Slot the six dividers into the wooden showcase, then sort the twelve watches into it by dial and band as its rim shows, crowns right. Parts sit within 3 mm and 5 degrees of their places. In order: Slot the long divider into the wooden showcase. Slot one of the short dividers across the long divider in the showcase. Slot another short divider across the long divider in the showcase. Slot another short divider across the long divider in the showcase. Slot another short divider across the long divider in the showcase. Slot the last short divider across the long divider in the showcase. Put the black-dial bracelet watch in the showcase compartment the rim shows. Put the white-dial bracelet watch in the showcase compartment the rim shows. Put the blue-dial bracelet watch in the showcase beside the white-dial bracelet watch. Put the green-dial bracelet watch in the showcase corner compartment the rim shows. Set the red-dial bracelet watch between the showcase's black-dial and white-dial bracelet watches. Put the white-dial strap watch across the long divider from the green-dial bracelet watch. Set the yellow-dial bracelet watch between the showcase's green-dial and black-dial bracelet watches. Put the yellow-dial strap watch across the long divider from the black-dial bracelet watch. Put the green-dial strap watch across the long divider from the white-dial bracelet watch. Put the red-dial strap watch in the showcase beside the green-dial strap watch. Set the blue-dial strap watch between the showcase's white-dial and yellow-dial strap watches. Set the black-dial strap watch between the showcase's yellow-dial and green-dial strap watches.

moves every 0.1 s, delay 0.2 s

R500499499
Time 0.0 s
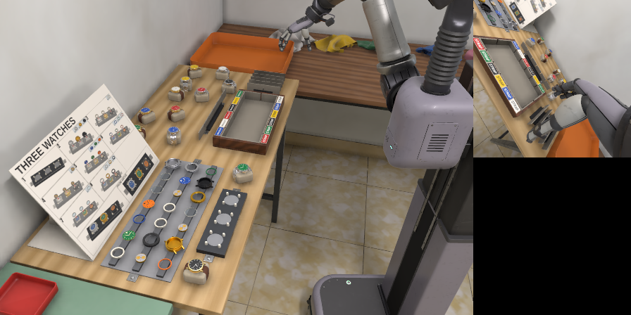C538 R552654613500600500400500500081t513490603i518589604m503590605r489590602e590581549

hold
Ri501500500r500491501
Rm501500500r500464495
Ri502500500m502500500r502446473
Rr502455456
Rr502478459
Rr501496477
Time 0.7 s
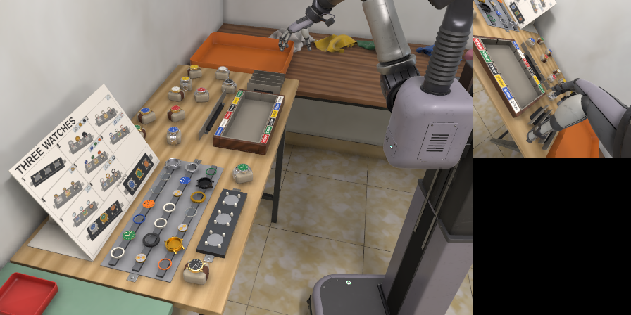C538 R552654613500600500400500500081t513490603i519589604m504590605r489555597e590581550

hold
Rt500501500i500499500m500499500r500500497
R495502497t500509501i500488501m500491500
R487506495500501500500t500511501i500485501m500488500e485505496
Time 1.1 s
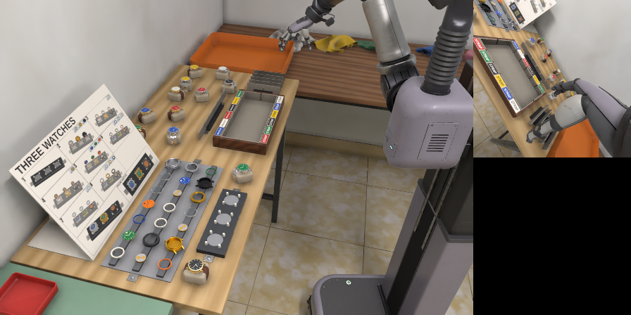C538 R552654613500600500400500500081t513489603i520589604m505590605r492533557e590581550

R473513491500503501500t500515501i500487501m500488500e476509493
R459521487500504502500t500513500i500489500m500488500
R446527483501505502500t500512500i500489500m500488500
R439531480500506502500t500513500i500490500m500488500
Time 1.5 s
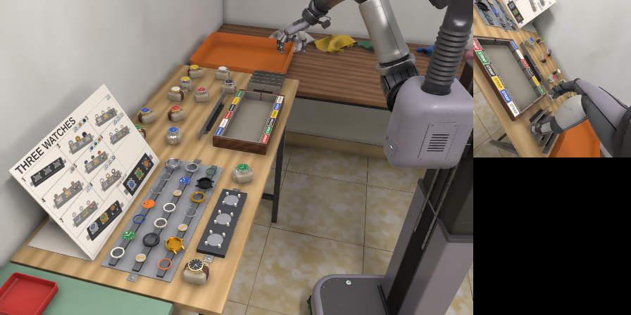C538 R548656612500600500400500502061t513502605i520574606m505577605r491533555e587582549

R436533479500507502500t500512500i500488500m500488500
R434534479500507503500t500511500i500488500m500488500e470521495
R434534479501507503500t500510500i500494500m500489500e470524496
R434534478501506503500t500503500i500495500m500495500e470526496
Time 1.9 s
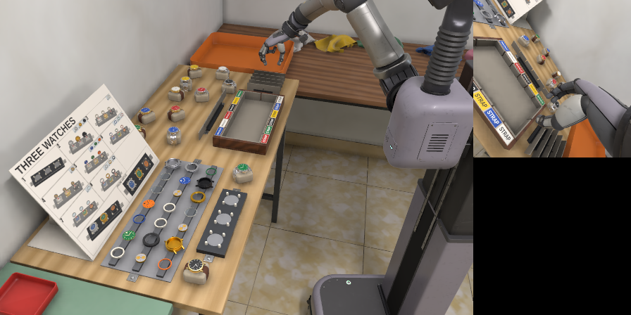C538 R529666606498600500400498508032t513517605i520561606m505563605r491533555e577587546

R434533478501506503500t500504500m500496500
R433533478501506503500t500504499i500495499m500498499
R433534479500507503500t501514496i499492497m500493497r500501498
R434534479500507503500t500501500i500500499m500499500r500501500
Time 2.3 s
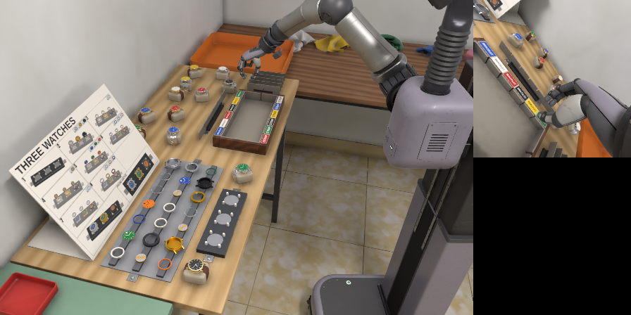C538 R508677600495600501401495515019t513523605i520554606m505555605r491533555e568595544

R438536480501507503500i500503501m500501501r500500501
R443538481501506503500
R457538485501505503500
R473535490
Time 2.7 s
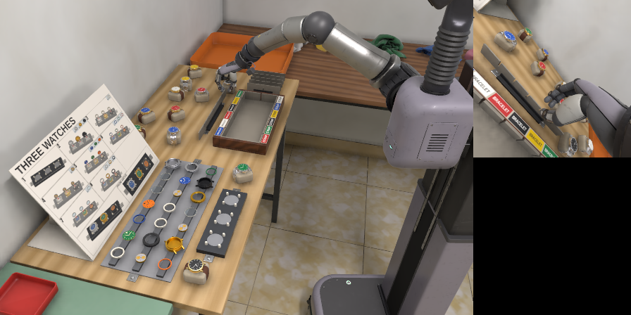C538 R488688595493600502403493522013t513527604i520553605m505553605r491534555e557608542

R488525495500502502500
R496514498
hold
hold
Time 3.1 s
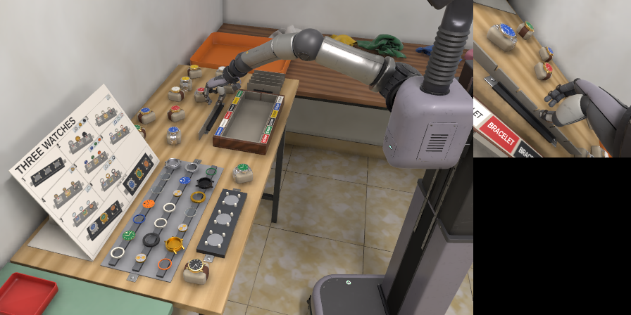C538 R479698592491600502404491525016t513525604i520554606m505553605r491534556e552620541

hold
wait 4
R502498498
R502497498
hold
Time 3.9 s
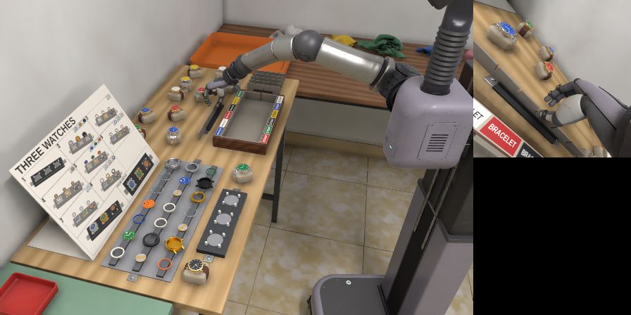C538 R478699592491600502404491526016t513525604i520554606m505553605r491534556e552621542

hold
hold
R501500499
R501506499
R501513499
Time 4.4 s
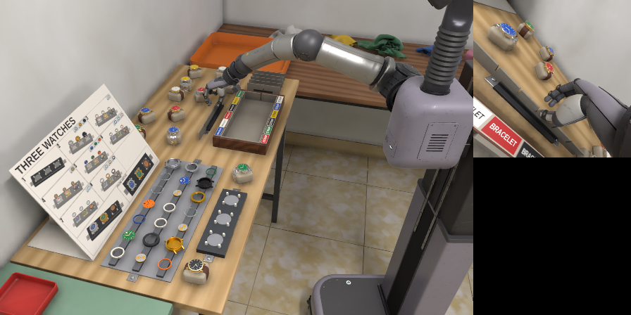C538 R479699591491600502404491526016t513525604i520554606m505553605r491534556e552621541

R501518499
R501518499
R501513499
hold
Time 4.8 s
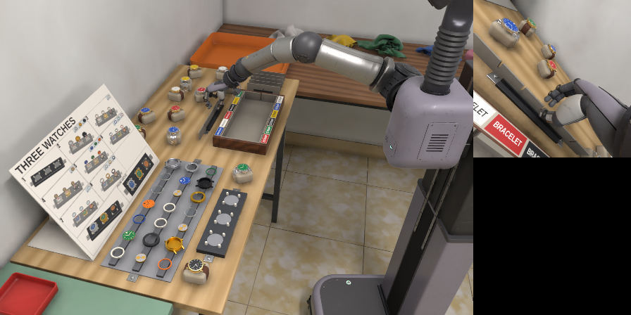C538 R479703591491600502404491526016t513525604i520554606m505553605r491534556e551623542

R501501499501500500500
Rt500504500i500495500m500496500
R501499499t500505500i500494500m500495500
Rt500505500i500493500m500495500
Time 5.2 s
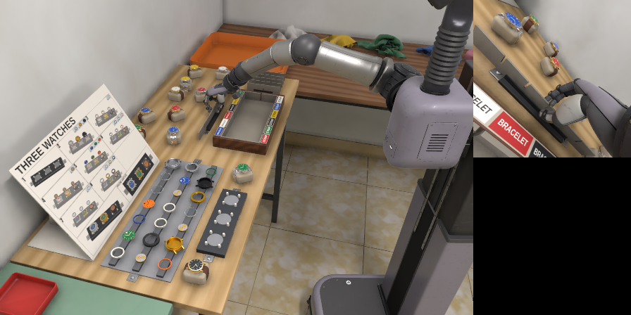C538 R479705591491600503404491526016t513525604i520554606m505553605r491534556e551625543

Rt500505500i500493500m500495500
Rt500505500i500493500m500495500
Rt500505500m500494500
R501497499t500502500m500497500
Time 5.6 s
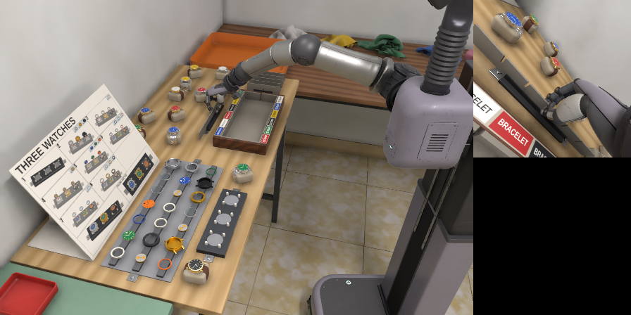C538 R479706591491600503404491526003t513531605i520546606m505547606r491534556e551625543

R501490499t502516493i498490496m500493496r500500499
R501480499t504530483i495484492m499487491r500500497
R502469499t506539473i493479488m498482487
R506463498i493480489m498484489
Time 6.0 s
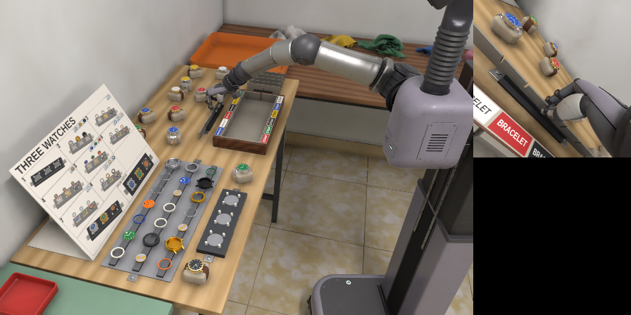C538 R479705592491600503404491526000t513532605i521543606m506543605r491534555e551624542

R521466494t506539474i492480489m499482488r500500498e513462494
R540474489i492479488r500500498e520451495
R558484484r500500498e526445496
R569492480e528448493
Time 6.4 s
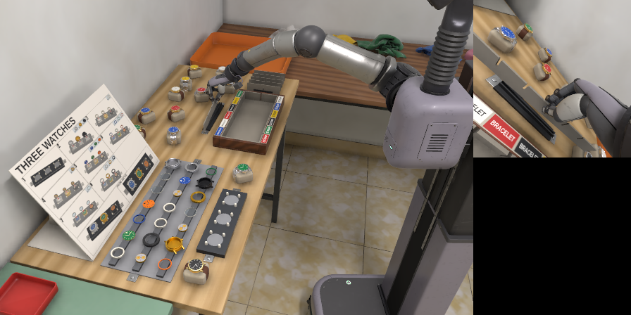C538 R481695591491600503404490526000t512534604i520543606m505544605r491534552e553617540

R572496479r500500498e525457489
R569500480e520467486
R556503485e512480487
R540507489r500501498
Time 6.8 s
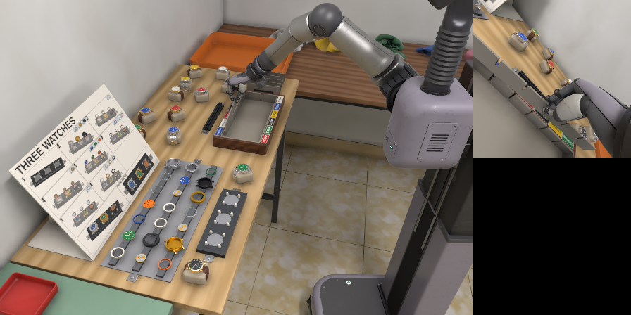C538 R501692585491600503404490526000t512534604i521542606m505544605r491534550e560601538

R523506494
hold
hold
Rt507538475i492478488r500501499
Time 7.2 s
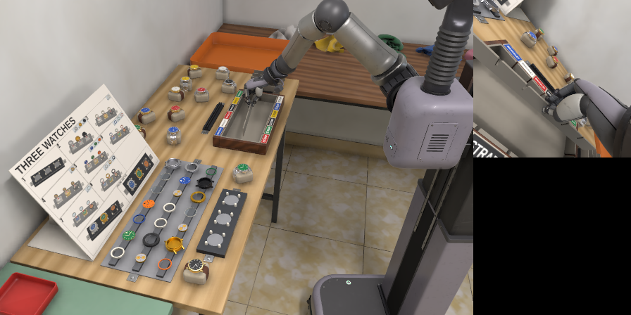C538 R513694582491600503404490525000t512534604i521542606m505544605r491535548e563596535

hold
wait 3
R500500499
hold
hold
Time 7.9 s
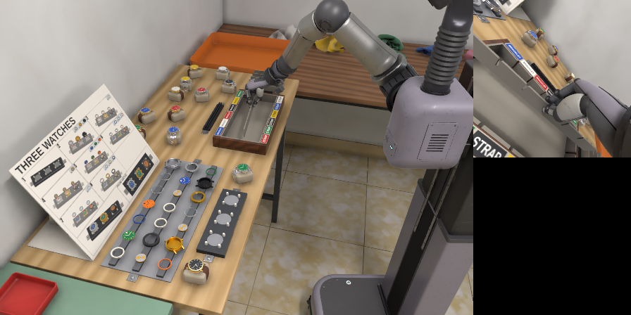C538 R514694582491600503404491526000t512534604i521542606m505544605r491536547e563596534

hold
R500503499500504501500
R500507500500507502500
R500508500500507502500
R500507499
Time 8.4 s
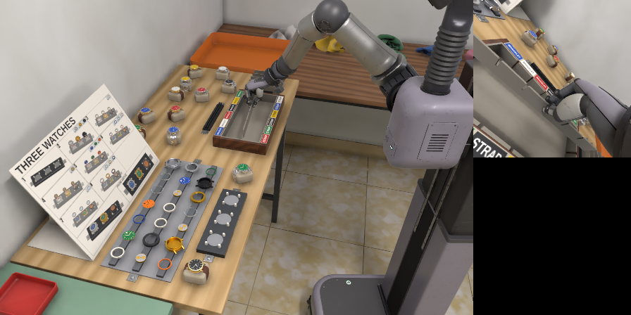C538 R514694582491600503404490527000t512534604i521542606m505544605r491536547e563597534

R500505499
R500505498501501500500
R500504498
R500503497
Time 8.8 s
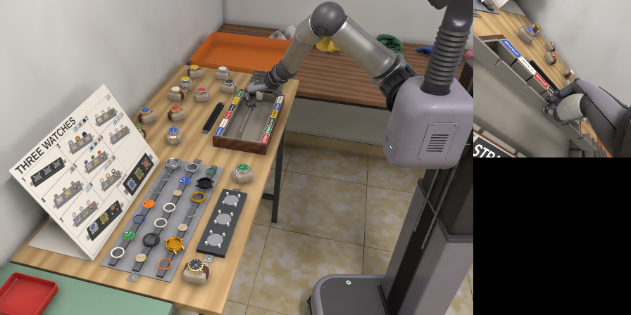C538 R513697582489599504406489532000t512534604i521542606m505544605r491536547e561599533

R500502498499500500500t508538474i492477487r500501500
R501502499
R501503500498500501500
R501504500498500501500
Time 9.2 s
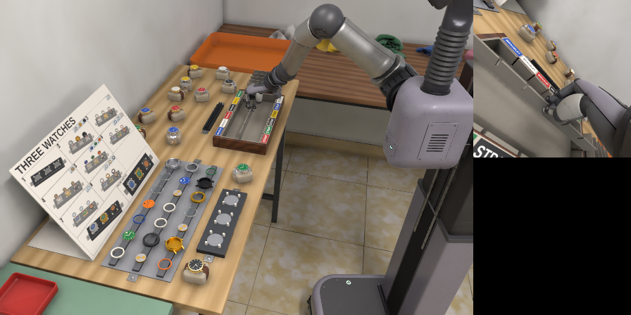C538 R513698582490599504406489532000t512534604i520542606m505544605r491536547e560600532

hold
hold
hold
hold
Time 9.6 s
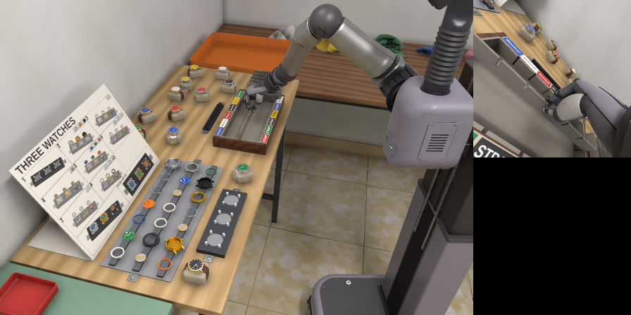C538 R513700582489599502406489532000t513534604i520542606m505544605r491536547e560601534

R501500499
R501502499
R501506499
R501509499
R500512500
R500514500
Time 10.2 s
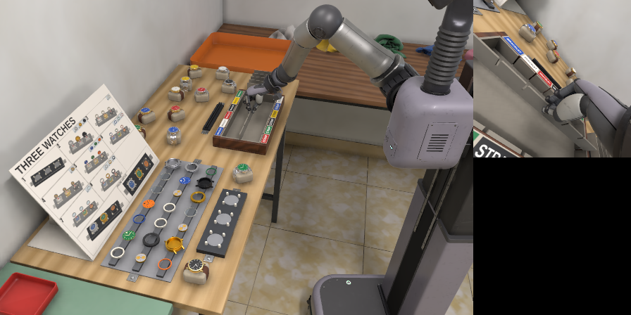C538 R513700582489599502406489532000t513534604i520542606m505544605r491537547e559601534

R501514499
R501511499t505530483i494482491m499486492
R501507499t502511496i498494498m500495498
Rt500499500i500501500m500501500
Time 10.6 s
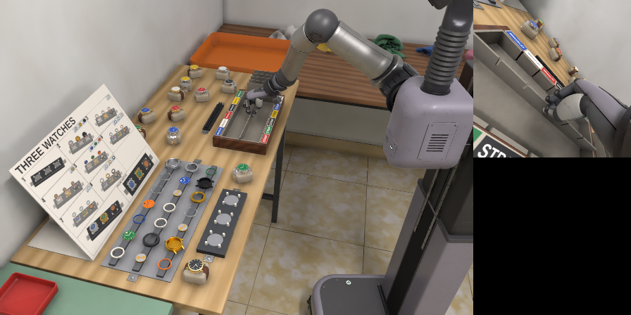C538 R513704582489599502406489532000t513534604i520542606m505544605r491537547e557605535

Rt500498500i500502500m500502500
Rt500497500i501505501m500503500
Rt500497500i501507501m500504500
Rt500493500i500509499m500507500r500499504
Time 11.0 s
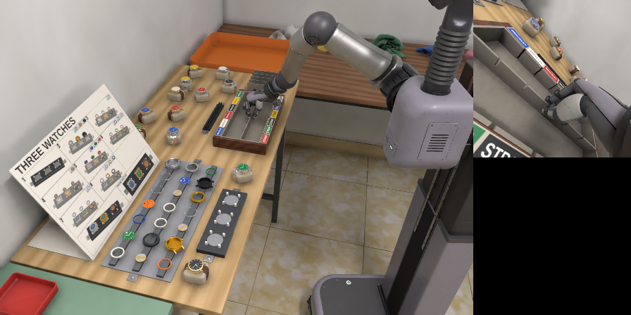C538 R513706582489599502406489532000t512532604i520543606m505545605r491537547e557606535

Rt500494500i499512499m500505500r500498505
Rt500497500i500509499r500498506
Ri500503499m500501500r500499505
R500499499i500499500
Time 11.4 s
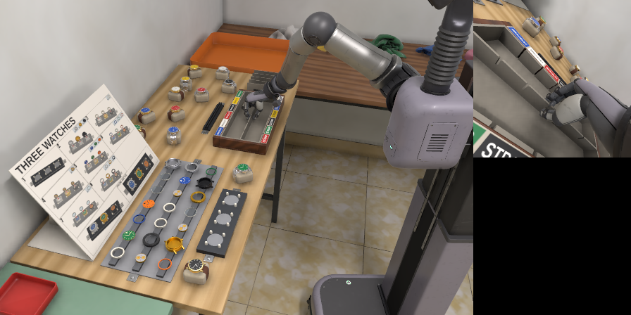C538 R514707582489599502406489532012t512526604i520550606m505551605r491535550e557606535

hold
hold
R501493499
R501486499r500499501
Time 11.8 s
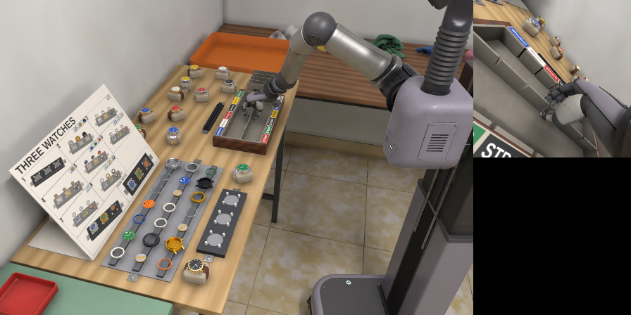C538 R513707582489599502406489532014t512526604i520553605m505552605r491534555e557606535

R500476499500500498500
R500469498499500496500
R500464499499500493500
R500463499499500492500e527469506
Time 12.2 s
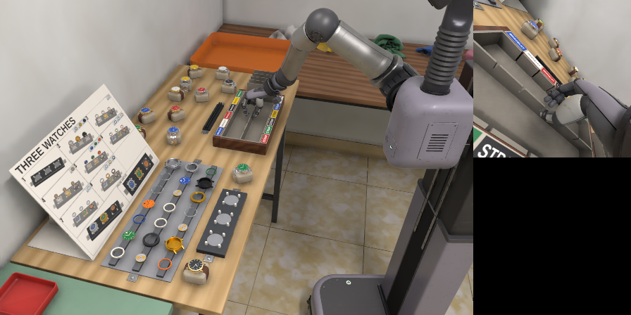C538 R513703582490599502406490532014t512526604i520553605m505552605r491534556e558604535

R500467500499500493500
R500473500500501494500
R500483500
hold
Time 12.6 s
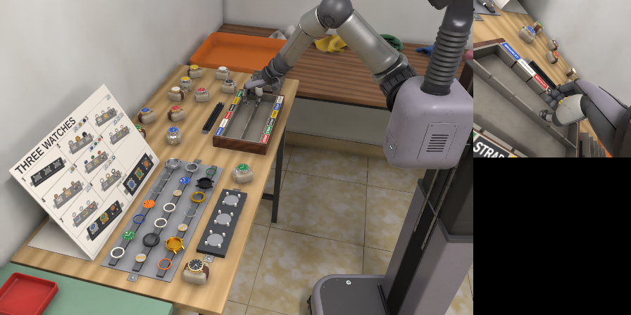C538 R513693582497600500405497532014t512526604i520553605m505552605r491533556e566594537

hold
hold
hold
hold
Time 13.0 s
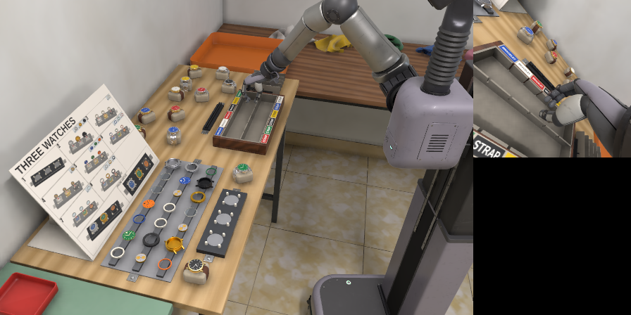C538 R513689582500600500406500533014t512526604i520553605m505552605r491533556e568592537

B502497499
B508489497
B517477493
B525465489
B531457486
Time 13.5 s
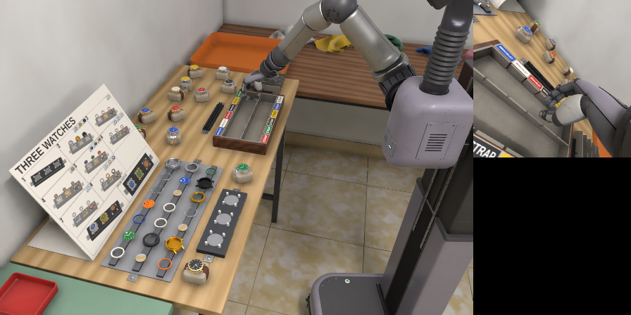C538 R513688585500600501406499534014t512526604i520553605m505552605r491533556e567592539

B535452485
B536450485
B534453486
B529459487
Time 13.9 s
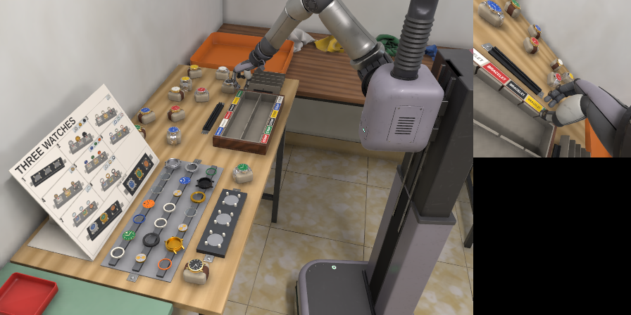C538 R503689609500600500407500538014t512526604i520553605m505552605r491533556e558592558

B523468489
B515479493
B506491497
hold
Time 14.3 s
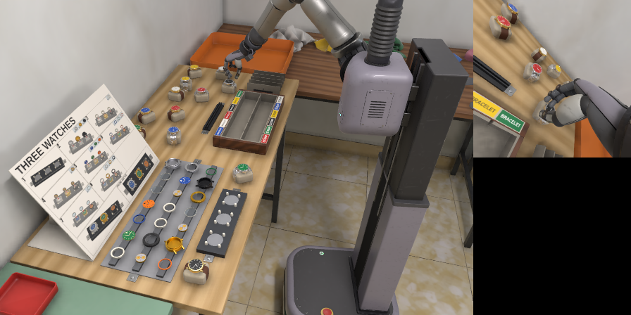C538 R496690630500600500409500541014t512526604i520553605m505552605r491533556e548592578

R502497497
hold
hold
hold
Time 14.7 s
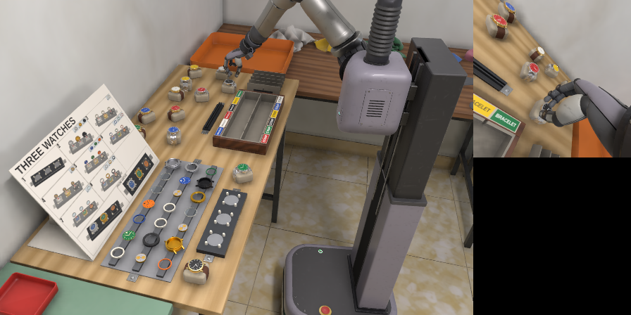C538 R496689630500600501409500541014t512526604i520553605m505552605r491533556e547591581

hold
hold
R508499504500509499500
R515500511499518498500
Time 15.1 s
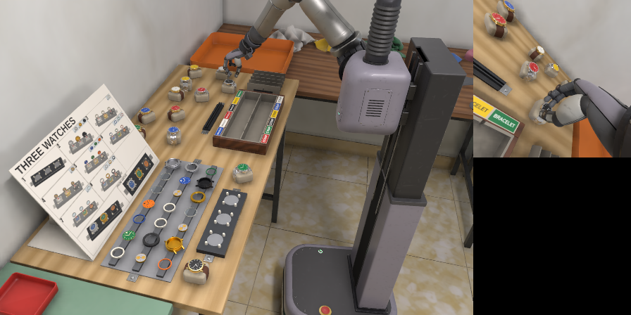C538 R496689631500600500409500541014t512526604i520553605m505552605r491533556e547592581

R528500522499529497500
R539501530499537497500
R548501536499543498500
R553502540500547499500
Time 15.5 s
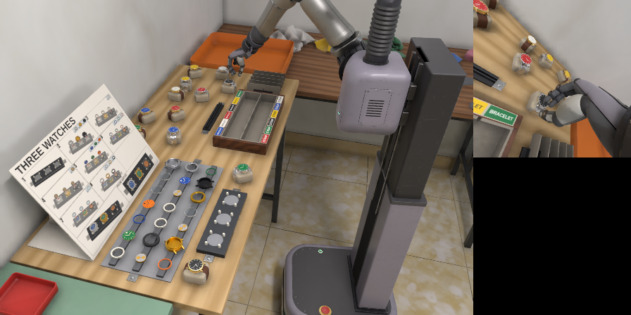C538 R501689635502600499418502558014t512526604i520553605m505552605r491533556e547591581

R556502541502548500500
R557503542504548501500
R557502541506547501500
R556502541508546502500
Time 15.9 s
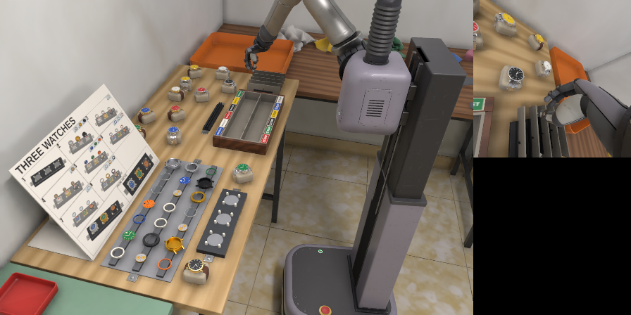C538 R515690646502600498450503586014t512526604i520553605m505552605r491533556e550590584

R553508538509543502500
R547515534509539501500
R532520523507530500500
R518522513505521500500e483526509
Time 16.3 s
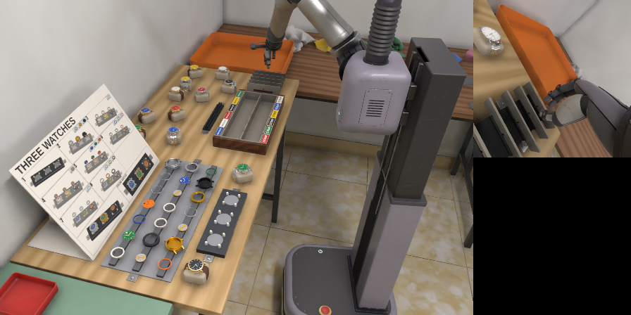C538 R534692660501600505502495600014t512526604i520553605m505552605r491533556e546594585

R508516505
hold
R502503499501502500500
hold
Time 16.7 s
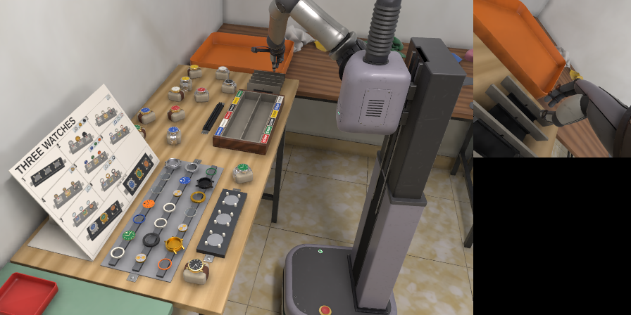C538 R540698665502600509525490596014t512526604i520553605m505552605r491533556e540602587

hold
hold
R500506499
R500513499
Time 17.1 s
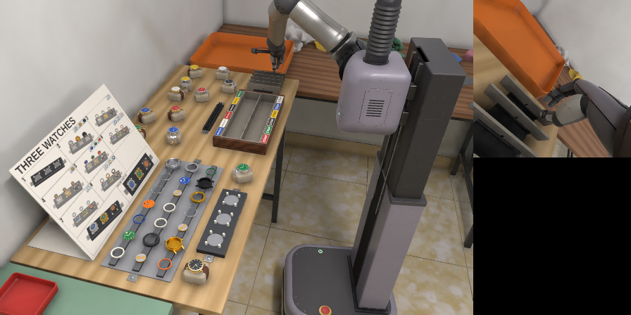C538 R540699665502599510526490596014t512526604i520553605m505552605r491533556e539603587

R499518499
R499519500t500504500i500495500m500496500
R500514499t500505500m500495500
Ri500494500m500495500
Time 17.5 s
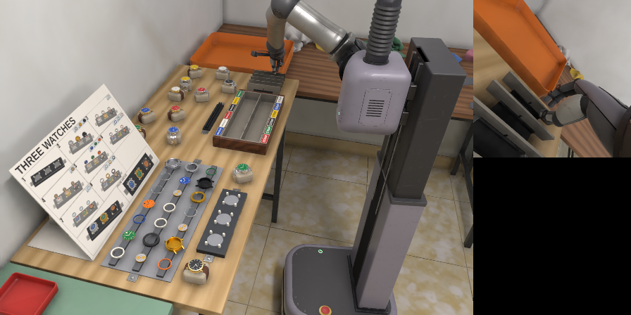C538 R540703665502599510526490596014t512526604i520553605m505552605r491533556e537606587

Rt500504500i500494500m500495500
Rt500504500i500494500m500495500
Rt500504500i500495500m500495500
R500497500t500501499i500497499m500499499
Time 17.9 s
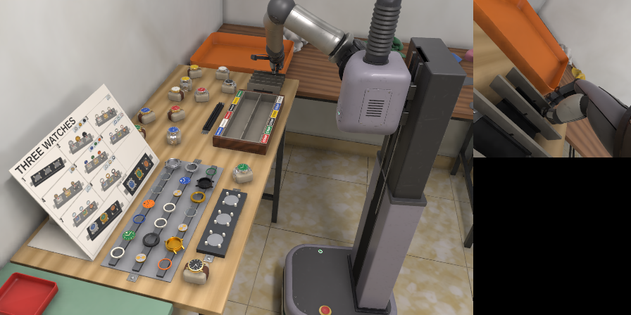C538 R540706665502599510526490596003t512531604i520546606m505546605r491533556e535610586

R500490499t502515494i497491496m499493496r500500498
R500482499t504530484i495484492m499486491
R500471498t506539474i494481489m498482488r500500497
R500465495m499484489
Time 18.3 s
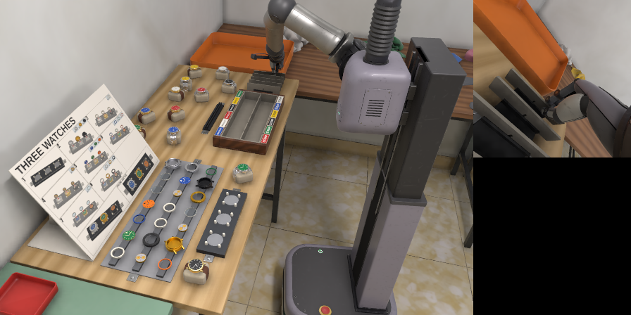C538 R540705665502599510526490596000t512532604i520542606m505543605r491533555e535610587

R495464481500504500500t507538475i494480489m499483489r500500498
R488468464499508500500r500500498e524462483
R481475445499510500500m498481488r500500498e517469471
R476483433500510500500e510476463
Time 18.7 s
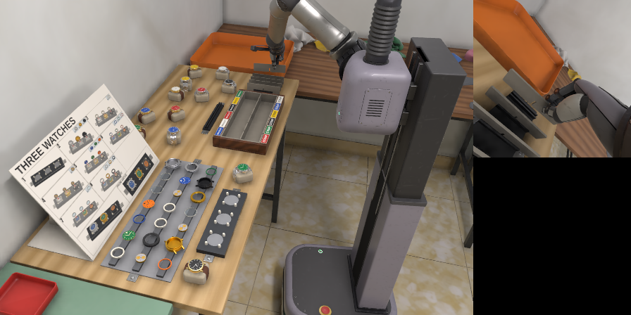C538 R540696664502599510526490596000t512534603i520543605m505544605r491533553e541600586

R475490428500509499500t506536476i494478488r500500498e504484458
R474495426500508500500e502490458
R476499427500507500500e501494460
R477501428499506500500r500501498
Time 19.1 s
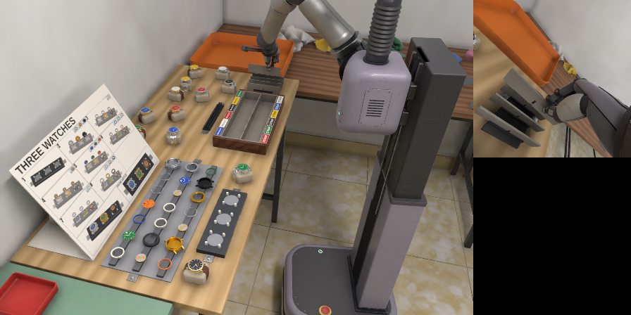C538 R532689644503599510537490592000t512535603i520543606m505544605r491533550e545592576

R480503431499506500500
R482503433499506500500
R486503435500508500500
R490503436500509500500m498481487r500501499e503500475
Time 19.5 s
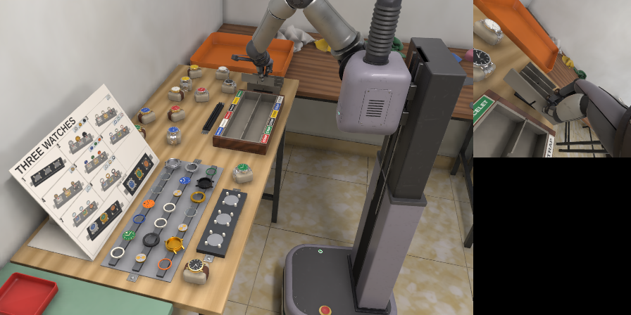C538 R524690622504600509543490590000t512535603i520543606m505544605r491534548e545590563

R493502437500510500500e505498485
R496500437499509500500e506497489
R496499436499508500500e507497487
R496498434e506497489
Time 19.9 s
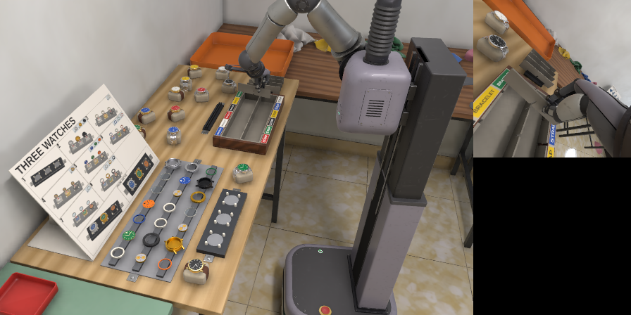C538 R521691602505599509552490585000t512535603i520543606m505544605r491535547e546590554

R494499430500501499500e505499487
R491499426500496500500e503500489
R487500424499489500500e500503489
R484502425499483500500e497506489
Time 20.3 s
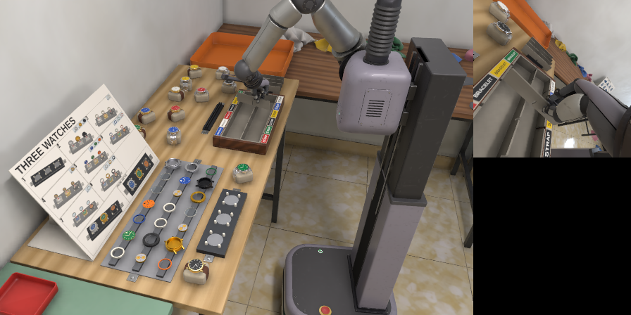C538 R519691582505599509555490583000t512535603i520543606m505544605r491535547e548589550

R483508435499477500500e492510492
R484514449500474500500e488513496
R489513467499479500500e490510500
Re493506501
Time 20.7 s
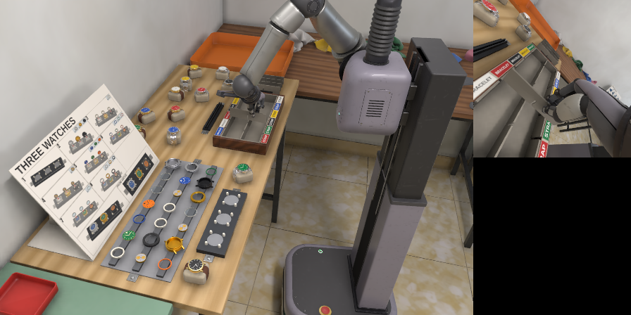C538 R514692560504599509540490591000t512535603i520543606m505544605r491535547e547591546

R498503493499494500500
hold
hold
hold
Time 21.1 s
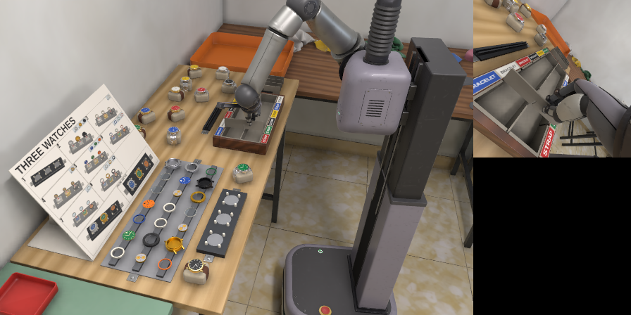C538 R512695554503600509526490596000t512535603i520543606m505544605r491535547e545593546

hold
hold
hold
R500500500
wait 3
R501502500504501500500e497505498
R502504500506503500500e494509496
R502505500506503500500e492510499
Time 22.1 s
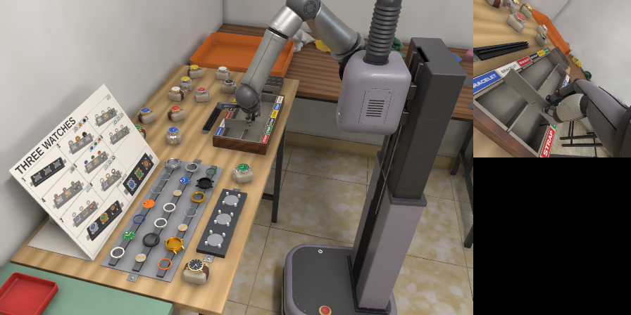C538 R512695554503600509525490596000t512535603i520543606m505544605r491535547e545593546

R501505500504502499500e492508503
R500505500t506535477r500501500e493506504
R500504500
R499503500
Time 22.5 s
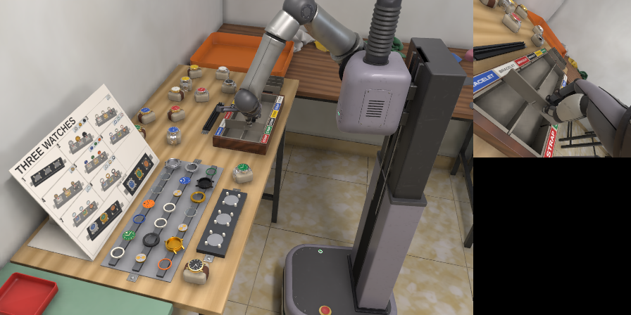C538 R512697555504599515528485595000t512535603i520543606m505544605r491535547e543596546

R499503500
R499502500500500501500
R501503500501500503500
R502503499501500504500
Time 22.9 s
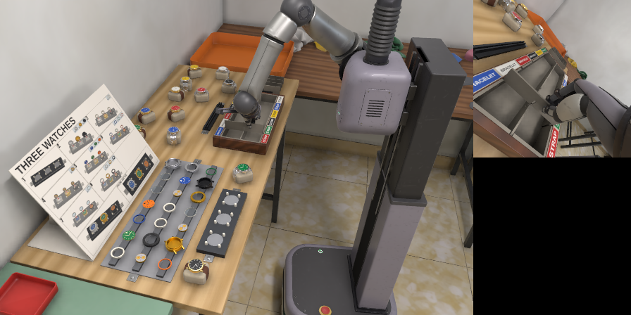C538 R512698555504599515528484595000t512534603i520543606m505544605r491536547e541597547

R503504499501499504500
hold
hold
R501500500500500501500
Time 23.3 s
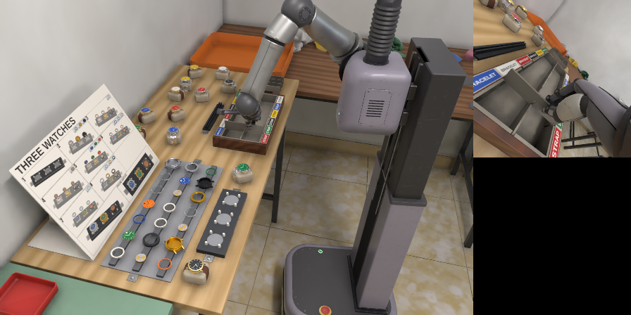C538 R512699555500599516528485595000t512534603i520543606m505544605r491536547e542597545

hold
hold
hold
R500505499e495504503
R500510500e492508504
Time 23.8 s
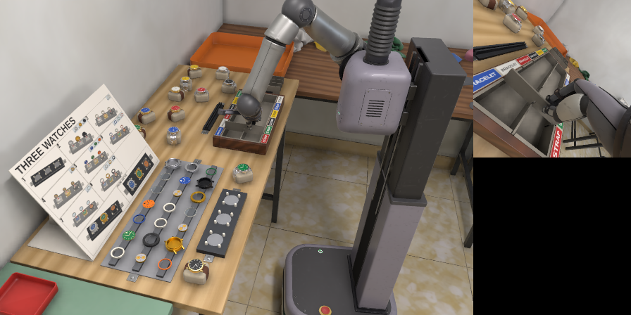C538 R512699555499599516528485595000t512534603i520543606m505544605r491536547e542597544

R500515500e489512505
R500516500e488514505
R501515499e490513503
R501513499t504528485i495483492m499485491e492511501
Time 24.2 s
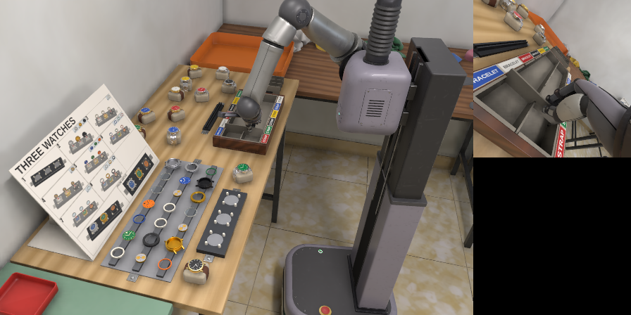C538 R512702555499599516528485595000t512534603i520543606m505544605r491536547e540599545

R501509499t501510496i499494497m500495497
Rt500499500i500501500m500501500
Rt500498500i500502500m500502500
R500501500t500497500i499503500m500503500
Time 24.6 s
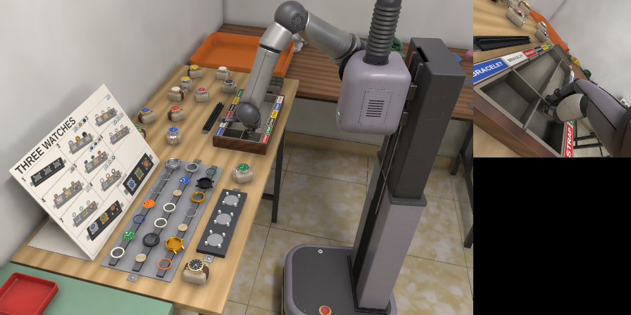C538 R512706555499599516528485595000t512534604i521543606m505544605r491536547e537603546

Rt500496500i499504500m500504500
Rt500493500i499509499m500507500r500499504
Rt500495500i500507499
Rt500497501i500504500r500499504
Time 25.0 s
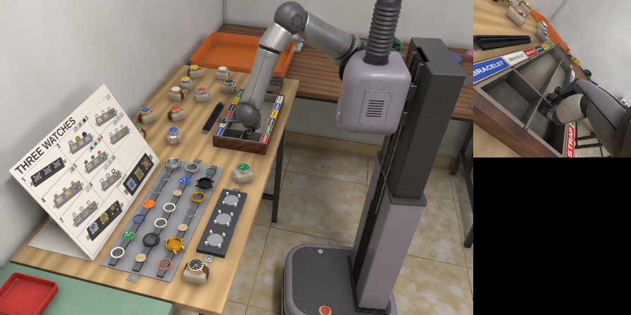C538 R512707555499599516528485595005t512530604i520547606m505548605r491536547e537603546

Rm500501500r500499504
Rr500499504
hold
Rr500499502
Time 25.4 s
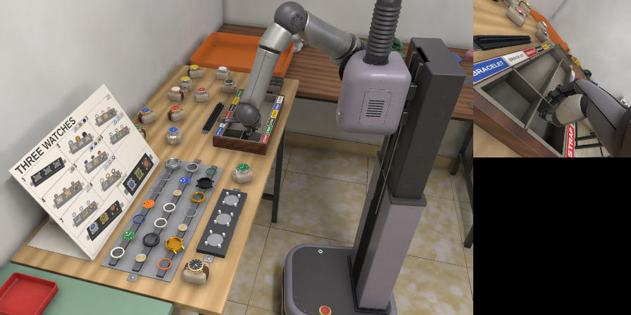C538 R512707555499599516528485595015t512525605i520553606m505553605r491535552e537603546

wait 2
R501490500
R501480500
R501466504
R502458510e519470518
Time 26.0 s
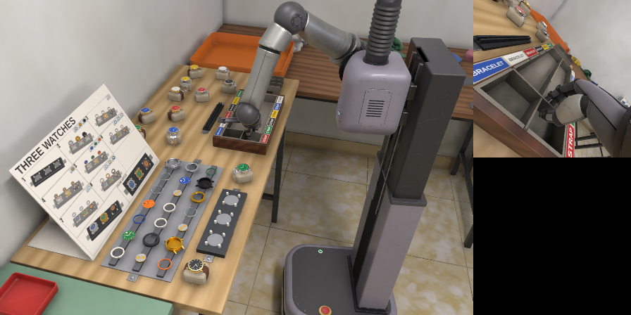C538 R512706555499599516528485595015t512525605i520553606m505553605r492534555e537603546

R505462529499500500500e520470527
R508473548e518473535
R510485565499500499500e515479538
R511493573499500499500e513484539
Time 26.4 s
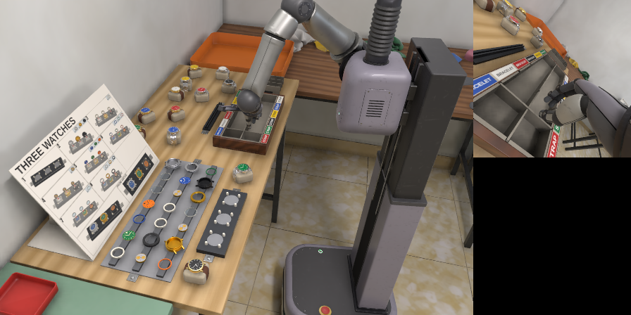C538 R512695558499599516528485595015t512525605i520553606m505553605r492534555e542595550

R511497575e512487538
R512498576499499499500e511490537
R512499576499499499500e511492537
R513499576e511495537
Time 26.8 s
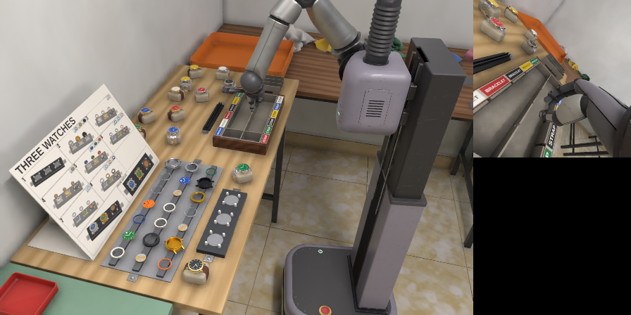C538 R515692579500599514528486595015t512526605i520553606m505553605r492534555e547589562

R513499576499500499500e511497537
R512499576e511499536
R512499576499500499500e511501536
R512499576e512504537
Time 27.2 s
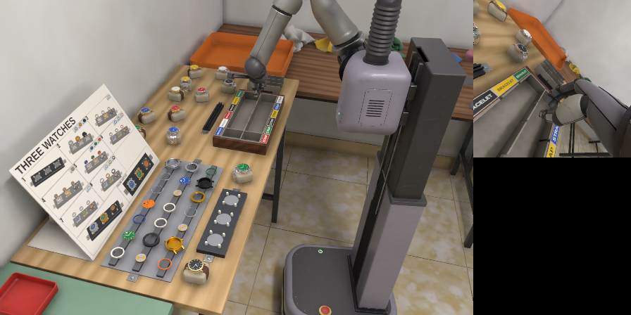C538 R518692599500599513527488595015t512526605i520553606m505553605r492534555e550587574

R512499576e512506537
R512499576500499500500e512508537
R512499576500499500500e512510537
R512500575499499499500e512513538
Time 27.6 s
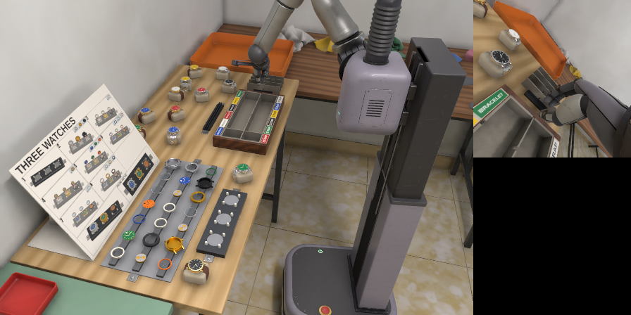C538 R522692626501599511527489596015t512526605i520553606m505553605r492534555e554587586

R511505571e509518537
R510511564e505522535
R508517545
R505520526
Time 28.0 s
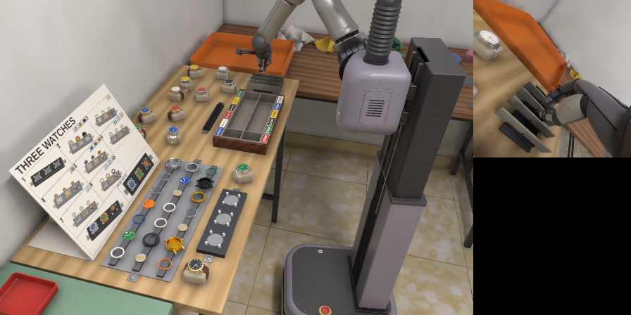C538 R526692649502600509526490596015t512526605i520553606m505553605r492534555e558591598

R502516511
R501510503
R500504500500500500500
hold
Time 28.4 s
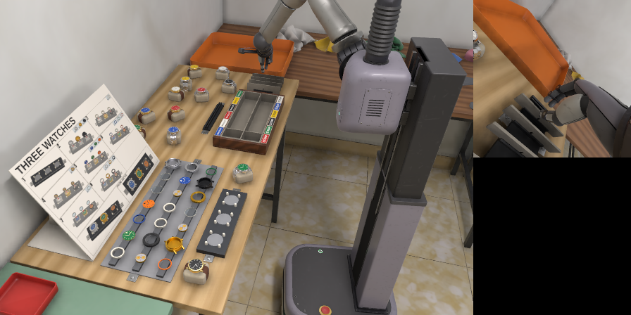C538 R528698661503600509526490596015t512526605i520553606m505553605r492534555e557597604

hold
hold
R500506499
R500513499
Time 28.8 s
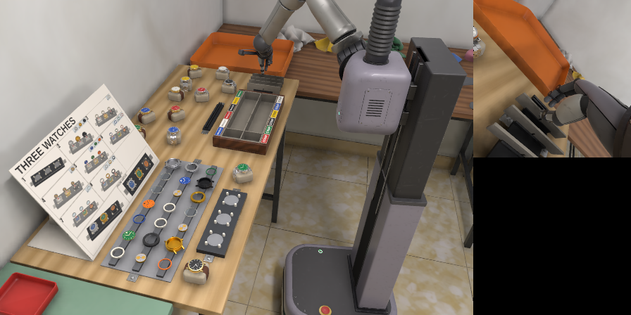C538 R528699661503600509526490596015t512526605i520553606m505553605r492534555e556598605

R500518498
R500518498
R500512498
hold
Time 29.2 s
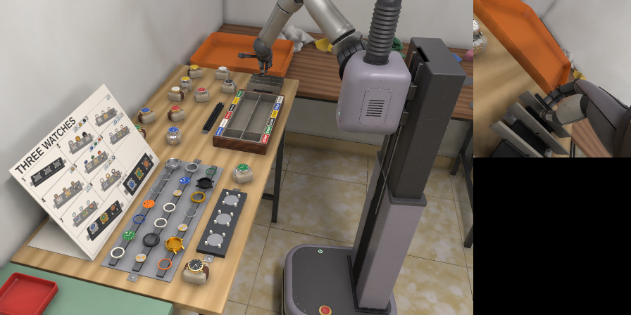C538 R528703661503600509526490596015t512526605i520553606m505553605r492534555e555600605

R500502499
Rt500506500i500495500m500496500
Ri500494500m500495500
Rt500507500i500494500m500495500
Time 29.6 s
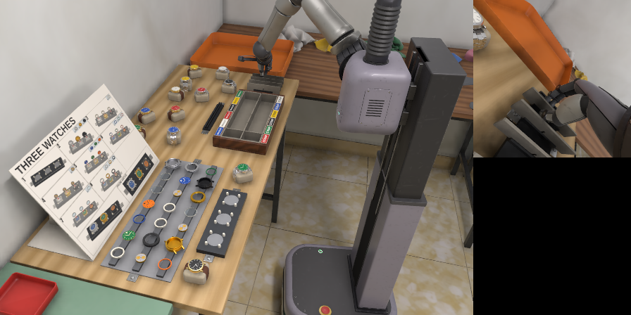C538 R528705661503600509526490596014t512526605i520553606m505553605r492534555e553602605

Rt500506500i500493500m500495500
R501497499t500506500i500494500m500495500
R501490499t500504499m500495500
R501481499t501510496i499494497m500497498e512488499
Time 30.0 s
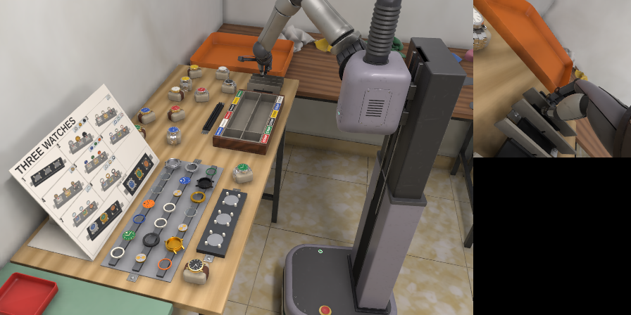C538 R528706661503600509526490596001t512533605i520546606m505547605r492534555e553602605

R500470499t503526487i496487494m499490494r500501498e517482497
R499465495t506539476i494481490m498484489r500500497e519478495
R496467480500499500500t507540473i494479489m498482488e514477487
R492474462i495478488m498481487r500500498e506477479
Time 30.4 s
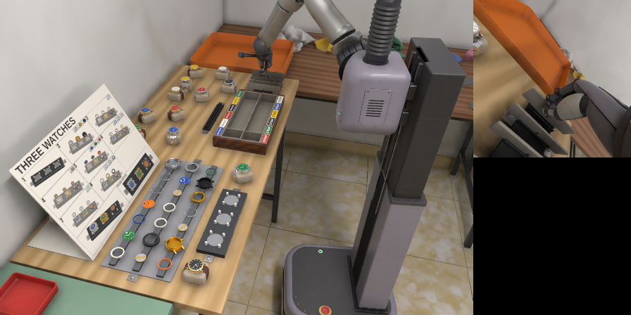C538 R528700661502600509526490596000t512535604i519544606m505545605r491534554e555599605

R487484445r500500498e497481472
R484491433r500500498e491485468
R483496428r500500498e488488467
R483499425e486491466
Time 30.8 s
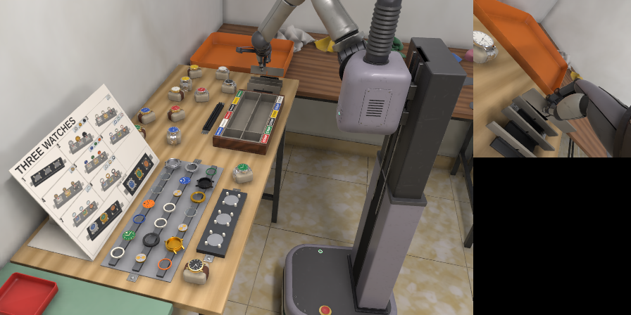C538 R525692650502600509525490596000t512536604i520544606m506545605r491534551e558592599

R483500425t508538474r500501498e486494467
R483500424e486496467
R483499425e486498467
R483499425r500501498e486499467
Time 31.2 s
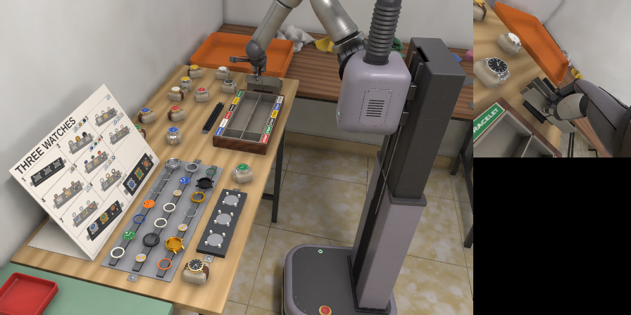C538 R519692628502599510525490596000t512536604i520544606m506545605r491534549e554589589

R483500425e486502467
R483500424e486504467
R482500424e486506467
R483499424e486508466
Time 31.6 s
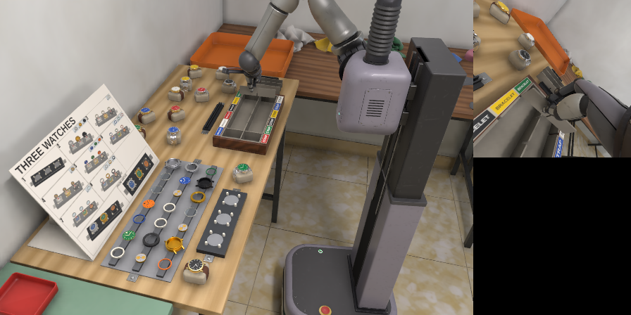C538 R513692605502599510525490596000t512536604i520544606m506545605r491535547e549588578

R483499427e487509467
R485500432e488511469
R488505447
R493510464
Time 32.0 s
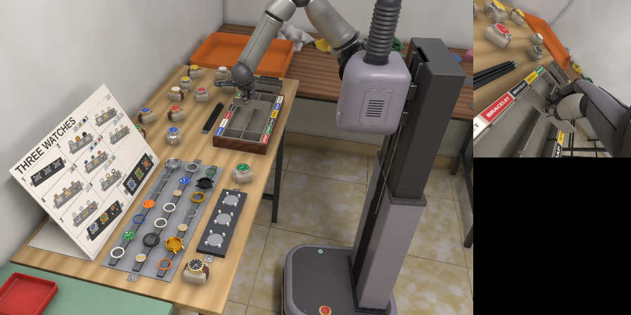C538 R508692582502599510525490596000t512536604i520544606m506545605r491536547e545590568

R496509481
hold
R500502497
hold
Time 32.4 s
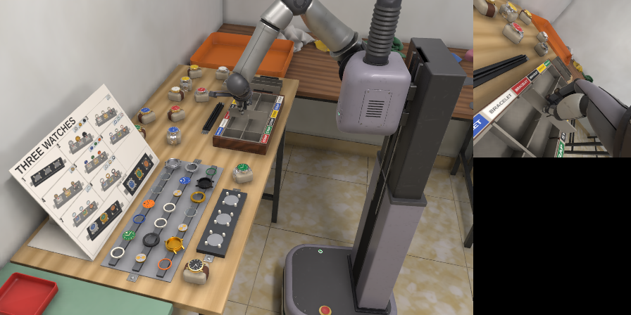C538 R505694571503599510525490596000t512536604i520544606m506545605r491536547e541594561

hold
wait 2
R500501499501503500500t509538474m498480486r500501500
R500502499502506500500
R500503499503509499500
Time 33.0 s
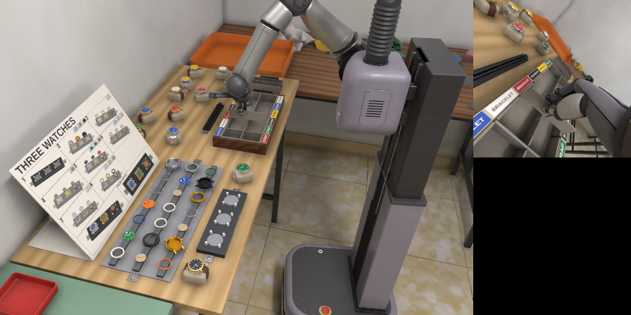C538 R505695570503600509525490596000t512536604i520544606m506545605r491536547e541595560

R500504499504509499500
R500504499503507500500
R501504499
R501504499501502501500
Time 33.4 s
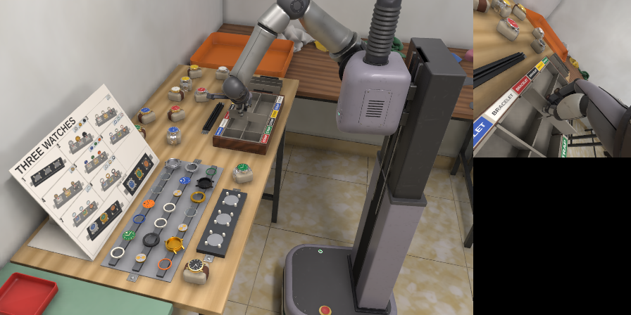C538 R505696570504599512533487594000t512535604i520544606m505545605r491536547e539597559

R501504500
R502503499500500501500
R502502499
R502502499500500499500
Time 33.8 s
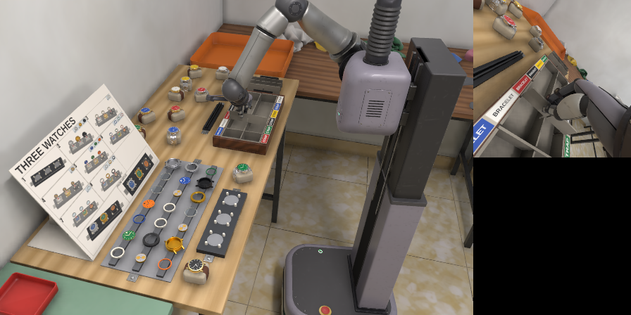C538 R505697570504599513535486592000t512535604i520544606m505545605r491536547e538598558

R500502500500500498500
R499503500499500496500
R499505500499500496500
R499505500
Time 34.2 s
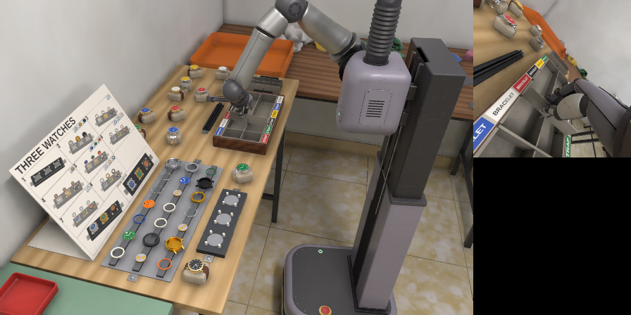C538 R505698570505599513535486593000t512535604i520544606m505545605r491536547e538599558

hold
hold
hold
R500499500
R500494499500500500500e502496503
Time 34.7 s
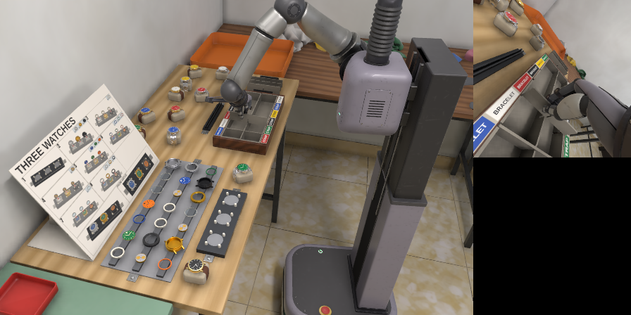C538 R505698570507599513535486593000t512536604i520544606m505545605r491536547e537600558

R501493499
hold
hold
hold
hold
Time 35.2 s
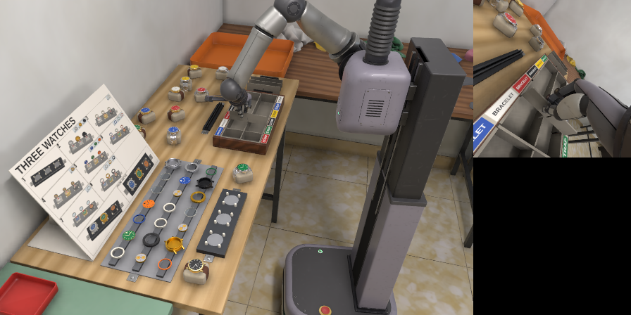C538 R505697570508599512535486593000t512535604i520544606m505545605r491536547e538599559

hold
R500499500500497503500
R500499500501495505500
R500500500501495505500
R501501500
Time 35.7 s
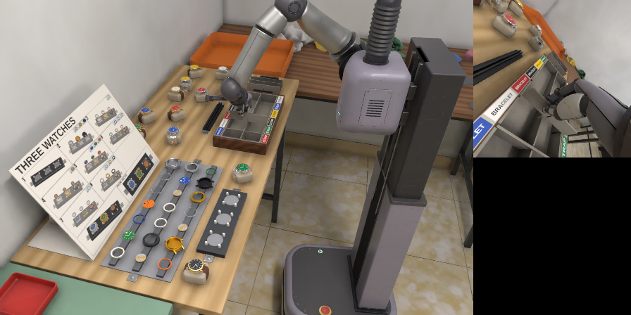C538 R505696570507599513534486593000t512535604i520544606m505545605r491536547e538598559

R501502500500499502500
R501504500500500502500
R501503499
R502503499
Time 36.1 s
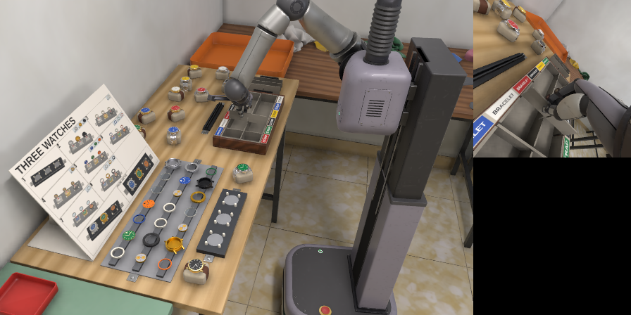C538 R505697570502599514531486594000t512535604i520544606m505545605r491536547e539597558

R501502499500500499500
R501502499500500497500
R499503500499500496500
R499504500499500496500
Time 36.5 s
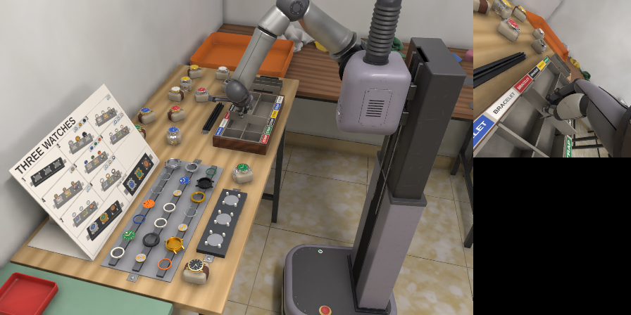C538 R505698570501599513531487594000t512535604i520544606m505545605r491536547e539597557

R499503500
hold
R500500499500500499500
hold
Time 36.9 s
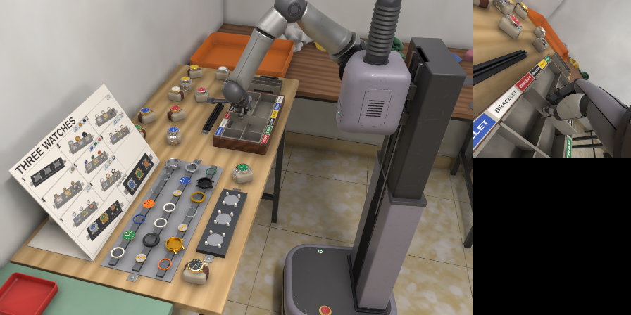C538 R505699570505599513531486594000t512535604i520544606m505545605r491536547e537599558

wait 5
R501499499
hold
hold
R501505499
R501510499t507538474
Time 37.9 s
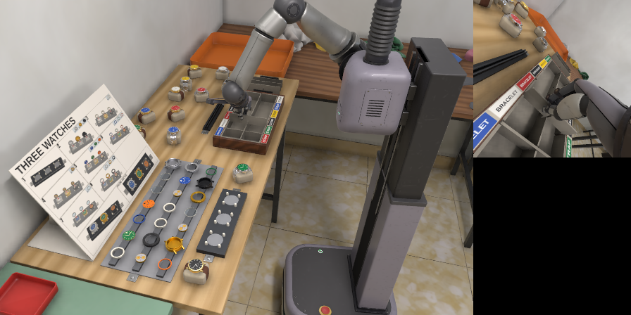C538 R505699570506599513531486594000t512535604i520544606m505545605r491536547e537599558

R500515499
R500517499
R500516499e493512500
R501513499t506530483i496483492m499485491e494510501
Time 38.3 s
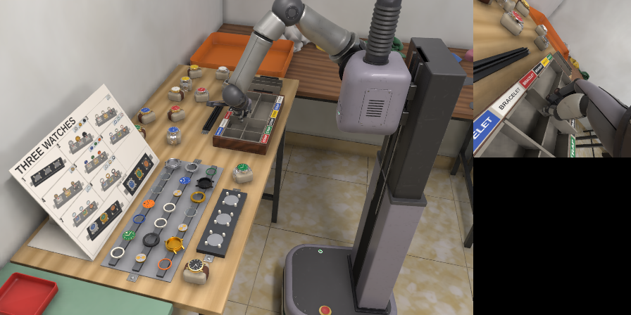C538 R505702570506599513531486594000t512535604i520544606m505545605r491536547e536601557

R500508499t502511496i499494498m500494497
R501504499t500499500i500501500m500501500
Rt500498500i500502500m500502500
Rt500497500i500503500m500503500
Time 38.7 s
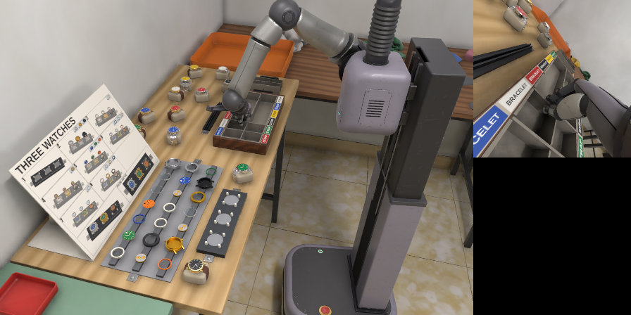C538 R505706570506599513531486594000t512535604i520545606m505546605r491536547e534604557

Rt500496500i500504500m499504500
Rt500492500i500507499m500507500r500499504
Rt501494500m500504500r500498505
Ri500503500r500498506
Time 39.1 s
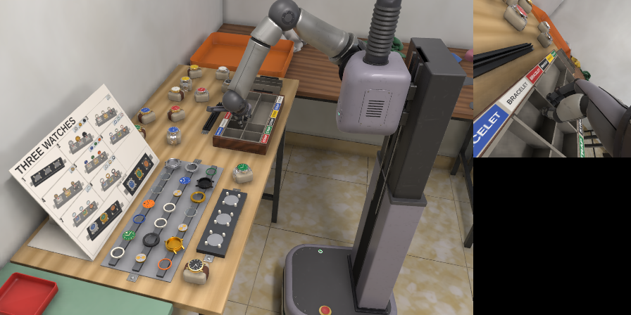C538 R505707570506599512531486594005t512531605i520548606m505550605r491536547e534605557

Ri500501500r500499505
hold
hold
R500491499
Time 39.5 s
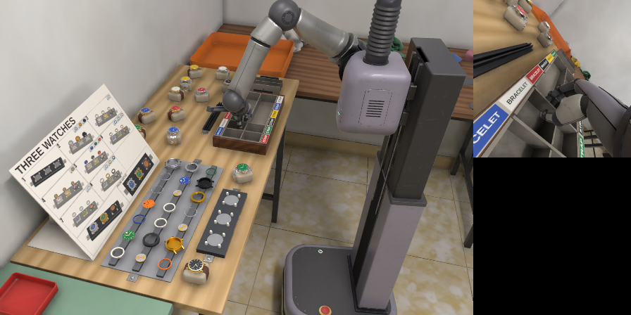C538 R505707570506599513531486594014t513526604i520553606m505553605r492534554e534605557

R501482499
R501469501
R503461506
R507463522e521471519
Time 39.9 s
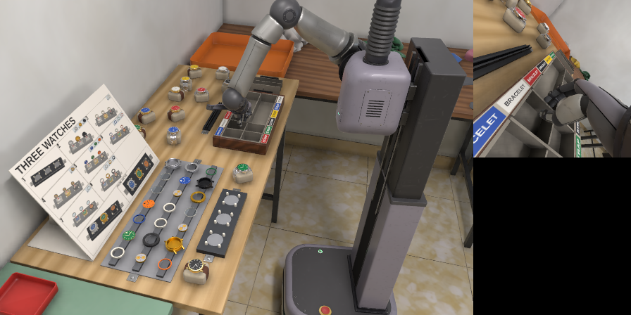C538 R505704570506599512531486594014t513526604i520553605m505553605r491534555e535603557

R511470540499499501500e521473528
R515482556e519478534
R516490564e518483535
R518496567499499500500e516488534
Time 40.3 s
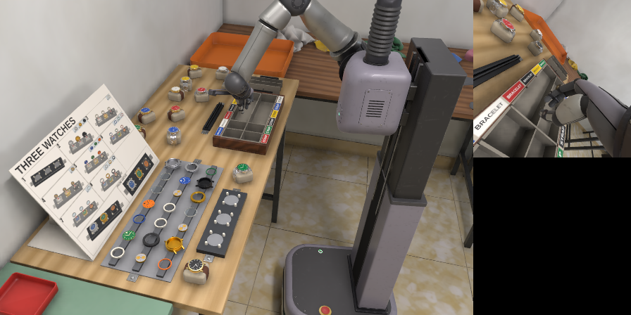C538 R507693577506599512530487594014t513526604i520553605m505553605r491534555e541595562

R518498568r500499501e515491534
R519499569500498500500e515493533
R519499569500498501500e515495533
R519500569e515497532
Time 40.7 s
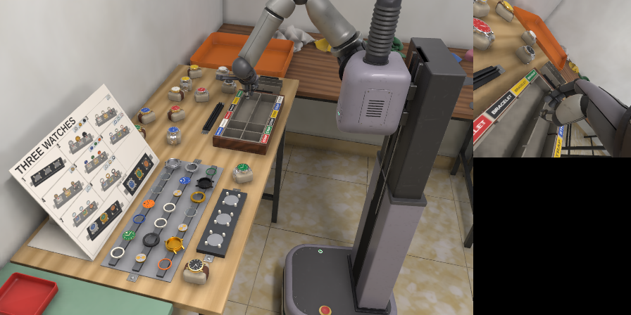C538 R512692598505599511530488595014t513526604i520553605m505553605r492534555e546590573

R518499569500499501500e515499532
R518499569500499501500e515501532
R518499569e515502532
R518499569500498501500e515504533
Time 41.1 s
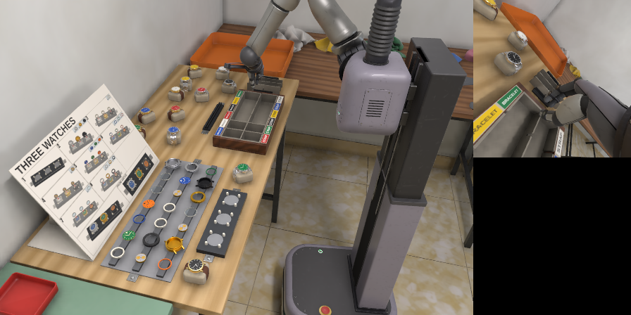C538 R517692620504599510528489595014t513526604i520553605m505553605r492533556e551589583

R518500568e514507532
R517506563e510511531
R515513555500499500500
R511519538
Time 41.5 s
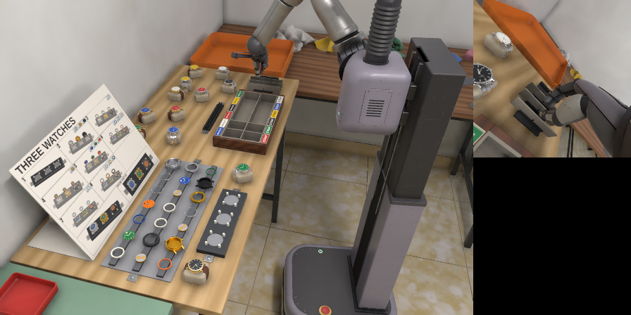C538 R522692641503600510527490596014t513526604i520553605m505553605r492533556e556590593

R506520521
R503515508
R501508502
hold
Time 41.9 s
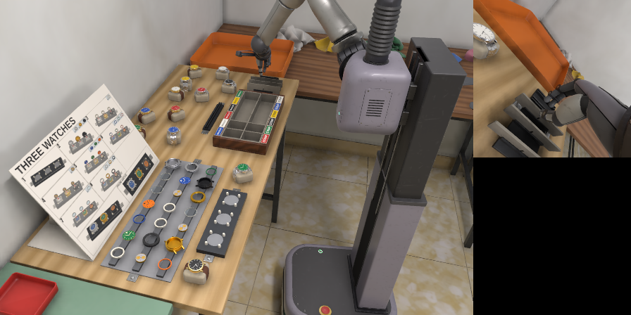C538 R526698653503600509526491596014t513526604i520553605m505553605r492533556e556595601

hold
hold
hold
R500506499
R500513499500499500500
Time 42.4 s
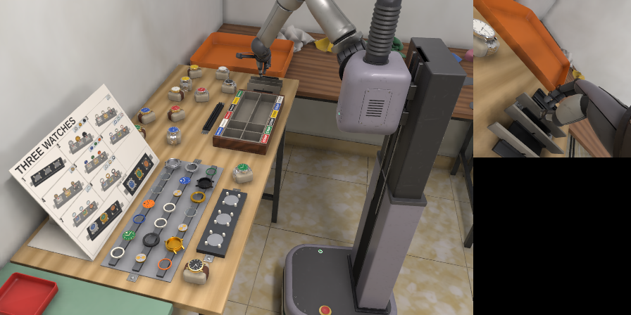C538 R526699654503600509526490596014t513526604i520553605m505553605r492533556e554596601

R500518499
R500518499
R500513499
hold
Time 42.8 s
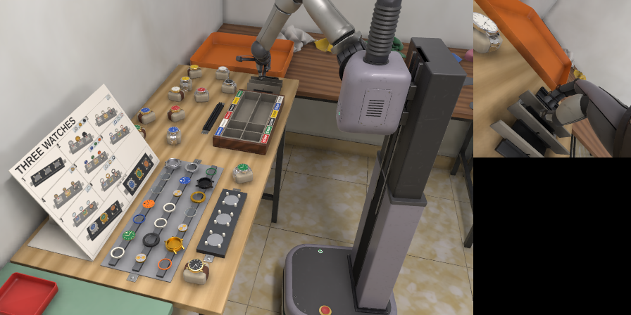C538 R526703654503600509525490596014t513526604i520553605m505553605r492533556e553598601

hold
Rt500504500i500496500m500496500
Rt500505500i500495500m500495500
Rt500505500i500495500m500495500
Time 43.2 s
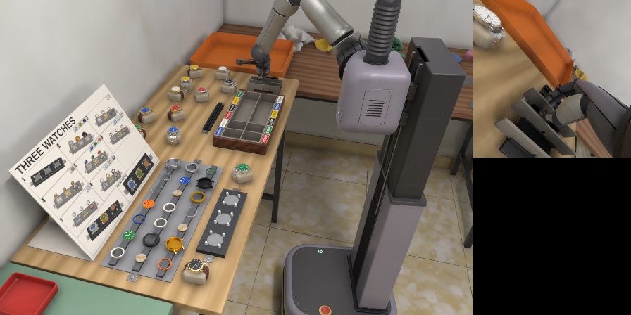C538 R526705654503600509525490596014t513526604i520553605m505553605r492533556e551601602

Rt500505500i500495500m500495500
Rt500505500i500495500m500495500
Rt500505500i500494500m500495500
R501498499t500501499i500498499m500499499
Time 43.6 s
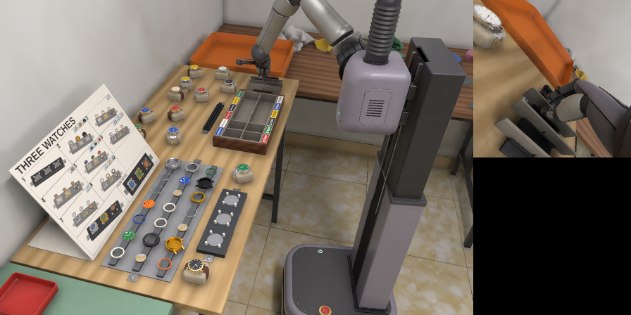C538 R526706654503600509525490596002t513532605i520547606m505547605r492533556e551601602

R501490499t502516493i498492496m499493496r500501498
R500481499t504531483i496485492m499486491r500500497e512488500
R500470498t506539474i495481488m499482488e518481498
R500464494t506537475r500500498e521477495
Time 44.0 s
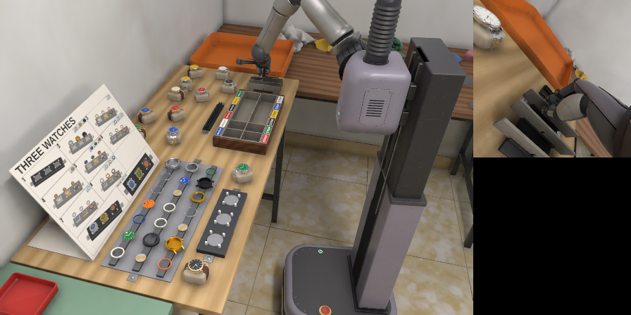C538 R526704654503600509525490596000t513533604i520544606m505545605r491534555e551600602

R496467478i497478487r500500498e515477487
R491474460t505535476r500500498e507479478
R486485441i495478488r500500498e497483471
R484492430e491487467
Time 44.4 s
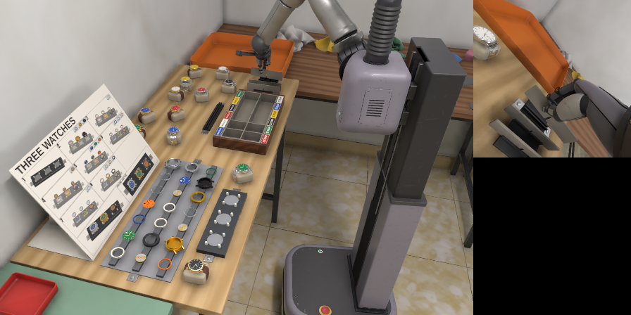C538 R525695651502600509525490596000t514536603i520545605m504544605r491534552e556594600

R483497425m499482488r500500498e487491466
R483499423e486494466
R483500423e486496466
R482499422r500501498e486498466
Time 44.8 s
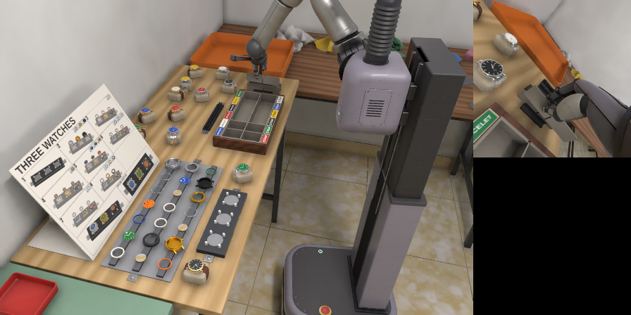C538 R520692630502599510525490596000t514536603i520545605m505544605r492534550e554589590

R483499422e486501466
R483499422e486503466
R483500425e486505467
R484501430t504535477r500501499e487506469
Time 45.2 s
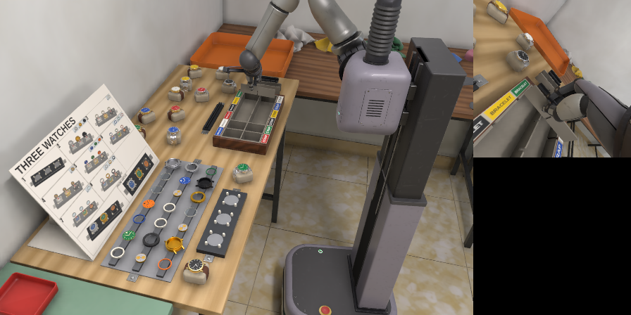C538 R514692607502599510525490596000t514536603i520545605m505544605r491535548e550588579

R488505445
R492509462
R497509479
hold
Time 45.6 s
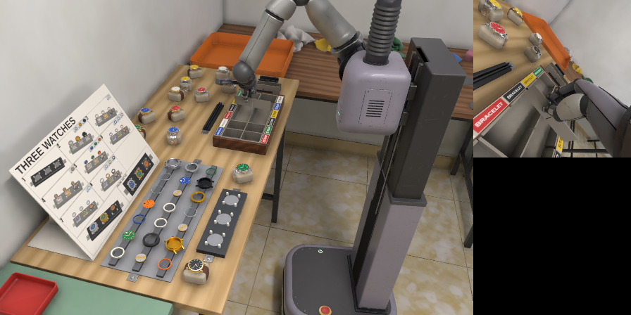C538 R509693587503599510525490596000t514536603i520545605m505544605r491536547e545590569

hold
R500500499
hold
hold
hold
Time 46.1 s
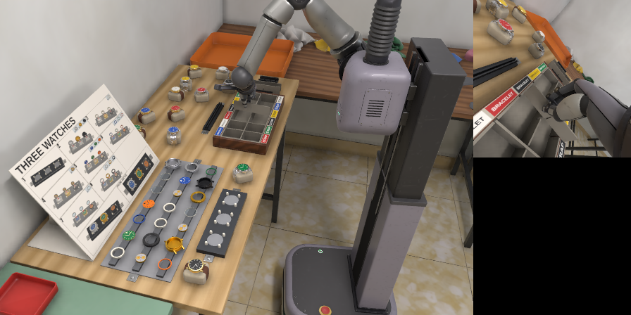C538 R508695583503600509525490596000t514536603i520545605m505544605r491536547e543592567

hold
R501501499502498501500
R501502498505495501500
R501504498507493501500
R500504498508493501500
R500504498506494501500
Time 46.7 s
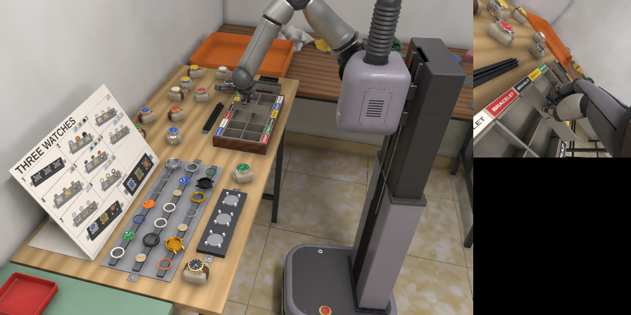C538 R508695583502599511524489597000t514536603i520545605m505544605r491536547e543592565

R501504499504497501500
R501504499
R502504499501500501500
R502504499
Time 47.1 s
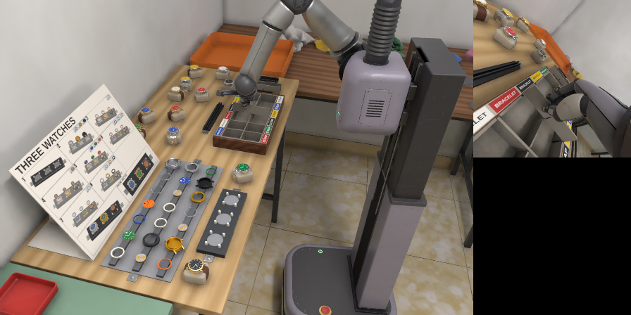C538 R508696583500598518517482597000t514536603i520545605m505544605r491536547e542593560

hold
R501502499500500499500
R500502499499500498500
R499503500499500496500
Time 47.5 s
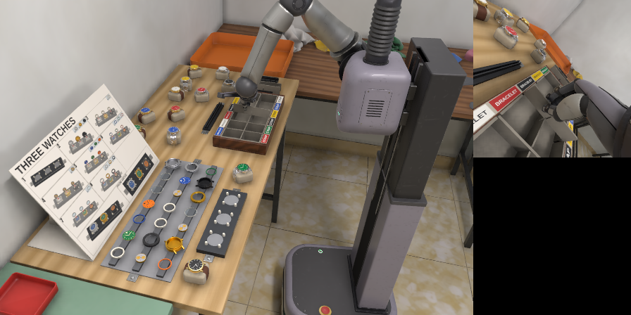C538 R509698583499598519517482597000t514536603i520545605m505544605r491536547e541594559

R499504500499500496500t503534478m498483489r500501500
R499503500
hold
hold
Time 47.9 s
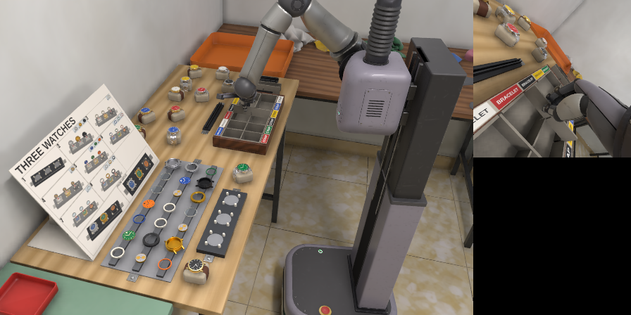C538 R508699583502598518517482597000t514536603i520545605m505544605r491536547e540595560

hold
R501500499
R501502499500501499500
R501506499e495506504
R500511499
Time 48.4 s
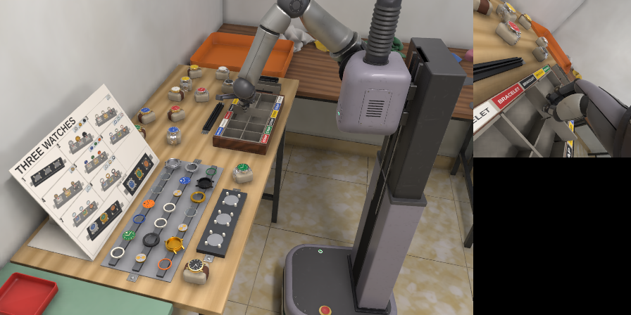C538 R508699583504598518517482597000t514536603i520545605m506544605r491537547e540596560

R500514499
R500515500
R501514499
R501512499t502527485i496483491m498486492
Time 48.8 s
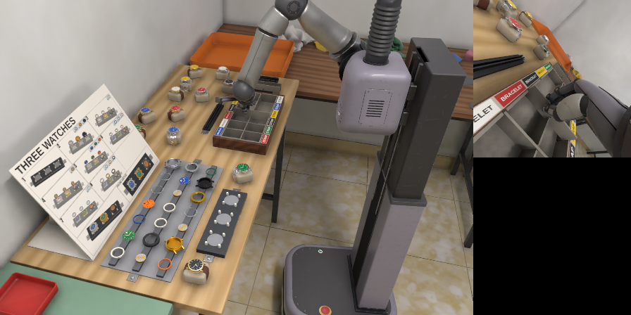C538 R508702583505598518517482597000t514536603i520545605m506544605r491537547e538598561

R501508499t500510496i498494498m499495498
Rt500499500i500501500m500501500
Rt500498500i501502500m500502500
Rt500497500i501503500m500503500
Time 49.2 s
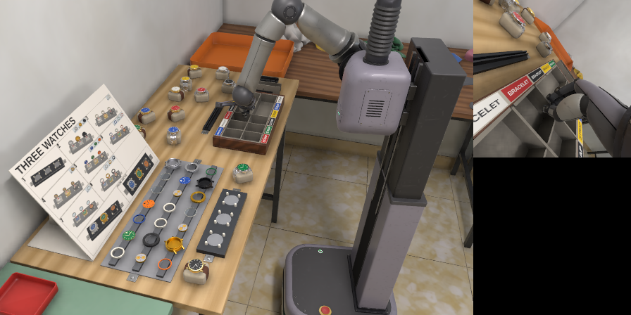C538 R508706583505598518517482597000t513535604i519545605m506544605r491537547e536601560

R500501500t500496500i500504500m500504500
Rt500493500i500506499m500506499r500499504
Ri500504500m500505500r500497505
Rt499496501r500498505
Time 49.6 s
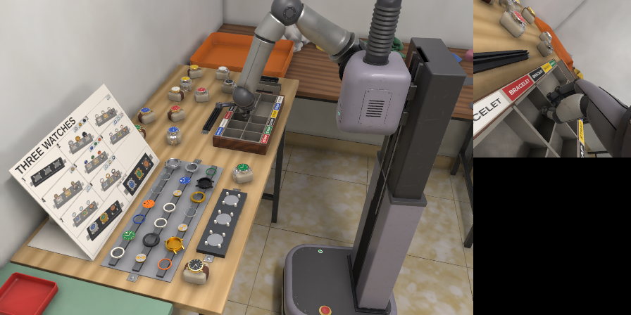C538 R508707583505598518517482597004t513532604i520549606m506548605r491537547e536601560

Rr500499505
hold
Rr500500503
hold
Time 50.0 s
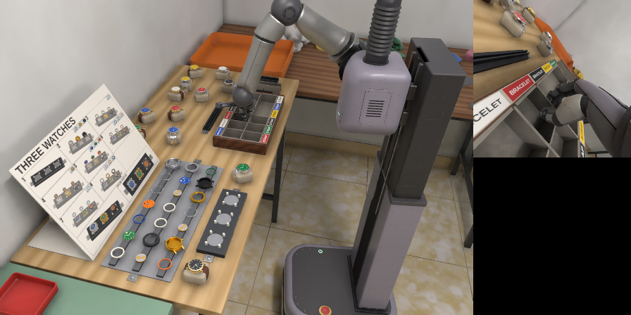C538 R508707583505598518517482597014t513526605i520553606m506553605r492534552e536602560

hold
R501491499
R501481499
R501468501e516478509
R502461506499501500500
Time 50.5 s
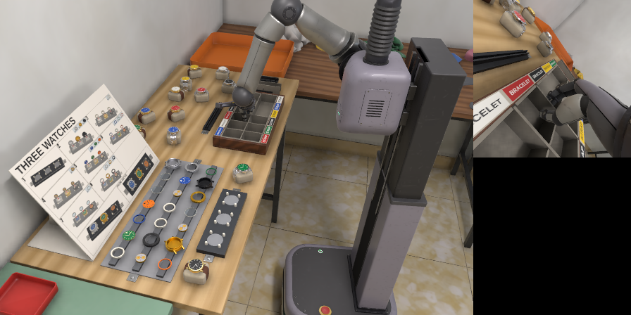C538 R508707583505598518517482597014t512526605i520553606m506553605r492534555e536601560

R506462522
R510470540498502501500
R514481557498502501500e521481533
R516490565498502501500e518488537
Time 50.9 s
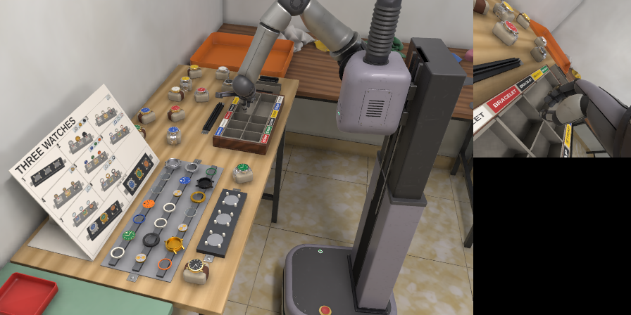C538 R509696585505598517518482597014t512526605i520553606m506553605r492534555e541594563

R518496569498502501500e516493539
R519499570498503501500e515496538
R518499571498503501500e514498537
R518499571498502501500e514501536
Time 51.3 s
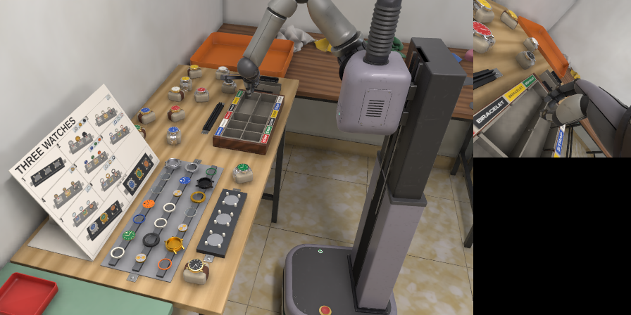C538 R513692604504599515520485597014t512526605i520553606m506553605r492534555e548589574

R518499571498502501500e515502536
R518500570498502501500e514505536
R517506564e510510535
R515512556499502501500
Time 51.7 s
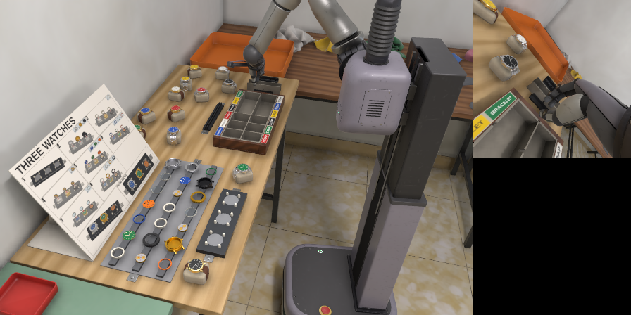C538 R518692626503599511523488597014t512526605i520553606m506553605r492534555e552589586

R511518539
R507520522
R503516509500501500500
hold
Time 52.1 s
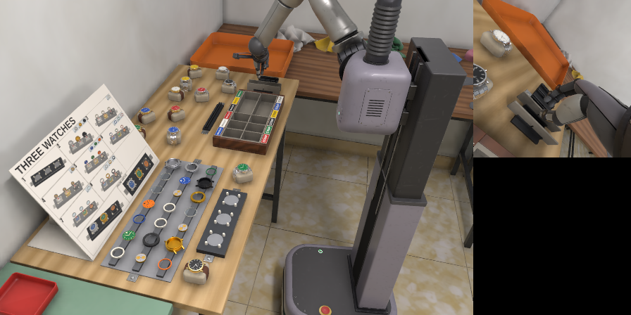C538 R523694643502600509525490596014t512526605i520553606m506553605r492534555e555592596

hold
hold
hold
hold
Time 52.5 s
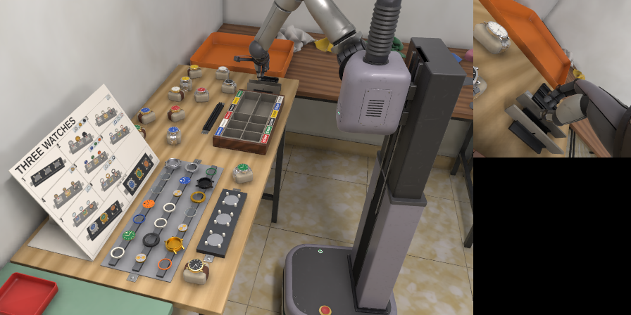C538 R524699647503600509526490596014t512526605i520553606m506553605r492534555e552595597

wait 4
R500506498
R500512498
R500517498
R500517499
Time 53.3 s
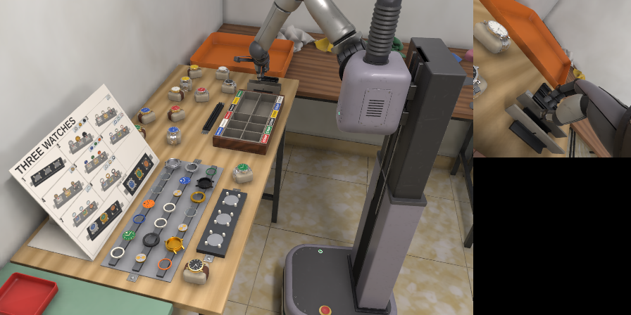C538 R524700646503600509526491596014t512526605i520553606m506553605r492534555e552595597

R500513499
hold
hold
Rt500505500i500495500m500496500
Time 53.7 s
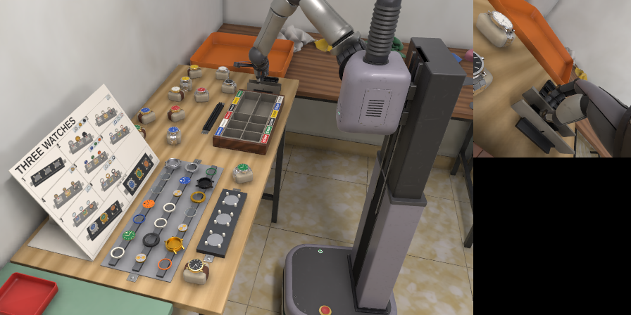C538 R523705646503600509526490596014t512526605i520553606m506553605r492534555e549599597

Rt500506500i500494500m500495500
Rt500506500i500493500m500495500
Rt500506500i500493500m500495500
R501497499t500506500i500494500m500495500
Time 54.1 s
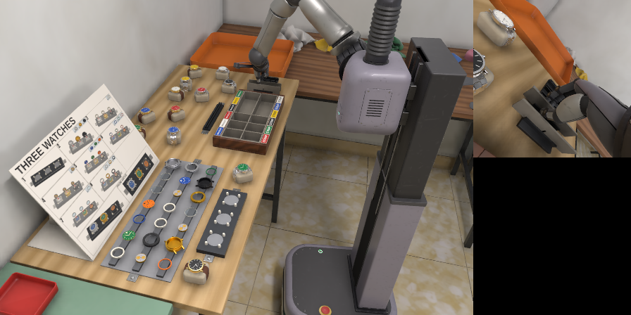C538 R523706646503600509526491596006t512530605i520549606m506549605r492534555e548600597

R500491499m500495500e507494502
R500483499t502516493i497490496m499494496r500500499e512489501
R500474499t504531482i495484492m498487491r500500497e517483499
R500467497t507540471i493478488m498482487e519479496
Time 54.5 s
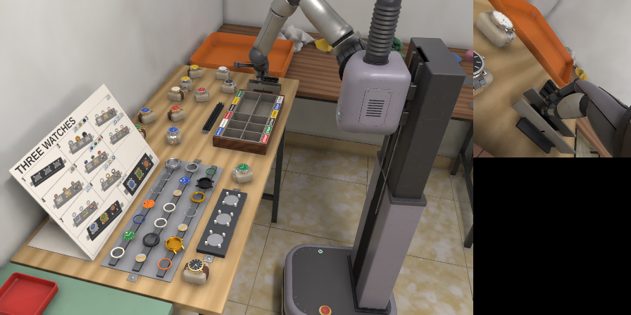C538 R523704646503600509526491596000t512532606i521545606m506545606r492534555e549599597

R498467485t507539473i494479488e517478490
R494472471m497481488r500500498e511479484
R490481454r500500498e503484477
R487489442r500500498e495488472
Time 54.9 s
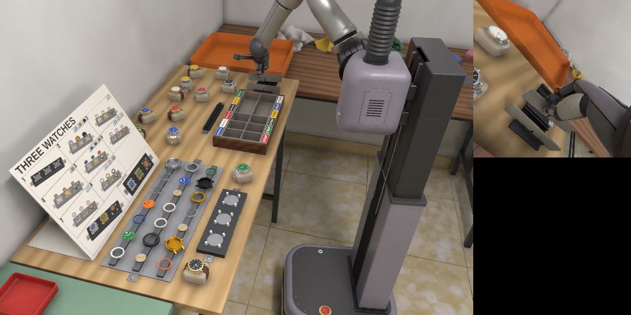C538 R523695644502600509526491596000t511535604i520543606m505545605r492534553e554594596

R485495434e491492470
R484498431r500500498e489495469
R485499429e488497469
R485500430e488499469
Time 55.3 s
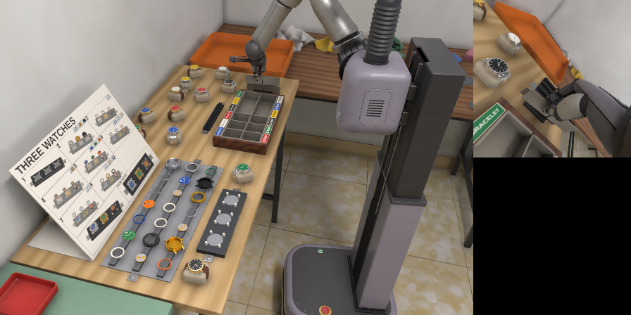C538 R519692627502600509526490596000t511535604i520543606m505545605r492534550e554589589

R486500432t509538474m498480487r500501498e488501470
R487501438e488503473
R490505453e488505479
R494509469e488507486
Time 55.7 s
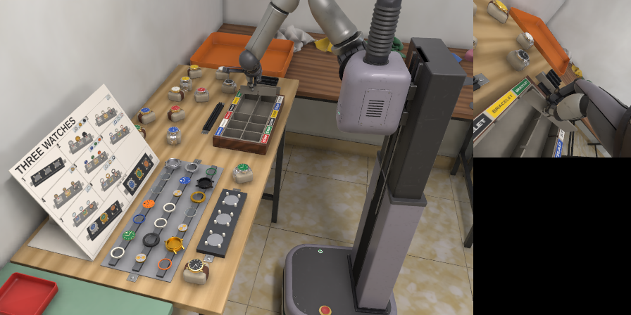C538 R514692606502600510526490596000t511535604i520543606m505545605r492535548e550588579

R497509483r500501499e491506493
hold
hold
hold
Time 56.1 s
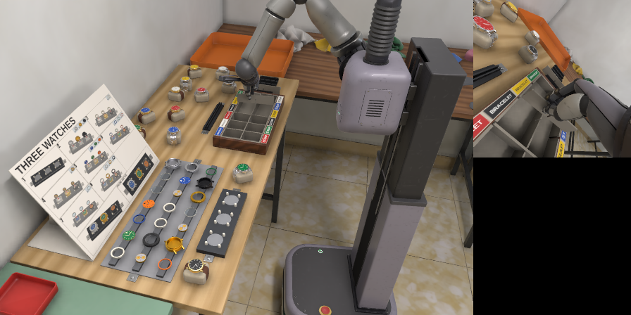C538 R512694597503600509526490596000t511535604i520543606m506545605r492536547e546590573

hold
R500501499501503501500
R500502500502507501500
R500503500503510501500
R500504500503511501500
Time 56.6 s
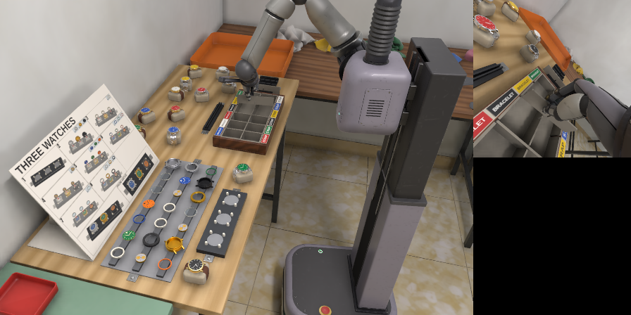C538 R512695596503600509526490596000t511535604i520543606m506545605r492536547e545591573

R500504499502509501500
R500504499
R501504499501502502500
R502504499
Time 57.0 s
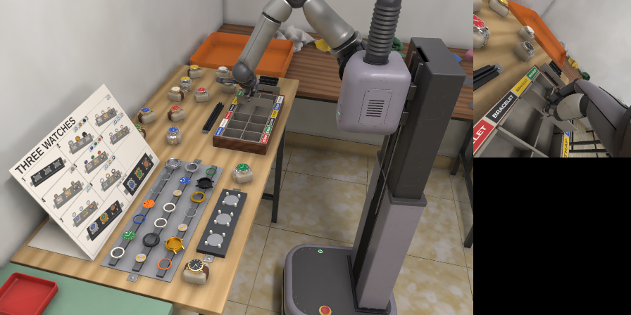C538 R511696596502599512536488592000t511535604i520543606m506545605r492536547e543593572

R502503499
R502502499
R501502499500500499500
R500502499499500497500
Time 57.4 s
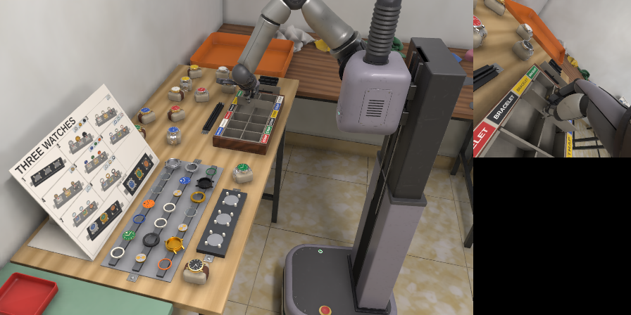C538 R511697596501599512538488592000t511535604i520543606m506545605r492536547e542594571

R499503499499500496500
R499504499499500496500
hold
hold
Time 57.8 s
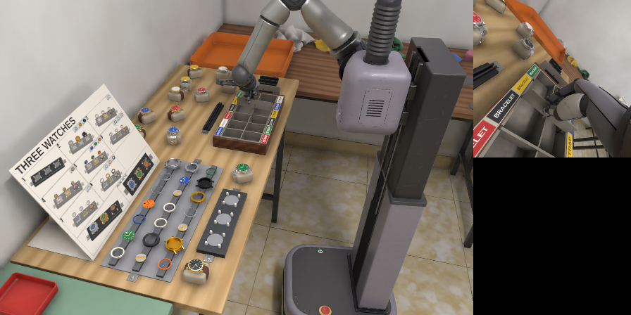C538 R512698596503599512538488592000t511535604i520543606m506545605r492536547e541595571

hold
hold
R500504499
R500510499
R500514500e492511503
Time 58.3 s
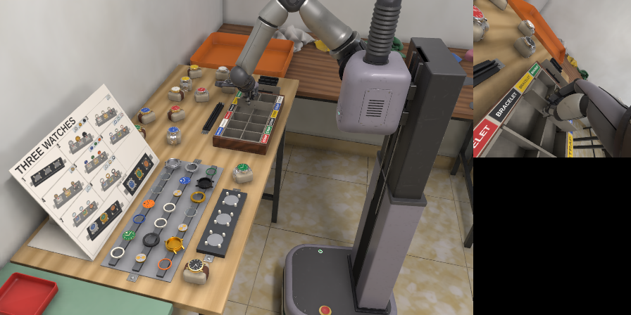C538 R511699596505599511538487592000t511535604i520543606m506545605r492536547e540596572

R500517500
R500515500499500500500
R501514499t508530482i495484492m498484490
Rt503511496i499494498m499494497
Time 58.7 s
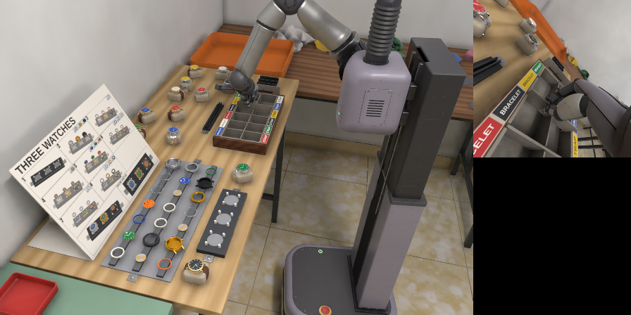C538 R511703596506599511538487592000t511535604i520543606m506545605r492536547e538598572

Rt500499500i500501500m500501500
R500501499t499498500i499502500m500502500
Rt500497500i499504500m500503500
Rt500497500i500504500m500504500
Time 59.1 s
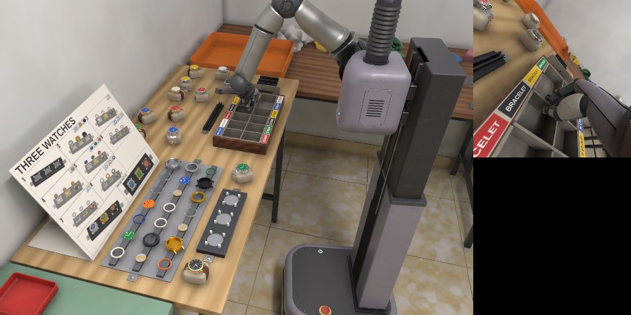C538 R511706596506599511538488592000t512534604i521544606m505546605r492536547e537600572

Rt501493500i499508500m500507500r500499504
Rt501494500i500506500m500504500
Rt501496500r500500505
Rr500499505
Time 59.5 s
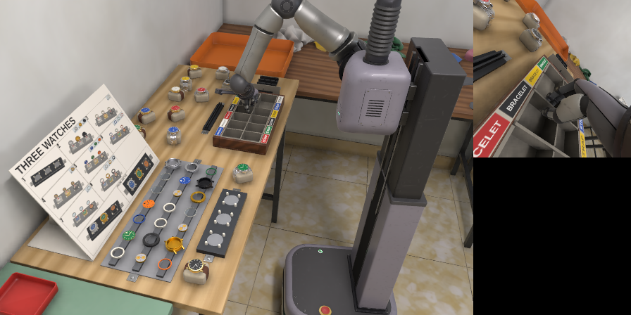C538 R511707596506599511538488592007t512530604i520549606m506551605r492536547e537601572

hold
Rr500499503
hold
hold
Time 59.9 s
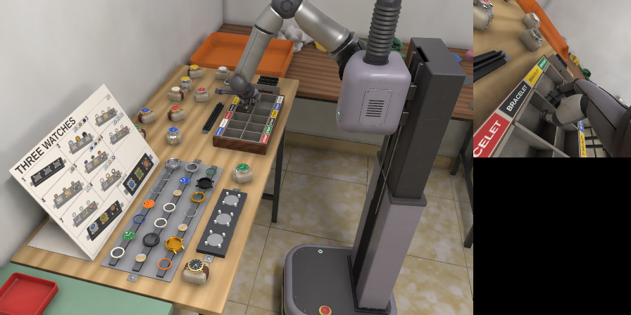C538 R511707596506599511538488592014t512526604i520553606m506553605r492534554e537601572

R500491499
R500481500
R501467502500499500500
R503460507500498500500e525472508
R507462524500497501500e528473516
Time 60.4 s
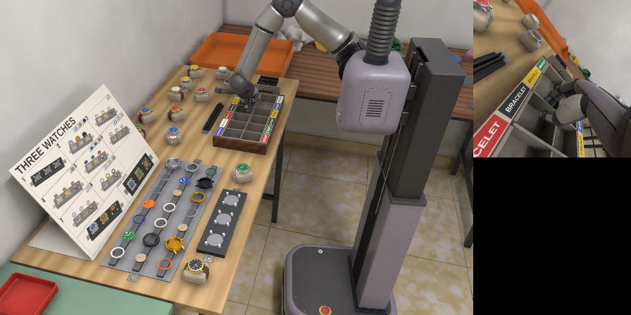C538 R511705596506599511538488592014t512526604i520553606m506553605r492534555e538599572

R512471543500496501500e528478524
R515483559499495501500e524485529
R517492567499495500500e521492532
R518496570499495500500e519496533
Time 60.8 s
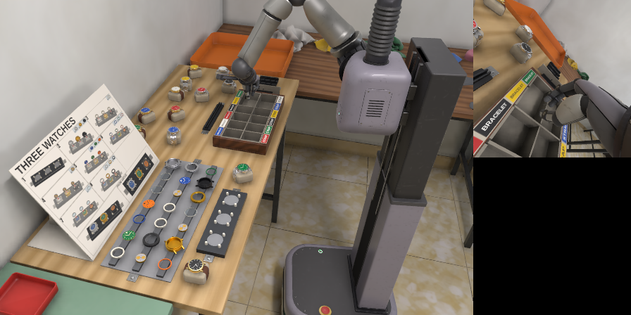C538 R512694602504599511535489593014t512526604i520553606m506553605r492534555e545591576

R518499570500495500500e517500533
R518505565500495501500e512504531
R516512557500495501500e505509527
R511518540e497513519
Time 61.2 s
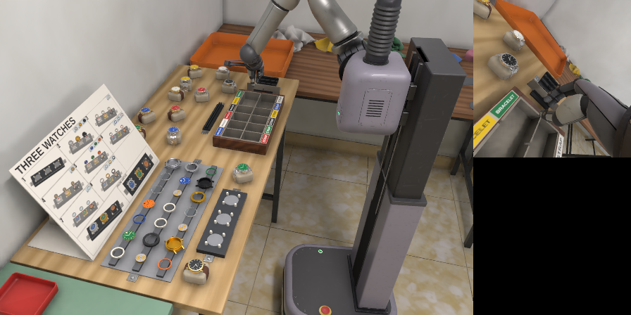C538 R518692623504600509530490595014t512526604i520553606m506553605r492534555e552589586

R506521523e491515512
R503516509
R501509502501499500500
R501503500
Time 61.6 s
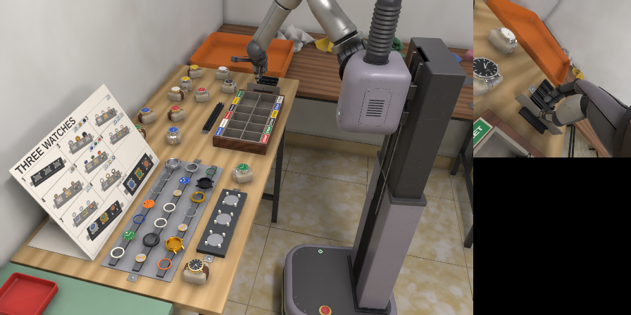C538 R521696638503600509526491596014t512526604i520553606m506553605r492534555e552593593

hold
hold
hold
R500506499
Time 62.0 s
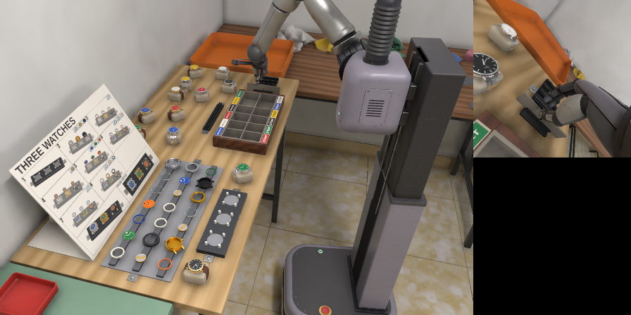C538 R522699639503600509525490596014t512526604i520553606m506553605r492534555e551594594

R500513499
R500518499
R500518499
R500513499
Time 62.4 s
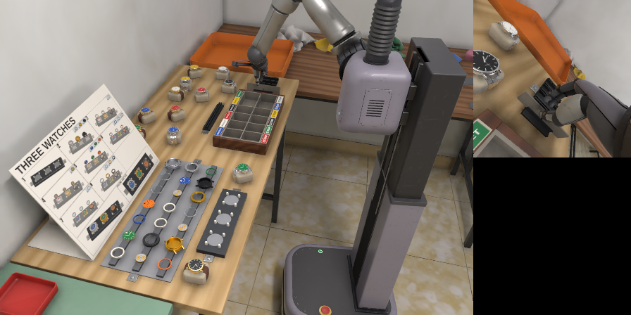C538 R522701639503600510525490596014t512526604i520553606m506553605r492534555e550595594

hold
hold
Rt500504500i500494500m500496500
Rt500505500i500493500m500495500
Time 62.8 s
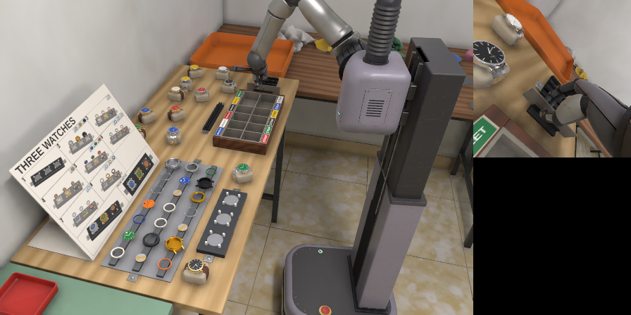C538 R522705639503600510525490596014t512526604i520553606m506553605r492534555e547599594

Ri500493499m500495500
Rt500505500i499493499m500495500
Rt500504500m500495500
Rt500504500m500495500
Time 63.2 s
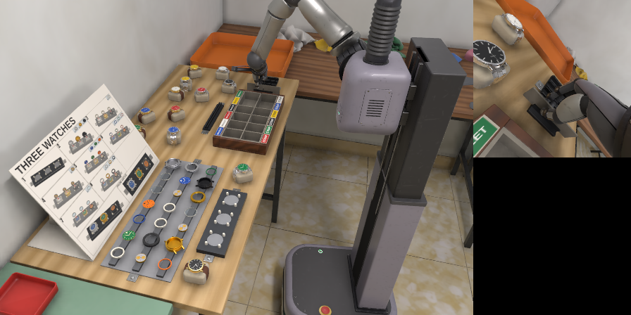C538 R522706639503600510525490596004t513530604i520546605m506548605r492534555e546599594

Rt501507497i499496498m499497498
Rt503523489i497489495m499491494r500500498
Rt505535478i495482490m498485489
Rt506537475i495480489m498483489r500500498
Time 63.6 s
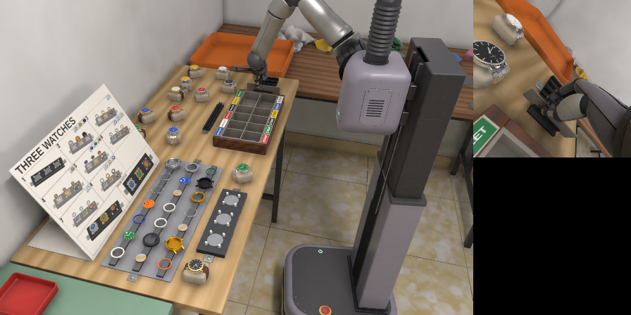C538 R522706639503600510525490596000t513532605i520544605m505544605r492534555e546599594

R501497499t506536476r500500498
R500491499r500500498
R500482499m498482489r500500498e512488502
R500473498r500500498
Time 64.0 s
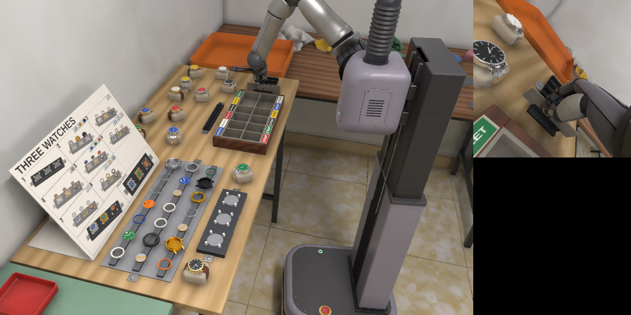C538 R522705639503600510525490596000t513535603i520544605m506544604r492534552e547599594

R501467496
R498468484i495479488r500500498
R494472469
R490481451e504485478
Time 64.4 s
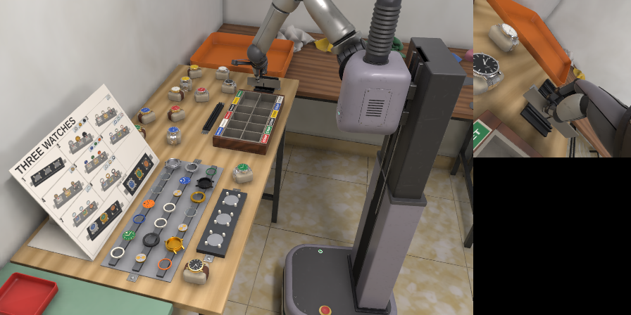C538 R522698639502600510525490596000t512535603i520544605m505544605r492534550e551594594

R488489439i495479488r500501498e498490474
R487496435e493495473
R487499438e490498473
R491505452
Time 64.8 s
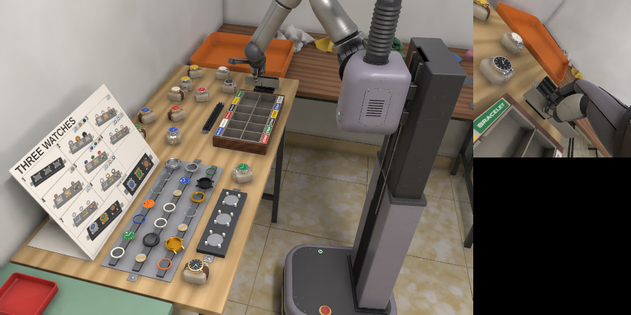C538 R518692625502599510525490596000t512535603i519544605m505544605r492535548e553589587

R494509467
R498509483
R499506492
hold
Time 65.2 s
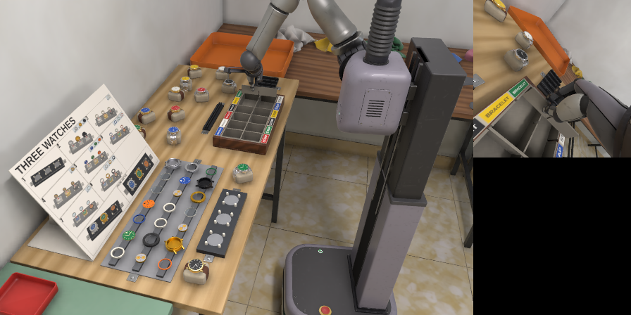C538 R515694611503599510525490596000t512535603i520544605m505544605r492535547e549589580

hold
hold
R500502499503500503500
R500505499505501505500
R500506498506501505500
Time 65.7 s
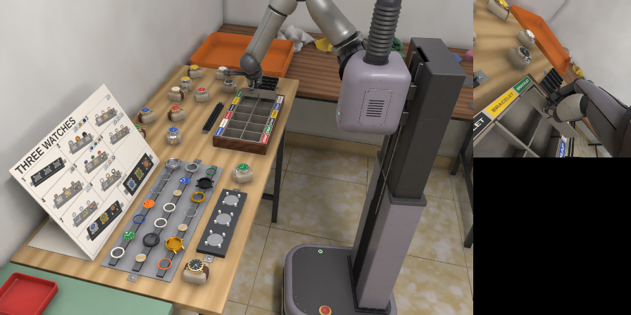C538 R515695610503600510525490596000t512535603i520544605m505544605r492535547e548590579

R500505498
R501504499502500502500
R501504499501500502500t506535477r500501499
R502503499
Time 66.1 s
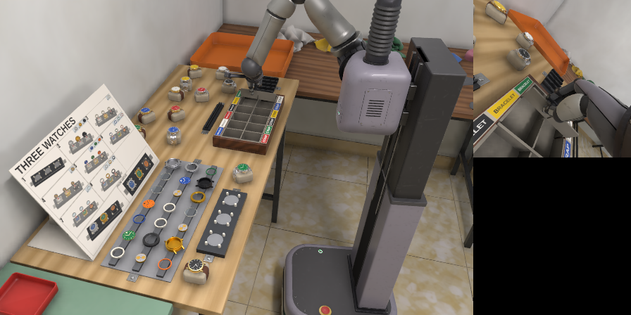C538 R515697609498599515527486595000t512535603i520544605m505544605r492535547e546591575

R502502499
R501502499500500499500
R500502499499500497500
R499503499499500496500
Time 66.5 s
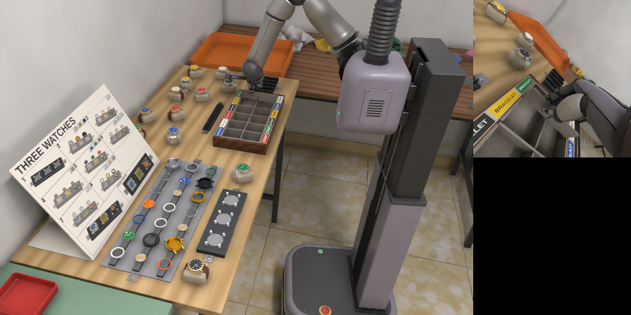C538 R515698610497599515527486595000t512535603i520544605m505544605r492536546e545592574

R499504499499500496500
R499503499
hold
R500500499500500499500
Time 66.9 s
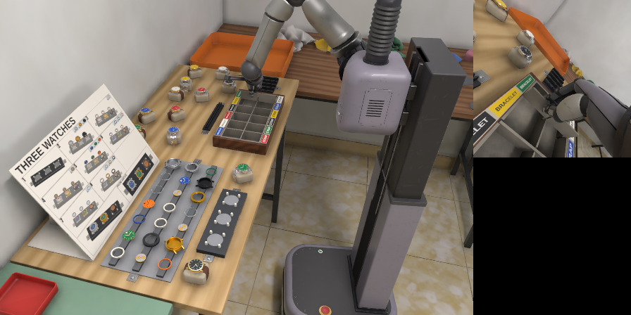C538 R515699610500599514526486595000t512535603i520544605m505544605r492536546e544593575

hold
hold
hold
R501500499
R501502499
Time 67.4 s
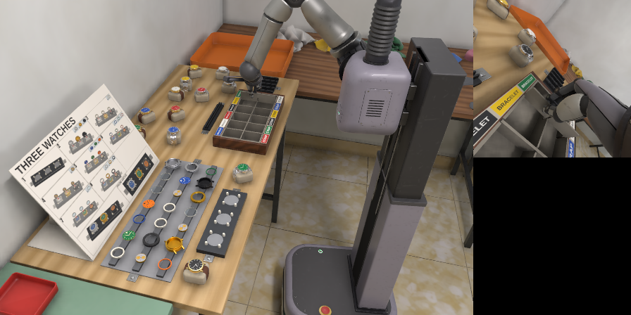C538 R515699610502599514526486596000t512535603i520544605m505544605r492536546e543593576

R501506499t505534477
R500510499
R500513500e492510503
R500515499
R501514499
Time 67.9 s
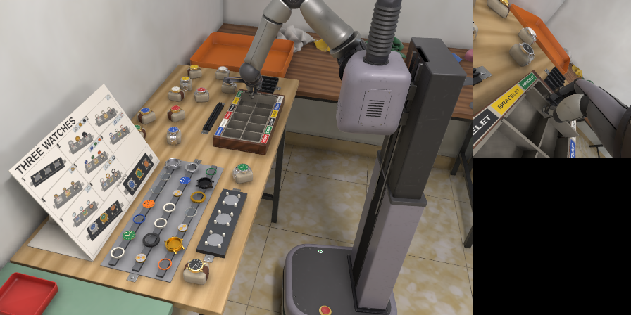C538 R515701610502599514526486596000t512535603i520544605m505544605r492536546e542595575

R500512499t504527485i496483491m499486491
R500508499t501510497i499494498m500495498
Rt500499500i500501500m500501500
Rt500498500i500502500m500502500
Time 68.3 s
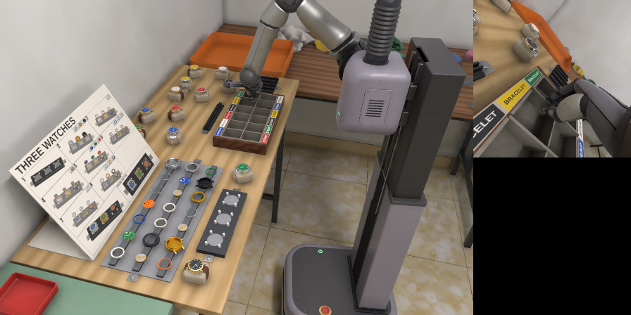C538 R515706610502599514526486596000t512535603i520544605m505544605r492536546e540598576

Rt500498500i500503500m500503500
Rt500497500i500504500m500504500
Rt500494500i500507500m500506500r500499504
Rr500498506
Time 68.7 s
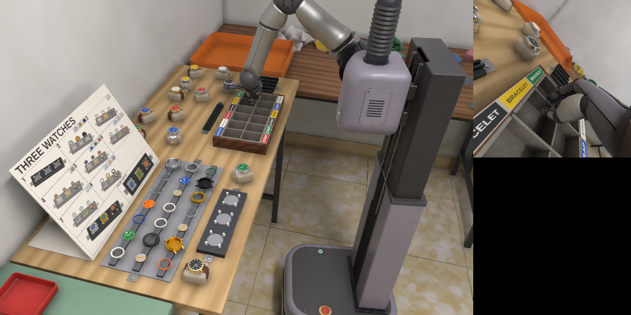C538 R515707610502599514526486596002t512532604i520546605m505546605r492536546e539599576

Rr500498506
Ri500501500r500499505
Rr500500504
Rt501500501
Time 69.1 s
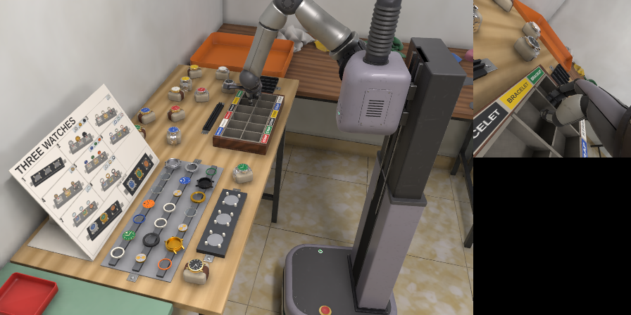C538 R515707610502599514526486596013t512527604i520553605m505552605r492534551e539599576

R501499499
hold
hold
hold
R500491499
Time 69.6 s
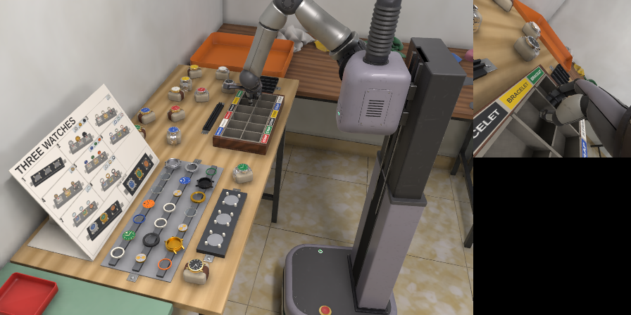C538 R515707610502599514526486596014t513526605i520553605m505552605r492534555e539599576

R500483499
R500471500499500500500
R498464503498501500500t500496500i500504500m500504500
R490463515497501500500t500488500i500512500m500512500e524480519
R480468529496502501500t500485500i500515500m500515500e520490529
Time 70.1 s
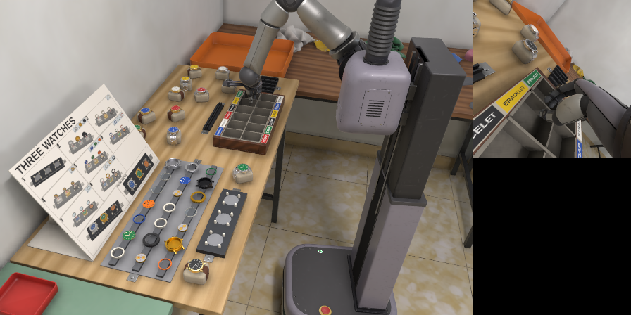C538 R515703610502599514526486596014t513526605i520553605m505552605r492534555e541596576

R470478542495502501500i500511500
R465488551494502501500
R462495554494502501500
R462498555495502501500
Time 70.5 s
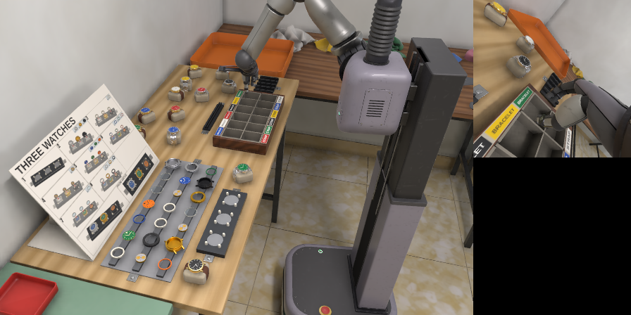C538 R511694615501599511527489596037t513515605i520564606m505564605r492534555e548592583

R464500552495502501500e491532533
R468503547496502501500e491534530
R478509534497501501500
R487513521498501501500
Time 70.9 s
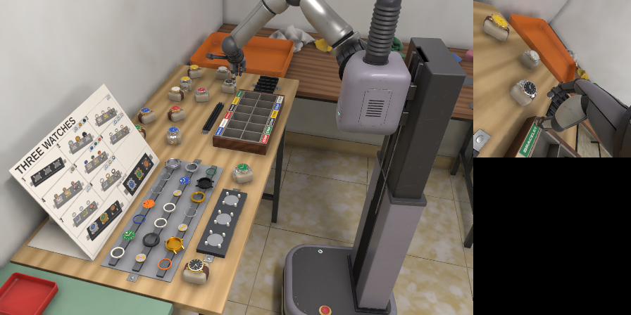C538 R499692631501600504530496595044t513511605i520567605m505568605r492534555e546599594

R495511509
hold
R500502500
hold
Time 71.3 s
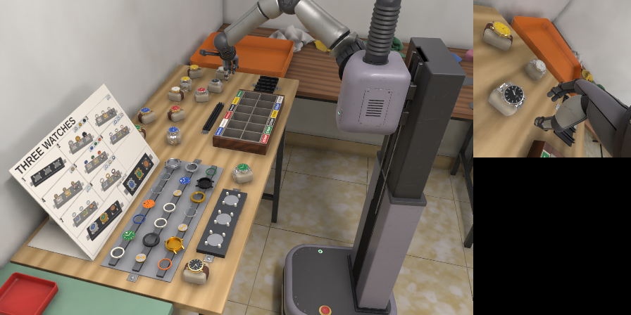C538 R492695642501600500531500595044t513511605i520567605m505568605r492534555e544607599

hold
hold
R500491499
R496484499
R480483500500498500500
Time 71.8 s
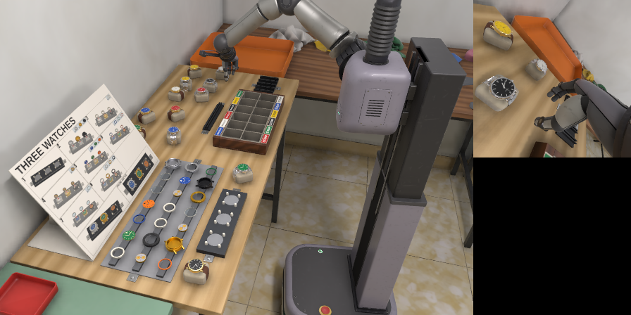C538 R492696642500600500531500595044t513511605i520567605m505568605r492534555e543608599

R463488501500497500500
R449496503500495500500
R446502503500495500500
R459509502
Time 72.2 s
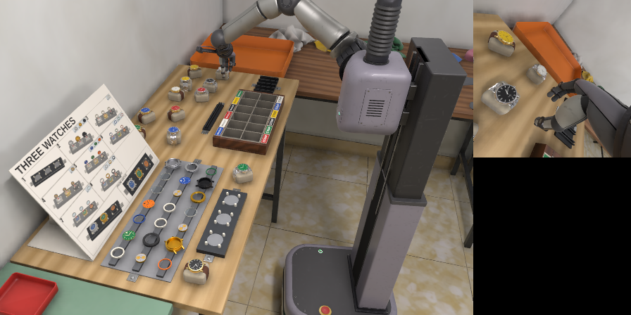C538 R487692642500600500530500595044t513511605i520567605m505568605r492534555e542609599

R476513500
R490511499
R497506499501499501500
R499502499
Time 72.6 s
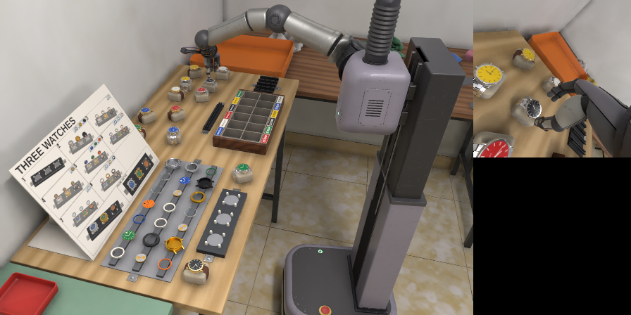C538 R473694644501600500526500597044t513511605i520567605m505568605r492534555e534623596

hold
hold
hold
hold
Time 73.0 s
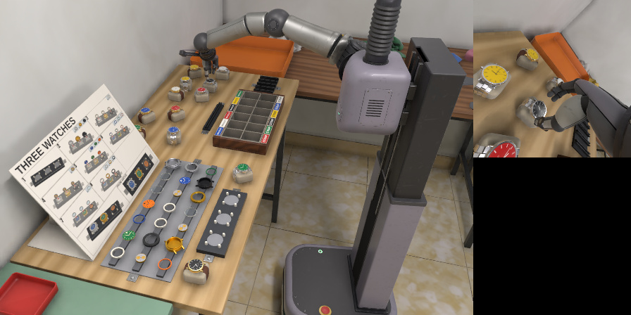C538 R472696644500600500525500597044t513511605i520567605m505568605r492534555e533625595

hold
hold
R502498499
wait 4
R501505499
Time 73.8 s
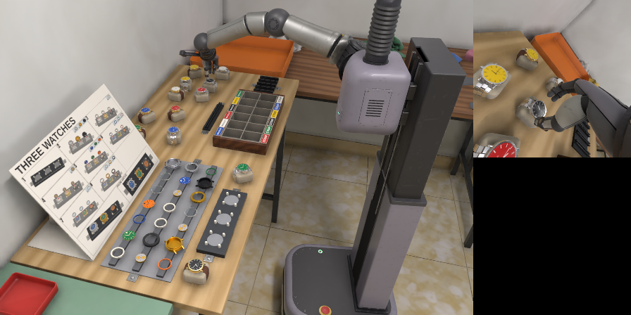C538 R472696644500600500525500597044t513511605i520567605m505568605r492534555e533624595

R501512499500499500500
R501517499
R501517499
R501512499
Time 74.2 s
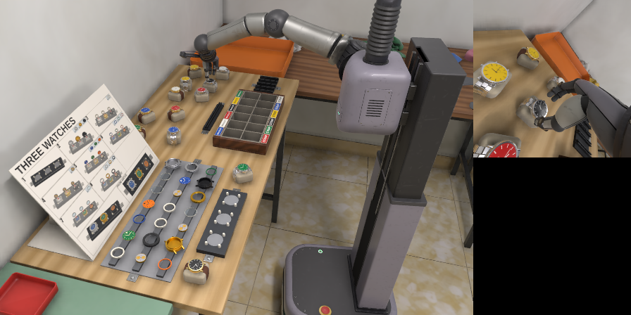C538 R473698644500600500525500597044t513511605i520567605m505568605r492534555e533625595

hold
hold
Rt500507500i500496500m500496500
Ri500495500m500495500
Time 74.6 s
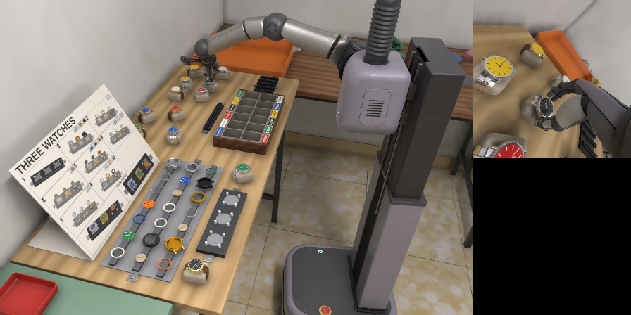C538 R473702644500600500524500597044t513511605i520567605m505568605r492534555e533628595

Rt500507500i500495500
Rt500501500i500495500m500495500
Ri500499500m500495500
Rt500501500m501500500
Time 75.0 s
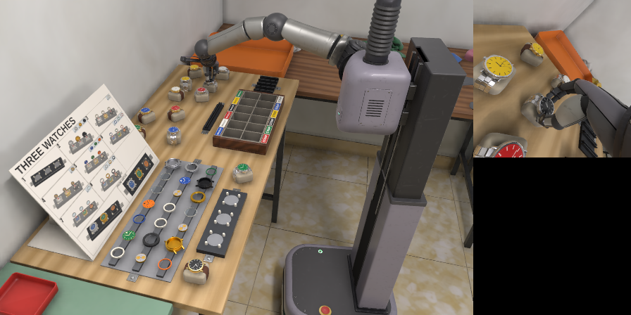C538 R472702644500600500524500597034t513517605i520563606m505563605r492534555e533628595

Rt500507499i500498500m500500499
Rt501512498i500495499m500498499r500500498
R501497499t501510498i500496499
R501490499t501509498i499494499m500496499r500500498
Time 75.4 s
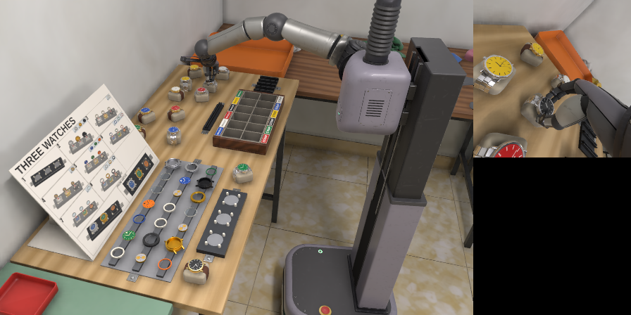C538 R473702644500600500524500597033t513517605i520562606m506563605r492534555e533628595

R501480499m500495499r500500498
R501470499r500500498e507483504
R502462497t501509498r500500498
R508459488t501511498i499494499r500500498
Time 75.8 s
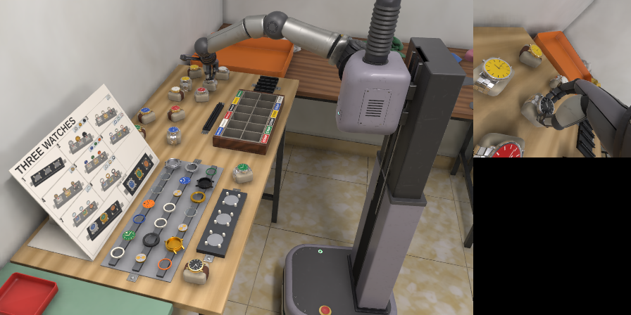C538 R472699644500600500524500597032t513518605i520562605m505562605r492534553e533627595

R516459476t501512498i499493499m500495499r500500498
R526469461t501513498r500500498
R535481448r500500498
R541491440500501500500r500501498e523450482
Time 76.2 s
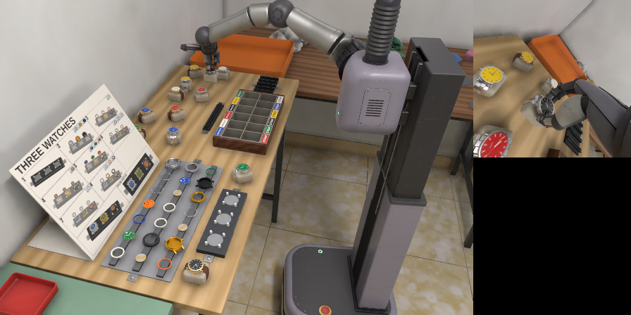C538 R475688640500600500524500597031t513518605i520562606m505562605r492534550e536617596

R544496436e523456480
R545498435
R546499434t501512497r500501499
R546499434
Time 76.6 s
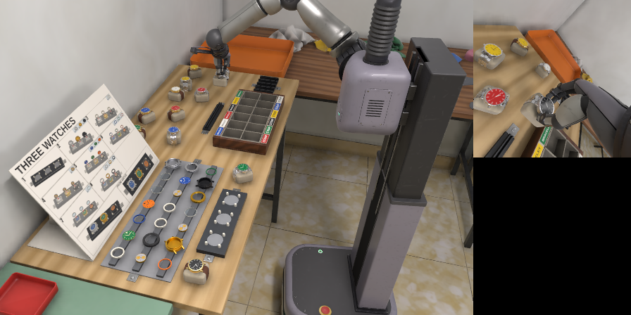C538 R486685622499600500525500597031t513518605i520562606m505562605r492535548e543601590

R545500435e516473472
R541503440e513480475
R536508447
R525514463
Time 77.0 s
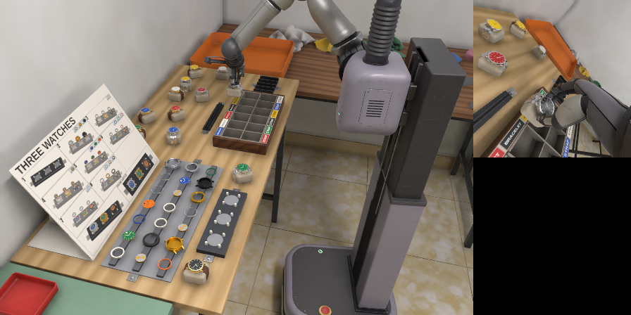C538 R500685602499600501525500597031t513518605i520562606m505562605r492536547e549590582

R515518478
R506515490
R502510496
hold
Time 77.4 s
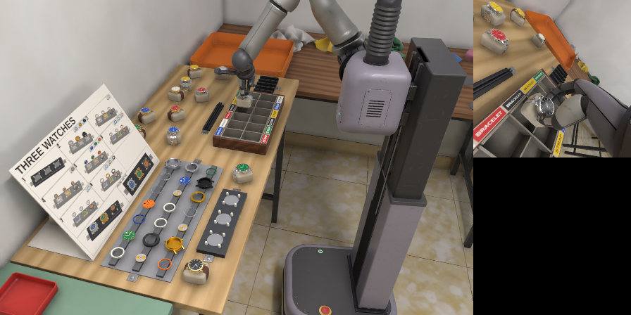C538 R507689591500600501525499597031t513518604i520562606m505562605r492536547e550587575

hold
hold
hold
hold
hold
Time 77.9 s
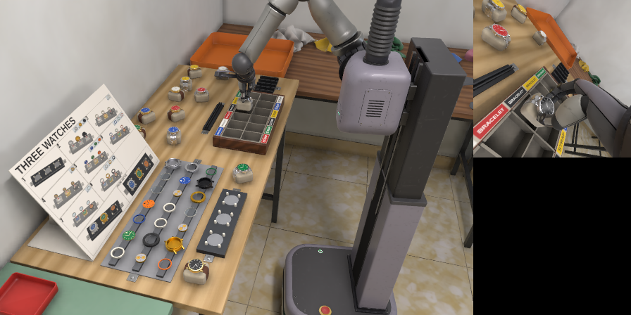C538 R508691591500600500525500597031t513518604i520562606m505562605r492536547e548588574

R500499499
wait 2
R500502499501500500500
R500506498503500500500
R500511498
R501516498
R501518499e487512498
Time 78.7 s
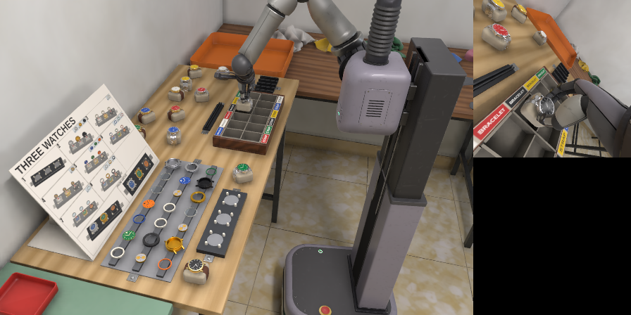C538 R507692591500600502525498597031t513518604i520562606m505562605r492536547e548589574

R501520499
R501517500
R501514499t501509499i500494499m500496499
R501509499t500503500i500498500m500499500
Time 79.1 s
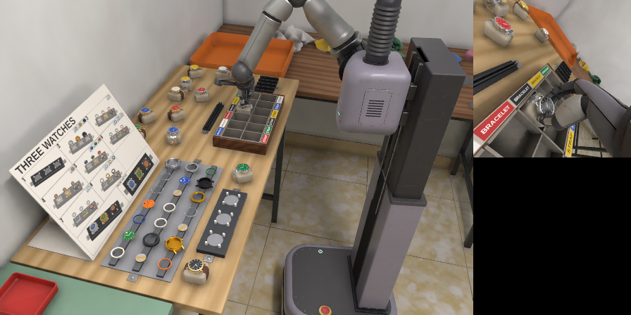C538 R507698591500600503525497597031t513518604i520562606m505562605r492536547e544592572

Rt500499500i500501500m500501500
Rt500498500i499503500m500502500
Rt500497500i499504500m500503500
Rt500496500i500504500m500504500
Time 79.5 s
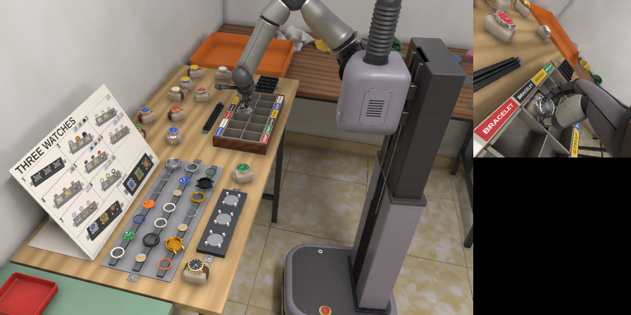C538 R507701591500600503525497597034t513517605i520563606m505563605r492536547e542594572

R500499499m500503500r500499501
Ri500501500m500501500r500499504
Rr500498505
Rr500498505
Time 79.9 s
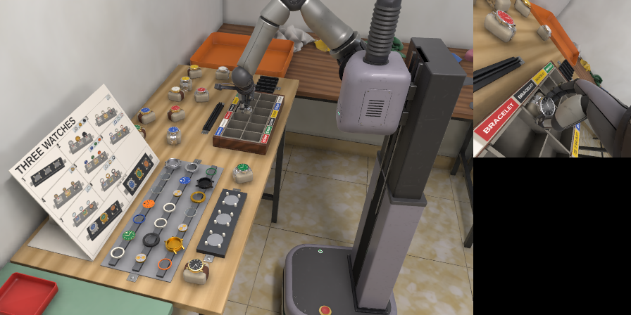C538 R507701591500600503525497597041t513513605i520567606m505567605r492536548e541595572

Ri500499500r500499504
Rr500500503
hold
hold
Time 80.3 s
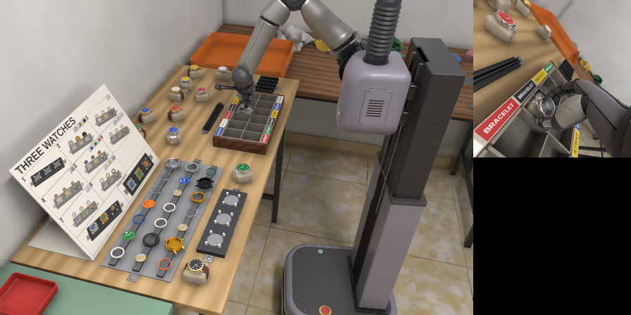C538 R507701591500600503525497597041t513513605i520566606m505566605r492534554e541595572

R500491499t500498500i500501500m500501500
R500482501
R497474511500497500500
R494472524500494500500e519485518
R489478541499490500500e516491527
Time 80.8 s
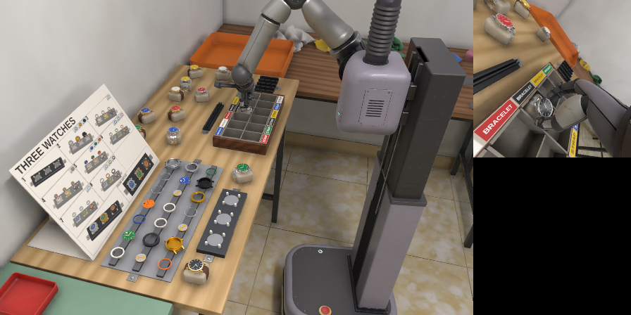C538 R507698591500600503525497597043t513511605i520567606m505567605r492534555e542593572

R485487555499487500500e512498533
R482494564500486500500e508504535
R481498568500485500500e506509536
R481499569500485500500e506512537
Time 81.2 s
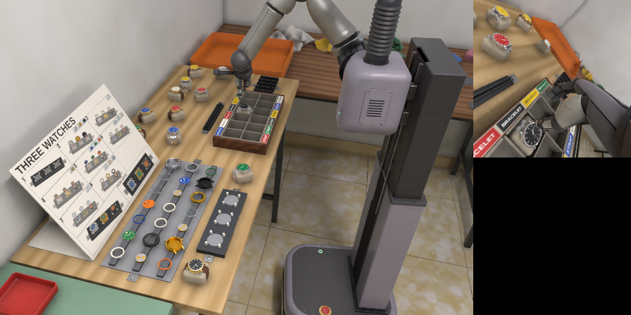C538 R504692603500600502515498599044t513511605i520567606m505567605r492534555e548590578

R481499570500485500500e506514538
R481499570500485500500e506517538
R481499570500485500500e507520539
R481499570500485500500e508524539
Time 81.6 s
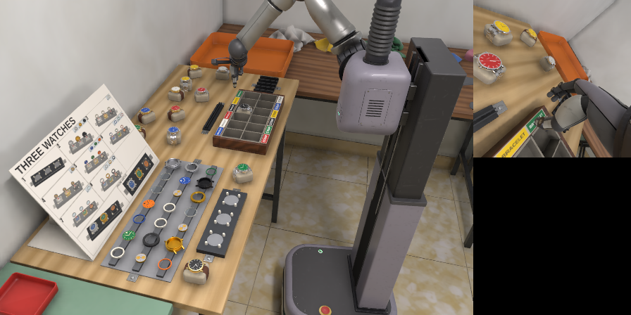C538 R497692625500600501499499600044t513511605i520567606m505567605r492534555e550593590

R481499570501485500500e508528539
R481499570501485500500
R481499569501485500500
R482500566500486500500
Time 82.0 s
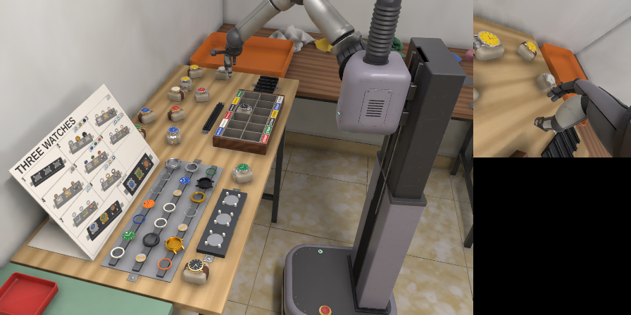C538 R491692646500600500483500599044t513511605i520567606m505567605r492534555e552600602

R484502561500487501500
R489508545500490501500
R494513527501493501500
R498512512
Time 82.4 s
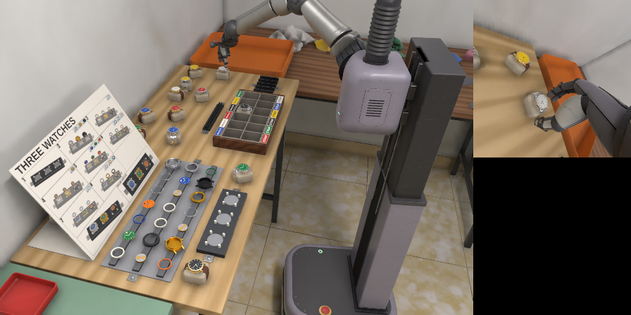C538 R485693667501600499469501595044t513511605i520567606m505567605r492534555e553612613

hold
R500502500500499500500
hold
hold
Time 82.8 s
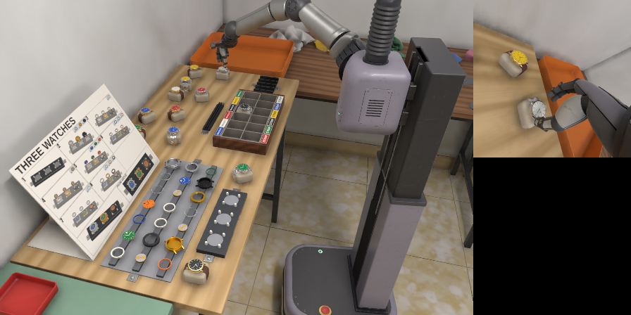C538 R484696672500600500464500593044t513511605i520567606m505567605r492534555e552619616

R501499499
R501500499
R501505498
R501511498500499500500
R501515498
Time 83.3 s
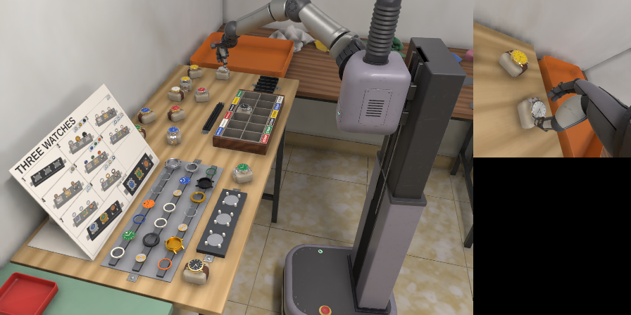C538 R484696672500600500464500593044t513511605i520567606m505567605r492534555e552619616

R501516498
R501511498
hold
R501502499
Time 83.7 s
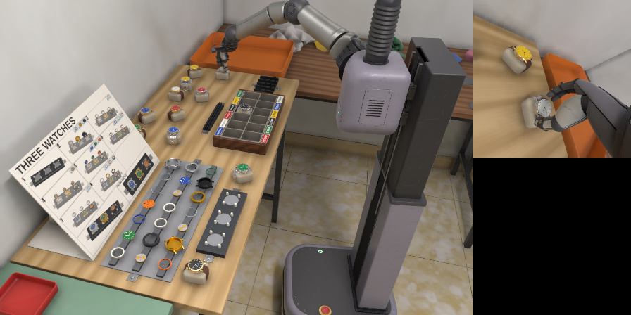C538 R484701672500600500463500593044t513511605i520567606m505567605r492534555e551621616

Rt500505500i500495500m500496500
Rm500495500
Rt500505500i500494500m500495500
Rt500505500i500499500m500495500
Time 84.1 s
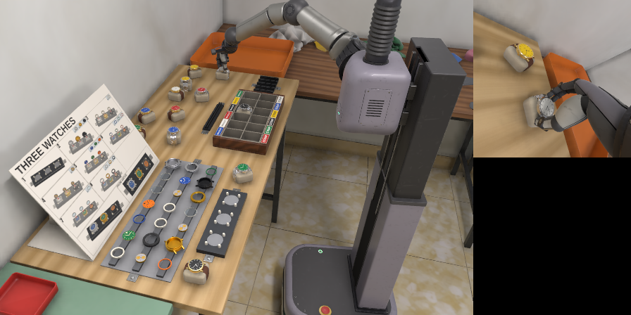C538 R484702671500600500463500593040t513513605i520565606m505566605r492534555e551622616

Rt500500499m500495500
Rm500495500
Rt500504499i500496499m500498499
Rt501510499i500494499m500498499r500500499
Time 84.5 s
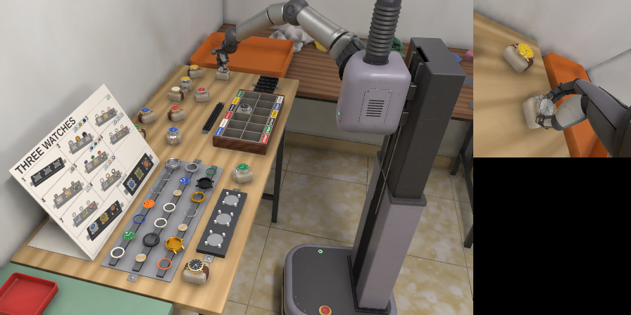C538 R484702671500600500463500593035t513515605i520563606m505561606r492534555e551622616

Rt501516498i499492498m500497498r500500497
Rt501514498i499493499
R500497499m500494498
R500490499r500500498
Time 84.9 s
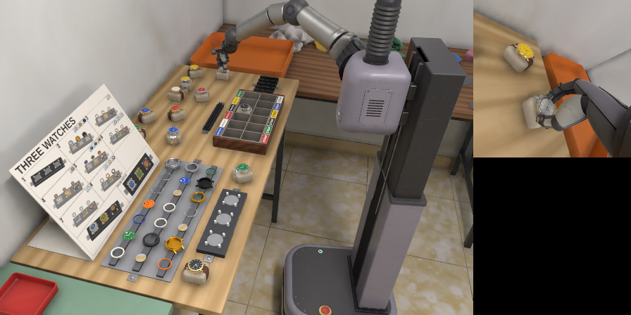C538 R485702671500600500463500593032t513516604i520560605m505561605r492534553e551622616

R500481499r500500498e506493503
R501471499r500500498e511486502
R501464496t500508499i500496499m499495499r500500498e512482502
R503459487t500509499r500500498e514473498
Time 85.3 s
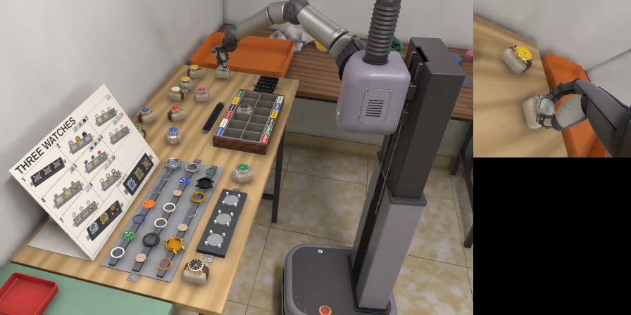C538 R484700672500600500463500593031t513516604i520560605m506561605r492534551e551621616

R504459475500501500500t500510498r500501498e515466493
R507469456t500512498i499495499m500494498e513459486
R509480441r500501499e509457479
R512491430500502500500t501512498r500501499e505458472
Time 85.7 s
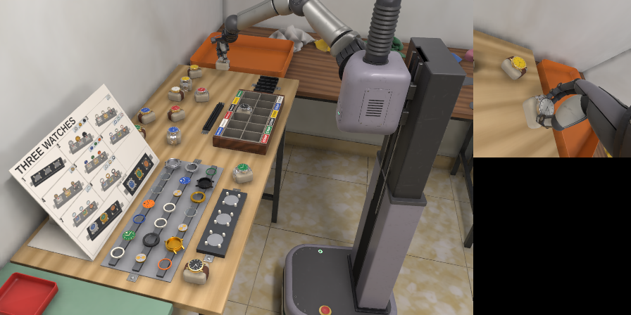C538 R485690669500600500463500593032t513516605i520560605m505561605r492534549e555614616

R513496426e501461468
R514498425500502500500r500501499e499465465
R514498425e498469464
R514499425500502500500e497473463
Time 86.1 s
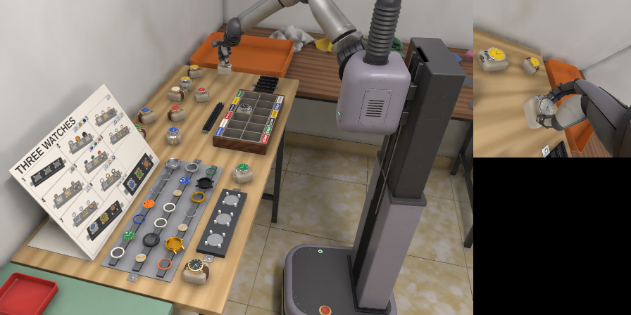C538 R488685647500600500465500594031t512516605i520560605m505561605r492536547e557601608

R514499424e496476463
R513499424500502500500e496480462
R513499424e496482462
R513499424e496485462
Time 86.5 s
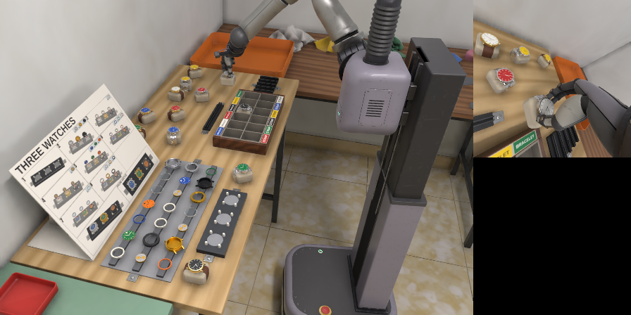C538 R491685627500600500466500594031t513516605i520560605m505561605r492536547e556592596

R513499424500501500500e496487462
R513499424500502500500e495490462
R513499424
R513499424499502499500
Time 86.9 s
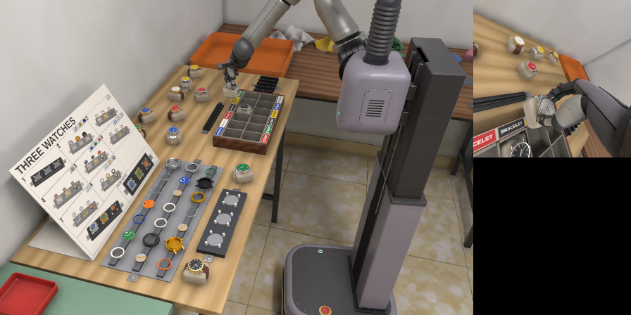C538 R495685601499600500468499595031t513516605i520560605m505561605r492536547e555586584

R513500425
R512504431e493501465
R511509440500501500500e491505469
R508515459
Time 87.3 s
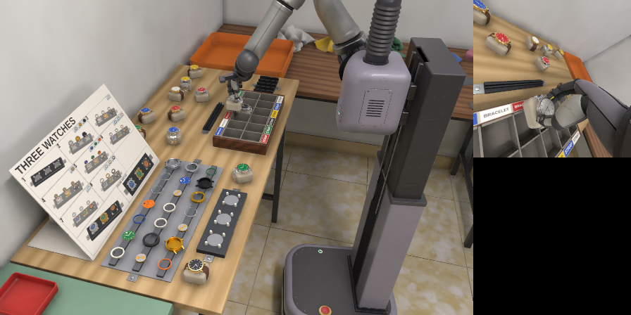C538 R498685577500600500469500595031t513516605i520560605m505561605r492536547e553584572

R504518477
R502514490
hold
hold
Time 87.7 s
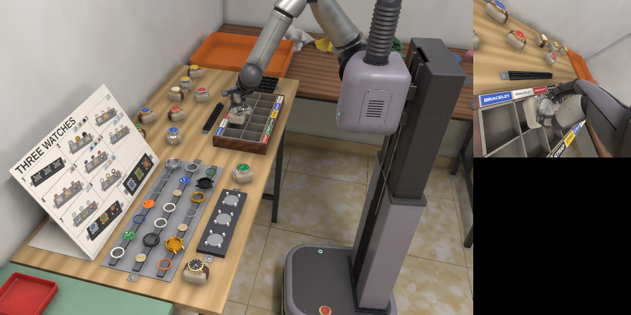C538 R501689565500600501470499595031t513516605i520560605m505561605r492536547e550586563

hold
hold
R500503500
R500506501499501500500
R500512501t500512498
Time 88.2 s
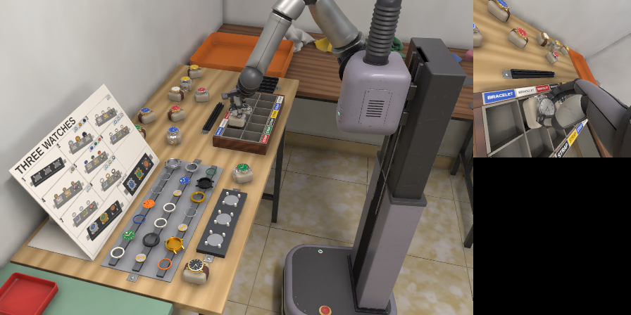C538 R501691564500600500470500595031t513516605i520560605m505561605r492536547e549587562

R500515500
R500519499500500501500
R500520499
R500517499
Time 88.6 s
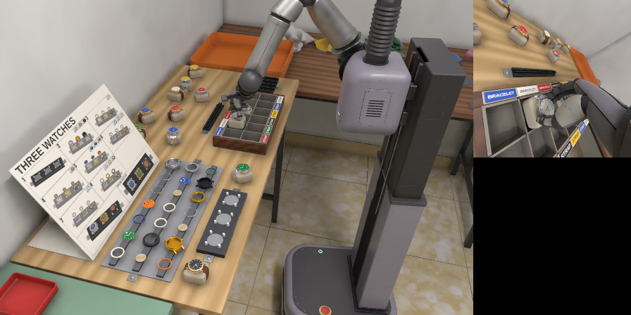C538 R500693565500600499471500596031t512516605i520560605m505561605r492536547e547589561

R501514499t500509499i500496500m500495499
Rt500503500i500499500m500498500
R501504500t500499500i500501500m500501500
Rt500498500i500502500m500502500
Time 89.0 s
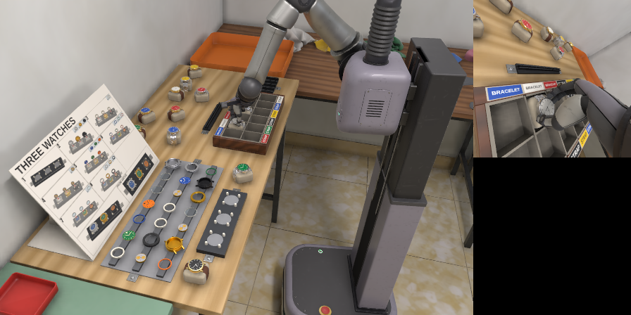C538 R500700565499600500471500596032t512516605i520560605m505561605r492536547e544592558

Rt500497500i500504500m500504500
Rt500497500i500504500m500504500
Ri500504500
Ri500503500r500499501
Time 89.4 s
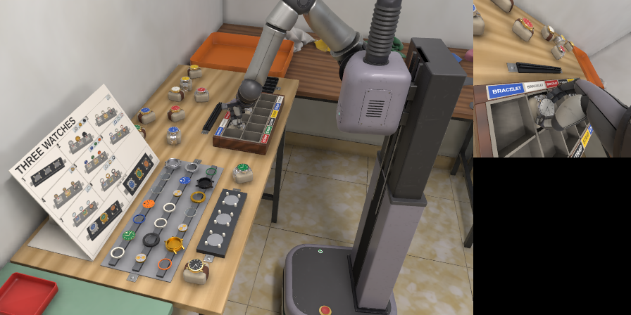C538 R500701565499600500471500596037t512513605i520562605m505564605r492536547e543592558

Rr500499504
Rt501500500r500498505
Rr500498506
Rr500499504
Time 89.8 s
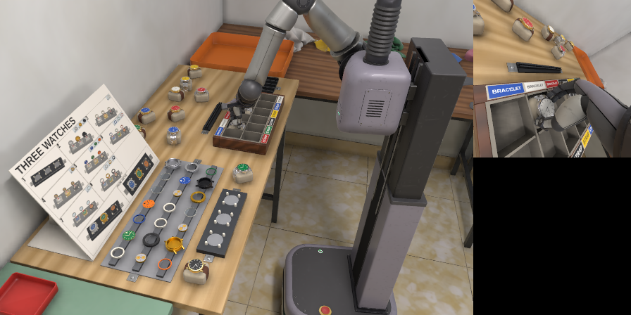C538 R500701565499600500471500596042t512512605i520566605m505566605r492535549e543593558

Rt500501500r500500503
Rr500500502
hold
R501498499t500499500i500502500m500502500
R501490499e504495507
R498481499500499500500i500501500
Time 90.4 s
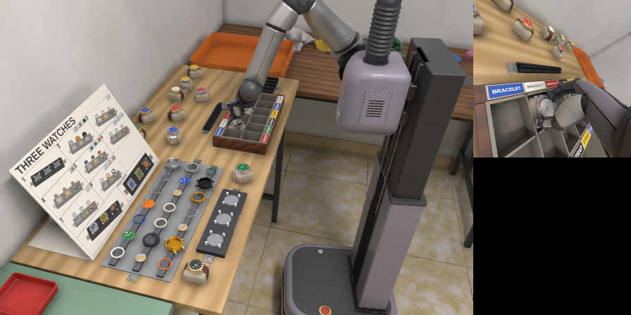C538 R500701565499600500471500596041t513512605i520566605m505566605r492534555e543593558

R486475496500496500500
R471474493500491500500
R452480489500487500500
R438488486500484500500e483518508
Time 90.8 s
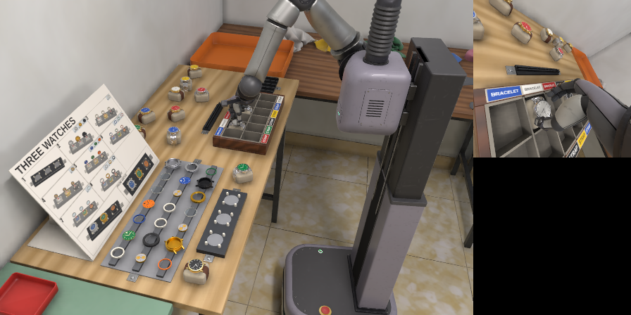C538 R500698565499600500470500596043t513512605i520568605m505568605r492534555e545590560

R429495485501483499500e475528506
R425498484501482500500e471534505
R425499484501482500500
R425499484500482500500
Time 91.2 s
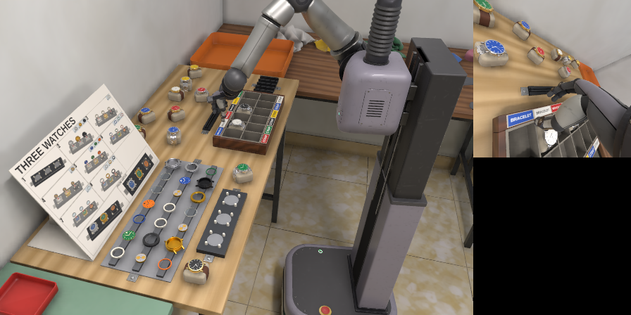C538 R483692561500600499456500590044t513512605i520568605m505568605r492534555e541594562

R427500484500482500500
R433502485500483501500
R450509489500487501500
R470515493500491501500
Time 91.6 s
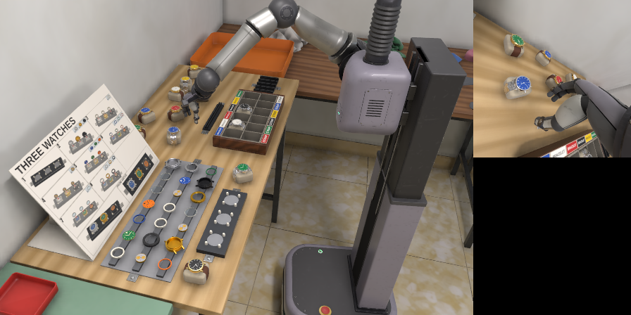C538 R459692556501600500440501580044t513512605i520568605m505568605r492534555e532606563

R486514496500494501500
hold
hold
hold
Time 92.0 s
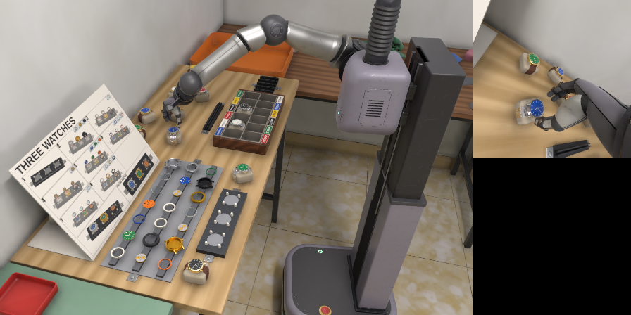C538 R447695554501600500431501573044t513512605i520568605m505568605r492534555e527618561

hold
hold
R501506499
R501512499
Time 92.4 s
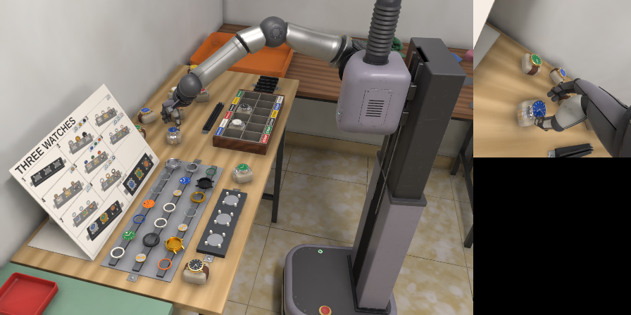C538 R446696554500600500430500571044t513512605i520568605m505568605r492534555e527619561

R501516499
R501516499t500505500i500496500m500495500
R501511499i500495500e498508501
Rt500505500i500495500m500495500e499505502
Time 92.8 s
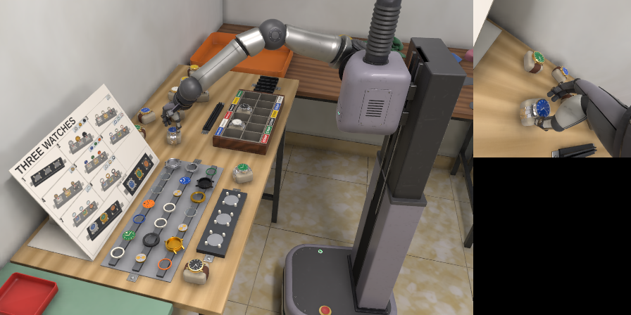C538 R446699554500600500430500571044t513512605i520567605m505568605r492534555e526620560

R501501499500501501500t500505500i500495500m500495500
Rt500505500i500494500m500495500
Rt500500499i500494500m500499500
Rt500504499i500498499m500498499
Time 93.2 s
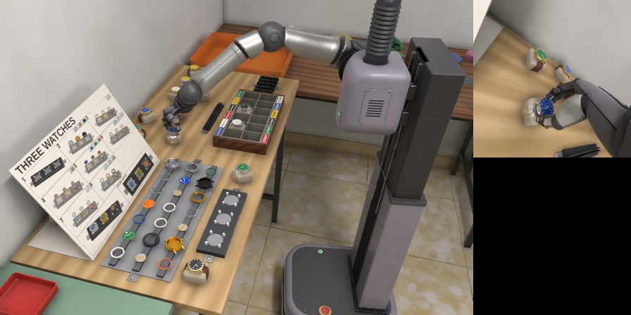C538 R446702554500600500430500571033t513516605i520562606m505562606r492534555e526622561

Rt501510498i499497499m500497499r500500498
R501498500t501515497i499497498m500495498
R501490500i499496499r500500497
R501481500i499494499m500494498
R501470500t501512498r500500498
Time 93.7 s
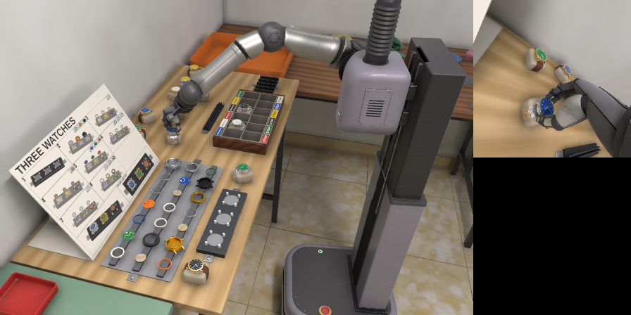C538 R446702553500600500430500572032t513517604i520561605m505561605r492534554e526622560

R504463499500498500500r500500498
R513459499500488500500
R526460499500476500500r500500498e524449526
R545469498501465500500e534441534
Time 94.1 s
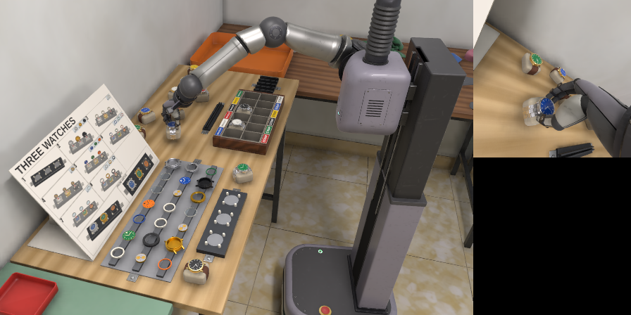C538 R446696554499600500430500571031t513517604i520561605m505562605r492534551e527618561

R562481497500457500500r500500498e541441538
R573491496500453499500e545447537
R579497495500451499500e546456537
R581500495500451498500r500501499e545467542
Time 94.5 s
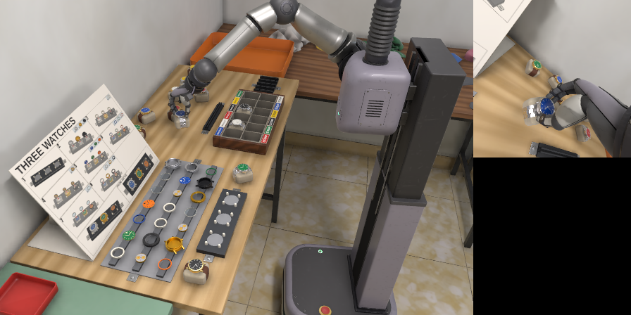C538 R456685554499600501412499547031t513517605i520561605m505562605r492534549e536601569

R581502495499451498500e543479549
R576506495499453498500e537491553
R566510495499457499500e528502550
R546516496500469499500t500512498r500501499
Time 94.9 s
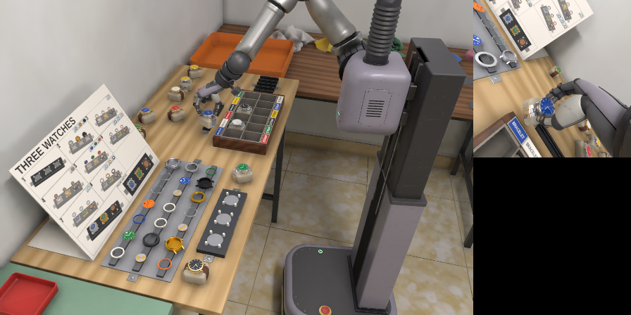C538 R480684553499600501400499498031t513517605i520561605m505562605r492534548e550589582

R526519497500481499500
R511516498
R503510499500496500500
hold
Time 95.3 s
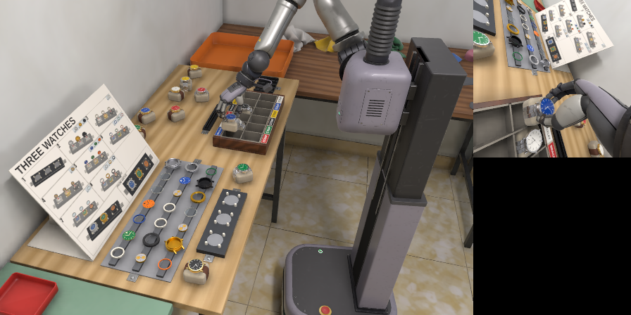C538 R496688552500600500408500461031t513517605i520561605m505562605r492535547e556591596

hold
hold
hold
R501502498500501499500
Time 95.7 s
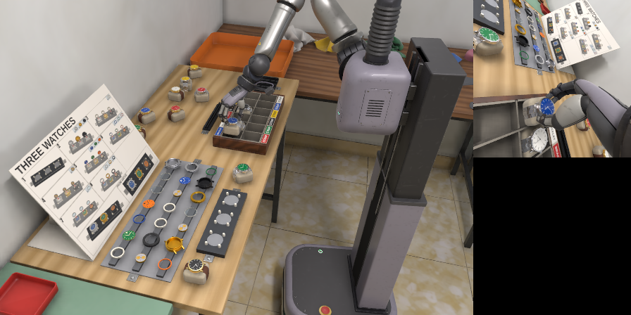C538 R497691552500600500410500457031t512517605i520561605m505562605r492536547e555594599

R501505498499501499500
R501510498
R500515499
R500519499
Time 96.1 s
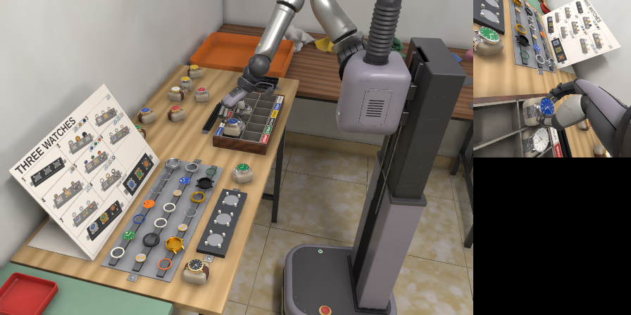C538 R497692551501600499409500458031t512517605i520561605m505562605r492536547e555594599

R500520499
R501518499
R501514499t501509498i500495499m500496499
R501509499t500503500i500498500m500498500
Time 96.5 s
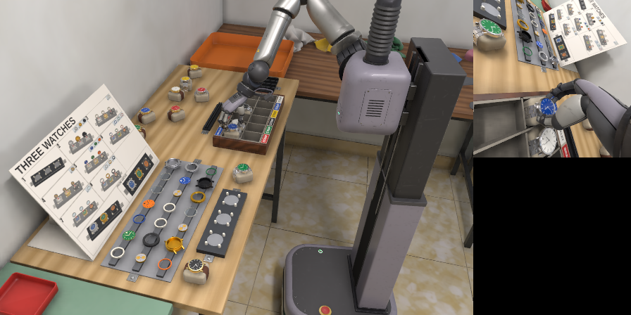C538 R497698551501600499409500458031t512517605i520561605m505562605r492536547e552600603

Rt500499500i500501500m500501500
Rt500498500i500502500m500502500
Rt500497500i500504500m500504500
Rt500496500i500504500m500504500
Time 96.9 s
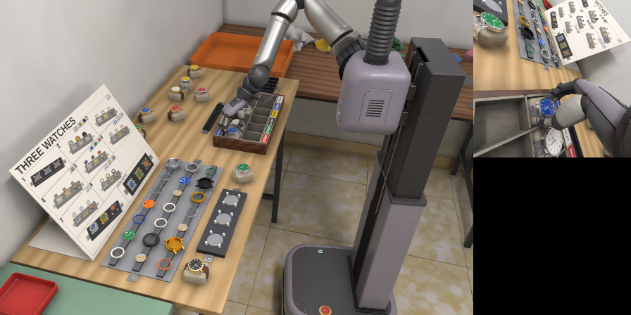C538 R497701551501600499409500458034t512516605i520562605m505562605r492536547e550605605

Rt500497500m500504500
Rm500503500
Rm500501500r500499502
Rm500499500
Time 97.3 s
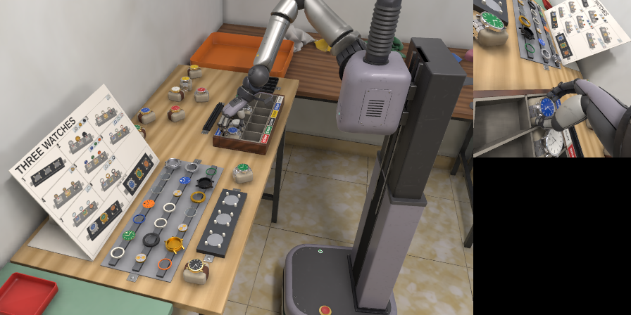C538 R497701551501600499409500458041t512512605i520566605m505567605r492536547e550605605

hold
Rr500500501
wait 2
R501491499t500498500i500502500m500501500r500499503
R501483497t500499500r500499504
R503475488500495500500r500499505
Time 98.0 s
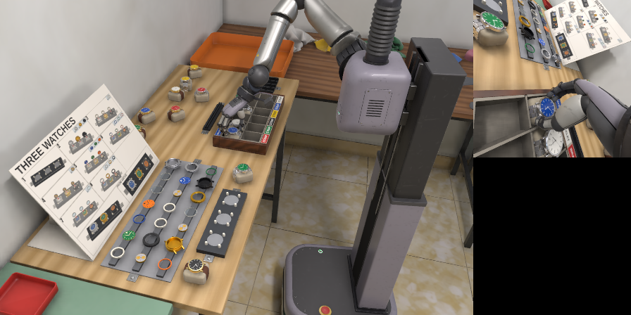C538 R497701551501600499409500458041t512512605i520566605m505566605r492535549e550605605

R505472475500490500500m500501500
R508478458501484500500r500500502e497473463
R510487444501481500500r500500501e488482459
R512495435501478500500e482490457
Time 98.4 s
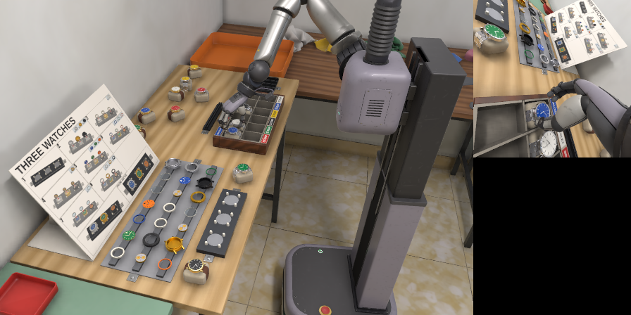C538 R498695549501600498411500455043t512511605i520567605m505567605r492533554e552599601

R512498430500477500500r500500501e480495455
R513499429500476501500e480497452
R514500429500476501500e483498449
R514501432500477501500e485500449
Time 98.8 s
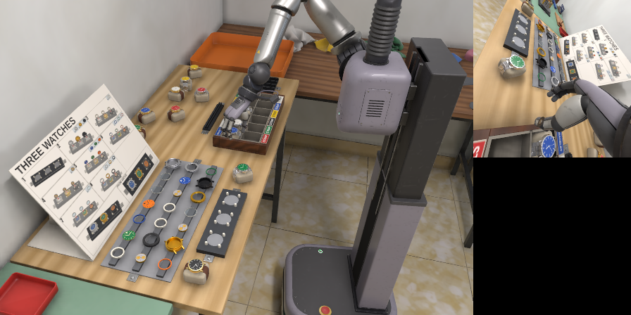C538 R501692531501600500423501437044t512511605i520568605m505567605r492534555e548594588

R513504438500479500500e487503453
R509509455500483500500e486510469
R505514473500489500500e485515485
R503513488e488514497
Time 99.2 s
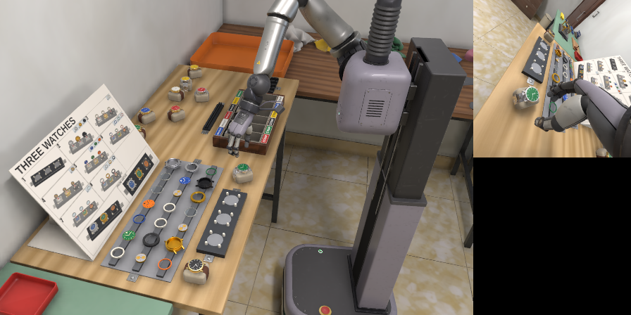C538 R504692510500600500441500420044t512511605i520568605m505567605r492534556e543593572

R501508496499497500500
hold
hold
hold
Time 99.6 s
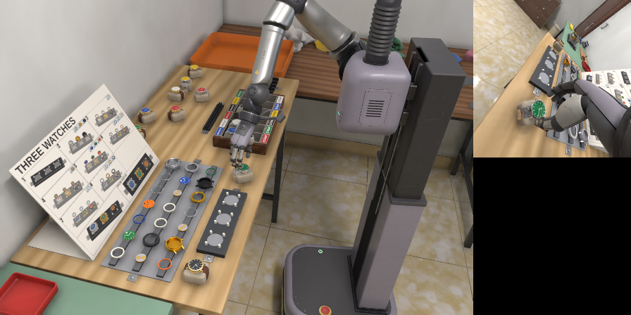C538 R506696504500600500449500414044t512511605i520568605m505567605r492534556e539597568

hold
R500506500
R500513500
R500517500
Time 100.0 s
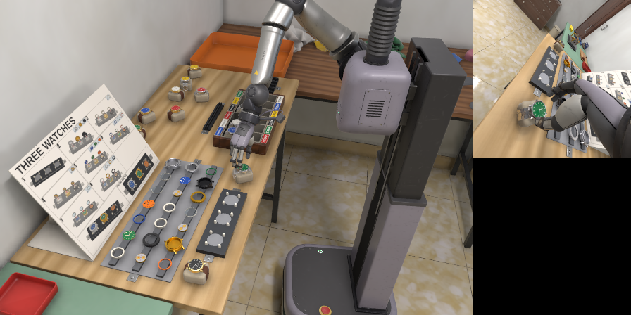C538 R506696503500600500449500414044t512511605i520568605m505567605r492534556e539597569

R500517500t501504500i500496500m500496500
R501512500t501505500i500495500m500495500
R501507500t500505500i500495500
Rt500505500i500495500m500495500
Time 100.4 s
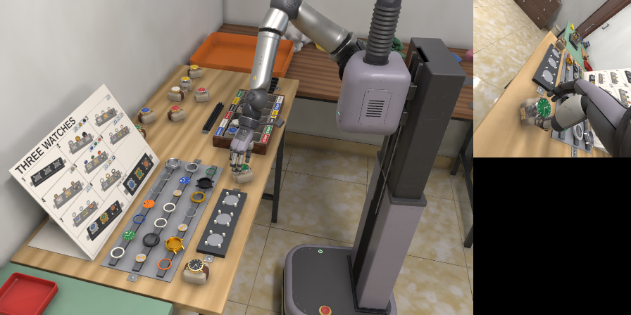C538 R505701504500600500449500414041t512513605i520566605m505566605r492534556e536602571

Rt500505500i500495500m500495500
Rt500499500i500497500m500498500
Rt500504499
Rt501509498i499497499m500497499r500500498
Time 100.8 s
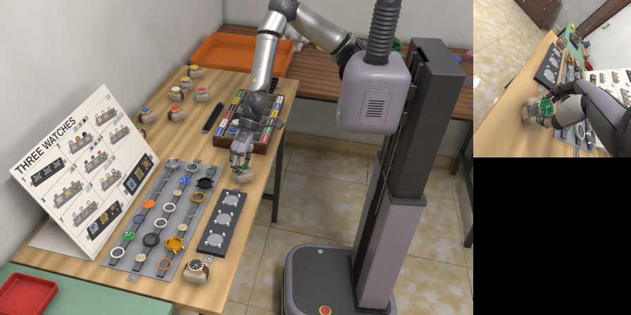C538 R505702504500600500449500414033t513516605i520561606m505561605r492534556e534604572

R501498500t501514497i499495498m500496498
R501490499i499495499r500500497
R500481499i499493499m500494499
R501470499m500494499r500500498
R501463502500503500500r500500498
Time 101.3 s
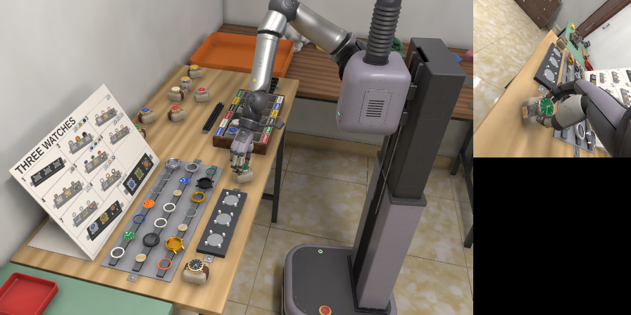C538 R506702504500600500449500414031t513517604i520561605m505561605r492534554e535604572

R502459513500515499500r500500498
R502460527500531497500e541460502
R503470547500546494500r500500498e541465511
R504481563501557492500e539470513
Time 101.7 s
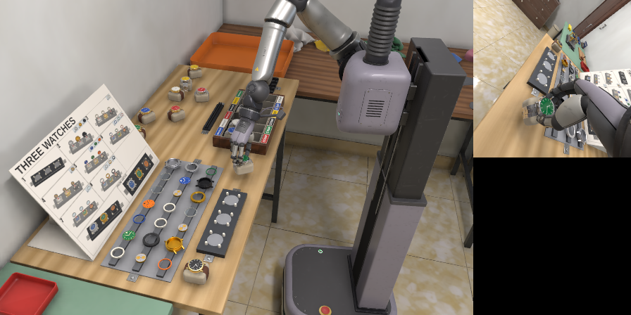C538 R506692504500600500446500416031t513517604i520561605m505561605r492534551e542593568

R505490573501563491500e535476512
R505495577502566491500m500494498r500501498
R506497578503567492500
R506498579503568493500
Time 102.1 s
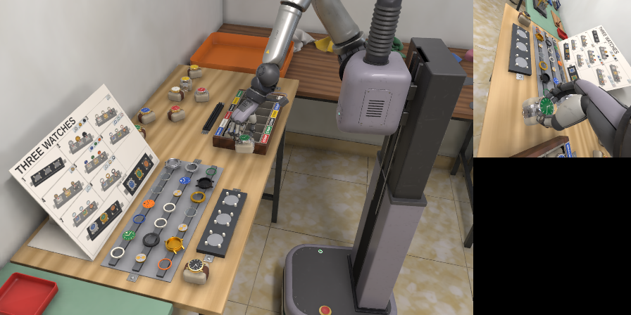C538 R507684521507600498411505455031t513517604i520561605m505561605r492534549e554583572

R507499579504569494500
R507500580504571495500r500501499
R507500580505572496500e503499500
R507500579506573497500e496503502
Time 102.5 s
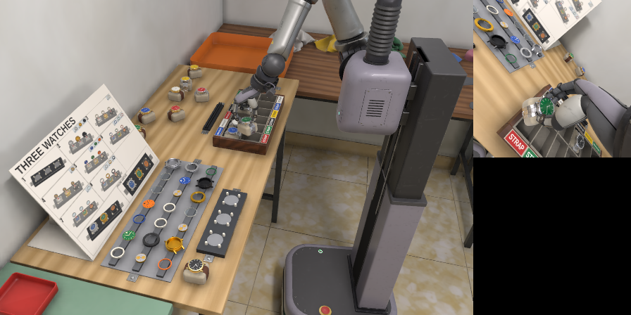C538 R508684545512599492404514525031t513517604i520561605m505561605r492535548e562579573

R507500579507575497500e490506503
R508501579508576497500e483510504
R508501578508577498500e478514507
R508501578509578499500e474518512
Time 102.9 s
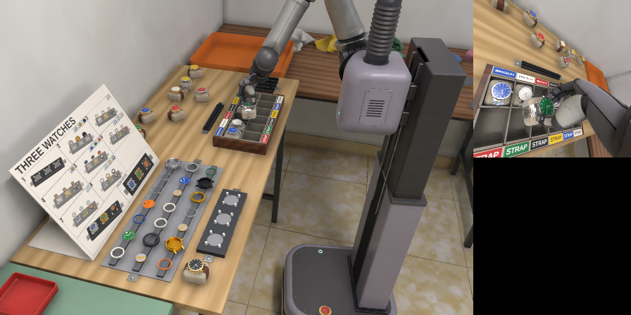C538 R510684569508599489449514585031t513517604i520561605m505561605r492536547e563579574

R507501578509580499500e472522518
R507502577508580499500e472527524
R507505571508576499500e472532529
R506509562507569499500e474535531
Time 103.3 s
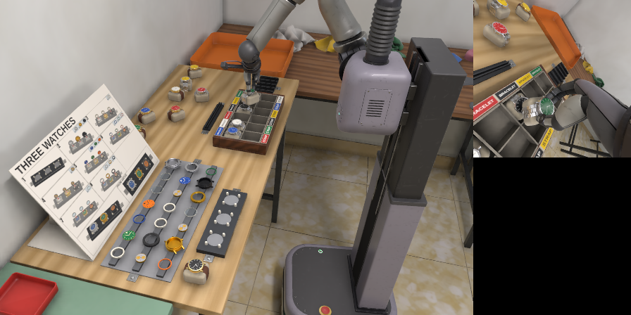C538 R512684594502600492529507595031t513517604i520561605m505561605r492536547e556583578

R505514543505548499500
R503518524503526499500
R502515509
R501508501501502500500
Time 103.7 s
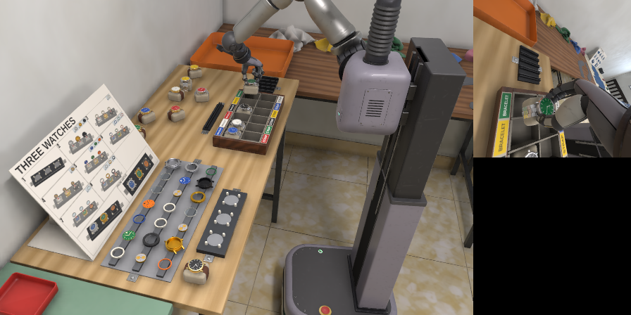C538 R514687614500600499587501550031t513517604i520561605m505561605r492536547e548593587

hold
R501500499
hold
hold
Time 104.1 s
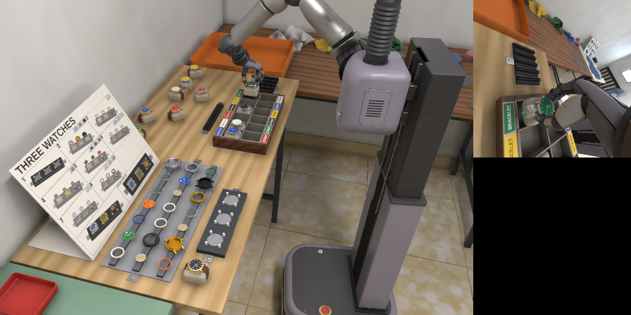C538 R514691617500600500591500542031t513517604i520561605m505561605r492536547e545597588

R501502499501499500500
R500505499502499500500
R500511499
R500515499
R501518499
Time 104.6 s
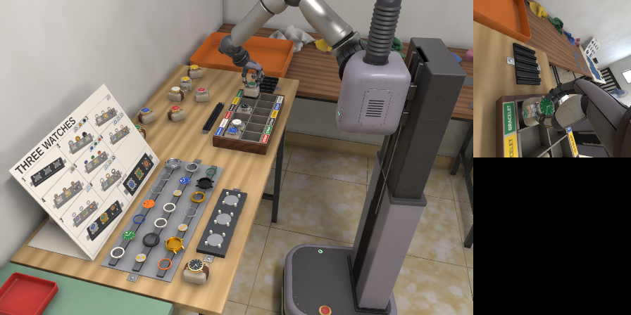C538 R514692617500600501590500543031t513517604i520561605m505561605r492536547e545597588

R501519499
R501517498
R501514498t500509499i500495499m500496499
Rt500503500i500498500m500498500
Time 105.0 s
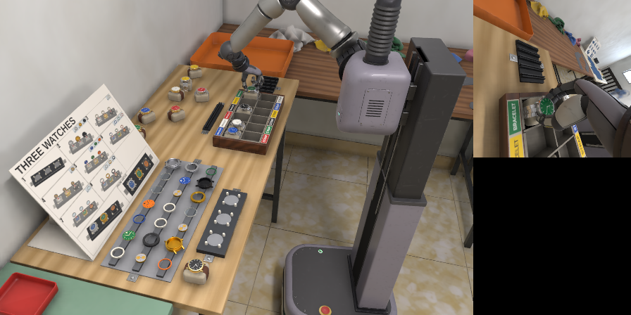C538 R514697617500600502590499543031t513517604i520561605m505561605r492536547e542600588

R501504499t500499500i500501500m500501500
Rt500498500i500503500m500502500
Rt500497500i500504500m500504500
Rt500497500i500504500m500504500
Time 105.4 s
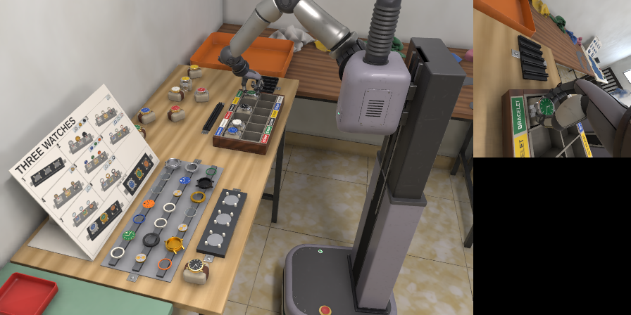C538 R514701617500600502590499543033t512516605i520561606m505561605r492536547e540602587

hold
Rm500503500
R500499499m500501500r500499502
hold
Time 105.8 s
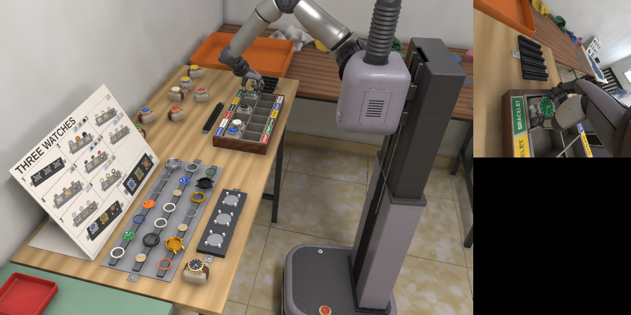C538 R514701617500600502590499543040t512513605i520566606m505566605r492536547e540602588

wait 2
R501490499t500498500i500502500m500501500r500500503
R500481499501497501500r500499505e509488500
R496472499504484503500e514477490
R490470500508468507500r500500504e518470480
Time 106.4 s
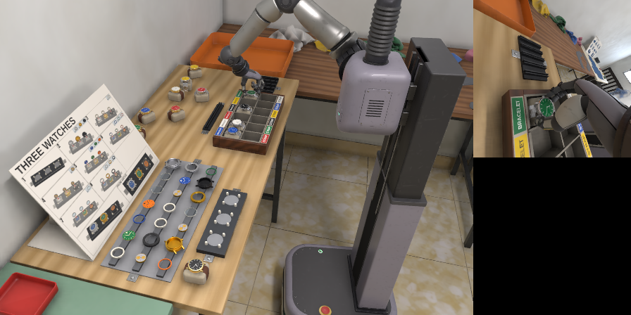C538 R514700617500600502590499543042t512512605i520567606m505567605r492534550e540602587

R481475501509455508500e516471474
R474483502509449509500e512477474
R469491503507448507500r500500501e507485478
R466496504506449506500e504490483
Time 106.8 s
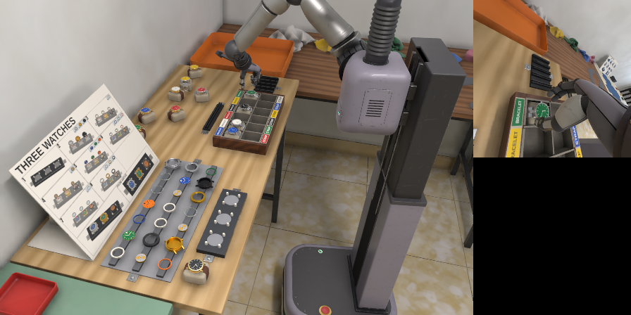C538 R510692618492599508572500569044t512511605i520568606m505567605r492534555e545594583

R465497504504450505500e503494488
R464498504503452504500e501497492
R464498504502453503500e499500496
R464499504502454501500e497503499
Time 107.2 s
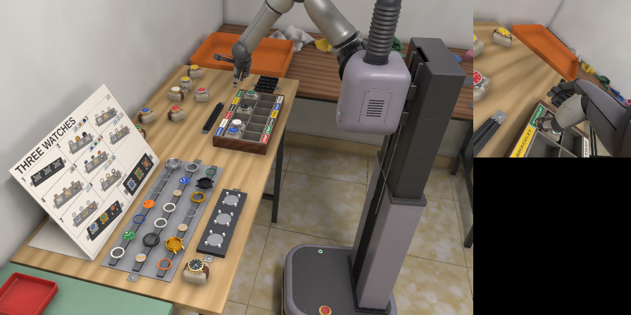C538 R501690619482598507532499595044t512511605i520568606m505567605r492534555e547590577

R465499505501454500500e495505504
R465500505502454498500e496508513
R464500505502454497500e498510523
R464500504504454496500e498513528
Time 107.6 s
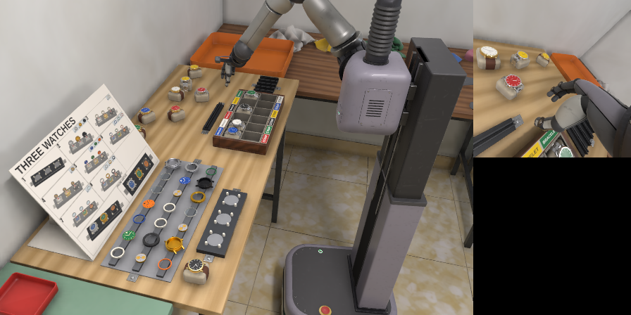C538 R488690621479598498476497597044t512511605i520568606m505567605r492534555e546591577

R463500504505454494500e494516525
R463501505507453492500
R463503504509453490500
R464506503511454490500
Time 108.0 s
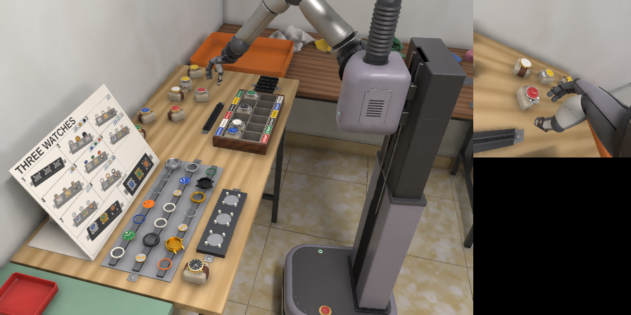C538 R477691623486599492433496574044t512511605i520568606m505567605r492534555e545594583

R473511502509461492500e486529516
R483515501506469496500
R492513501502481498500
R498507501501490500500
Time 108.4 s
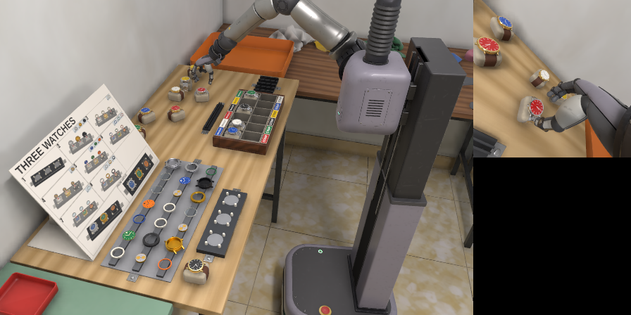C538 R466693624499600499406500535044t512511605i520568606m505567605r492534555e539603586

R499502499
hold
hold
hold
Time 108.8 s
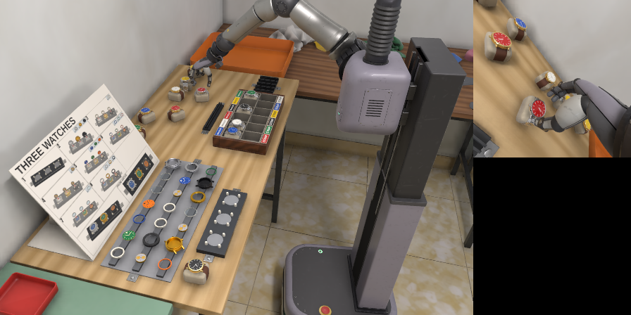C538 R465696624500600500403500523044t512511605i520568606m505567605r492534555e539607591

R501505499
R501511499
R501516499
R501516499t500504500i499495500m500496500
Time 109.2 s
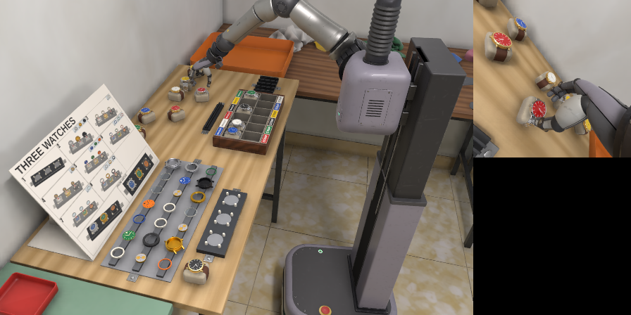C538 R465697624500600500403500523044t512511605i520568606m505567605r492534555e539607592

R501512499t500505500m500495500
Rt500505500i500495500m500495500
Rt500505500i500494500m500495500
R501500498t500504500i500494500m500495500
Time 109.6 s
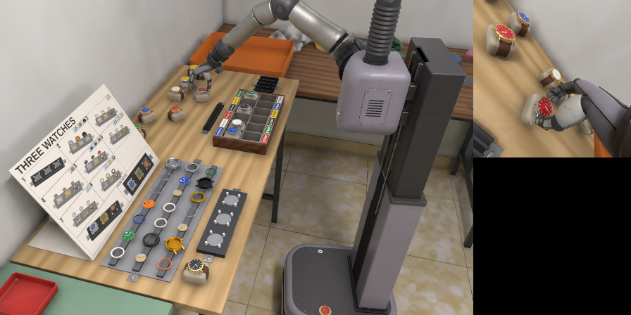C538 R465702624500600500403500523037t512514605i520564606m505564605r492534555e538610594

Rt500499500i500499500m500495500
Rt501504499i500498499m500499499
Rt501509499i500496499m500498499r500500498
R501498499t501514498i499494499m500497499
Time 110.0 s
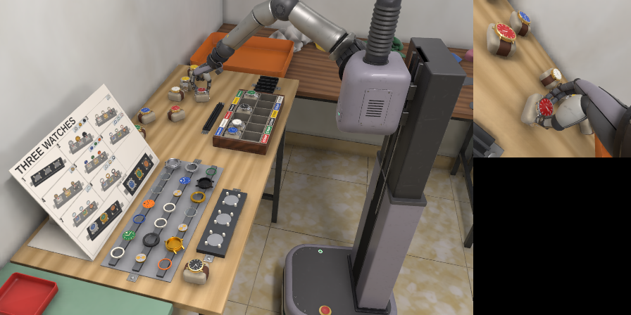C538 R465702624500600500403500523034t512514605i520561606m505560606r492534555e538610594

R501490499m500496499r500500497
R500480499t501513498i499493499m500494499
R500470499i499492498m500494498r500500498
R501462498500498500500r500500498
R505460494500486500500r500500498e514479501
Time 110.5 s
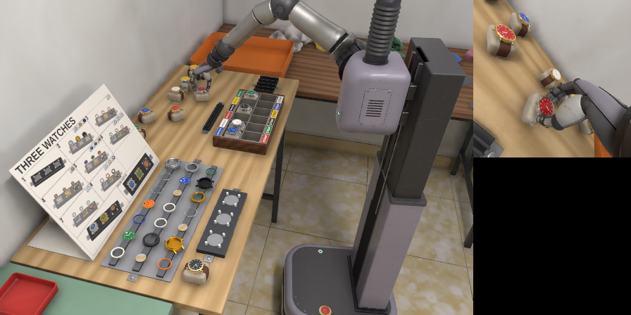C538 R465700624500600500403500523031t512517605i520561606m505561605r492534553e539609593

R509462489500472500500
R516471483500460500500r500500498
R522481476500453500500
R526490471500450500500e518495521
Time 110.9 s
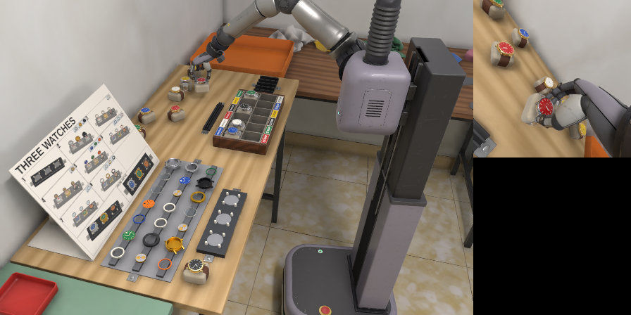C538 R466689623500600500401500512031t512516605i520560605m505560605r492534551e542603592

R527495467500449500500r500501498e510498512
R527497467500448500500e504501506
R527498466500448500500e498502499
R528498467499448500500e493502493
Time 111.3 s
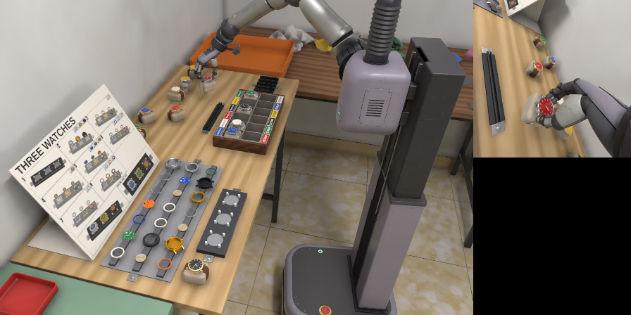C538 R473685615500600500407501462031t512516605i520560605m505560605r492534549e548600598

R528498467499449500500r499501499e489502487
R528498467499449500500e486502481
R528499467500449500500e484502476
R528499467500449500500e483501472
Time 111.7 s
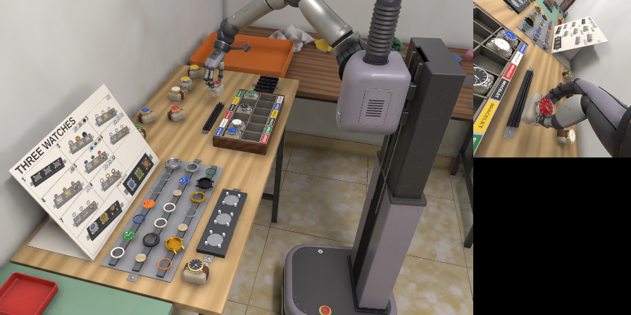C538 R481685605500600500441500419031t512516605i520560605m505560605r492535547e547600597

R528499467500449500500e482501466
R528499467500449500500e482500460
R528499466500449499500e483500455
R528498466500449499500e485500449
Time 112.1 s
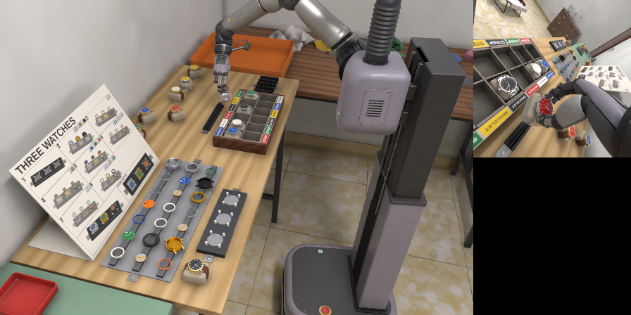C538 R489685595499600501492501400031t512516605i520560605m505560605r491536547e542601589

R528499467500449499500e488500446
R527503468500449499500e490503444
R524507471500451500500e494503450
R518514479500461500500
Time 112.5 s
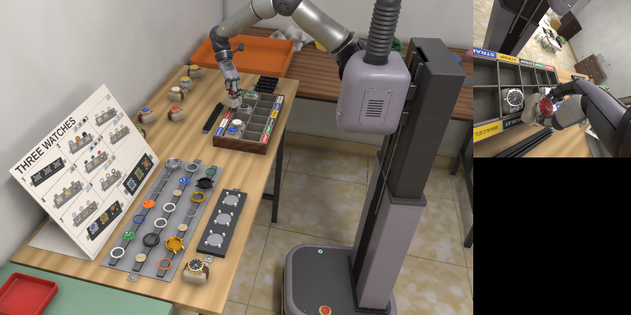C538 R498685585500600501545501411031t512516605i520560605m505560605r491536547e537600574

R511517488499474500500
R505515495
hold
hold
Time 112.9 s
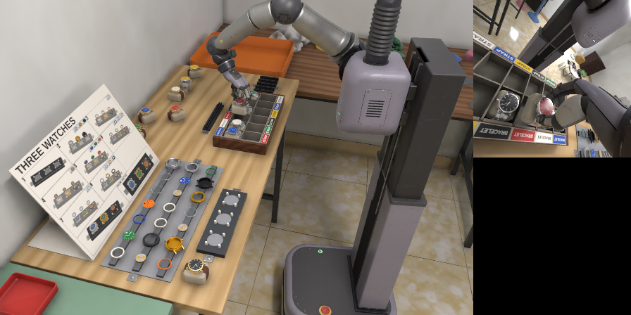C538 R503688578499600501577501437031t512516605i520560605m505560605r491536547e535602562

hold
hold
R501501498
R501505498500499501500
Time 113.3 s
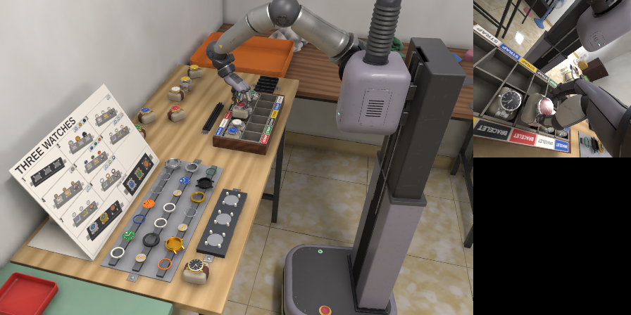C538 R504691578500600500582500443031t512516605i520560605m505560605r491536547e535603561

R501510498
R501515498
R501518498
R500519499
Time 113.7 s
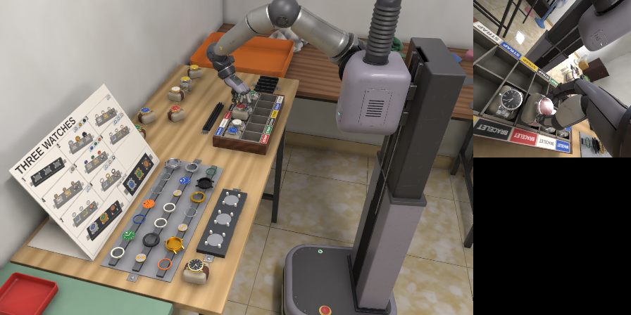C538 R504693578499600500583501444031t512516605i520560605m505560605r491536547e534604561

R500517499
R501514499t500510498i500495499m500496499
R501509499t500503500i500498500m500499500
Rt500499500i500501500m500501500
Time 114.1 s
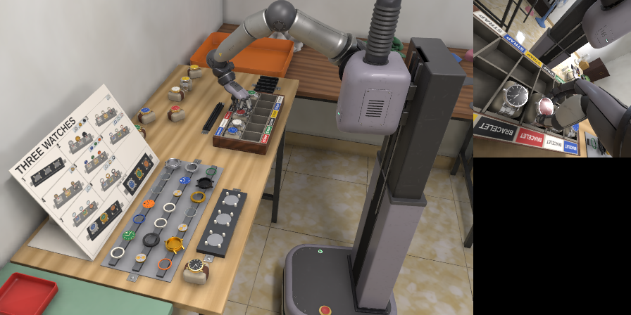C538 R504699577499600499583500444031t512516605i520560605m505560605r491536547e532607561

Rt500498500i500502500m500502500
Rt500497500i500504500m500503500
Rt500496500i500504500m500504500
Rm500504500
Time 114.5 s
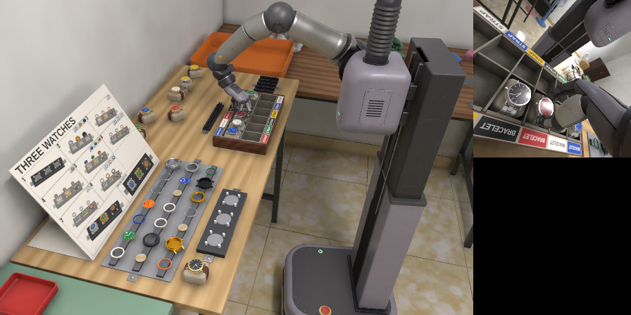C538 R504701577499600500583501444034t512514605i520562605m505561605r491536547e531608562

Rr500499502
Rm500502500
hold
Rr500500501
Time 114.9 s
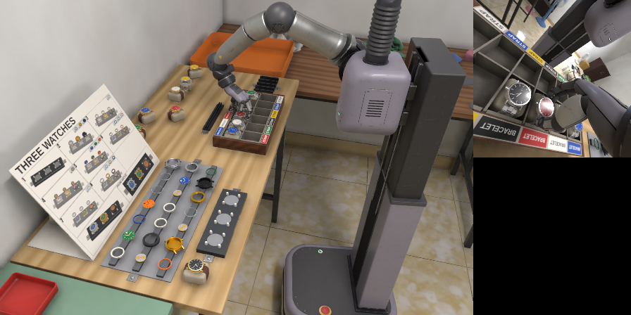C538 R504701577499600499583501444042t512511605i520566605m505565605r491535548e531608562

Rt501501500r501499504
Rr501499505
hold
Rt500501500r500500503
R501498499r500500502
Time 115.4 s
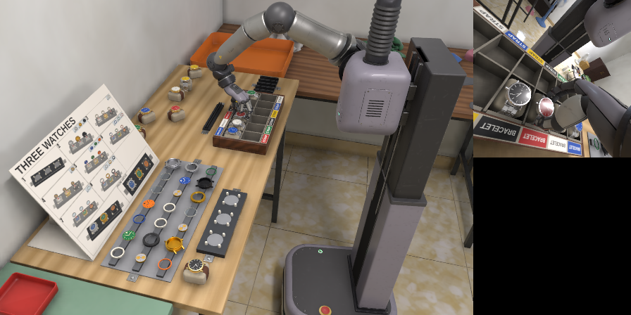C538 R504701577499600499583501444042t513511605i520566605m505566605r492534552e531608562

R501493499r500500502
R501486499
R501477499
R501471499
R501471499501500499500
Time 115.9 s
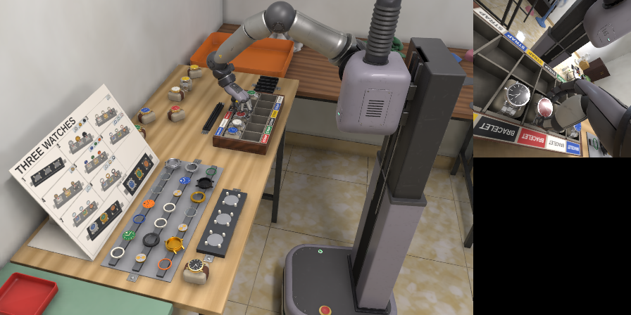C538 R504699577499600499583501444042t513512605i520566605m505566605r492534555e532607561

R501475499
R501483499
R500491499
hold
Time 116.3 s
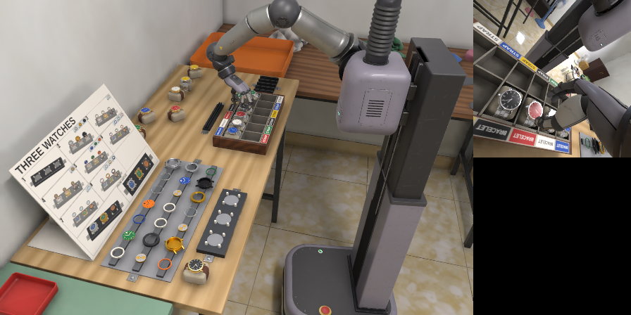C538 R504691577499600500583501444041t513512605i520566605m505566605r492534555e535603560

hold
hold
hold
B506503500
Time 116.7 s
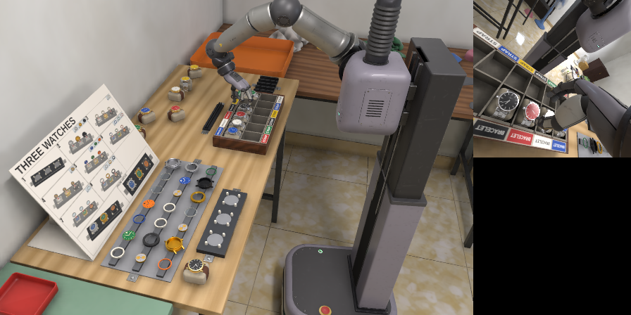C538 R504689577500600500583500444041t513512605i520566605m505566605r492534555e535602560

B518508500
B532514501
B543519501
B551523501
B556525501
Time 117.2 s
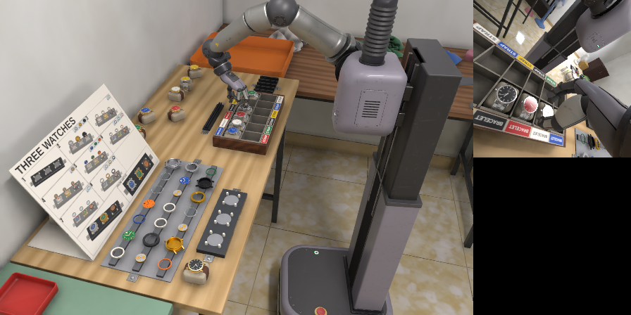C538 R498688575499600500583501444041t513512605i520566605m505566605r492534555e528602557

B558526501
B556525501
B552523501
B544519501
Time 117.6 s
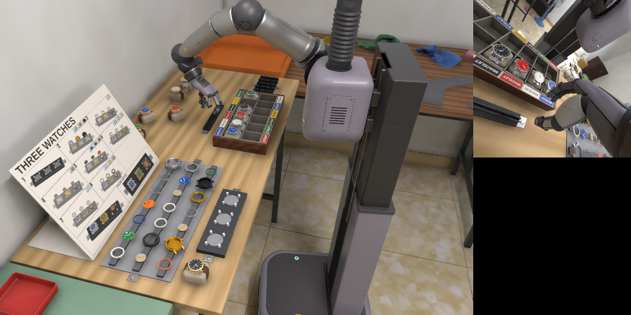C538 R473689566500600500583500444041t513512605i520566605m505566605r492534555e505602549

B533515500
B520509500
B508504500
hold
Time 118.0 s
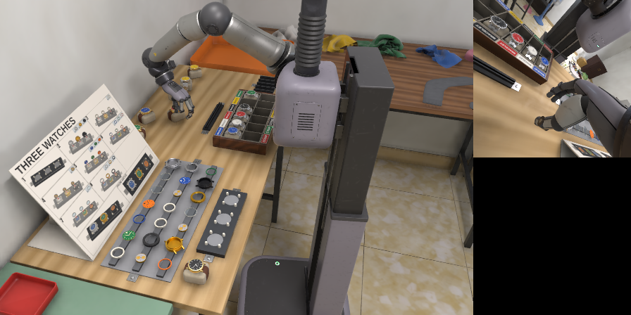C538 R454689559500600500583500444041t513512605i520566605m505566605r492534555e485602542

hold
hold
hold
hold
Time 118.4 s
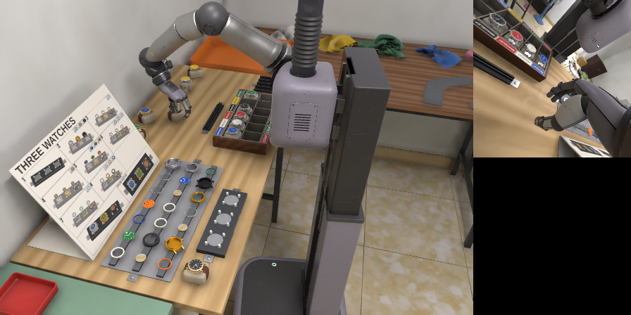C538 R452689558500600500583500444041t513512605i520566605m505566605r492534555e483602541

hold
hold
R499499508500507500500t500499500i500502500m500502500
R497500519500515500500
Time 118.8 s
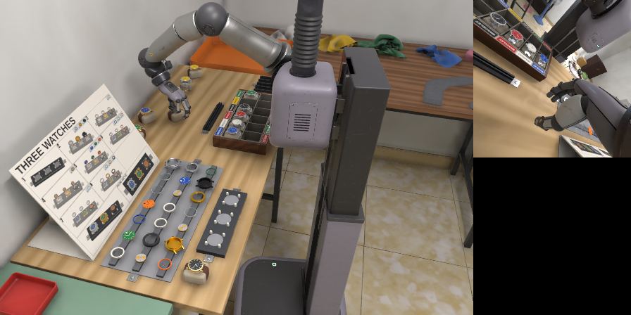C538 R452689558500600500583500444041t513512605i520566605m505566605r492534555e483602541

R494501536500527500500m500501500
R492502550500537500500
R490502560500544500500
R489502565500548500500
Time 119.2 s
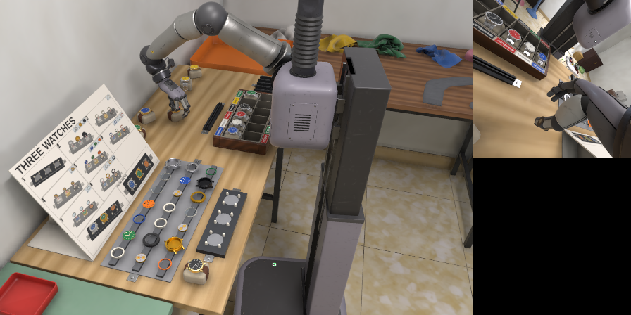C538 R451689561500600500578500437043t513511605i520567605m505568605r492534555e482603545

R489502566500550500500
R489502567501551500500e509514554
R490502567501551501500e511514551
R489501567501551501500
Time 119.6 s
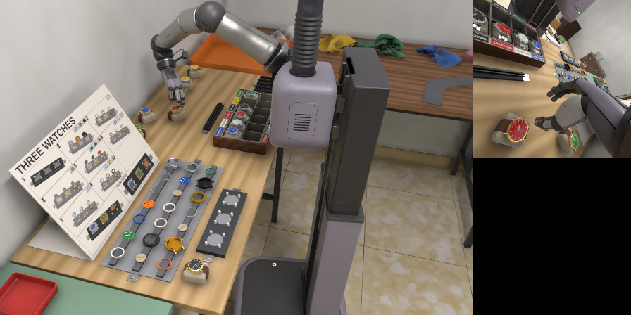C538 R447690582500600500536500407044t513511605i520567605m505568605r492534555e482608561

R489501567500550501500
R489501566500550500500
R489503565500549500500
R490504561500547500500
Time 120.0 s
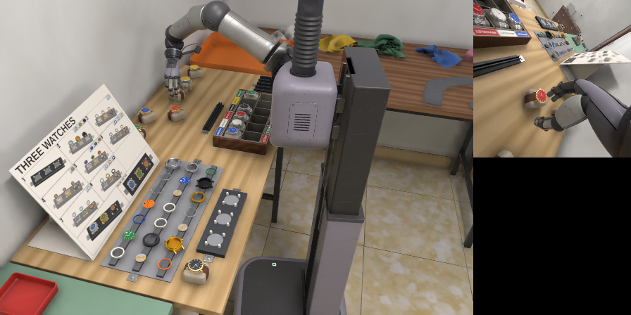C538 R443691603500600500482500402044t513511605i520567605m505568605r492534555e485612576

R493510545500538501500
R496515528501527501500
R498513512501515501500
R499508504
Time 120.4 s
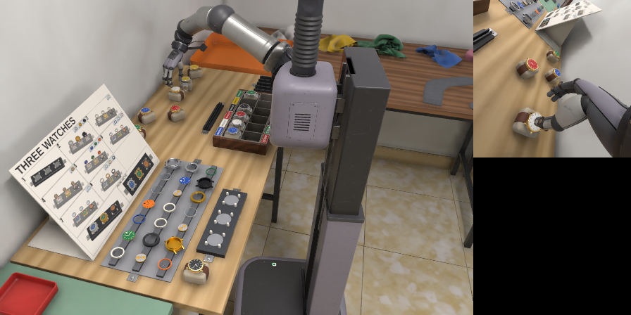C538 R440692622501600500437500422044t513511605i520567605m505568605r492534555e489619585

hold
R501501499500501500500
R501500499
hold
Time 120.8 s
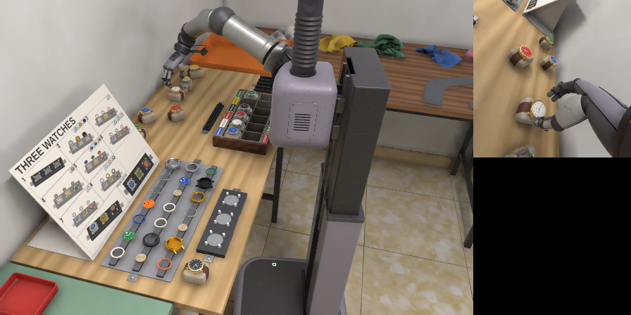C538 R440696626500600500427500431044t513511605i520567605m505568605r492534555e489620587

R500500499
R500505499
R500511499
R501516499
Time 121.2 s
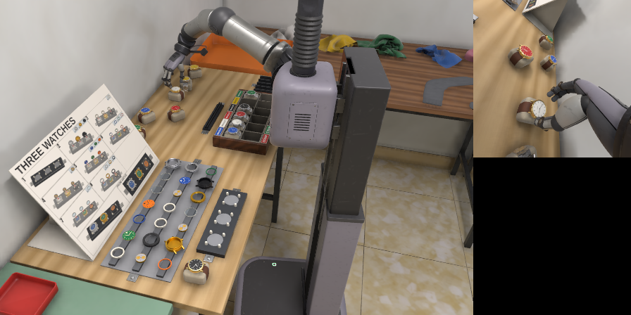C538 R440696626500600500427500432044t513511605i520567605m505568605r492534555e489621587

R501516499
R501512499
hold
hold
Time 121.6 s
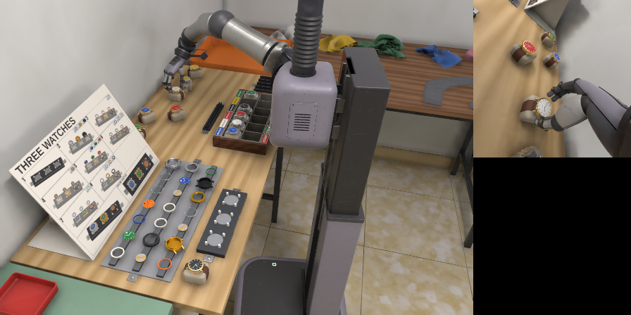C538 R440701626500600500427500432044t513511605i520567605m505568605r492534555e488623587

Rt500505500i500496500m500496500
Ri500495500m500495500
Rt500505500i500495500m500495500
Rt500505500i500495500m500495500
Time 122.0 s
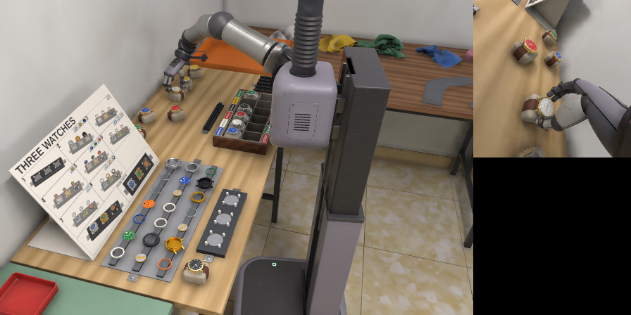C538 R440702626500600500427500432040t513513605i520566605m505566605r492534555e488624587

Rt500505500i500495500m500495500
Rt500501500i500499500m500499500
Rt500505498i499498499m500499499
Rt501510498i499497499m500497499r500500498
R501498498t501513497i499495499m500495498
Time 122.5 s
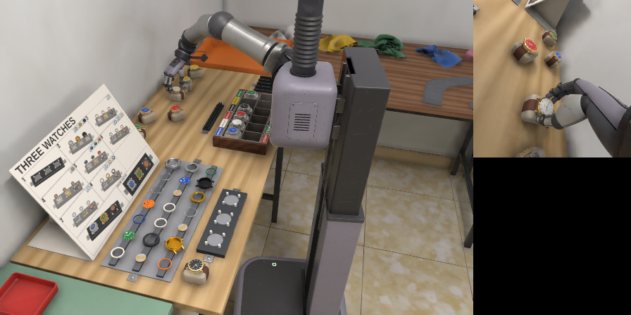C538 R440702626500600500427500432033t513516605i520561606m505562606r492534555e488625587

R501491498i499494499r500500497
R501482498m500494499
R500472499i499493499r500500498e506483500
R502465499r500500498e507478497
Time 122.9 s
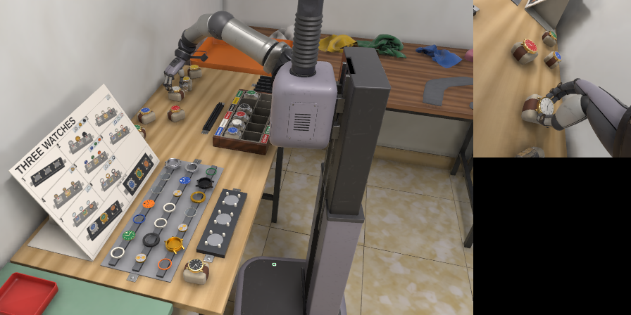C538 R440701625500600500427500432031t513518604i520562605m505562605r492534553e488624587

R510460498500499500500
R521459496m500494498r500500498
R538468493500498500500
R554480492500498500500r500500498
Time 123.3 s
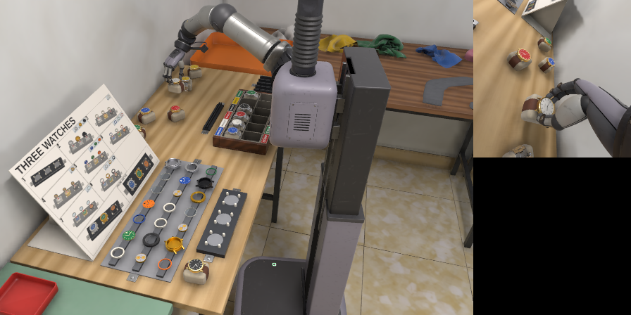C538 R441691625500600500427500431031t513518604i520561605m505561605r492534551e490618586

R566490490500497500500
R571496489500497500500
R573498489500497500500t500512498i500494499r500501498e525469497
R574499488500497499500e526473499
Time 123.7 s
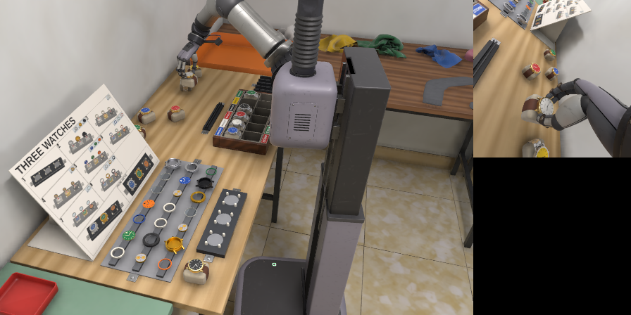C538 R456685623500600500429500430031t513517604i520561605m505561605r492534549e494606583

R574499488
R574499488500497499500
R574499488r499501500
R573500489500497500500
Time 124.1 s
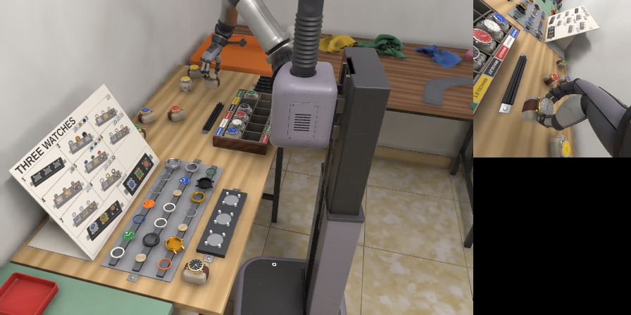C538 R479685620500600501431500428031t512517604i521561605m505561605r492535547e502596582

R573500489499497500500e524488506
R573500489499497500500e524490508
R573500488499497499500e517496508
R572500489500497499500e509501509
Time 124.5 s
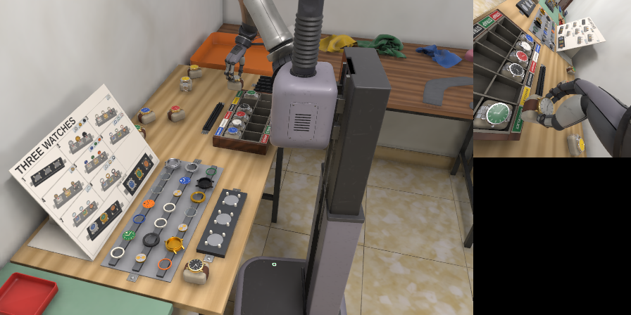C538 R501685617499600501433500426031t512517605i521561605m505561605r491536547e509591582

R565504489
R555508491500498499500
R538514494
R521517496
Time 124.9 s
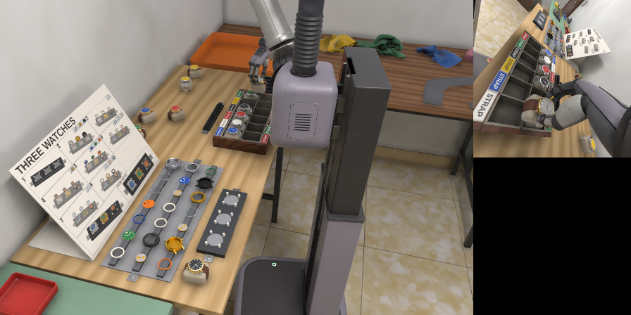C538 R523686614499600500435500424031t512517605i521561605m505561605r491536547e514590585

R509514498500499500500
hold
R500503499t502512498
hold
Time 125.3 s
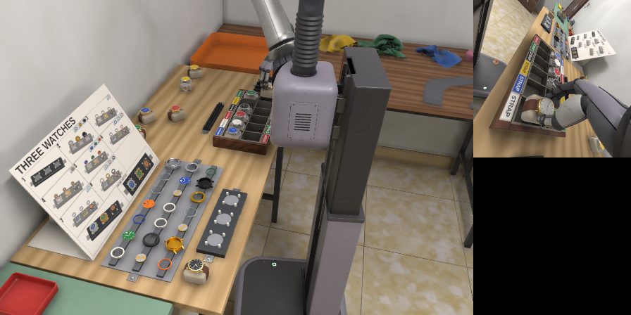C538 R530690613500600500436500423031t512517605i521561605m505561605r491536547e516593590

hold
hold
hold
R499502499
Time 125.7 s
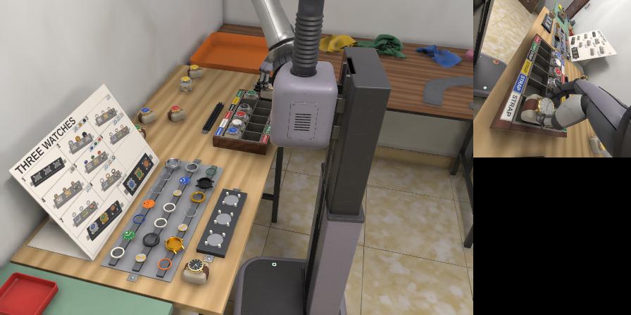C538 R530691613499600500436500423031t513517605i521561605m505561605r491536547e516594590

R499505499499500500500
R499511500
R499516500
R500519500
R500520499
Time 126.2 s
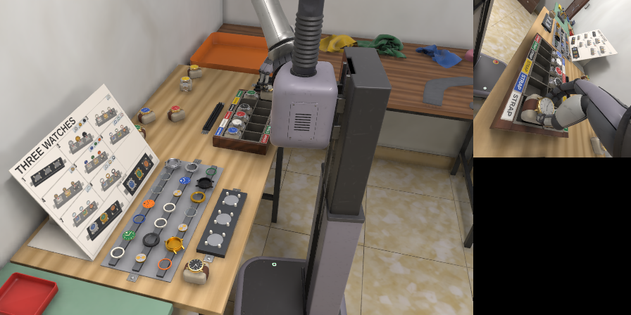C538 R530693613500600499436499423031t513517605i521561605m505561605r491536547e517594591

R500517499
R499514499t500509498i499496499m500496499
Rt500503500i500499500m500499500
R500504499t500499500i500501500m500501500
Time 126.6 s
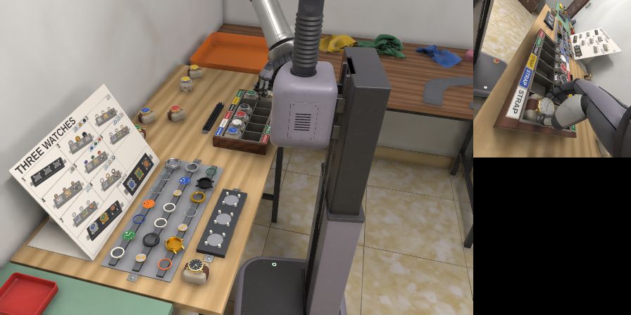C538 R530699613499600499436499423031t513517605i521561605m505561605r491536547e517598595

Rt500498500i500502500m500502500
Rt500497500i500503500m500503500
Rt500496500i500504500m500504500
hold
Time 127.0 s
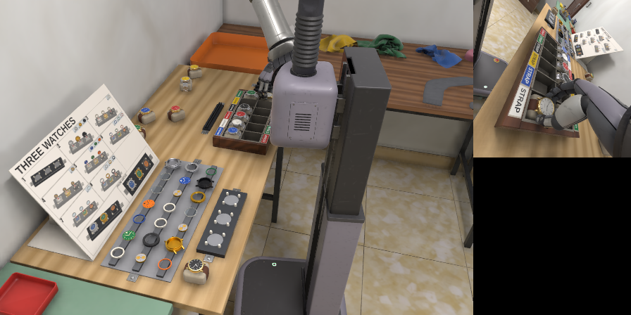C538 R530701613499600499436499423035t513515605i521563605m505563605r491536547e518599596

hold
Rr500499502
Rr501498505
Rt500501500i499500500r501498506
Rr500499505
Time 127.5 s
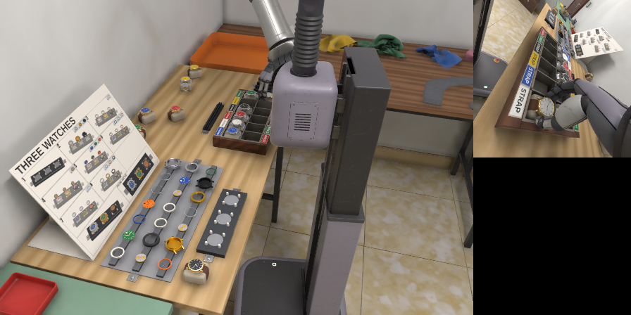C538 R530701613499600499436499423042t513512605i521566605m505566605r491536547e518599596

Rr500500504
hold
hold
R500490499t500498500i500501500m500501500
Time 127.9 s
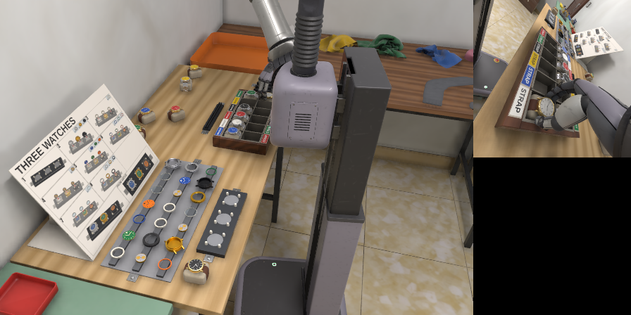C538 R530701613499600499436499423041t513512605i520566605m505566605r491534554e518599596

R498481500500501500500e500489490
R487474504500509500500
R472473510501518500500i500501500m500501500
R455479517501528500500
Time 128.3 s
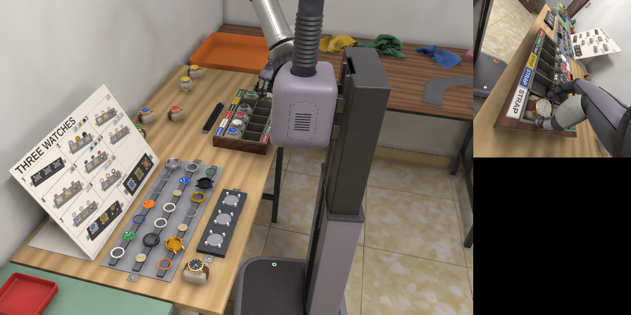C538 R530698613500600499436499423043t513511605i520567605m505567605r492534555e517598595

R441488523500535500500
R433494526500539500500e487496488
R430498527500540501500e486498488
R429498527500541501500e484499487
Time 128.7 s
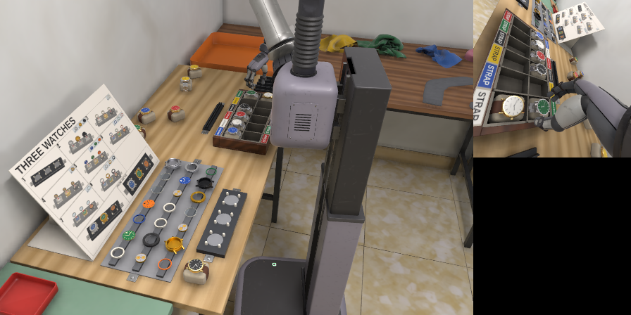C538 R517692619500600500417500445044t513511605i520568605m505568605r492534555e515594590

R429499527500541501500e481501486
R428498528500541501500e478503485
R428499528501541500500e475505484
R428499528501541500500
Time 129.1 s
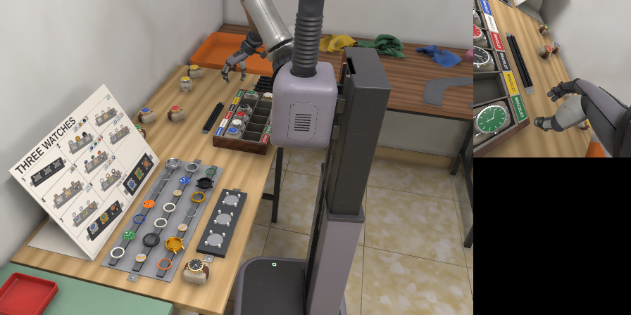C538 R495692627500600500401500485044t513511605i520568605m505568605r492534555e509594586

R428499528501541500500
R428499527500541501500
R428500527501541501500
R430500526501540501500
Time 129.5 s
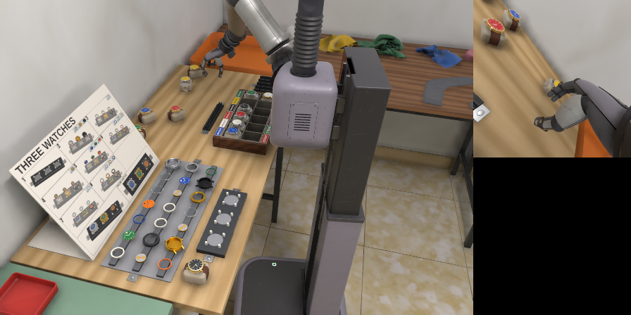C538 R476692636501600500403501522044t513511605i520568605m505568605r492534555e501596580

R436502524501537500500
R452508518501529501500
R470514511501521501500
R485514505
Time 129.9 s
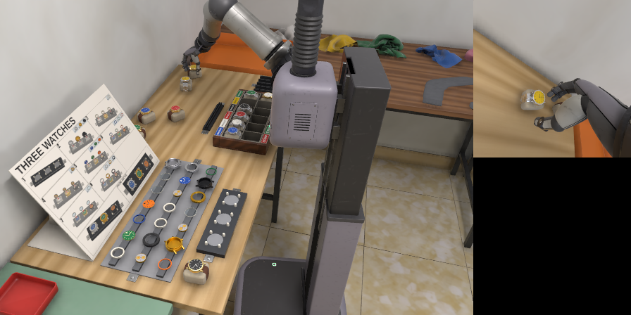C538 R453692645501600499423501564044t513511605i520568605m505568605r492534555e490604574

hold
hold
hold
hold
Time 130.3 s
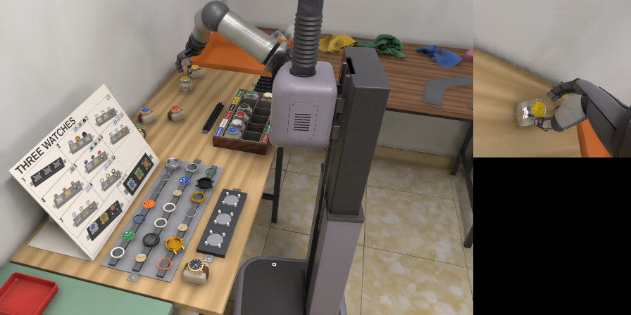C538 R447696647500600500433500574044t513511605i520568605m505568605r492534555e484611572

R501505499
R501512499
R501516499500501500500
R501516499t500505500i500496500m500496500
R501512499i500495500m500495500
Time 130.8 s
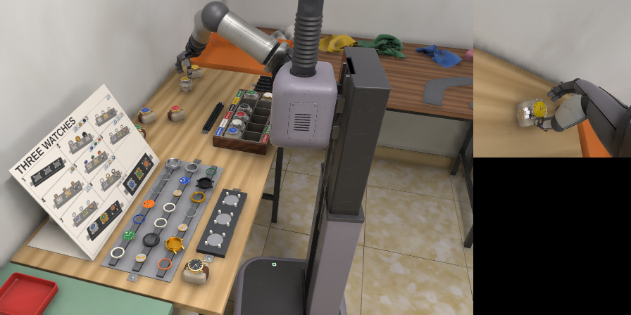C538 R447697647500600500433500574044t513511605i520568605m505568605r492534555e484612573

Rt500505500i500495500m500495500
Rt500505500i500495500m500495500
Rt500505500i500495500m500495500
Rt500499500i500495500m500499500
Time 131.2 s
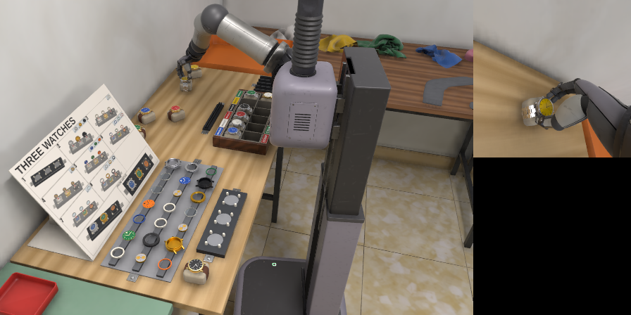C538 R447702647500600500433500575036t513515605i520563605m505563605r492534555e483614574

Rt500504499i500498499m500498499
Rt500509498i500497499m500497498r500500498
Rt501514497i499496499m500495498
Rr500500497
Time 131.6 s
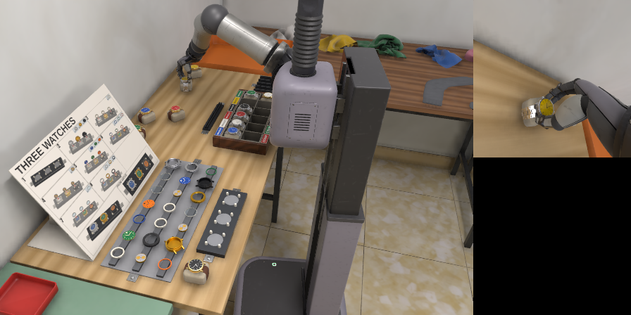C538 R447702647500600500433500575033t513516605i520561605m505561605r492534555e483615574

R501497499i499494499m500494499
R501489499r500500498
R501480499r500500498
R500469499
R502462497501502501500r500500498
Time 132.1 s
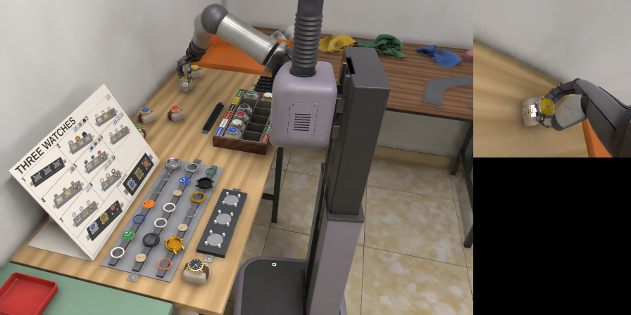C538 R447701647500600500433500575031t513517604i520561605m505561605r492534552e483614574

R512458490502513505500
R525458482504525509500r500500498
R542467471505537510500
R555479463504544509500
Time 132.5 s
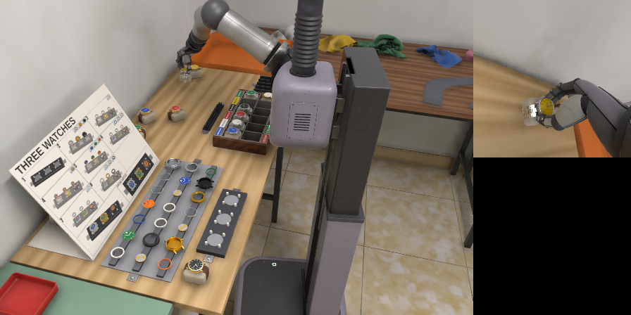C538 R448690646497600501438498578031t513517604i520561605m505561605r492534550e484609570

R564490457503547506500r500501499
R567496455502547504500
R568499454501547502500
R569500454500547501500
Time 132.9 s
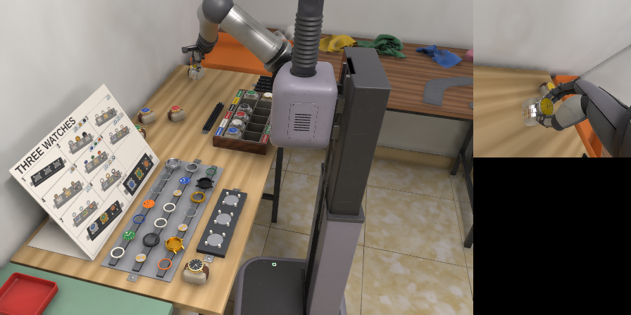C538 R463684636490599509479489597031t513517604i520561605m505561605r492535548e486598554

R568501454499547500500r500501499
R568501454497548499500
R566502454494550499500e535472510
R565503454492552499500e535475519
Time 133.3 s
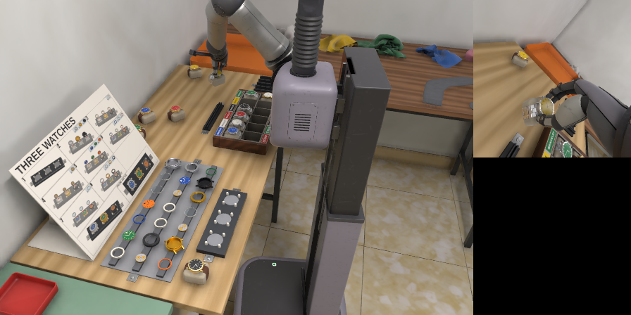C538 R484684622493599514528489595031t513517604i520561605m505561605r492536547e494590545

R561507458489554500500
R553511463487552500500
R537517473489540500500
R520520484493526500500
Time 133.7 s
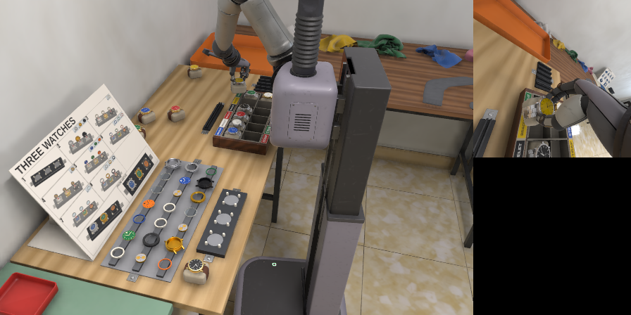C538 R504685609499600508574495567031t513517604i520561605m505561605r492536547e504582548

R508516492
hold
hold
hold
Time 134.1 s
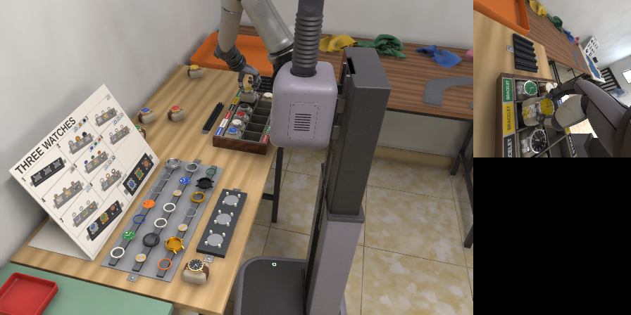C538 R511690604500600501590500543031t513517604i520561605m505561605r492536547e505582556

hold
hold
R500502499500500499500
R499506499500500498500
R499511499
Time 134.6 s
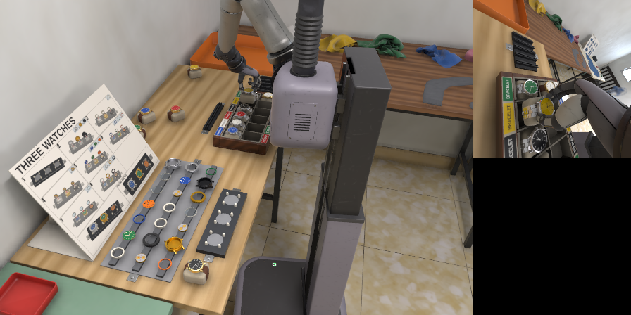C538 R511691604500600500591500542031t513517604i520561605m505561605r492536547e504583557

R499516500
R500519499
R500520499e485515510
R500517499
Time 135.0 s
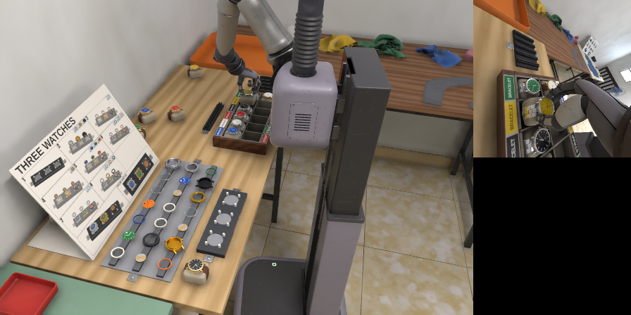C538 R511694604501600500591499542031t513517604i520561605m505561605r492536547e501585558

R500514499t501508499i499495499m500495499
Rt500503500i500498500m500498500
Rt500499500i500501500m500501500
Rt500498500i500502500m500503500
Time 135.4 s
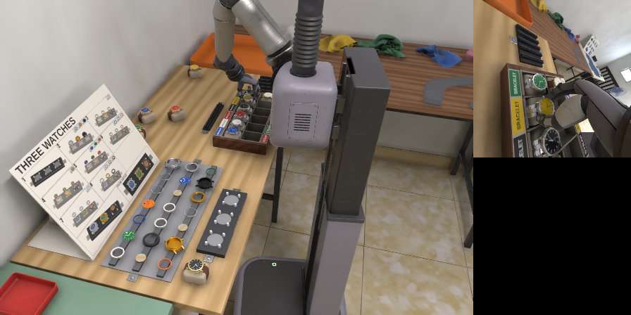C538 R511700604502600500591498542031t513517604i520561605m505561605r492536547e496589560

Rt500497500i500504500m500504500
Rt500497500
hold
Rm500502500
Ri500501500r500499503
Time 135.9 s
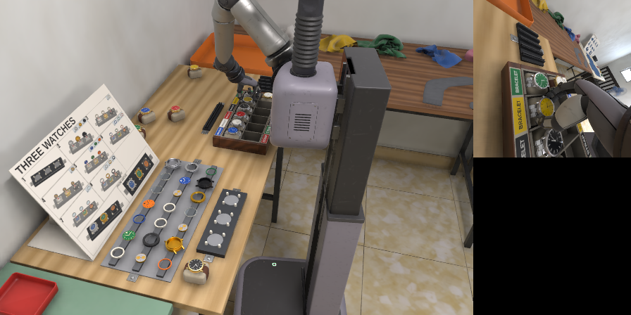C538 R511701604501600500591499542040t513513605i520565605m505565606r492536547e496590561

hold
hold
hold
R501490499t500498500i500502500m500501500r500499502
R499481501500499500500r500499504
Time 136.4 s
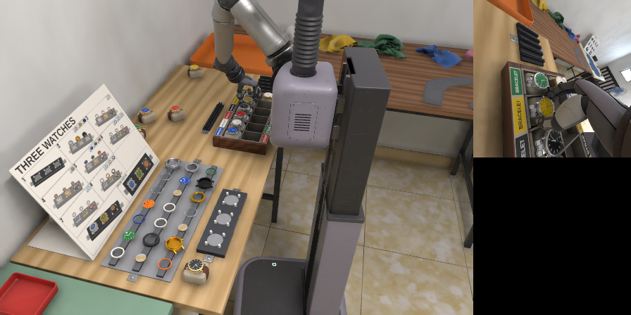C538 R511701604501600500591499542041t513513605i520566605m505566605r492535550e496590561

R491474511500492500500r500499504
R481473523500484500500r500500503
R469480538500475500500r500500502e509494505
R460488548500469500500e502502514
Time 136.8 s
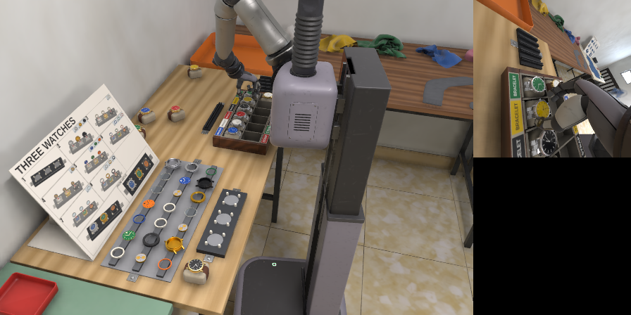C538 R510697605501600500590499544043t513511605i520567605m505567605r492534553e499587559

R455494555500466500500e498508521
R453497558501465501500e496512526
R452498559501464501500
R452499559501464501500
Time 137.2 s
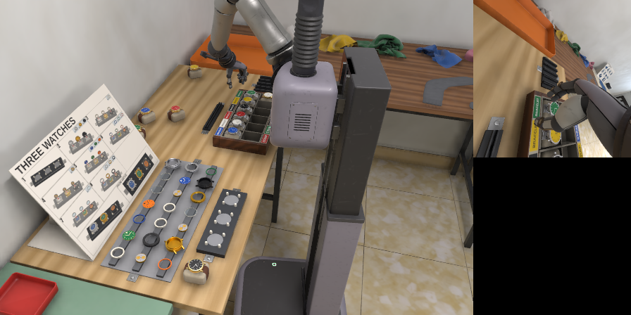C538 R498692620501600500570499571044t513511605i520567605m505567605r492534555e500587563

R452499559501464500500
R452499560500464500500
R451499560500463500500
R451499560500463501500e520527553
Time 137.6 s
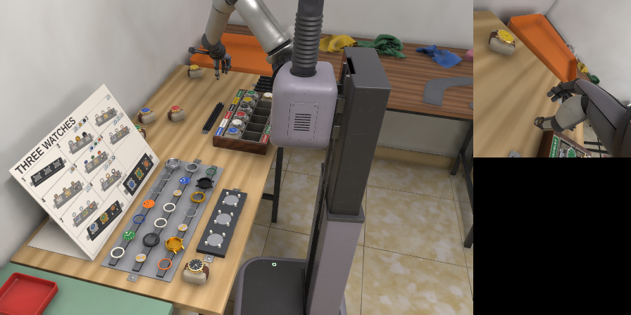C538 R483692639501600500539499592044t513511605i520567605m505567605r492534555e500591572

R451500560500463501500e525534557
R452500559501464501500e528543559
R453500558501465501500
R458501554501468501500
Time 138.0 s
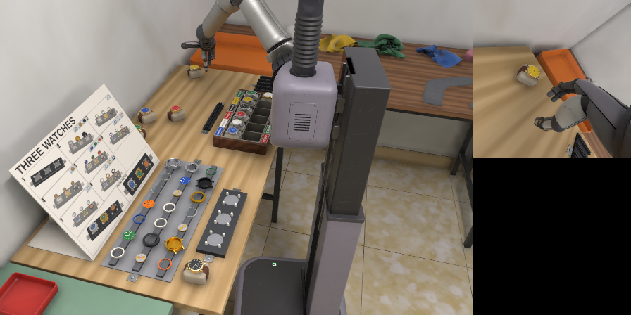C538 R467692657501600499500501600044t513511605i520567605m505567605r492534555e505599588

R472506542501476501500
R485512527501483501500
R495512513
hold
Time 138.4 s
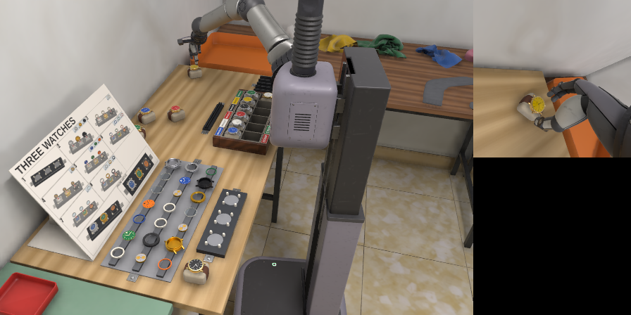C538 R455693673501600500468501595044t513511605i520567605m505567605r492534555e512615603

hold
hold
hold
R500499499
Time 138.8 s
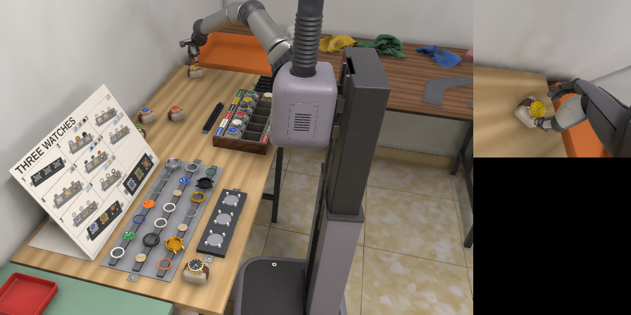C538 R454696675500600500463500593044t513511605i520567605m505567605r492534555e513621606

hold
R500500499
R500505498
R500511498500499500500
R500516498
R500516498t500504500i500496500m500495500
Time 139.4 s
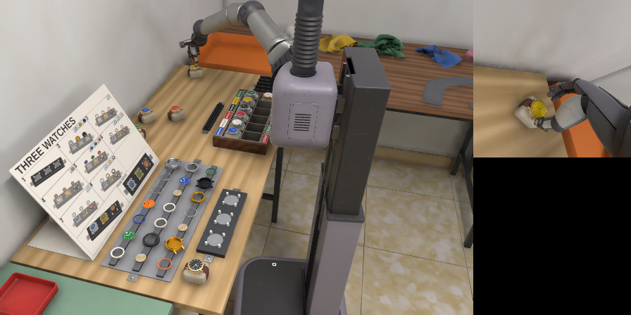C538 R454697675500600500463500593044t513511605i520567605m505567605r492534555e512622606

R500512498t500505500i500495500
Rt500505500i500495500m500495500
Rt500505500i500495500m500495500
Rt500504500i500494500m500495500
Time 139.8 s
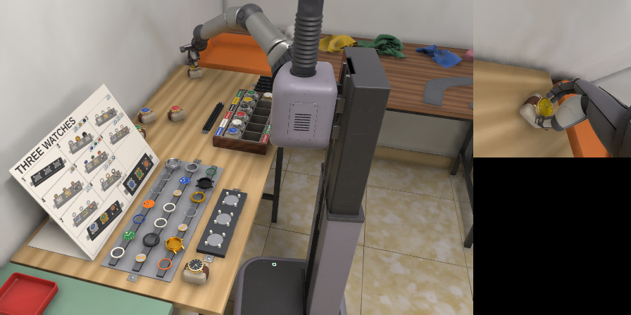C538 R454702675500600500462500593037t513514605i520564605m505563605r492534555e511624606

Rt500499500i500494500m500499500
Rt500503499i499499499m500498499
Rt500508498i499498499m500497498r500500499
R501497499t501511498m500496499r500500497
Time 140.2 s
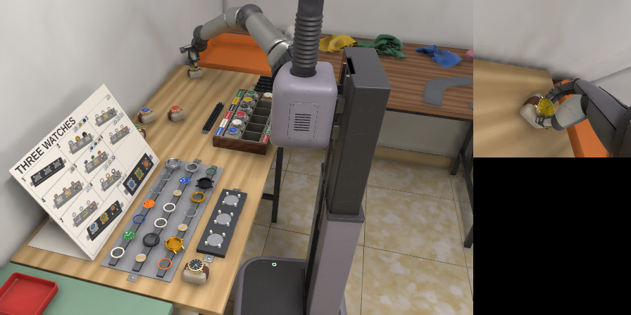C538 R453702675500600500462500592033t513514605i520559606m505561606r492534555e511624606

R501490499
R501480498t500508499i500497499
R501471498i500496499r500500498
R502463496r500500498
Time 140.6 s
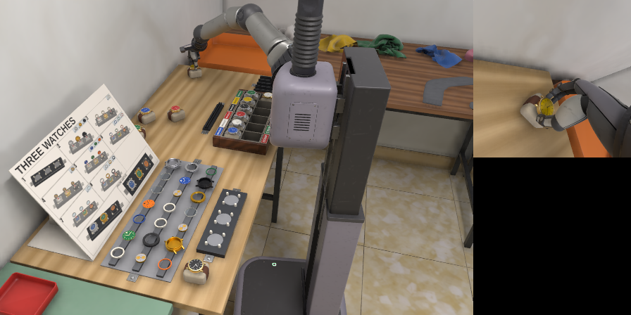C538 R454701675500600500462500593032t513516604i520561605m505561606r492534552e511624606

R510459488503499502500t501509499r500500498
R520459477505497504500t501510498i499495499m500494498r500500498
R534467464507493505500t501511498r500500498e522433472
R545478453507489504500r500501498
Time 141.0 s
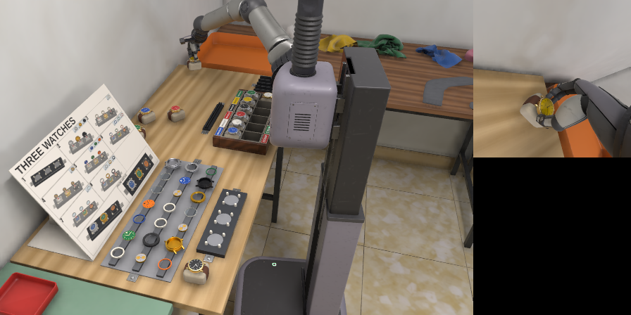C538 R454691673499600501461498592032t513516604i520560605m505561606r492534550e514618605

R551490446506483502500
R551497442504478500500
R549498441503471498500
R545498441503466496500r500501499
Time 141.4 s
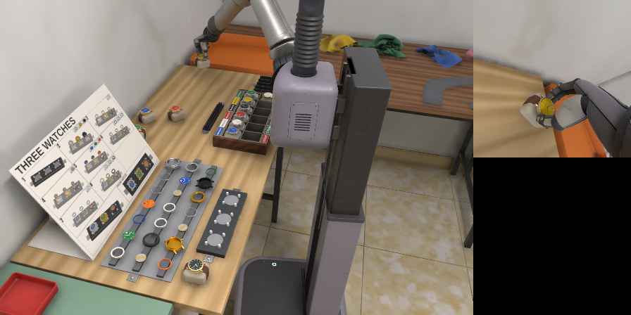C538 R466684660494599510449489586031t513517604i520560605m505561605r492535548e515597592

R545499443502460495500
R545500443501455493500
R544501444499450492500
R544502444498448491500
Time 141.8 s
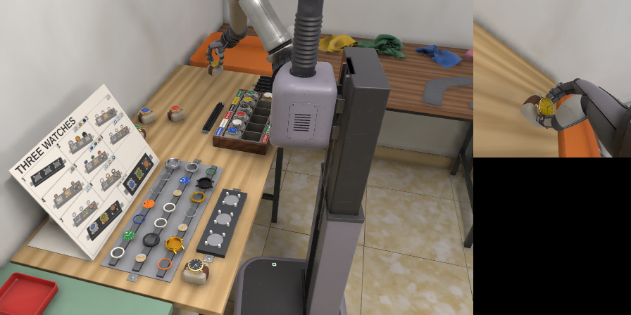C538 R480684643495599511422489562031t513517604i520560605m505561605r492536547e505589575

R545502446497447491500
R546502447496446491500
R546502448496446492500e502500502
R546502448496445493500
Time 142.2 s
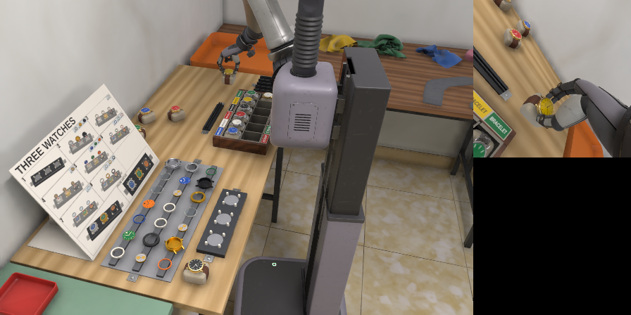C538 R492684628498600508402496520031t513517604i520560605m505561605r492536547e511585575

R545502447496445494500
R543501447496445496500
R541501447496445497500e489503494
R538502447496445499500e486503492
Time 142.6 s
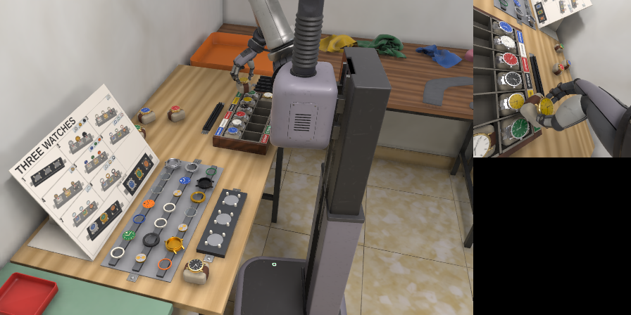C538 R508684610503600504410504458031t513517604i520560605m505561605r492536547e512584574

R534505448496445501500e486503491
R529509451496447502500e480507490
R520515464497459502500e481511497
R512519479498474501500e484513505
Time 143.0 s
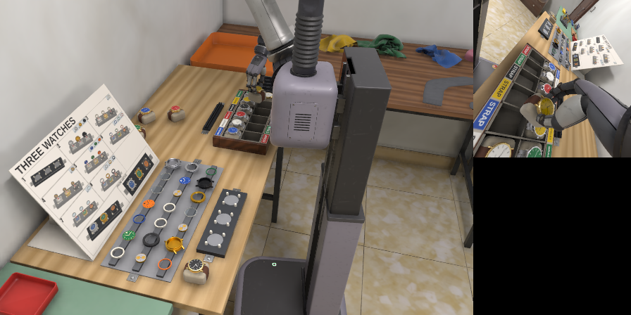C538 R519685594502600502447503415031t513517604i520560605m505561605r492536547e509584572

R505516491499487501500
R502510497
hold
R500501498
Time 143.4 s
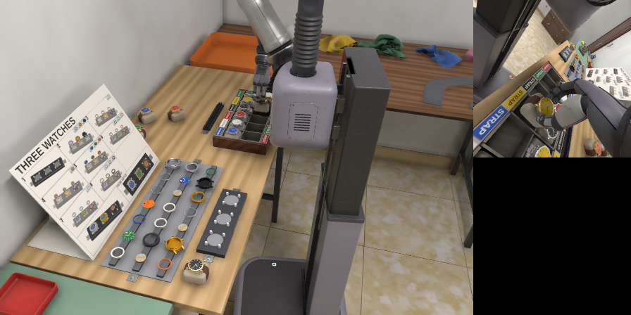C538 R523690587500600500473500404031t513517604i520560605m505561605r492536547e505587572

hold
hold
R500503499500500502500
R500507499500499503500
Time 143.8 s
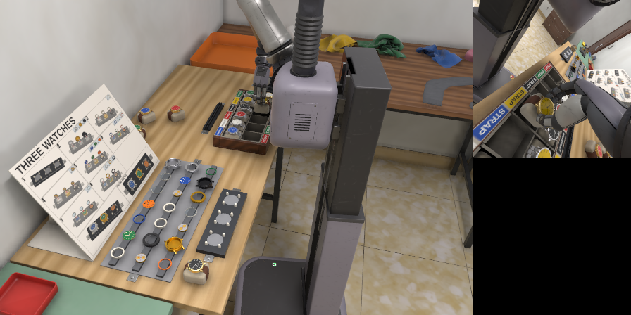C538 R523691586500600500474500403031t513517604i520560605m505561605r492536547e505588572

R500512499
R500516499500499502500
R500519499
R500520499
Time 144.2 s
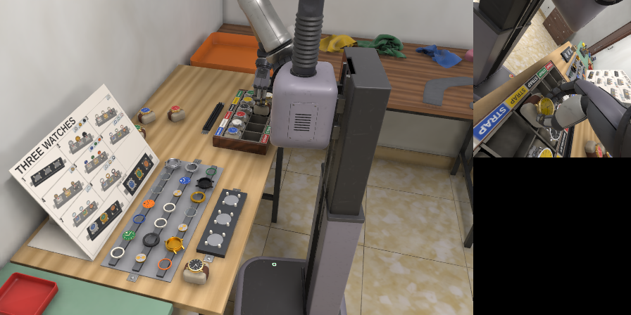C538 R523693586497600500475499403031t513517604i520560605m505561605r492536547e505589575

R500518499
R500514499t500508499i500496500m500495499
Rt500503500i500499500m500498500
R499504499t500499500i500501500m500501500
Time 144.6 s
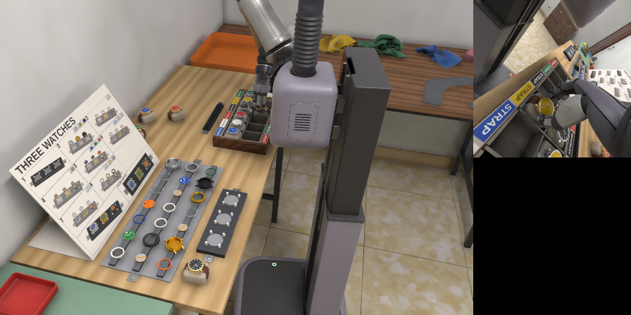C538 R523699586497600499475499403031t513517604i520560605m505561605r492536547e505592580

Rt500498500i500502500m500502500
Rt500497500i500504500m500504500
Rt500497500
Rt500498500m500503500
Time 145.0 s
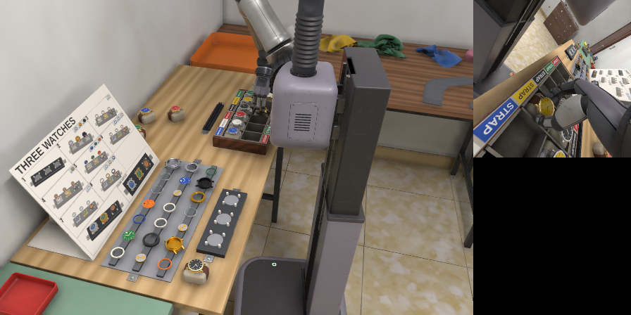C538 R523701586497600500475499403035t513514604i520562605m505562606r492536547e505593582

Ri500502500r500499504
Rr500498505
Rr500498506
Rr500499504
Rr500500503
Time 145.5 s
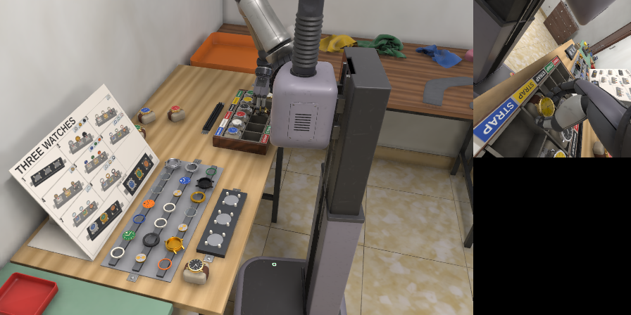C538 R523701586497600500475499403041t513512604i520565605m505566606r492535550e505593582

Rr500500502
hold
hold
R500490499t500499500i499502500m500502500
R498481498
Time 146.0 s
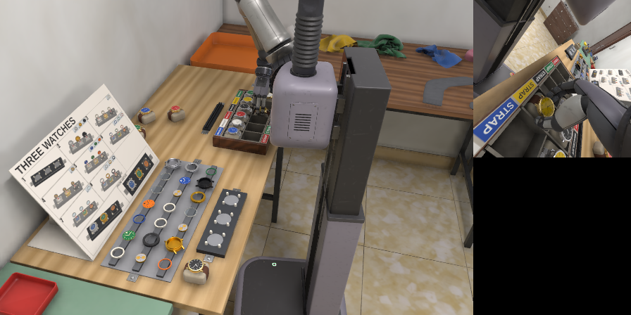C538 R523701586497600500475499403041t513512604i520566605m505566606r492534555e505593582

R486473495500501500500
R472472491500502500500
R454479486500503499500e491486461
R440488482500503499500e489491462
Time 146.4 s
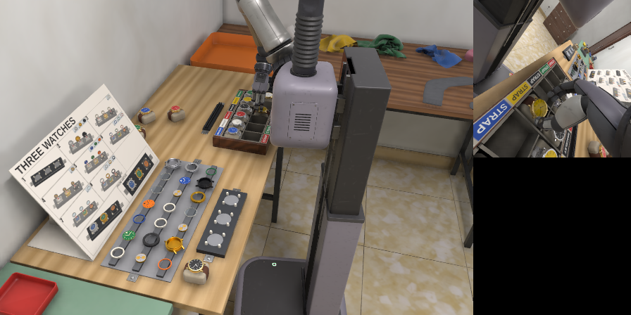C538 R521696586497600500475499403043t513512604i519567605m505568606r492534555e505591578

R431495479500503500500e487496465
R427498478500503500500e485500468
R426499477500504500500e484503471
R426499477500504500500e484505473
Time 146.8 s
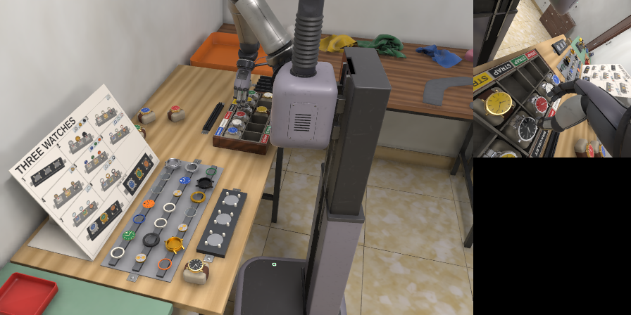C538 R504692581498600500472500404043t513511604i519567605m505568606r492534555e501587565

R426499477500504500500e484508476
R425500477499504500500
R425500477
R425500477499503501500
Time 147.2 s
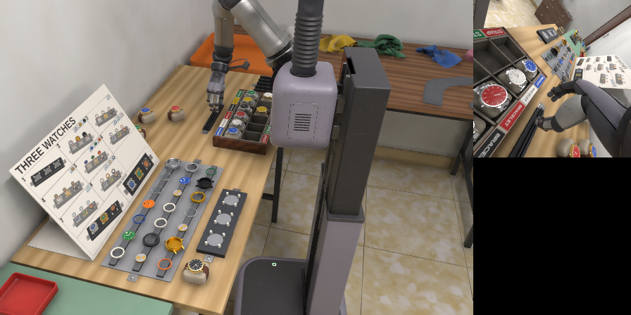C538 R481692575499600501468500405044t513511604i519567605m505568606r492534555e496588556

R425499477500504501500
R425499477500504501500
R425499477500504500500
R425500477500504500500
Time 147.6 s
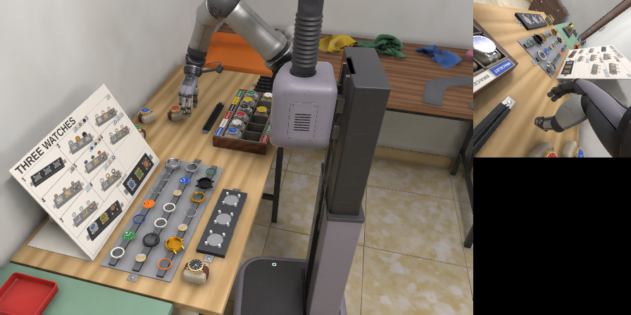C538 R458692569499600500465500406044t513511604i519567605m505568606r492534555e490593550

R426500477500504500500
R426500478500504500500
R429500478
R434502480500503501500
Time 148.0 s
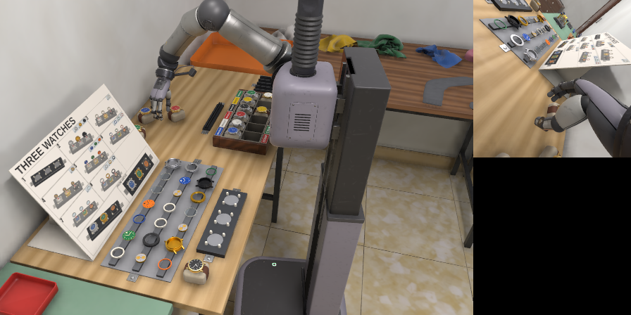C538 R435692562500600500461500408044t513511604i519567605m505568606r492534555e484601546

R451509485500503501500
R470514491
R486513496
R495508499
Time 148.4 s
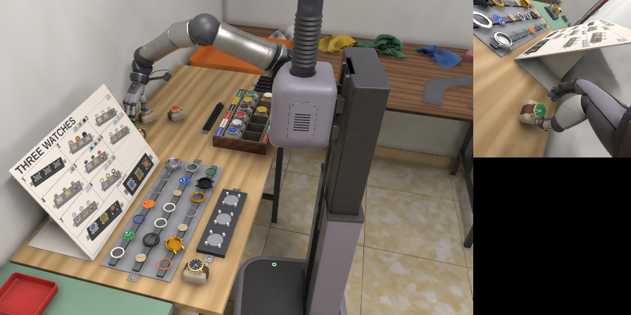C538 R416693556501600500459500409044t513511604i519567605m505568606r492534555e478612546

hold
hold
hold
hold
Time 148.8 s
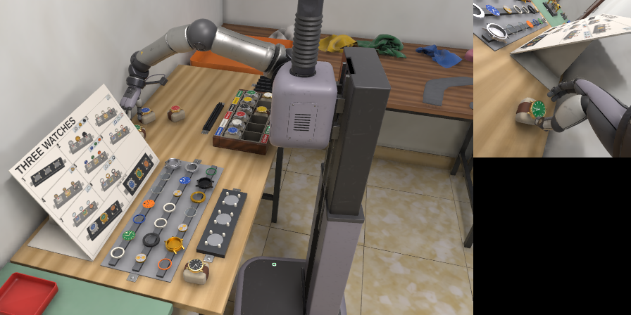C538 R413696556500600500458500409044t513511604i519567605m505568606r492534555e476616546

hold
hold
R502499500
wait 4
R501505499
R501511499
R501516498
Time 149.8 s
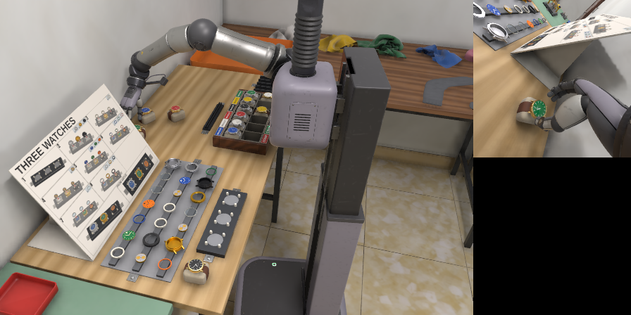C538 R414696556500600500458500409044t513511604i519567605m505568606r492534555e476616547

R501516498
R501512498
R501506499
hold
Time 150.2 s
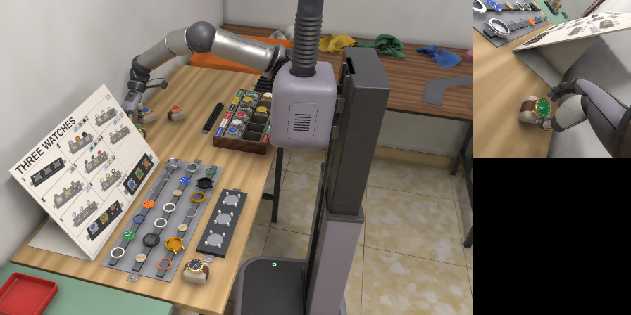C538 R414700556500600500458500409044t513511604i519567605m505568606r492534555e475618547

Rt500505500i500496500m500495500
Ri500495500m500494500
Rt500505500
Rt500504500i500495500m500494500
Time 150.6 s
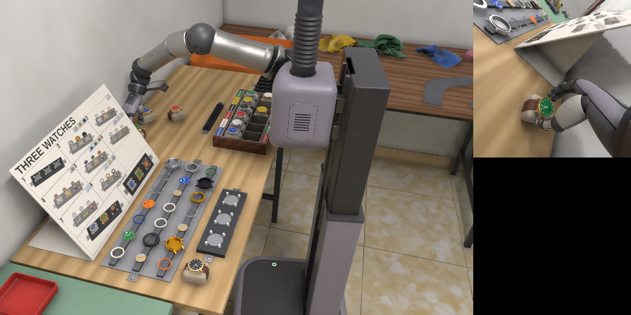C538 R414702556500600500458500409043t513512604i519567605m505568606r492534555e475619547

Rt500499500i500495500m500494500
Rm500499499
Rt500504499i501500500m500498499
Rt500511499i500500499m500498499r500500499
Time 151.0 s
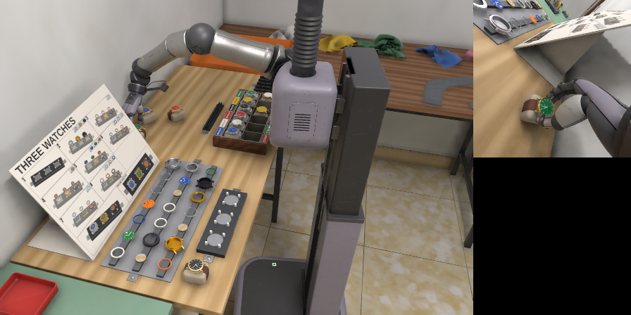C538 R414702556500600500458500409034t513515605i520561605m505561606r492534555e475619547

Rt501515497i500498499m500495498r500500497
Rt501513498i499496499
R501497499i499494499m500493498
R501490499r500500498
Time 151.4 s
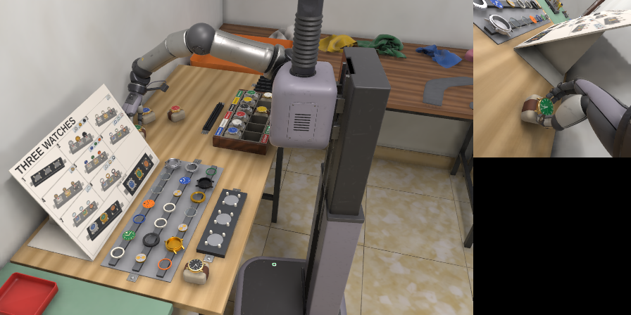C538 R414702556500600500458500409032t513517604i520562605m505561605r492534554e475619547

R501481499r500500498
R501470499r500500498
R503461498e509477497
R511456496r500500498e514468493
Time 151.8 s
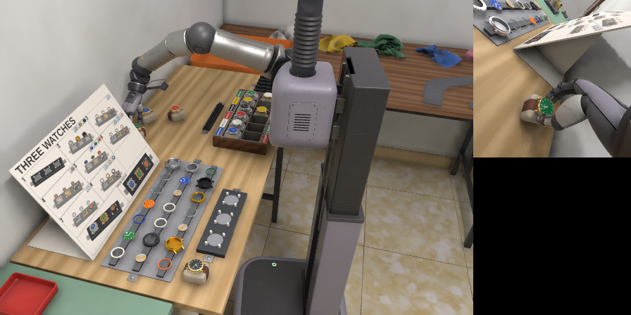C538 R414700556500600500458500409031t513517604i520561605m505561605r492534551e475618547

R523455493
R541462489
R555472485r500501499
R562480483e537452484
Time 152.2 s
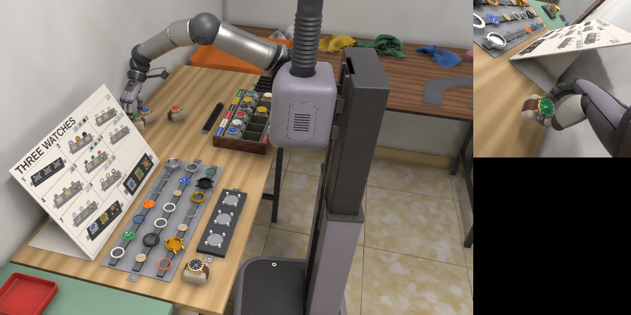C538 R416688555500600500458500409031t513517604i520561605m505561605r492534549e479609545

R561485483e537457489
R552489486e533465493
R540492489r500501499e526475497
R524495493e516485500
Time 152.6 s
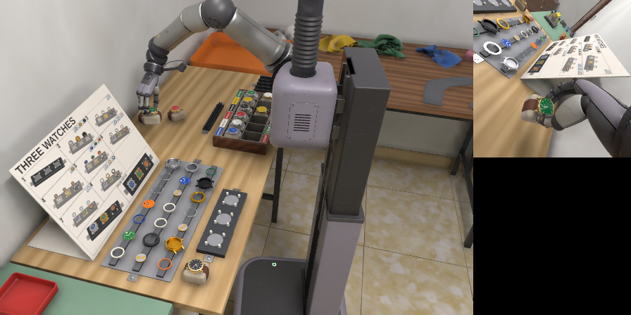C538 R433681551499600500458500409031t513517604i520561605m505561605r492535548e489595539

hold
R505499498
hold
hold
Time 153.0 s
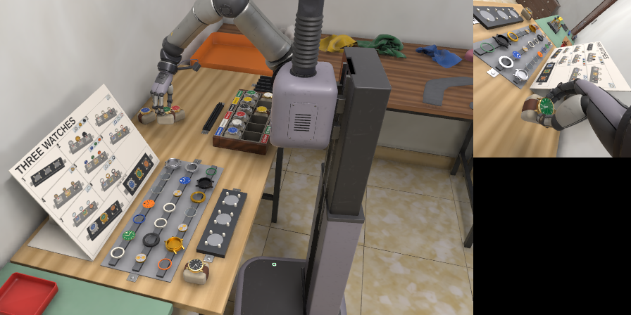C538 R442679548500600500458500409031t513517604i520561605m505561605r492536547e496588538

hold
B499501501
B496507509
B490519525
B482532543
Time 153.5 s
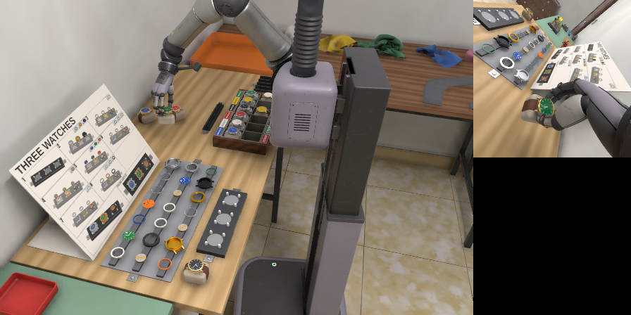C538 R443679548500600500458500409031t513517604i520561605m505561605r492536547e496588538

B475543557
B470550565
B469552568
B471549565
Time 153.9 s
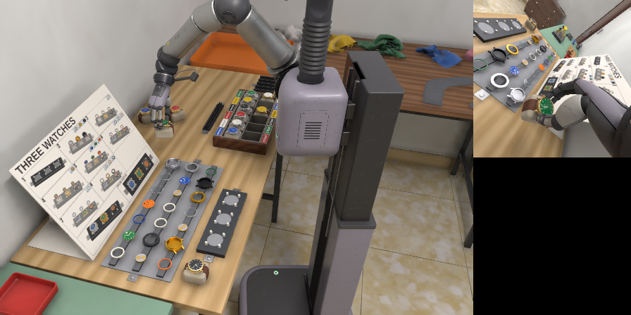C538 R444679524500600500468500405031t513517604i520561605m505561605r492536547e499588519

B475542557
B481532544
B489519527
hold
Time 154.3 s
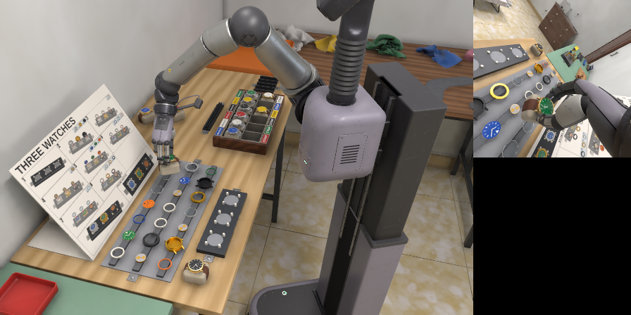C538 R454679481500600501486500401031t513517604i520561605m505561605r492536547e508588487

hold
hold
hold
hold
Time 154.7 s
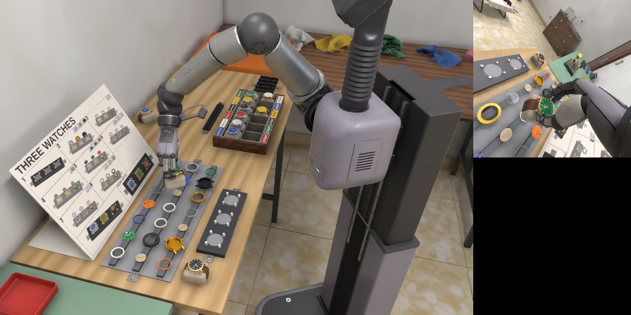C538 R458679471500600500491500400031t513517604i520561605m505561605r492536547e511588480

hold
hold
hold
R506500507500501500500
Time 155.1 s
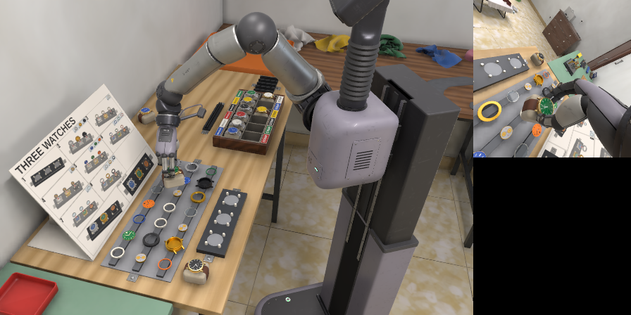C538 R458679472500600500491500400031t513517604i520561605m505561605r492536547e511588480

R512500516500503500500
R522501531500506500500
R530502544500509500500
R537503554500511500500
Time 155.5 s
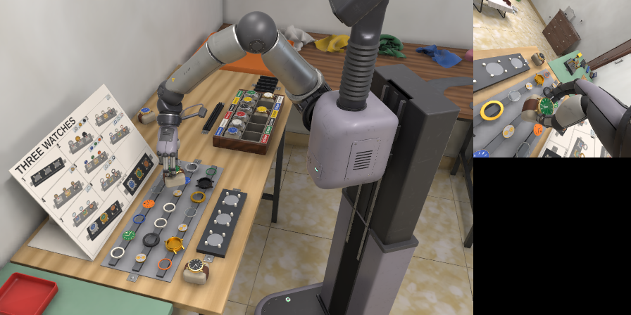C538 R459679473500600500490500400031t513517604i520561605m505561605r492536547e511587481

R540503559500511500500
R542503561500512500500
R543503562501512500500
R543504563501512499500
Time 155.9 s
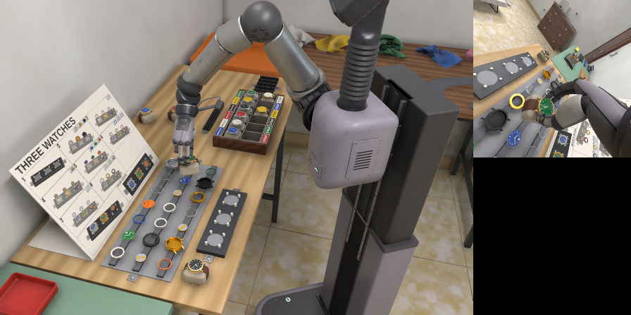C538 R467680486500600500481500402031t513517604i520561605m505561605r492536547e515583487

R544504563501512499500e502495530
R543504563500512499500e497500528
R543504563500512500500
R543504563500512500500e491506530
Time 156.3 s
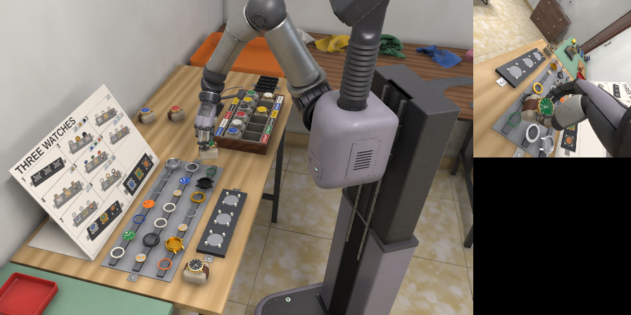C538 R481681508500600500468500405031t513517604i520561605m505561605r492536547e517580497

R543503563501512499500e488509532
R543503563501512499500e489511536
R543503564501512499500
R543503564501512499500
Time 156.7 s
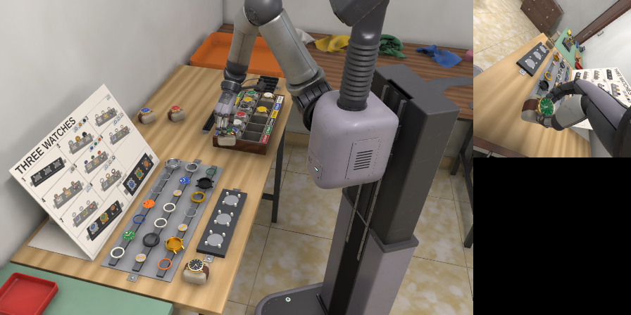C538 R494683527499600499456499410031t513517604i520561605m505561605r492536547e515581507

R543504563501512499500
R540508558501512499500e496521547
R534512550501511499500e494524543
R524516534
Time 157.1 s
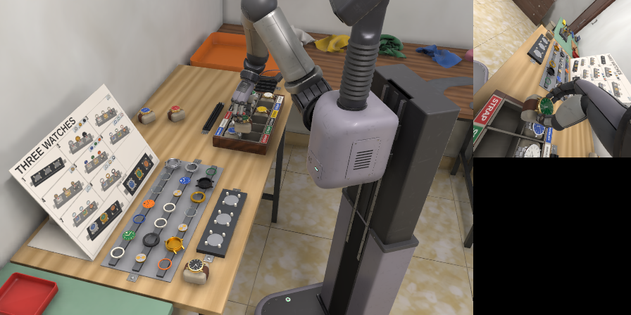C538 R506684545500600499446499416031t513517604i520561605m505561605r492536547e514585521

R513518519501504500500
R506515507501502500500
hold
hold
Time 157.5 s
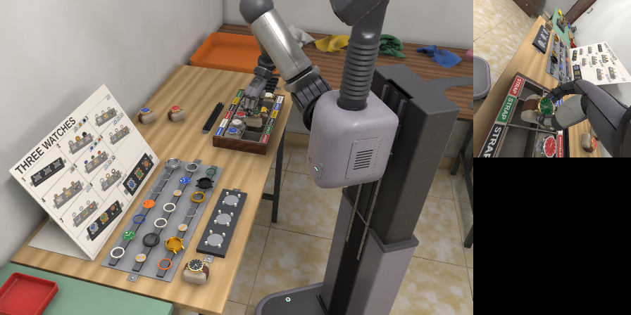C538 R516688560500600500437500423031t513517604i520561605m505561605r492536547e513591532

hold
hold
hold
hold
R499499499
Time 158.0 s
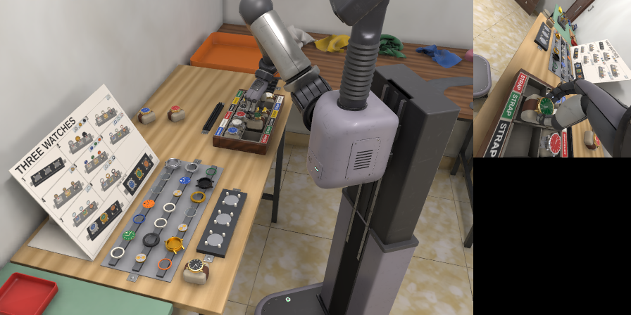C538 R517691561500600500436500423031t513517604i520561605m505561605r492536547e512593534

R498499499
hold
hold
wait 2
R500502498
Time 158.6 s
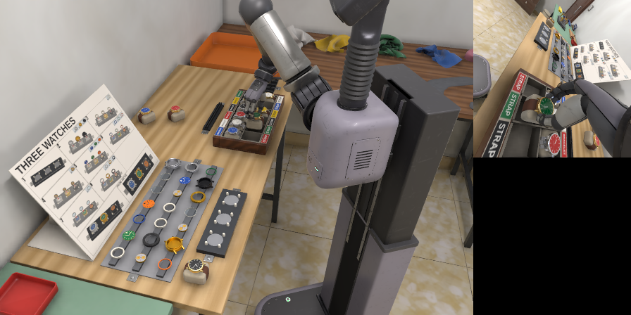C538 R516691561500600500436500423031t513517604i520561605m505561605r492536547e512593534

R500506498
R500511498
R501516499
R501519499
R500520499
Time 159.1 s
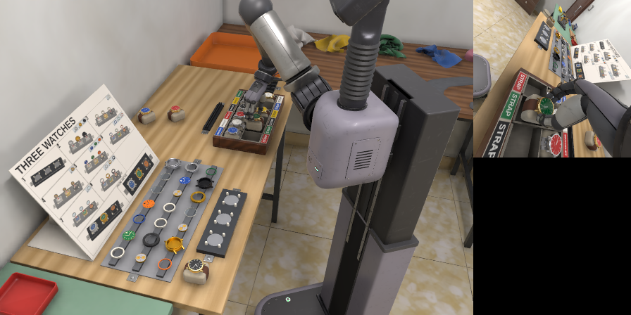C538 R516692560500600500436500423031t513517604i520561605m505561605r492536547e512593535

R500518499
R500514499t500509498i499496499m500496499
Rt500503500i500499500m500499500
R500504499t500499500i500501500m500501500
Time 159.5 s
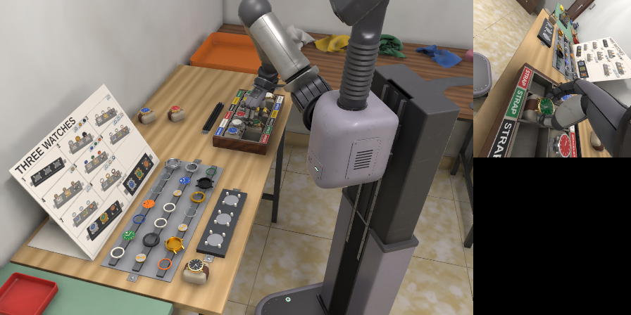C538 R516699561500600500436500423031t513517604i520561605m505561605r492536547e512596539

Rt500498500i500502500m500502500
Rt500497500i500503500m500503500
Rt500497500i500503500m500504500
Ri500502500
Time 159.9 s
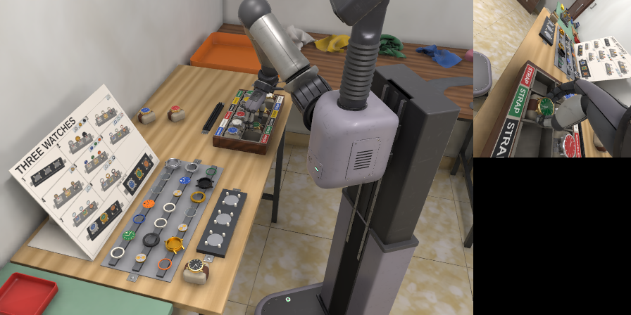C538 R516701561500600500436500423035t513515605i520563605m505562605r492536547e512598540

hold
Rm500503500
hold
hold
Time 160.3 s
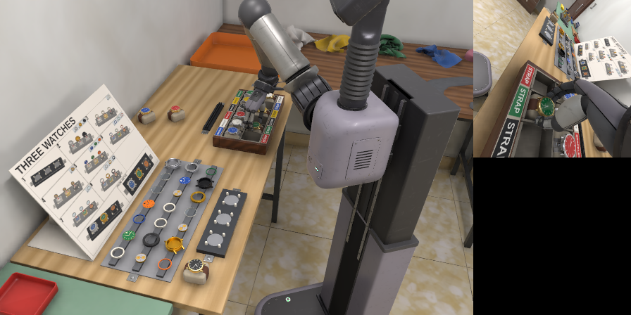C538 R516701561500600500436500423040t513512605i520565605m505565605r492536547e512598540

Rr500499503
Ri500501500m500499500r500499504
Rr500499505
Rr500499505
R500498499t500499500i500502500m500501500r500499504
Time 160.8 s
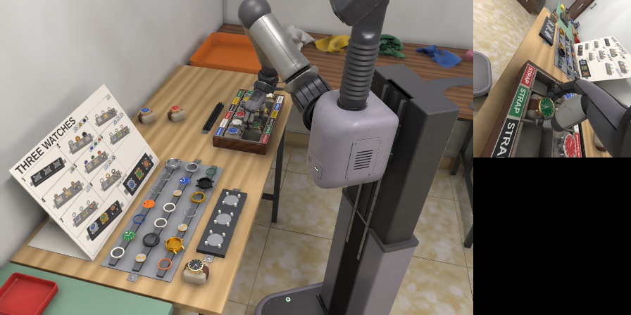C538 R516701561500600500436500423041t513512605i520565605m505567605r492535549e512598540

R500490499
R498481499500501500500
R487474504500508500500r500500501
R473473509500516500500e500487482
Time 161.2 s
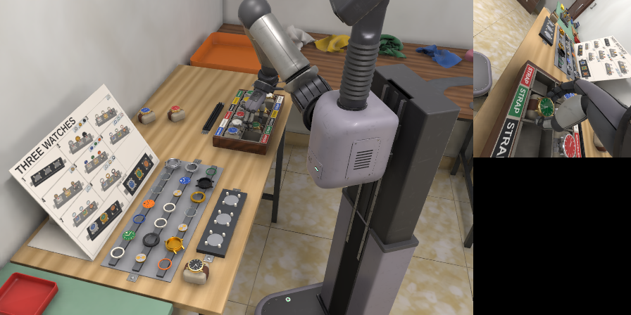C538 R516700561500600500436500423042t513512605i520567605m505567605r492534555e512597540

R455480516500525500500e498491485
R442488522500530500500
R434494525500533500500
R430497526500535501500
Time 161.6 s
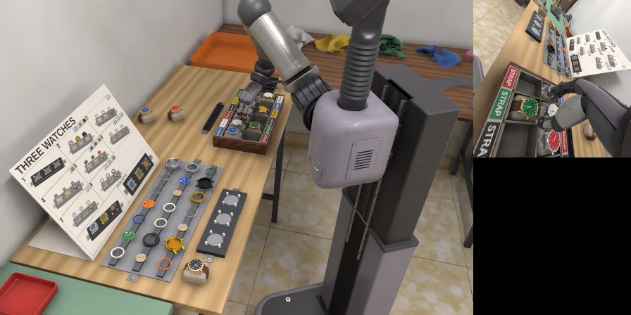C538 R510693563500600500427500432043t513511605i520567605m505567605r492533555e511594535

R428499526500535501500
R428499526500536501500e485510492
R428499527500536501500e484512492
R428499527501536501500e482515491
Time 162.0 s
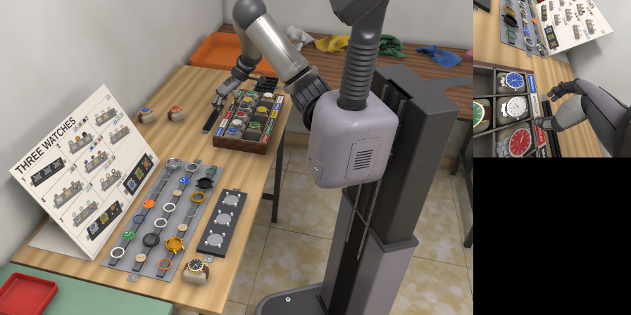C538 R489692571501600500408501462043t513511605i520567605m505567605r492534555e508595532

R428499527501536501500e478519490
R428499526501536501500
R431500526501535501500
R436502523501532501500
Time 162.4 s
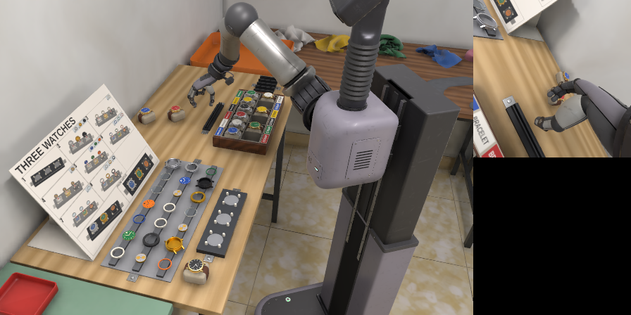C538 R467692580501600500400501499043t513511605i520567605m505567605r492534555e502599529

R453509517501525501500
R471514510501518501500
R487513505
R495508502
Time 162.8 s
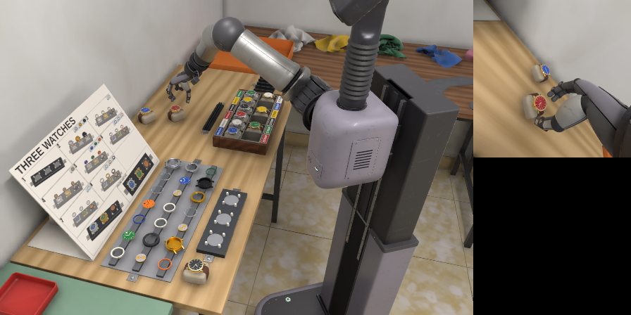C538 R449692587501600500405501530043t513511605i520567605m505567605r492534555e494608525

R499503501
hold
hold
hold
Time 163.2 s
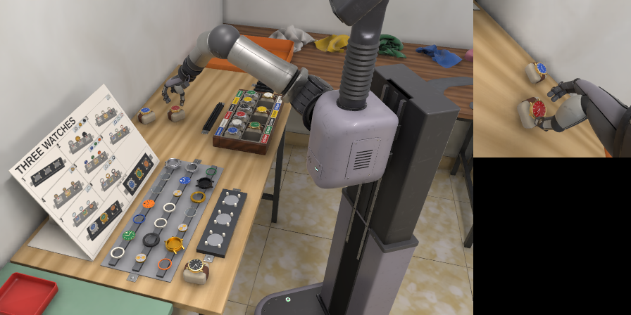C538 R444696589500600500409500541043t513511605i520567605m505567605r492534555e492612525

hold
hold
hold
R502499499
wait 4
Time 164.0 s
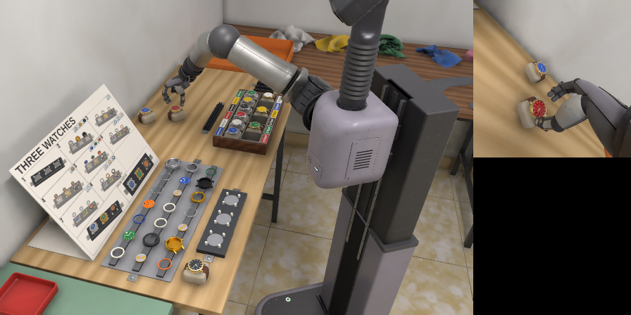C538 R444696589500600500409500541043t513511605i520567605m505567605r492534555e492612525

R500505499
R500511499500501500500
R501516499
R501516499t500504500i500496500m500496500
R501511499t500505500i500495500m500495500
Rt500505500
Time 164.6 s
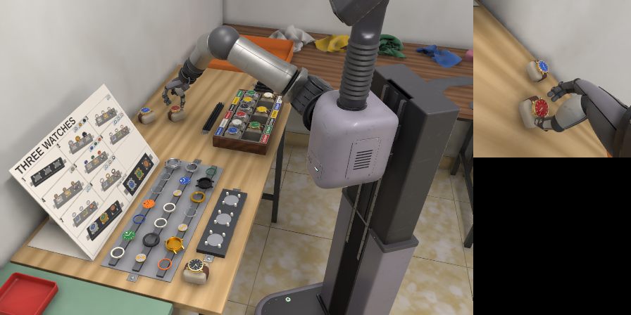C538 R444699589500600500409500542043t513511605i520567605m505567605r492534555e492613526

Rt500505500i500496500m500495500
Rt500504500i500496500m500495500
Rt499500500i500501500m500501500
Rt500505499i500499500m500499499r500500499
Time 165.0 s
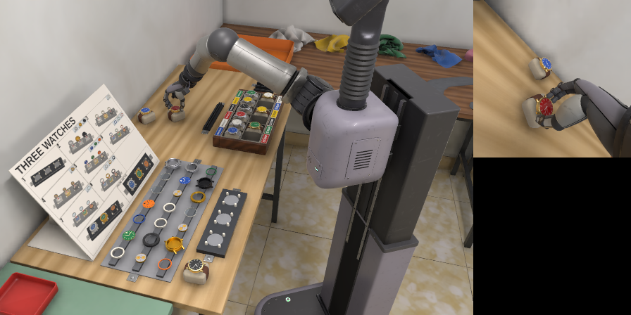C538 R444702589500600500409500542034t513516605i520562605m505562605r492534555e491615527

Rt500510498i500498500m500497499r500500498
R500498499t501512498i499495500m500495499r500500497
R500490499i499495499
R500480499t501511498i499493499m500493499r500500498
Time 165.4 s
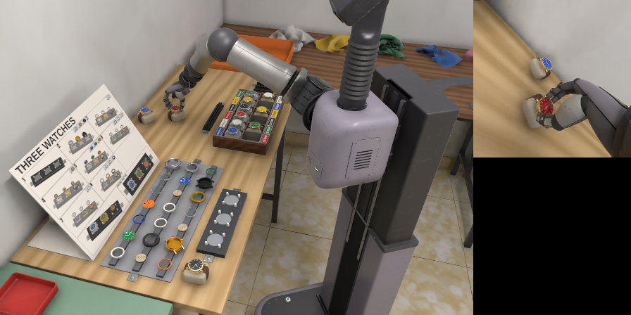C538 R444702589500600500409500542032t513517604i520562605m505562605r492534554e491615527

R501470499m500493498r500500498
R503463498500498500500r500500498
R512460493500486500500r500500498
R524461486500473500500e521468505
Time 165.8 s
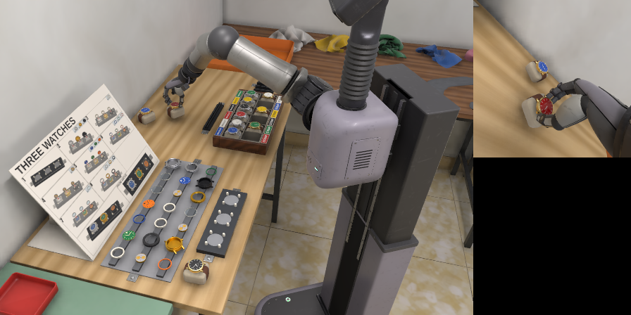C538 R444696589500600500409500542031t513518604i520562605m505562605r492534552e492613525

R539471477500460500500r500500498
R551483470499454500500
R558492466499450500500
R560497463499448501500r500501499
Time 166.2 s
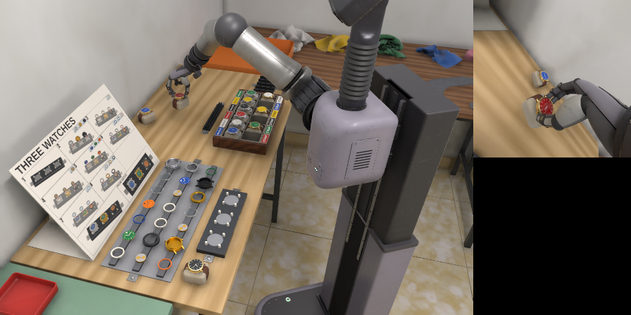C538 R451686585501600501401500515031t513517604i520561605m505561605r492534549e497604525

R561499463499448501500
R561499462499448500500e519486510
R562499462499448500500
R562499462499447500500r500501499
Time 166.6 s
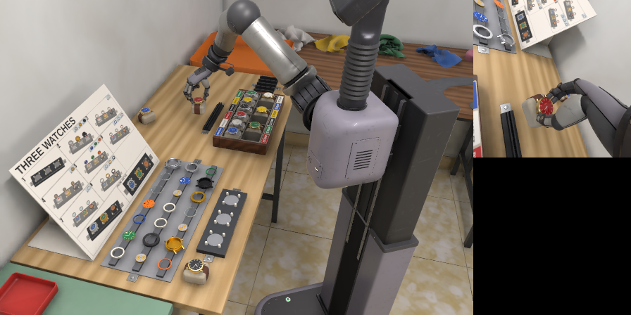C538 R469685574500600500407500462031t513517604i520561605m505561605r492534548e504596529

R562500462499447500500
R562500462500447500500e508490494
R562499462500447500500
R561500463500448499500e497493480
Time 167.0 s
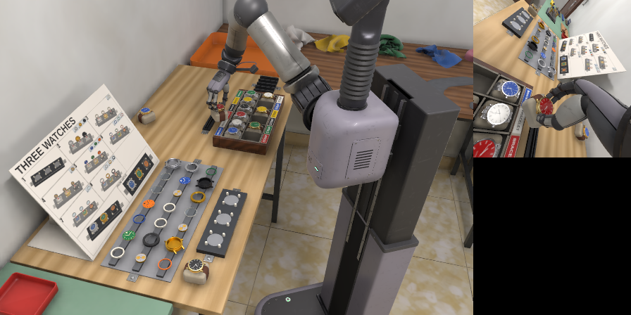C538 R488685563499600500441500419031t513517604i520561605m505561605r492535547e509592530

R558503465499449499500e492496477
R552507468499453499500e491499479
R537514477499465499500e492502490
R522518487500477499500e493506499
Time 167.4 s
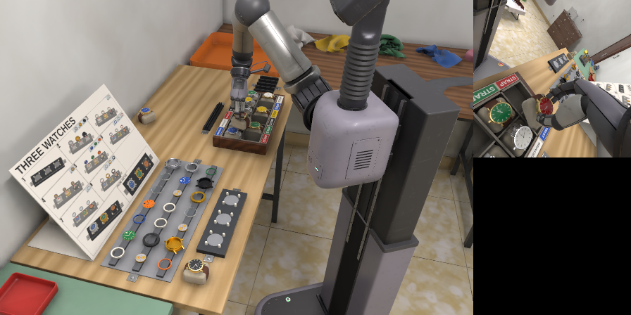C538 R506685552499600500492500400031t513517604i520561605m505561605r492535547e510589525

R510515494
hold
R501504498
hold
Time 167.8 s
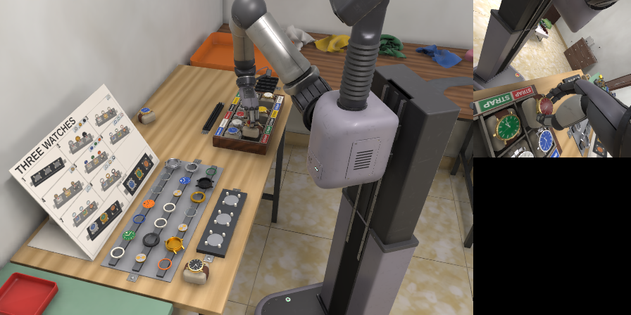C538 R513690548500600500517500401031t513517604i520561605m505561605r492535547e508590522

R500500499500500500500
hold
hold
R500502499
R499505499499500500500
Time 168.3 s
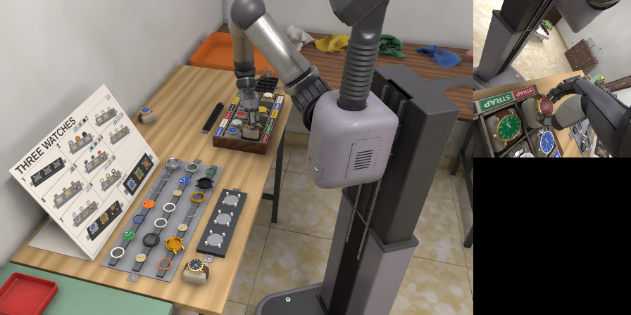C538 R513691547500600500518500402031t513517604i520561605m505561605r492535547e507591523

R499510499
R499515500
R500519500
R501520499
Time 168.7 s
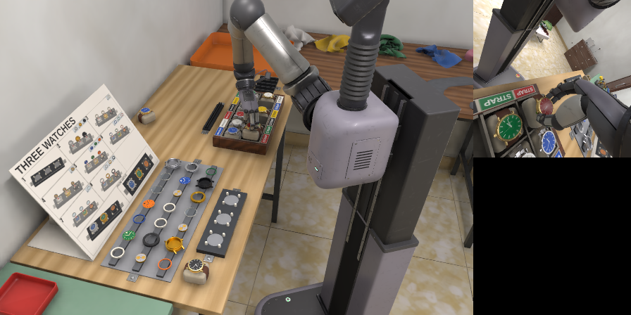C538 R513693547500600499518499402031t513517604i520561605m505561605r492535547e507592524

R501518499
R500514499t500509498i500496499m500496499r500501500
Rt500503500i500499500m500498500r500501500
R500504499t500499500i500501500m500501500r500499500
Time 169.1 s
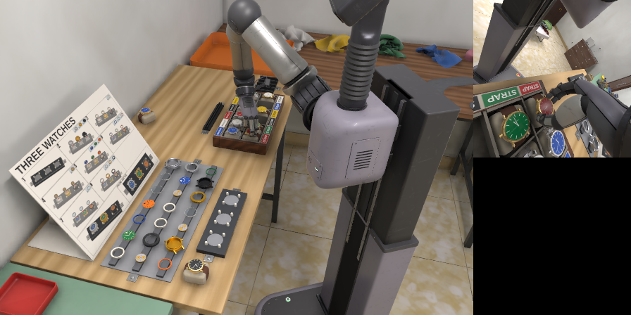C538 R513699547500600499518499402031t513517604i520561605m505561605r492536547e505595528

Rt500498500i500502500m500502500r500499500
Rt500497500i500504500m500504500
Rt500497500
hold
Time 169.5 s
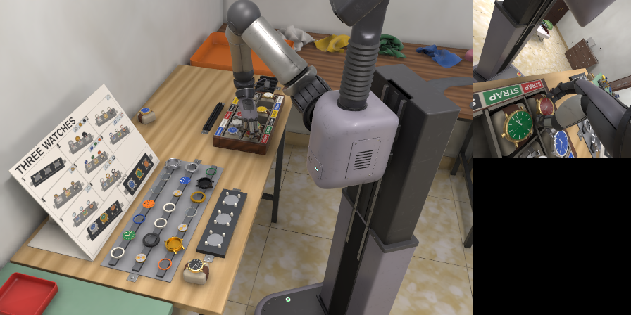C538 R513701548500600499518499402035t513515605i520563605m505563605r492535547e504597529

Rr500499504
hold
Rr500498505
Rr500500505
Rr500500504
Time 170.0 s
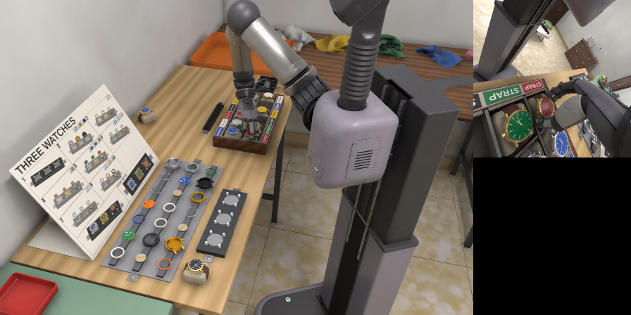C538 R513701547500600499518499402040t513513605i520566605m505566605r492534550e504597529

hold
hold
R501490499t500498500i500502500m500502500
R499481500500498500500
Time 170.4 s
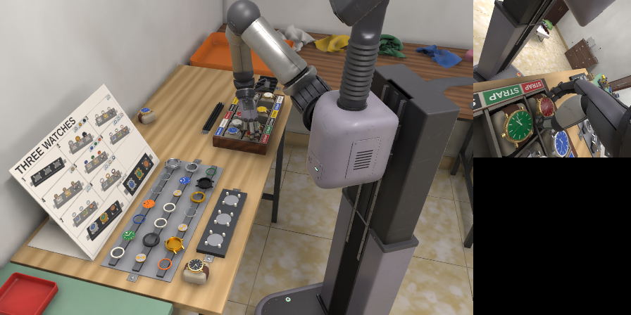C538 R513701547500600499518499402041t513513605i520566605m505566605r492534555e504597529

R491474503500488500500
R481473507500476500500
R469480511501464500500e478510469
R460488515501457500500e466525463
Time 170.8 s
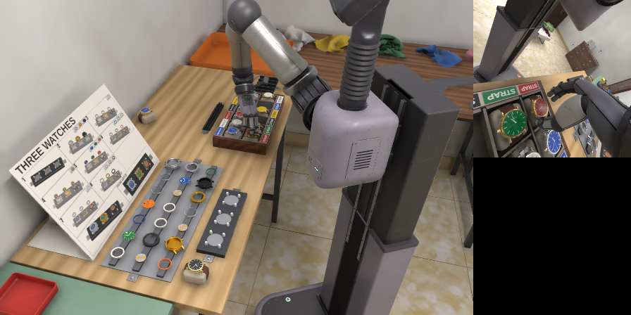C538 R512696548500600499523499403044t513511605i520568605m505568605r492534555e505595526

R454495516500453500500e459538459
R451498516500451500500e461544460
R451500516500450500500e466547461
R452500516500450500500e472547463
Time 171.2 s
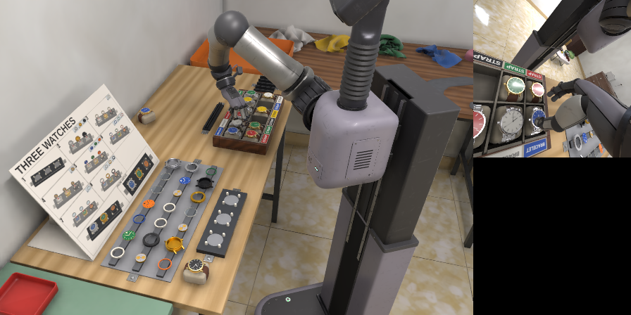C538 R500692553500600500563500422044t513511605i520568605m505568605r492534555e497599516

R452500516500450500500e478544469
R452500517500450500500e483542473
R452500517500450500500e487540476
R452499517500451500500e490537480
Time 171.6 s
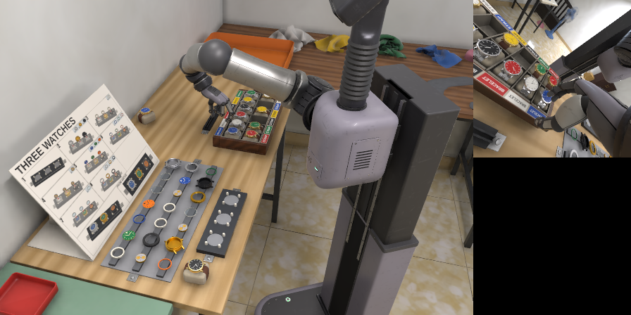C538 R484692559500600500594499465044t513511605i520568605m505568605r492534555e487614504

R452499517500451500500e493532484
R451499517500451500500e495528488
R452499517500450500500e496523491
R452499518500450501500e498516494
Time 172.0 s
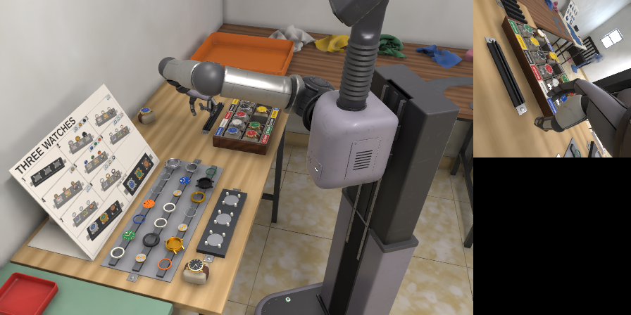C538 R469692564501600500598499517044t513511605i520568605m505568605r492534555e483625498

R452499517500450501500e498515496
R452499518500450501500e498511501
R452499518501450500500
R452499518501450500500
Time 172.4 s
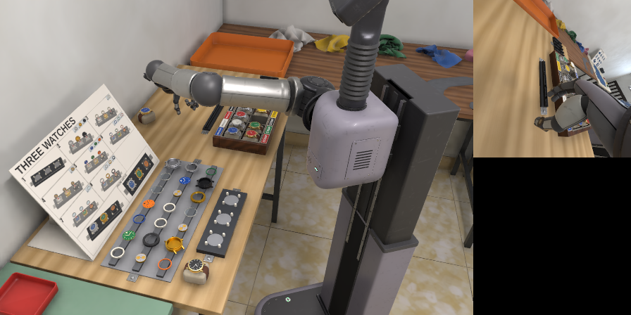C538 R454692570500600500576500565044t513511605i520568605m505568605r492534555e482631496

R452499518500451501500
R452498518500451501500
R453498519500451501500
R453498518500450501500
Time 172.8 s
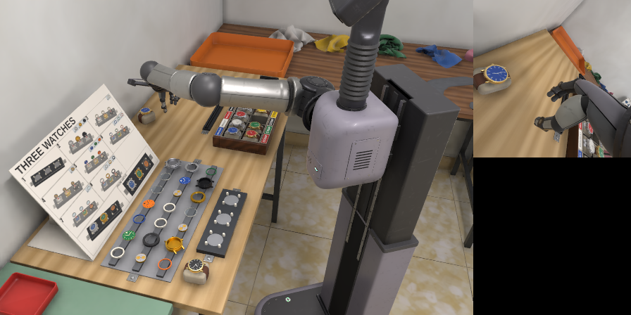C538 R439692576501600500532500595044t513511605i520568605m505568605r492534555e482633498

R453499518500450501500
R455501517500452501500
R466507514500461501500
R479512509500472502500
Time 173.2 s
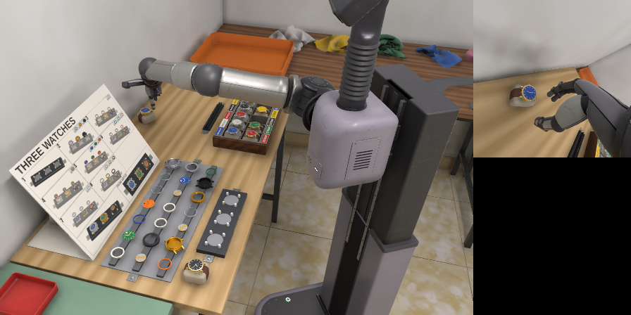C538 R424692582501600500480501598044t513511605i520568605m505568605r492534555e482631506

R490511505500483502500
hold
hold
hold
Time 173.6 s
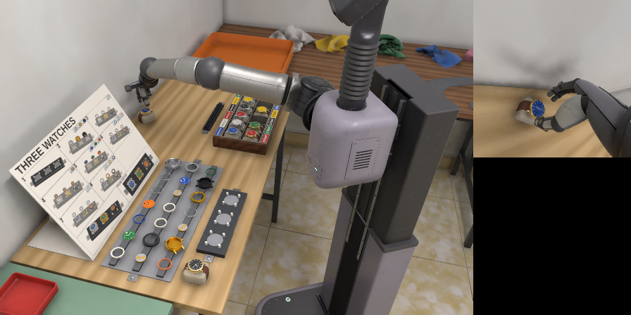C538 R417696585500600500451500587044t513511605i520568605m505568605r492534555e484631517

hold
hold
R502506499
R502512499
R502517499
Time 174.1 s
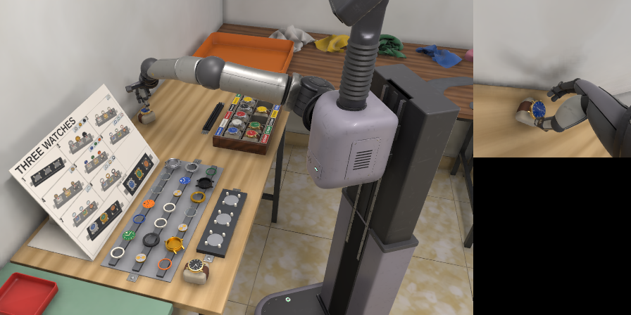C538 R416696585500600500450500586044t513511605i520568605m505568605r492534555e484631518

R501517499
R501512499
hold
hold
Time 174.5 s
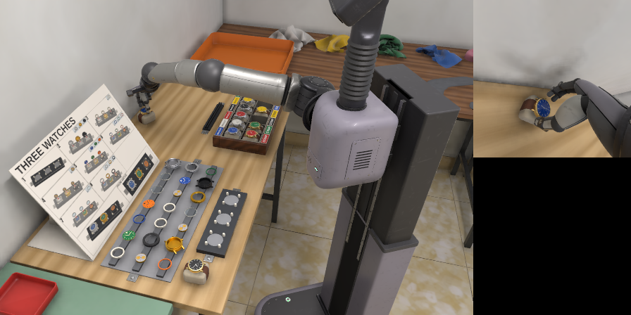C538 R417701585500600500450500586044t513511605i520568605m505568605r492534555e484634518

Rt500505500i500496500m500496500
Ri500495500m500495500
Rt500505500i500495500m500495500
Rt500505500i500494500m500495500
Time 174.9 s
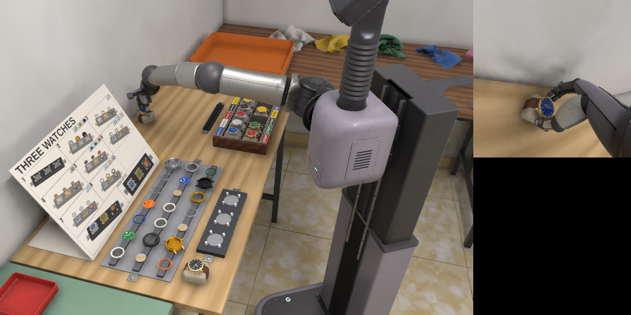C538 R417702585500600500450500586043t513511605i520567605m505567605r492534555e484635518

Rt500504500i500494500m500495500
Rt500499500i500494500m500499500
Rt500504499i499499499m500498499
Rt501510498i499498499m500497499r500500498
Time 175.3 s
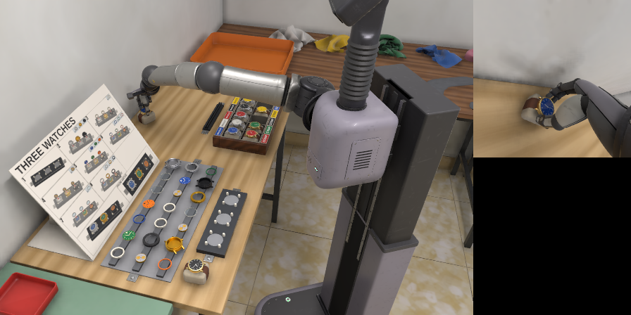C538 R417702585500600500450500586033t513516605i520561606m505562606r492534555e484635518

R501497500t501515497i499497499m500495498
R501490500t501513497i499495499r500500497
R501480500t501512498i499494499m500494498
R501470499r500500498
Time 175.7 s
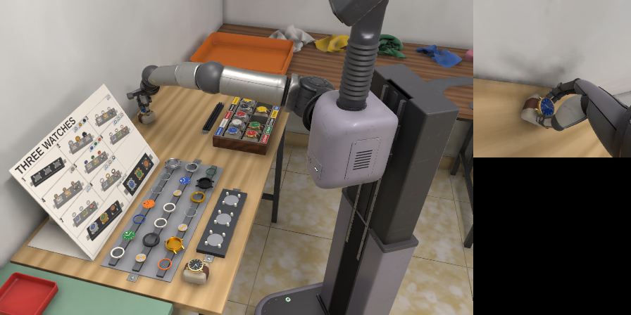C538 R417702585500600500450500586032t513517604i520561605m506562605r492534554e484635518

R503463499500501500500t500511498m499493498r500500498
R514459500500505500500
R528460503500510500500r500500498
R546469505500515500500
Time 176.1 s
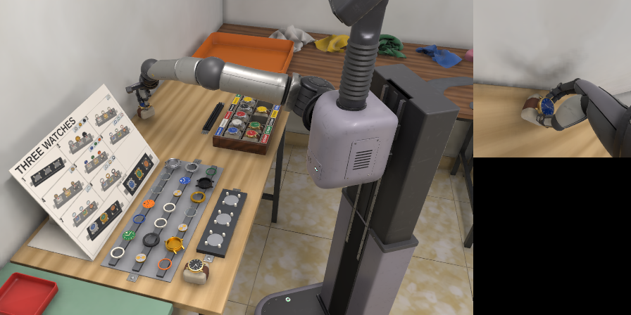C538 R417696585500600500450500587031t513517604i520561605m505562605r492534551e484631518

R562481507500518500500i500494499r500500498
R572491509500520500500
R577496509500521500500e510469482
R578498510500521499500r500501499
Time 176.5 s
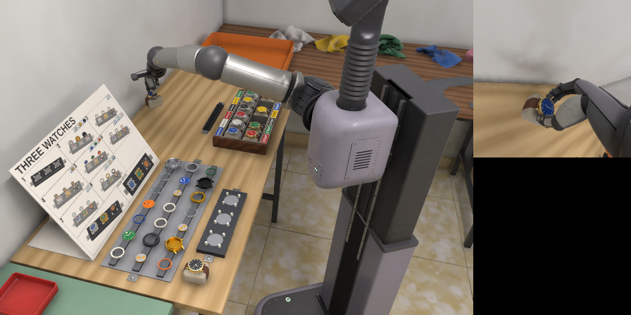C538 R427686587500600500461500592031t513517604i520561605m505561605r492534549e485620511

R579499509500521499500
R579499509500521499500
R578499509500521499500
R578499510500521500500r499501499
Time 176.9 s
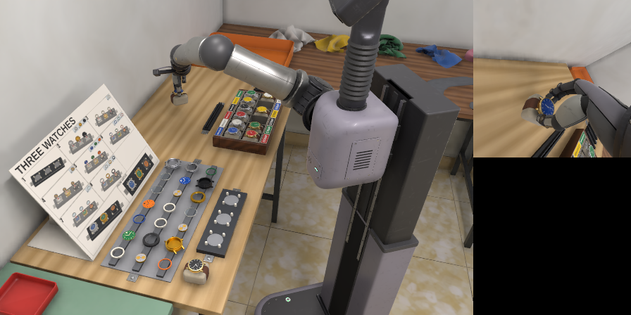C538 R451685590499600500482500598031t513517604i520560605m505561605r492535548e488611506

R578499510500521500500
R578499510500521500500
R578499509500521499500
R578499509500521499500
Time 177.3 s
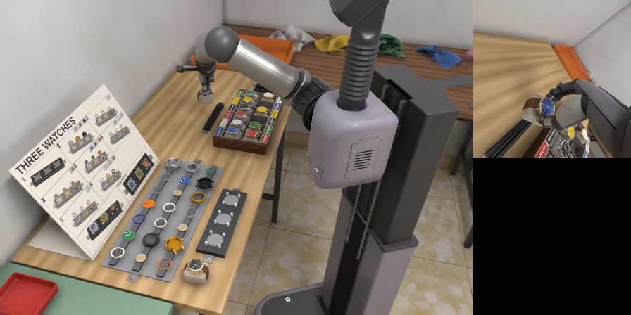C538 R475685593499600500505500600031t513517604i520560605m505561605r491536547e491605506

R578500509500521499500
R578499509500521500500
R577500509500520500500
R571503508500519500500
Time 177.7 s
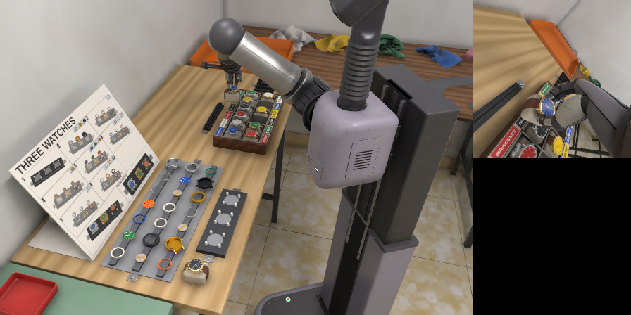C538 R498685596500600500527500596031t513517604i520560605m505561605r491536547e494601510

R562508507500518499500
R543514504500513499500
R524518502500508499500
R510515500
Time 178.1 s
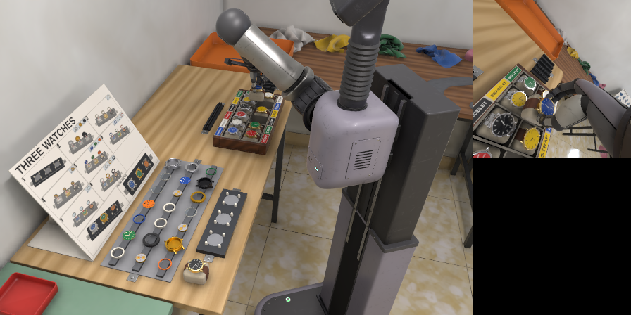C538 R521686599499600500546501589031t513517604i520560605m505561605r491536547e498599518

hold
hold
hold
hold
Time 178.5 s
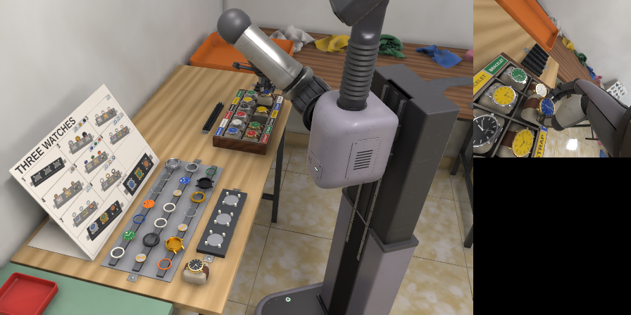C538 R527691600500600500552500585031t513517604i520560605m505561605r491536547e498601523

R499503499501500499500
R499506499501500498500
R498512499
R499516499
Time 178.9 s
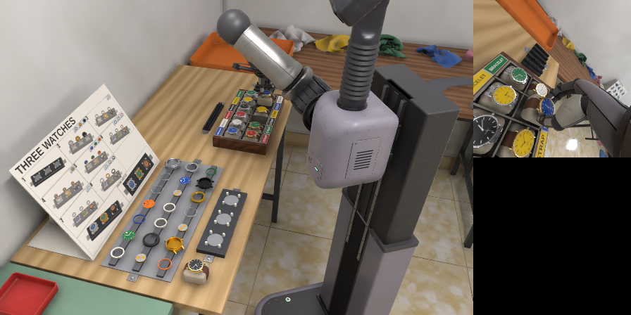C538 R527691600501600500552500585031t513517604i520560605m505561605r491536547e498601523

R499519500
R500519500
R500517499
R501514499t499508499i499495499m501496499
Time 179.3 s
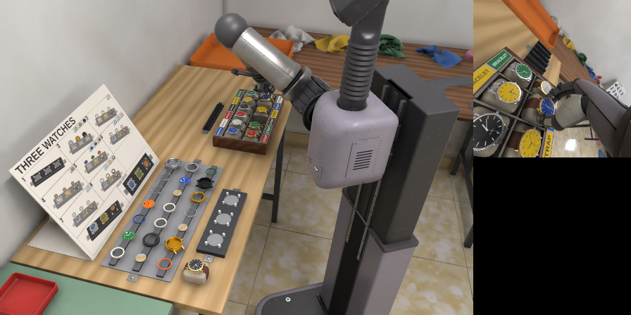C538 R526697600502600500552499585031t513517604i520560605m505561605r491536547e496604525

Rt500503500i500498500m500498500
R501504499t500499500i500501500m500501500
Rt501498500i500503500m499502500
Rt501497500i500504500m500504500
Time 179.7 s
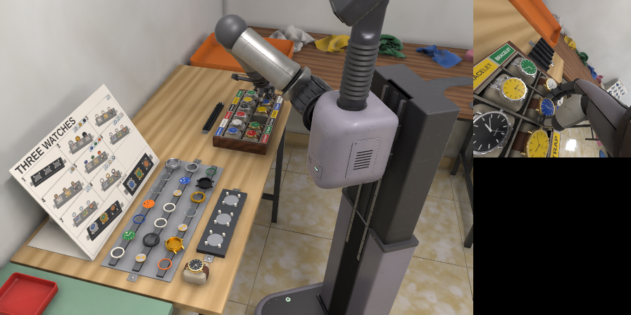C538 R527701600502600501552498585032t512516605i520560605m505562605r491536547e496606528

Ri500504500
Rt500498500i500503500r500499502
Ri500502500r500499504
Rr501498505
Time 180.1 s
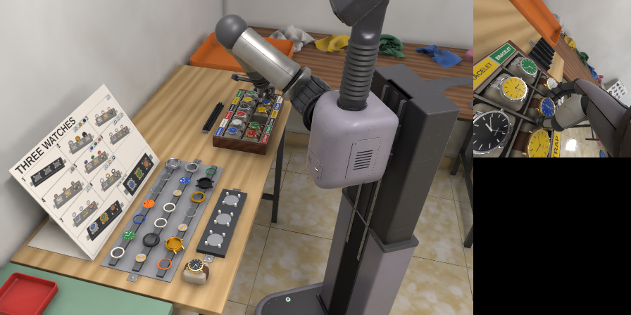C538 R526701600502600500552499585039t513513605i520565605m505565605r491536547e497606528

R500499499r501499505
hold
hold
Rr500500501
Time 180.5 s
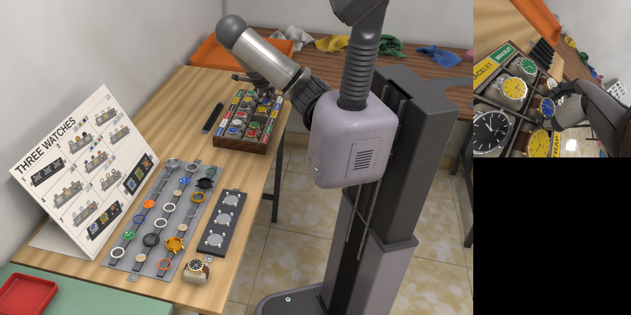C538 R526701600502600500552499585040t513513605i520566605m505566605r492534552e497606528

R500498499t500498500i500502500m500502500r500500501
R501490499r500500502
R500481496500501500500
R494474478499505501500
R487472458497510502500
R481478439496515502500
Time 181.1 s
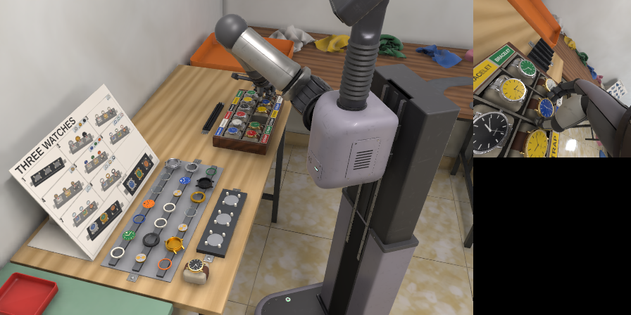C538 R526699600502600500552499585044t513511605i520567605m505567605r492534555e496605527

R479486429496519502500
R479494424496523502500e485528415
R480498423495527502500
R481499423495531501500
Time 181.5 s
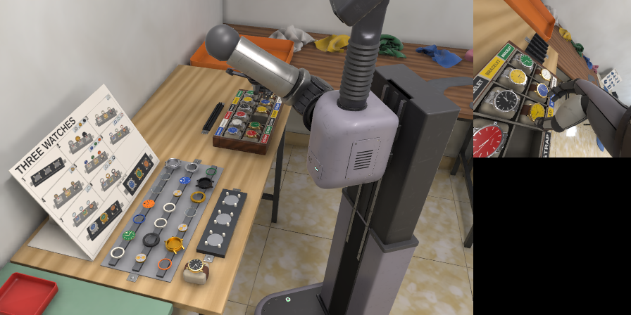C538 R521692585500600497563502578044t513511605i520568605m505567605r492534555e490607506

R483499423495535500500
R484499425495540499500
R485499428495544499500
R486499434495547498500
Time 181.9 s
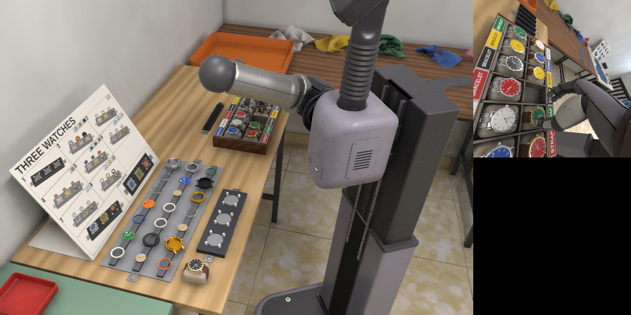C538 R515691562496600494583507555044t513511605i520568605m505567605r492534555e489616482

R488499439495550497500
R488498443495551497500
R488499447496552496500e505487499
R487499450497551496500e507473507
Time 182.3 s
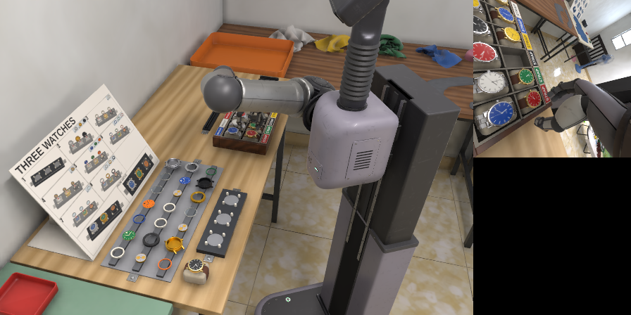C538 R510691541493599492599507511044t513511605i520568605m505567605r492534555e492621470

R486499451497550495500e509462513
R485498452498547494500e513458515
R482498451498543494500e516458514
R480498450499538494500e519462509
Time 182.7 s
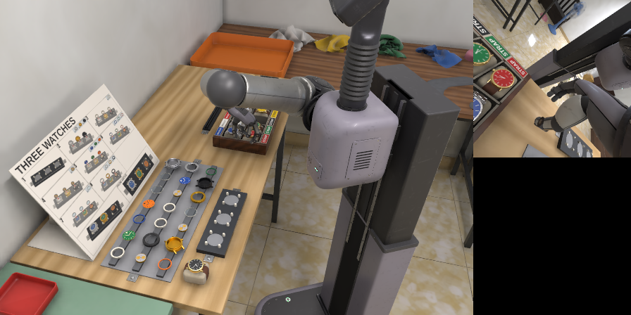C538 R506691525493599493591504458044t513511605i520568605m505567605r492534555e495615470

R478498447500533494500e521466504
R476499444501528493500e523469502
R474499441502523493500e523471502
R472500437502518494500e523473503
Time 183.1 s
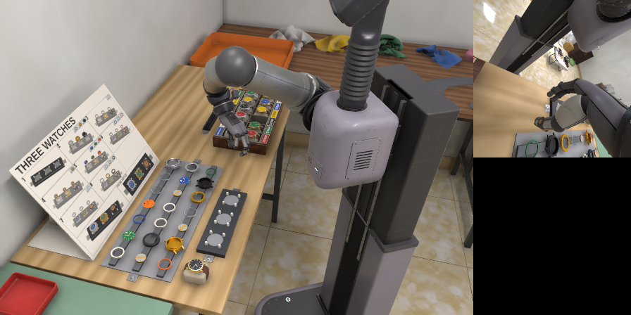C538 R500691510496600494565498424044t513511605i520568605m505567605r492534555e500603473

R471500433503514495500e521475505
R472500429503511496500e519479506
R473499426503508497500e514483508
R475499423502506498500e510487509
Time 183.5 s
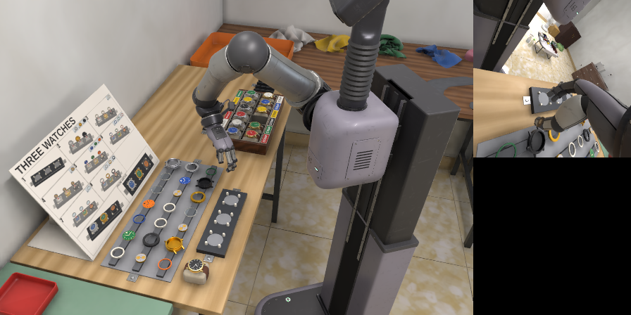C538 R492691492503600497546496412044t513511605i520568605m505567605r492534555e507595473

R477499422502505499500e505491510
R480499421502504500500e500495510
R483499420501504501500e496499508
R487499420501505502500e493502507
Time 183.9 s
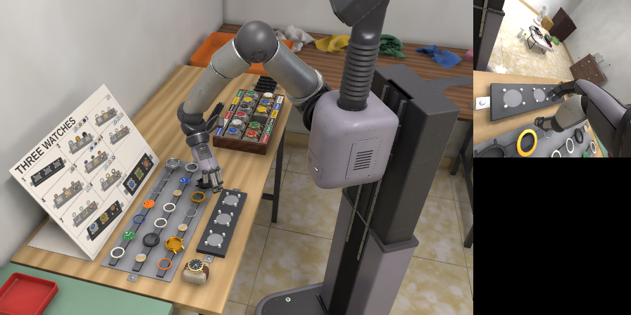C538 R484692469506600500539498408044t513511605i520568605m505567605r492534555e511590475

R489499419500506502500e493506500
R492499419500507503500e493509494
R495500419499507504500e493512488
R498502420498507504500e492515487
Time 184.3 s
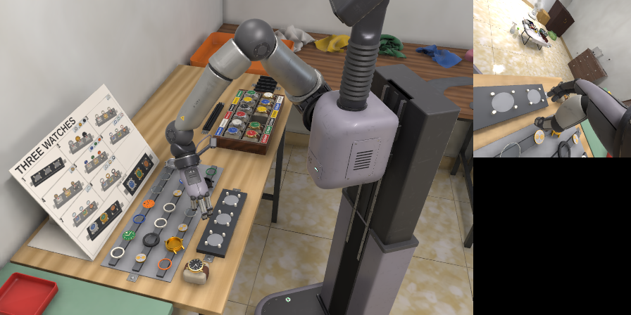C538 R479692445506600502535500406044t513511605i520568605m505567605r492534555e510591476

R501504423498507505500e490518487
R501510442498507504500e487519492
R500515464499507503500e486517496
R499514483e489512499
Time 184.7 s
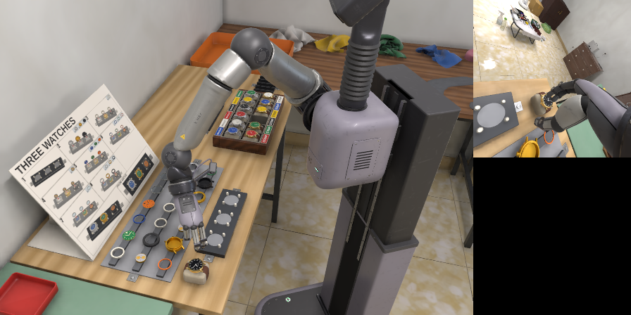C538 R477692421502600501528501404044t513511605i520568605m505567605r492534555e508595472

hold
hold
hold
hold
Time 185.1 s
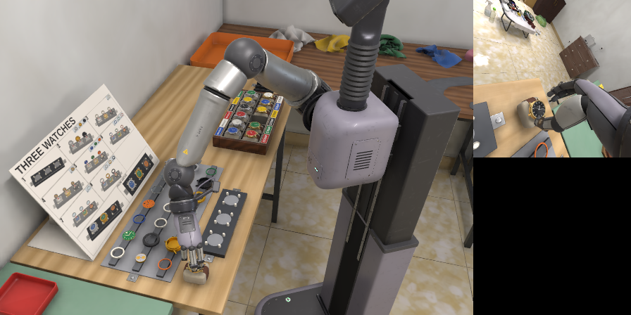C538 R477696412500600501522501403044t513511605i520568605m505567605r492534555e504599471

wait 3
R500500501
hold
hold
R501506501
R501512501500499500500
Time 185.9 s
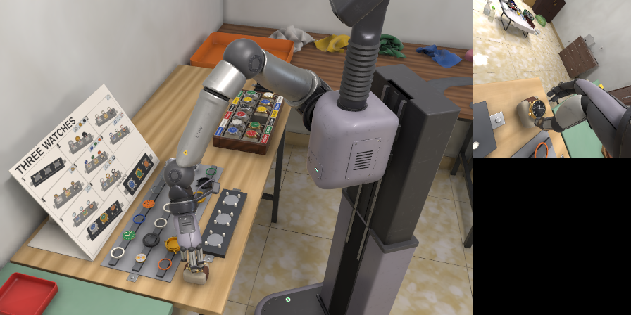C538 R477696412500600500522500403044t513511605i520568605m505567605r492534555e504599471

R502517501
R501516500
R501512500
hold
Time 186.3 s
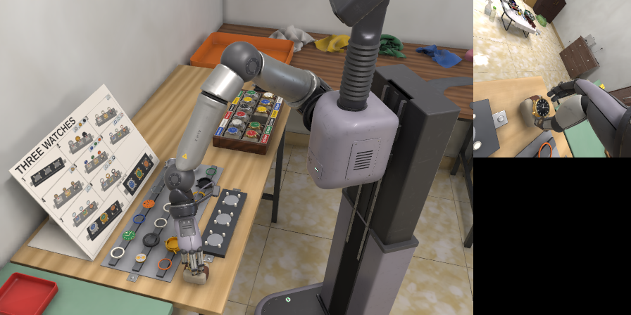C538 R477700412500600500523500403044t513511605i520568605m505567605r492534555e503601471

hold
Rt500505500i500496500m500496500
Ri500495500m500495500
Rt500505500i500495500m500495500
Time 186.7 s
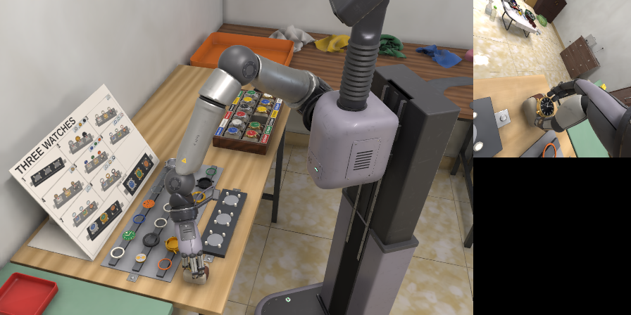C538 R477702412500600500523500403044t513511605i520568605m505567605r492534555e501603471

Rt500505500i500495500m500495500
Rt500504500i500495500m500495500
Rt500499500i500499500m500495500
Rt500504499i499498499m500499499
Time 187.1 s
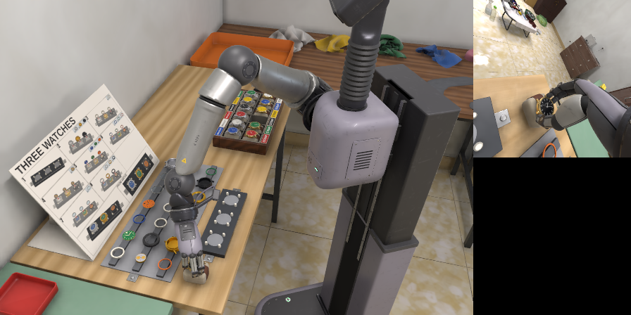C538 R477702412500600500523500403034t513516605i520562606m505562606r492534555e501603471

Rt501509498i499496499m500498498r500500498
R501498500t501514497i499495499m500497498
R501491500t501512498m500495499r500500497
R501482500t500507499m500496499
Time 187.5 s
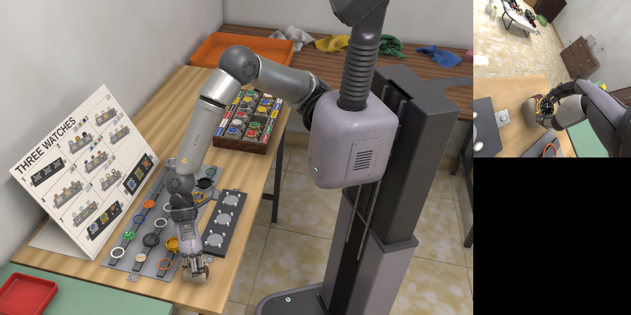C538 R477702412500600500523500403032t513516604i520561605m505561605r492534555e501603471

R501472500r500500498
R502464502500499500500r500500498
R505459511500494503500t500509499r500500498e519472512
R508459523501489506500t500510498m500495499r500500498
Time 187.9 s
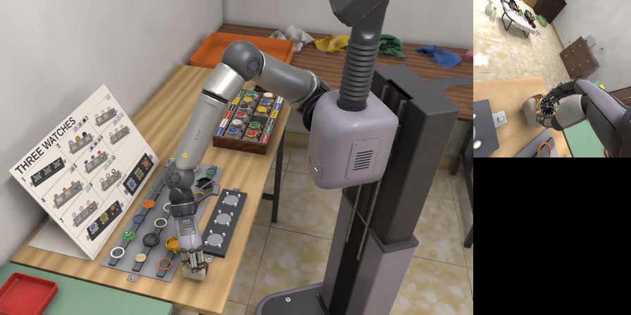C538 R477697412500600500523500403032t513517604i520561605m505561605r492534552e503600471

R512468541503486506500t501511498i500494499r500500498
R516480556505485504500r500500498
R518491566507486502500r500501498
R520496570508487500500e514479531
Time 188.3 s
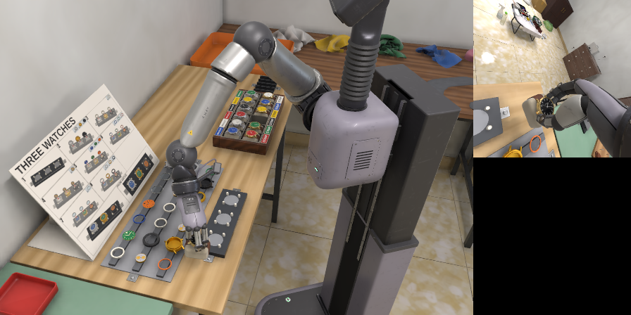C538 R479686420494600501533503406031t512517604i520561605m505561605r492534549e509591475

R520498572508489499500e513482531
R520499573508491498500e512484532
R520499574507493496500t501511498r499501499
R520499574506495495500e514487525
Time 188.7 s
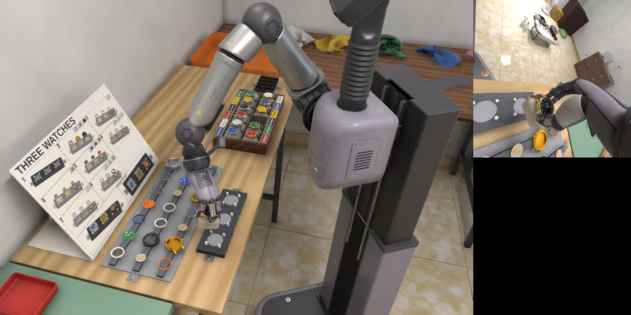C538 R485684441493599508545510411031t513517604i521561605m505561605r492535548e514584485

R520499573505497494500e517488514
R520500573504500494500e518490502
R520500573502504494500e515493494
R519499573501507494500e510497489
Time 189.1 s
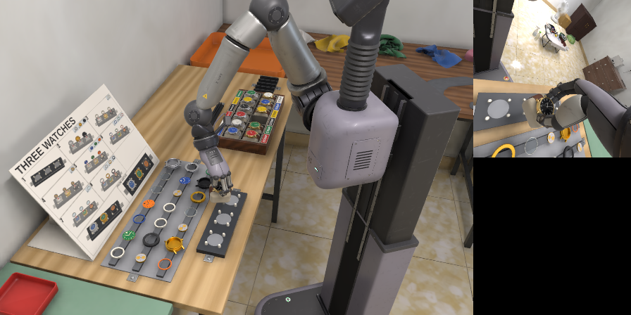C538 R491684464497599513551513415031t513517604i521561605m505561605r491536547e518580494

R519499573500511494500e502501488
R518499574499513494500e493505490
R518499574498516494500e484509494
R518499574497517496500e475514499
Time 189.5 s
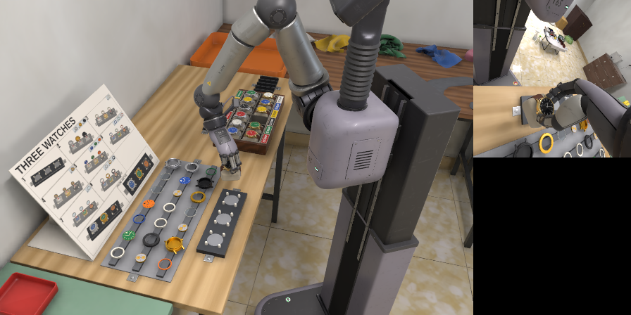C538 R497684487505599514545510411031t513517604i521561605m505561605r491536547e522578492

R518499575496519497500e472515513
R519499575496519499500
R519500576496518500500e475514541
R521500576497516502500e477515547
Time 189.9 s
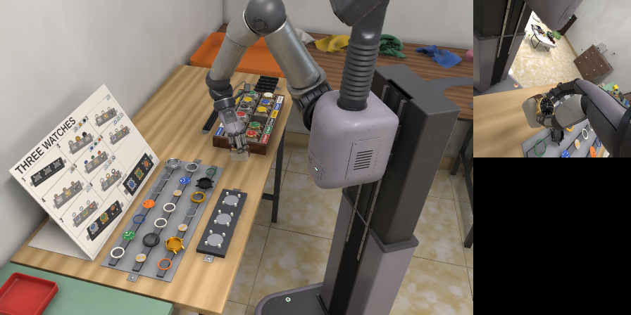C538 R503684509511599507528504404031t513517604i521561605m505561605r491536547e516581492

R522501576498513503500e482515551
R522501576499510504500e488515554
R522501575500506504500e488520552
R522501576501503505500e492522551
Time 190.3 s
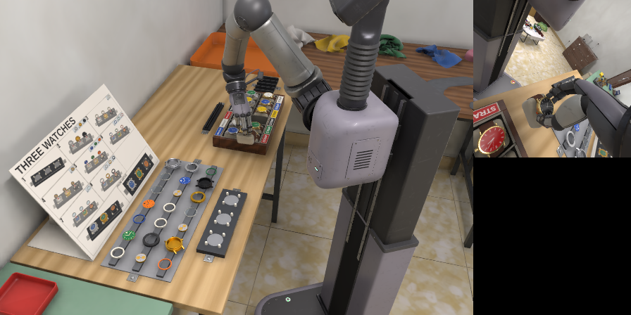C538 R508684532510600500512499401031t513517604i521561605m505561605r491536547e509585506

R522501575501499505500e495523550
R521501573502496505500e495527548
R520505567501493505500e497529546
R517509558500491504500e500529543
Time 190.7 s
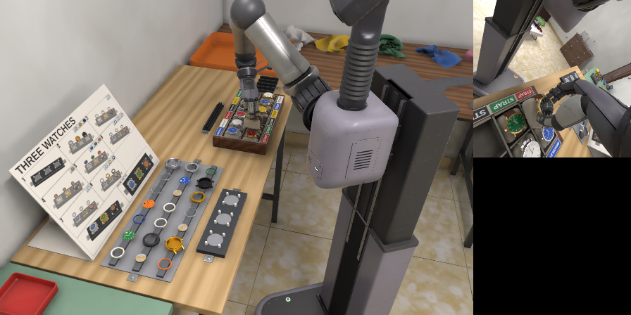C538 R515685555504600500509499400031t513517604i521561605m505561605r491536547e507591523

R512515540e502524535
R507518522500495501500
R503514508
R501508501
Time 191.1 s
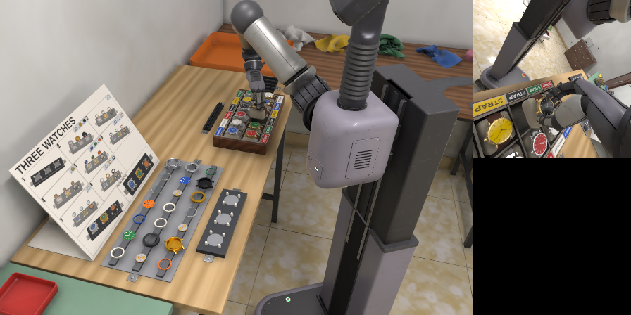C538 R519688573500600499516499401031t513517604i521561605m505561605r491536547e507599536

hold
hold
hold
hold
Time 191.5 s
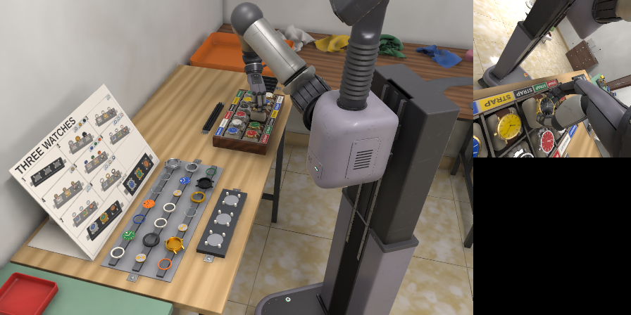C538 R520691574500600500518500402031t513517604i521561605m505561605r491536547e507602539

hold
hold
hold
R500499498
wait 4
R500501500500501499500
R500504500500501498500
R500510500500501497500
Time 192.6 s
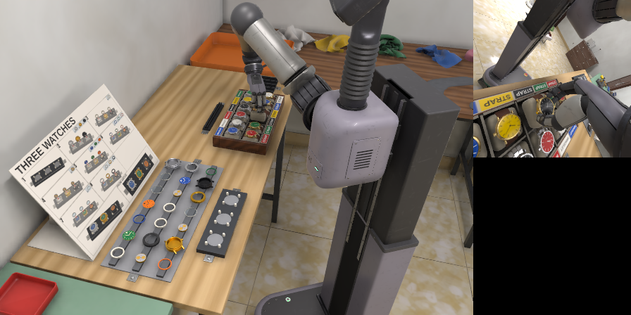C538 R520691574500600500518500402031t513517604i521561605m505561605r491536547e507602539

R500515499500501498500
R500519499
R500520499
R500517499
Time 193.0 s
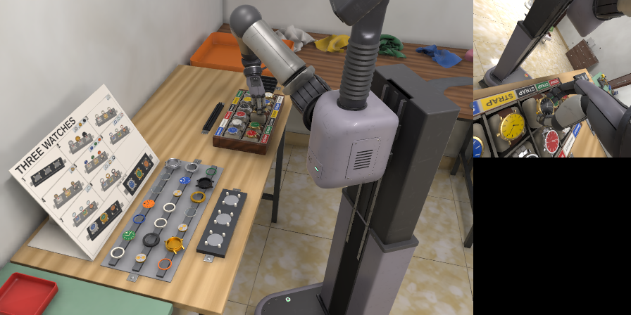C538 R520694574502600500517499401031t513517604i521561605m505561605r491536547e506604540

R500514499t502508499i499495499m500496499
Rt501503500i500498500m500499500
Rt500499500i500501500m500501500
Rt499498500i500502500m500502500
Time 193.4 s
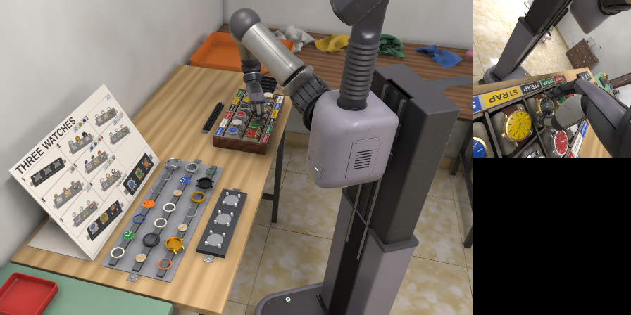C538 R520700574503600499516499401032t513517604i520561605m505561605r491536547e506607542

Rt499497500i500504500m500504500
Rt500497500
Rt500498500i500503500m500503500r500500501
Rr500499503
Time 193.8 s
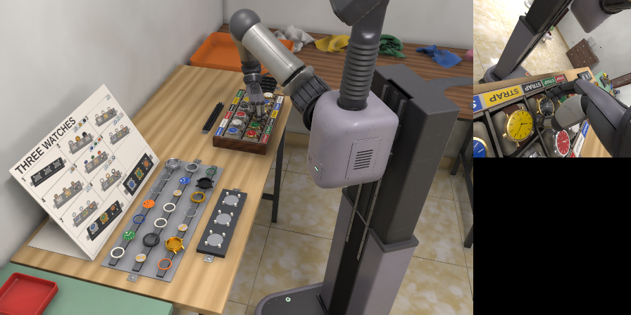C538 R520701574502600500516499401037t513514605i521564605m505564605r491536547e506607543

hold
Rm500501500
hold
hold
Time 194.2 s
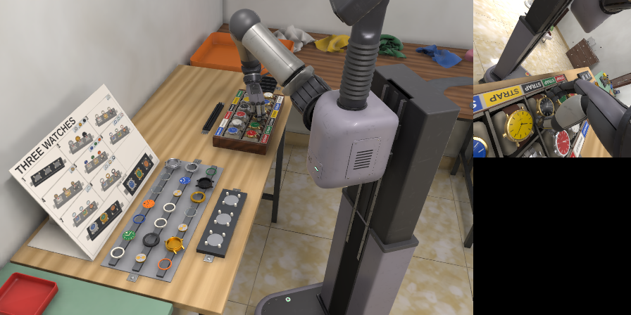C538 R520701574502600499516499401041t513513605i521566605m505566605r491535550e506607543

R500491499m500501500
R500482499
R500469499r500499502e503484489
R501460499500500501500r501499503
R501454499i499500500r501499504
R501453499500500502500r500500503
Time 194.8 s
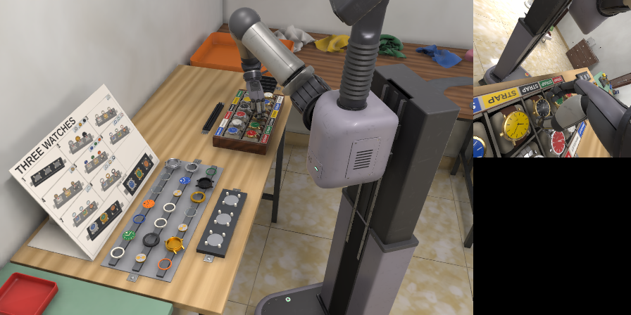C538 R520697574502600500516499401041t513513605i521566605m505567605r491535550e505605541

R500459499r500500503
R500467499
R500479499
hold
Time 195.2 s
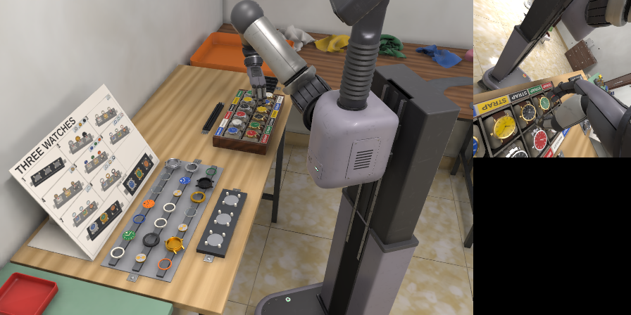C538 R520684574501600500517500401041t513513605i520566605m505567605r492534554e507599536

hold
hold
hold
hold
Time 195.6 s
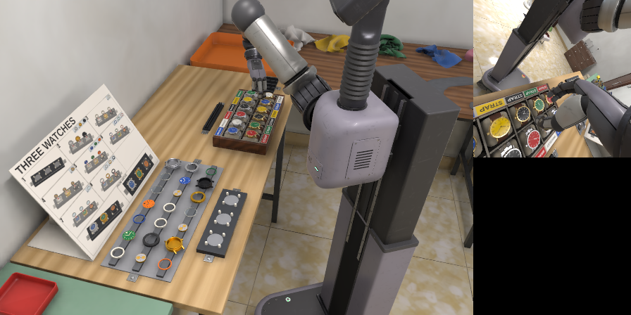C538 R520678574500600500517500401041t513513605i520566605m505567605r492534556e507597534

hold
hold
hold
hold
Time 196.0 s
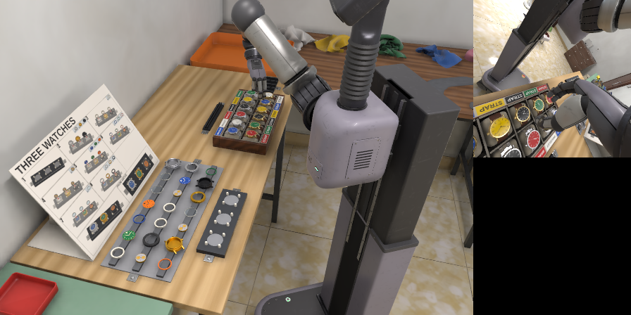C538 R520678574500600500517500401041t513513605i520566605m505567605r492534556e507597534

hold
hold
hold
hold
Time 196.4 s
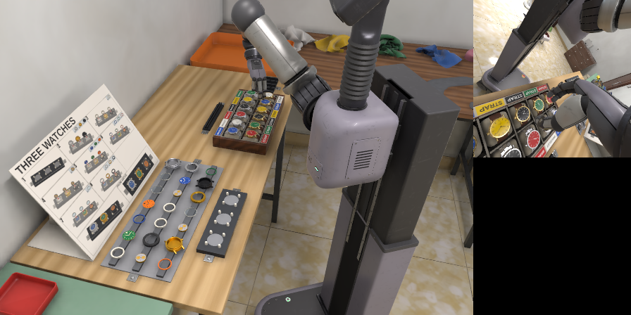C538 R520678574500600500517500401041t513513605i520566605m505567605r492534556e507597534

done
